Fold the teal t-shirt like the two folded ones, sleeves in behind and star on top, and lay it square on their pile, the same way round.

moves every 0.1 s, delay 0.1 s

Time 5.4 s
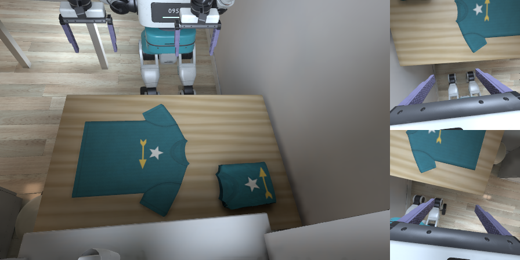C560 R423656420500600500401500485128e382602482 L517652422500600500401500485128e568599476

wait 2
R502500500500500499500
R505500500499500497500
R508500500499501495500e498500505
R512500500499501492500e498499507
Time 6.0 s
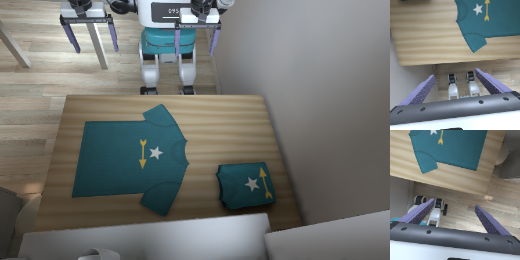C560 R424656420503600499401503485128e382602482 L517652422500600500401500485128e568599476

R516499500498502490500e496500508
R518498500497502489500e494502509
R521496500497503487500e494502510
R525494500497504484500e493502511
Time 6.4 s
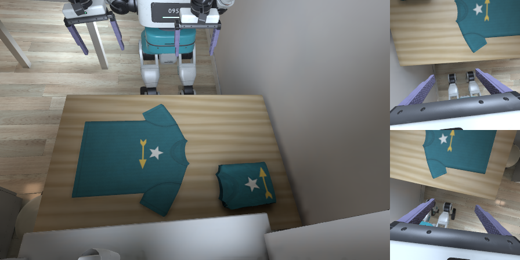C560 R433655420521598495403521488128e380603486 L517652422500600500401500485128e568599476

R528491499497504482500e492503512
R529487498497505480500e492504513
R530482497497507477500e491505515
R531476496497508475500e490506516
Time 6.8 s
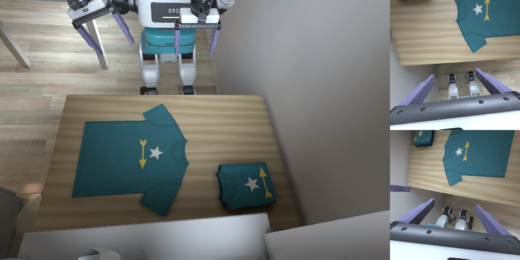C560 R444651420545588489411545494128e377603490 L517652422500600500401500485128e568599476

R530470494497510474500e490507516
R527465492497512472500e489509517
R522460490498513470500e489510517
R516455487499514469500e489512516
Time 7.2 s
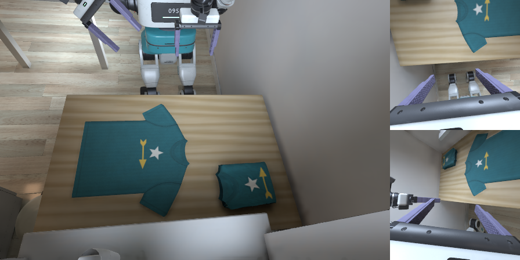C560 R457636417574562476437577504128e373606498 L517652422500600500401500485128e568599476

R508452484501516468500e489513516
R498450481503518466500e489514516
R487452478505520465500e488516516
R477457476507521465500e488518515
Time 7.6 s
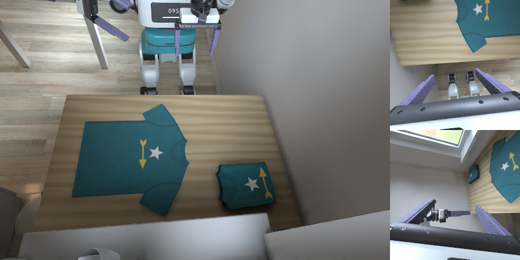C560 R459615409587521455485597518128e368612505 L517652422500600500401500485128e568599476

R467465474510522465500e489519514
R458477473513522466500e489520512
R452491473517522466500e490520511
R449508474521522467500e490522509
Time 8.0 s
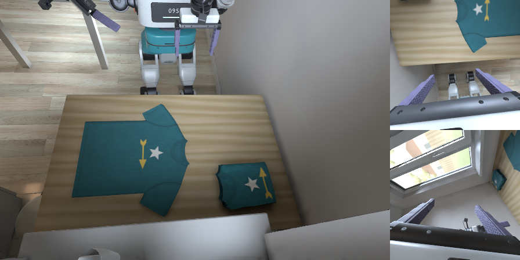C560 R443602398569489429544585530128e363620511 L517652422500600500401500485128e568599476

R450527478524522469500e491523507
R455543484527521470500e492522506
R460564490534519470500e492524505
R470565501534516469500e493524504
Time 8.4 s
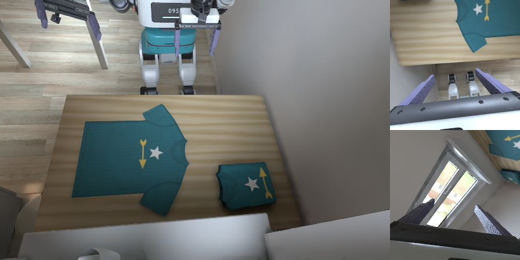C560 R422616389539497408585540534128e359630515 L517652422500600500401500485128e568599476

R478550509531513467500e494522504
R481528511527512463500e494522501
R484514508525511456500e494523495
R491514505527511449500e494525487
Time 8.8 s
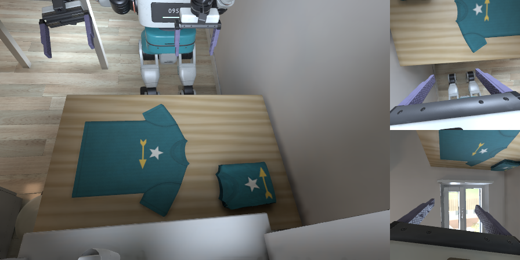C560 R412634392527522406594474521128e356640516 L517652422500600500401500485128e568599476

R503520504531509447500e495523479
R515524506534507449500e496521474
R524525508535505455500e498517470
R528526507534503466500e499513465
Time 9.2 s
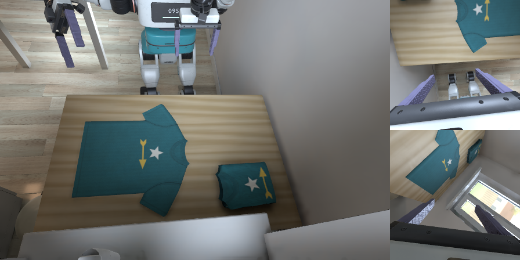C560 R415643395541541418547414480128e354650508 L517652422500600500401500485128e568599476

R528528504532500478500e502507461
R526529501528498489500
R523529500524497496500e508498462
R520527502521497501500e509492465 Le501498500
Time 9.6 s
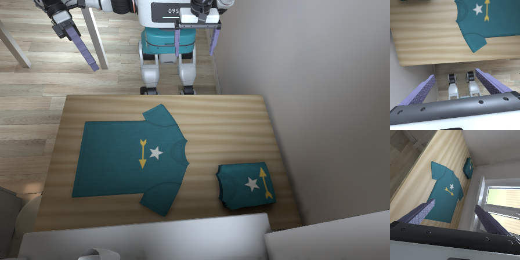C560 R429658397556563446523425437128e356654488 L517652422500600500401500485128e568599476

R516523504520498504500e511487469
R513519505519499507500e512483471
R509517506518499508500e513480474
R503512508516501509500e513478479
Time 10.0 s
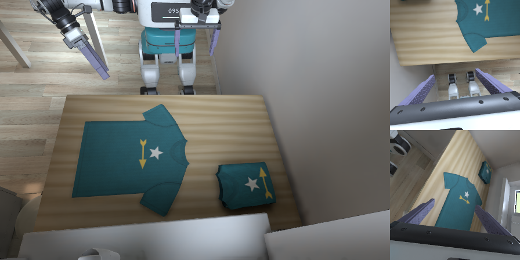C560 R434666399552578466529446421128e360649478 L517652422500600500401500485128e568599476

R499509508514502511500e513478482
R495505508513503512500e513476486
R492502508512504512500e514474488
R489499507510505512500e513476492
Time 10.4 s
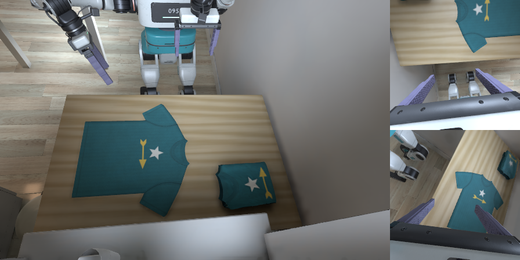C560 R433669402536591483533470410128e366638469 L517652422500600500401500485128e568599476

R488497507509506511500e512477495
R487494507507506511500e512478496
R486492506506506511500e511479498
R486492506506506510500e510481500
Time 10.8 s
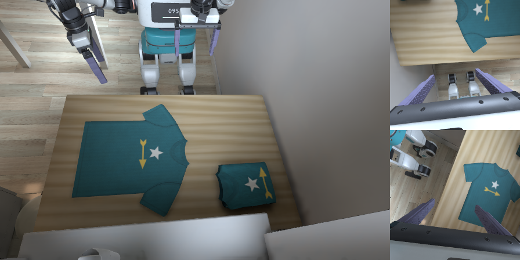C560 R428667405519598492528487405128e371628467 L517652422500600500401500485128e568599476

R487492506505506508500e509483501
R487491505503506507500e508485502
R489491505503505507500e507487502
R491493504502504506500e506489501
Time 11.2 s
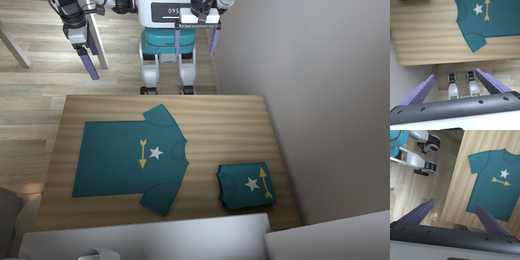C560 R422663408506600498520496402128e375620467 L517652422500600500401500485128e568599476

R493495503502504504500e504492502
R495495503501503503500e503494502
R497497502e502497501
hold
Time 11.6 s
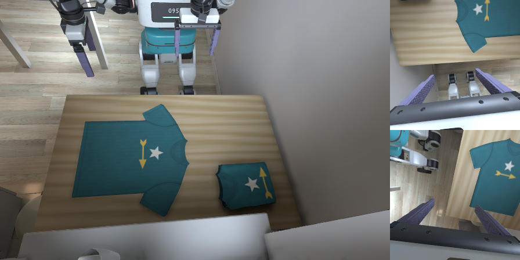C560 R419661409500600500515500401128e377617468 L517652422500600500401500485128e568599476

hold
hold
R500500500 B502500495
B508500482
B516500466
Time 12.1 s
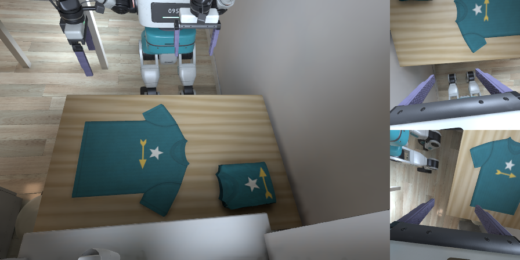C560 R417661410500600500514500401128e377616468 L516652421500600500401500486128e567599475

R498501499 B522499452
R498501500501501500500 L499501499 B527498442
L498500500 B530498435
R500500500500500500500 B531498432
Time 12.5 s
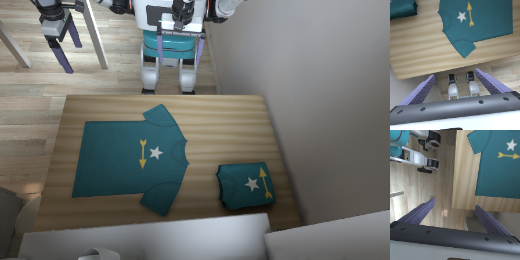C560 R400661412500600500498500400128e371616475 L499652408500600500400500502128e560599456

R500500500 B530498433
B528498438
B524499446
B519500458
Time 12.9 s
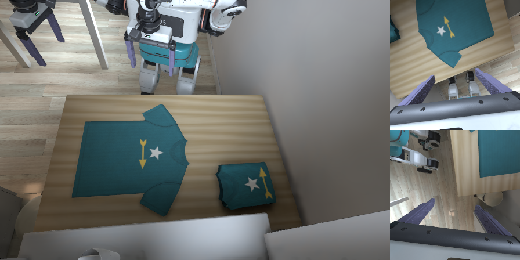C560 R377661420500600500476500403128e362617490 L473652394500600500403500523128e540599425

R501499500 B512500473
B506500489
R501500499 L502500500 B505500506
B511500524
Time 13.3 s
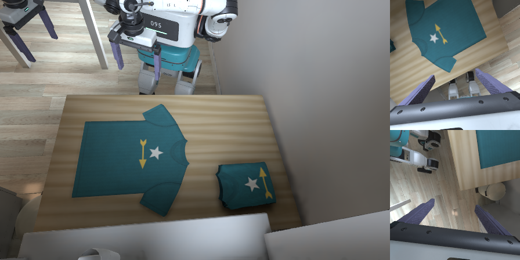C560 R372661422500600500472500404128e360617493 L467652392500600500404500528128e535599419

R501500498 B520500540
R501501498 B529501552
L501500499 B534502561
R501500499 B536502565
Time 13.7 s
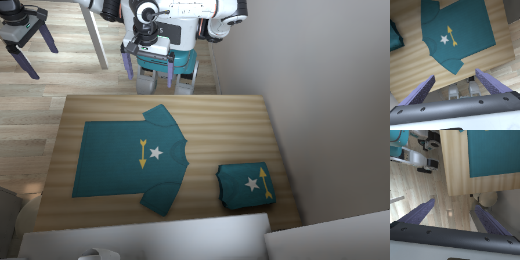C560 R382661397500600500484500401128e360616470 L480652380500600500401500515128e543599417

R501499499500499500500 B535502563
B531502557
R500500501500500500500 B525501546
B517501532
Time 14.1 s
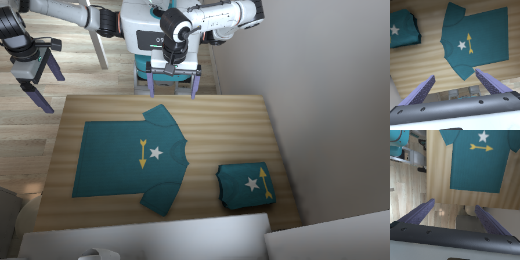C560 R401661364500600500504500400128e366616431 L500652366500600500400500496128e555599414

B508500516
R498499502 L498500501
hold
hold
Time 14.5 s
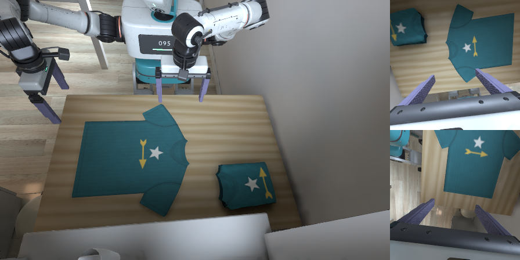C560 R405661358500600500508500400128e369616419 L504652364500600500400500492128e559599414

L501500499
hold
hold
R501505501500500500484 L500504501500506500484
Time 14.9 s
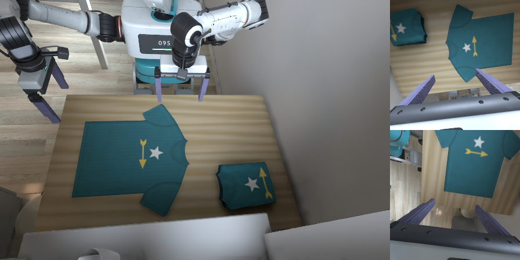C560 R405661358500600500508500400128e369616420 L504652364500600500400500492128e559599414

R503510502500500500469 L501508502500512500469
R503512502 L501509502500514500500
R503511501500500500460 L500509502500515500460
R503511501500500500472 L500508502500515500460
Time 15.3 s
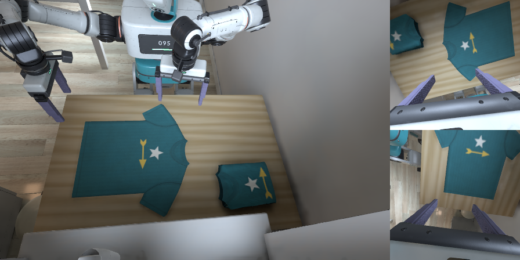C560 R406665359500600500508500400099e367618420 L504655365500600500400500510122e561601413

R503511502500500500477 L501509502500514500460
R503511502 L501509502500514500476e505503499
R503511501500500500485 L501508503500514500479e504502499
R502512502 L501508503500514500500e505504498
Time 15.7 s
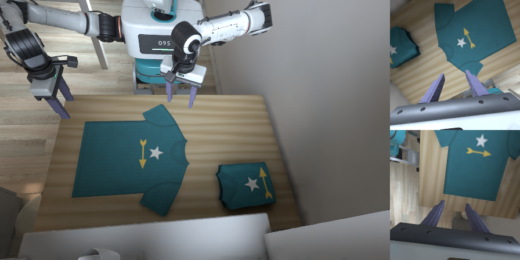C560 R408670360500600500508500400055e366620420 L505659366500600500405500532056e563603411

R502511502 L500509502500513500500e505505497
R502506501 L500505501500508500500e502503498
L500501500500503500500
R500500500
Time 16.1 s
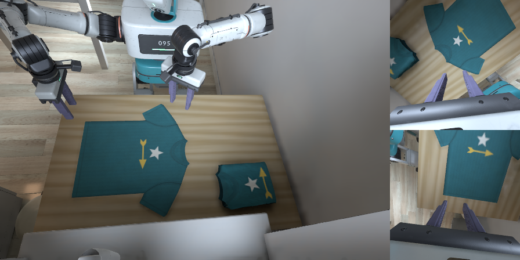C560 R408673360500600500508500400050e365621420 L505662366500600500411500546050e565604411

L500500500
R500501500 L500502500500501500500
R500508499 L500511500500508500500
R500515499 L501520500500515500500
R500518499e497504501 L501525500500518500500
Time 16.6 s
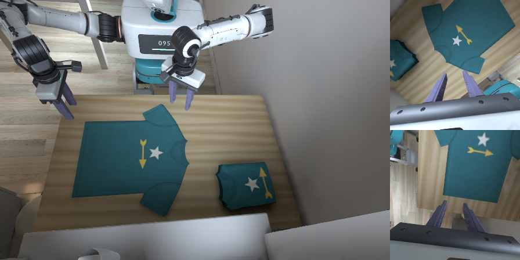C560 R408675360500600500508500400050e365622420 L505664366500600500414500551050e566606410

R500517499 L500525500500519500500
R500516499 L500524500500519500500
R500518499 L500525500500518500500e505510494
R500518499 L501525500500518500500
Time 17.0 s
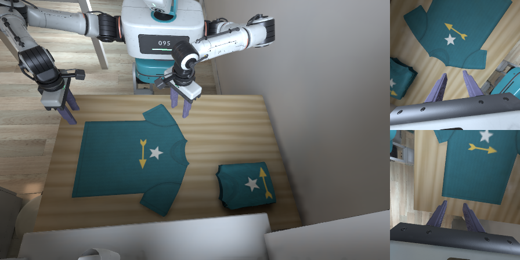C560 R408682360500600500508500400050e364624420 L505675366500600500432500573050e569611406

R500517499 L501524500500519500500
R500517499e495513497 L500524500500519500500
R500518499 L501525500500518500500
R500518499 L501525500500518500500
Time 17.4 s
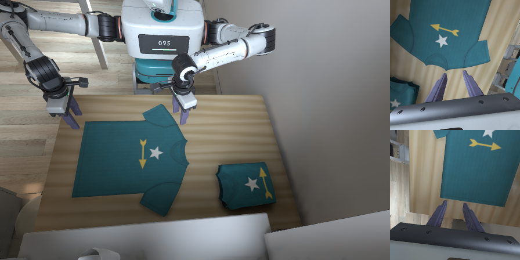C560 R408691359500600500508500400050e362629418 L505687366500600500459500591050e571618402

R500517499 L501525500500518500500
R500517499 L500524500500518500500e501511495
R501518499 L500524500500517500500
R500521500e497513497 L500524500500511500500
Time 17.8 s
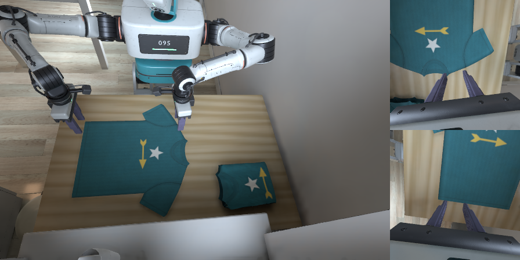C560 R408698359500600500508500400050e362631418 L506697366500600500483500598050e572623400

R500523500 L500525500
R500525500 L500525500
R500523500 L500524500
R500514500 L500514500
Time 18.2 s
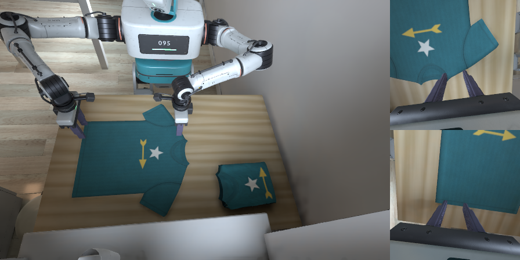C560 R408708359500600500508500400050e361636416 L506708366500600500493500600050e572628398

L500504500
hold
hold
R499507500 L500507500
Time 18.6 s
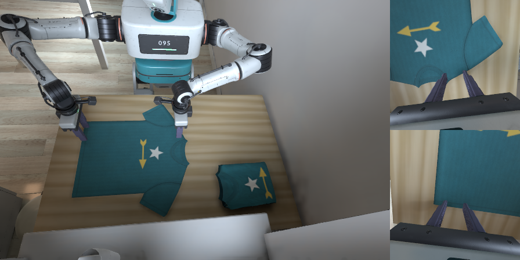C560 R408712359500600500508500400050e360638416 L506712366500600500492500600050e572630397

R499514500 L500513500
R500516501 L500516501
R500514501 L500515501e498503498
R499511500 L500511500
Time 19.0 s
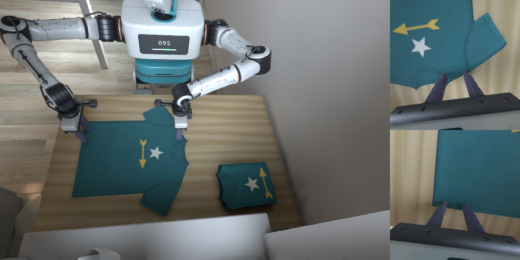C560 R408718359500600500508500400050e360640415 L506718367500600500492500600050e572632396

R500507500 L500506500
R500505500 L500505500
R500507500e498508500 L500507500
hold
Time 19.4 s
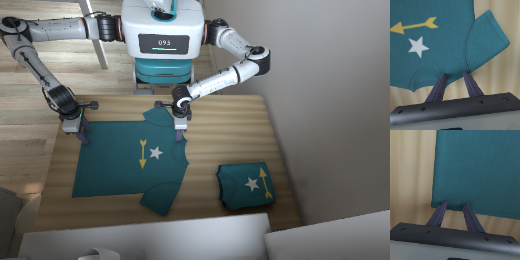C560 R408719359500600500508500400050e360641415 L506719367500600499492501600050e572632396

hold
hold
R500505500 L500505500
R500503500500500499495 L500503500501500500495
hold
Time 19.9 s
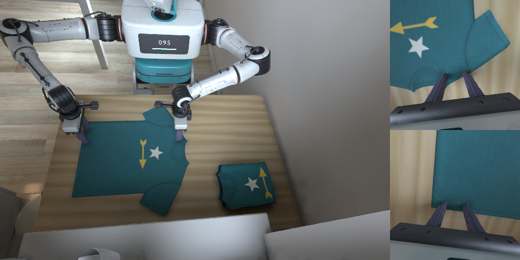C560 R408719359500600500508500400050e360641415 L506719367500600500492500600050e572632396

R500503500 L500503500
hold
hold
hold
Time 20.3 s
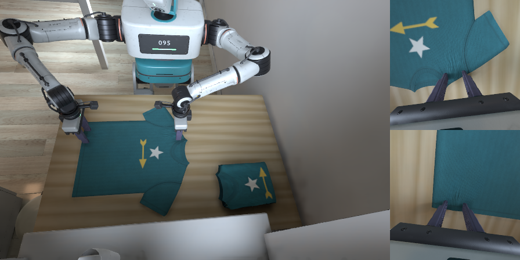C560 R408719359500600500508500400045e360642416 L506719366500600500492500600045e572632396

R500503500500500500495 L500503500500500500495
hold
R500503500500500500497 L500503501501500500497
R500503500500500500490
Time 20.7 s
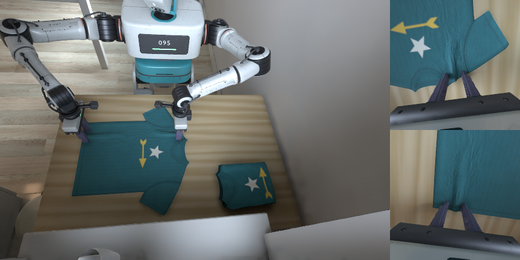C560 R408719359500600499508499400041e360642416 L506719366500600499492501600040e572632396

hold
R500503500501500500504 L500503500500500500497
hold
R500503500500500500500
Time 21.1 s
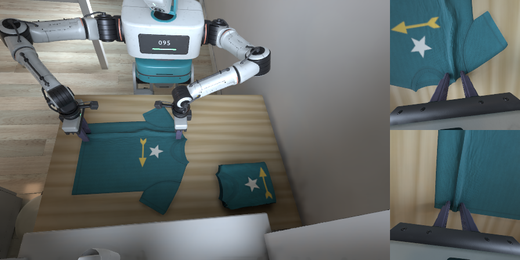C560 R408719359500600500508500400031e360642415 L505719366499600499492501600035e572632396

hold
hold
hold
R500503500500500500496 L501503500501500499495
hold
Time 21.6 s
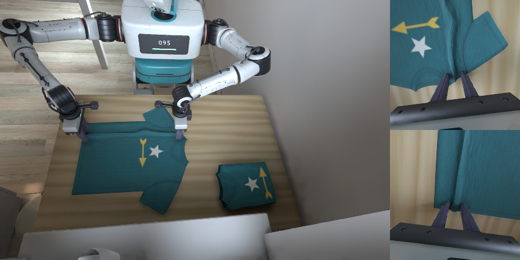C560 R408719359500600500508500400035e360642415 L505719366499600499492501600035e572632396

hold
hold
hold
R499503501501500500497
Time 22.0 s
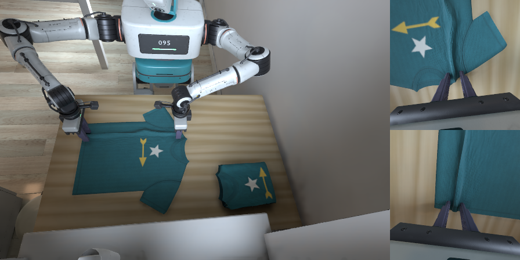C560 R408719359500600499508499400031e360642415 L505719366500600500492500600030e572632396

hold
R500503500
R500503500500500500497 L500503501501500500495
hold
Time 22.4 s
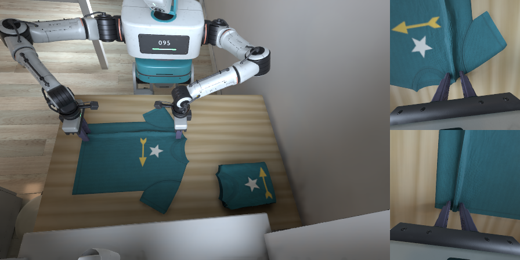C560 R408719359500600500508500400028e360642415 L505719366500600500492500600030e572632396

hold
R499503501500500500495 L500503501500500500495
hold
R500503500
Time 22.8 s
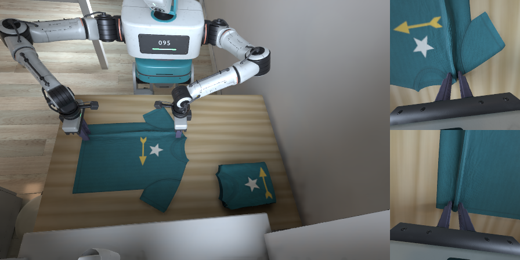C560 R408719359500600499508499400020e360642416 L505719366500600499492501600020e572632396

R500503500501500500495 L501503500501500500495
hold
L501503500501500499497
hold
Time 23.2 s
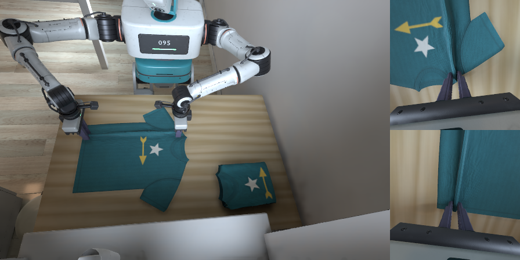C560 R408719359500600500507500400016e360642415 L505719366499600499492501600012e572632396

hold
R499503501500500500492 L500503501500500500494
R499503500500500500492 L500503501500500500494
R500503500
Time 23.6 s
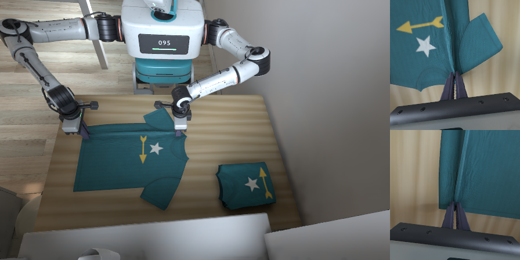C560 R408719359500600499507499400006e360642416 L505719366500600499493501600005e572632396

hold
hold
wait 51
R500495499 L501495500
R500487498 L501487498
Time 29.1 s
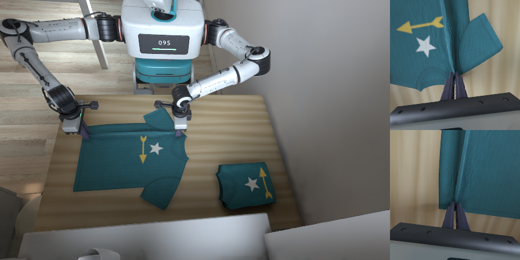C560 R408719359500600500507500400006e360642416 L505719367500600499493501600005e572632396

R500482494500500500495 L501482494
R500481491 L501481491
R500481489 L501481489
R500481489 L501481489
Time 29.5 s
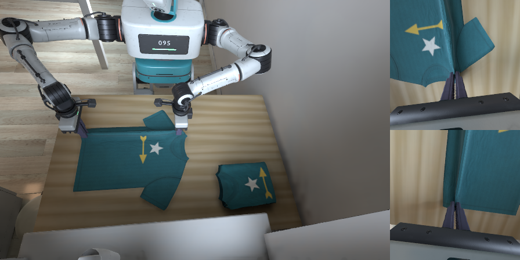C560 R408712357500600500507500400006e361640415 L506712364500600500492500600005e572630397

R501482490e507490494 L501482490e496492502
R501482489e508489494 L501482489e495492502
R501480486 L502481486e495494501
R501480482 L502480483e493495499
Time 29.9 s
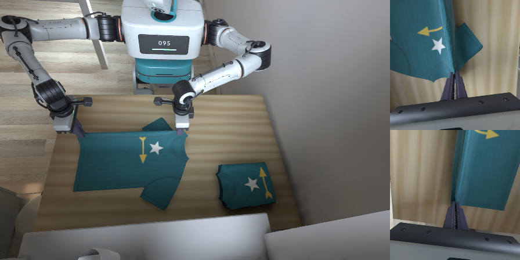C560 R409703351500600500507500400004e365635411 L506703359500600500493500600005e570627397

R501480481 L501480481e491496499
R501481481 L501480481e489497498
R501481481 L502480481e489496498
R501480481 L502480481
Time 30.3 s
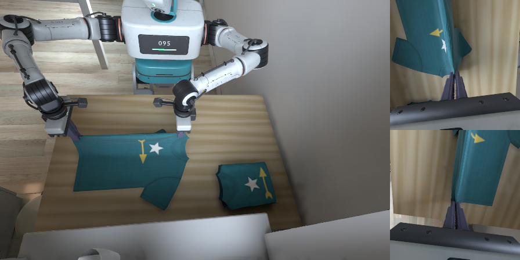C560 R409695344500600500507500400004e369632407 L507695351500600500493500600005e567626397

R501480481 L501481481
R501481481 L501481481
R501481481 L502480480
R501481482 L502481481
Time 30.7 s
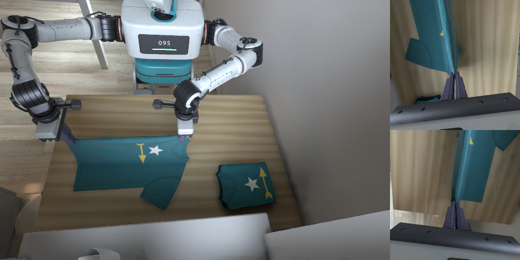C560 R410686335500600500507500400004e376628402 L508686343500600500493500600005e561624396

R501484484 L501485485
R500488487 L501489488
R500490489 L501490488
R501491490 L501491489
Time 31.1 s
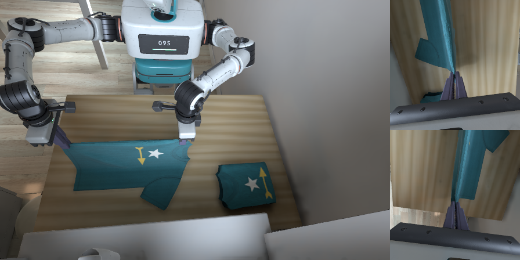C560 R410679328500600500507500400004e384626397 L508679336500600500493500600005e554624394

R501495494 L500495494
hold
hold
hold
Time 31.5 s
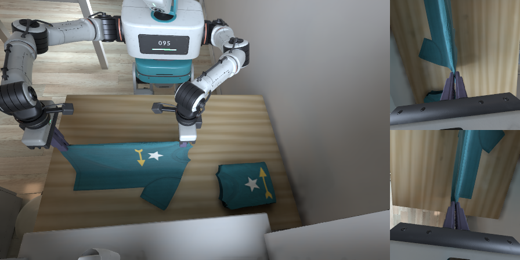C560 R411676325500600500507500400004e387625395 L508676333500600500493500600005e550624394

hold
hold
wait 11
R500507497 L501506497
R500513495 L501513495
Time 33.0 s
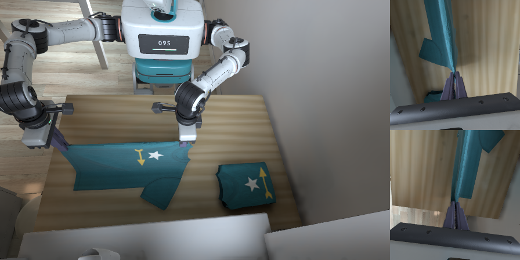C560 R411677325500600500507500400004e387625395 L509677333500600500493500600005e550624394

R500516494 L500517494
R500515495e500503498 L500515495e499504499
R499514501497500500500 L500513501497500500500
R499512508494500500500 L500511507494500500500
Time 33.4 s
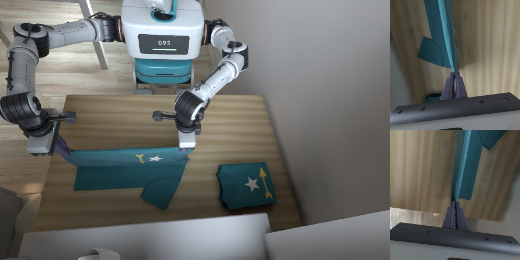C560 R411684323500600499507499400004e387628394 L509684331500600499493501600005e550627393

R499510511493500499500 L500510511493500499500
R499510511493500499500 L500511511493500499500
R499512511493500499500 L499512511493499500500
R499513512492500499500 L499513512492500500500
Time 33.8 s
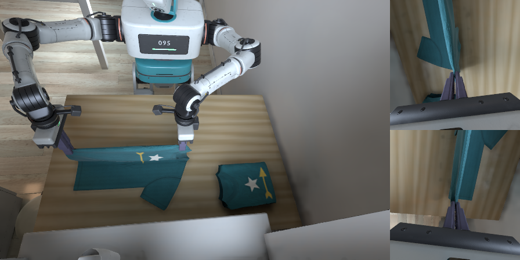C560 R410689328501599488507488401004e376629401 L508689335501599488492512599005e560625395

R499513512492500500500 L499513512492500499500
R499513512492500500500 L500513512492500499500
R499513512492500499500 L500513512492500500500
R499513513492499499500 L499513513492500500500e510494507
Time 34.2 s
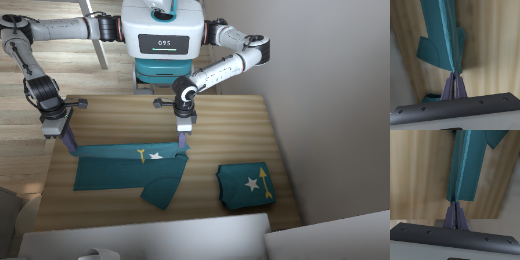C560 R410695333501597476507476403004e366633409 L508695341502597475492525597005e568623398

R499513513492499499500 L499513513492500499500e507493507
R499514512492500499500 L499513513492500499500e506495505
R499513512491500500500 L500513512492500500500e505496504
R499512513492500500500 L499512513493500500500
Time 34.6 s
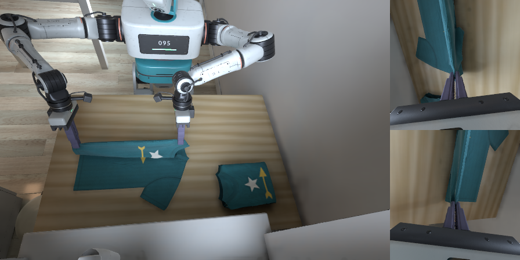C560 R409700339503593463507463407004e359639419 L508700346503593463493537593005e572621401

R499510516 L499510516496500499500
R499509518499500499500 L499509518
R499508519 L499508519500500500500
R498508519 L499507520
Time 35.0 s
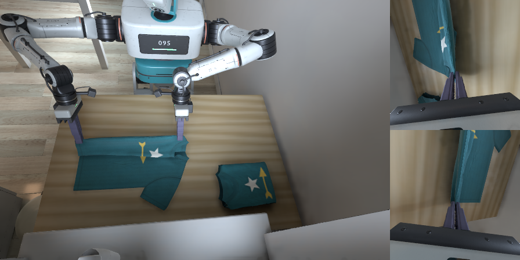C560 R409705346504590458507457410004e354644427 L507705354504591458493542590005e573619402

R498508519 L499507520
R498508520 L499508519
R498507520 L499508519e497497501
R499507519 L499508520e497496501
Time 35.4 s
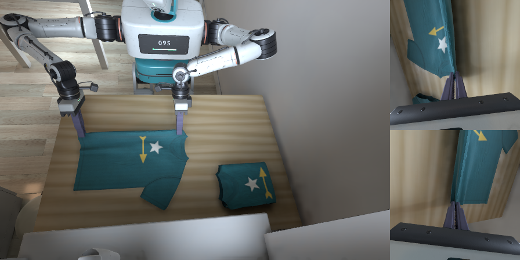C560 R408708355504591458507458410004e351649433 L506708362503590458493543590005e573619402

R498507519 L498507519
R498508519 L499508519501500500500
R499508517501500501500 L499508518502500500500
R499508515502500501500 L499508515502500500500
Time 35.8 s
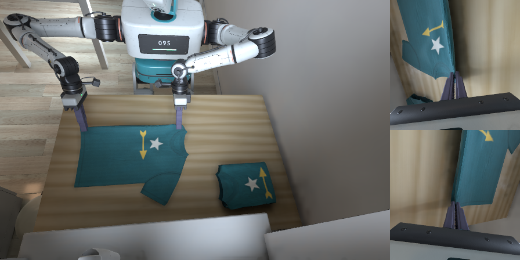C560 R407712363504591458507458410004e349654440 L506712371503591458493542591005e572618402

R499509514502500500500 L498509514502500500500
R499509514502500500500 L498508514502500500500
R499505509 L499505509502500500500
R500501502501500500500
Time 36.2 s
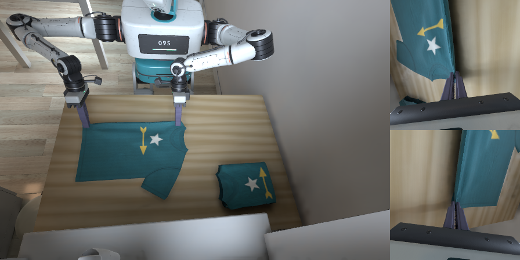C560 R407715369503592460507460409004e348656444 L505715377503592461493539592005e570619401

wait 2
R500500500
hold
R500500501500500500519 L500500500500500500517
L500500501
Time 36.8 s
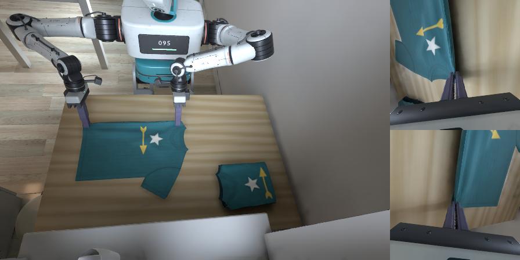C560 R407715369503592461507461408004e348656444 L505715377503592461493539592005e570620401

R500499502500500500520 L500499503500500500519
R499496506501500500500 L500496506501500500500
R499493509503500500500 L500493508503500500520
R500492509504500501500 L500492509504500500500
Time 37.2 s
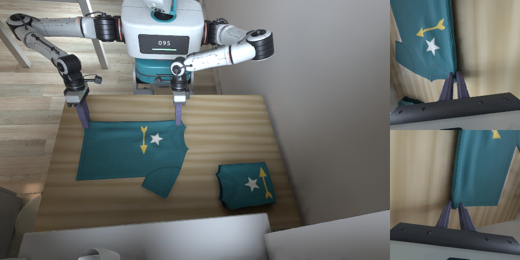C560 R407715371503592462507462408024e348657445 L505715378503592462493538592021e570619401

R500492509504500501503 L499492509504500500500
R499492509504500500500 L499492509504500500500e503494505
R499491507504500500507 L499490507504500501508e504494506
R500486501506500500500 L500486501506500501500
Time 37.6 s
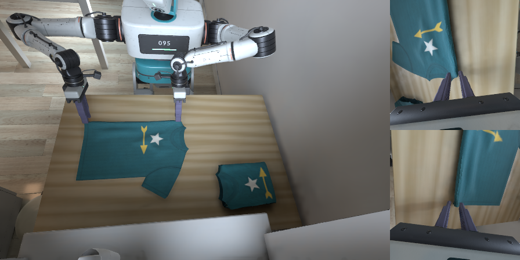C560 R407710375503595468508468406034e348656445 L505711383503595468493532595032e572617404

R501482494509500501507 L501482494508500500507
R501480491510500501500e507474474 L500480492509500500500
R501481493508500501500e507477479 L500482493509500501500
R501488496 L500489496
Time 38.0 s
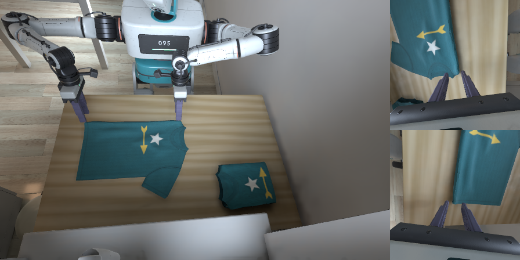C560 R407704373502598479508479403041e350649437 L505703381502598478492522597040e575617405

R501498499501500500500 L500497498501500500500
hold
hold
R501498488502500500505 L501498489502500500505
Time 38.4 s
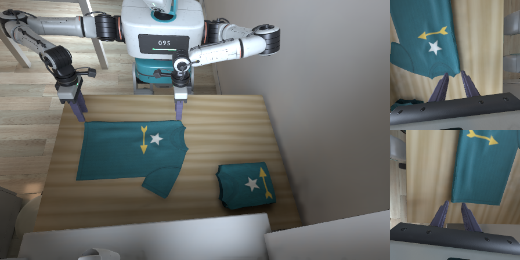C560 R407701372501598482508482402041e351646434 L504701380501599483492517598040e576617405

R502495477505500500510 L502495478504500500510
R502495473506500501500 L502495473505500500500
R502495474505500501515 L502495473505500500507
R502495474505500500500 L501495473505500501500
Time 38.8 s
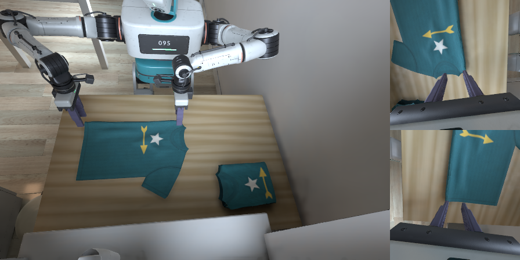C560 R408699364501599489508488401041e355640425 L505699372501599488492512599050e575620403

R502495473504500500500e517486477 L501495473505500501500e491506493
R501498472503500500500e517488478 L502499473504500500500e489505493
R501501471502500500503e517492478 L502502472502500500504e489507492
R502504471502500500500 L502504471501500500500
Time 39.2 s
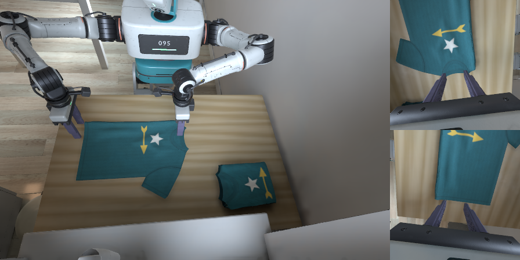C560 R409697351501600496508496400059e364634412 L506697359500600497492503600059e570624398

R503505471 L502504470501500500500
R502504471501500501500 L502504471502500500500
R501504472501500501500 L502504472
R502508477 L502508477500500500500
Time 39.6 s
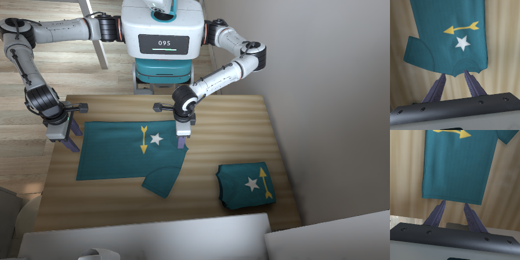C560 R410699340500600499508499400059e371633404 L507699347500600500493500600058e565628395

R501512483500501500500 L501512483
R500514485 L501514485
R501513487 L501513486e492507496
R501508492 L500508492e494502498
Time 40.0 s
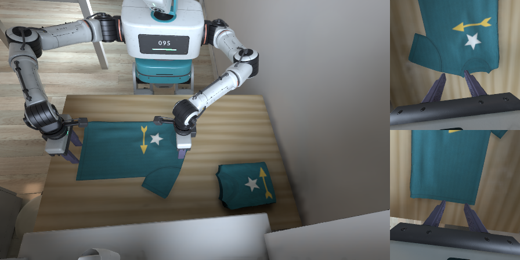C560 R410705330500600501507501400059e378636397 L508704338500600500493500600058e559634392

hold
hold
hold
hold
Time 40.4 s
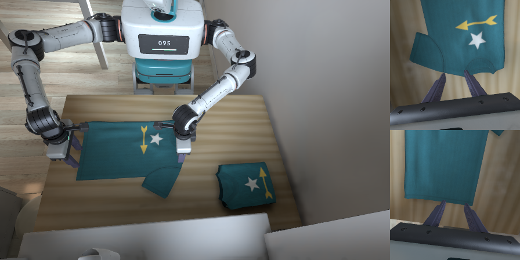C560 R411706329500600500507500400059e378636396 L508706337500600500493500600058e559634392

R500507500e500500500 L501507499
R501514500e500502499 L501514499500500500497
R502517499e500504499 L500518499
R501517500 L500517500
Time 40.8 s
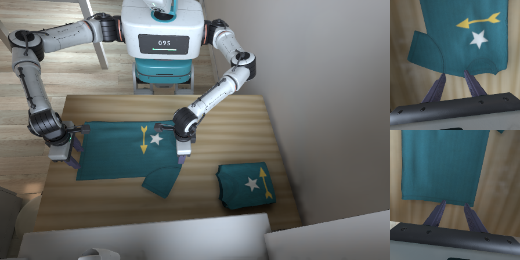C560 R411711329500600500507500400059e378637396 L508711336500600500492500600058e559636391

R501516501 L500516500
R501515500 L501515499
R501512500 L500512500
R501509500 L500509500
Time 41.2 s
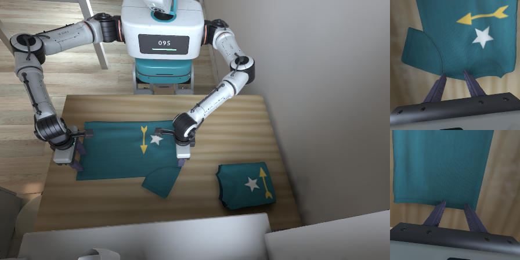C560 R411717329500600500507500400059e378639396 L508717336500600500493500600055e559639390

R500507500 L500507500
R500506500 L500506500
R500504500 L500504500500500500497
L500503500500500500496
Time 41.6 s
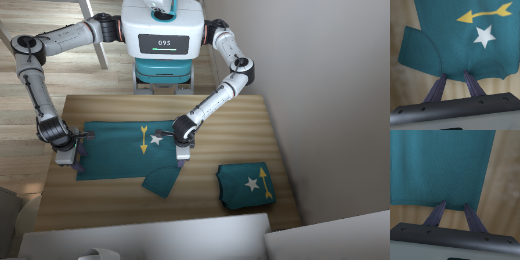C560 R411719329500600500507500400059e378641395 L508719336500600500493500600055e560641390

L500503500500500500508
hold
hold
hold
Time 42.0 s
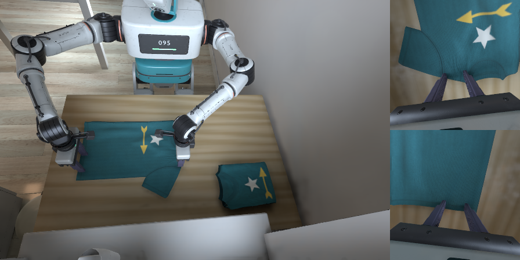C560 R411719329500600500507500400059e378641395 L508719336500600500493500600053e560641390

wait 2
R500503501500500500496 L500503501500500500497
R500503502500500500493 L500503501500500500494
L500503502
R499503503500500500490 L500503502501500499490
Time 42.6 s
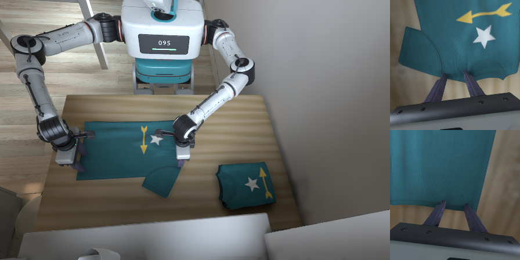C560 R411719329500600500507500400052e378641396 L508719337499600500493500600047e560641390

R499503503 L500503502
R499503502501500500496 L500503502500500500497
R499503503
R499503503500500500497 L500503502500500500497
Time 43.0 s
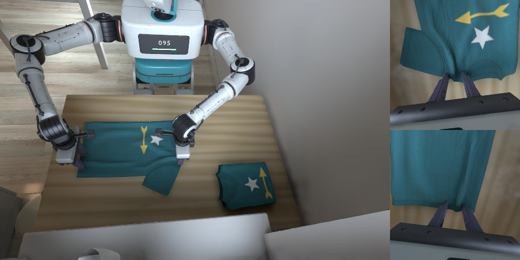C560 R411719330500600500507500400044e377641396 L508719337500600500492500600040e560641390

R499503503 L500503503
R499503502501500500496 L500503503500500500497
R499503503
R499503503500499500497 L500503502500500499497
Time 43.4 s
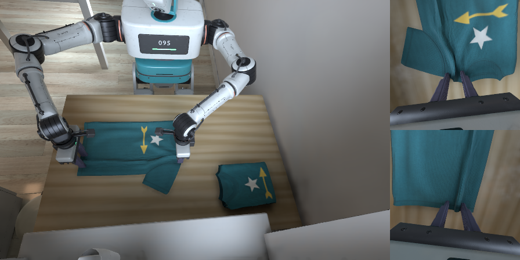C560 R411719331500600500507500400037e376641397 L508719338499600500492500600034e561640390

R499503503 L500503503
R499503503501500500496 L500503502501500500497
L500503502
R499503503500500500497 L500503502500500500497
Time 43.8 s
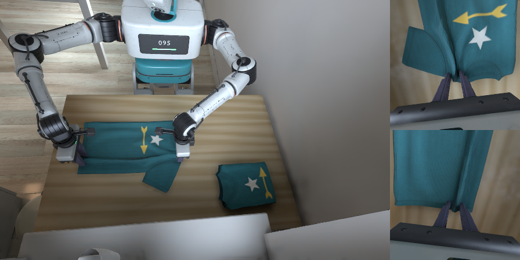C560 R411719332500600500508500400030e376641397 L508719339499600500492500600028e561640390

L500503503
R499503503501500500497 L500503503500500499497
R499503503
R499503503501500500496 L500503502501500500497
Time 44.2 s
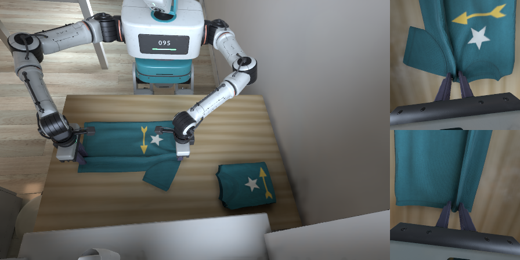C560 R411719332500600499508499400024e375641398 L508719339500600499492501600022e562640391

R499503503 L500503503
R499503503500500500497 L500503503500500500497
R499503503 L500503503
R499503503501501500496 L500503502500500500497
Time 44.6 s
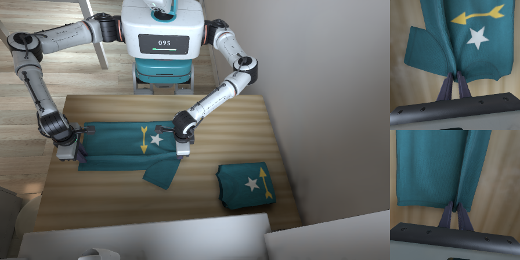C560 R411719333500600499508499400017e374641399 L508719340500600499492501600016e563640391

R499503503 L500503502
R499503503501500501494 L500503503501500500493
R499503505500500501494 L500503504501500499493
R500503505500500500500 L500503504e499496501
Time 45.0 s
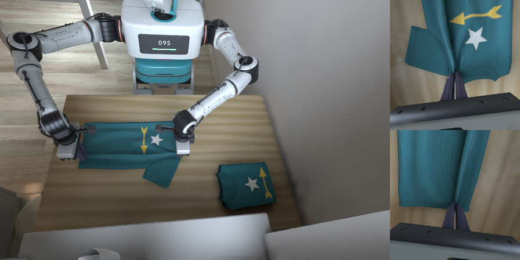C560 R411719334500600499508499400006e374641399 L508719341499600500492500600004e563639391

R499503504 L499503504
hold
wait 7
R499500501 L500500502
R499496501 L500496502
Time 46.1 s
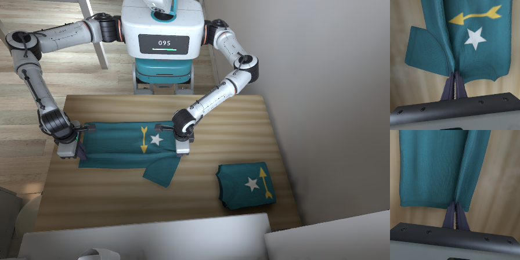C560 R411719335500600499508499400006e373641400 L508719342500600500492500600004e563638391

R499493501e502495499 L500493502
R500490501e501493501 L500491502
R500486505e498493504 L500487506
R499483510 L499483510
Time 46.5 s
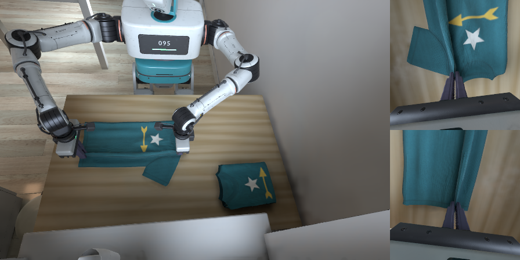C560 R411716336500600499508499400006e373639400 L508716343500600500492500600004e563637392

R498482513 L499482512
R499482513 L500482513
R499482513 L500482513
R499482513 L499482513
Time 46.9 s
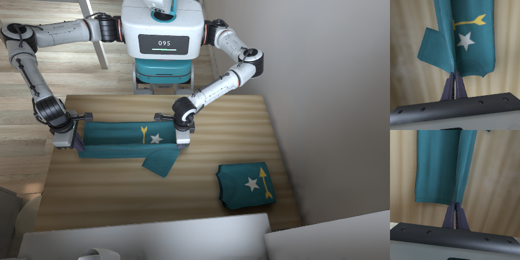C560 R410708341500600499508499400006e370636404 L507709348500600500492500600004e566632394

R498482514 L499482514e505487507
R499482514 L499482514e505486507
R499483514 L499482514e505489506
R499483514 L499483514e505491506
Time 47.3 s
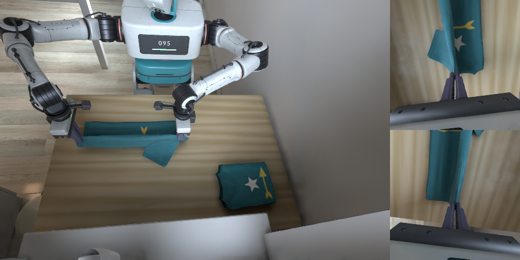C560 R410700347500600499507499400006e366634409 L507700354500600500492500600004e568627397

R499483515 L500484515e505490507
R499484516 L499484516e505490507
R498485517 L499484517e505491507
R499486517 L499485517e505491507
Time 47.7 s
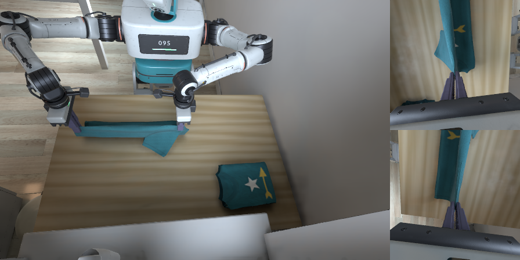C560 R409693353500600499508499400006e364633413 L507693361500600500492500600004e571622400

R499485517 L498485516e504491507
R499485516 L498486516e504491507
R499486517 L499487518e504492507
R499487518 L499487519e505492508
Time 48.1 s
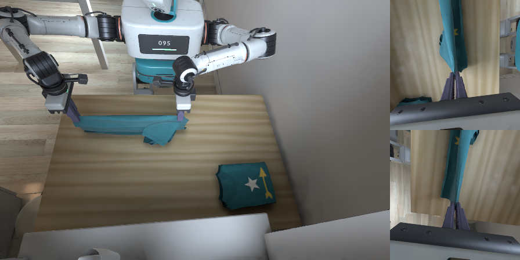C560 R408685362500600499508499400006e360632419 L506686369500600500492500600004e573617404

R498488518 L499487518e504492507
R498489518501500500500 L499488517e504492507
R499491515 L499492514
R499495511 L499495511
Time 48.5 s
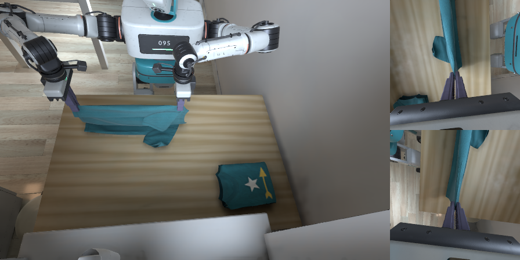C560 R408681369500600499508499400006e358633423 L505681376500600500492500600004e574615406

R499496509 L499496510
R500497508 L500497509
R500498506 L500498505
hold
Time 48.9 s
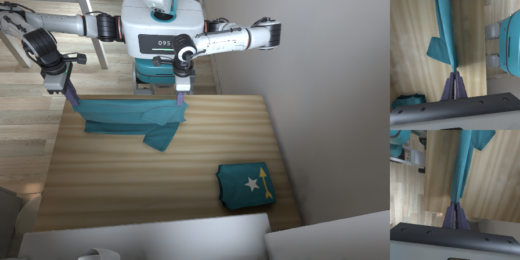C560 R408679373500600500508500400006e357633425 L505679381500600500492500600004e575613407

L500500500
hold
hold
hold
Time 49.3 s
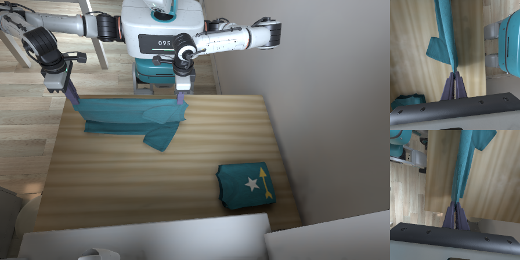C560 R407678374500600500508500400006e357633425 L505679381500600500492500600004e575613408

hold
hold
hold
hold
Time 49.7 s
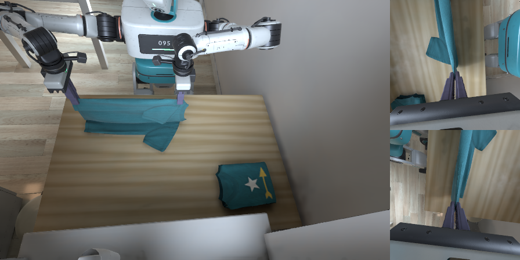C560 R407678374500600500508500400006e357633425 L505679381500600500492500600004e575613408

hold
hold
hold
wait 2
R500503501 L500503502
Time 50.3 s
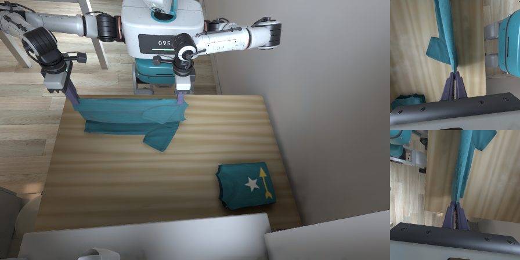C560 R407678374500600500508500400006e357633425 L505679381500600500492500600004e575613408

R500506503 L500506503
R500508504 L500507503
R500508502 L500507503
R500509497502500500500 L500509498502500501500
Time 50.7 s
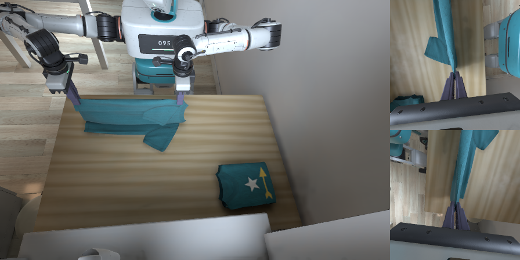C560 R407681375500600500508500400006e356635426 L505681382500600500492500600004e575614407

R500510493505500500500 L500510492505500501500
R501510491506500501500e507493489 L501510490506500500500
R501510490506500501500 L501510490506500500500
R501511488505500500500 L501511489505500501500
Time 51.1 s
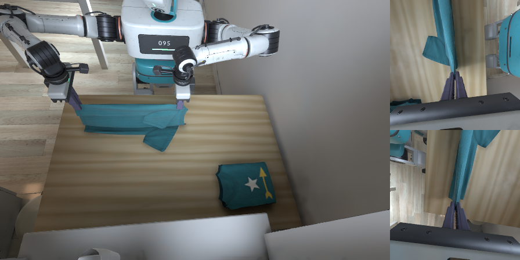C560 R408686371499600508507508401006e359633421 L505686379499600508492492599004e574619403

R501513486505500500500 L501513486505501501500e494509492
R500513485505500501500 L501513485505501500500
R501513485505500501500 L501512485505500500500
R501513485505500500500 L501513485505499500500
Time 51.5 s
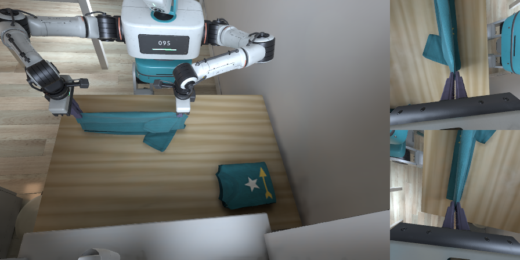C560 R408691366499599516508516402006e363632415 L506691373499599516493484598004e572622400

R501512485505500500500 L501513485505500500500
R501512485505500500500 L501513486505500501500
R501512486505500501500 L501513486505500501500
R501513486505500501500 L501512485505500500500
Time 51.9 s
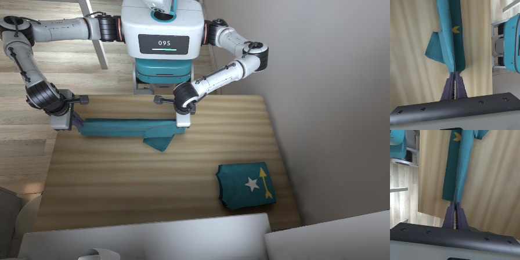C560 R409696359498597524507524403006e368633407 L506697366498597524492476597004e568628396

R501513485505500500500e517501482 L501512485505500500500
R501513485505500500500 L501513485505500500500
R501512485505500501500 L501513485505500500500
R501512485 L501512485
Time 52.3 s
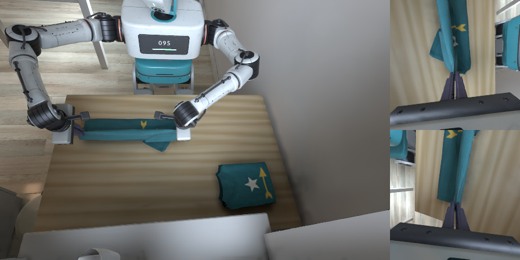C560 R409702353498595532507533406006e376634399 L507702360497595532493468594004e562635392

R501511485499500500500 L501512485499500500500
R501511485 L501511485
R501512485498500500500 L501511485498500500500e490505497
R501512485498500500500 L501512485498500500500e490503498
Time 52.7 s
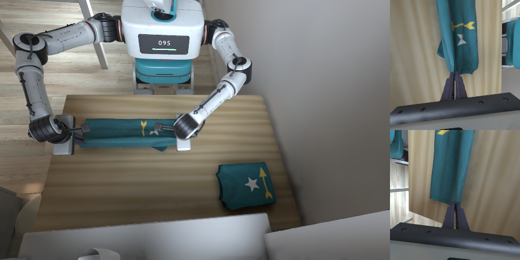C560 R410707346498594533507533406006e382637393 L507707353497594533493467594004e557640390

R501511485498500500500 L501511485498500500500e490506498
R501510485497500500500 L501510485497500499500
R501509486496499500500 L501510486496500499500
R501508486496500500500 L501509486496500500500
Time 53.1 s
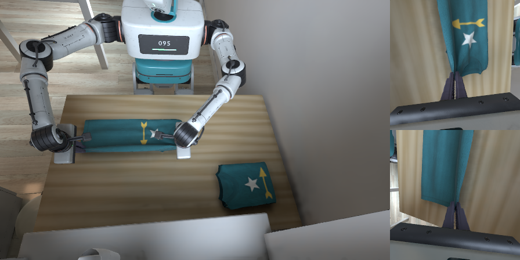C560 R410713339498596529508529405006e386640390 L508713346498596529492471595004e551643388

R501508487496500500500 L501508487497500500500
R500506492 L500505492498500500500
hold
hold
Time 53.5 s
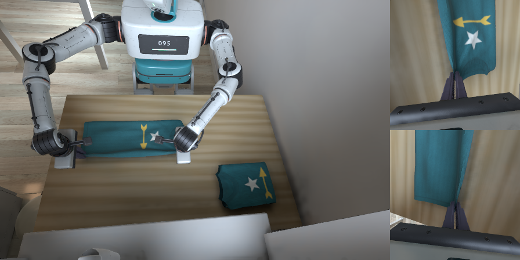C560 R410715335498597526508526404006e388642389 L508715342498597526492474596004e550645388

hold
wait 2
R500500499500500500517 L501500499500500500517
R500500498500500500518 L501500498500500500519
R501498496498500500500 L500498496498500500500
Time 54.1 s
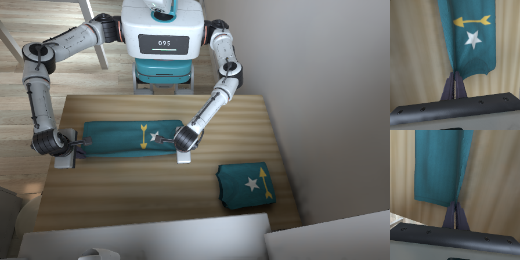C560 R410715335498597525508525404006e388642389 L508715342498597526492474596004e550644388

R501496493496500500519 L500496493496500499520
R500495491495500499500e498493503 L501495491495500499500
R500496491495500499500 L500496491495500500500
R501496491495500500500 L501496491494500500500
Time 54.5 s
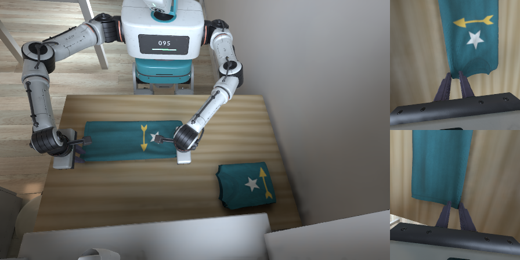C560 R411714332498598520508521402025e388640389 L508713339499598521492479598024e550643388

R501494492494500500509 L501494492494500500508
R500486496493500499500 L500486496493500500500
R500478499491500499506 L499478499492500499507
R500474501491500499500 L500474501491500499500e514476508
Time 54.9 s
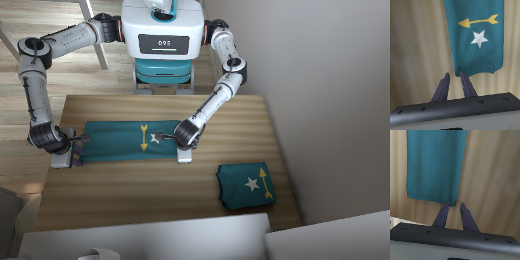C560 R411710329499599512508512401034e385638391 L508710336499599511492489599032e554639389

R500476501492500499500 L500476502492500500500e513477509
R500485501495500500500 L500486501495500500500
L500496500
hold
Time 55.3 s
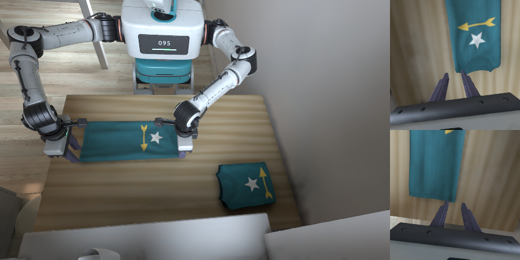C560 R411700329500600500508500400040e379633397 L508700337500600500492500600039e559631393

L500500500
R501500500500499500504 L498500502500499500504
R507500500500493500500 L493499507500493500500
R514499501500486500507 L487498513500487500507
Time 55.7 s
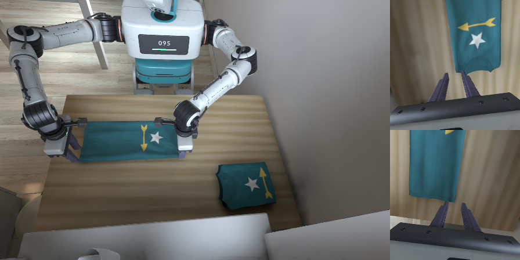C560 R411700329500600500509500400040e379633397 L508701337500600500491500600039e559631393

R517498501500484500500 L484498517500484500500
R517498501500483500503e508496495 L484499518501483500504
R517499501500483500500e508496495 L484499517501483500500
R517498501500483500504e507498496 L484498516500483500503
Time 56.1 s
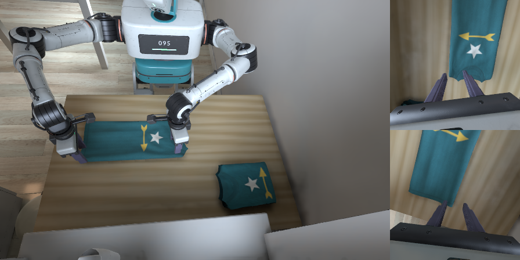C560 R418700330500600500531500405050e381633396 L502700343500600500469500595050e558628393

R517499501500483500500e507500495 L484498517500483500500
R517499501500483500503e507500495 L484499517500483500503
R517498501500484500500e508499495 L484499516500483500500
R517498501500484500503e508499496 L484499517500483501504
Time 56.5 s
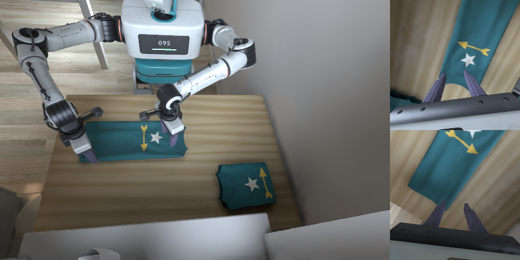C560 R425699330500600500555500417057e385632393 L494699351500600500445501584056e555624395

R517498501500483499500e508499495 L484498517500483501500
R518499502500483499500 L484498517501483500500
R518502502500484500500 L482501515501484500500
R520505503500484500504 L481505514500484500503
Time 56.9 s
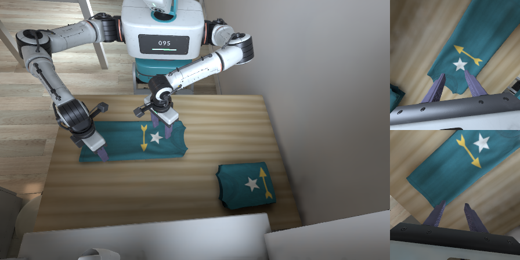C560 R433698331500600500575500434060e388632391 L487698358500600500425500566060e551621396

R521505503500484500500 L481506514500484500500e485494503
R521505503500484500500 L481505514500484500500e484494503
R520506503500484500500 L481505513500484501500e485495503
R520506503500484500503 L481506513500484501503
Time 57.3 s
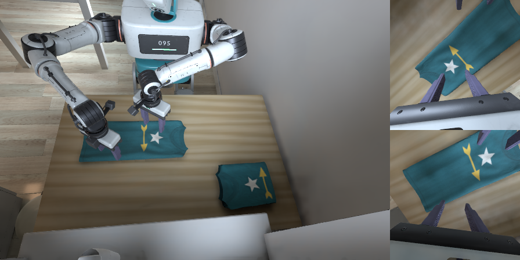C560 R442700332500600500589500454064e393633389 L479700364501600500411501546063e545618397

R521505503500484500500 L481506513500484500500
R521505503500484499500 L481505514500484500500
R520506503500484499500e511501495 L480505514500484500500
R520506504500484500503 L480506514500484500504
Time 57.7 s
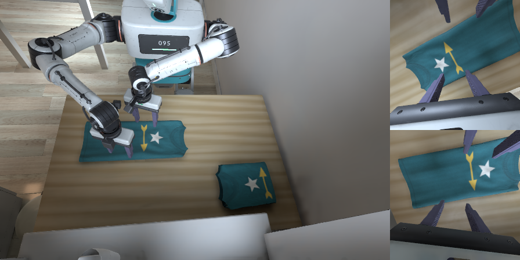C560 R451703334500600500598500478067e397634386 L470703370500600500402500522066e537617398

R521505504500485500500 L481506513500484501500
R520506503500485500500 L482506512500485501500
R513508501500490500500 L488507508500490500500
R506509501500496499500 L494509502500496500500
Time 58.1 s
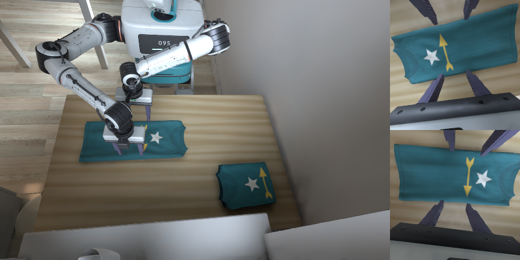C560 R460706335500600500600500502070e403635384 L462706376500600500400500498070e529616400

R503510500500498499500 L497510499500498501500e495502500
R502509500500498500500 L498509499500498501500
R501506500 L499505500
R501502500
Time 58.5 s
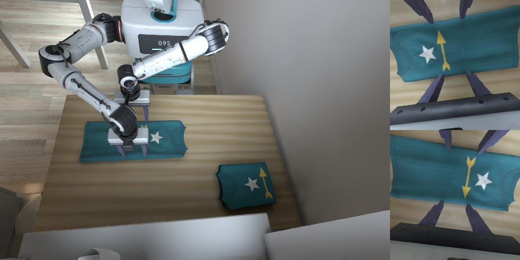C560 R462710336500600500600500507070e404638383 L460710377500600500400500492070e527617400

hold
L500500500
R500501500 L500501500
R500505500 L500506500
R500511500 L500511500e500510494
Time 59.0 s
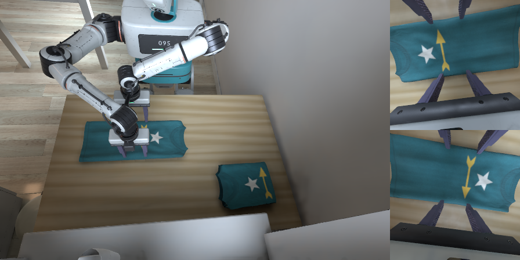C560 R463710336500600500600500507070e404638383 L459710377500600500400500492070e527618400

R500514500 L500514500e501513492
R499513500 L500513500e501510494
R499509500 L500509500e500507496
R500506500 L500506500
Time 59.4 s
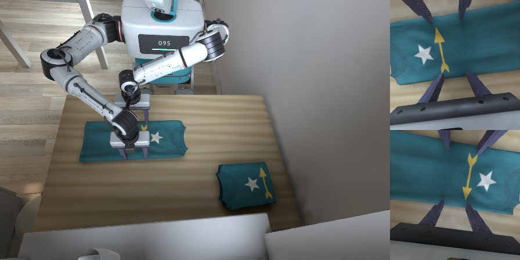C560 R463716336500600500600500507070e404640382 L459716377500600500400500492070e527622397

R500505500 L500504500
R500505500 L500504500
R500505500 L500505500
R500505500 L500505500
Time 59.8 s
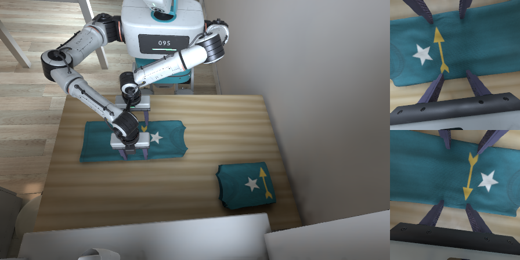C560 R463718336500600500600500507070e404641382 L459718377500600500400500492070e527623397

hold
L500503500
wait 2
R501503500500500500497 L501503500501500500496
R502503500500500500494e502497500 L502503500501500500493
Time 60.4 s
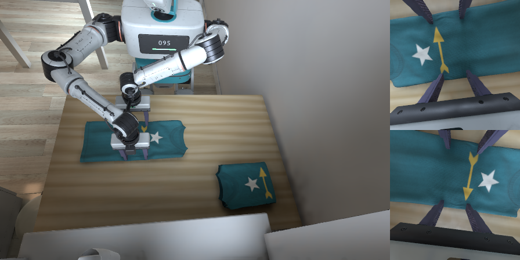C560 R463719336500600500600500507070e404642382 L459719377500600499400500492070e527624397

R502503500500499500494 L502503500
R502503500500500500496 L503503500500500500490
R502503500
R503503500500500500492 L503503500500500499495
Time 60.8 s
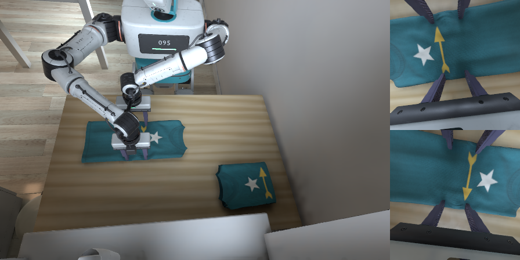C560 R463719336500600500600500508064e405641382 L460719377500600500400500492060e527624396

R503503500 L504503501
R502502500500500500497 L504503501501500500497
R503503500
R503503500501500500496 L503503500500500500496
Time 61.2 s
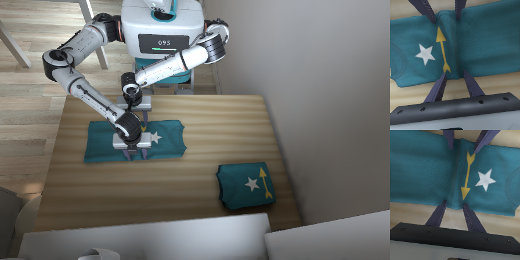C560 R464719336500600499600500508053e406641381 L461719377499600500400499492052e528623396

L504503500
R502503500500500500497 L504503500501500499497
R503503501 L504503500
R503502501500500500496 L503503500500500500496
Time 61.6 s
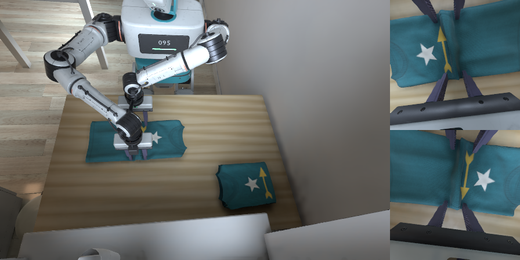C560 R465719336500600500600500508046e406641381 L462719377500600500400500492045e529623396

R503503500 L504503500
R503503500500500500496 L504503500500500499497
hold
R502503500500500499497 L503503500501500500496
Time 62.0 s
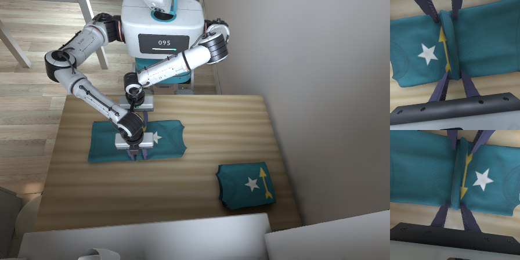C560 R466719336500600500600500507038e407641381 L463719377500600499400500492039e530623396

R503503500 L504503500
R503503500501500500496 L504503500500500499496
R503503500 L504503500500500499500
R503503500500500500497 L503503500501500500497
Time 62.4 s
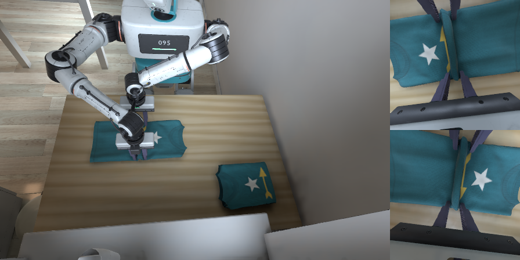C560 R467719336500600500600500507031e408641381 L463719377500600499400500492031e531623396

L503503500
R502503500500500500496 L503503501500500499496
R503503501 L504503501
R503503501500500500496 L504503500500500499496
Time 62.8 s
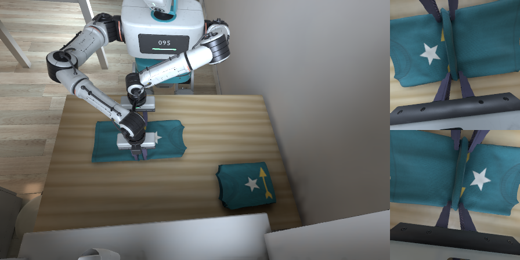C560 R468719336500600500600500507025e408641381 L464718377500600500400500492024e531622396

R503503500 L504503500
R502503500500499500497 L503503500501500500497
R503503500 L503503500
R503503500501500500491 L504503500500500500491
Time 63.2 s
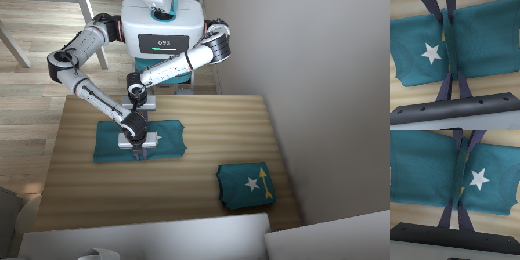C560 R469719336500600499600500508018e409641381 L465719377499600500400499493018e532622396

R505503501501500499491 L506503500500500499491
R506503501500500499495 L507503500500499499495
R504503501500500500495 L506503500501499499495
R502503500
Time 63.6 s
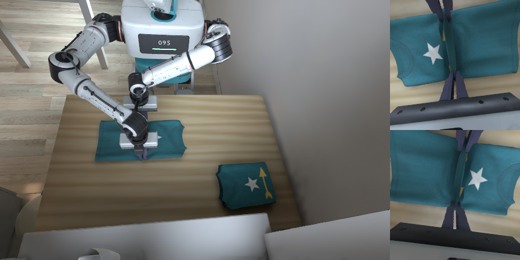C560 R470718336500600500600500508007e410641380 L467718377500600499400500492007e534622396

hold
L501503501500500500500
hold
hold
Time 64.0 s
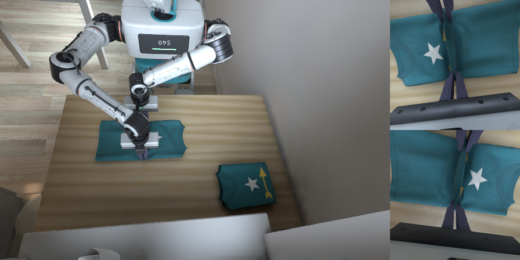C560 R471718336500600500600500508007e410641380 L467718377499600500400499492007e534622396

hold
R501500500 L502500500
R501497500 L502496500
R500494500 L501494500
R500491500 L500492500e499494504
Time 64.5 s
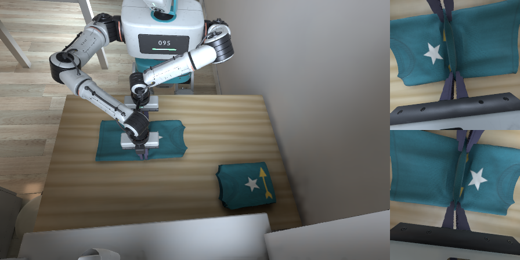C560 R471718336500600500600500508007e411641380 L468718377500600500400500492007e535621396

R500486500 L500487500
R501481500e502489502 L501482500
R501479500e502486503 L501479500
R501481500 L501479500
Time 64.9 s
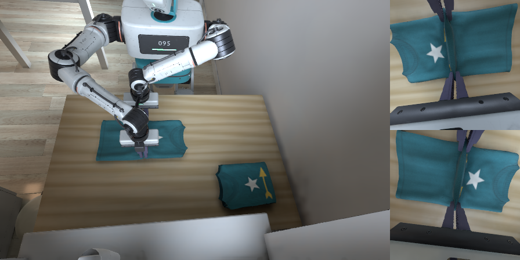C560 R471712336500600500600500508007e411638381 L468712377500600500400500492007e535618398

R501481500 L501480500
R501480500 L501480500
R501478500 L501479500
R502478500 L501479501
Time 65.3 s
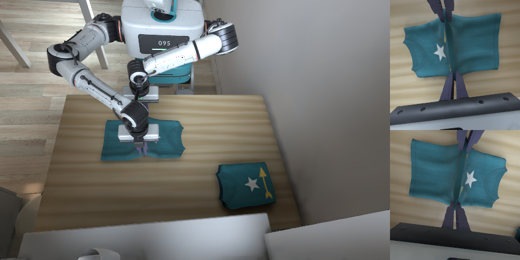C560 R471702336500600500600500508007e412633382 L468702377500600500400500492007e538614400

R502478500 L501478500
R501478500 L501478500e501490507
R501478500 L502478500
R501478500e505488504 L502478500
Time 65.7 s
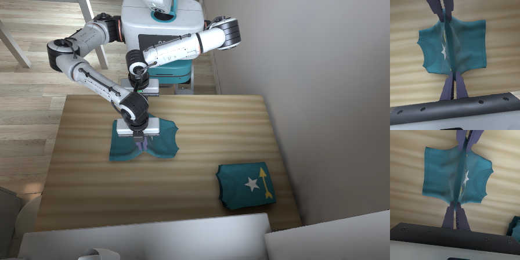C560 R472692336500600500600500508007e414629383 L469692378500600500400500492007e539610403

R501478500 L501478500
R501478500 L501478500
R501478500 L502478500
R502479500 L501479500
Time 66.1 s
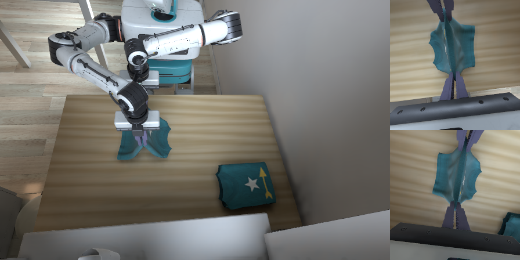C560 R472683336500600500600500508007e415626384 L469683377500600500400500492007e539608404

R502483500 L501483500
R501487500 L502487500
R501489499 L501489499e498495505
R502489499 L501489499
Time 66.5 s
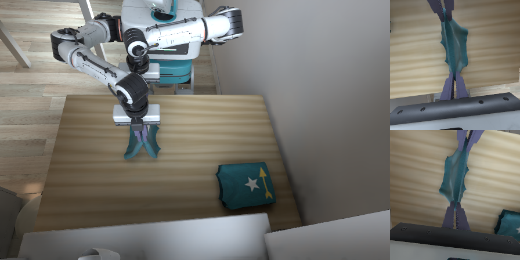C560 R473675336500600500600500508007e418623385 L470675377500600500400500492007e540606406

R502489499 L501489500
R501489499e506493503 L502489499
R501489499 L502489499
R502489499 L502489499
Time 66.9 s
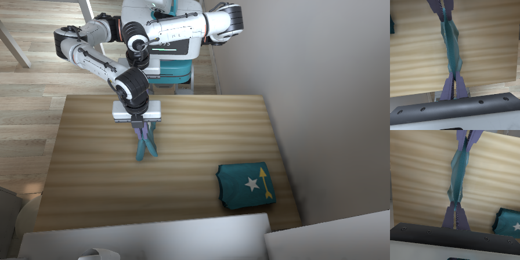C560 R474670336500600500600500508007e421621386 L471670377500600500400500492007e540604407

R503491499 L503491499
R503492498 L503493498
R504493498 L504493498
R504494498 L504493498
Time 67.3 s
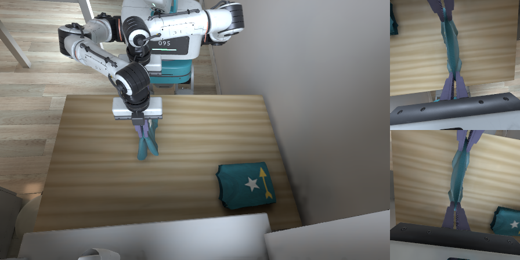C560 R475666335500600500600500508007e424620387 L472666377500600500400500492007e540604408

R503496499 L502495499
hold
hold
hold
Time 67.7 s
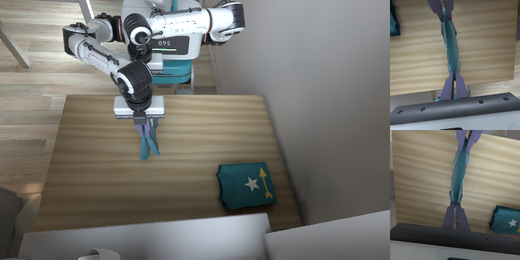C560 R476664335500600500600500508007e427619387 L473664376500600500400500492007e540603408

hold
hold
hold
hold
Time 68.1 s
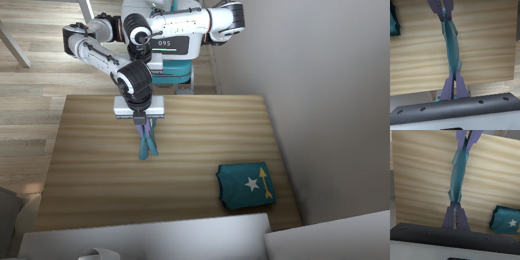C560 R476664335500600500600500508007e427619387 L473664376500600500400500492007e540603408

hold
hold
hold
R500499500 L500499500
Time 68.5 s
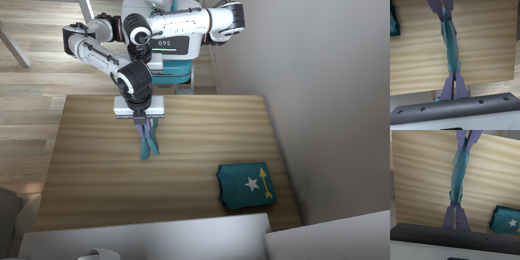C560 R476664335500600500600500508007e427619387 L473664376500600500400500492007e540603408

R500493500e499492501 L500494500e499492501
R500485500e499483501 L500485500e499483501
R500479501e500479500 L500479500e499479500
R499477500e500479500 L500478500e499479500
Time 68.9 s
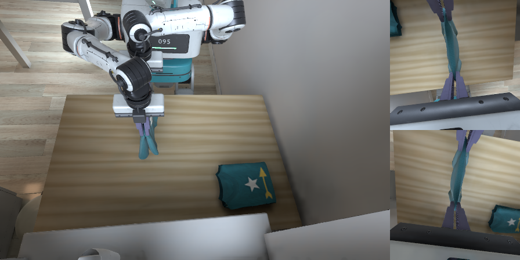C560 R476661335500600500600500508007e427616387 L473660376500600500400500492007e540600409

R499479500e500479500 L500479500e500480500
R500485500e499483500 L500485501e500483499
Re499492499 L500494500e500491499
hold
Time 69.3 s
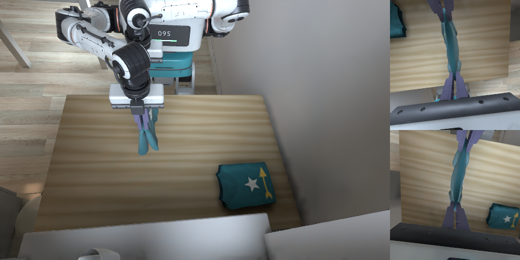C560 R476652335500600500600500508007e427607387 L473652376500600500400500492007e540591409

hold
hold
hold
hold
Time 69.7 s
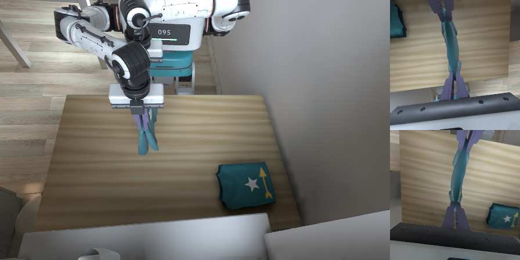C560 R476652335500600500600500508007e427607387 L473652376500600500400500492007e540590409

B499500499
B498500493
B495500482
B491500469
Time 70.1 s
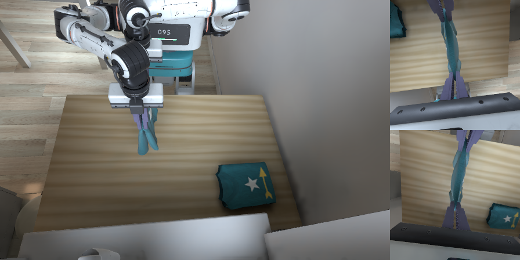C560 R475652335500600500600500507007e426607388 L472652376500600500400500493007e540590408

B487501458
R499499501 B484501448
R499499501 L500499501 B482501440
B481501433
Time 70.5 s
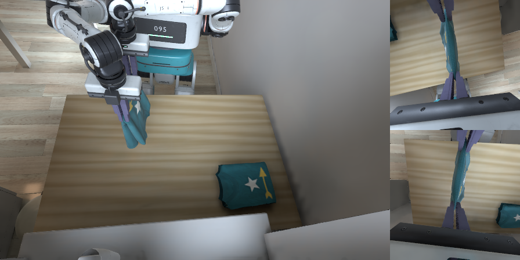C560 R458652343500600500600500495007e416607401 L460652384500600500400500505007e531590407

R499500500500501500500 L499500501500501500500 B480501429
R500500500 B478501426
B478502425
R500499501 B478502426
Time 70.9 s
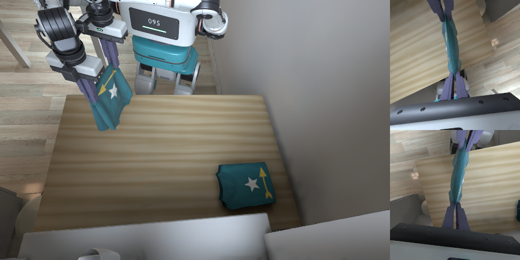C560 R430652361500600500596500473007e402607427 L441652400500600500404500527007e516590408

B479501430
B481501435
B484501442
R501500499 B486501451
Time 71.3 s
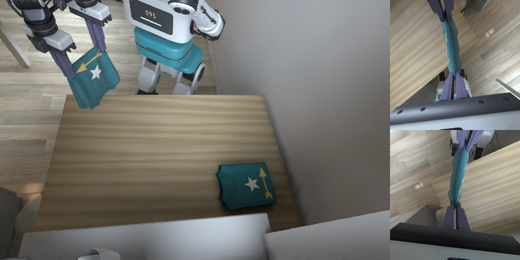C560 R407652385500600500588500452007e394607455 L427652421500600500412500548007e502590412

B489501462
B492500473
R501500499 L501500499 B495500484
B498500496
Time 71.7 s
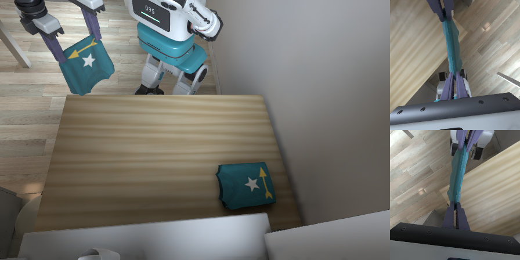C560 R397651400500600500581500442007e393607472 L421652434500600500419500558007e494590415

R501500499 B498500509
B494500522
R501500499 L501499499 B489500534
B486499544
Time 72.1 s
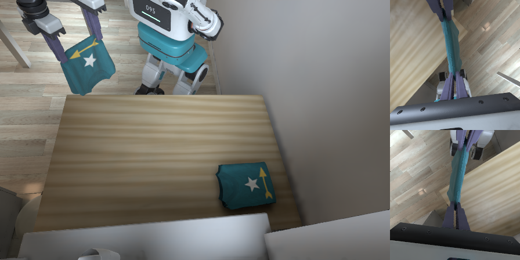C560 R400652399500600500583500444007e395607470 L423652433500600500417500556007e497590416

B484499554
R500500500500499500500 B481499562
L501500500500499500500 B479499568
R502499500 B478498572
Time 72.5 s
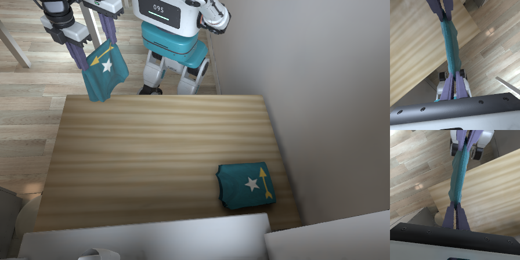C560 R422652391500600500591500458007e405607461 L439652429500600500409500542007e514590424

B477498574
B477499574
B478499572
B480498568
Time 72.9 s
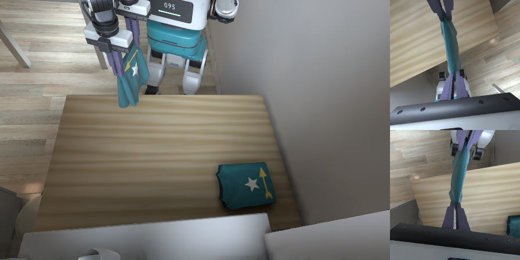C560 R454652387500600500598500480007e421607451 L462652428500600500402500520007e536590440

B482498562
B484499554
R499500500 B486500544
B490500533
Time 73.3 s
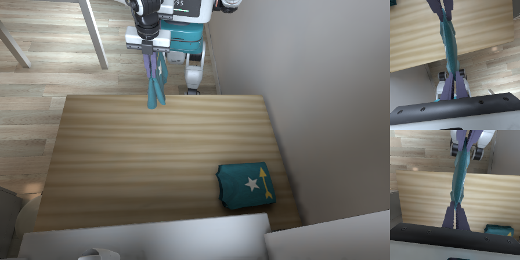C560 R483652390500600500600500501007e439607445 L482651431499600500400499499007e553590460

B494500522
L499500499500500499500 B497500510
R498500500 L499500499 B502500507
R498500500 B507500516
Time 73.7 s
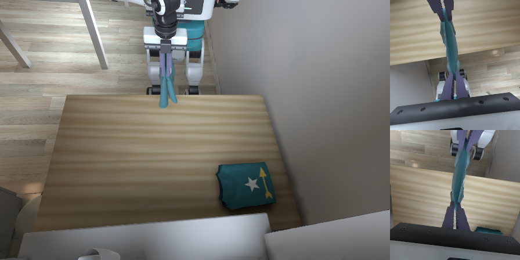C560 R491652391500600500600500507007e442607444 L488651433500600500400500493007e556590464

R501501499 B513500531
B518501544
B523501555
R501500500 L501500500 B526502563
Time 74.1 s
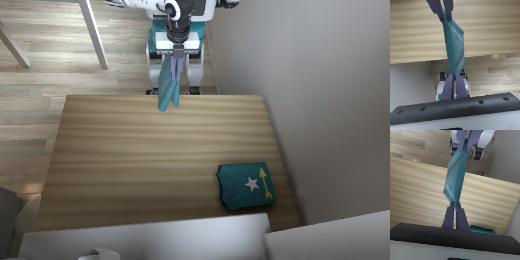C560 R503652386500600500599500515007e450607434 L496651427500600500401500485007e561590464

B528502568
B529502571
R501500500 B529502572
B528502569
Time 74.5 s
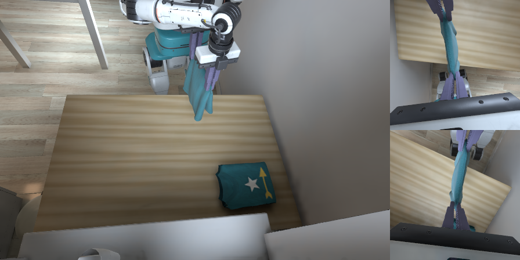C560 R539652377500600500593500538007e480607409 L523651415500600500407500462007e579590467

B526501563
B522501554
B518501544
R499499500 B513501532
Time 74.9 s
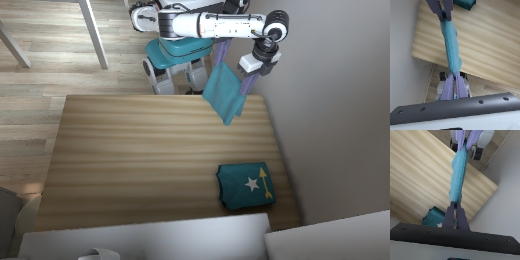C560 R565652375500600500585500553007e498607399 L543652410500600500415500447007e588590470

B507500518
R497499499500500499500 L498500500 B503500503
R497499500 B504500489
B510500475
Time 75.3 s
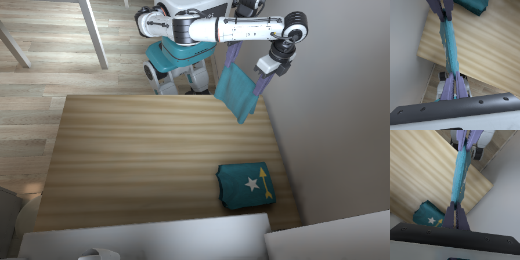C560 R575652376500600500581500558007e506607395 L551652410500600500419500442007e592590472

R500501499 B517499462
L500501498500500500500 B523499450
B527499440
R499500499 L499500500 B529498434
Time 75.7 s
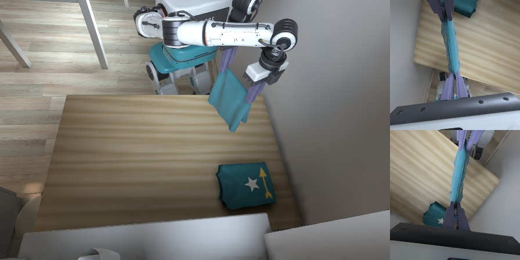C560 R564652364500600500587500549007e497607391 L544652400500600500413500451007e592590458

B531498430
B531498429
B530498430
B528498435
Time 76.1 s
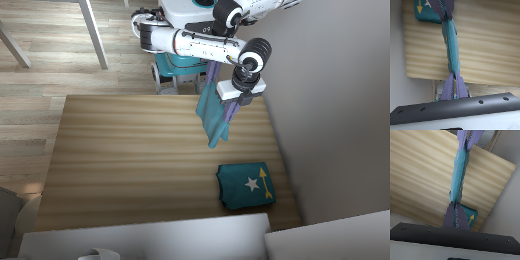C560 R538652341501600500596499527007e477607383 L527652381500600500404500474007e586590423

B525498443
R500500501500501501500 B521499454
R501499501 B515500466
B509500479
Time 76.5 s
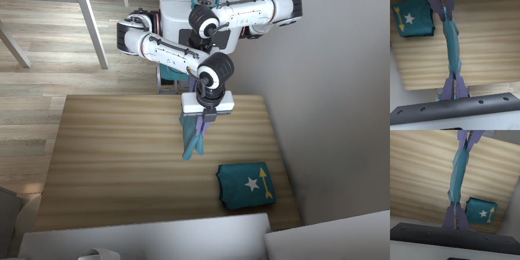C560 R518652331500600500599499511007e467607381 L514652372500600500401500489006e580590407

R501499501 L501499501 B503500492
R501500500
hold
L501500500
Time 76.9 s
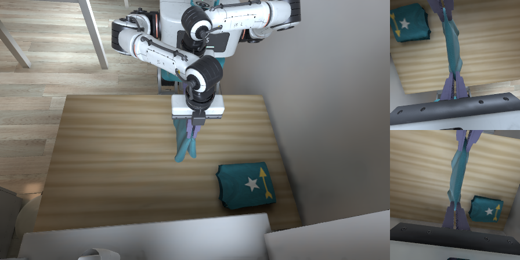C560 R514652329500600500600500507007e465607381 L511652370500600500400500492006e578590402

hold
hold
hold
hold
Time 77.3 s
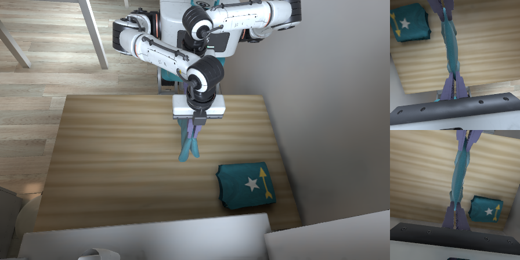C560 R514652329500600500600500507007e465607381 L511652370500600500400500492006e579590403

hold
hold
hold
hold
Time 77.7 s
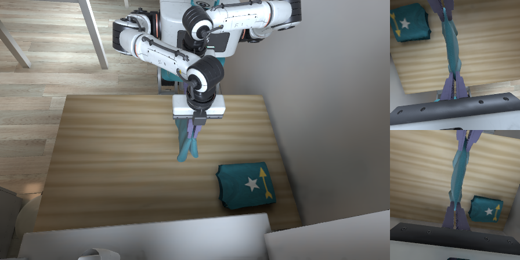C560 R514652329500600500600500507007e465607381 L511652370500600500400500492006e579590402

hold
hold
hold
hold
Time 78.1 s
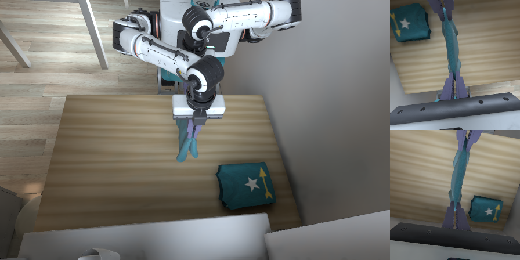C560 R514652329500600500600500507007e465607381 L511652370500600500400500492006e579590402

hold
hold
hold
hold
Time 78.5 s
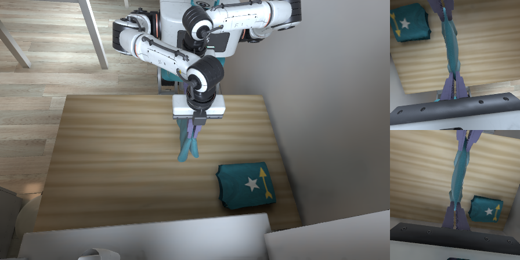C560 R514652329500600500600500507007e465607381 L511652370500600500400500492006e578590402

hold
R499500499499501500500 L500500499500501500500
R498500498499502500500 L501500498500503500500
R497500497499503500500 L502500497499504500500
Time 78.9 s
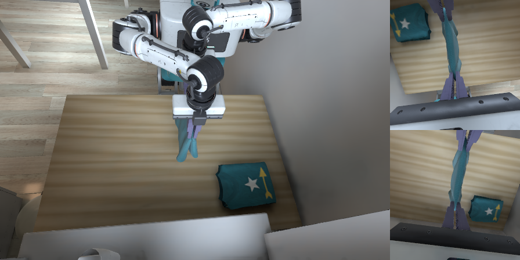C560 R514652329500600500600500507007e465607381 L511652370500600500400500493006e578590402

R496500495499505499500 L503500495499505500500
R495500495498506499500 L504500494499506500500
R494501494497508500500 L504500493498507500500
R493500493497509500500 L505501493498509500500
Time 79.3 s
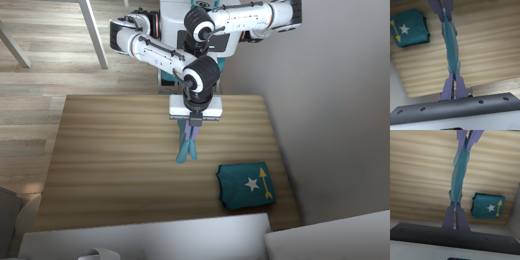C560 R512652327501600498600499500007e463607381 L512652368500600499400500500006e580591402

R492500492497510499500 L506501492498510499500
R491501491497511499500 L506501490498511499500
R490501491496512499500 L507501488497512499500
R489500491496513498500 L508501486497513499500
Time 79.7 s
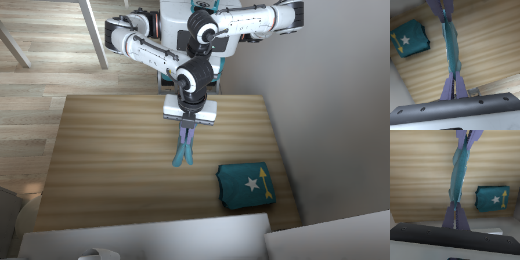C560 R509652323501600493599498485007e460607381 L515652364500600495401501515006e581593400

R488500491496514498500 L508500485497514499500e506502498
R488501491496515498500 L509500484497515499500e506502499
R489501491496516497500e487498504 L510501484496516498500
R489501492496516496500e485496505 L510501483496516498500
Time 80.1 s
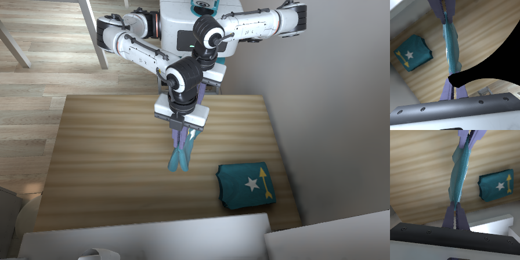C560 R504652319502599486593494465007e454606382 L518652358500600491407503536006e584594399

R489501493496516496500 L508501482497516498500
R490501494496515496500 L508501482497516498500
R490501495496515496500 L509501481496516497500
R491500496496516496500 L509500481496515497500
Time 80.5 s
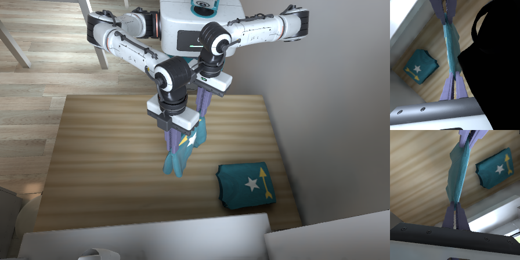C560 R499653316504598480582485444007e448605384 L523653350500599486418509557006e587596397

R492500497497515495500 L508501481497515497500
R492501497497515495500 L508501481497516497500
R493501497497515495500 L507501481496516497500
R494501499497515494500e489497506 L507500480496515497500
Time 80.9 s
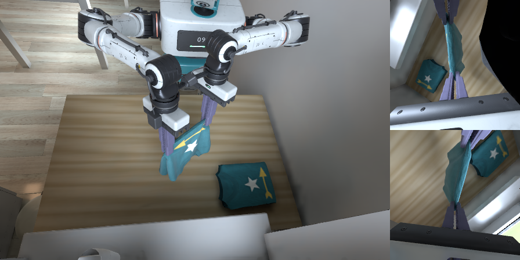C560 R495653314505596473565477428007e441606385 L526653341501598481435515574006e588599395

R495501499497515494500 L507500480496515497500e500503498
R496501500498515494500 L507501480497516496500e500503498
R497501500498515493500 L507501480497516496500
R498501501498515493500 L506502480496515496500
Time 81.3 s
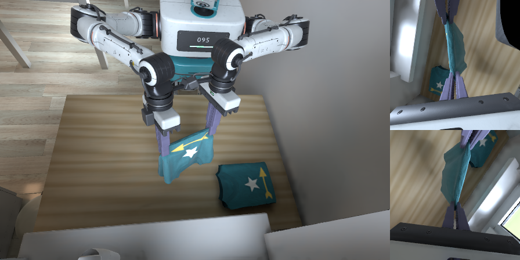C560 R493654314507594468541468415007e435605388 L530654331501597475458523588006e588602393

R498501501498515493500 L505501480496515496500
R499500502498515493500 L505500480497515496500
R500501502498514492500 L505501480497515495500
R502501503499514492500 L505501480496515495500
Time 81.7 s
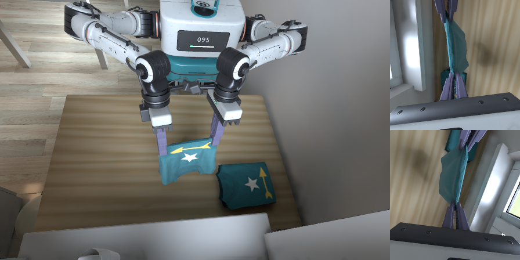C560 R492654314509592463520462410007e432605390 L532654323500596471478528593006e587604392

R502501503499514492500 L504501480496516495500
R504501503499514492500 L504500481496516495500
R505501503500514492500e496497505 L503501481497515495500
R505500504500514491500e497496505 L503501481497514495500
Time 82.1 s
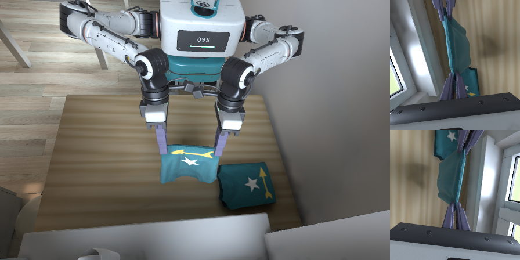C560 R493655316512590459495459409007e429605392 L534655315500594466503534594006e586607390

R507500504500514491500 L503501481496515495500
R508501504500514491500 L503501482496515494500
R509501504500514491500 L503501482497515494500e492503499
R509501504500514491500 L502500482497515494500
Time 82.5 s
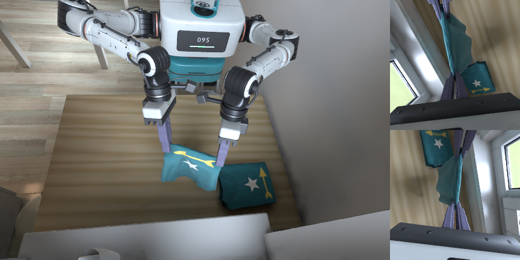C560 R496655317515589456471462413007e427604393 L536655306499592462527537589006e583610389

R510501504500514491500 L502500483496514494500
R512501504501513490500 L502501484496514494500
R514501504501513490500 L502501485496515494500
R514501504501513490500 L501501485496515493500
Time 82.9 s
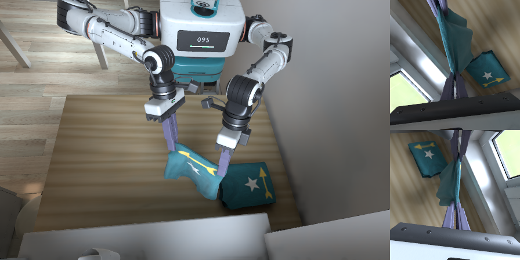C560 R501656319518586453448468421007e427603394 L537656299499591458549537579006e579612388

R515500505501513490500 L501500485496514493500
R515500504502513489500e505495501 L501501486497514494500
R517500504502513489500 L502501487497514493500
R518501504502513490500 L502501488496514493500
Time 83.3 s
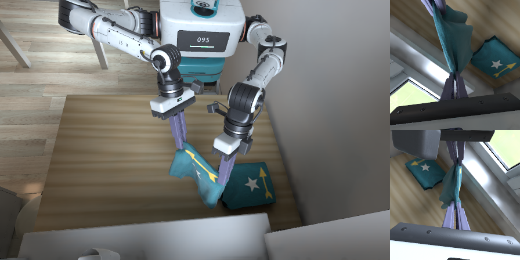C560 R508656321522584451429479433007e429602394 L537656293498589454568535564006e575615387

R518501504503513489500 L500501489496514493500
R519501503503513489500 L502501490497514493500
R520501503503512489500 L501501491497514492500
R521501503503512489500 L501500491496514492500
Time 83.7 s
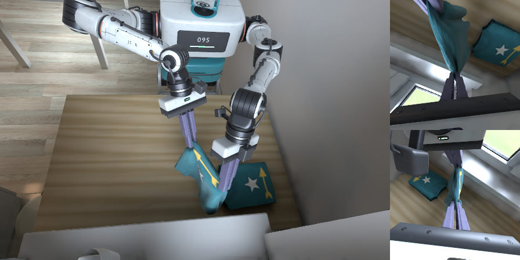C560 R516656323525583450415494448007e433601392 L538657288497587451584529546006e572618386

R521500503503511490500 L501500492496513493500
R520500502503511490500e512495498 L502501494497512494500
R518500502503510491500 L502501495498510494500
R516500502503509492500 L502501497498509495500
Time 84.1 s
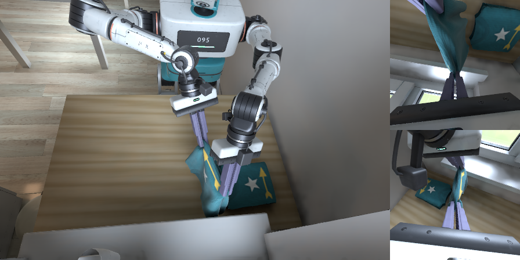C560 R525657324529581449407510464007e438599391 L538657285496585447594521527006e573618386

R515500501503507492500 L501501498498509495500
R514500501502506493500 L502500497498508495500
R512500502502506495500 L500500498498507496500
R510500501502505496500 L501501499498505497500
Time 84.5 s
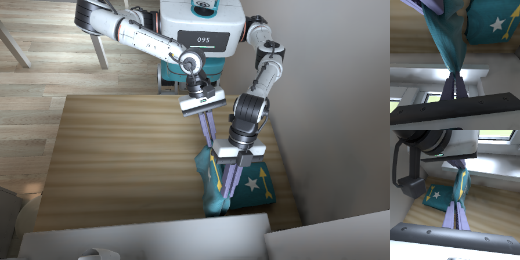C560 R532657324532580449406522476006e442599390 L539657284495584446598514513006e575619385

R509500501501504496500 L502500499499504498500
R507500501501503497500 L500500499499504498500
R504499501501502498500 L500500500
R502499500 L501500500500501499500
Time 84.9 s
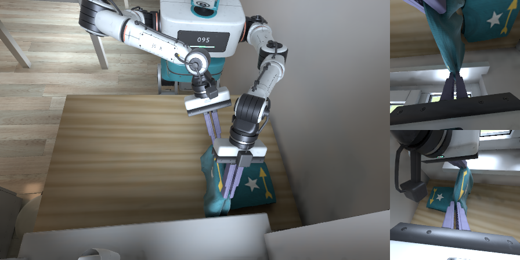C560 R536657325533580449405528483006e445599389 L539657284495583445599510506006e578619385

R501500500500500499500
hold
hold
hold
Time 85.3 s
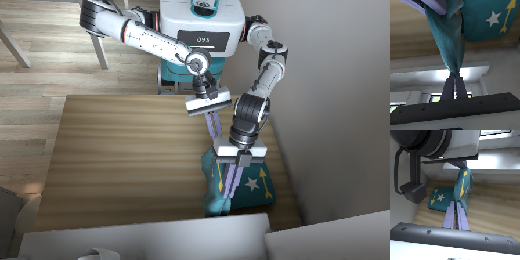C560 R537657325533579449406529484006e445599389 L540657284495583445599510505006e577618385

hold
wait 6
R501504501 L501504500
R501508501 L502508500501500499500e500500500
R502509501501500500500 L503510499e498501499
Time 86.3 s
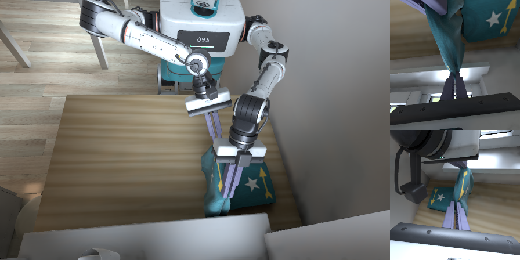C560 R537659325533579449406529483006e445599388 L540658284495584445599509506006e578619385

R502509501e504500499 L501509500501501500500e500503498
R502509501501500500500 L502510501502500500500e499504498
R503508501 L504509500502500499500
R506509501501500500500 L506509500
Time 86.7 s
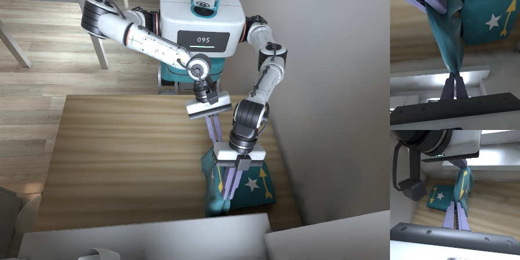C560 R538663325533580450406529484006e446600388 L541663284496585448599509506006e578620385

R511509501 L511509501502500499500
R514507501501500499500 L514508501502500499500
R513507501 L513508501502500499500
R512508501501500499500 L513508500502500499500
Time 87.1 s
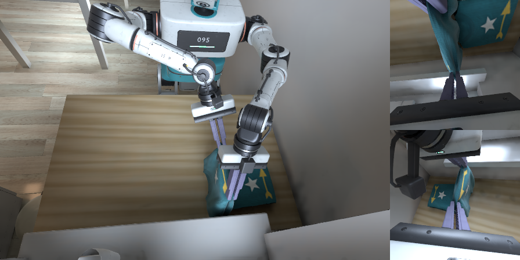C560 R542666325534581452406530484006e450601386 L546666284497587450600507506006e580621384

R513508501501500499500 L513508500502500499500
R514507501501500499500 L513508501502500499500
R514508502501499500500 L513508501502500499500
R513508501502499500500 L514509501503500499500
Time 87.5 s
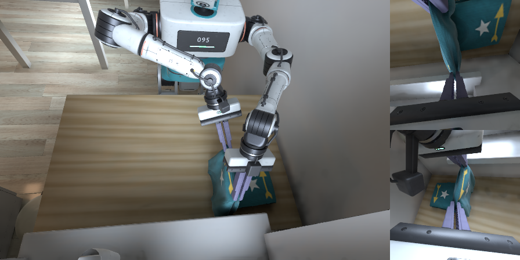C560 R548670326535581453406531484006e455603384 L551670285498588453600506507006e583622384

R513509501502500499500e512502497 L514510501503500499500
R514510501 L514510501502500499500
R515509502501500499500 L514509501501500499500
R514509501 L514510501502500499500
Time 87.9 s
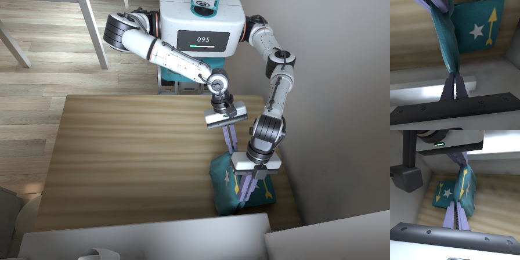C560 R555674326535582455406532484006e461605382 L558674285499590456600504507006e586624383

R512509501501499499500 L513509500502500499500
R507506501 L508505500
R503501500 L503502500
hold
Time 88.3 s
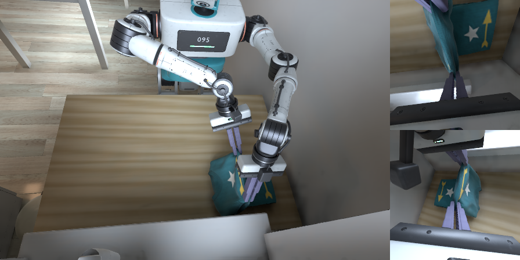C560 R559677327536582457407533484006e465607381 L562677286500591458600503507006e589626383

hold
hold
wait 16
R506504501501500500500 L506504501501500500500
R513509502502500499500 L513509501502500499500
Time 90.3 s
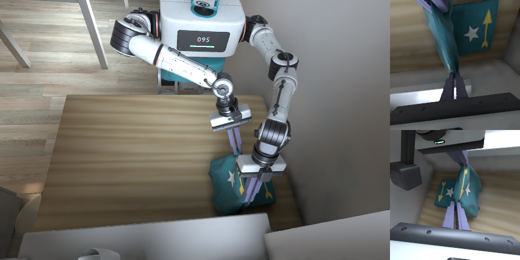C560 R559677327536582457407533484006e465607381 L562677286500591458600503507006e590626383

R516511501 L516511501503500499500
R515510501501500499500 L516511501503500499500
R515510501501500499500 L515511501502500499500
R516510501501500499500 L516511501502500499500
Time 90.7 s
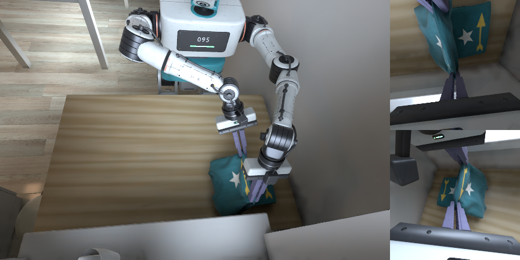C560 R567683327537583459407534485006e472612379 L570683286501593462600502508006e592629383

R516510502501499499500e514507499 L515510501502500499500
R515510501501499499500e514506500 L515510501502500499500
R515510501501500499500 L515511501502500499500
R515511501502500499500 L515511501502500499500
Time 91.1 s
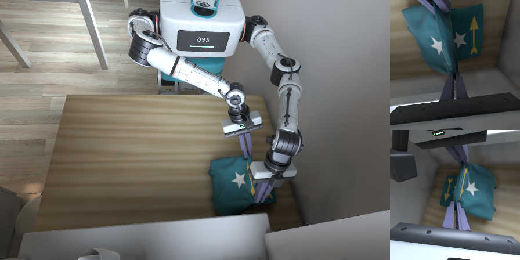C560 R574687328539584461408535484006e478615379 L577688287502594466600500508006e594631383

R514512501 L514511501502500499500
R512511501501500498500 L513511500
R512512501 L513512501501500499500
R512512501501499499500 L513512501502500499500
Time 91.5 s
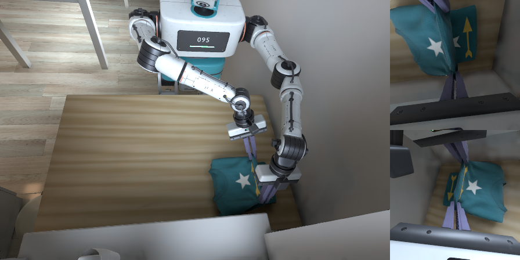C560 R579692328540584463408537485006e482619378 L582692287503595468600500508006e595633382

R513512501501499499500 L513512501
R513511500501500498500 L512512501501500499500
R513511501 L513512500501500499500
R512511501501500499500 L512511500502500499500
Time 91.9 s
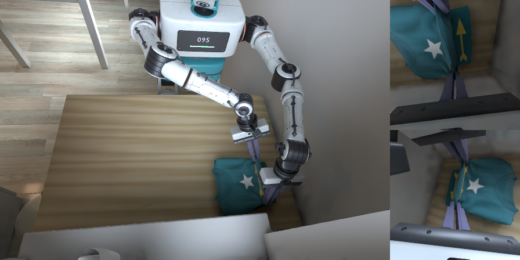C560 R585697329542584464409539485006e487624378 L588697288504595470600498508006e597636382

R511510501501499499500 L511509501
R510507501 L510508501
R510506501501500499500 L510507501e509499502
R510506501501500499500 L509507501500500499500
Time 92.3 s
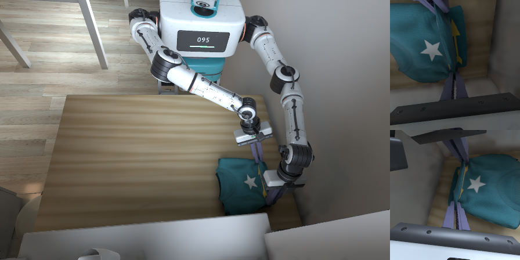C560 R590702329543584466410540485006e492630379 L593702288504596471600498508006e598638382

R510507501 L510506500
R509506501500500499500 L510506501500500499500
R506504500 L506504500
R502501500500500499500 L502502500
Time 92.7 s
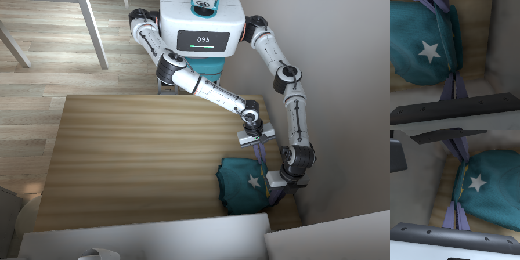C560 R593704330543584467410541485006e495632380 L597704288506596471600497508006e600639383

hold
hold
hold
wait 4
R493494499e495492498 L493494499
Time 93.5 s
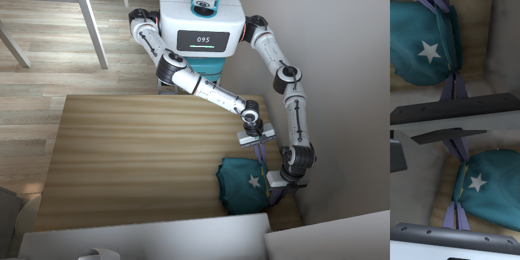C560 R593704330544583467410541485006e496633380 L597704288505596471600497508006e600639383

R486488498500500501500e488484498 L486488499499500500500
R483485499499500501500e485484497 L483485499499500501500
R484485499499501501500e485485498 L484485499
R484485499499501501500 L482485498499501501500
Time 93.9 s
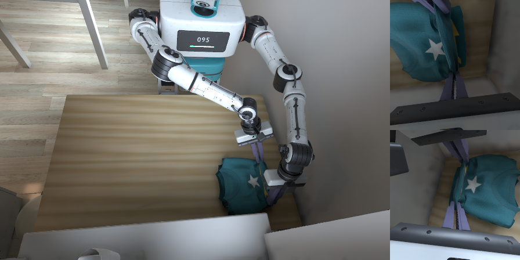C560 R589700329543584466410540484006e491628379 L592700288505595470600498509006e599637383

R483485499 L483484498498501501500
R483485499499500501500 L483485499498500501500
R483485499499501501500 L483485499498500501500
R484485499499501501500 L483484499498501501500
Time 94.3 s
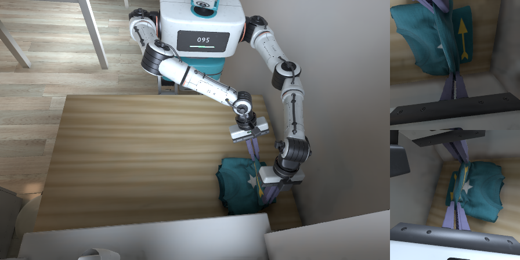C560 R581693328542584464409539484006e484621378 L585693287503595468600499508006e596634382

R484484499 L484484499498501501500
R483484499500500501500 L483485498498500501500
R483485499499501502500 L483485498497500501500
R482484499e486485504 L483484499497500501500
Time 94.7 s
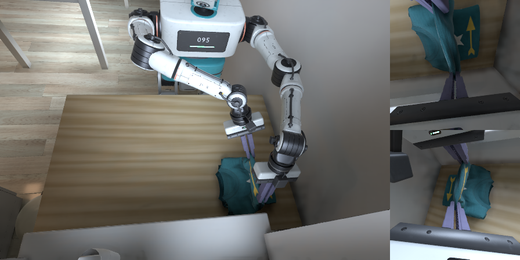C560 R574686328540584463408537484006e477616378 L577686287502594466600501508006e594630383

R482483499498501501500 L483484499497500501500
R481483498498501501500 L480483498497501500500
R481484499498501501500 L481483498497501500500
R481484499498501501500 L481483498496500501500
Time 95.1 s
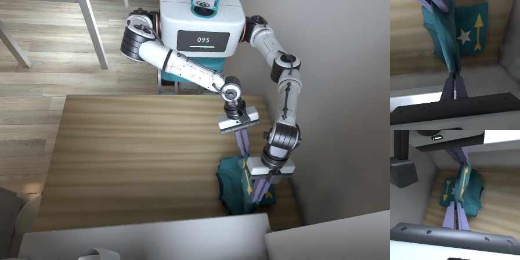C560 R565678327538583459407535485006e468609380 L568678286501592461600502507006e591626383

R481483499498501502500 L481483499496500501500e493488501
R481483499498500502500 L481484499497500501500
R481483499498500501500 L481484498497500501500
R481483498498501501500 L481484498497500500500
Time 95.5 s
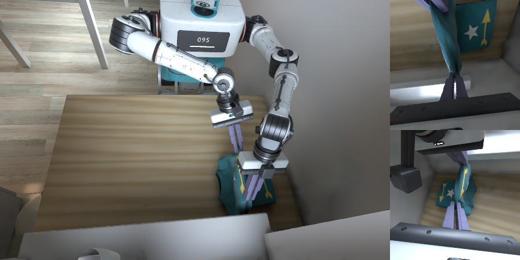C560 R557671327536583457407532484006e463606382 L560671286499590457600504507006e588623384

R482484499498501501500e486489508 L482483499497501500500
R484486501 L485485501498501501500
R487488503499501501500 L487489503499501502500
R489490504 L489491503499500503500
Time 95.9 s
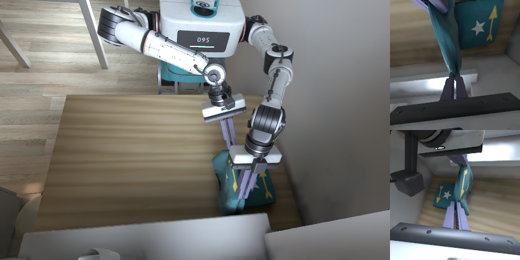C560 R549664326535582454406531484006e456602385 L552664285498588453600505506006e583620384

R489490505500500501500 L489490503
R488490505 L488489504500501502500
R489491506 L488491505500501502500
R491493511502500501500 L491495511502501501500
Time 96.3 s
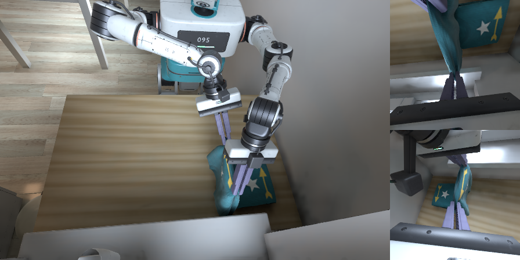C560 R543660328534582453406530484006e450599387 L546659287495588453599509506006e581618385

R492497519504500502500 L493498518505501501500
R493499522505500502500 L493498522506501501500
R493499522504500502500e495493507 L493499522506500500500
R493499522504500502500e495492507 L494499522506500500500
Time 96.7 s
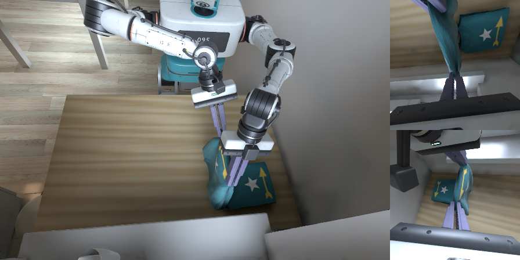C560 R540658335532585457405529485006e448598389 L543658294493591458599510505006e584616386

R492499522505500503500e495495505 L493499522506501501500
R495501522506500502500e497497503 L495502522507501501500
R498504522507500502500e499498502 L498505522508500500500
R499505522507499502500 L498505522508500500500
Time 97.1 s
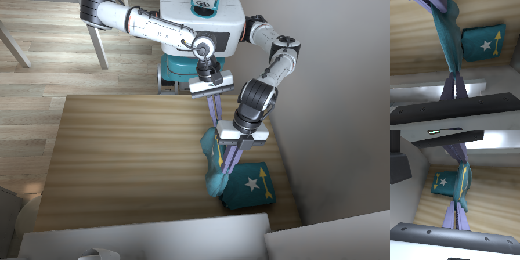C560 R537658346529589465404526487006e446595391 L541659305492595468599510506006e587614387

R499505523507499503500 L498504523507501501500e507496501
R498505523507500502500 L499505523507501501500e508496501
R499505521506500502500 L500505521508501501500
R499505516505499502500 L498506516506501501500
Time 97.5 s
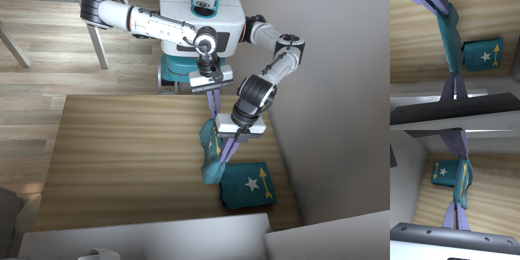C560 R537660355527593473404525489006e446595392 L540660314491597477599510507006e589613388

R499506510 L499506510504500501500
R499506508502500501500 L500506508504500502500
R499506507 L499505508503500502500
R500506507502500501500 L499505507503501502500
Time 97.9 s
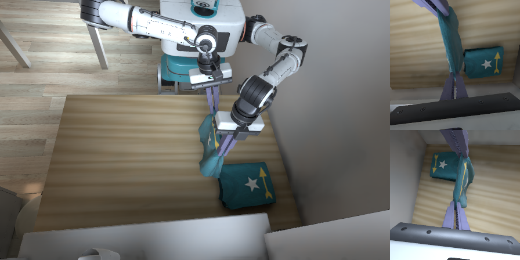C560 R536663361525594478403523489006e446596391 L539663320489598485599512507006e593614387

R499505507 L500505507503501501500
R500503504 L500503504502500501500
hold
hold
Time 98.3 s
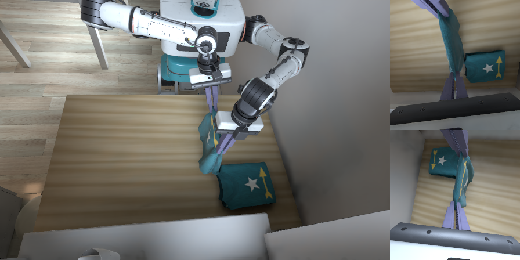C560 R536665363524595480403522489006e446596391 L539665322487599489599514507006e594615387

hold
hold
hold
hold
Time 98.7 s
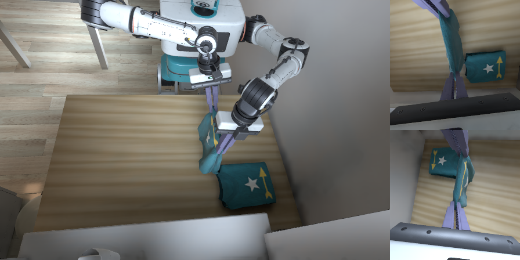C560 R536665363524595480403522489006e446596391 L539665322487598489599514507006e594615387

hold
hold
hold
R499506500 L499506500500500501500
R499511500 L499512500500500502500
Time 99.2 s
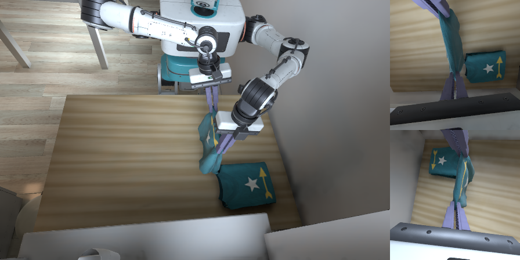C560 R536665363524595480403522489006e446596391 L539665322487598489599514507006e594615387

R499514500 L500514500500500502500
R498513500e499501500 L498513500499500502500
R492512500 L492512499499501503500
R485511499500501501500 L486512499499501503500e500503499
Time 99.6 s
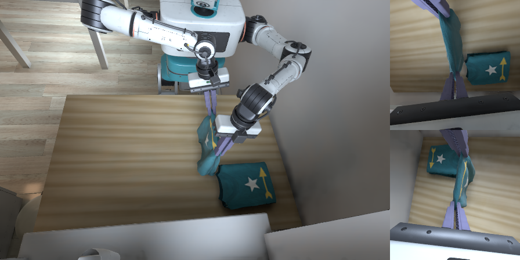C560 R535670363524595480403522489006e446597390 L538670322484598488598517507006e597618386

R483511499 L483512499498500503500
R483512499500500501500 L483511499498500503500
R483512499 L484512499498500503500
R483512499500500501500 L483512498498500503500
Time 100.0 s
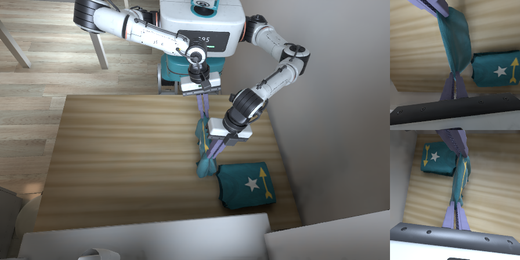C560 R528676363523595479403521490006e440599390 L532676322480597486597521506006e596620385

R483513499 L483512499498500503500
R484513499500500501500 L484513499498500503500
R484514499 L484514499498500503500
R483515499500501501500 L483514499498500502500
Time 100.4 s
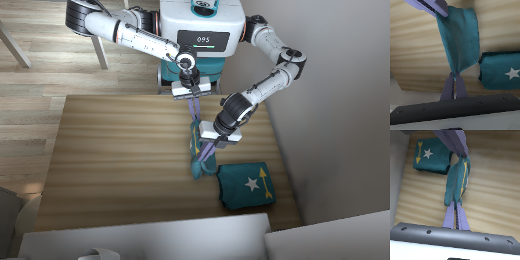C560 R520682362522595479403520490006e433603391 L523682321475595483596526506006e594625384

R483514499499501501500 L483515498498500502500
R484514498e489504504 L484514499497500502500
R484514499500500501500e490504504 L484514499497500503500e494504499
R483514499 L483514499498500503500
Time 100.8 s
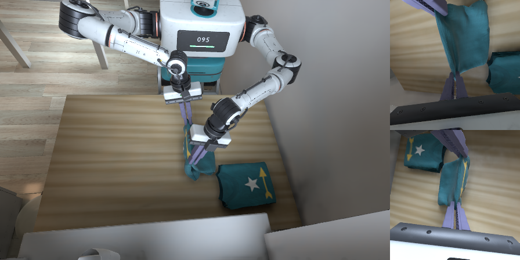C560 R514688361521595478402520490006e428605392 L517688320473594480596528505006e592627383

R483514499500500501500 L483514498498500502500
R484514499 L484515498498500502500
R484514499499501501500 L484514499498500503500
R484514499 L484514499497500503500
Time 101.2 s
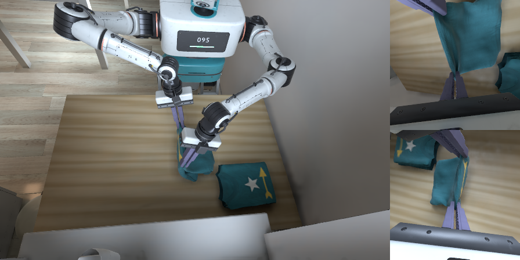C560 R506694361520596479402519490006e423608393 L510694320470593477595532504006e589630382

R483514499500500501500 L484514499497500502500
R484514499500500501500 L484514499498500502500
R485514499 L485513499498500502500
R487513499e492505504 L488513499498500502500
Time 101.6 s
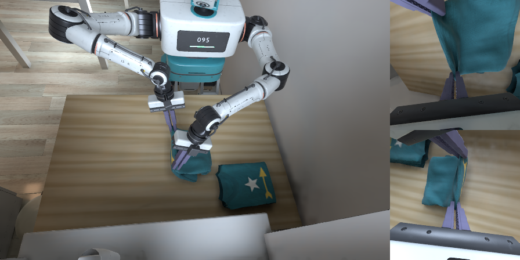C560 R499700360519596478402518490006e418612395 L502701319467591474594535503006e585634381

R488513499499500501500 L488513499498500502500
R489512499e490512502 L489512499498500502500
R488512500e486518503 L488512499498500502500
R488512499499501500500 L488512499498500502500
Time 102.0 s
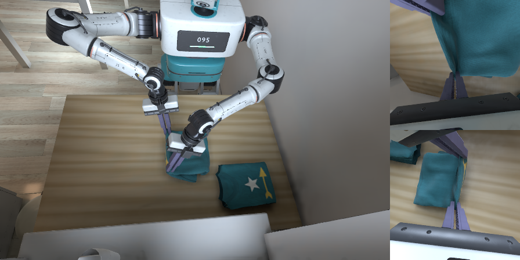C560 R493707360519595477402517490006e412619397 L496707319464589471593538502006e581639381

R488512499 L488512499498500502500
R489511499e489513505 L490512499498500502500
R494507500 L493507500
R498503500 L497502500
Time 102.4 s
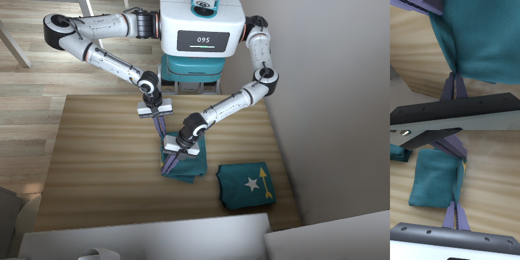C560 R489712360519595476402517490006e408623399 L492712318462587469592540501006e579642381

hold
hold
hold
hold
R497500500500500500509 L498500499500500500509
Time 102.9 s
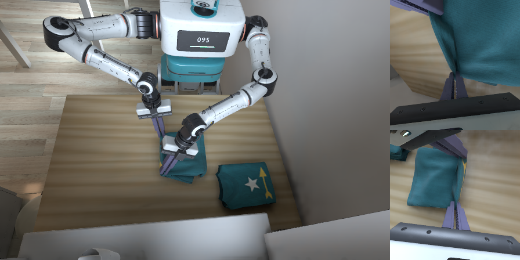C560 R488712360519595476402517490006e408624399 L491712318462587468592540501006e579642381

R495500499500500500524 L496500499499500501524
R494500499 L494500500e498496501
R494499500500500500526 L494500500498500501526e496496500
R492496500499500500500 L492496499498500502500
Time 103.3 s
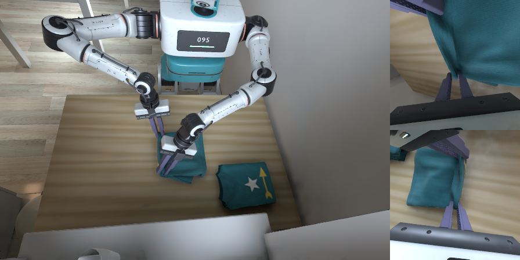C560 R486712359519595476402517490023e407624400 L489712318461586467591541501031e578642381

R491493500498500500500 L490493500498500503503
R491492499498500500503 L490491499497500504500
R492490499498500500505 L491489500
R499482502499500501500 L499482502500500499500
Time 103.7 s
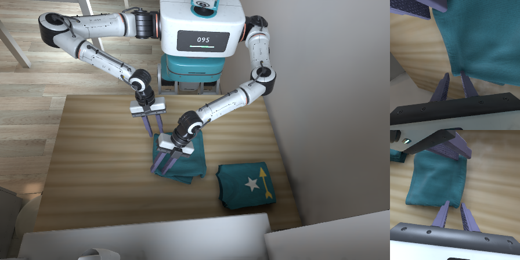C560 R482709359519594473402517489037e402625405 L485709318458583464589545499035e577640381

R506473505501501502503 L507473505502499495505
R511469507502500502500 L511469506503499494500
R511471506502500502500e511480496 L510472506503500494500
R506483503502500502500 L506483504
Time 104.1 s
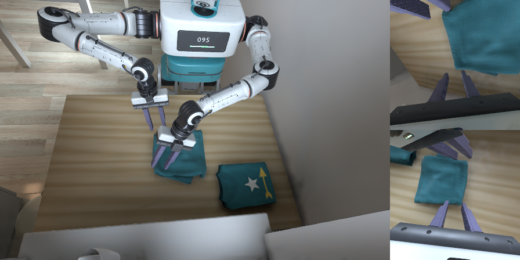C560 R485698361517595474402515490040e404620405 L488698320464587466592539501040e577634382

R502495501
hold
hold
R506500501500494502500 L513497498503494499500
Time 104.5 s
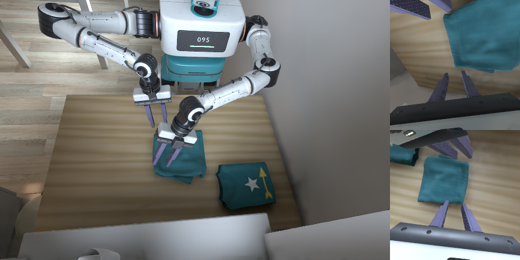C560 R486695362515596476401513490040e406617404 L489695321465588467593537501040e577631382

R511500502500488504500 L525494497506487499503e511490502
R514500502501485504500 L529492496507485500500e513489502
R513500502501485504500 L529493496507486500505e512492501
R513500502501485504500 L528493497507486500500
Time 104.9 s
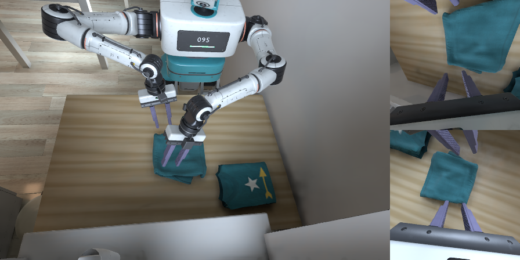C560 R491695363514597479404508473040e410615401 L499692320471591469591536521045e580628382

R513500502500485504500 L529493497507486499500
R513500502500486504500 L528492497507486499500
R513500503501486505500 L528492496507486500503
R513500502501485505500 L528493497507486500500
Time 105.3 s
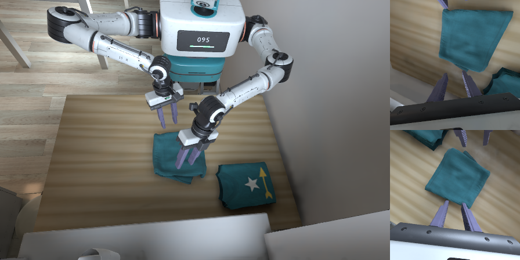C560 R496695364512598483412502452040e416613396 L512689318478594473584532544048e585626383

R513500502501485504500e516494491 L528493497507486500500
R512500502500486504500 L527492497507486499500
R513500503500486504500 L527493498507486499500e504493502
R515502502501485503500 L522496500506486499500
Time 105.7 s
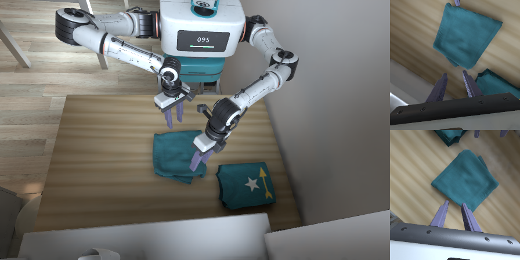C560 R502695365509599486425497433040e424611391 L524685317483596480572526564048e589624383

R516504502502485503500 L517498502505486499500
R515504502502485502500 L514499503504486499500
R516504502502485502500 L514499504504486499500
R516504502501485502500 L514499504504487498500
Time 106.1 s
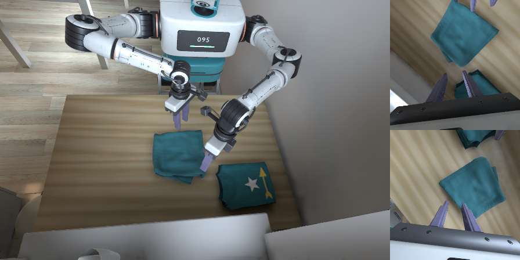C560 R509696366507599491443496418040e431612386 L532684318488598484556520580048e591622384

R516504502501485502500 L514498503504486498500
R516504502502485502500 L514498504504486499500
R516504502502485502500 L514499504504486499500
R516504502501484502500e519502493 L514499504504486499500e501495502
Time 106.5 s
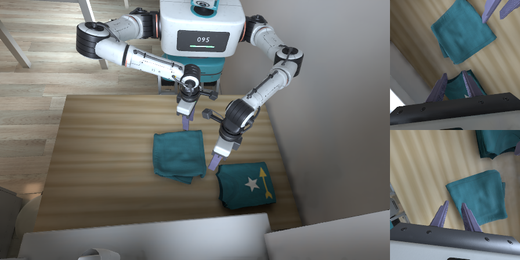C560 R517698367505600495467497406040e441614381 L539684320494599489536513593048e592621385

R515504502501484502500e520501494 L513498504504486499500
R515504502502485502500 L514498504504487498500
R516504501502485502500 L514499504504487498500
R516504501501485502500 L513499503504486499500
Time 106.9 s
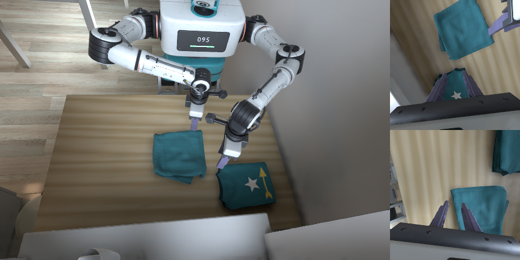C560 R524700368502600499491499400040e450616378 L545683322498600494516507599048e593620385

R515505502501486502500 L514498504504486499500
R511509501501490502500 L514499504504486499500
R508513500500494500500 L512499504504487499500
R504509500 L507499503502492499500
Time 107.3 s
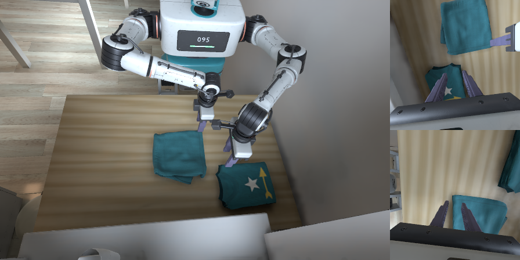C560 R529703368499600500506500400040e456618376 L550682323499600499496501600048e594620385

R501503501500499500500
hold
hold
R499507499
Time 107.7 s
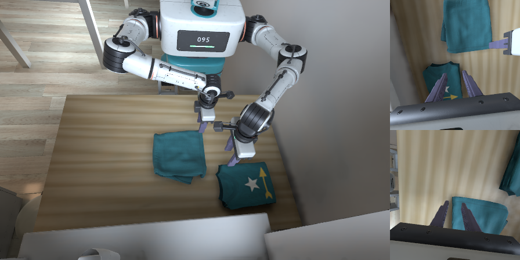C560 R530705368500600500508500400040e457620376 L552682324500600500492500600048e595619385

R498514499
R498516499e501504499
R499516499
R499516500 L500500500
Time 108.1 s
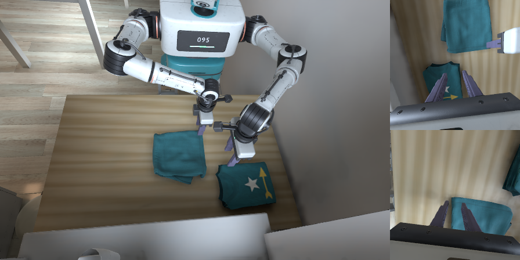C560 R529710368500600500508500400040e457621375 L552682324500600500492500600048e595620385

R499515499
R499511499
R500507500
R500505500
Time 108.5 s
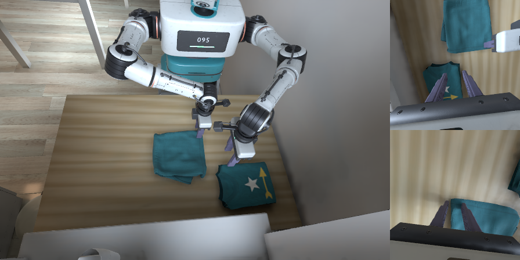C560 R528716368500600500508500400040e458624374 L552682324500600500492500600048e595620386

R500505500
R500505500
R500505500
R500503500
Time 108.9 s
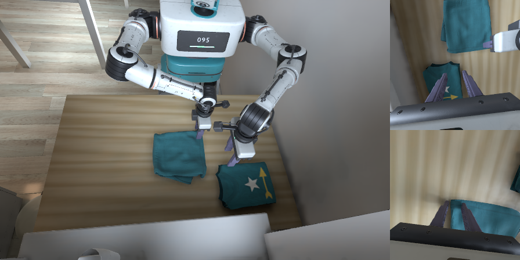C560 R529718368500600500508500400040e458626374 L552682324500600500492500600048e595620385

hold
R500501500500500500497
hold
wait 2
R500501499500500500496
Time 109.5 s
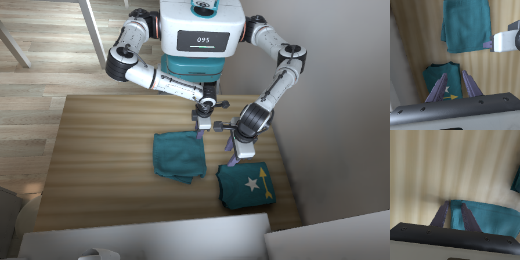C560 R529719368500600500508500400038e458626374 L552682324500600500492500600048e595620385

R499501500500500500494
R499501500
hold
hold
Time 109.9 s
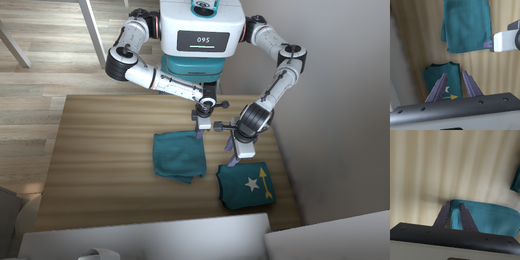C560 R529719368500600499508499400031e458626374 L552682324500600500492500600048e595620385

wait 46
R500501500501500500497
hold
hold
hold
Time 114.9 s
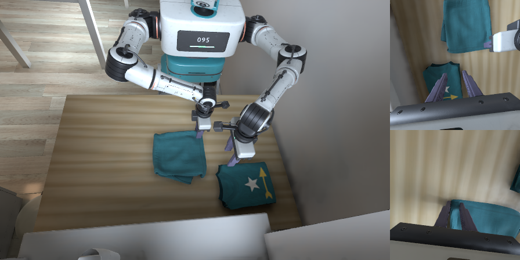C560 R529719367500600500508500400029e458626374 L552682324500600500492500600048e595620385

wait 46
R500502500500500500497
hold
R499501500
hold
hold
hold
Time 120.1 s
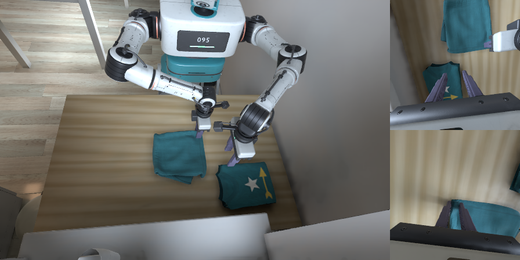C560 R529719367501600500508500400026e458626374 L552682324500600500492500600048e595620385

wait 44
R500501500500500501497
hold
hold
hold
R500501500500500500497
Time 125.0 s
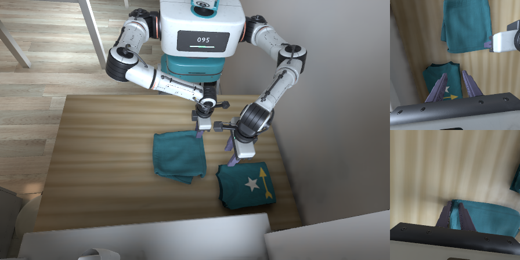C560 R529719367500600500508500400023e458626374 L552682324500600500492500600048e595620385

R500501500500500500490
R500501501501500500497
R500502501501500500506
R500502500
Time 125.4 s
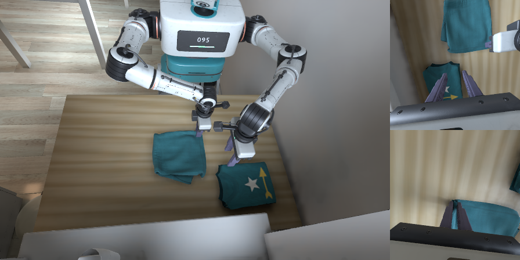C560 R529719367500600500508500400013e458626374 L552682324500600500492500600048e595620385

hold
R500501499500500500497
hold
hold
hold
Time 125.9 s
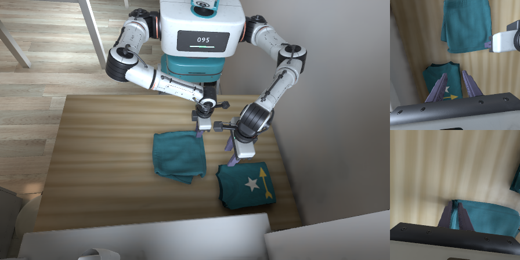C560 R529719367500600500508500400018e458626374 L552682324500600500492500600048e595620385

hold
hold
R499501500500500500492
R499501500500500500492
R500502499500500500495
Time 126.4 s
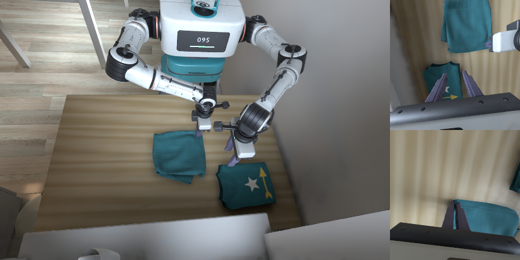C560 R529719367500600500508500400007e458626374 L552682324500600500492500600048e595620385

hold
hold
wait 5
R498494500500500503500
R496487500500500505500
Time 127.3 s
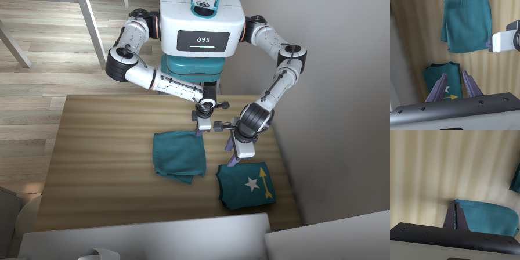C560 R528718367499600500508500400004e458626374 L552682324500600500492500600048e595620385

R497484499500500505500
R496483499500500505500
R491481499499500505500e503485504
R487478499499500505500e498483505
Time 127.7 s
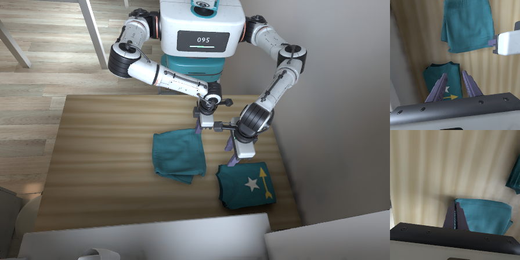C560 R526711367492600499508500400004e460623375 L552682324500600500492500600048e595620385

R485478499500500504500e494486505
R485478499500500504500e493486506
R485477499500500504500
R485478499500500504500
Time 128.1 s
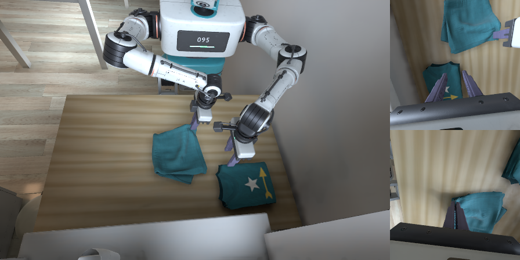C560 R520701366486599498508499400004e458616377 L552682324500600500492500600048e595620385

R482481498
R480482497
R479483498
R479484499
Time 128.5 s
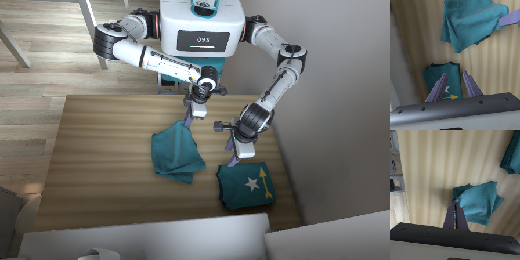C560 R512692365483599498508500400004e452612380 L552682324500600500492500600048e595620385

R479484498
R479483498e483492509
R479483498e483492510
R478484498e481495510
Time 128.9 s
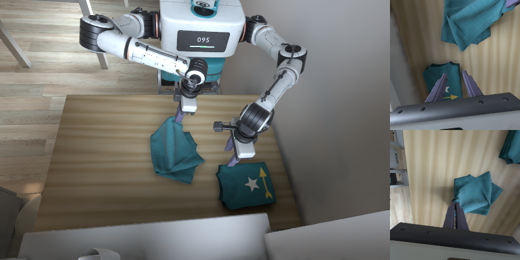C560 R502685364483599498508500400004e443609383 L552682324500600500492500600048e595620385

R476487497501500498500e473500511
R472489497501500494500e464504515
R470489498501501493500
R470489498500501493500
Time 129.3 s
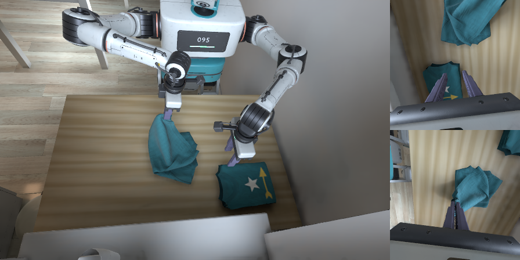C560 R491679363489599499508500400004e430608389 L552682324500600500492500600048e595620385

R471490497500500493500
R473491497501500494500
R483494499501500496500
hold
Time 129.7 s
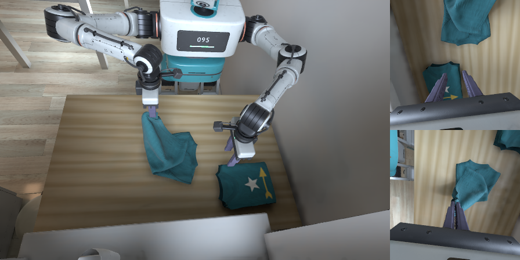C560 R479675362500600500508500400004e414613397 L551682324500600500492500600048e595620385

hold
R500500500
hold
hold
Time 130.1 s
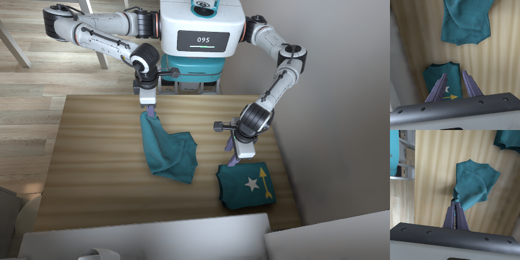C560 R478675362500600500508500400004e413614398 L552682324500600500492500600048e595620385

hold
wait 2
R486505499500500498500 L493501504
R471509498500500495500e475515520 L487502509
R465511498500500493500e471519525 L483503510
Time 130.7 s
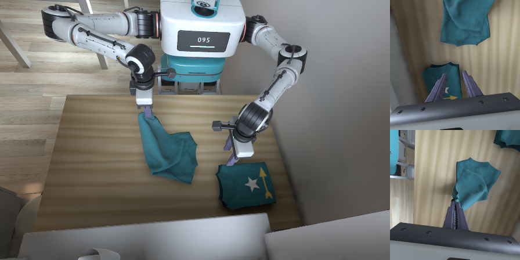C560 R474676362502600500508500400004e411616400 L550683325500600500492500600048e594620385

R466510498500500494500e475519524 L484503510
R467510497501500495500 L485503510501500500500
R467511497501500495500 L485503511e495496501
R470515498500500495500 L484504513
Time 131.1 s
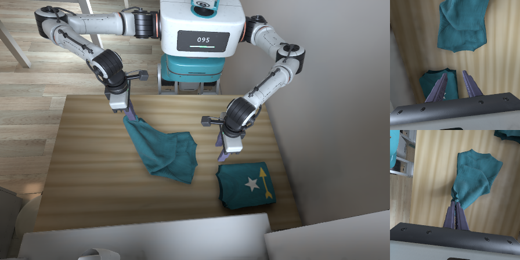C560 R459681360513599501508500400004e399624411 L542684329500600500492500600048e593619385

R473518499500500495500 L484505515
R475519498501500495500 L485506516
R475520498500500495500 L485505516
R475520498500501495500 L485505516
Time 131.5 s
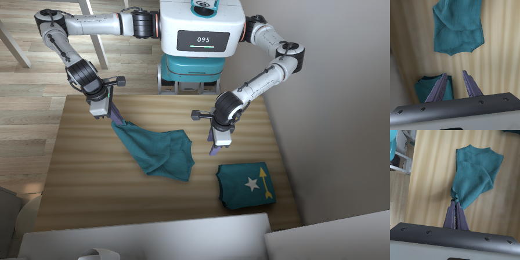C560 R447689359521598502508500400004e393632419 L536686336500600500492500600048e592618386

R475519498500501495500 L485506516
R475519498500500495500 L485506515
R475519498500500495500 L485506516e495497501
R478517499500500496500 L487505516
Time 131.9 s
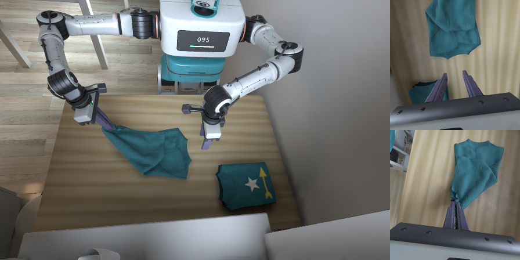C560 R436697358529596502508500400004e389638426 L529689343500600500492500600048e591618386

R482515499500500498500 L490505516
R484513498500500498500 L491506516
R483514498 L491506516
R483514499500500498500 L490505516
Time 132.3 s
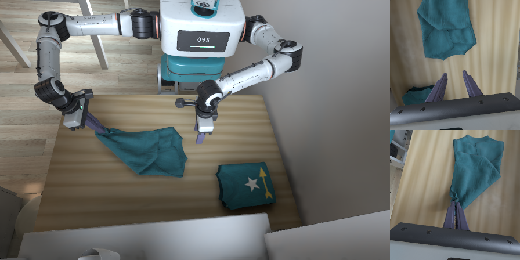C560 R426705358534594502508500400004e388641430 L523692351500600500492500600048e589617386

R484514499500500498500 L490505516
R483514499500501498500 L491506516e497497501
R484513499 L491505515e497495502
R491507500500500499500 L494503509e498498501
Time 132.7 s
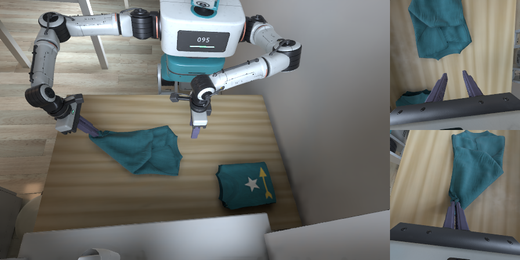C560 R420710357537593503508500400004e388642430 L520694357500600500492500600048e588616386

R497502500 L499501503
hold
hold
R500500500500500503500 L486503507500500505500
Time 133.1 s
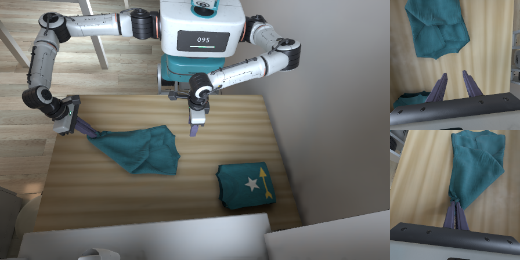C560 R418712357537593503508500400004e388642430 L519694359500600500492500600048e588615386

R501500500500500507500 L473507514499500510500
R501500500500500508500 L469508517499500511500
R500500500499500508500 L469507517499500512497
R500500500499500508500 L468507516499500512500e500505498
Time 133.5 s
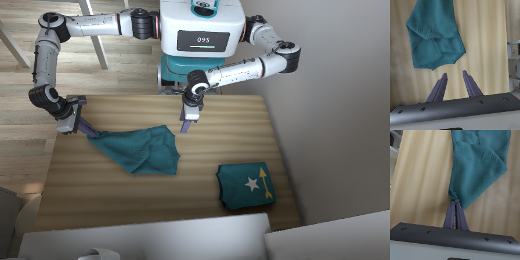C560 R419712357527596502508500400004e388642430 L506697366484599498492500600048e588618385

R500499500500500508500 L470508515500500511500e498505498
R500499500500500508500 L475512511500500510500
R500500500499500508500 L479515506500500509500
R500500500499500508500 L481516504499500508500
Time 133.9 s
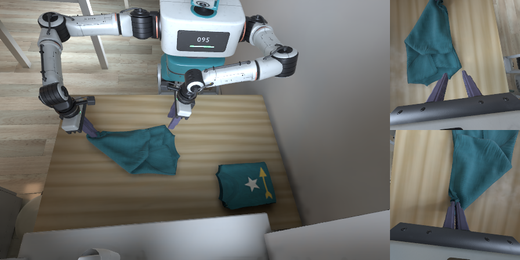C560 R419711357515599501508500400004e388641429 L494702370470595498492499600045e587622384

R500499500500500508500 L481517503499500508500
R500499500500500508500 L482517503499500508500
R500500500500500508500 L483516503500500507500
R500500500500500508500e503494493 L490514502500500504500
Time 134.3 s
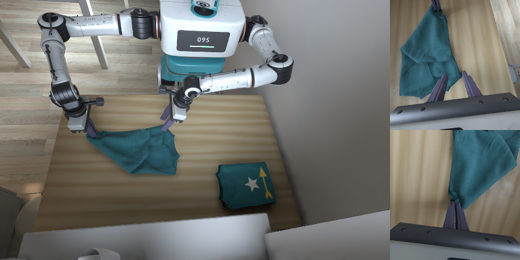C560 R419711357504600500508500400004e389640427 L487709372460592497492500600045e586627383

R500499500499500508500 L497512500
R500498500499500508500 L500511500e498501500
R500499500500500508500 L500511500e499501500
R500499500500500508500 L500511499
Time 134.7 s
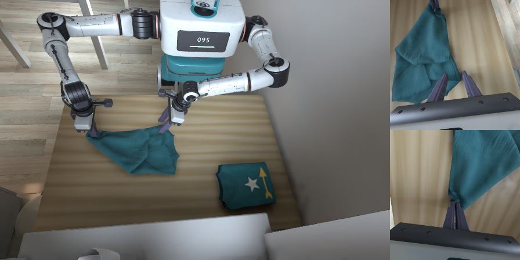C560 R419711357491600499508500400004e390639425 L485715372458591497492500600045e585631382

R500499500499500507500 L500510500
R500499500500500505500 L500506500
hold
R499501500500500500500
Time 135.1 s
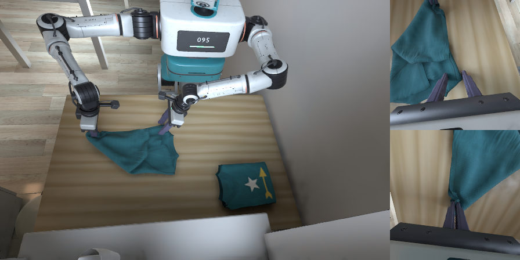C560 R419710357482598499508500400004e391638422 L485718372458591497492500600045e584632382

R499501500
R500500500
hold
L500501501500500500495
hold
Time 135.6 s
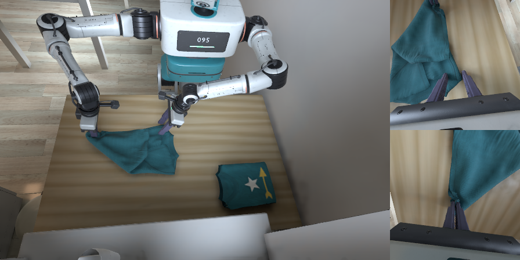C560 R419710357483598498508500400004e391638422 L485718372458591497492500600045e584632382

L500501502500500500490
L500501503
L500501504501500500496
L500501504
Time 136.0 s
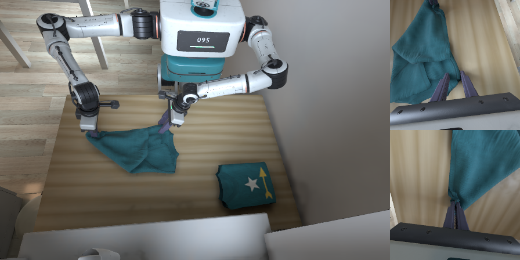C560 R419710357483598498508500400004e391638422 L485718372458591496492501600035e584632382

L500501504501500500496
L500502503
L500502503500500500495
L500502504
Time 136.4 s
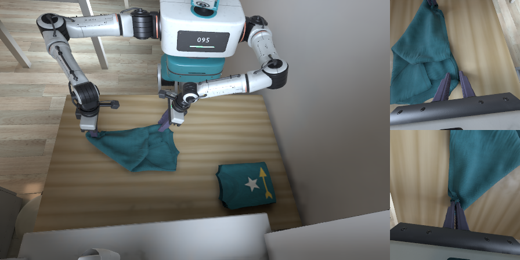C560 R419710357483598498508500400004e391638422 L485718373457590496492500600027e584632382

L501502504501500499495
L501502504
L500502504500500500495
L500502504
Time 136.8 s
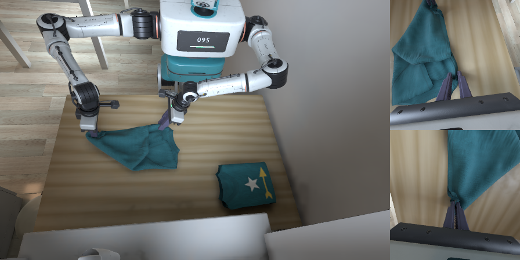C560 R419710357483598498508500400004e391638422 L485718374458591496492500600018e584632382

L501502504501501499493
L501502505501501499493
L500502505
hold
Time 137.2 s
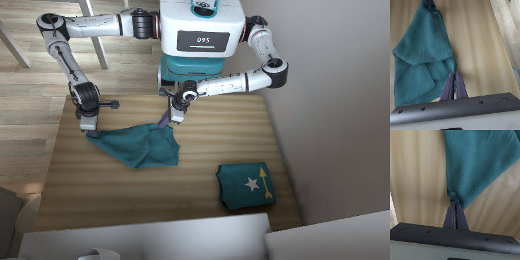C560 R419710357483598499508500400004e391638422 L485718376458590496492500600006e584631382

hold
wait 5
R500499500 L501501501
R500495500e500493500 L501496501e499494500
R500488500e500486500 L500489501e499487500
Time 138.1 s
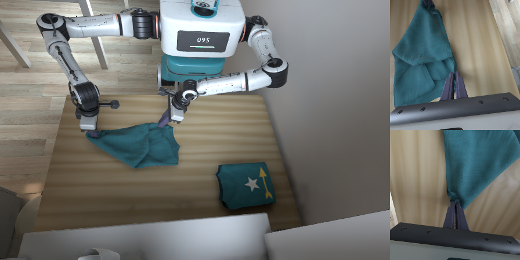C560 R419710357483598499508500400004e391638422 L485717376458591497492500600006e584631382

R500481500e500481500 L500482501e499482500
R500476500e500480500 L500477500e501479500
R500475500e500479500 L500475500e501477500
R500477500e500478500 L500476500e500477500
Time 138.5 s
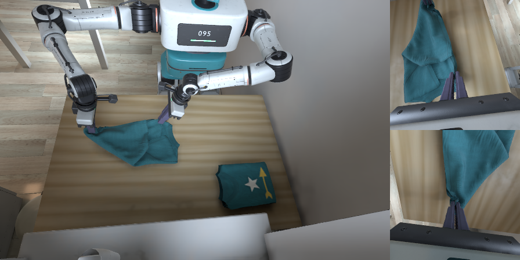C560 R419701357483598498508500400004e391630422 L485709377458591497493500600006e584624382

R499478500e500477500 L500477500e500477500
R500478500e500477500 L500477500e500478500
R500478500e500478500 L500478500e500478500
R500479500e500478500 L500479500e500478500
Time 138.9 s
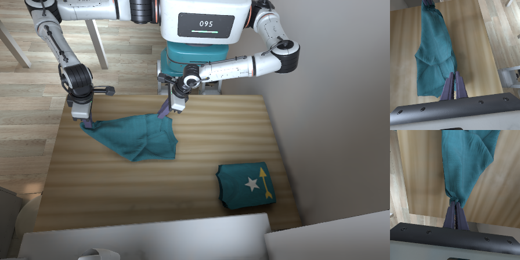C560 R419690357483598498508500400004e391620422 L485698377458591497493500600006e584613382

R500479500e500478500 L500479500e500478500
R500479500e500478500 L500479500e500479500
R500480500e500479500 L500481500e500480500
R500485500e500481499 L500485500e499482500
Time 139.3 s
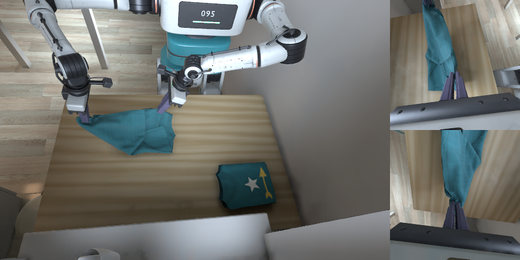C560 R419680357483598499508500400004e391608422 L485688377458591497493500600006e584601382

R500492500e500487499 L500492500e499489500
hold
hold
hold
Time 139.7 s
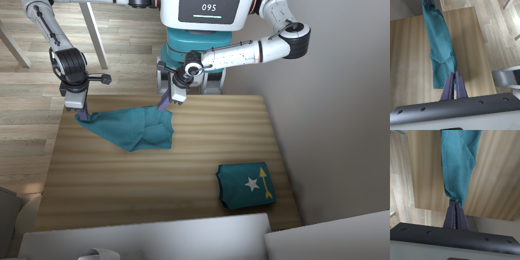C560 R419678357483598499508500400004e391605422 L485686377458591497493500600006e584599382

hold
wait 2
R499492502499500502500 L506490499500499497500
R498484504499500503500 L512481498499499494500
R497481504499500503500 L513477497499500494500
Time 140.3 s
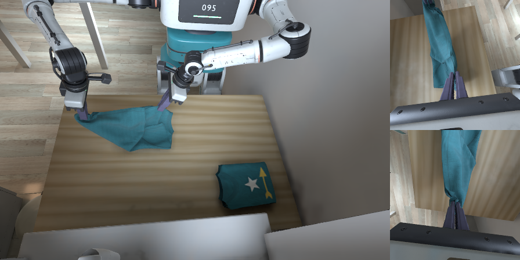C560 R418677357482598498508500400004e391605422 L486684376460591497492500600006e584597382

R497482504499500504500 L513479497500500493500
R498483504499500504500 L514479497500500493500
R498483505499500504500 L514478497499500493500
R497482505499500504500 L514478497499499493500e500480506
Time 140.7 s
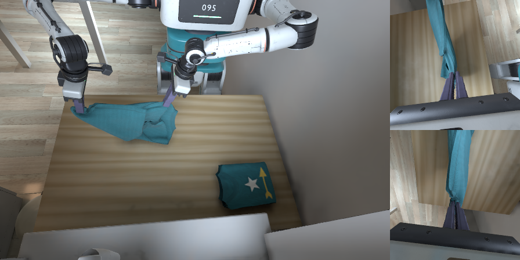C560 R417669359477597496508498400004e390604424 L492674375469595496492502600006e585590384

R497482504498500504500 L513478497500499493500
R497482504498500504500 L513478497500500493500
R497482504499500505500 L514479497499500493500
R497482505499500505500 L515479496499500493500
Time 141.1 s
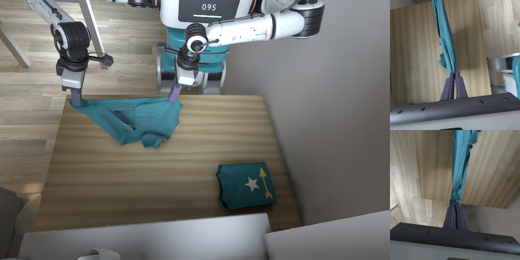C560 R417661361472596493509495400004e390603425 L497664374478597495492503600006e585583386

R496482504499500504500 L515478496499500493500
R496479503 L512477498500499494500
R497477502500501502500 L508475500500499496500e500485507
R498476502 L507475500500500497500e500486507
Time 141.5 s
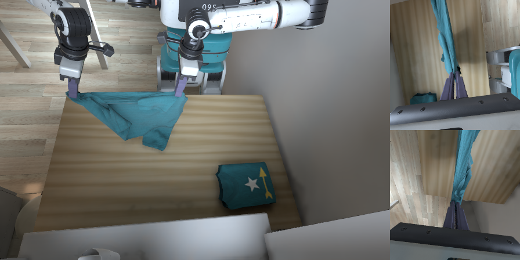C560 R416652363468594492509495401004e390601425 L502654373486599494492505600006e585578388

R497476502 L508474500500500497500e500488507
R497475501 L508474500501500496500e500489507
R497475501e503487499 L508474500501499496500e499489506
R497476501e503482501 L508475500500499496500e499489506
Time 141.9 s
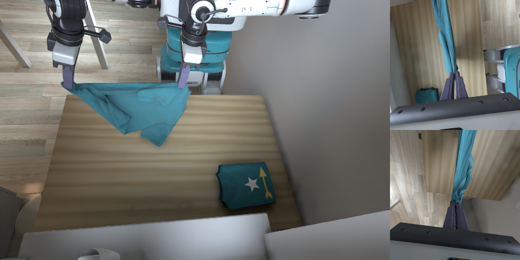C560 R416641364468594492509495401004e391598424 L504643373488599494492505600006e586572392

R496476502e504479503 L509475500500500496500e498489507
R496476502e505479504 L508475499500500496500e498489508
R496475502e505479505 L508475500
R496476502e506478505 L509474500500499496500
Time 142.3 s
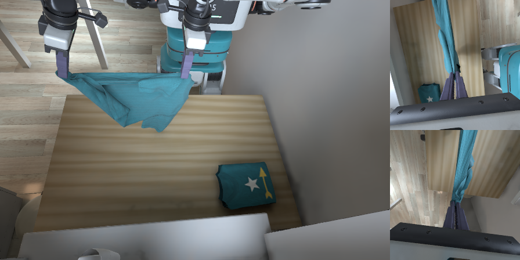C560 R416631365468594492509495401004e392590426 L506631373491599494492505600006e585568394

R496477502e506480505 L509476499500499496500
R495486501e504488503 L507486499
L505496499500500497500
L505500499
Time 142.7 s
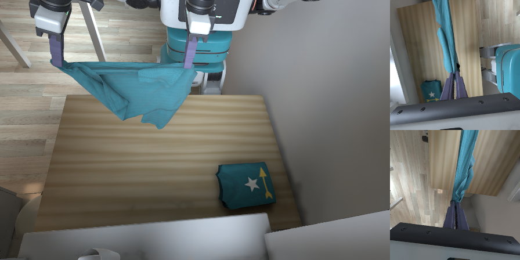C560 R416621366468595492509494401004e395582428 L508621373493600494492505600006e584564397

hold
R496500499
hold
hold
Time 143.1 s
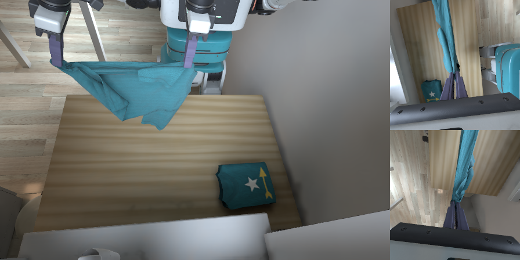C560 R416621366468594492509495401004e395582428 L508621373493600494492505600006e584564397

hold
hold
hold
hold
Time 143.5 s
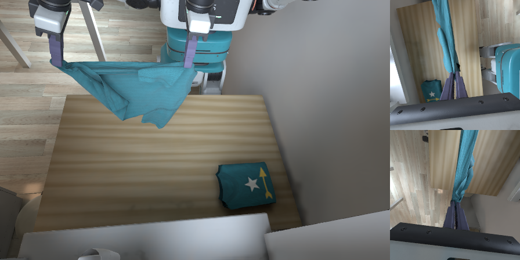C560 R416621366468594492509495401004e395582428 L508621373493600494492505600006e584564397

hold
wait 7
R496501500493521501500
R496501499486541499500
R495501499483548498500e500499501
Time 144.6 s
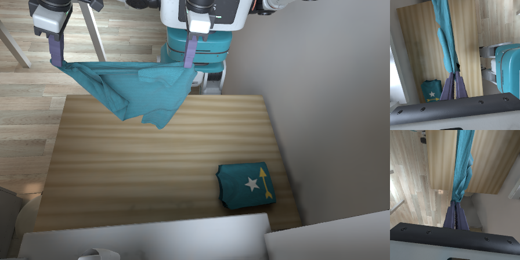C560 R416621366468594492496491401004e395582427 L508621373493600494492505600006e584564397

R495501500483550498500
R496500500483550498500
R496501499483549498500
R497501499483549498500
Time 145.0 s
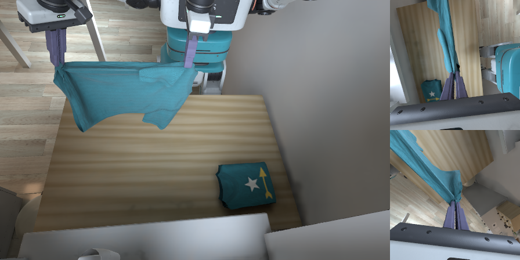C560 R416621366468594492431471434004e395582428 L508621373494600494492505600006e584564397

R497501500483550498500
R498500500483549497500
R498501499483549497500e501497501
R498501499483549497500
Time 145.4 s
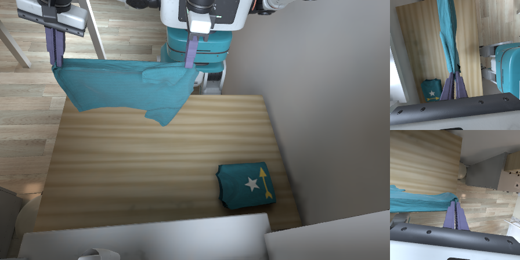C560 R416621366467594492406467506004e395583427 L509621373494600494492505600006e584564397

R499500500482549497500
R499500500482549497500
R499501499483549496500
R499501499483549496500
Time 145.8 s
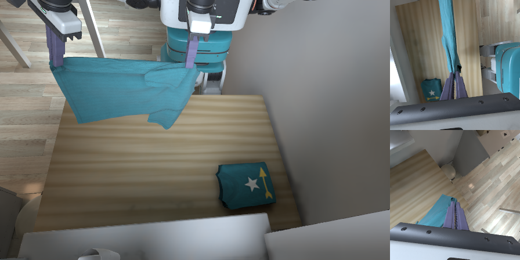C560 R415621366466594492436483575004e395582427 L509621373495600494492505600006e584564397

R500501500484545497500e500498502
R500500500490527498500
R500499500496509499500
hold
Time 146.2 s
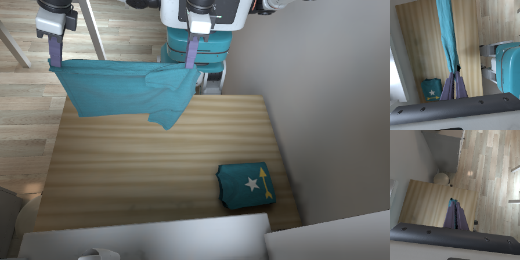C560 R415622366466594493490504599004e395582427 L509621373495600494492505600006e584564397

hold
hold
hold
hold
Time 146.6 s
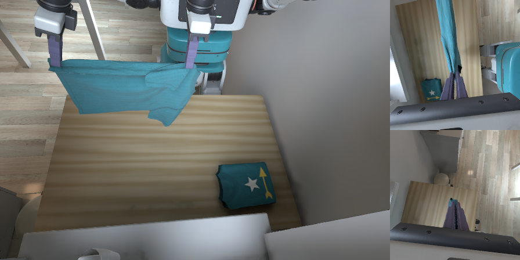C560 R415621366467594492491505599004e395582428 L509621373495600494492505600006e584564397

hold
hold
hold
hold
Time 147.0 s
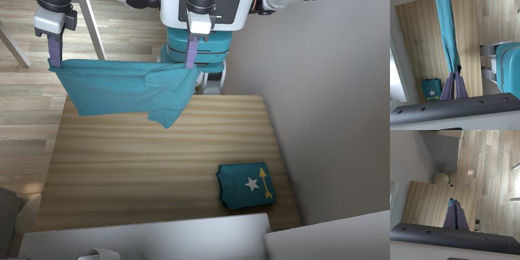C560 R415621366467594492491505599004e395582428 L509621373495600494492505600006e584564397

hold
hold
hold
hold
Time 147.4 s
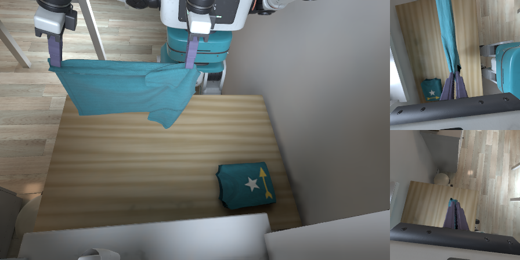C560 R415621366467594492491505599004e395582428 L509621373495600494492505600006e584564397

hold
hold
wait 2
R500505505 L501505505
R501509510 L503509510
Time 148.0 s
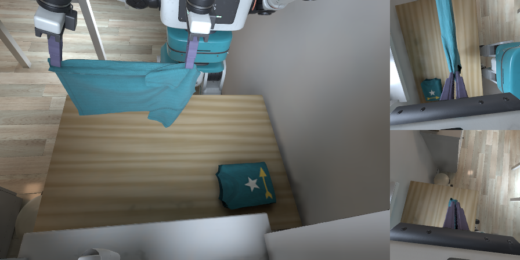C560 R415621366467594492491505599004e395582428 L509621373495600494492505600006e584564397

R502510512 L504510512500500501500
R502510511e496506507 L503509512
R502510511e496505508 L503510511
R501510509e496506506 L503510509
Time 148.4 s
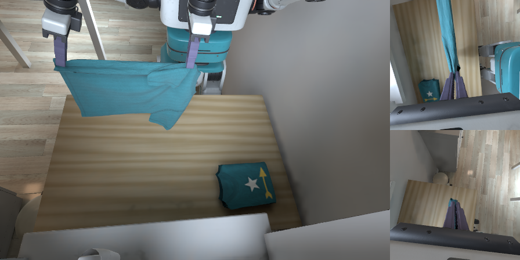C560 R416626370467594492491505599004e393585430 L510626378494600494492506600006e587564397

R502511497499500500500e498505499 L504511497499500501500
R503512484497500500500e501504492 L504512484497500503500
R503512478496500500500e502504489 L505513477496500503500
R503512477496500500500e502503489 L504512477496500502500
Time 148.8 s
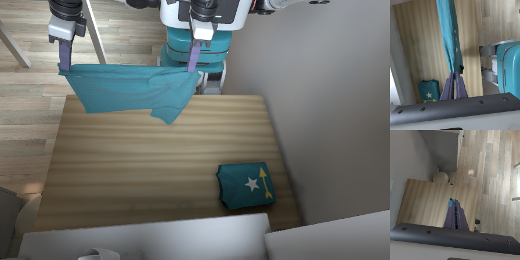C560 R417631368467594490491508599004e392588429 L512631375491599491492508599006e592567395

R503512477496499500500 L503511478496500502500
R503513477495499500500 L504513478496499503500
R504517476495499499500 L505517477496500503500
R504521475495499499500 L505522475495500503500
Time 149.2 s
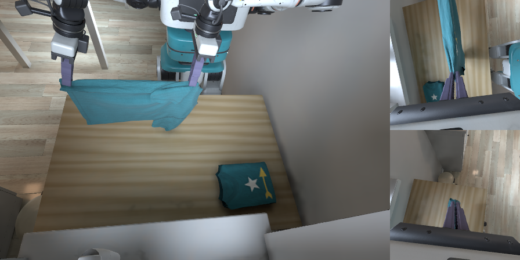C560 R419636359467593485490513599004e393588426 L513636367488598486491513599006e594570394

R504523475495499499500 L505524474495500503500e509511496
R504524475495499499500e502507489 L505524475495500503500
R504524475495499499500e502510488 L505523476495500503500
R504524474495499498500e502511488 L505523475495500503500
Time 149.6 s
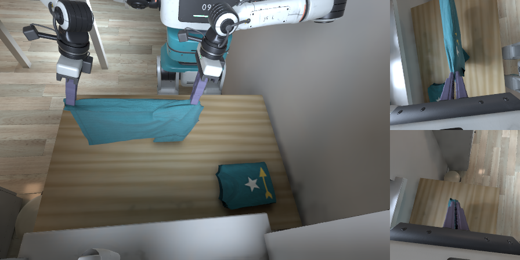C560 R421646348469593478489519598004e394590421 L515646356483596479490520598006e598575391

R505523474495499498500e502509489 L505523474495500503500
R504523475495499499500 L505523475495499503500
R503524476495499499500 L504524476495499502500
R503524476495500500500 L503524476495500501500
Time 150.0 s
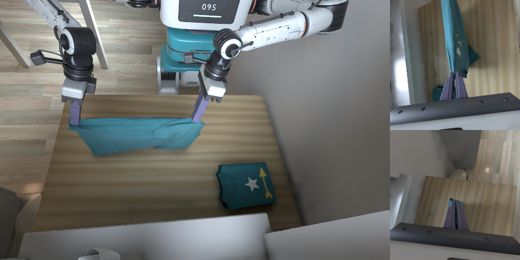C560 R423657337472592472488525596004e396593415 L517657345479594472489526596006e601582389

R502524476496500500500 L503524476495500501500
R502524476496499500500e506510486 L504524476496499501500
R502524476496499500500 L503524476496499501500
R502524476496500500500 L502524476495500501500e496513495
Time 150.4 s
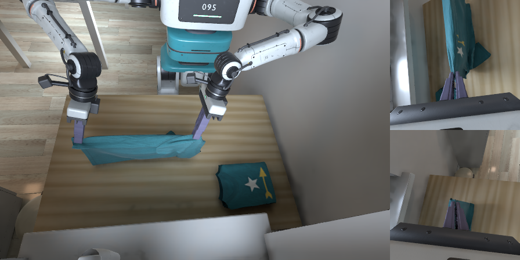C560 R425669325472590466487531594004e400597407 L519669333477591466488532594006e601591386

R502523476496500500500 L503523476495500501500
R503524476496499500500 L503523476496499501500
R502524476495499500500 L503524476496499501500
R502524476495499500500 L503524476495499501500
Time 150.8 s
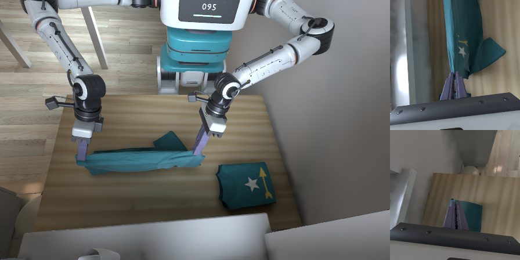C560 R426680315473588462487536592004e405600400 L520680322476588460487538592006e599598383

R502523476496500499500 L503524476495500501490
R502523476496500499500 L503523475496500501500
R502524476496499500500 L503523475496499501500e493518498
R502524477496499500500 L503523476495499501500e491516498
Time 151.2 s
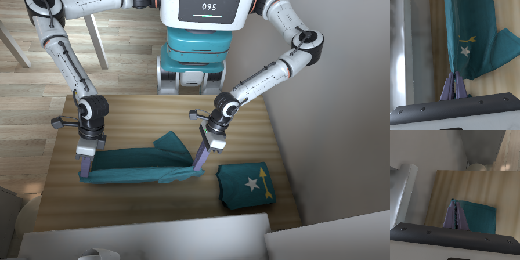C560 R427691304474586457487541590004e410606393 L522691312475586455486543589006e596607382

R502523477496500500500 L503523476495499501500
R502523476496500500500 L503523475495499501500
R502524476496499500500 L503524475495500501500
R502524477496499500500e520516485 L503524476495500501500
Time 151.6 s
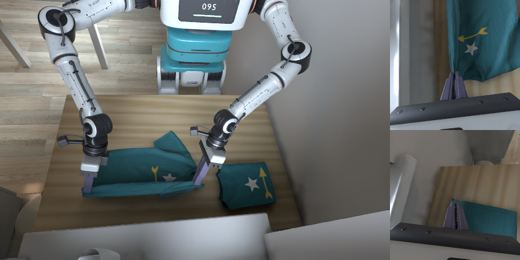C560 R429700295474584453486545588004e416611388 L523700303474583450485548587005e593614381

R502523477496500500500 L503523476496499501500
R502521478496500500500 L504521477496499501500
R501513487 L502512485497499501500
R500504496 L501503494
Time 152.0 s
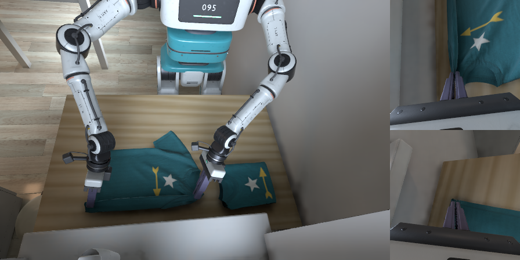C560 R430711285475582448486550586004e425619382 L524711293472579446484552584005e587626382

hold
hold
hold
L500500499
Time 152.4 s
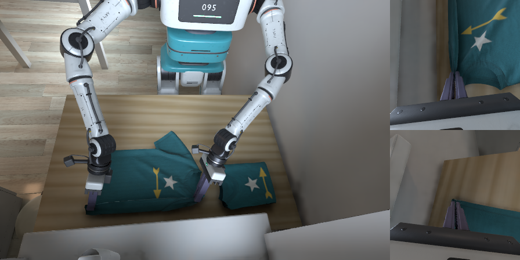C560 R430712284475581447485551585004e426620382 L524712292472578445484553583005e586627382

R499499500500500501510 L500500499499500500510
R499499499500500501506 L500499499500500500505
R500499499500500500516 L501499499500500500515
R500499499 L500498499
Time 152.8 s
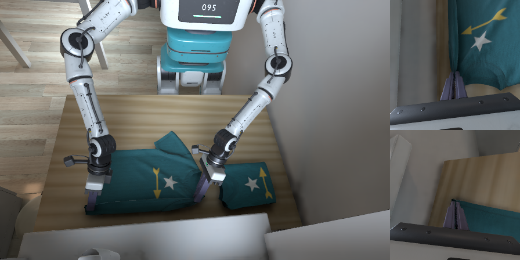C560 R430711284475581448485550585004e426620382 L524711292472578445484553583009e586627382

R501498498499500500526 L499498499500500500515
hold
R501498499500500500529 L499498499500500500508
R500492501502500500500 L499492501501500500500
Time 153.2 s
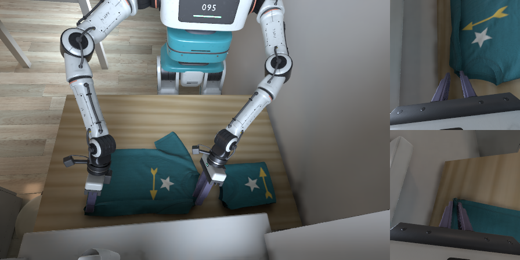C560 R430711283475581447485551585026e426620381 L524711291472578444484553583030e586627382

R500485504503500500508 L500486504503500500508
R500483505504501500500 L500483505504501500500e506486499
R500483505504501500508 L499483505504501501508e504485498
R499483505504501500500 L499483504504500501500e506488500
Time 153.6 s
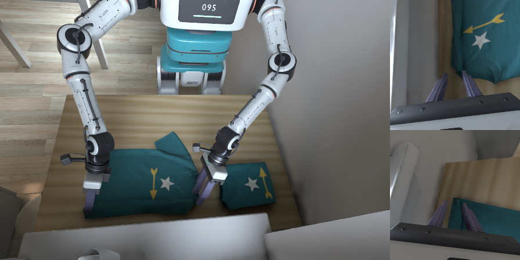C560 R430706285474583451485547587046e425617382 L524706292472580447484550585046e587623382

R499484506504501500500 L500484506504501500500e505489499
R499490511505500499500 L499490512506501499500e503493499
R498498519507500498500 L497498519508501499500e503496500
R498502523509501498500 L496503523509501499500e502496500
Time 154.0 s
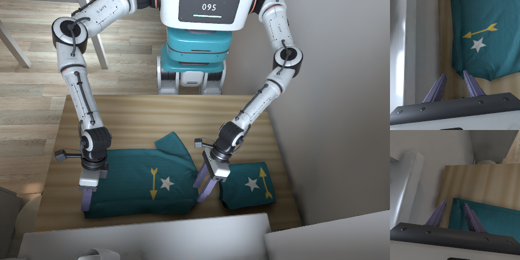C560 R429699289475587458486540591054e422612384 L524699297471584455485542589054e590618381

R498503523509501497500 L497502523509501499500
R498502523509501497500 L497502523509501499500
R498502523509501497500 L496502523509501499500
R498502523509500497500 L496502523509502499500
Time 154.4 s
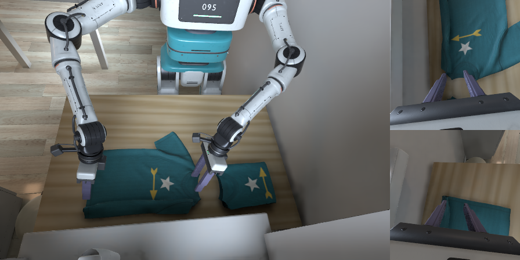C560 R428700298477592468489530595054e419611385 L522700306472590466487532594054e590617381

R498502523509500498500 L497502523509502499500
R499501523508501498500e496495503 L497502523509501499500
R498501523508501497500 L497502523509501499500
R497502523509501497500 L497501523509501499500
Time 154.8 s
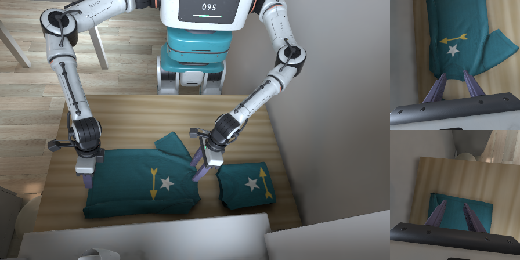C560 R428701309481596481490518598054e416610388 L521701316472594479489519598054e591617381

R498502523509500497500 L497501523510501499500
R498501523509500497500 L497501523510501499500e495500499
R498501522509501498500 L497501522509501499500e495498499
R499501514506501499500 L498501514505501499500
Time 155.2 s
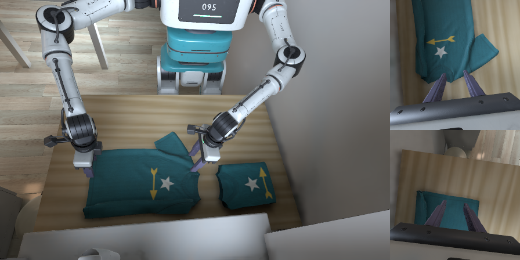C560 R427701319485599494491505600054e413610390 L519701326473596493491505599054e590617381

R500500505 L499500505
R500500501 L500500501
hold
R500501500 L500501499
R499508500 L498508499
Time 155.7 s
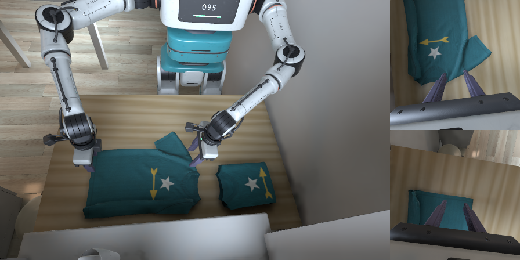C560 R426702323486599499492500600054e413610390 L519701330474597497492500600054e589616381

R499517501 L496516498
R498521502 L496521497
R498520502 L496521497
R498520501e504506497 L496520498500500500500
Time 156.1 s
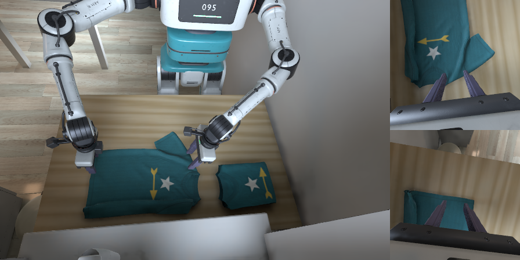C560 R426708323486599500492499600054e413613390 L517707329474597498492500600054e586621381

R499520501 L496519497
R500515501 L497515498
R499509501 L499509500
R500506500 L500506500
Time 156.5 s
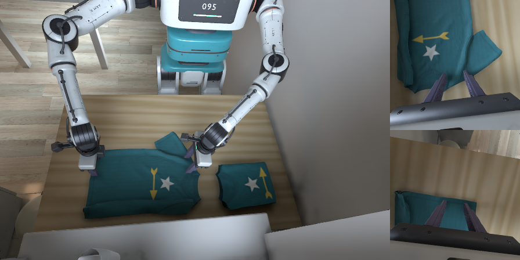C560 R425716324486599499492499600054e415616389 L516716328474597498492500600054e581626382

R500506500 L500506500
R500506500 L500506499
R500506500 L500505499
L500503500
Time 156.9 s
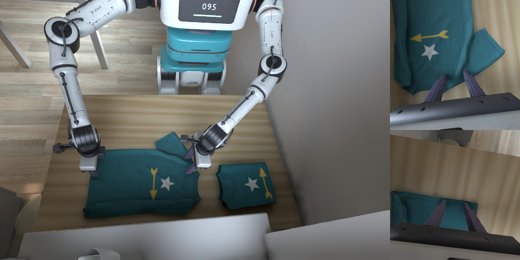C560 R425719324486599499492500600054e416617388 L516718328474597498492500600054e580628383

hold
hold
R500503499500500500495 L500503499500500500495
R500503498500500500490 L500503498500500500490
R500502497 L500503497
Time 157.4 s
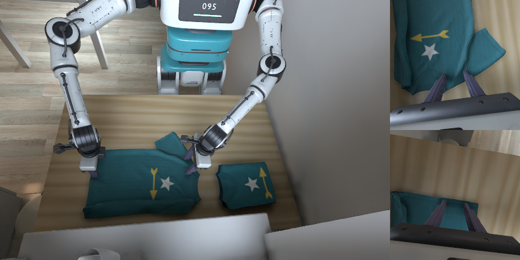C560 R425719323486599499492500600049e416618388 L516718328474596498492500600054e580629383

R500503497500500500490 L501503497500500500490
R500503497 L501503497500500500495
R500502497500500500495 L501503497500500499490
R500503496 L500503497
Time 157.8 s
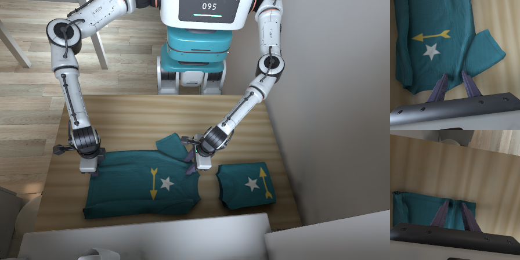C560 R425719322486599499492500600034e417618388 L516718327474596498492500600044e579629383

R500503497500500500495 L500503496500500500490
R501502497 L501503497
R501502497501500500495 L501503498500500500490
R500503497 L501503497
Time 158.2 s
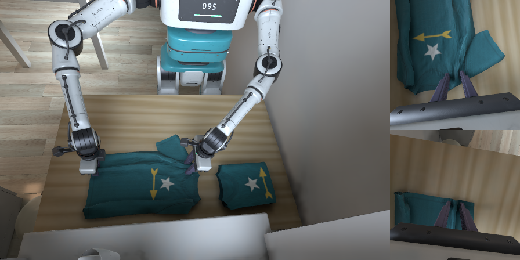C560 R425719321486599499492500600024e418618387 L516718326474597498492500600034e577629383

R500503497500500500494 L500503496500500500490
R500503496 L500503496
R500502497500500500495 L500503497500500499490
R500503497 L501503497
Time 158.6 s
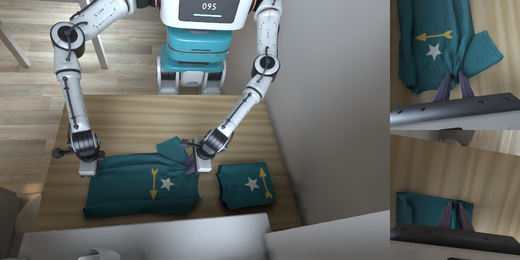C560 R426719319486599499492500600014e419619386 L516718324474597498492500600024e575630384

R500503497500500500493 L501503497500500500490
R500502496500500500493 L501503496
R500503496 L501503496500500500490
R500503497 L501503497500500500493
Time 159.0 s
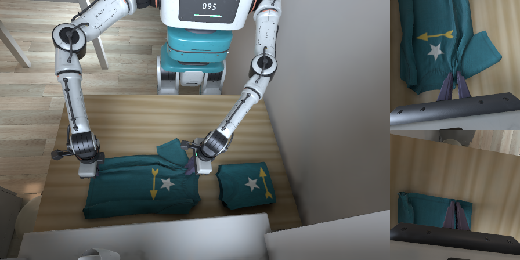C560 R426719318486599499492500600005e420620385 L516718323474597497492500600014e573630384

L500503499501500500493
L500503500501500499493
hold
L501503500500500500495
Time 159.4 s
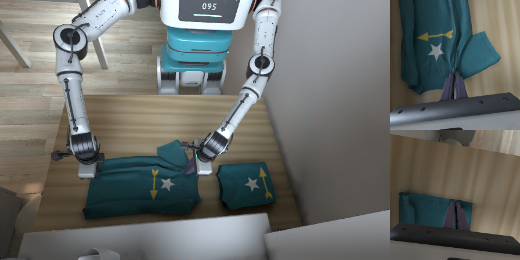C560 R426719318486599499492500600005e421620385 L516718322474597498492500600006e571631384

hold
hold
hold
L500503500
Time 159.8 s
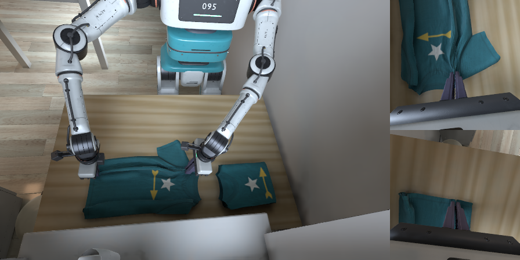C560 R426719318486599499492500600005e421620385 L516718322474597498492500600004e572631384

hold
hold
R500492500500500501500 L501492501
R500482500 L501482502
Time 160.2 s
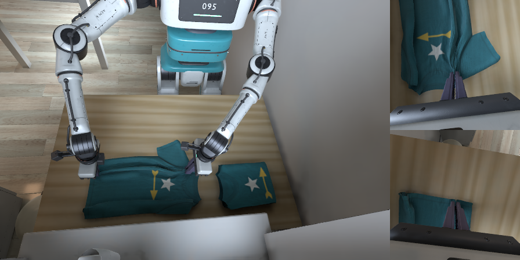C560 R426719318486599499492500600005e421620385 L516718322474597498492500600004e572631384

R500475500500500501500 L501476502
R500475501500500502500 L500475502e512481496
R499476501e495484503 L501475502
R499476501500500501500e495485502 L501476502
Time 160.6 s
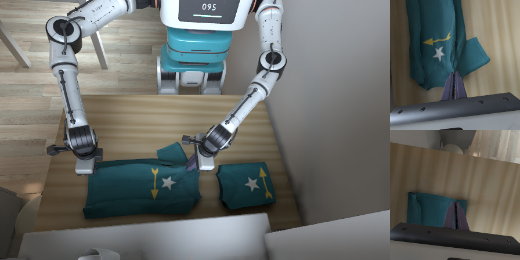C560 R425707318484599499492500600004e418613386 L517706323474597498492500600004e579622382

R500475501500500501500e497485503 L501476502
R500476501500500501500 L500476502
R500476500500500501500 L501477502
R499476501500500502500 L501476502
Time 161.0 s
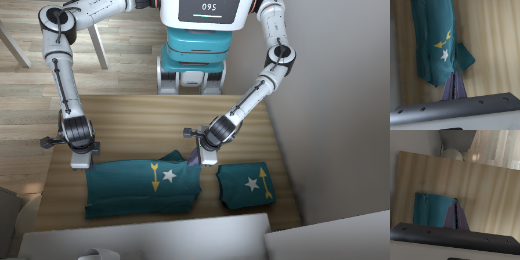C560 R425697318482598498492500600004e416608388 L517697324474597498491500600004e582617381

R500476501 L501476502
R500476501501500501500 L501476502
R499476501501500501500 L500476501
R499476501500500502500 L500476502
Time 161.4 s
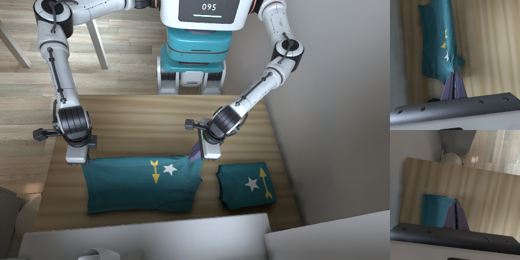C560 R425686319480598499492500600004e415604389 L517686325474597498491500600004e585611381

R499475506499500502500 L500474507500500499500e505481501
R500473511499500502500 L501474513499500497500e508478502
R499472513499500502500 L501472514499500497500e508478503
R499472513499500502500 L500472514500500497500e505479504
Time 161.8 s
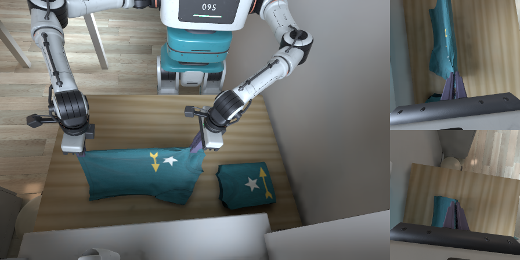C560 R425673323477597497492502600004e411597393 L517673329477597496491502600004e588601382

R500473513499500502500e493485511 L500473514500500497500
R500473513499500503500 L499473514499500497500
R500472514 L500472514
R499472514500500502500 L500472514500500498500
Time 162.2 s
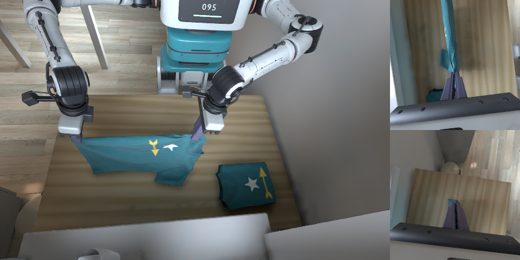C560 R425662328474596495492503600004e408593397 L517662335481598495491503600004e590594383

R499472513499500502500 L500472514500500497500
R500472513499500503500 L500472514499500497500
R500472513 L500472515499500497500e499479507
R500473513499500502500 L500473515500500497500e498480508
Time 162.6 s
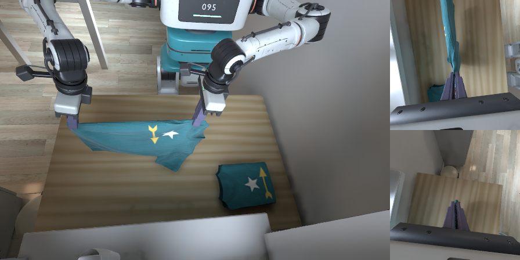C560 R425650334471595493491505600004e406589402 L517650341485599494491505599004e591587385

R499479514499500502500 L500478514500500497500e499484507
R498484515499500501500 L499484515499500498500
R499486515499500501500 L499486515499500498500
R499486516499500501500 L500486516500500498500
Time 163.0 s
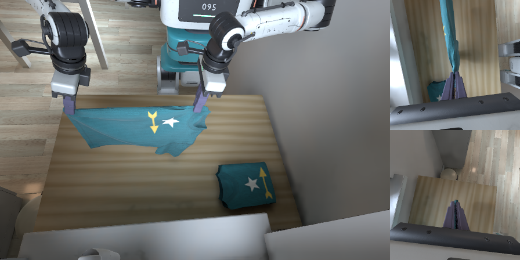C560 R424640340469595491491507599004e403587407 L517640347488599493491506599004e590579388

R499485516499500501500 L500486516500500498500
R499485515499500501500e495495512 L499485516499500498500
R499486516 L499485516499500498500
R500486516499500501500 L500485515500500498500
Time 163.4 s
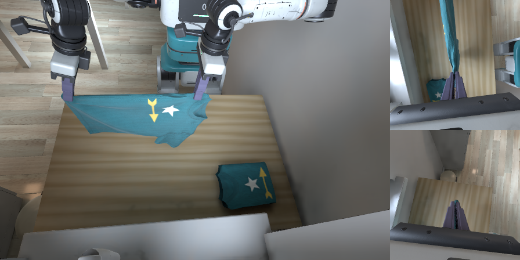C560 R424634347468594489491509599004e400586412 L516634355491599491491508599004e591574391

R499486515 L500486515500500498500
R499487514499500501500 L499487515499500498500
R499491509 L499492509
hold
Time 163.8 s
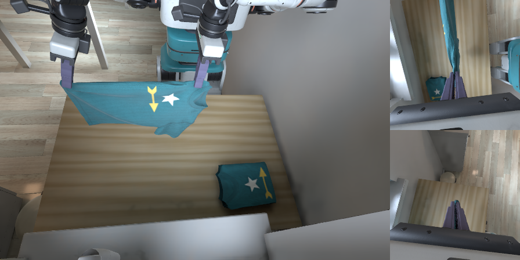C560 R423628353467593487490511599004e398585416 L516628361494599490492509599004e590570393

hold
hold
hold
hold
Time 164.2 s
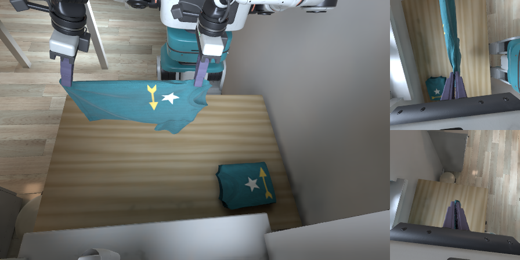C560 R423628354467593487490510599004e398585417 L516628361494599491492509599004e590570393

hold
hold
hold
hold
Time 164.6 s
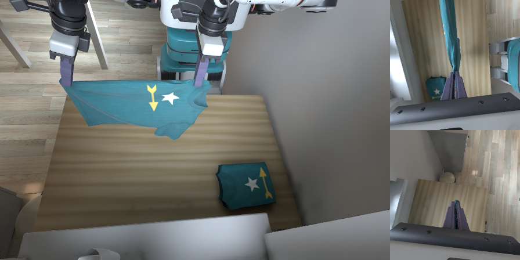C560 R423628354467593487490510599004e398585416 L516628361494599491492509599004e590570393

hold
hold
hold
hold
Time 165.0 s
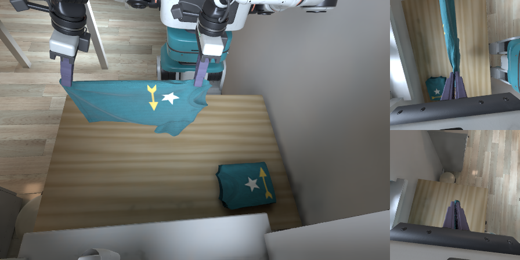C560 R423628354467593487490510599004e398585416 L516628361494599491492509599004e590570393

hold
hold
hold
hold
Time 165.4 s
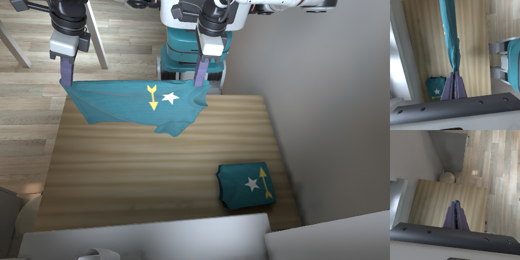C560 R423628354467593487490510599004e398585416 L516628361494599491492509599004e590570393

hold
hold
hold
hold
hold
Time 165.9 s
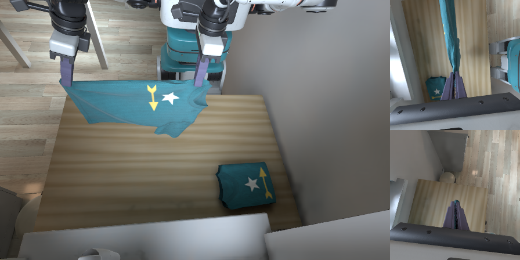C560 R423628354467593487490510599004e398585416 L516628361494599491492509599004e590570393

hold
hold
hold
hold
R499502507 L499502508e501496503
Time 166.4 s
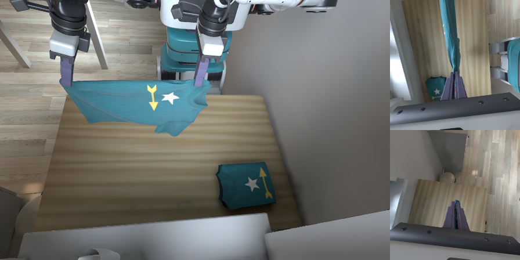C560 R423628354467593487490510599004e398585416 L516628361494599491492509599004e590570393

R497504515501500500500 L498504515501500500500e502495503
R496504518502500500500 L498504517
R496504517 L497504517501500500500
R496505516 L497504516
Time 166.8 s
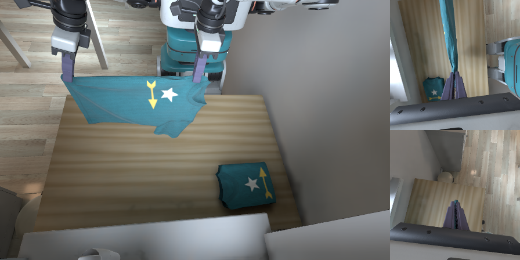C560 R422629360467594489490509599004e396587419 L515629367494599491492508599004e591568394

R496505516502501500500e494505511 L498504517501500500500
R496504517e496501511 L498504517
R496504517502500501500e495501513 L498504516501500500500
R496504517e495501514 L497504517502500500500
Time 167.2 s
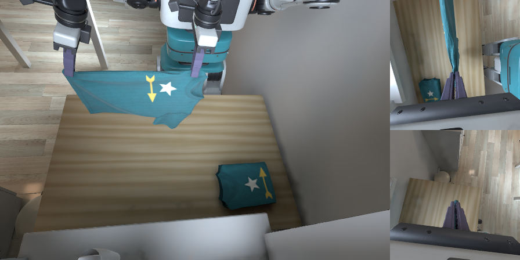C560 R420631367467594491491507599004e393590424 L514631374494600492492507599004e592568395

R496505513501500500500e496501512 L498505514
R499508499500500500500e499499504 L500508500499500501500
R502511485498500500500e502497496 L503512485497500502500
R503513478497500500500 L504514478497500503500
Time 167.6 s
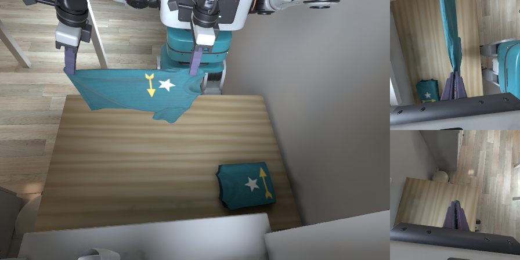C560 R419635369467594491491507599004e391590429 L513634377492599492491507599004e592568395

R503513477496499500500 L504513477496500503500
R503513477496499500500 L504513477495500502500e508506498
R503513478496499500500 L504513477495500502500e507505498
R502516477496499499500 L503516477496500503500e507508496
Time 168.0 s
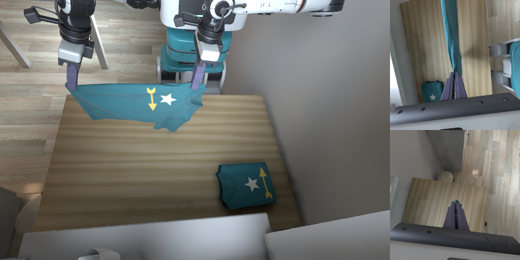C560 R421640359467593486490512599004e393589425 L515640367489598486491513599004e596572393

R502519477496499499500 L503519477496500503500
R503521477496500499500 L503520477495500503500
R503520477495500499500e502508490 L503520477495500503500
R502520477495499499500e501511490 L503520477496500502500
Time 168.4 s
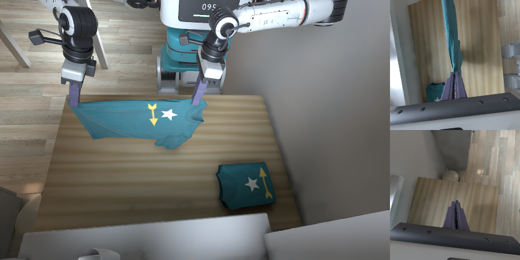C560 R422649349468593480490517598004e395589420 L516649357484597480491518598004e599576391

R502520477496499499500e502512488 L502520477496500502500
R502520476496499499500e503508488 L502520477495500503500
R502520477496499499500e504504490 L503520477495500503500
R503520477496499499500 L503520477496500503500
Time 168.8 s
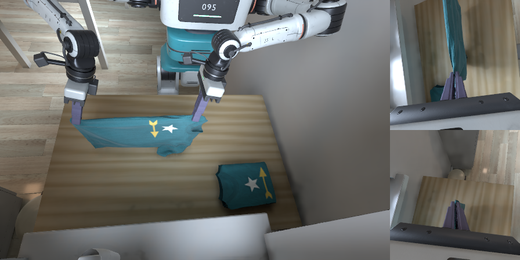C560 R423659337470592474489524596004e397593414 L518659345480594474490525596004e601584388

R503520477496499499500 L503520477496499503500
R502520477496499499500 L503520476495499503500
R502518479496499499500 L502518479496500503500
R502511487 L502511487
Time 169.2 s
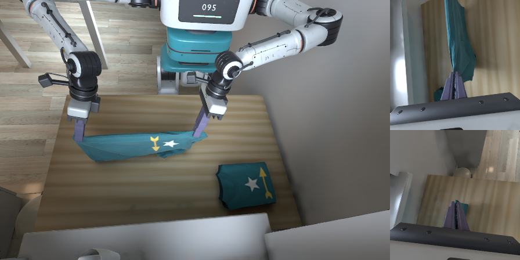C560 R424667328472591469488528595004e399594409 L519667336476592469488529595004e602589386

L501503496499500500500
R499500500499500500500
R499500501 L500499501499500500500
hold
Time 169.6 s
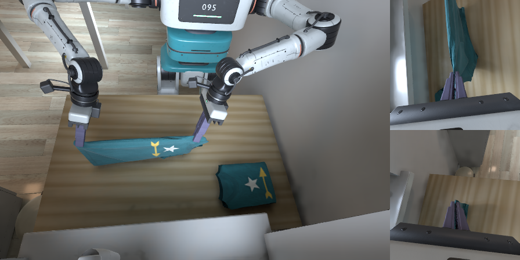C560 R425669326472590468488530595004e400595408 L519669334475591468488530595004e603592386

hold
hold
hold
hold
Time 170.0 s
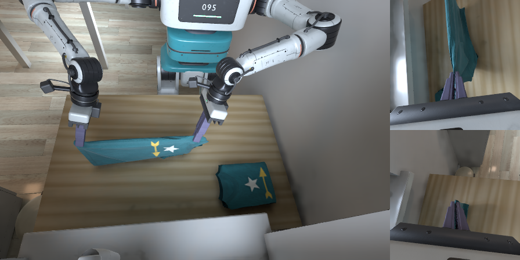C560 R425669326472590468488530595004e400595408 L519669334475591467488530595004e603592386

hold
hold
hold
hold
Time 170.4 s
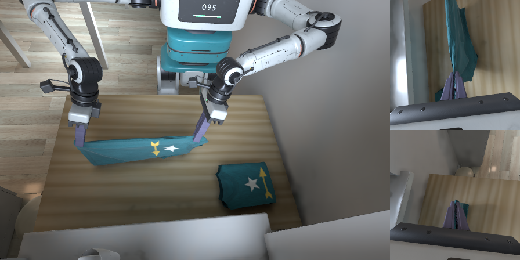C560 R425669326472590468488530595004e400595408 L519669334475591468488530595004e603592386

hold
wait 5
R498489509502500501500 L498489509502500498500e495489502
R496478519504501501500 L496478518504500496500e492483503
R495474523505501501500 L494473523505500495500e490481504
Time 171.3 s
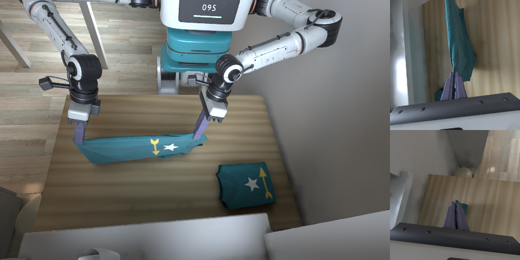C560 R424666329472591469488528595004e399595409 L518666336477592469489529595004e602590386

R494475523505501501500 L494475523506500496500e490483504
R494475522505501501500 L495475522506500496500
R495474522505501501500 L495475522506500496500
R495475522506501501500 L495475522505500495500
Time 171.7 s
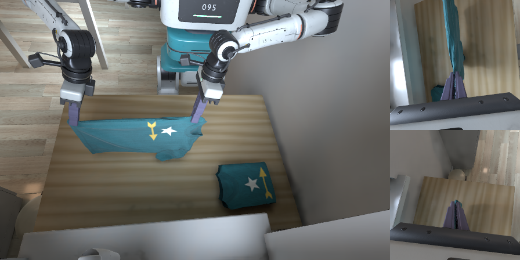C560 R422654339470593476489521597004e396593414 L516654347483596478490521597004e598582388

R495476521506501501500 L495476522505500495500
R496480520504501501500e498494508 L496480521504500497500
R497485520503501501500 L497485519503500498500
R497487520503501501500 L498487519503500498500
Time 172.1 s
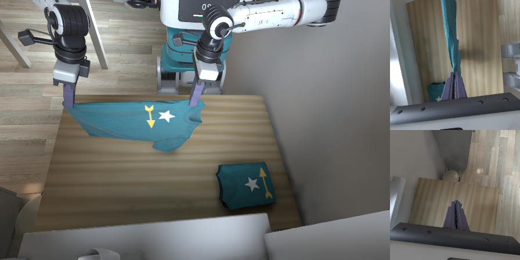C560 R420644350469594483490514598004e395591419 L514644357488598484491515599004e593576390

R497488519 L498487520503500498500e496489506
R497488519502500501500 L497487520502500498500
R497487520503500501500 L497487520502500498500
R497487520503501501500 L498487519503500498500
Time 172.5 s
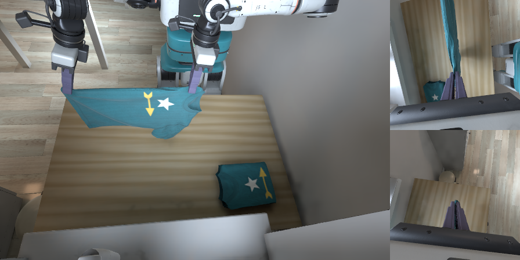C560 R418639357468594486490512599004e393592422 L512639365491599487492512599004e592572392

R497487519503501501500 L498488519503500498500
R497487519 L497487519503500498500
R497487519502501501500e498495510 L497487519503500498500
R497487519503501501500e500487512 L497487519502500499500
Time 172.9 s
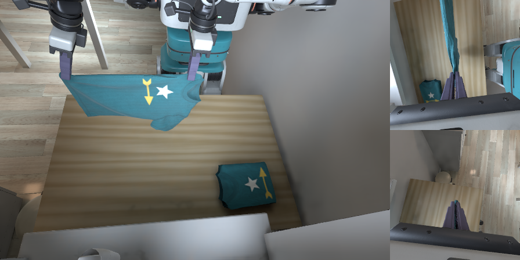C560 R417633366467594489491508599004e392593426 L511633373494599492492508599004e589569394

R498487518503500501500e501484514 L499488518502500498500
R499492511e501490509 L499493512
Re500497503
L500500499
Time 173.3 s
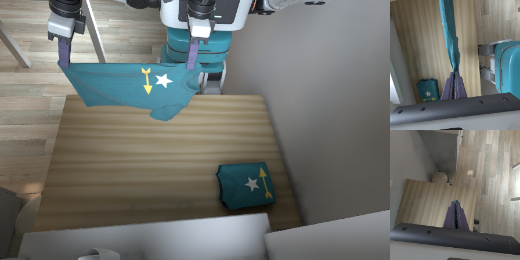C560 R416629372466594492491506599004e391588431 L510629380496600494492506599004e587566396

hold
R500500500
hold
hold
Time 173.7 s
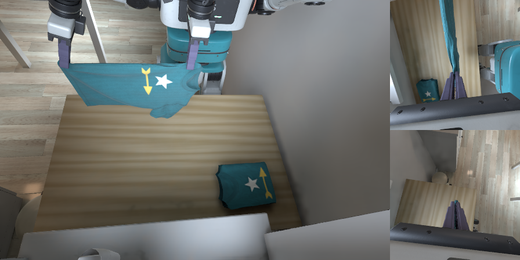C560 R416629372466594492491505599004e392588431 L510629379496600494492506599004e587566396

hold
hold
hold
hold
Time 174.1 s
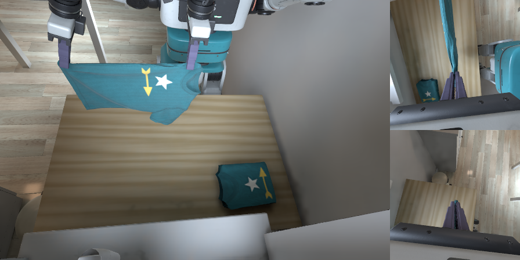C560 R416629372466594492491505599004e392588431 L510629379496600494492506599004e587566396

hold
hold
hold
hold
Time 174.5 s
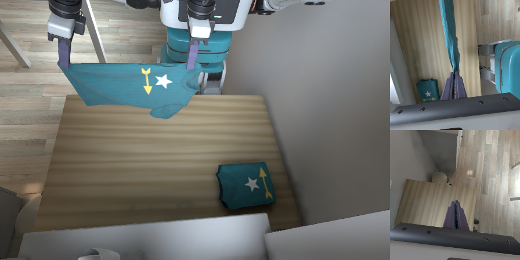C560 R416629372466594492491505599004e392588431 L510629379496600494492506599004e587566396

hold
hold
hold
hold
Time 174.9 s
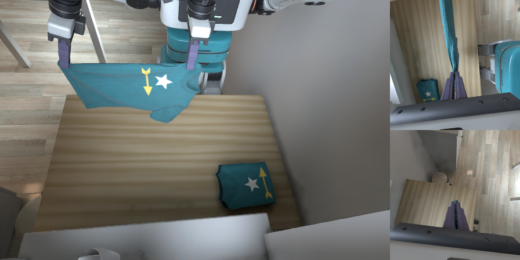C560 R416629372466594492491505599004e392588431 L510629379496600494492506599004e587566396

hold
hold
hold
hold
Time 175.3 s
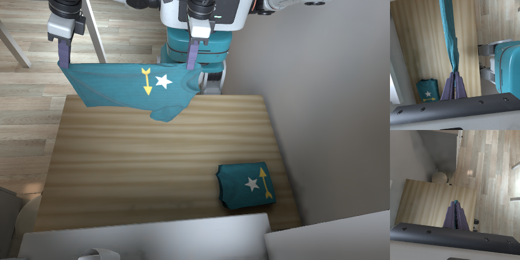C560 R416629372466594492491505599004e392588431 L510629379496600494492506599004e587566396

hold
hold
hold
hold
hold
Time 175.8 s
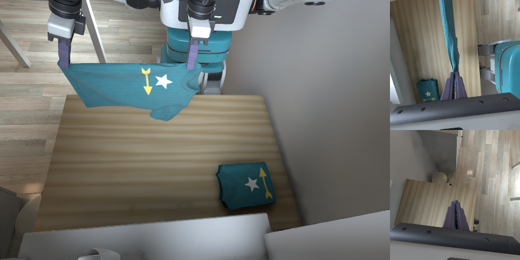C560 R416629372466594492491505599004e392588431 L510629379496600494492506599004e587566396

hold
hold
hold
hold
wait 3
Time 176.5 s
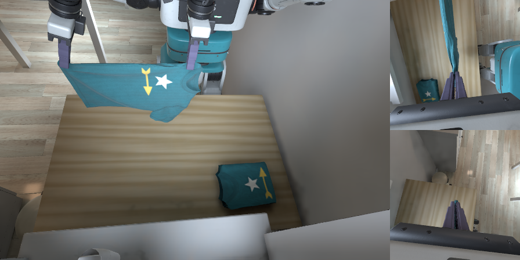C560 R416629372466594492491505599004e392588431 L510629379496600494492506599004e587566396

hold
hold
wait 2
R502517469497500500500 L503517469499500501500e502510493
R505535439495499500500 L505535439497500502500e502523485
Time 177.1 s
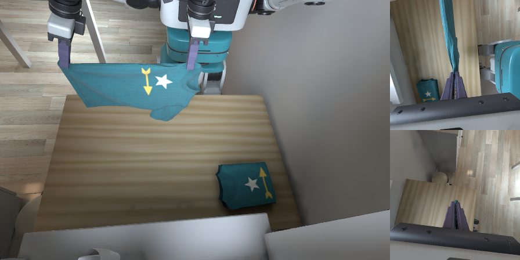C560 R417630370467594491491506599004e393587429 L510630378495600493492506599004e588568394

R506550434494499500500 L507551433496500502500e504531482
R506557444493499499500 L507558444494500502500e503532483
R505552457493498498500e506514475 L505551457493500502500e503528487
R505542465494498498500e502522479 L505541465494500502500e503523490
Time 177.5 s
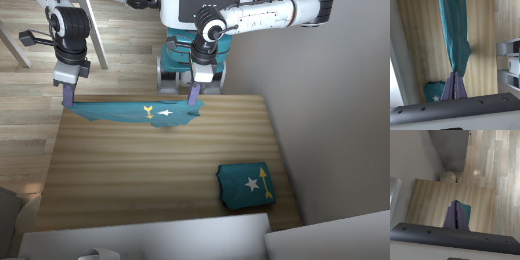C560 R419652344467593484490514599004e398586415 L513652352492599488491511599004e588581387

R504529473495499498500e500521486 L505529472495500502500e504516494
R503518479495499499500e500514492 L504519478496500502500
R503513483496499499500e501508494 L503513483496500502500
R503512484496499499500 L503513484496500502500
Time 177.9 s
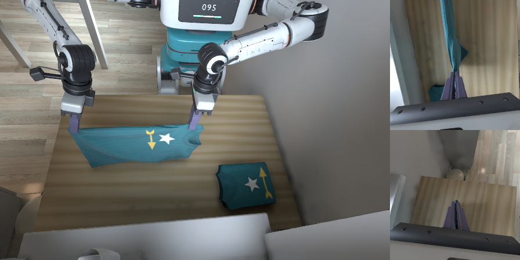C560 R421663334469593478489520597004e399592410 L515663341490598482491517598004e589586385

R503513483496499499500 L503513483496500502500
R502512484497499499500 L503512484497500502500
R501507491 L502507490
R501502497
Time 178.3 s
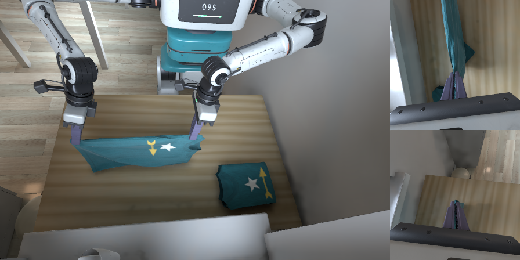C560 R422668327471592473488525596004e401594407 L516668334487596477491522597004e591590384

hold
hold
hold
hold
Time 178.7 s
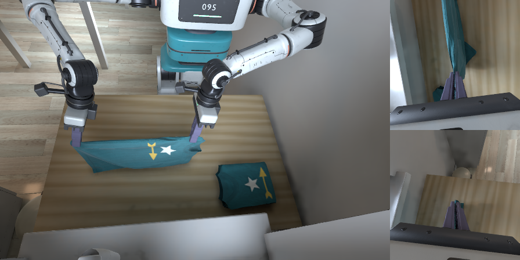C560 R422669326471592473488525596004e401594406 L516669334486596477491522597004e591591384

hold
L500500500499500500500
hold
hold
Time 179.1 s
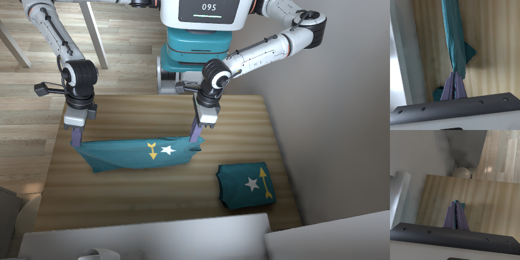C560 R422669326472592473488525596004e401594406 L516669334486596476491522597004e591591384

hold
hold
hold
hold
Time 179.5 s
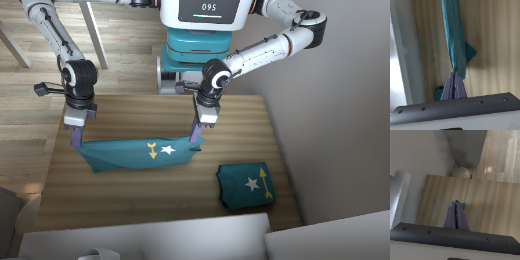C560 R422669326472592473488525596004e401594406 L516669333486596476491523597004e591591384

hold
hold
hold
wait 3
Re500502501 L500499500e500500501
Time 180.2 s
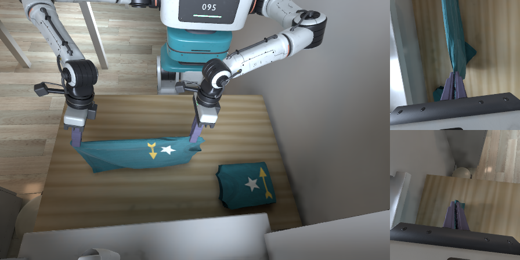C560 R422669326472592473488525596004e401594406 L516669334486596476491523597004e591591384

Re500505502 Le500502501
R500499500e500507502 Le500505502
Re500508502 Le500506502
Re500509502 Le500507502
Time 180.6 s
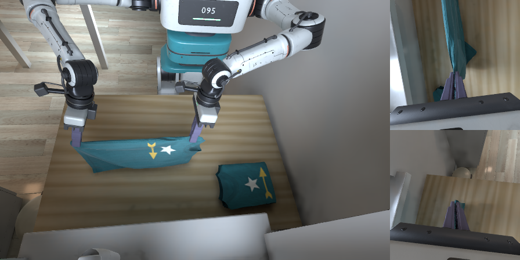C560 R422669326472592473488525596004e401597407 L516669334486596476491523597004e591593385

Re500510502 Le500508502
Re500512502 Le500510502
Re500513502 Le500510503
Re501513502 Le499510503
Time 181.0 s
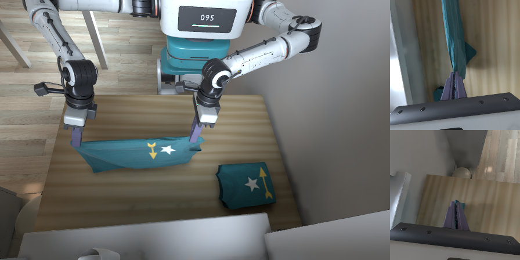C560 R422669326472592472488525596004e401602408 L516669333486596476491523597004e591597386

Re501513502 Le499511503
Re501513502 L500499500e499511503
Re501513501 Le499511503
Re502513501 Le498511503
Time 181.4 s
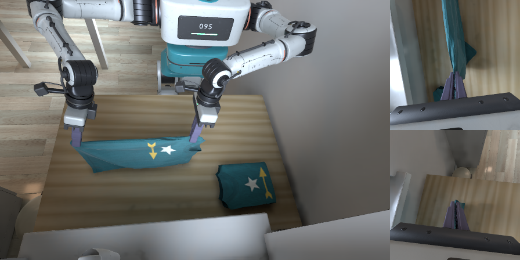C560 R422669326472592472488525596004e401607408 L516669334486596476491523597004e591601387

Re502513501 Le498512503
Re502513501 Le498512503
Re502512501 Le497511503
Re502512501 L500500500e497512503
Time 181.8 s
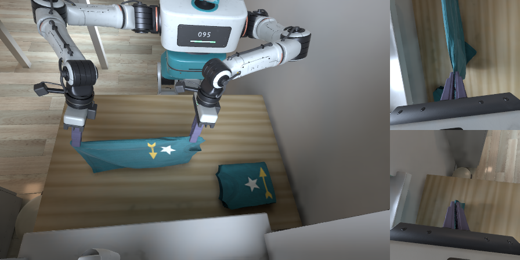C560 R422669326472592472488525596004e402613408 L516669334486596476491523597004e590606388

Re502511501 Le497509503
R499501500e502508500 Le498507503
Re501505501
L500501500
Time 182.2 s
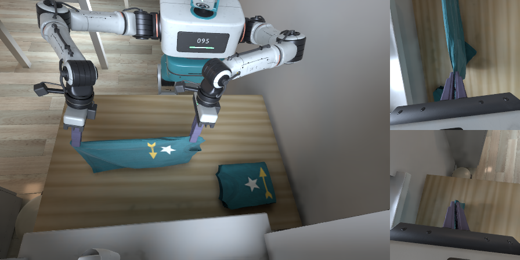C560 R422669326472592473488525596004e403617409 L516669334486596476491523597004e589610389

hold
hold
R500501500
hold
hold
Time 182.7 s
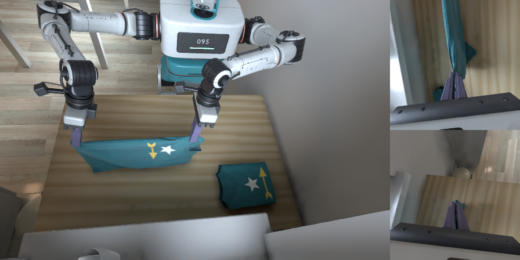C560 R422669326472592473488525596004e404618408 L516669334486596476491523597004e589611389

hold
hold
R500500499 L501500499
R501499492499500500500 L502499492499500501500
R503498485497500500500 L503498485497500502500
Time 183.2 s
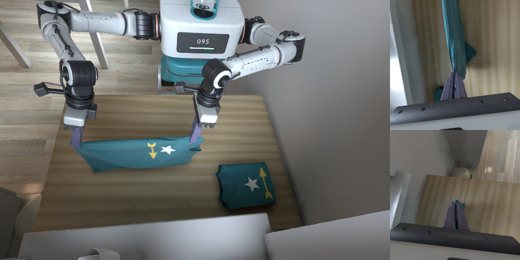C560 R422669325472592472488525596004e404618408 L516669333486596476491523597004e589611389

R504498482497500500500 L504498482496500502500
R504498482498499500500 L504497482496499502500
R503498482498499500500 L504497482496499502500
R503497482497500500500 L504498481496500502500
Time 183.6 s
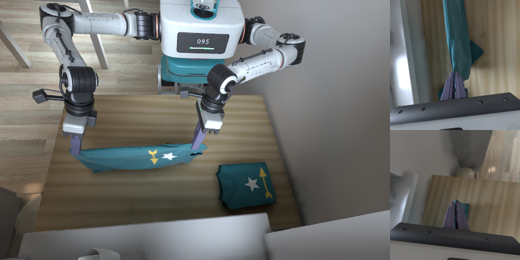C560 R424668318472591469488529595004e407617404 L518668325483594471489527596004e590613389

R503497482497500500500 L503498481496500502500
R504498482497499500500 L503499482496500502500
R503506483497499500500 L503505483496500502500
R501514483497500500500 L502513483496500502500e503507498
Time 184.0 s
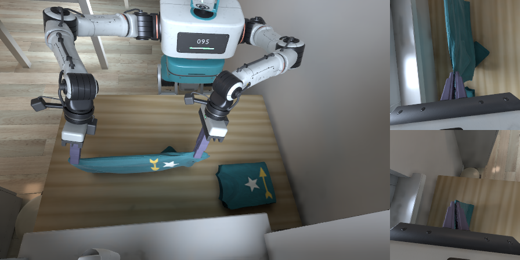C560 R426667310473590465487532594004e411617400 L519667317480592466488532594004e590615388

R500517483497500500500 L501517483496500502500e502509497
R501517483497499500500e505504493 L501517483496500502500e503510497
R501516483497499500500 L502516483496500503500
R501516483497500500500 L502517483496500503500
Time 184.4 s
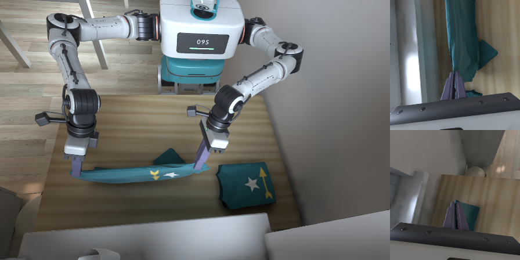C560 R426675302473588462487536592004e413619397 L520675310477589461488537592004e591619386

R501517484497500500500 L501517483496500502500
R501517484497499500500 L501517483496500502500
R501517483497499500500 L501516483496500502500
R501517483497500500500 L501516483496500503500
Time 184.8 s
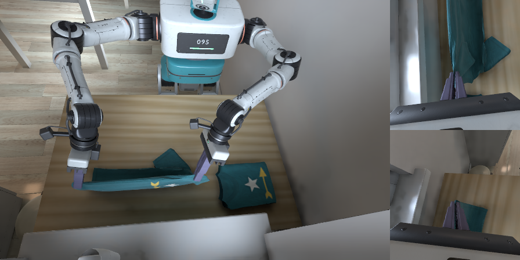C560 R427682295473587458486540591004e415623393 L521682302474586457486541590004e592625384

R501516483497500500500 L501516484496500503500
R501515485497499500500 L502515485496500502500
R501509491 L501509490
R500503497499500500500 L500503497
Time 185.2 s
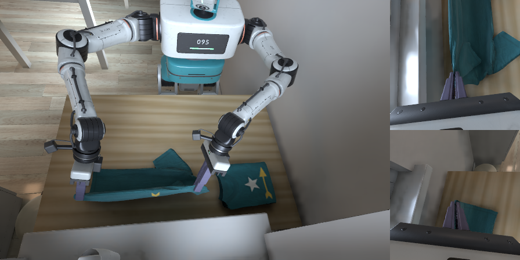C560 R427689288474585455486543589004e418627389 L522689295471583452485545588004e592631383

hold
hold
hold
hold
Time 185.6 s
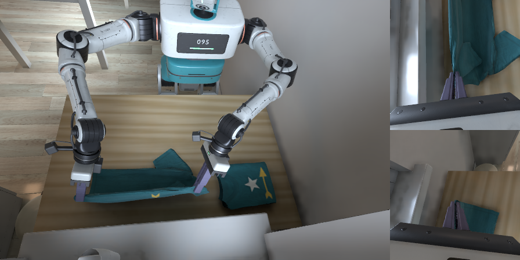C560 R427689288474585454486544589004e419627389 L521689295471583452485545588004e592632383

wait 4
R500507494498500500500 L500507494498499501500
R501514487497500500500 L501514487496499502500e499508498
R501518485496499500500 L501518484495500502500e498511497
R501517485496499500500 L502517485495500502500e498511497
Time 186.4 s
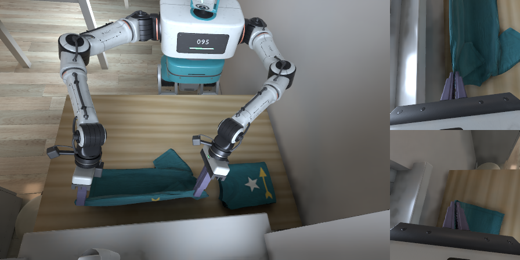C560 R428693284474584452486546588004e420629387 L522693291470581449484548586004e591633382

R501517486496499500500 L501516486496500501500
R502516485496499500500e507507494 L502517485496499501500
R500516485496500500500 L501517485495499502500
R501516486496500500500 L501516486495500502500
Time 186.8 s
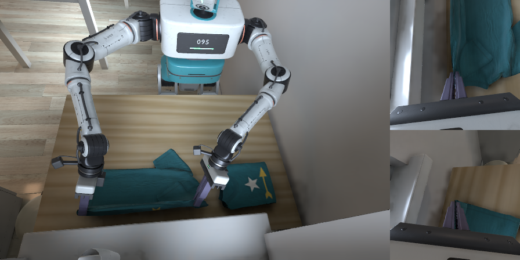C560 R428701277475581447485551585004e422633385 L522701285469577444482553583004e590639381

R501514489496499500500 L501514489496500501500
R501512491497499500500 L500511492497499500500
R500511493497500500500 L501510493
R500511493497500500500 L501511492498499500500
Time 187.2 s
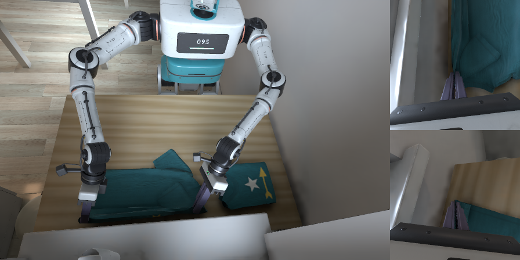C560 R429707273476578443484555582004e425637382 L522707281468574440481557580004e588645381

R500511493 L500511492497500500500
R501511493498499500500 L501510493497500499500
R501511493497499500500 L502510493497499500500
R500510493 L501510493
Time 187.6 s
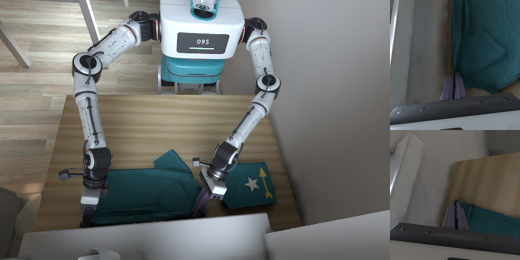C560 R429712270476576440484558580004e427641381 L523712277469572438481560578004e585649381

R500506496499500500500 L500507495
L500502498499500500500
L500499500
hold
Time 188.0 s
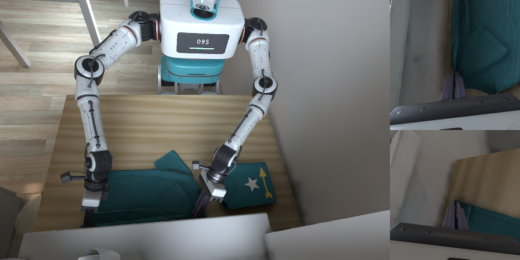C560 R429714268476575439484559579004e428643380 L523714276468570436481561577004e583652381

hold
R499499498499500500504 L500499499499500500510
R500498497499500500510 L500498498499499500511
R500497498499500500500 L501497497499499500500
R500497498498500500512 L501497497498500500510
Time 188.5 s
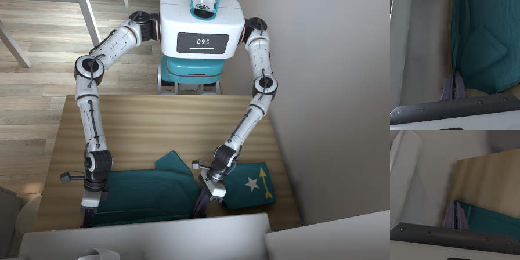C560 R429714268476575438484560578010e428644380 L523714275469570436480561576012e583651381

R500497498498500500500 L500497498498500500500
R500498497498500500500 L500497498498500500500
R501498495497499500500 L500497495497500500500
R501498494496499500500 L500498493497499500500
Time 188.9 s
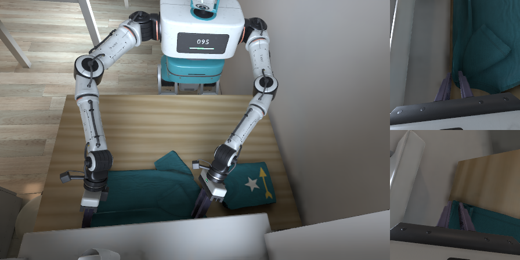C560 R429713267476573436484562577022e428643380 L523712274469568434480563575022e584651381

R500498493496499500500 L500499493497499500500
R501498493496499500500e502499499 L500498493496499500500
R501498492496500500500 L500498493496499500500
R501498492495500499500 L500498493496499500500
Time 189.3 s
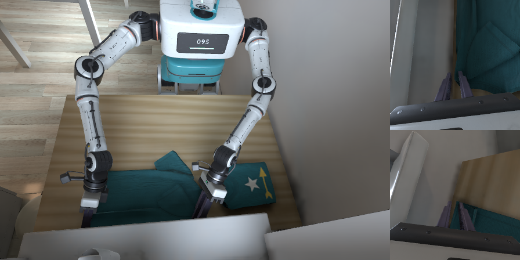C560 R429712264477569431483567573022e428644380 L523711271470565430479567571022e582652381

R501499493495499499500 L501499492496499499500
R501498493496499500500 L500498492496500499500
R501498493496499500500 L500498493496499500500
R501498493496499500500 L500498494496499500500
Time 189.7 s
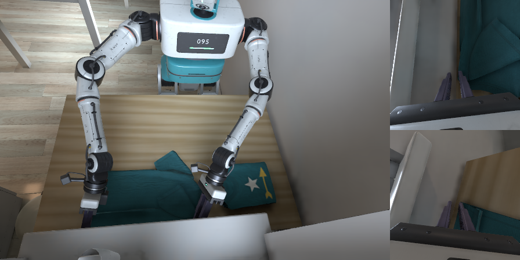C560 R429711260478564427483572568022e428645380 L523711268471561426479572567022e580653381

R500499496497500500500 L500498495497500500500
R500499499
R500500500
hold
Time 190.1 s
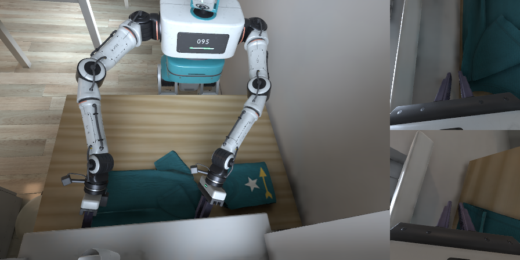C560 R430710259479561424483574565022e429646380 L524710266471558423479574564022e579654381

R500499501500500500503 L500499501500500500503
R499494507502500500500 L499494508503500500500
R498488514505500500505 L499488515505501500505
R499484518506501499500 L497485518506501500500e515478498
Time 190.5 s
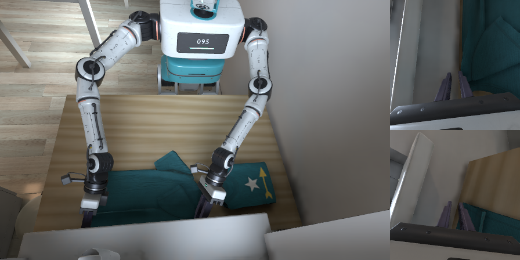C560 R429709261479563425482573566027e426643381 L523708268471560425479572566022e583650381

R499485518506501499503e490482507 L497486517506501500500
R498486517507500500500 L497487517506501500503
R499486517507500500500 L497487518507501500505
R499490519507501499500 L494489522508502500500
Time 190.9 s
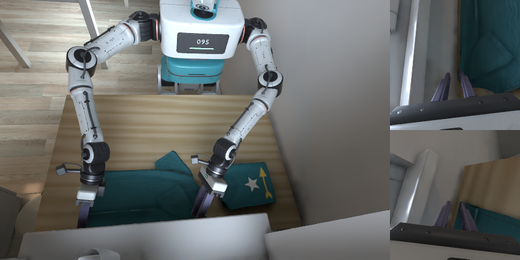C560 R429703267479569431483567572030e422637384 L522703275470565430480567571030e586643381

R498493521509501498505 L492493526509502499503
R497495521510501498500 L491495527509501499500
R498495521509500498500 L491495527510501499500
R498495521509500498500 L491495527510502499500e500488502
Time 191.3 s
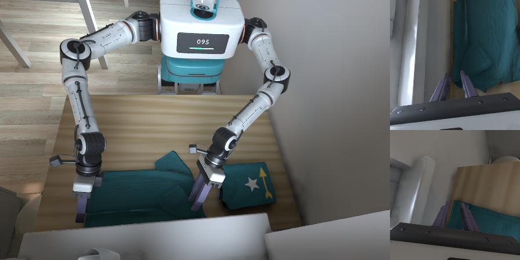C560 R428699276479578440486558580035e419633387 L519699286469574439482558579035e589638381

R498494521509501498505 L491495528510502499505
R498495521510501499500 L491494528509501499500
R497495521510501499500e499491504 L491494528509501499500
R498494521509501498500 L492495527510501499500
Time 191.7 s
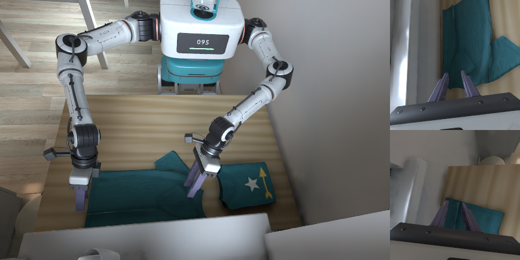C560 R427696286481586452487546588040e416631389 L515696298469582451484546587040e590633382

R498495521509501498500 L491496528510502499500
R498500520510500498500 L491500528510502499500
R498505519510500498503 L491504529510501499503
R498507519510501498500 L491507529510501498500e494496501
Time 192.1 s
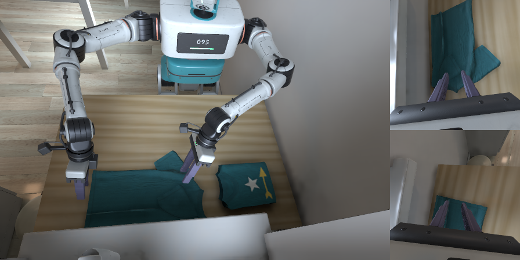C560 R426695295483592465489534593040e415628391 L511695310470589465487533594040e589631382

R498507520510501497500 L491508529510501498500
R498507520510500497500 L491507529509501498500
R497508519510500498500 L490507529509502498500
R498507519510501498500 L490507529510502499500
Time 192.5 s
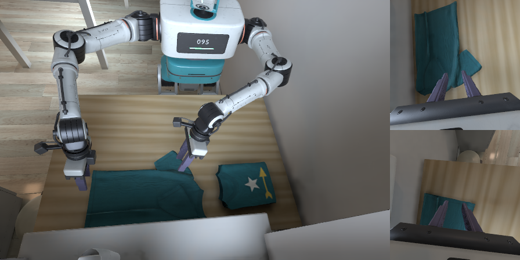C560 R425698304487597479491520598043e415629391 L507698323472593478489519597043e586630382

R499506519510501497500 L491507530510501499500
R499506519509500497500 L491507530510501498500e492502500
R498506518509500498500 L491506527509501498500e490500500
R498504512 L495503516506501499500
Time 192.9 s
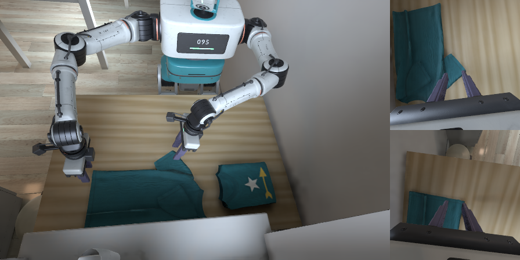C560 R424701312491599494492506600043e415631390 L502701337473596493491505600043e583632382

R500502504502500500500
R500500500
hold
R500501500 L500502500
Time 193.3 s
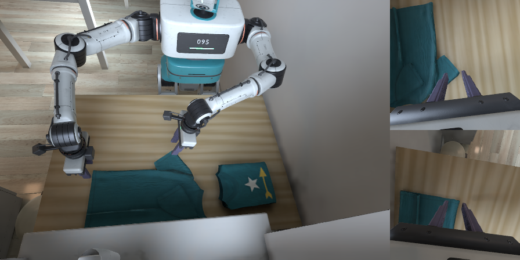C560 R424702315491600499492500600043e416631390 L501702341474597498492499600043e582632382

R502508501499500499500 L500509501499500496500
R504516503e495503504 L500516501499499493500
R504520504499500498500e495503503 L499519500500499492500
R505519504 L500519500500500492500
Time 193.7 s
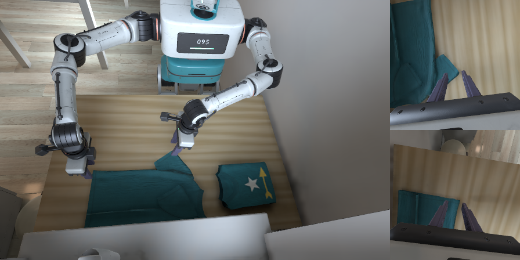C560 R425706316492600498492501600043e414632391 L501705341479598498492501600043e578633382

R505519504499500498500 L500519500499500491500
R505519504 L500518500499500492500
R503514503 L500514501499500495500
R501509501 L500510500
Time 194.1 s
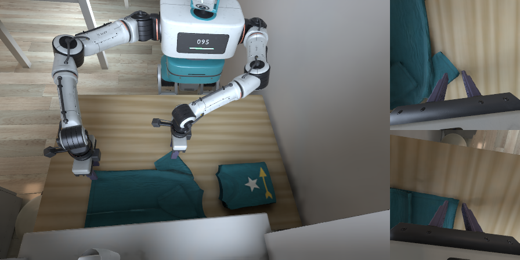C560 R427714318495600497492503600043e412635392 L501714341492600498492502600043e569636383

R500507500 L501508499
R500508500 L500507500
R500508500 L500507500
R500507500 L500507500
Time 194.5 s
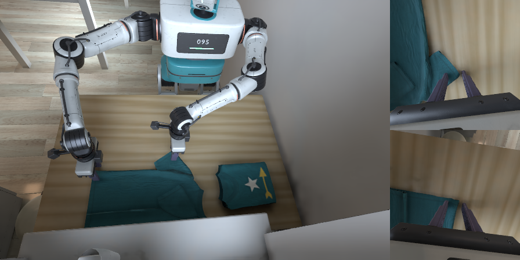C560 R427718318495600497492503600043e412636392 L501718341493600497492503600043e568638383

L500504500
hold
hold
R500502501500500500494 L500502501501500500494
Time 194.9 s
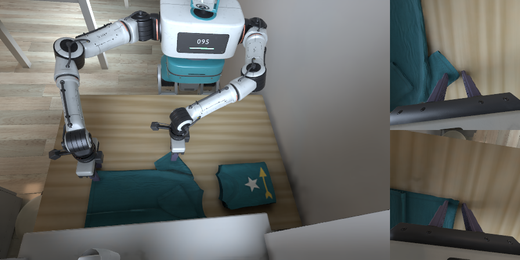C560 R427719318495600497492503600043e412637392 L501719341493600496491503600043e568639383

R500502502500500500490 L500502502501500500489
R499502503 L500502504
R499502504501500500492 L500502504500500500484
R499502504 L500502503
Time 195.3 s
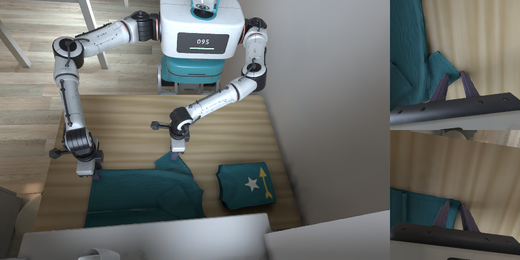C560 R427719319495600496492504600027e411637392 L501719342493600496491503600028e569639383

R499502504501500500495 L500503503501500500495
R499502504 L500503504
R500502504501500500495 L500503505501500500495
R500502504 L500503504
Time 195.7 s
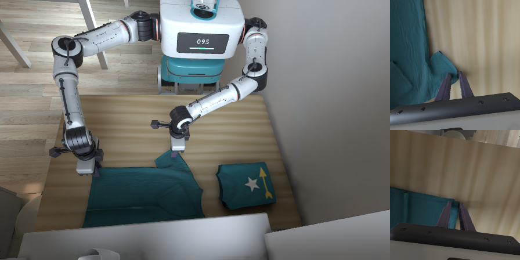C560 R427719320495600496492503600018e410637393 L501719343493600496491503600018e569638382

R499502504501500500495 L499503504501500500495e500497501
R499502504 L499503504
R499503504500500500493 L499503505501501500493
R499503504500500500493 L500503505501501500493
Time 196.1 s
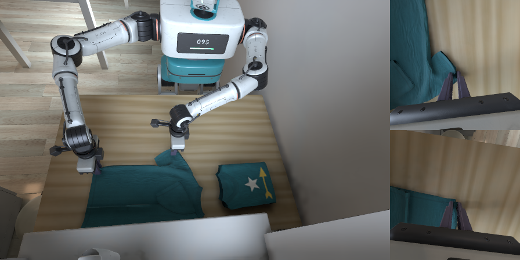C560 R427719321495600496492503600005e409637394 L501719344493600496491503600005e569637383

R499503505 L500503505501500500500
hold
hold
hold
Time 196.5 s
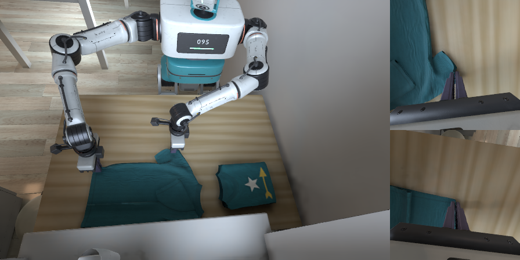C560 R427719322495600496492504600004e408637395 L501719345493600496492503600004e570637383

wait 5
R499502502 L500502503
R499499505501501501500 L501498507501500501500
R500496508 L503493511
R501493509501500501500 L503489512501500501500
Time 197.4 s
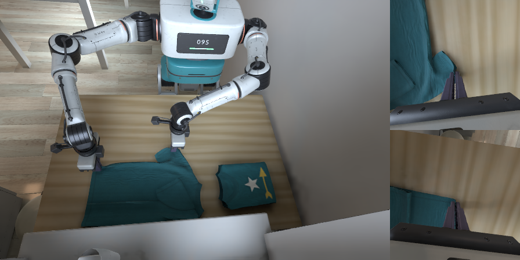C560 R427719324495600496492503600004e408637396 L501718347493600497492502600004e571636382

R501492510501500502500 L503488513501500501500
R501494517502500502500e494494508 L504489516502500502500
R501497525502500502500e491493512 L504489520502500502500
R501498528502500503500 L504488521502500502500
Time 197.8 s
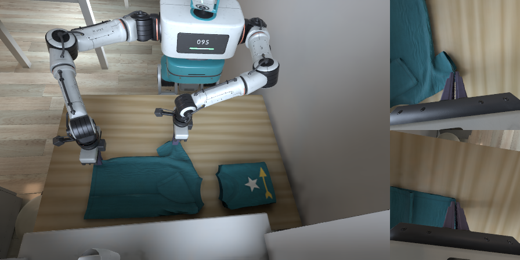C560 R427716330492600498492501600004e405635399 L503713354490600499491501600004e577632382

R501498528503500503500 L504488521503500502500
R502498528503500503500 L504488521503500501500e512490502
R502498528502500503500 L504488522503501501500e510490502
R501498528502500503500 L504488522503501502500e512491502
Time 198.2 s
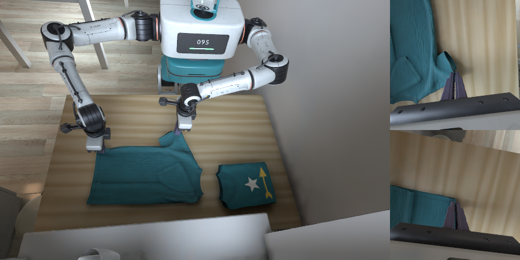C560 R428715343487599501492498600004e401633405 L504708364488599502492497600004e583628383

R501498528503500502500 L504489521502500502500
R501497525503500502500 L503487518502500501500
R501497523502501502500 L502486515502500500500
R500497522501501502500 L502485514
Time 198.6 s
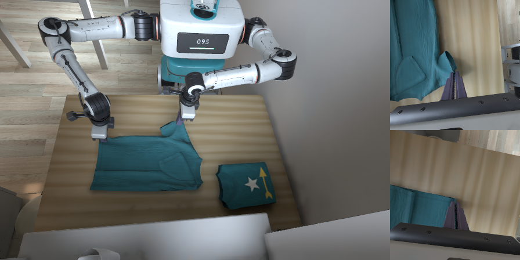C560 R428714354483599504492495600004e397634411 L505702372485599504492494600004e588624384

R500496521501500502500 L502485514502500500500
R501496521502500502500 L502484514
R501497521 L502485514502500500500
R500497521501500501500 L502485515
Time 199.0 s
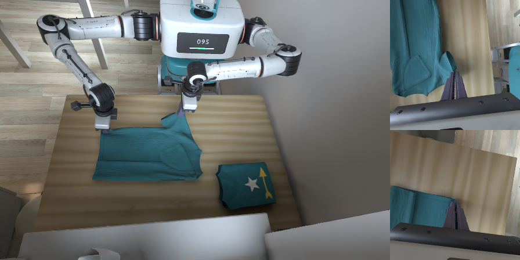C560 R429712364481598505493493600004e394635416 L506695378485599506492492599004e590620385

R500496520501500502500 L502486513
R500497512 L501491508501500499500e500491504
Le499496502
hold
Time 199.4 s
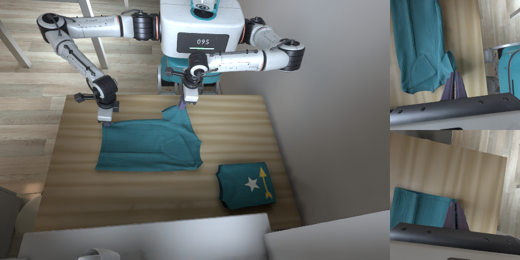C560 R429711371479598506493493599004e392637421 L507690383486599508492491599004e591617387

R500501500501500500500
hold
hold
R500500500
hold
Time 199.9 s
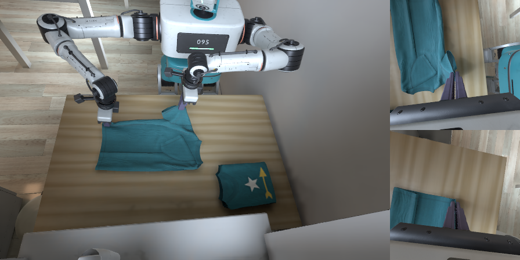C560 R428711371479597507493492599004e392637421 L507691383486599508492491599004e591617387

hold
R500499498503500500500 L501498492500500502500
R500498496506501501500 L501497484500500503500
R500498494507501501500e508489485 L501497481500500504500
R500498494507501500500 L500497482500500504500
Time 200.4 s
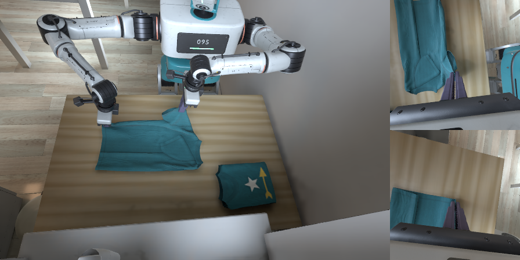C560 R429711369478597513494486599004e393636417 L507690378483598508492491599004e592618387

R500498495507501500500 L501496482500500503500
R500499495507500501500 L501496482500500503500
R499498495506500501500 L501497482501500504500
R500498495506501501500 L501498482501500504500
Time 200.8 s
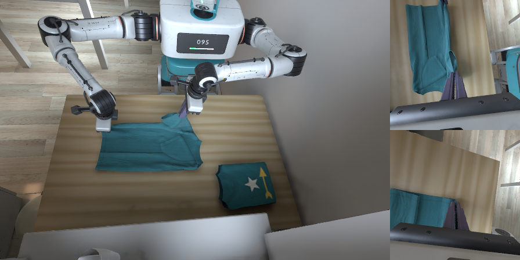C560 R428710367478595523495475597004e398632410 L507688370477597508493490599004e595621386

R500500495507501500500 L501504482501500503500e501506498
R500502496507500500500 L501512482502500503500
R500503496507501500500 L500515482503500503500
R500503496507501499500 L501515481503500503500
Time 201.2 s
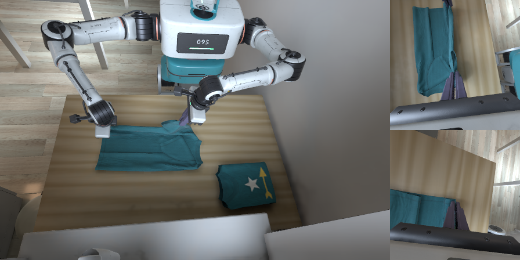C560 R428710365478592533496465594004e402631404 L508691362472595512494486599004e596625385

R500503496506501499500 L501515482502500503500
R500503496506501500500 L500515482502500503500
R500503495507501500500 L500514482503500503500
R500502496506501500500 L501514483503500503500
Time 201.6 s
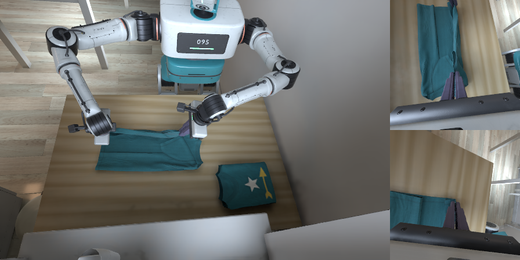C560 R428711363479588543498455589004e407632398 L508698354468593516495481598004e594633383

R500501498503500500500 L501509490
L500502497
hold
R500500500500500500500
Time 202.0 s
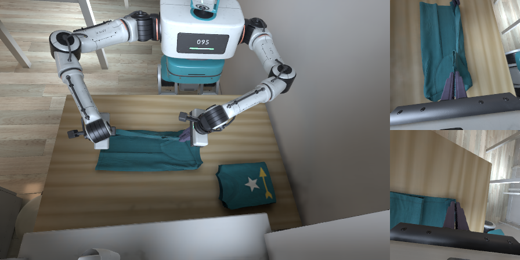C560 R428712362479586547498451587004e409633395 L508701351466592518495480598004e593637382

hold
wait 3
R500501500501500500500 L500501499
R500501498 L500504494501500501500
R500501495502500499500 L500508488
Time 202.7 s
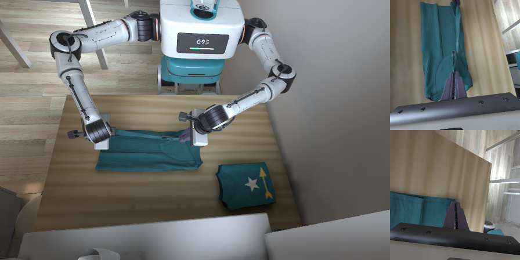C560 R429712362479585548498451587004e410633395 L509701350466592518495480598004e593637382

R500501494503501499500 L499509486501500501500
R500501494 L499509486500500502500e491505498
R500501494502500500500 L500509486500500502500
R501501495503500499500 L500509486
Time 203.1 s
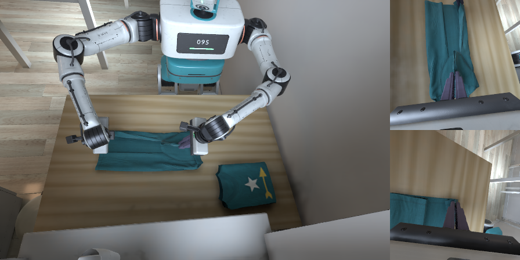C560 R429712360481584551498448585004e412634392 L508705344464591519496478597004e589640381

R500502495 L500510488500500501500
R500503496501500500500 L500510491501500501500
R500503496501500500500 L499510492
R500503496502500500500 L499510492500500501500
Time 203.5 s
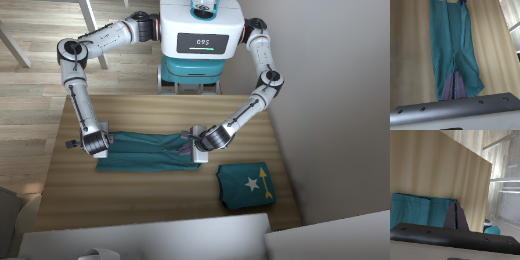C560 R429713358482582554498445584004e415636389 L508709339462590520496477597004e585644381

R500503496502500499500 L499510492500500501500
R500503497 L500509492
R499502498 L499506496
L500502499500500500500
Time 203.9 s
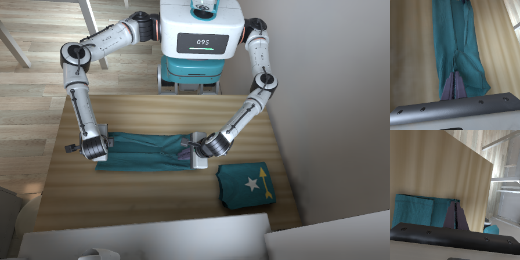C560 R429715356483581555497443582004e418637387 L508713336461590521497476597004e581648381

hold
hold
L500500502
R500501501 L500500505
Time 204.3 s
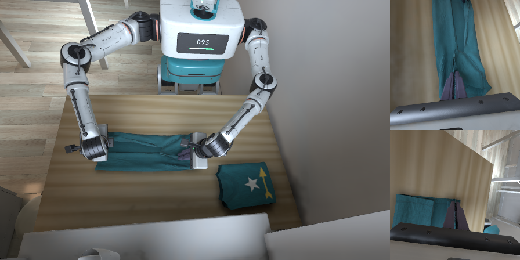C560 R429715356482582555497444583004e418637387 L508714336461590521497476597004e581648381

L500501506
L500501506
R500501501501501500500 L500501506
R500501501500501500505 L500500505500500500504
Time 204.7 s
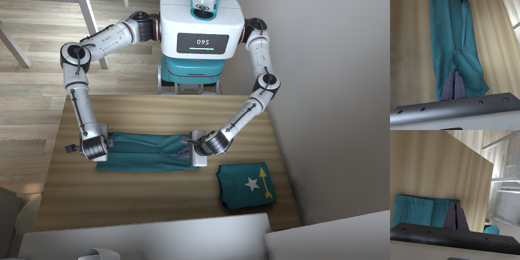C560 R429715356483581555497444582004e418637387 L508714338461590520497476597004e584648381

R500500500498500500500
R500499499497499500511 L500499500499500500511
R500499498497499500500
R500498498496500499507 L500500498499500500518
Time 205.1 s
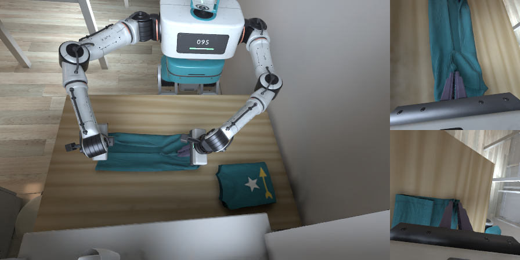C560 R429715356482583553497446584015e417637388 L508714339461590520497477597012e585648381

R500498498496500499500e496493504 L500500497498499500500
R500499497496500500500 L500499497
R501500495495500500500 L501499495498500500500
R500501492493499499500 L501499492496500500500
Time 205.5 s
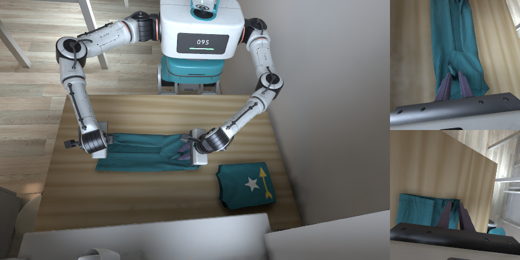C560 R429714355483586548497451587022e415635390 L508714338461591517496480598022e586647381

R500500491491499499500 L500499491495499499500
R501500491491500499500 L501500490496499499500e499494501
R501501491492500499500 L501500490496499500500
R500500491492499500500 L501499490495499500500
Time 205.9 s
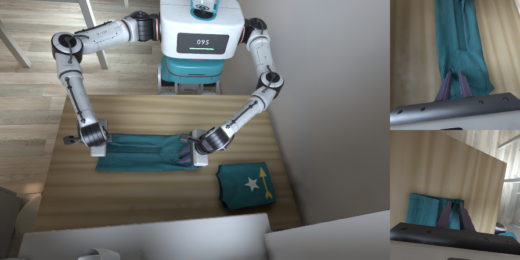C560 R429715351484592536496463593022e411633393 L509713334462592511495486599022e586646381

R501500491492499500500 L501499490495499500500
R501499492491499499503 L500498491496499500503
R501493495492500499500 L502494494497499499500
R502486498492500499506 L504488497497499498505
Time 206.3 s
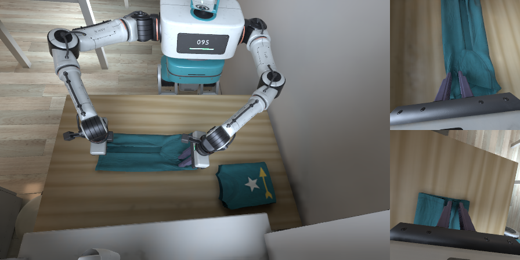C560 R429714348484596524494475597022e408633397 L509713330462592504493493599022e587645381

R502483499493500499500 L506485498497500498500
R502482499493499499508 L506485499497500498500
R502483499493499500500 L505485499497499498503
R502484499493500500500 L505486498497499499500
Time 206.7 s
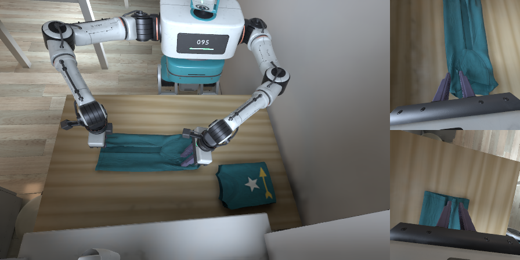C560 R430707347485598512493487599030e403630402 L511706329465594499492498600030e589640381

R501490499 L503492499
R500497500499500500500 L501497500
hold
hold
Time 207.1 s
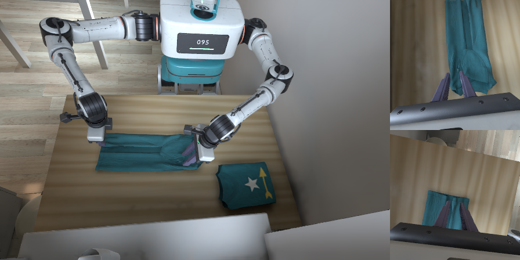C560 R431703347485599507493492599030e401630406 L512703329465594497492500600030e591638382

hold
hold
R515499503500492499504e503496497 L503499500498507498503
R530496505500485499507e505491496 L506498500496514497506
R535495506499483499500 L507497499496516497500
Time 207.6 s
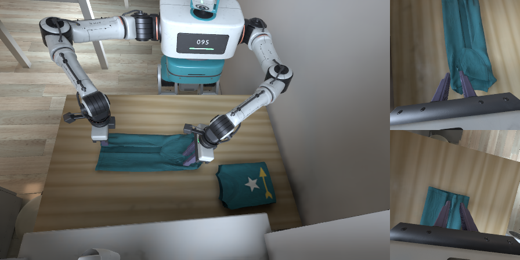C560 R435703348486599506485492599030e402629405 L513703329467594498499502600030e590637382

R534495506499483499510 L507498499496517497510
R534496506500483499500 L506498499495517497500
R535495506500483498504 L506497499495516496503e497494501
R534495506499483498500 L506497499495516496500
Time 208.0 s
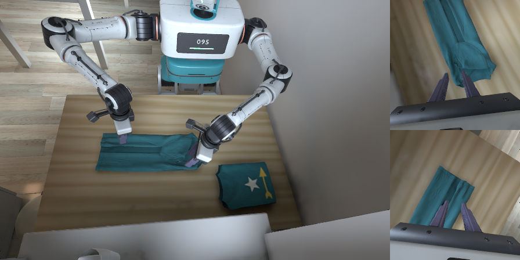C560 R452700351486599501457493590044e406625401 L517701328472596499528509596043e589636382

R533495506499484499503 L506497500496516497503
R534496506500484499500 L507497499496516497500
R535496506500483498503e515492489 L507497499496516497504
R534496507499483498500 L506497499495516497500
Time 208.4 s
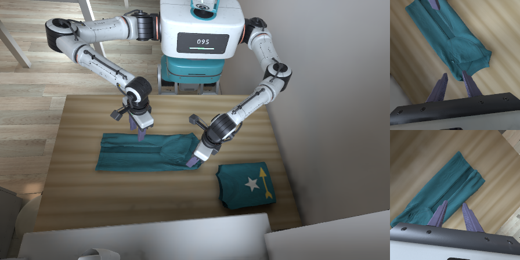C560 R466698353488599497438495578050e410624397 L519700328476597500548512587050e588636382

R534495507499483499500 L506497499495516497500
R535499505500483499500 L505500499497516497500
R534504503500484500500 L504503499498516497500
R533506503500484500500 L503504499498517496500e493499501
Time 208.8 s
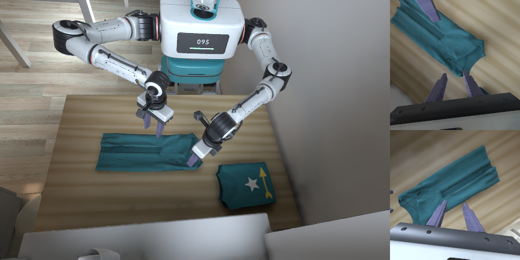C560 R483698356490599492418496556050e421621390 L522700328481598500571514569050e587636382

R534506503500483500500 L502504499498517496500e491498501
R534506503500483500500 L502504499498516497500
R534506504500483500500e526498487 L503504499498516497500
R534505504500483500500e527498488 L502504499498517497500
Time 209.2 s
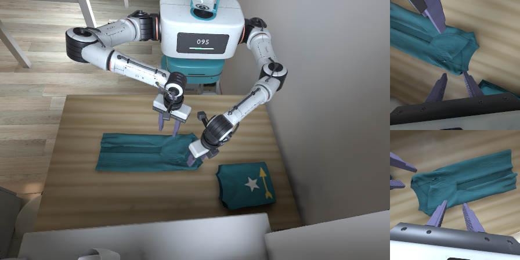C560 R496700358492599490407495536050e429621385 L523702327486599501586512550050e584636381

R533505504500484500500e527500489 L502503500498517497500
R534506503500484500500 L503504499498516497500
R534505503500483500500 L503504499497516497500
R534505504500483500500 L502504499497517497500
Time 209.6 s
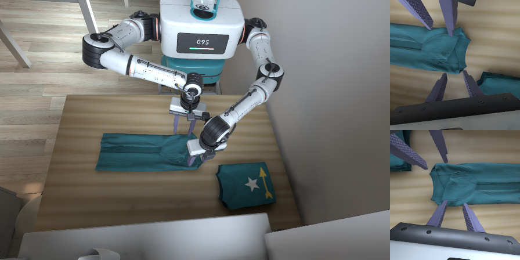C560 R513703360494599489400495508050e445621378 L524703327491600500597509523050e582637381

R531505503500484500500 L502503499498515497500
R519503502500490500500 L501502499499509498500
R506502501
hold
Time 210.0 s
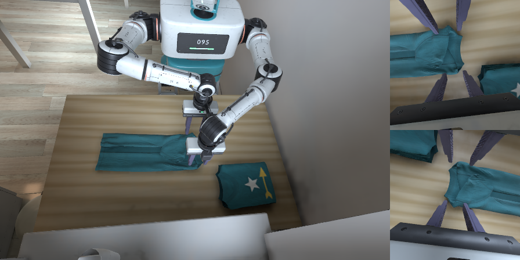C560 R522704361495599488400494492050e452622376 L525704326494600499600506508050e580637381

hold
R500509501 L501510500
R500519502501500500503 L503519500500500500503
R501523502e504509497 L503523500e503507498
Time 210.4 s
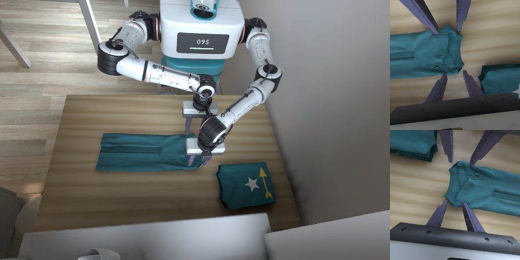C560 R522707361495599488400494492050e452623376 L525707327494600500599506508050e581638381

R501521502e505508497 L503521499
R500515502e502506498 L501515500
R500509500 L500509500
R500506500 L500506500
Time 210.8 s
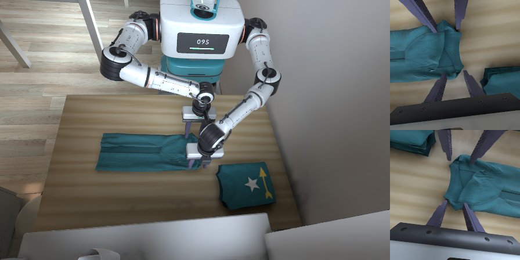C560 R522715362495599489400494492053e454627375 L526715326494600500599506508053e581642381

R500505500 L501506500
R500505500 L500506500
R500506500 L500506500
R500506500 L500506500
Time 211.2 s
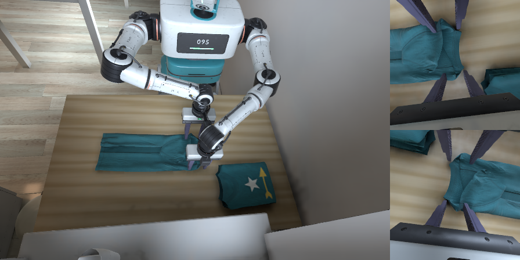C560 R522718362495599489400494492053e454628374 L526718327494600500599506508053e582643381

R500505500 L500505500
R500503500 L500503500
hold
hold
hold
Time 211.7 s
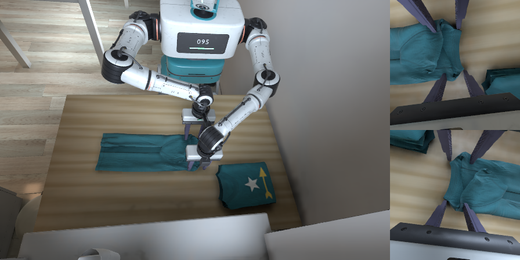C560 R522719362495599489400494492053e454629374 L526719326494600499599506508053e582644381

R501502500501500500494 L502502500500500500494
R503502500501500500489 L503502500500500499488
R504502500 L504502501
R504502500500500499486 L504502501501500499482
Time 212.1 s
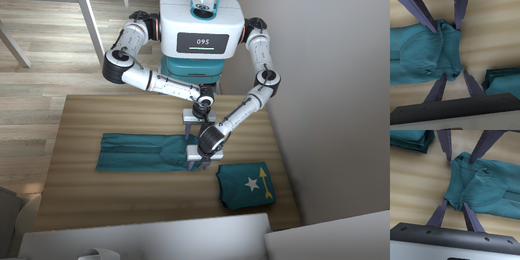C560 R523719362494599489401493492042e455629374 L526719326494600499599506508053e582644381

R504502501 L505502500
R504502501500500499494 L505503500500500500495
R504502500 L505503500
R505502500501500499495 L505503500500500499494
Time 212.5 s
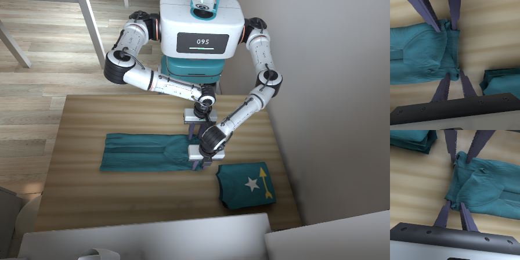C560 R524719362495599489400494492030e456630374 L528719327493600499599507508031e584644381

R504502500 L504503500
R504503501500500500493 L505503500501500499493
R504503501 L506503501
R504503500500500499494 L505503501500500499494
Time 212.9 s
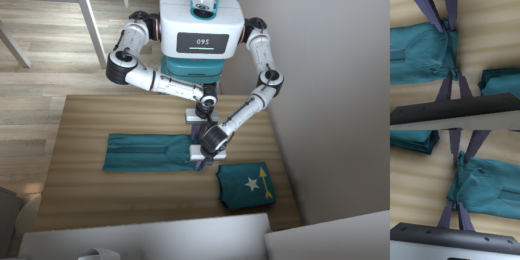C560 R526719362494599489400494492019e457630374 L529719327493600499599507508019e585644381

R504503500501500499500 L505503500
R504503501501500499493 L505503500501500499493
R505503501501500500493 L506503500501500499493
R505503501 L505504500
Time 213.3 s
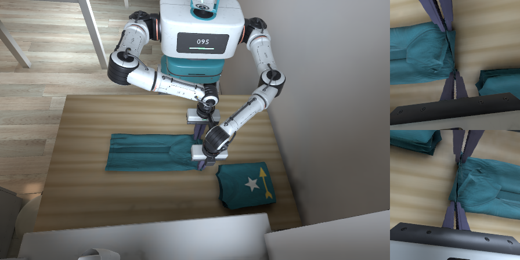C560 R527719362495599489400494493006e459630374 L530719327494600500599506508006e586643381

R503503501500500499500 L504503500
R501503500
R501503500
hold
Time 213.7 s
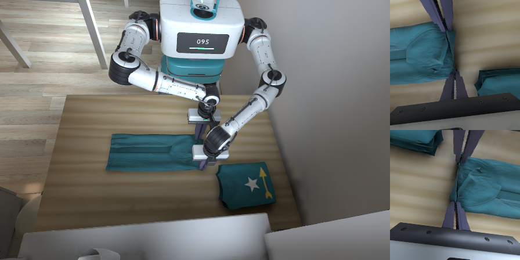C560 R528719362495599489400494493006e459630373 L531719327494600500600506508006e587643381

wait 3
R504497500 L506497501
R507491501 L510491501
R508487501500500499490 L510486500
R508485500 L509483501
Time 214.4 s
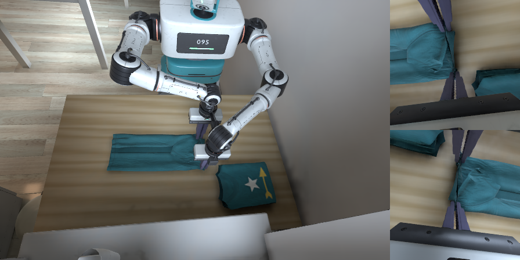C560 R530717362495599489400494493006e461630374 L534717327494600500600506508005e589642381

R508483500500500499500e504488503 L509482501499500500500
R509481501499500498500e503488503 L509480500
R510480501499500497500e501492502 L509479501499500500500
R509481501499499497500e501490503 L509479501499500500500
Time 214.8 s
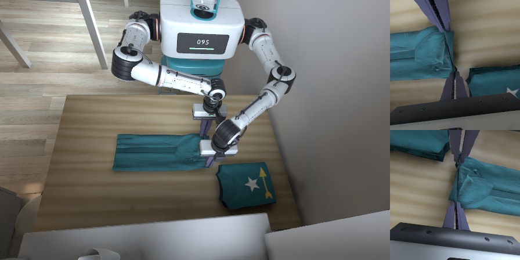C560 R533709362497599488400496493005e462625375 L538709327494600499600506508005e594638382

R509480501499499498500e502490503 L510479500499500501500
R509480501499500498500 L509478500498500501500
R507479500499500498500 L507478501
R505478500499500498500 L504478500e502486504
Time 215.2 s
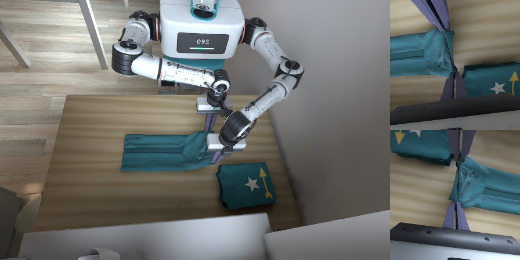C560 R537700363501599487400500492005e463621376 L542699328493600496599507508005e599633384

R504478500 L503477500499500500500
R503478500500500499500 L503477500
R504478501500500498500 L503477500
R504478500 L502477500499499499500
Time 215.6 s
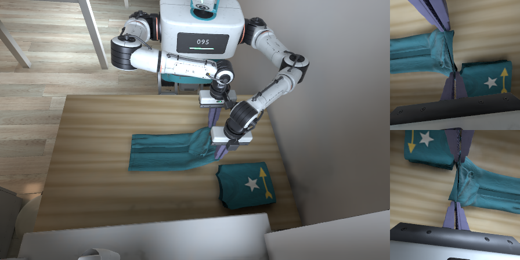C560 R539690363503599486400502492005e462618377 L543689328493600495599507508005e600627385

R504477500499500499500 L503477501
R504478500499500499500 L503476500499500500500
R504477500500500498500e500489505 L503476500
R502479500e499490505 L502479500
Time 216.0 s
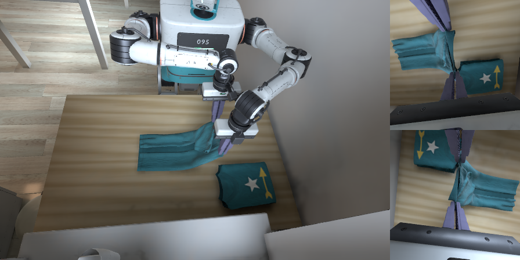C560 R541680363505599485400504492005e463614379 L545678328494600493599507508005e600623386

R496487500500500498500e493495503 L495487500499500500500
R489496499 L488495499499500501500
R485499499500499498500 L484499499499500501500
R485500499 L484500499499500501500e490498499
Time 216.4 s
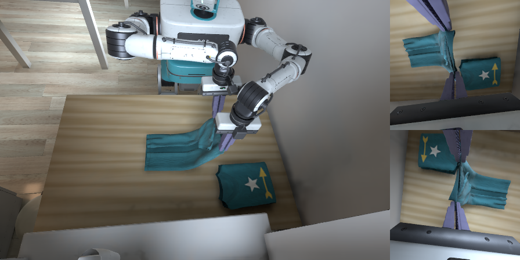C560 R539674363508599485401507492005e459611380 L543672328493599492599508508005e598620387

R486500499500500499500 L484500499499500502500e491497500
R486501499500500499500 L485501499499500502500
R485506499500500499500 L485507498499500502500
R484513499500500499500 L484513498499500502500
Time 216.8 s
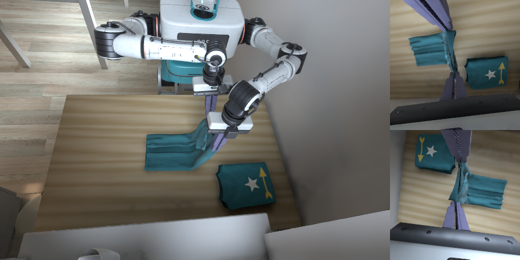C560 R533674362510598485401509491005e452612381 L536672327491599491599510508005e594620386

R484516499500500499500 L484516499498500502500
R485516499500500499500 L484516499498500502500
R485515499500500499500 L484516499499500503500
R485515499500500498500 L484517499499500503500
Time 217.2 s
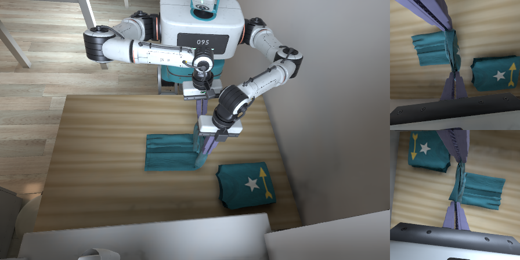C560 R526681362511598485401510491005e443616381 L529679327488599489599513508005e591623385

R484516499e481506504 L484516499498500502500
R484516499500500499500e483506504 L484516499498500502500
R485515499499500499500 L484516498499500503500
R485515499 L484517499499500503500
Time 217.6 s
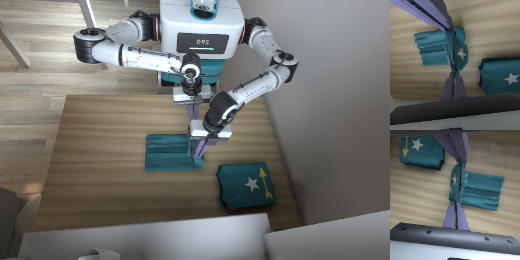C560 R519687361514598485401512491005e435620382 L521686326484598486598517507005e589627383

R484515499500500499500 L484516499498500502500
R485514499500500498500 L485514499498501502500
R491509499 L490509499
hold
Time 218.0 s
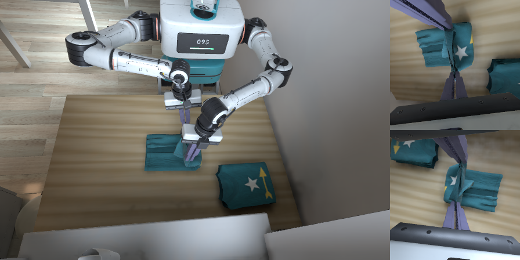C560 R512694361516598484401514491005e428624384 L514693326481597484598520506005e586631382

hold
hold
hold
hold
R495495500 L494495500e493494501
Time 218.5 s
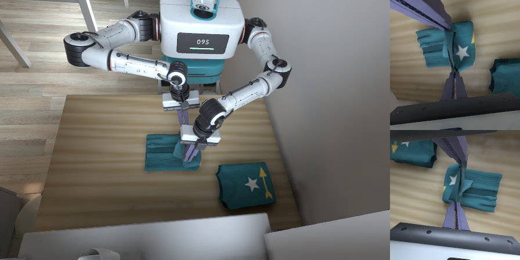C560 R511695361516597484401514491005e427625384 L514694326480597484598521506005e586632382

R489490500 L489490500500500501500
R487488501 L486488501
R487491501 L487490500500500501500
R487499500 L487499500
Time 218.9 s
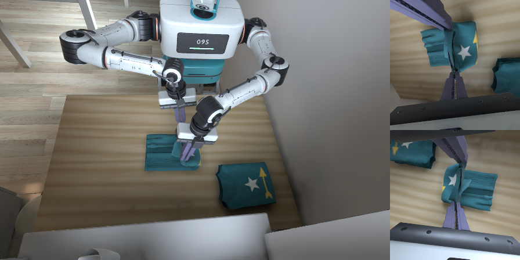C560 R507691361516597484401515491005e422624387 L509690326479597484597522506005e581630383

R488508499 L487508500499500502500
R488512500500500499500 L488513499
R489512500 L488513499499500502500
R488512500500500499500 L487512500499500502500
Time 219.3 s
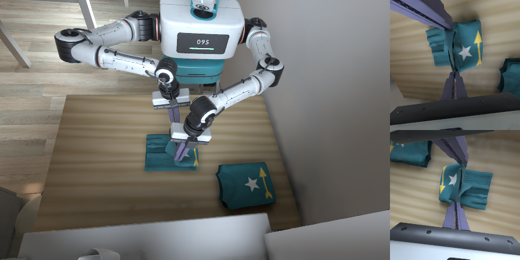C560 R502693361516597484402515491005e418627389 L504692325478596484597524506005e579632382

R488512500 L487512500499500502500
R488511500500500499500 L488512500498500502500
R489512500 L488513500498500502500
R489512500500500499500 L488513500499500502500
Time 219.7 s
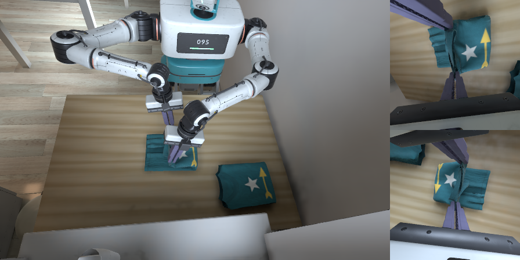C560 R496699361518597484402517491005e412631393 L498699325475595481596527505005e576636382

R489511500e489504509 L488511499499500502500
R493507500500500499500 L492506500
L498502500
hold
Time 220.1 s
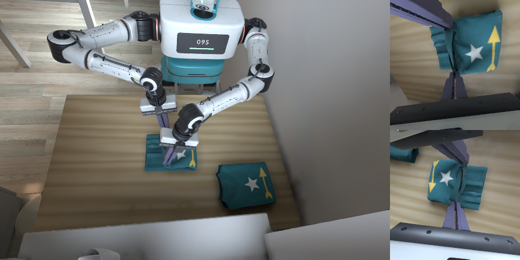C560 R493703361519597484402518491005e409633395 L494702325473594481596529505005e573638382

hold
hold
R495500500 L495500500500500501500
R490501500 L490501500500500502500e493498501
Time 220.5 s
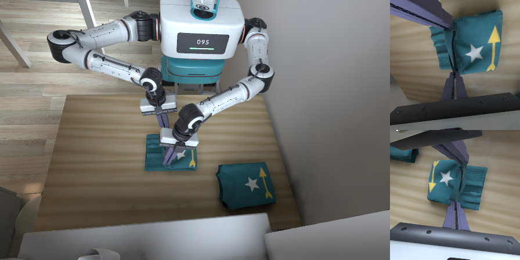C560 R493703360519597484402518491005e409633395 L494703325473594481596529505005e574638382

R488502500 L488502500500500502500e492501501
R489502500 L489502499500500502500e495503502
R492505500 L492506500500500503500
R494509500 L493509500499500503500
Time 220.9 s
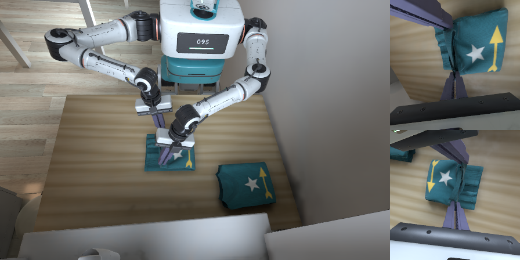C560 R488704360519597484402518491005e405634399 L489703325469593481595532505005e571639382

R494510500 L494510500499500502500
R494510500 L495510500499500502500
R494510500 L494510500499500502500
R494510500 L494510499499500502500
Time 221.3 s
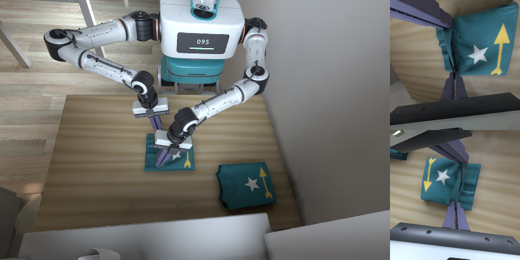C560 R485708360519597484402518491005e404636400 L486707325466592480593535505005e571642382

R494510500 L494509499499500503500
R495510499 L495509500
L497506500
R499502500 L499502500500500501500
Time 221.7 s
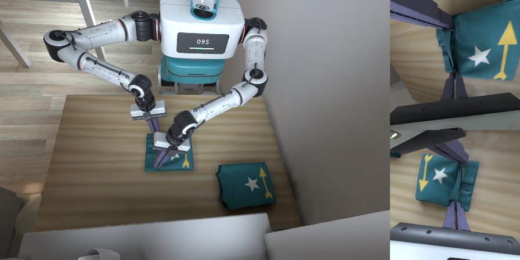C560 R483712360519597484402518491005e402638402 L484712325464591479592538504005e570645382

hold
hold
hold
R499500500500500500510 L499499500500500500503
L498499500500500500509
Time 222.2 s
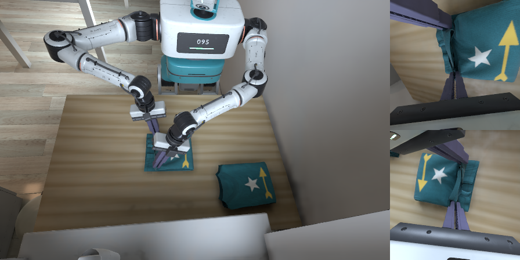C560 R483713360519597484402518491005e402639402 L484712325463590479592539504005e571645382

R498500500500500501500 L498499500
R498500500500500501517 L498499499500500501511
R498499500 L498498499
R497499500500500501500 L498498500499500501500
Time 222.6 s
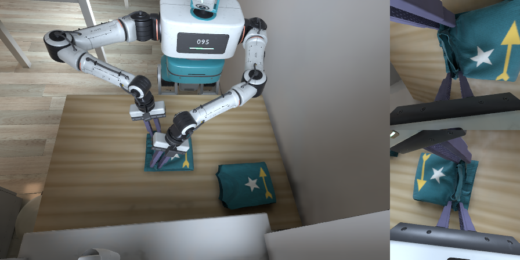C560 R482713360518597484402517491022e402638402 L483712325462590479592540504022e570645382

R495500499500500502500 L494499501499501502500
R492501499500500503500 L492500500499501504500
R490501499500500503500 L490500500499500504500
R489501498500500503500 L490500499499500504500
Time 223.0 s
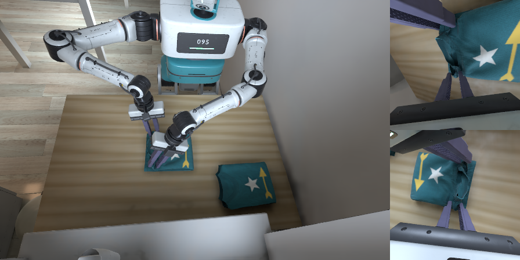C560 R480713360515598484401514491022e402638402 L481711325459588478590543503022e570646382

R489501498500501503500 L490501500499500504500
R490500499500501503500 L490501500499500504500
R490500499500500504500 L490499500498500504500
R490501499499500504500 L490499500498500504500
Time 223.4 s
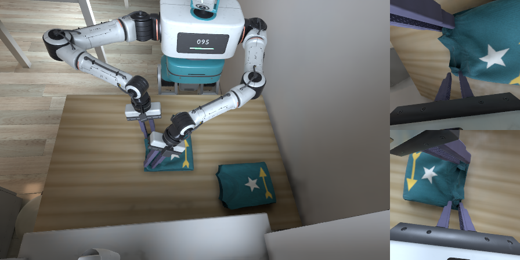C560 R475713359511598484401509492022e401638404 L476711325454586476588548502022e570648382

R490501499499500503500 L491500500499500504500e500501500
R490500499500500503500e499497502 L491500500499501504500e498501499
L494500500
L498500499500500501500
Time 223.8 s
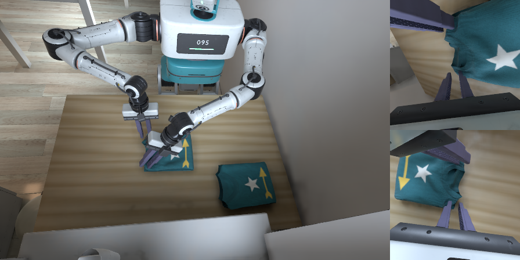C560 R470713359506598483400504492022e400638405 L472711325449582475585553501022e570649382

R500501500
L500500500
hold
hold
R500491500500500500504 L501492500500500499504
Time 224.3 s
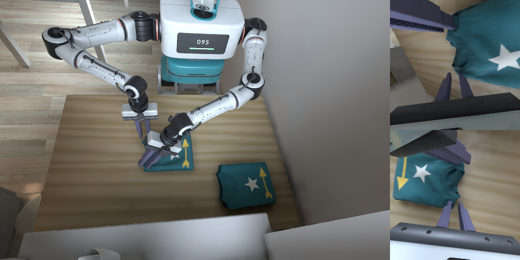C560 R470713359505598483400504492022e400638404 L471711324448582475584554501022e569649382

R500481500500500501508 L502483500501500499508
R501477501 L502479500
R503480500500501501510 L504482499501500499509
R511488500500501502500 L512490500503500496500
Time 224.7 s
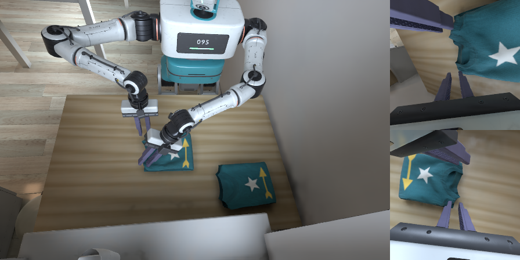C560 R470707359504598483400503492023e401635405 L472705324449582475585553501030e570646382

R521496502501500503500 L521497501504500494500
R526499501501500503500e523489476 L526500500504501494500
R526500501501500503500e524489477 L527501501504501494500
R526500502501500503500e525491478 L527501501504500494503
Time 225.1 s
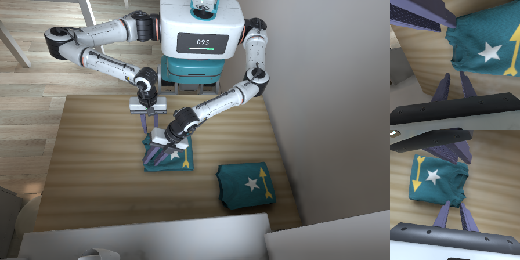C560 R478704359500599484400499492032e408631397 L480703325455587480588547503031e572643382

R526500502501500502503 L526501501504500493500
R526500501501500502500 L526500501504500493500
R526500501501500502505 L526500502503500494500e508492499
R526499502501500502500 L527501501504501494500e507491500
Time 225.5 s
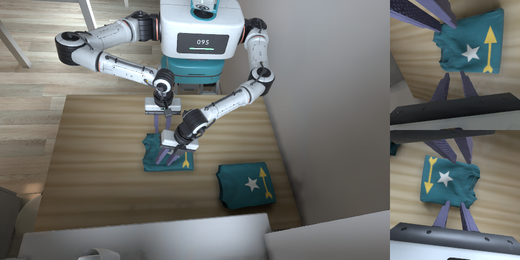C560 R489704360496599485400495493032e420628388 L492703325464592485593538506034e576641381

R526499502501500503500 L526500501504501493503e504495500
R526500501501500503500 L526500502504500493500e505496500
R526501502501500502500 L527501501504500493500
R526500502501500502500 L527500500504500493500
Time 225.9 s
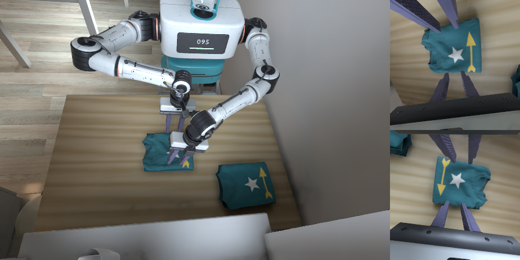C560 R501703361491599487401490493037e433626381 L504703326473596491596528507037e579639381

R526499501500501502503 L526500501504500494503
R526499501500501502500 L526500502504500494500
R524499502501500502500 L524500501503500494500
R514500501 L515500500502500496500
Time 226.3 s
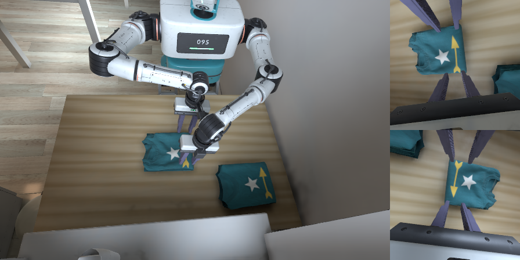C560 R513703362488599488401487494037e447625376 L516703327482598497598518508040e581638381

hold
R500500500500500500500
R500500500 L499500501
hold
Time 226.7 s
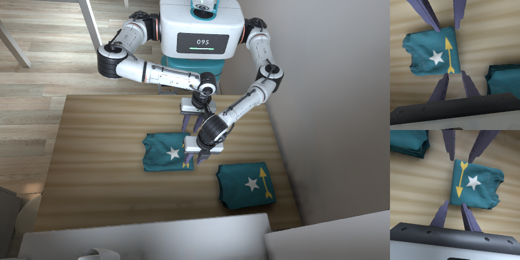C560 R516703362487598489401486493040e452625375 L519703327485599499599515508040e582638381

hold
hold
R500505499496500500500 L500506499496500499500
R500511499492499500500e501496501 L501511499492500499500
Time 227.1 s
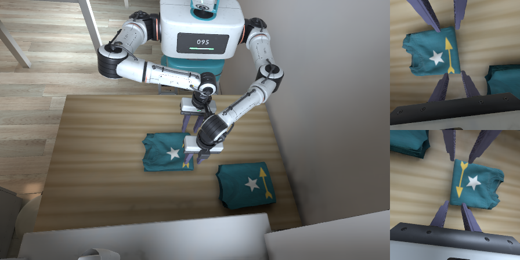C560 R517703362487598488401486493040e452625375 L519703327486599498599515508040e582638381

R500513499491499500500 L501513499490499500500
R501512499491499499500 L501512499490499500500e516496501
R501512499491499499500 L500512500490499499500
R500511499492500499500 L500511500491499499500
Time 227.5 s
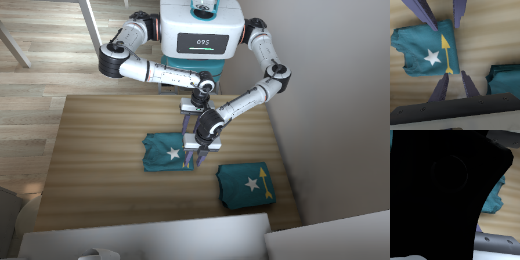C560 R517709361488596474401486494040e452625376 L520709326487598483599514507040e588637381

R500509500495500499500 L500509500495500500500
R500507500 L500507499
R500506500 L500506500
R500506500 L500506501
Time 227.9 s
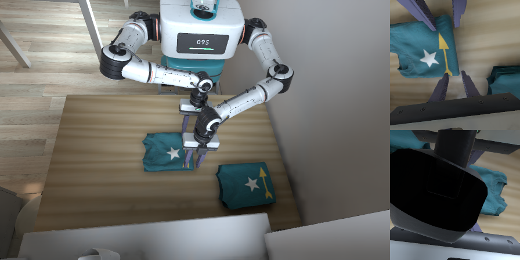C560 R517713361488594468401486495040e453626375 L520713326488596477599514506040e591637382

R500506500 L500506500
R500506500 L500506500
R499506500 L499506500
R499505500 L499506500
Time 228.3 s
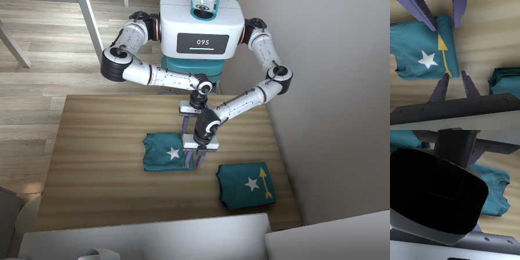C560 R517716361488594468401486495040e454628375 L519716326487596477599514506040e591639381

R500505500 L500506500
R500506500 L500506500
L500504500
hold
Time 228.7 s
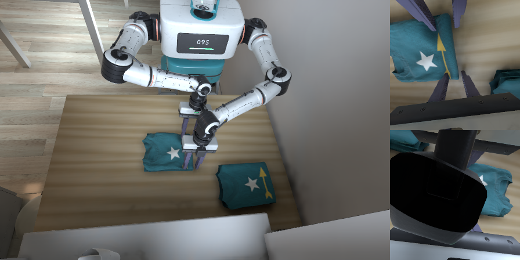C560 R516718361488594468401486495040e454629374 L519718326487596477599514506040e591640381

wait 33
R499501500500500500496 L499501500500500500496
R498501500500500500492 L498501499500500500491
R498501499 L497501499
R497501499500500500489 L498501500500500500495
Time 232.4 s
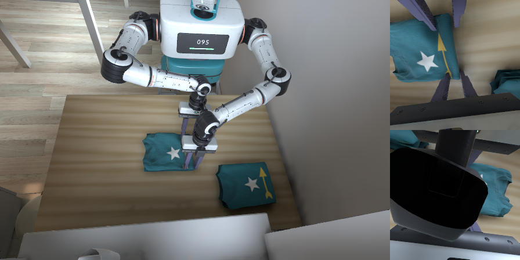C560 R516718361488594468401486495032e454629374 L519718326487596477599515506031e590640381

L498501500
R498501500500500500496 L498501499500500499496
R497501500 L498501500
R497501499500500500495 L498502500500500500495
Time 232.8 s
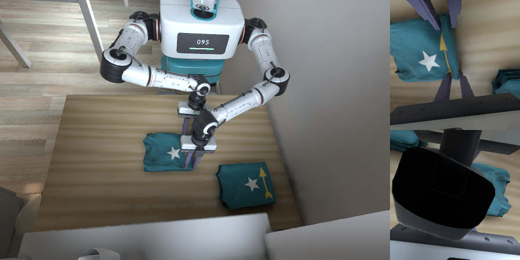C560 R515717361488594468401486495024e453629374 L518718326487596477599514506024e589640381

R497501499 L497502500
R497501500501500500495 L497502500500500500496
R496502500 L497502500
R496502500500500500492 L497502499500500500492
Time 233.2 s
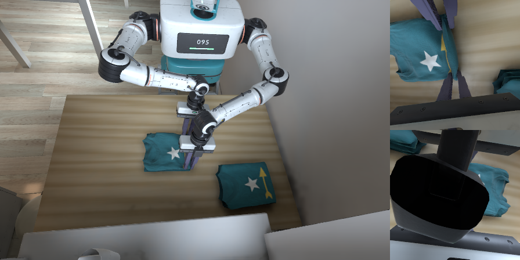C560 R514717361488594468401486494016e452629375 L517717326487596477599515506016e588641381

R495502500500500500492 L496502499500500500492
R495502500 L495503500
R496502500
hold
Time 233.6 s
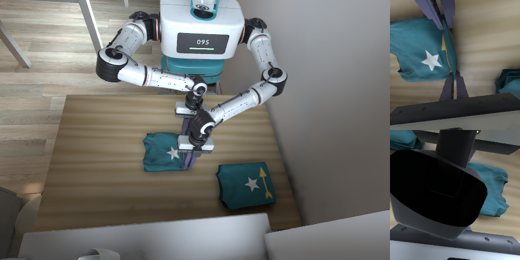C560 R513717361489594468401486494009e450629375 L515717326487596476599515506008e587641381

R498502500 L499502500
hold
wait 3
R501499497 L502499497
R503496494 L504496495499500500500
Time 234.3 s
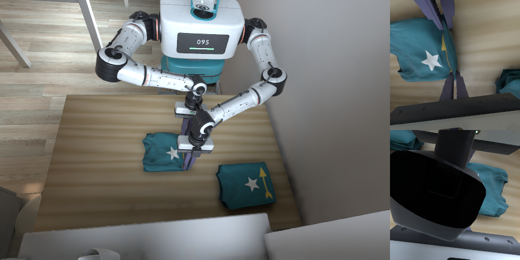C560 R513717361489594468401486494009e450629375 L515717326487596477599515506008e587641381

R504494493e502493501 L505494493
R505494493500500499500 L505493492498500501500
R507496489499500498500 L507495488e504495501
R510498484499500498500 L509498484498500502500
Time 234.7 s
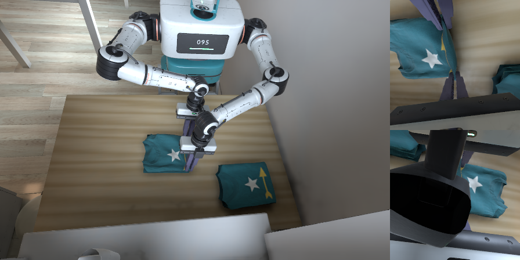C560 R514715357489594468401487495009e451627375 L517715323486596475599516506008e588640381

R511499482499499498500 L510499482498500502500
R511499483499499498500 L511500482498500502500
R510499483498500497500 L509499482497500502500
R511499482498500497500 L510499482497500502500
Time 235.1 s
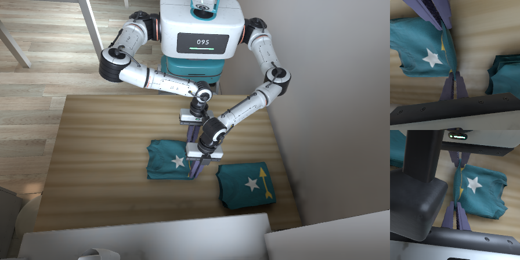C560 R519714350492594467401490494009e452628375 L522715315483595472598519506008e590641381

R511499482498499498500 L510499482498500502500
R510499483498499498500 L510499482498500502500
R510499483499499497500 L510499482497500502500
R511499482499500497500 L510499482497500502500
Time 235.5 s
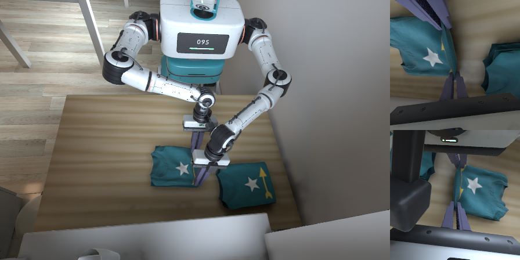C560 R524714342496593464400493493009e455630374 L526714307480593469597522505008e592643381

R511499482498500498500 L510499482498500502500
R510499483498499498500 L510499483498500502500
R512496484498499497500e505499500 L511496484497500502500
R513493484498499496500 L513493484497500502500
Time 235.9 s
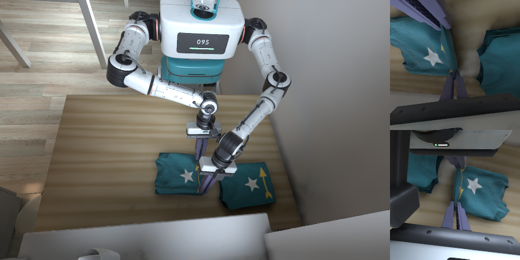C560 R529714334500593463400497493009e457632373 L531713299478591466597525504008e592645381

R513491484499499496500 L514491484497500501500
R513492485499499496500 L514492484498500501500
R513492485498499496500 L513492484498500501500e498497500
R514491486498499496500 L513492485497500501500
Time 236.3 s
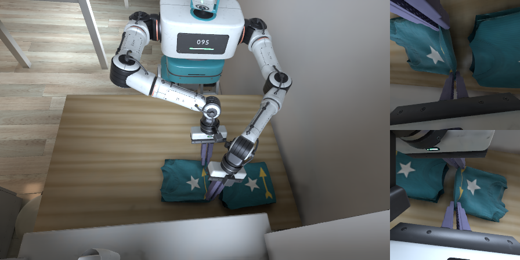C560 R535710327506592461400502491009e460632373 L537710292475590463596528503008e593646381

R514492490499500496500 L514491490498500499500
R513493495500500496500 L515493495500499497500
R513493497500499496500 L514492497501499497500
R513492497500499496500 L514493497501499496500
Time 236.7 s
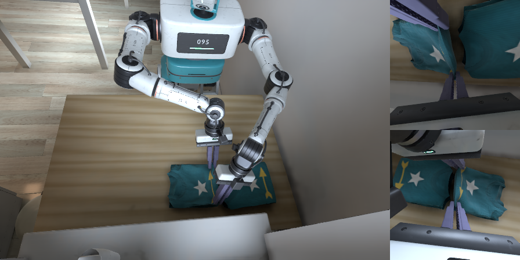C560 R541706323511591460401508491008e462633373 L543706289478589461597525503008e593644381

R514492497500499496500 L515493497501499496500
R512493498500499496500 L514493497501500497500
R507496499 L509495499501500498500
hold
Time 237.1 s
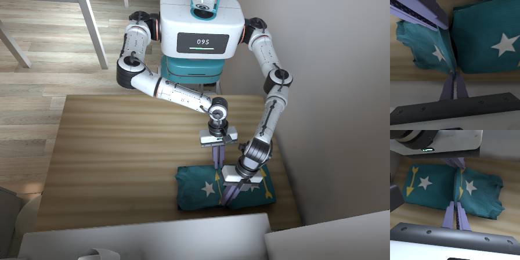C560 R546703322517590461401514489008e464633373 L550703287482591463598521504008e592642381

R501500500
hold
hold
hold
R507499501500500498500 L507500500500500498500
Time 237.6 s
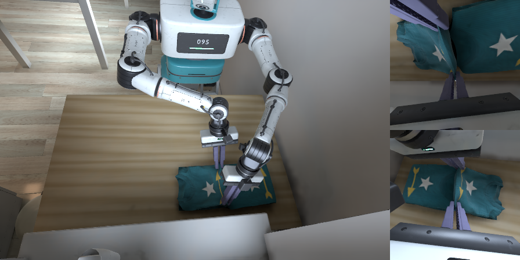C560 R547703322517590461402514489008e465633373 L550703288483591463598520504008e592642381

R515498501500499497500 L515499500501499496500
R518498501500499497500e511501500 L519498500501499495500
R518498500500500497500e512499501 L519498501501499495500
R518498501500499497500 L519498501501499495500
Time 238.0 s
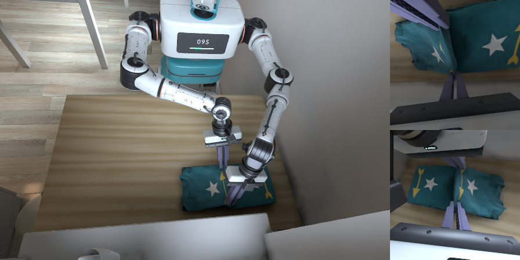C560 R552703323520590461402517489008e467634373 L555703288488592464599515505008e593641381

R518498501500499497500 L518498500500499495500
R518498501500499496500 L518498501500499495500
R518498500500499496500 L518498501501499495500
R518498501500499497500 L518498501501499495500e501494500
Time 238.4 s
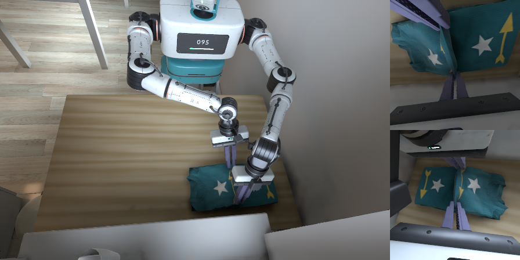C560 R560702323525589462403522488008e472635373 L563702288495593464599508507008e595640382

R518499501500500497500 L518499501501499495500e502494501
R517499501500500497500 L517499501501499495500
R515500501500499497500 L516500501501500496500
R515500501500499496500 L515500501501500496500
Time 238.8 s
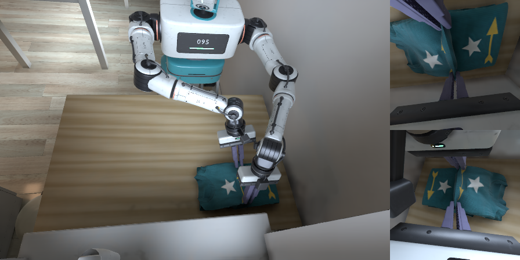C560 R567701324529588462404526487008e477636374 L571701289503594466600500509007e595638382

R515500501500499496500 L515501501501499496500
R515501501500499497500 L514501501500499496500
R515501501500500497500 L515501501500499496500
R515500501500500497500 L515500501501499496500
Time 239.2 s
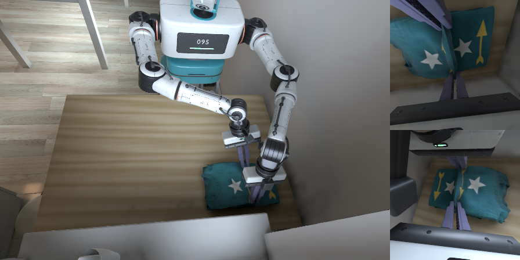C560 R574701324534587463406530486008e481638374 L578701289508594467599494509007e597638382

R515500502500499497500 L515500501501499495500
R515500501500499497500e510502502 L514501501500499495500
R516501501500499496500e509501502 L515501501500499496500
R515501501 L515500501501500496500
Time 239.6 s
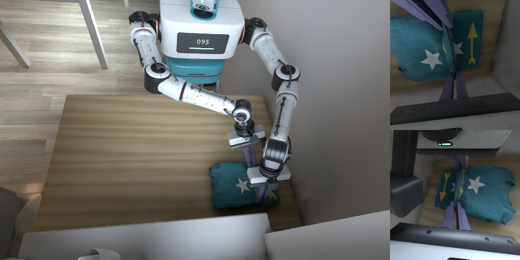C560 R581702325537585463407534485008e485640375 L584702290515594468599488511007e598638383

R514500501500499497500 L514500501501500496500
R508500501 L508500500
R503500500500500499500
hold
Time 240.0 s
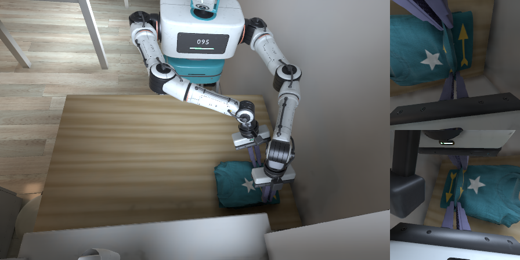C560 R586702325541584464409538484008e488641376 L590702290520593469598483511007e599638383

hold
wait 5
R500496500 L501496500
R500492500 L501492500499500499500
R501490500499500500500 L501490500
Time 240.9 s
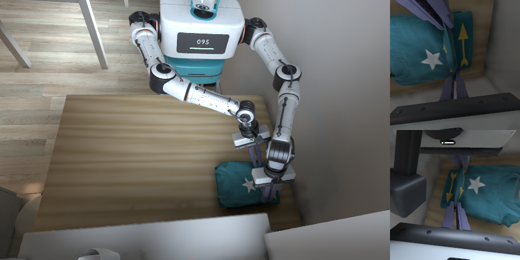C560 R586701325541584464409538485008e489641376 L590701290520593469598483511007e599637383

R501490500 L501491500
R501491501 L501491500500500499500
R501491501499500499500 L500491500499500499500
R502492500 L501491500499499499500
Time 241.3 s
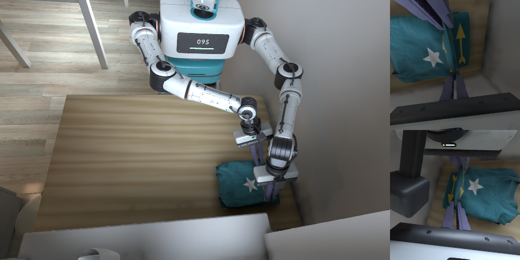C560 R587696325541583463409538484008e488638376 L590696290521592468598482511007e600635383

R503492500499500499500 L504493500499499498500
R504493500499500498500 L504493500
R504493500 L504493500499500498500
R504493500500500498500 L504493500e502494502
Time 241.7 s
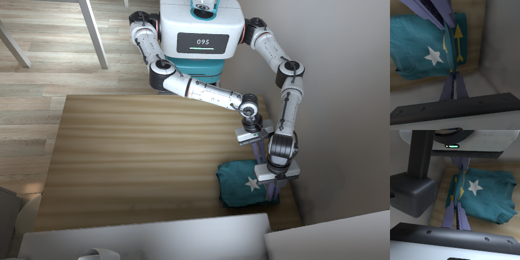C560 R588693325543582462410539484008e488637376 L591694290523592467597480512007e600634384

R504494501 L504494501500500499500e500493501
R502497500499500499500 L503496500500500499500
hold
hold
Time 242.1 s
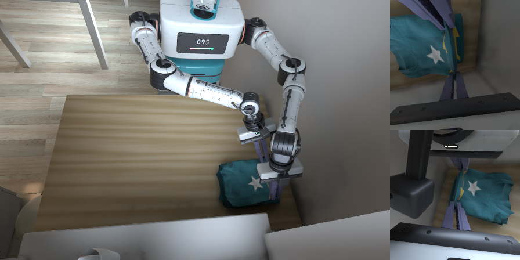C560 R590691325544581461410541483008e489637377 L593691290525591467597478512007e600631384

hold
hold
R503501500500500499500 L503501500500500499500
R506502501500499497500 L505503501500500497500
R507502501500499497500 L507503501500499497500
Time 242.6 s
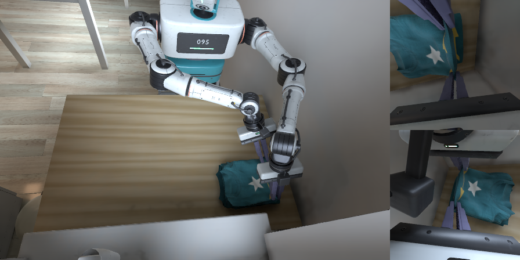C560 R591692325546580461411543483008e489637376 L594692291527590466596476512007e600632384

R506502500500499497500 L507503500500499497500
R507502501500499497500 L507503500500499497500
R507503500501500497500 L506503500500499497500
R506506500 L505506501
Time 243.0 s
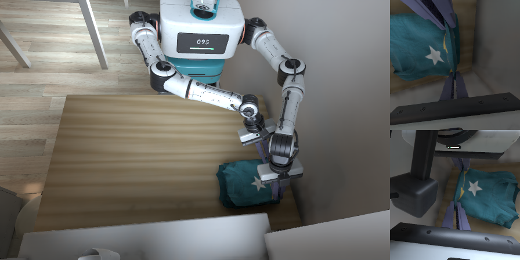C560 R594693325550578462413547482008e489640377 L597693291531589467595472514007e600632384

R504509501500499498500 L503510501501500499500
R503511501 L503511500
R502511500500500499500e501504500 L502511500501500499500
R502511500501500499500e502504500 L503511500
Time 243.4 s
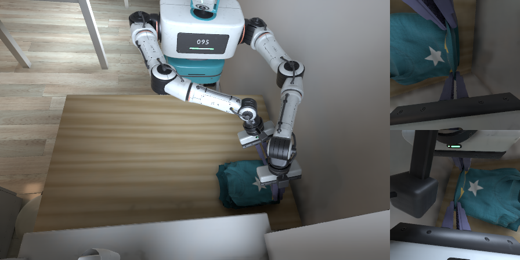C560 R595697326551577462414548482008e490642376 L598697291532589468595471513007e600634384

R503510500e500505501 L503511500501500500500
R503510501 L503512500
R503510501500500499500 L502512500501500500500
R503511500 L503511500
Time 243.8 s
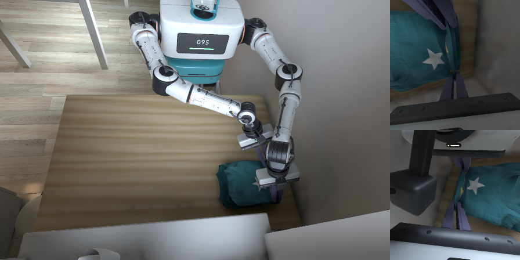C560 R596701326552577463415549482008e491644377 L599702291532590469595470513007e600637383

R502510500501499499500 L502510500501500499500
R501506500 L501507500
R500502500
hold
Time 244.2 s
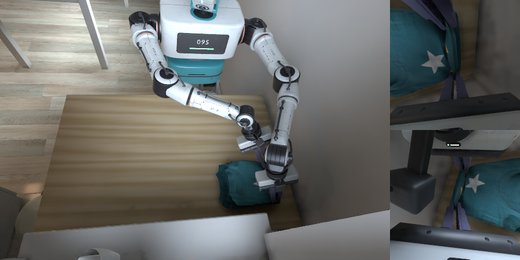C560 R597704326553577464415550482008e491647377 L600705291533590470594469513007e599639383

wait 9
R501500500500500499504 L501500500500500500504
R502498500500500499508 L502498500500500499508
R503497500500500499500 L502497500
R503496500500500498510 L502496500500499499516
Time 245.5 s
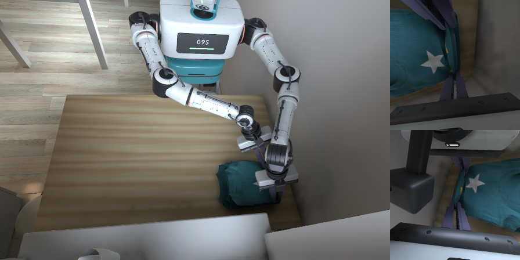C560 R597704326554576464416551482014e491647377 L601705291534589470594469513007e599639383

R502495500 L503496500500499498500
R502496500500499499500 L503496500500500498500
R506496500500499497500 L505496501500500497500
R508497501500499496500 L508497501499499496500
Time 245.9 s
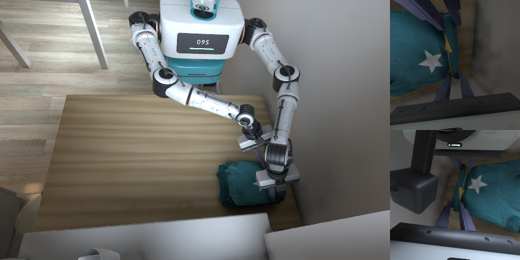C560 R598702326556575464417553481024e491646377 L601703291536589471593466513023e599638383

R509497501499499496500 L509498500499499496500
R509497501499500496500 L509497500499500496500
R509497501499500496500 L509497501499500495500
R509497500499499496500 L509497501499499495500
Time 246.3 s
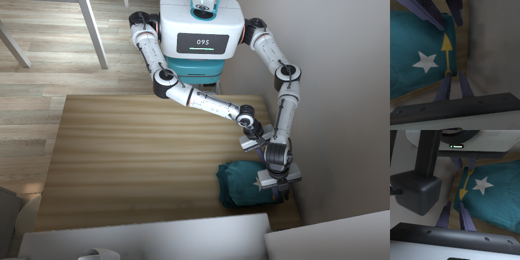C560 R602701326560571464420557480024e491648377 L605702291542586470591461515023e600638383

R509498500499499496500 L509497500499499495500
R508498500499500496500 L508497500499499496500
R505498500 L505498501500500498500
hold
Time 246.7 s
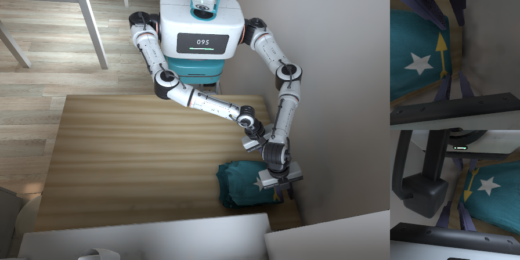C560 R606699327565567464424562479024e492649377 L609700292548582469588455516023e600637383

R500500500
hold
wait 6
R496493502500500500505e495491498 L497493501500500500506e499493501
R492486504500500501511 L494485502499500500511e500487502
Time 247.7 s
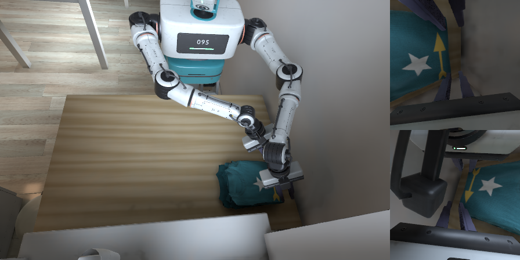C560 R606699327565567464425562479024e492649377 L610700292548582469587454516023e601637383

R490482504500500502500 L493480503
R491483505501500502516 L494481503499500501516
R491483504 L493482502
R488484505501500502509 L492483503500500501509
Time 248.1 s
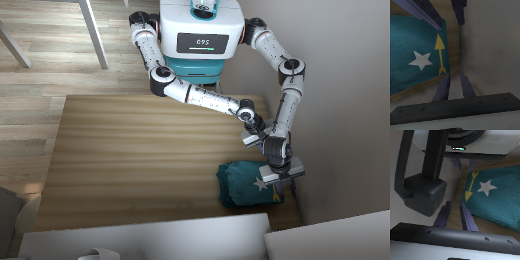C560 R603692328564568464423561479040e488644376 L607693293548582468588455516039e601632384

R474487505501500503500 L484485505500501501500
R460490506501500504508e463486493 L477488508499501501509
R453491506501500504500e459486494 L474490509499500501500
R452493507502500504509e458487497 L475489509499500502509
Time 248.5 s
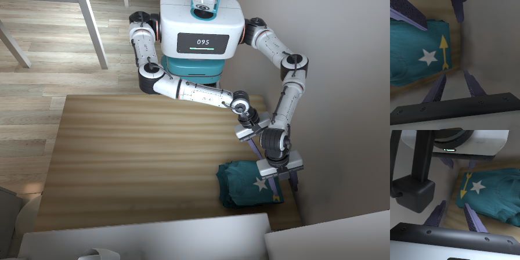C560 R591686331561571464421558480057e478638373 L600686295546582467589456516057e601627385

R453493508502500504500 L475490509
R453492507502501505509 L475489509500500502509
R452492507502501505500 L474490510
R452493507502500504509e461490507 L474490510499501501509
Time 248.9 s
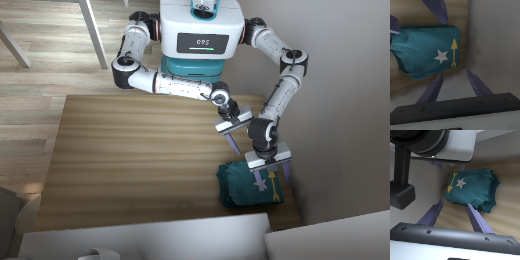C560 R568682334555576465417553482075e455632373 L587680299544583466590459516075e598623386

R453493507501500504500 L474489509499501502500e492489502
R453492507501500505509 L475489509500500502508
R453492507502500505500 L475490509500500501500
R452492507502500505509 L474490509499501501509
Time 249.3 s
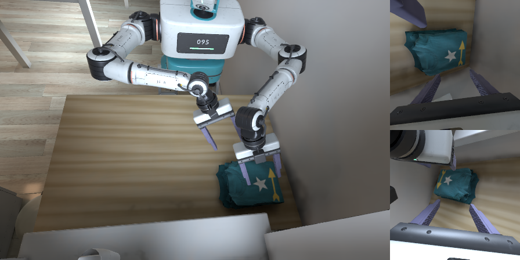C560 R549679337551579466414548483093e442629377 L577676303542583465591461516092e595620386

R452492507502501505500 L474490509499501502500
R453492507502501505508 L475489509500500502509
R453492507502500504500e468496520 L475489509500500502500
R452492507502500504509 L474490509499501502509
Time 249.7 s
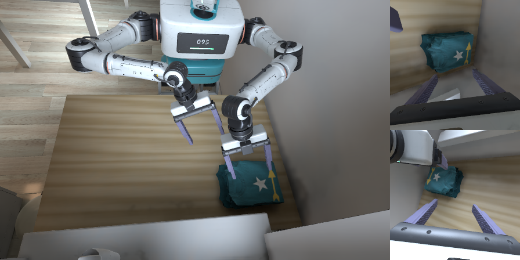C560 R528675340545583467411543485110e426628383 L566672307540584463592463516110e590617387

R452492507501501505500 L474490509
R453492507501500505509 L475489509499500501509e483492503
R453492507502500505500 L474489509
R457492507502501504500 L476490509500500502500
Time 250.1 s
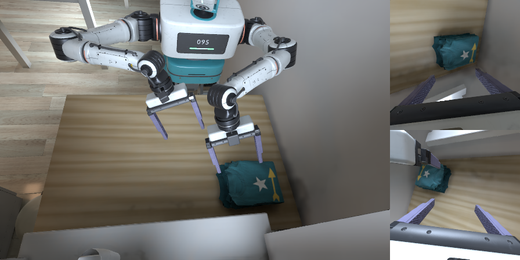C560 R507671343540586468408537486128e412628394 L554667311538584462593465516128e584615388

R474496504 L486495505
R491499501 L496499501
R500500499500500501500 L500501500500501500500
L500500500
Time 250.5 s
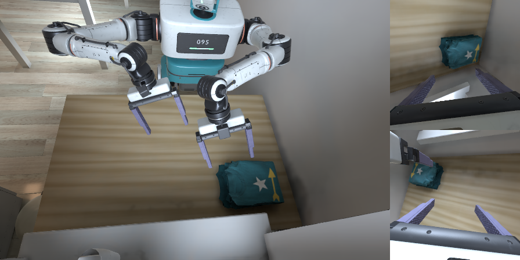C560 R495669344537588469407534487128e406630400 L547664313537585462593467516128e579613388

hold
hold
hold
hold
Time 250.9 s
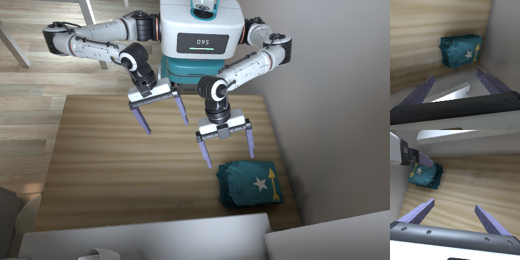C560 R495669344536588469407534487128e406629399 L547664313536585461593467515128e580613388

hold
hold
hold
hold
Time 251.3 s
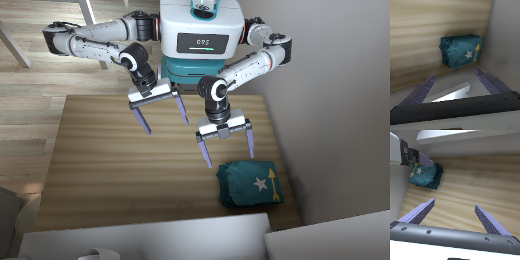C560 R495669344536588469407534487128e406629399 L547664313536585461593467515128e580613388

hold
hold
hold
hold
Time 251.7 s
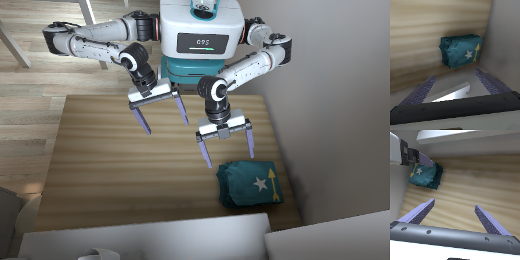C560 R495669344536588469407534487128e406629399 L547664313536585461593467515128e580613388

done
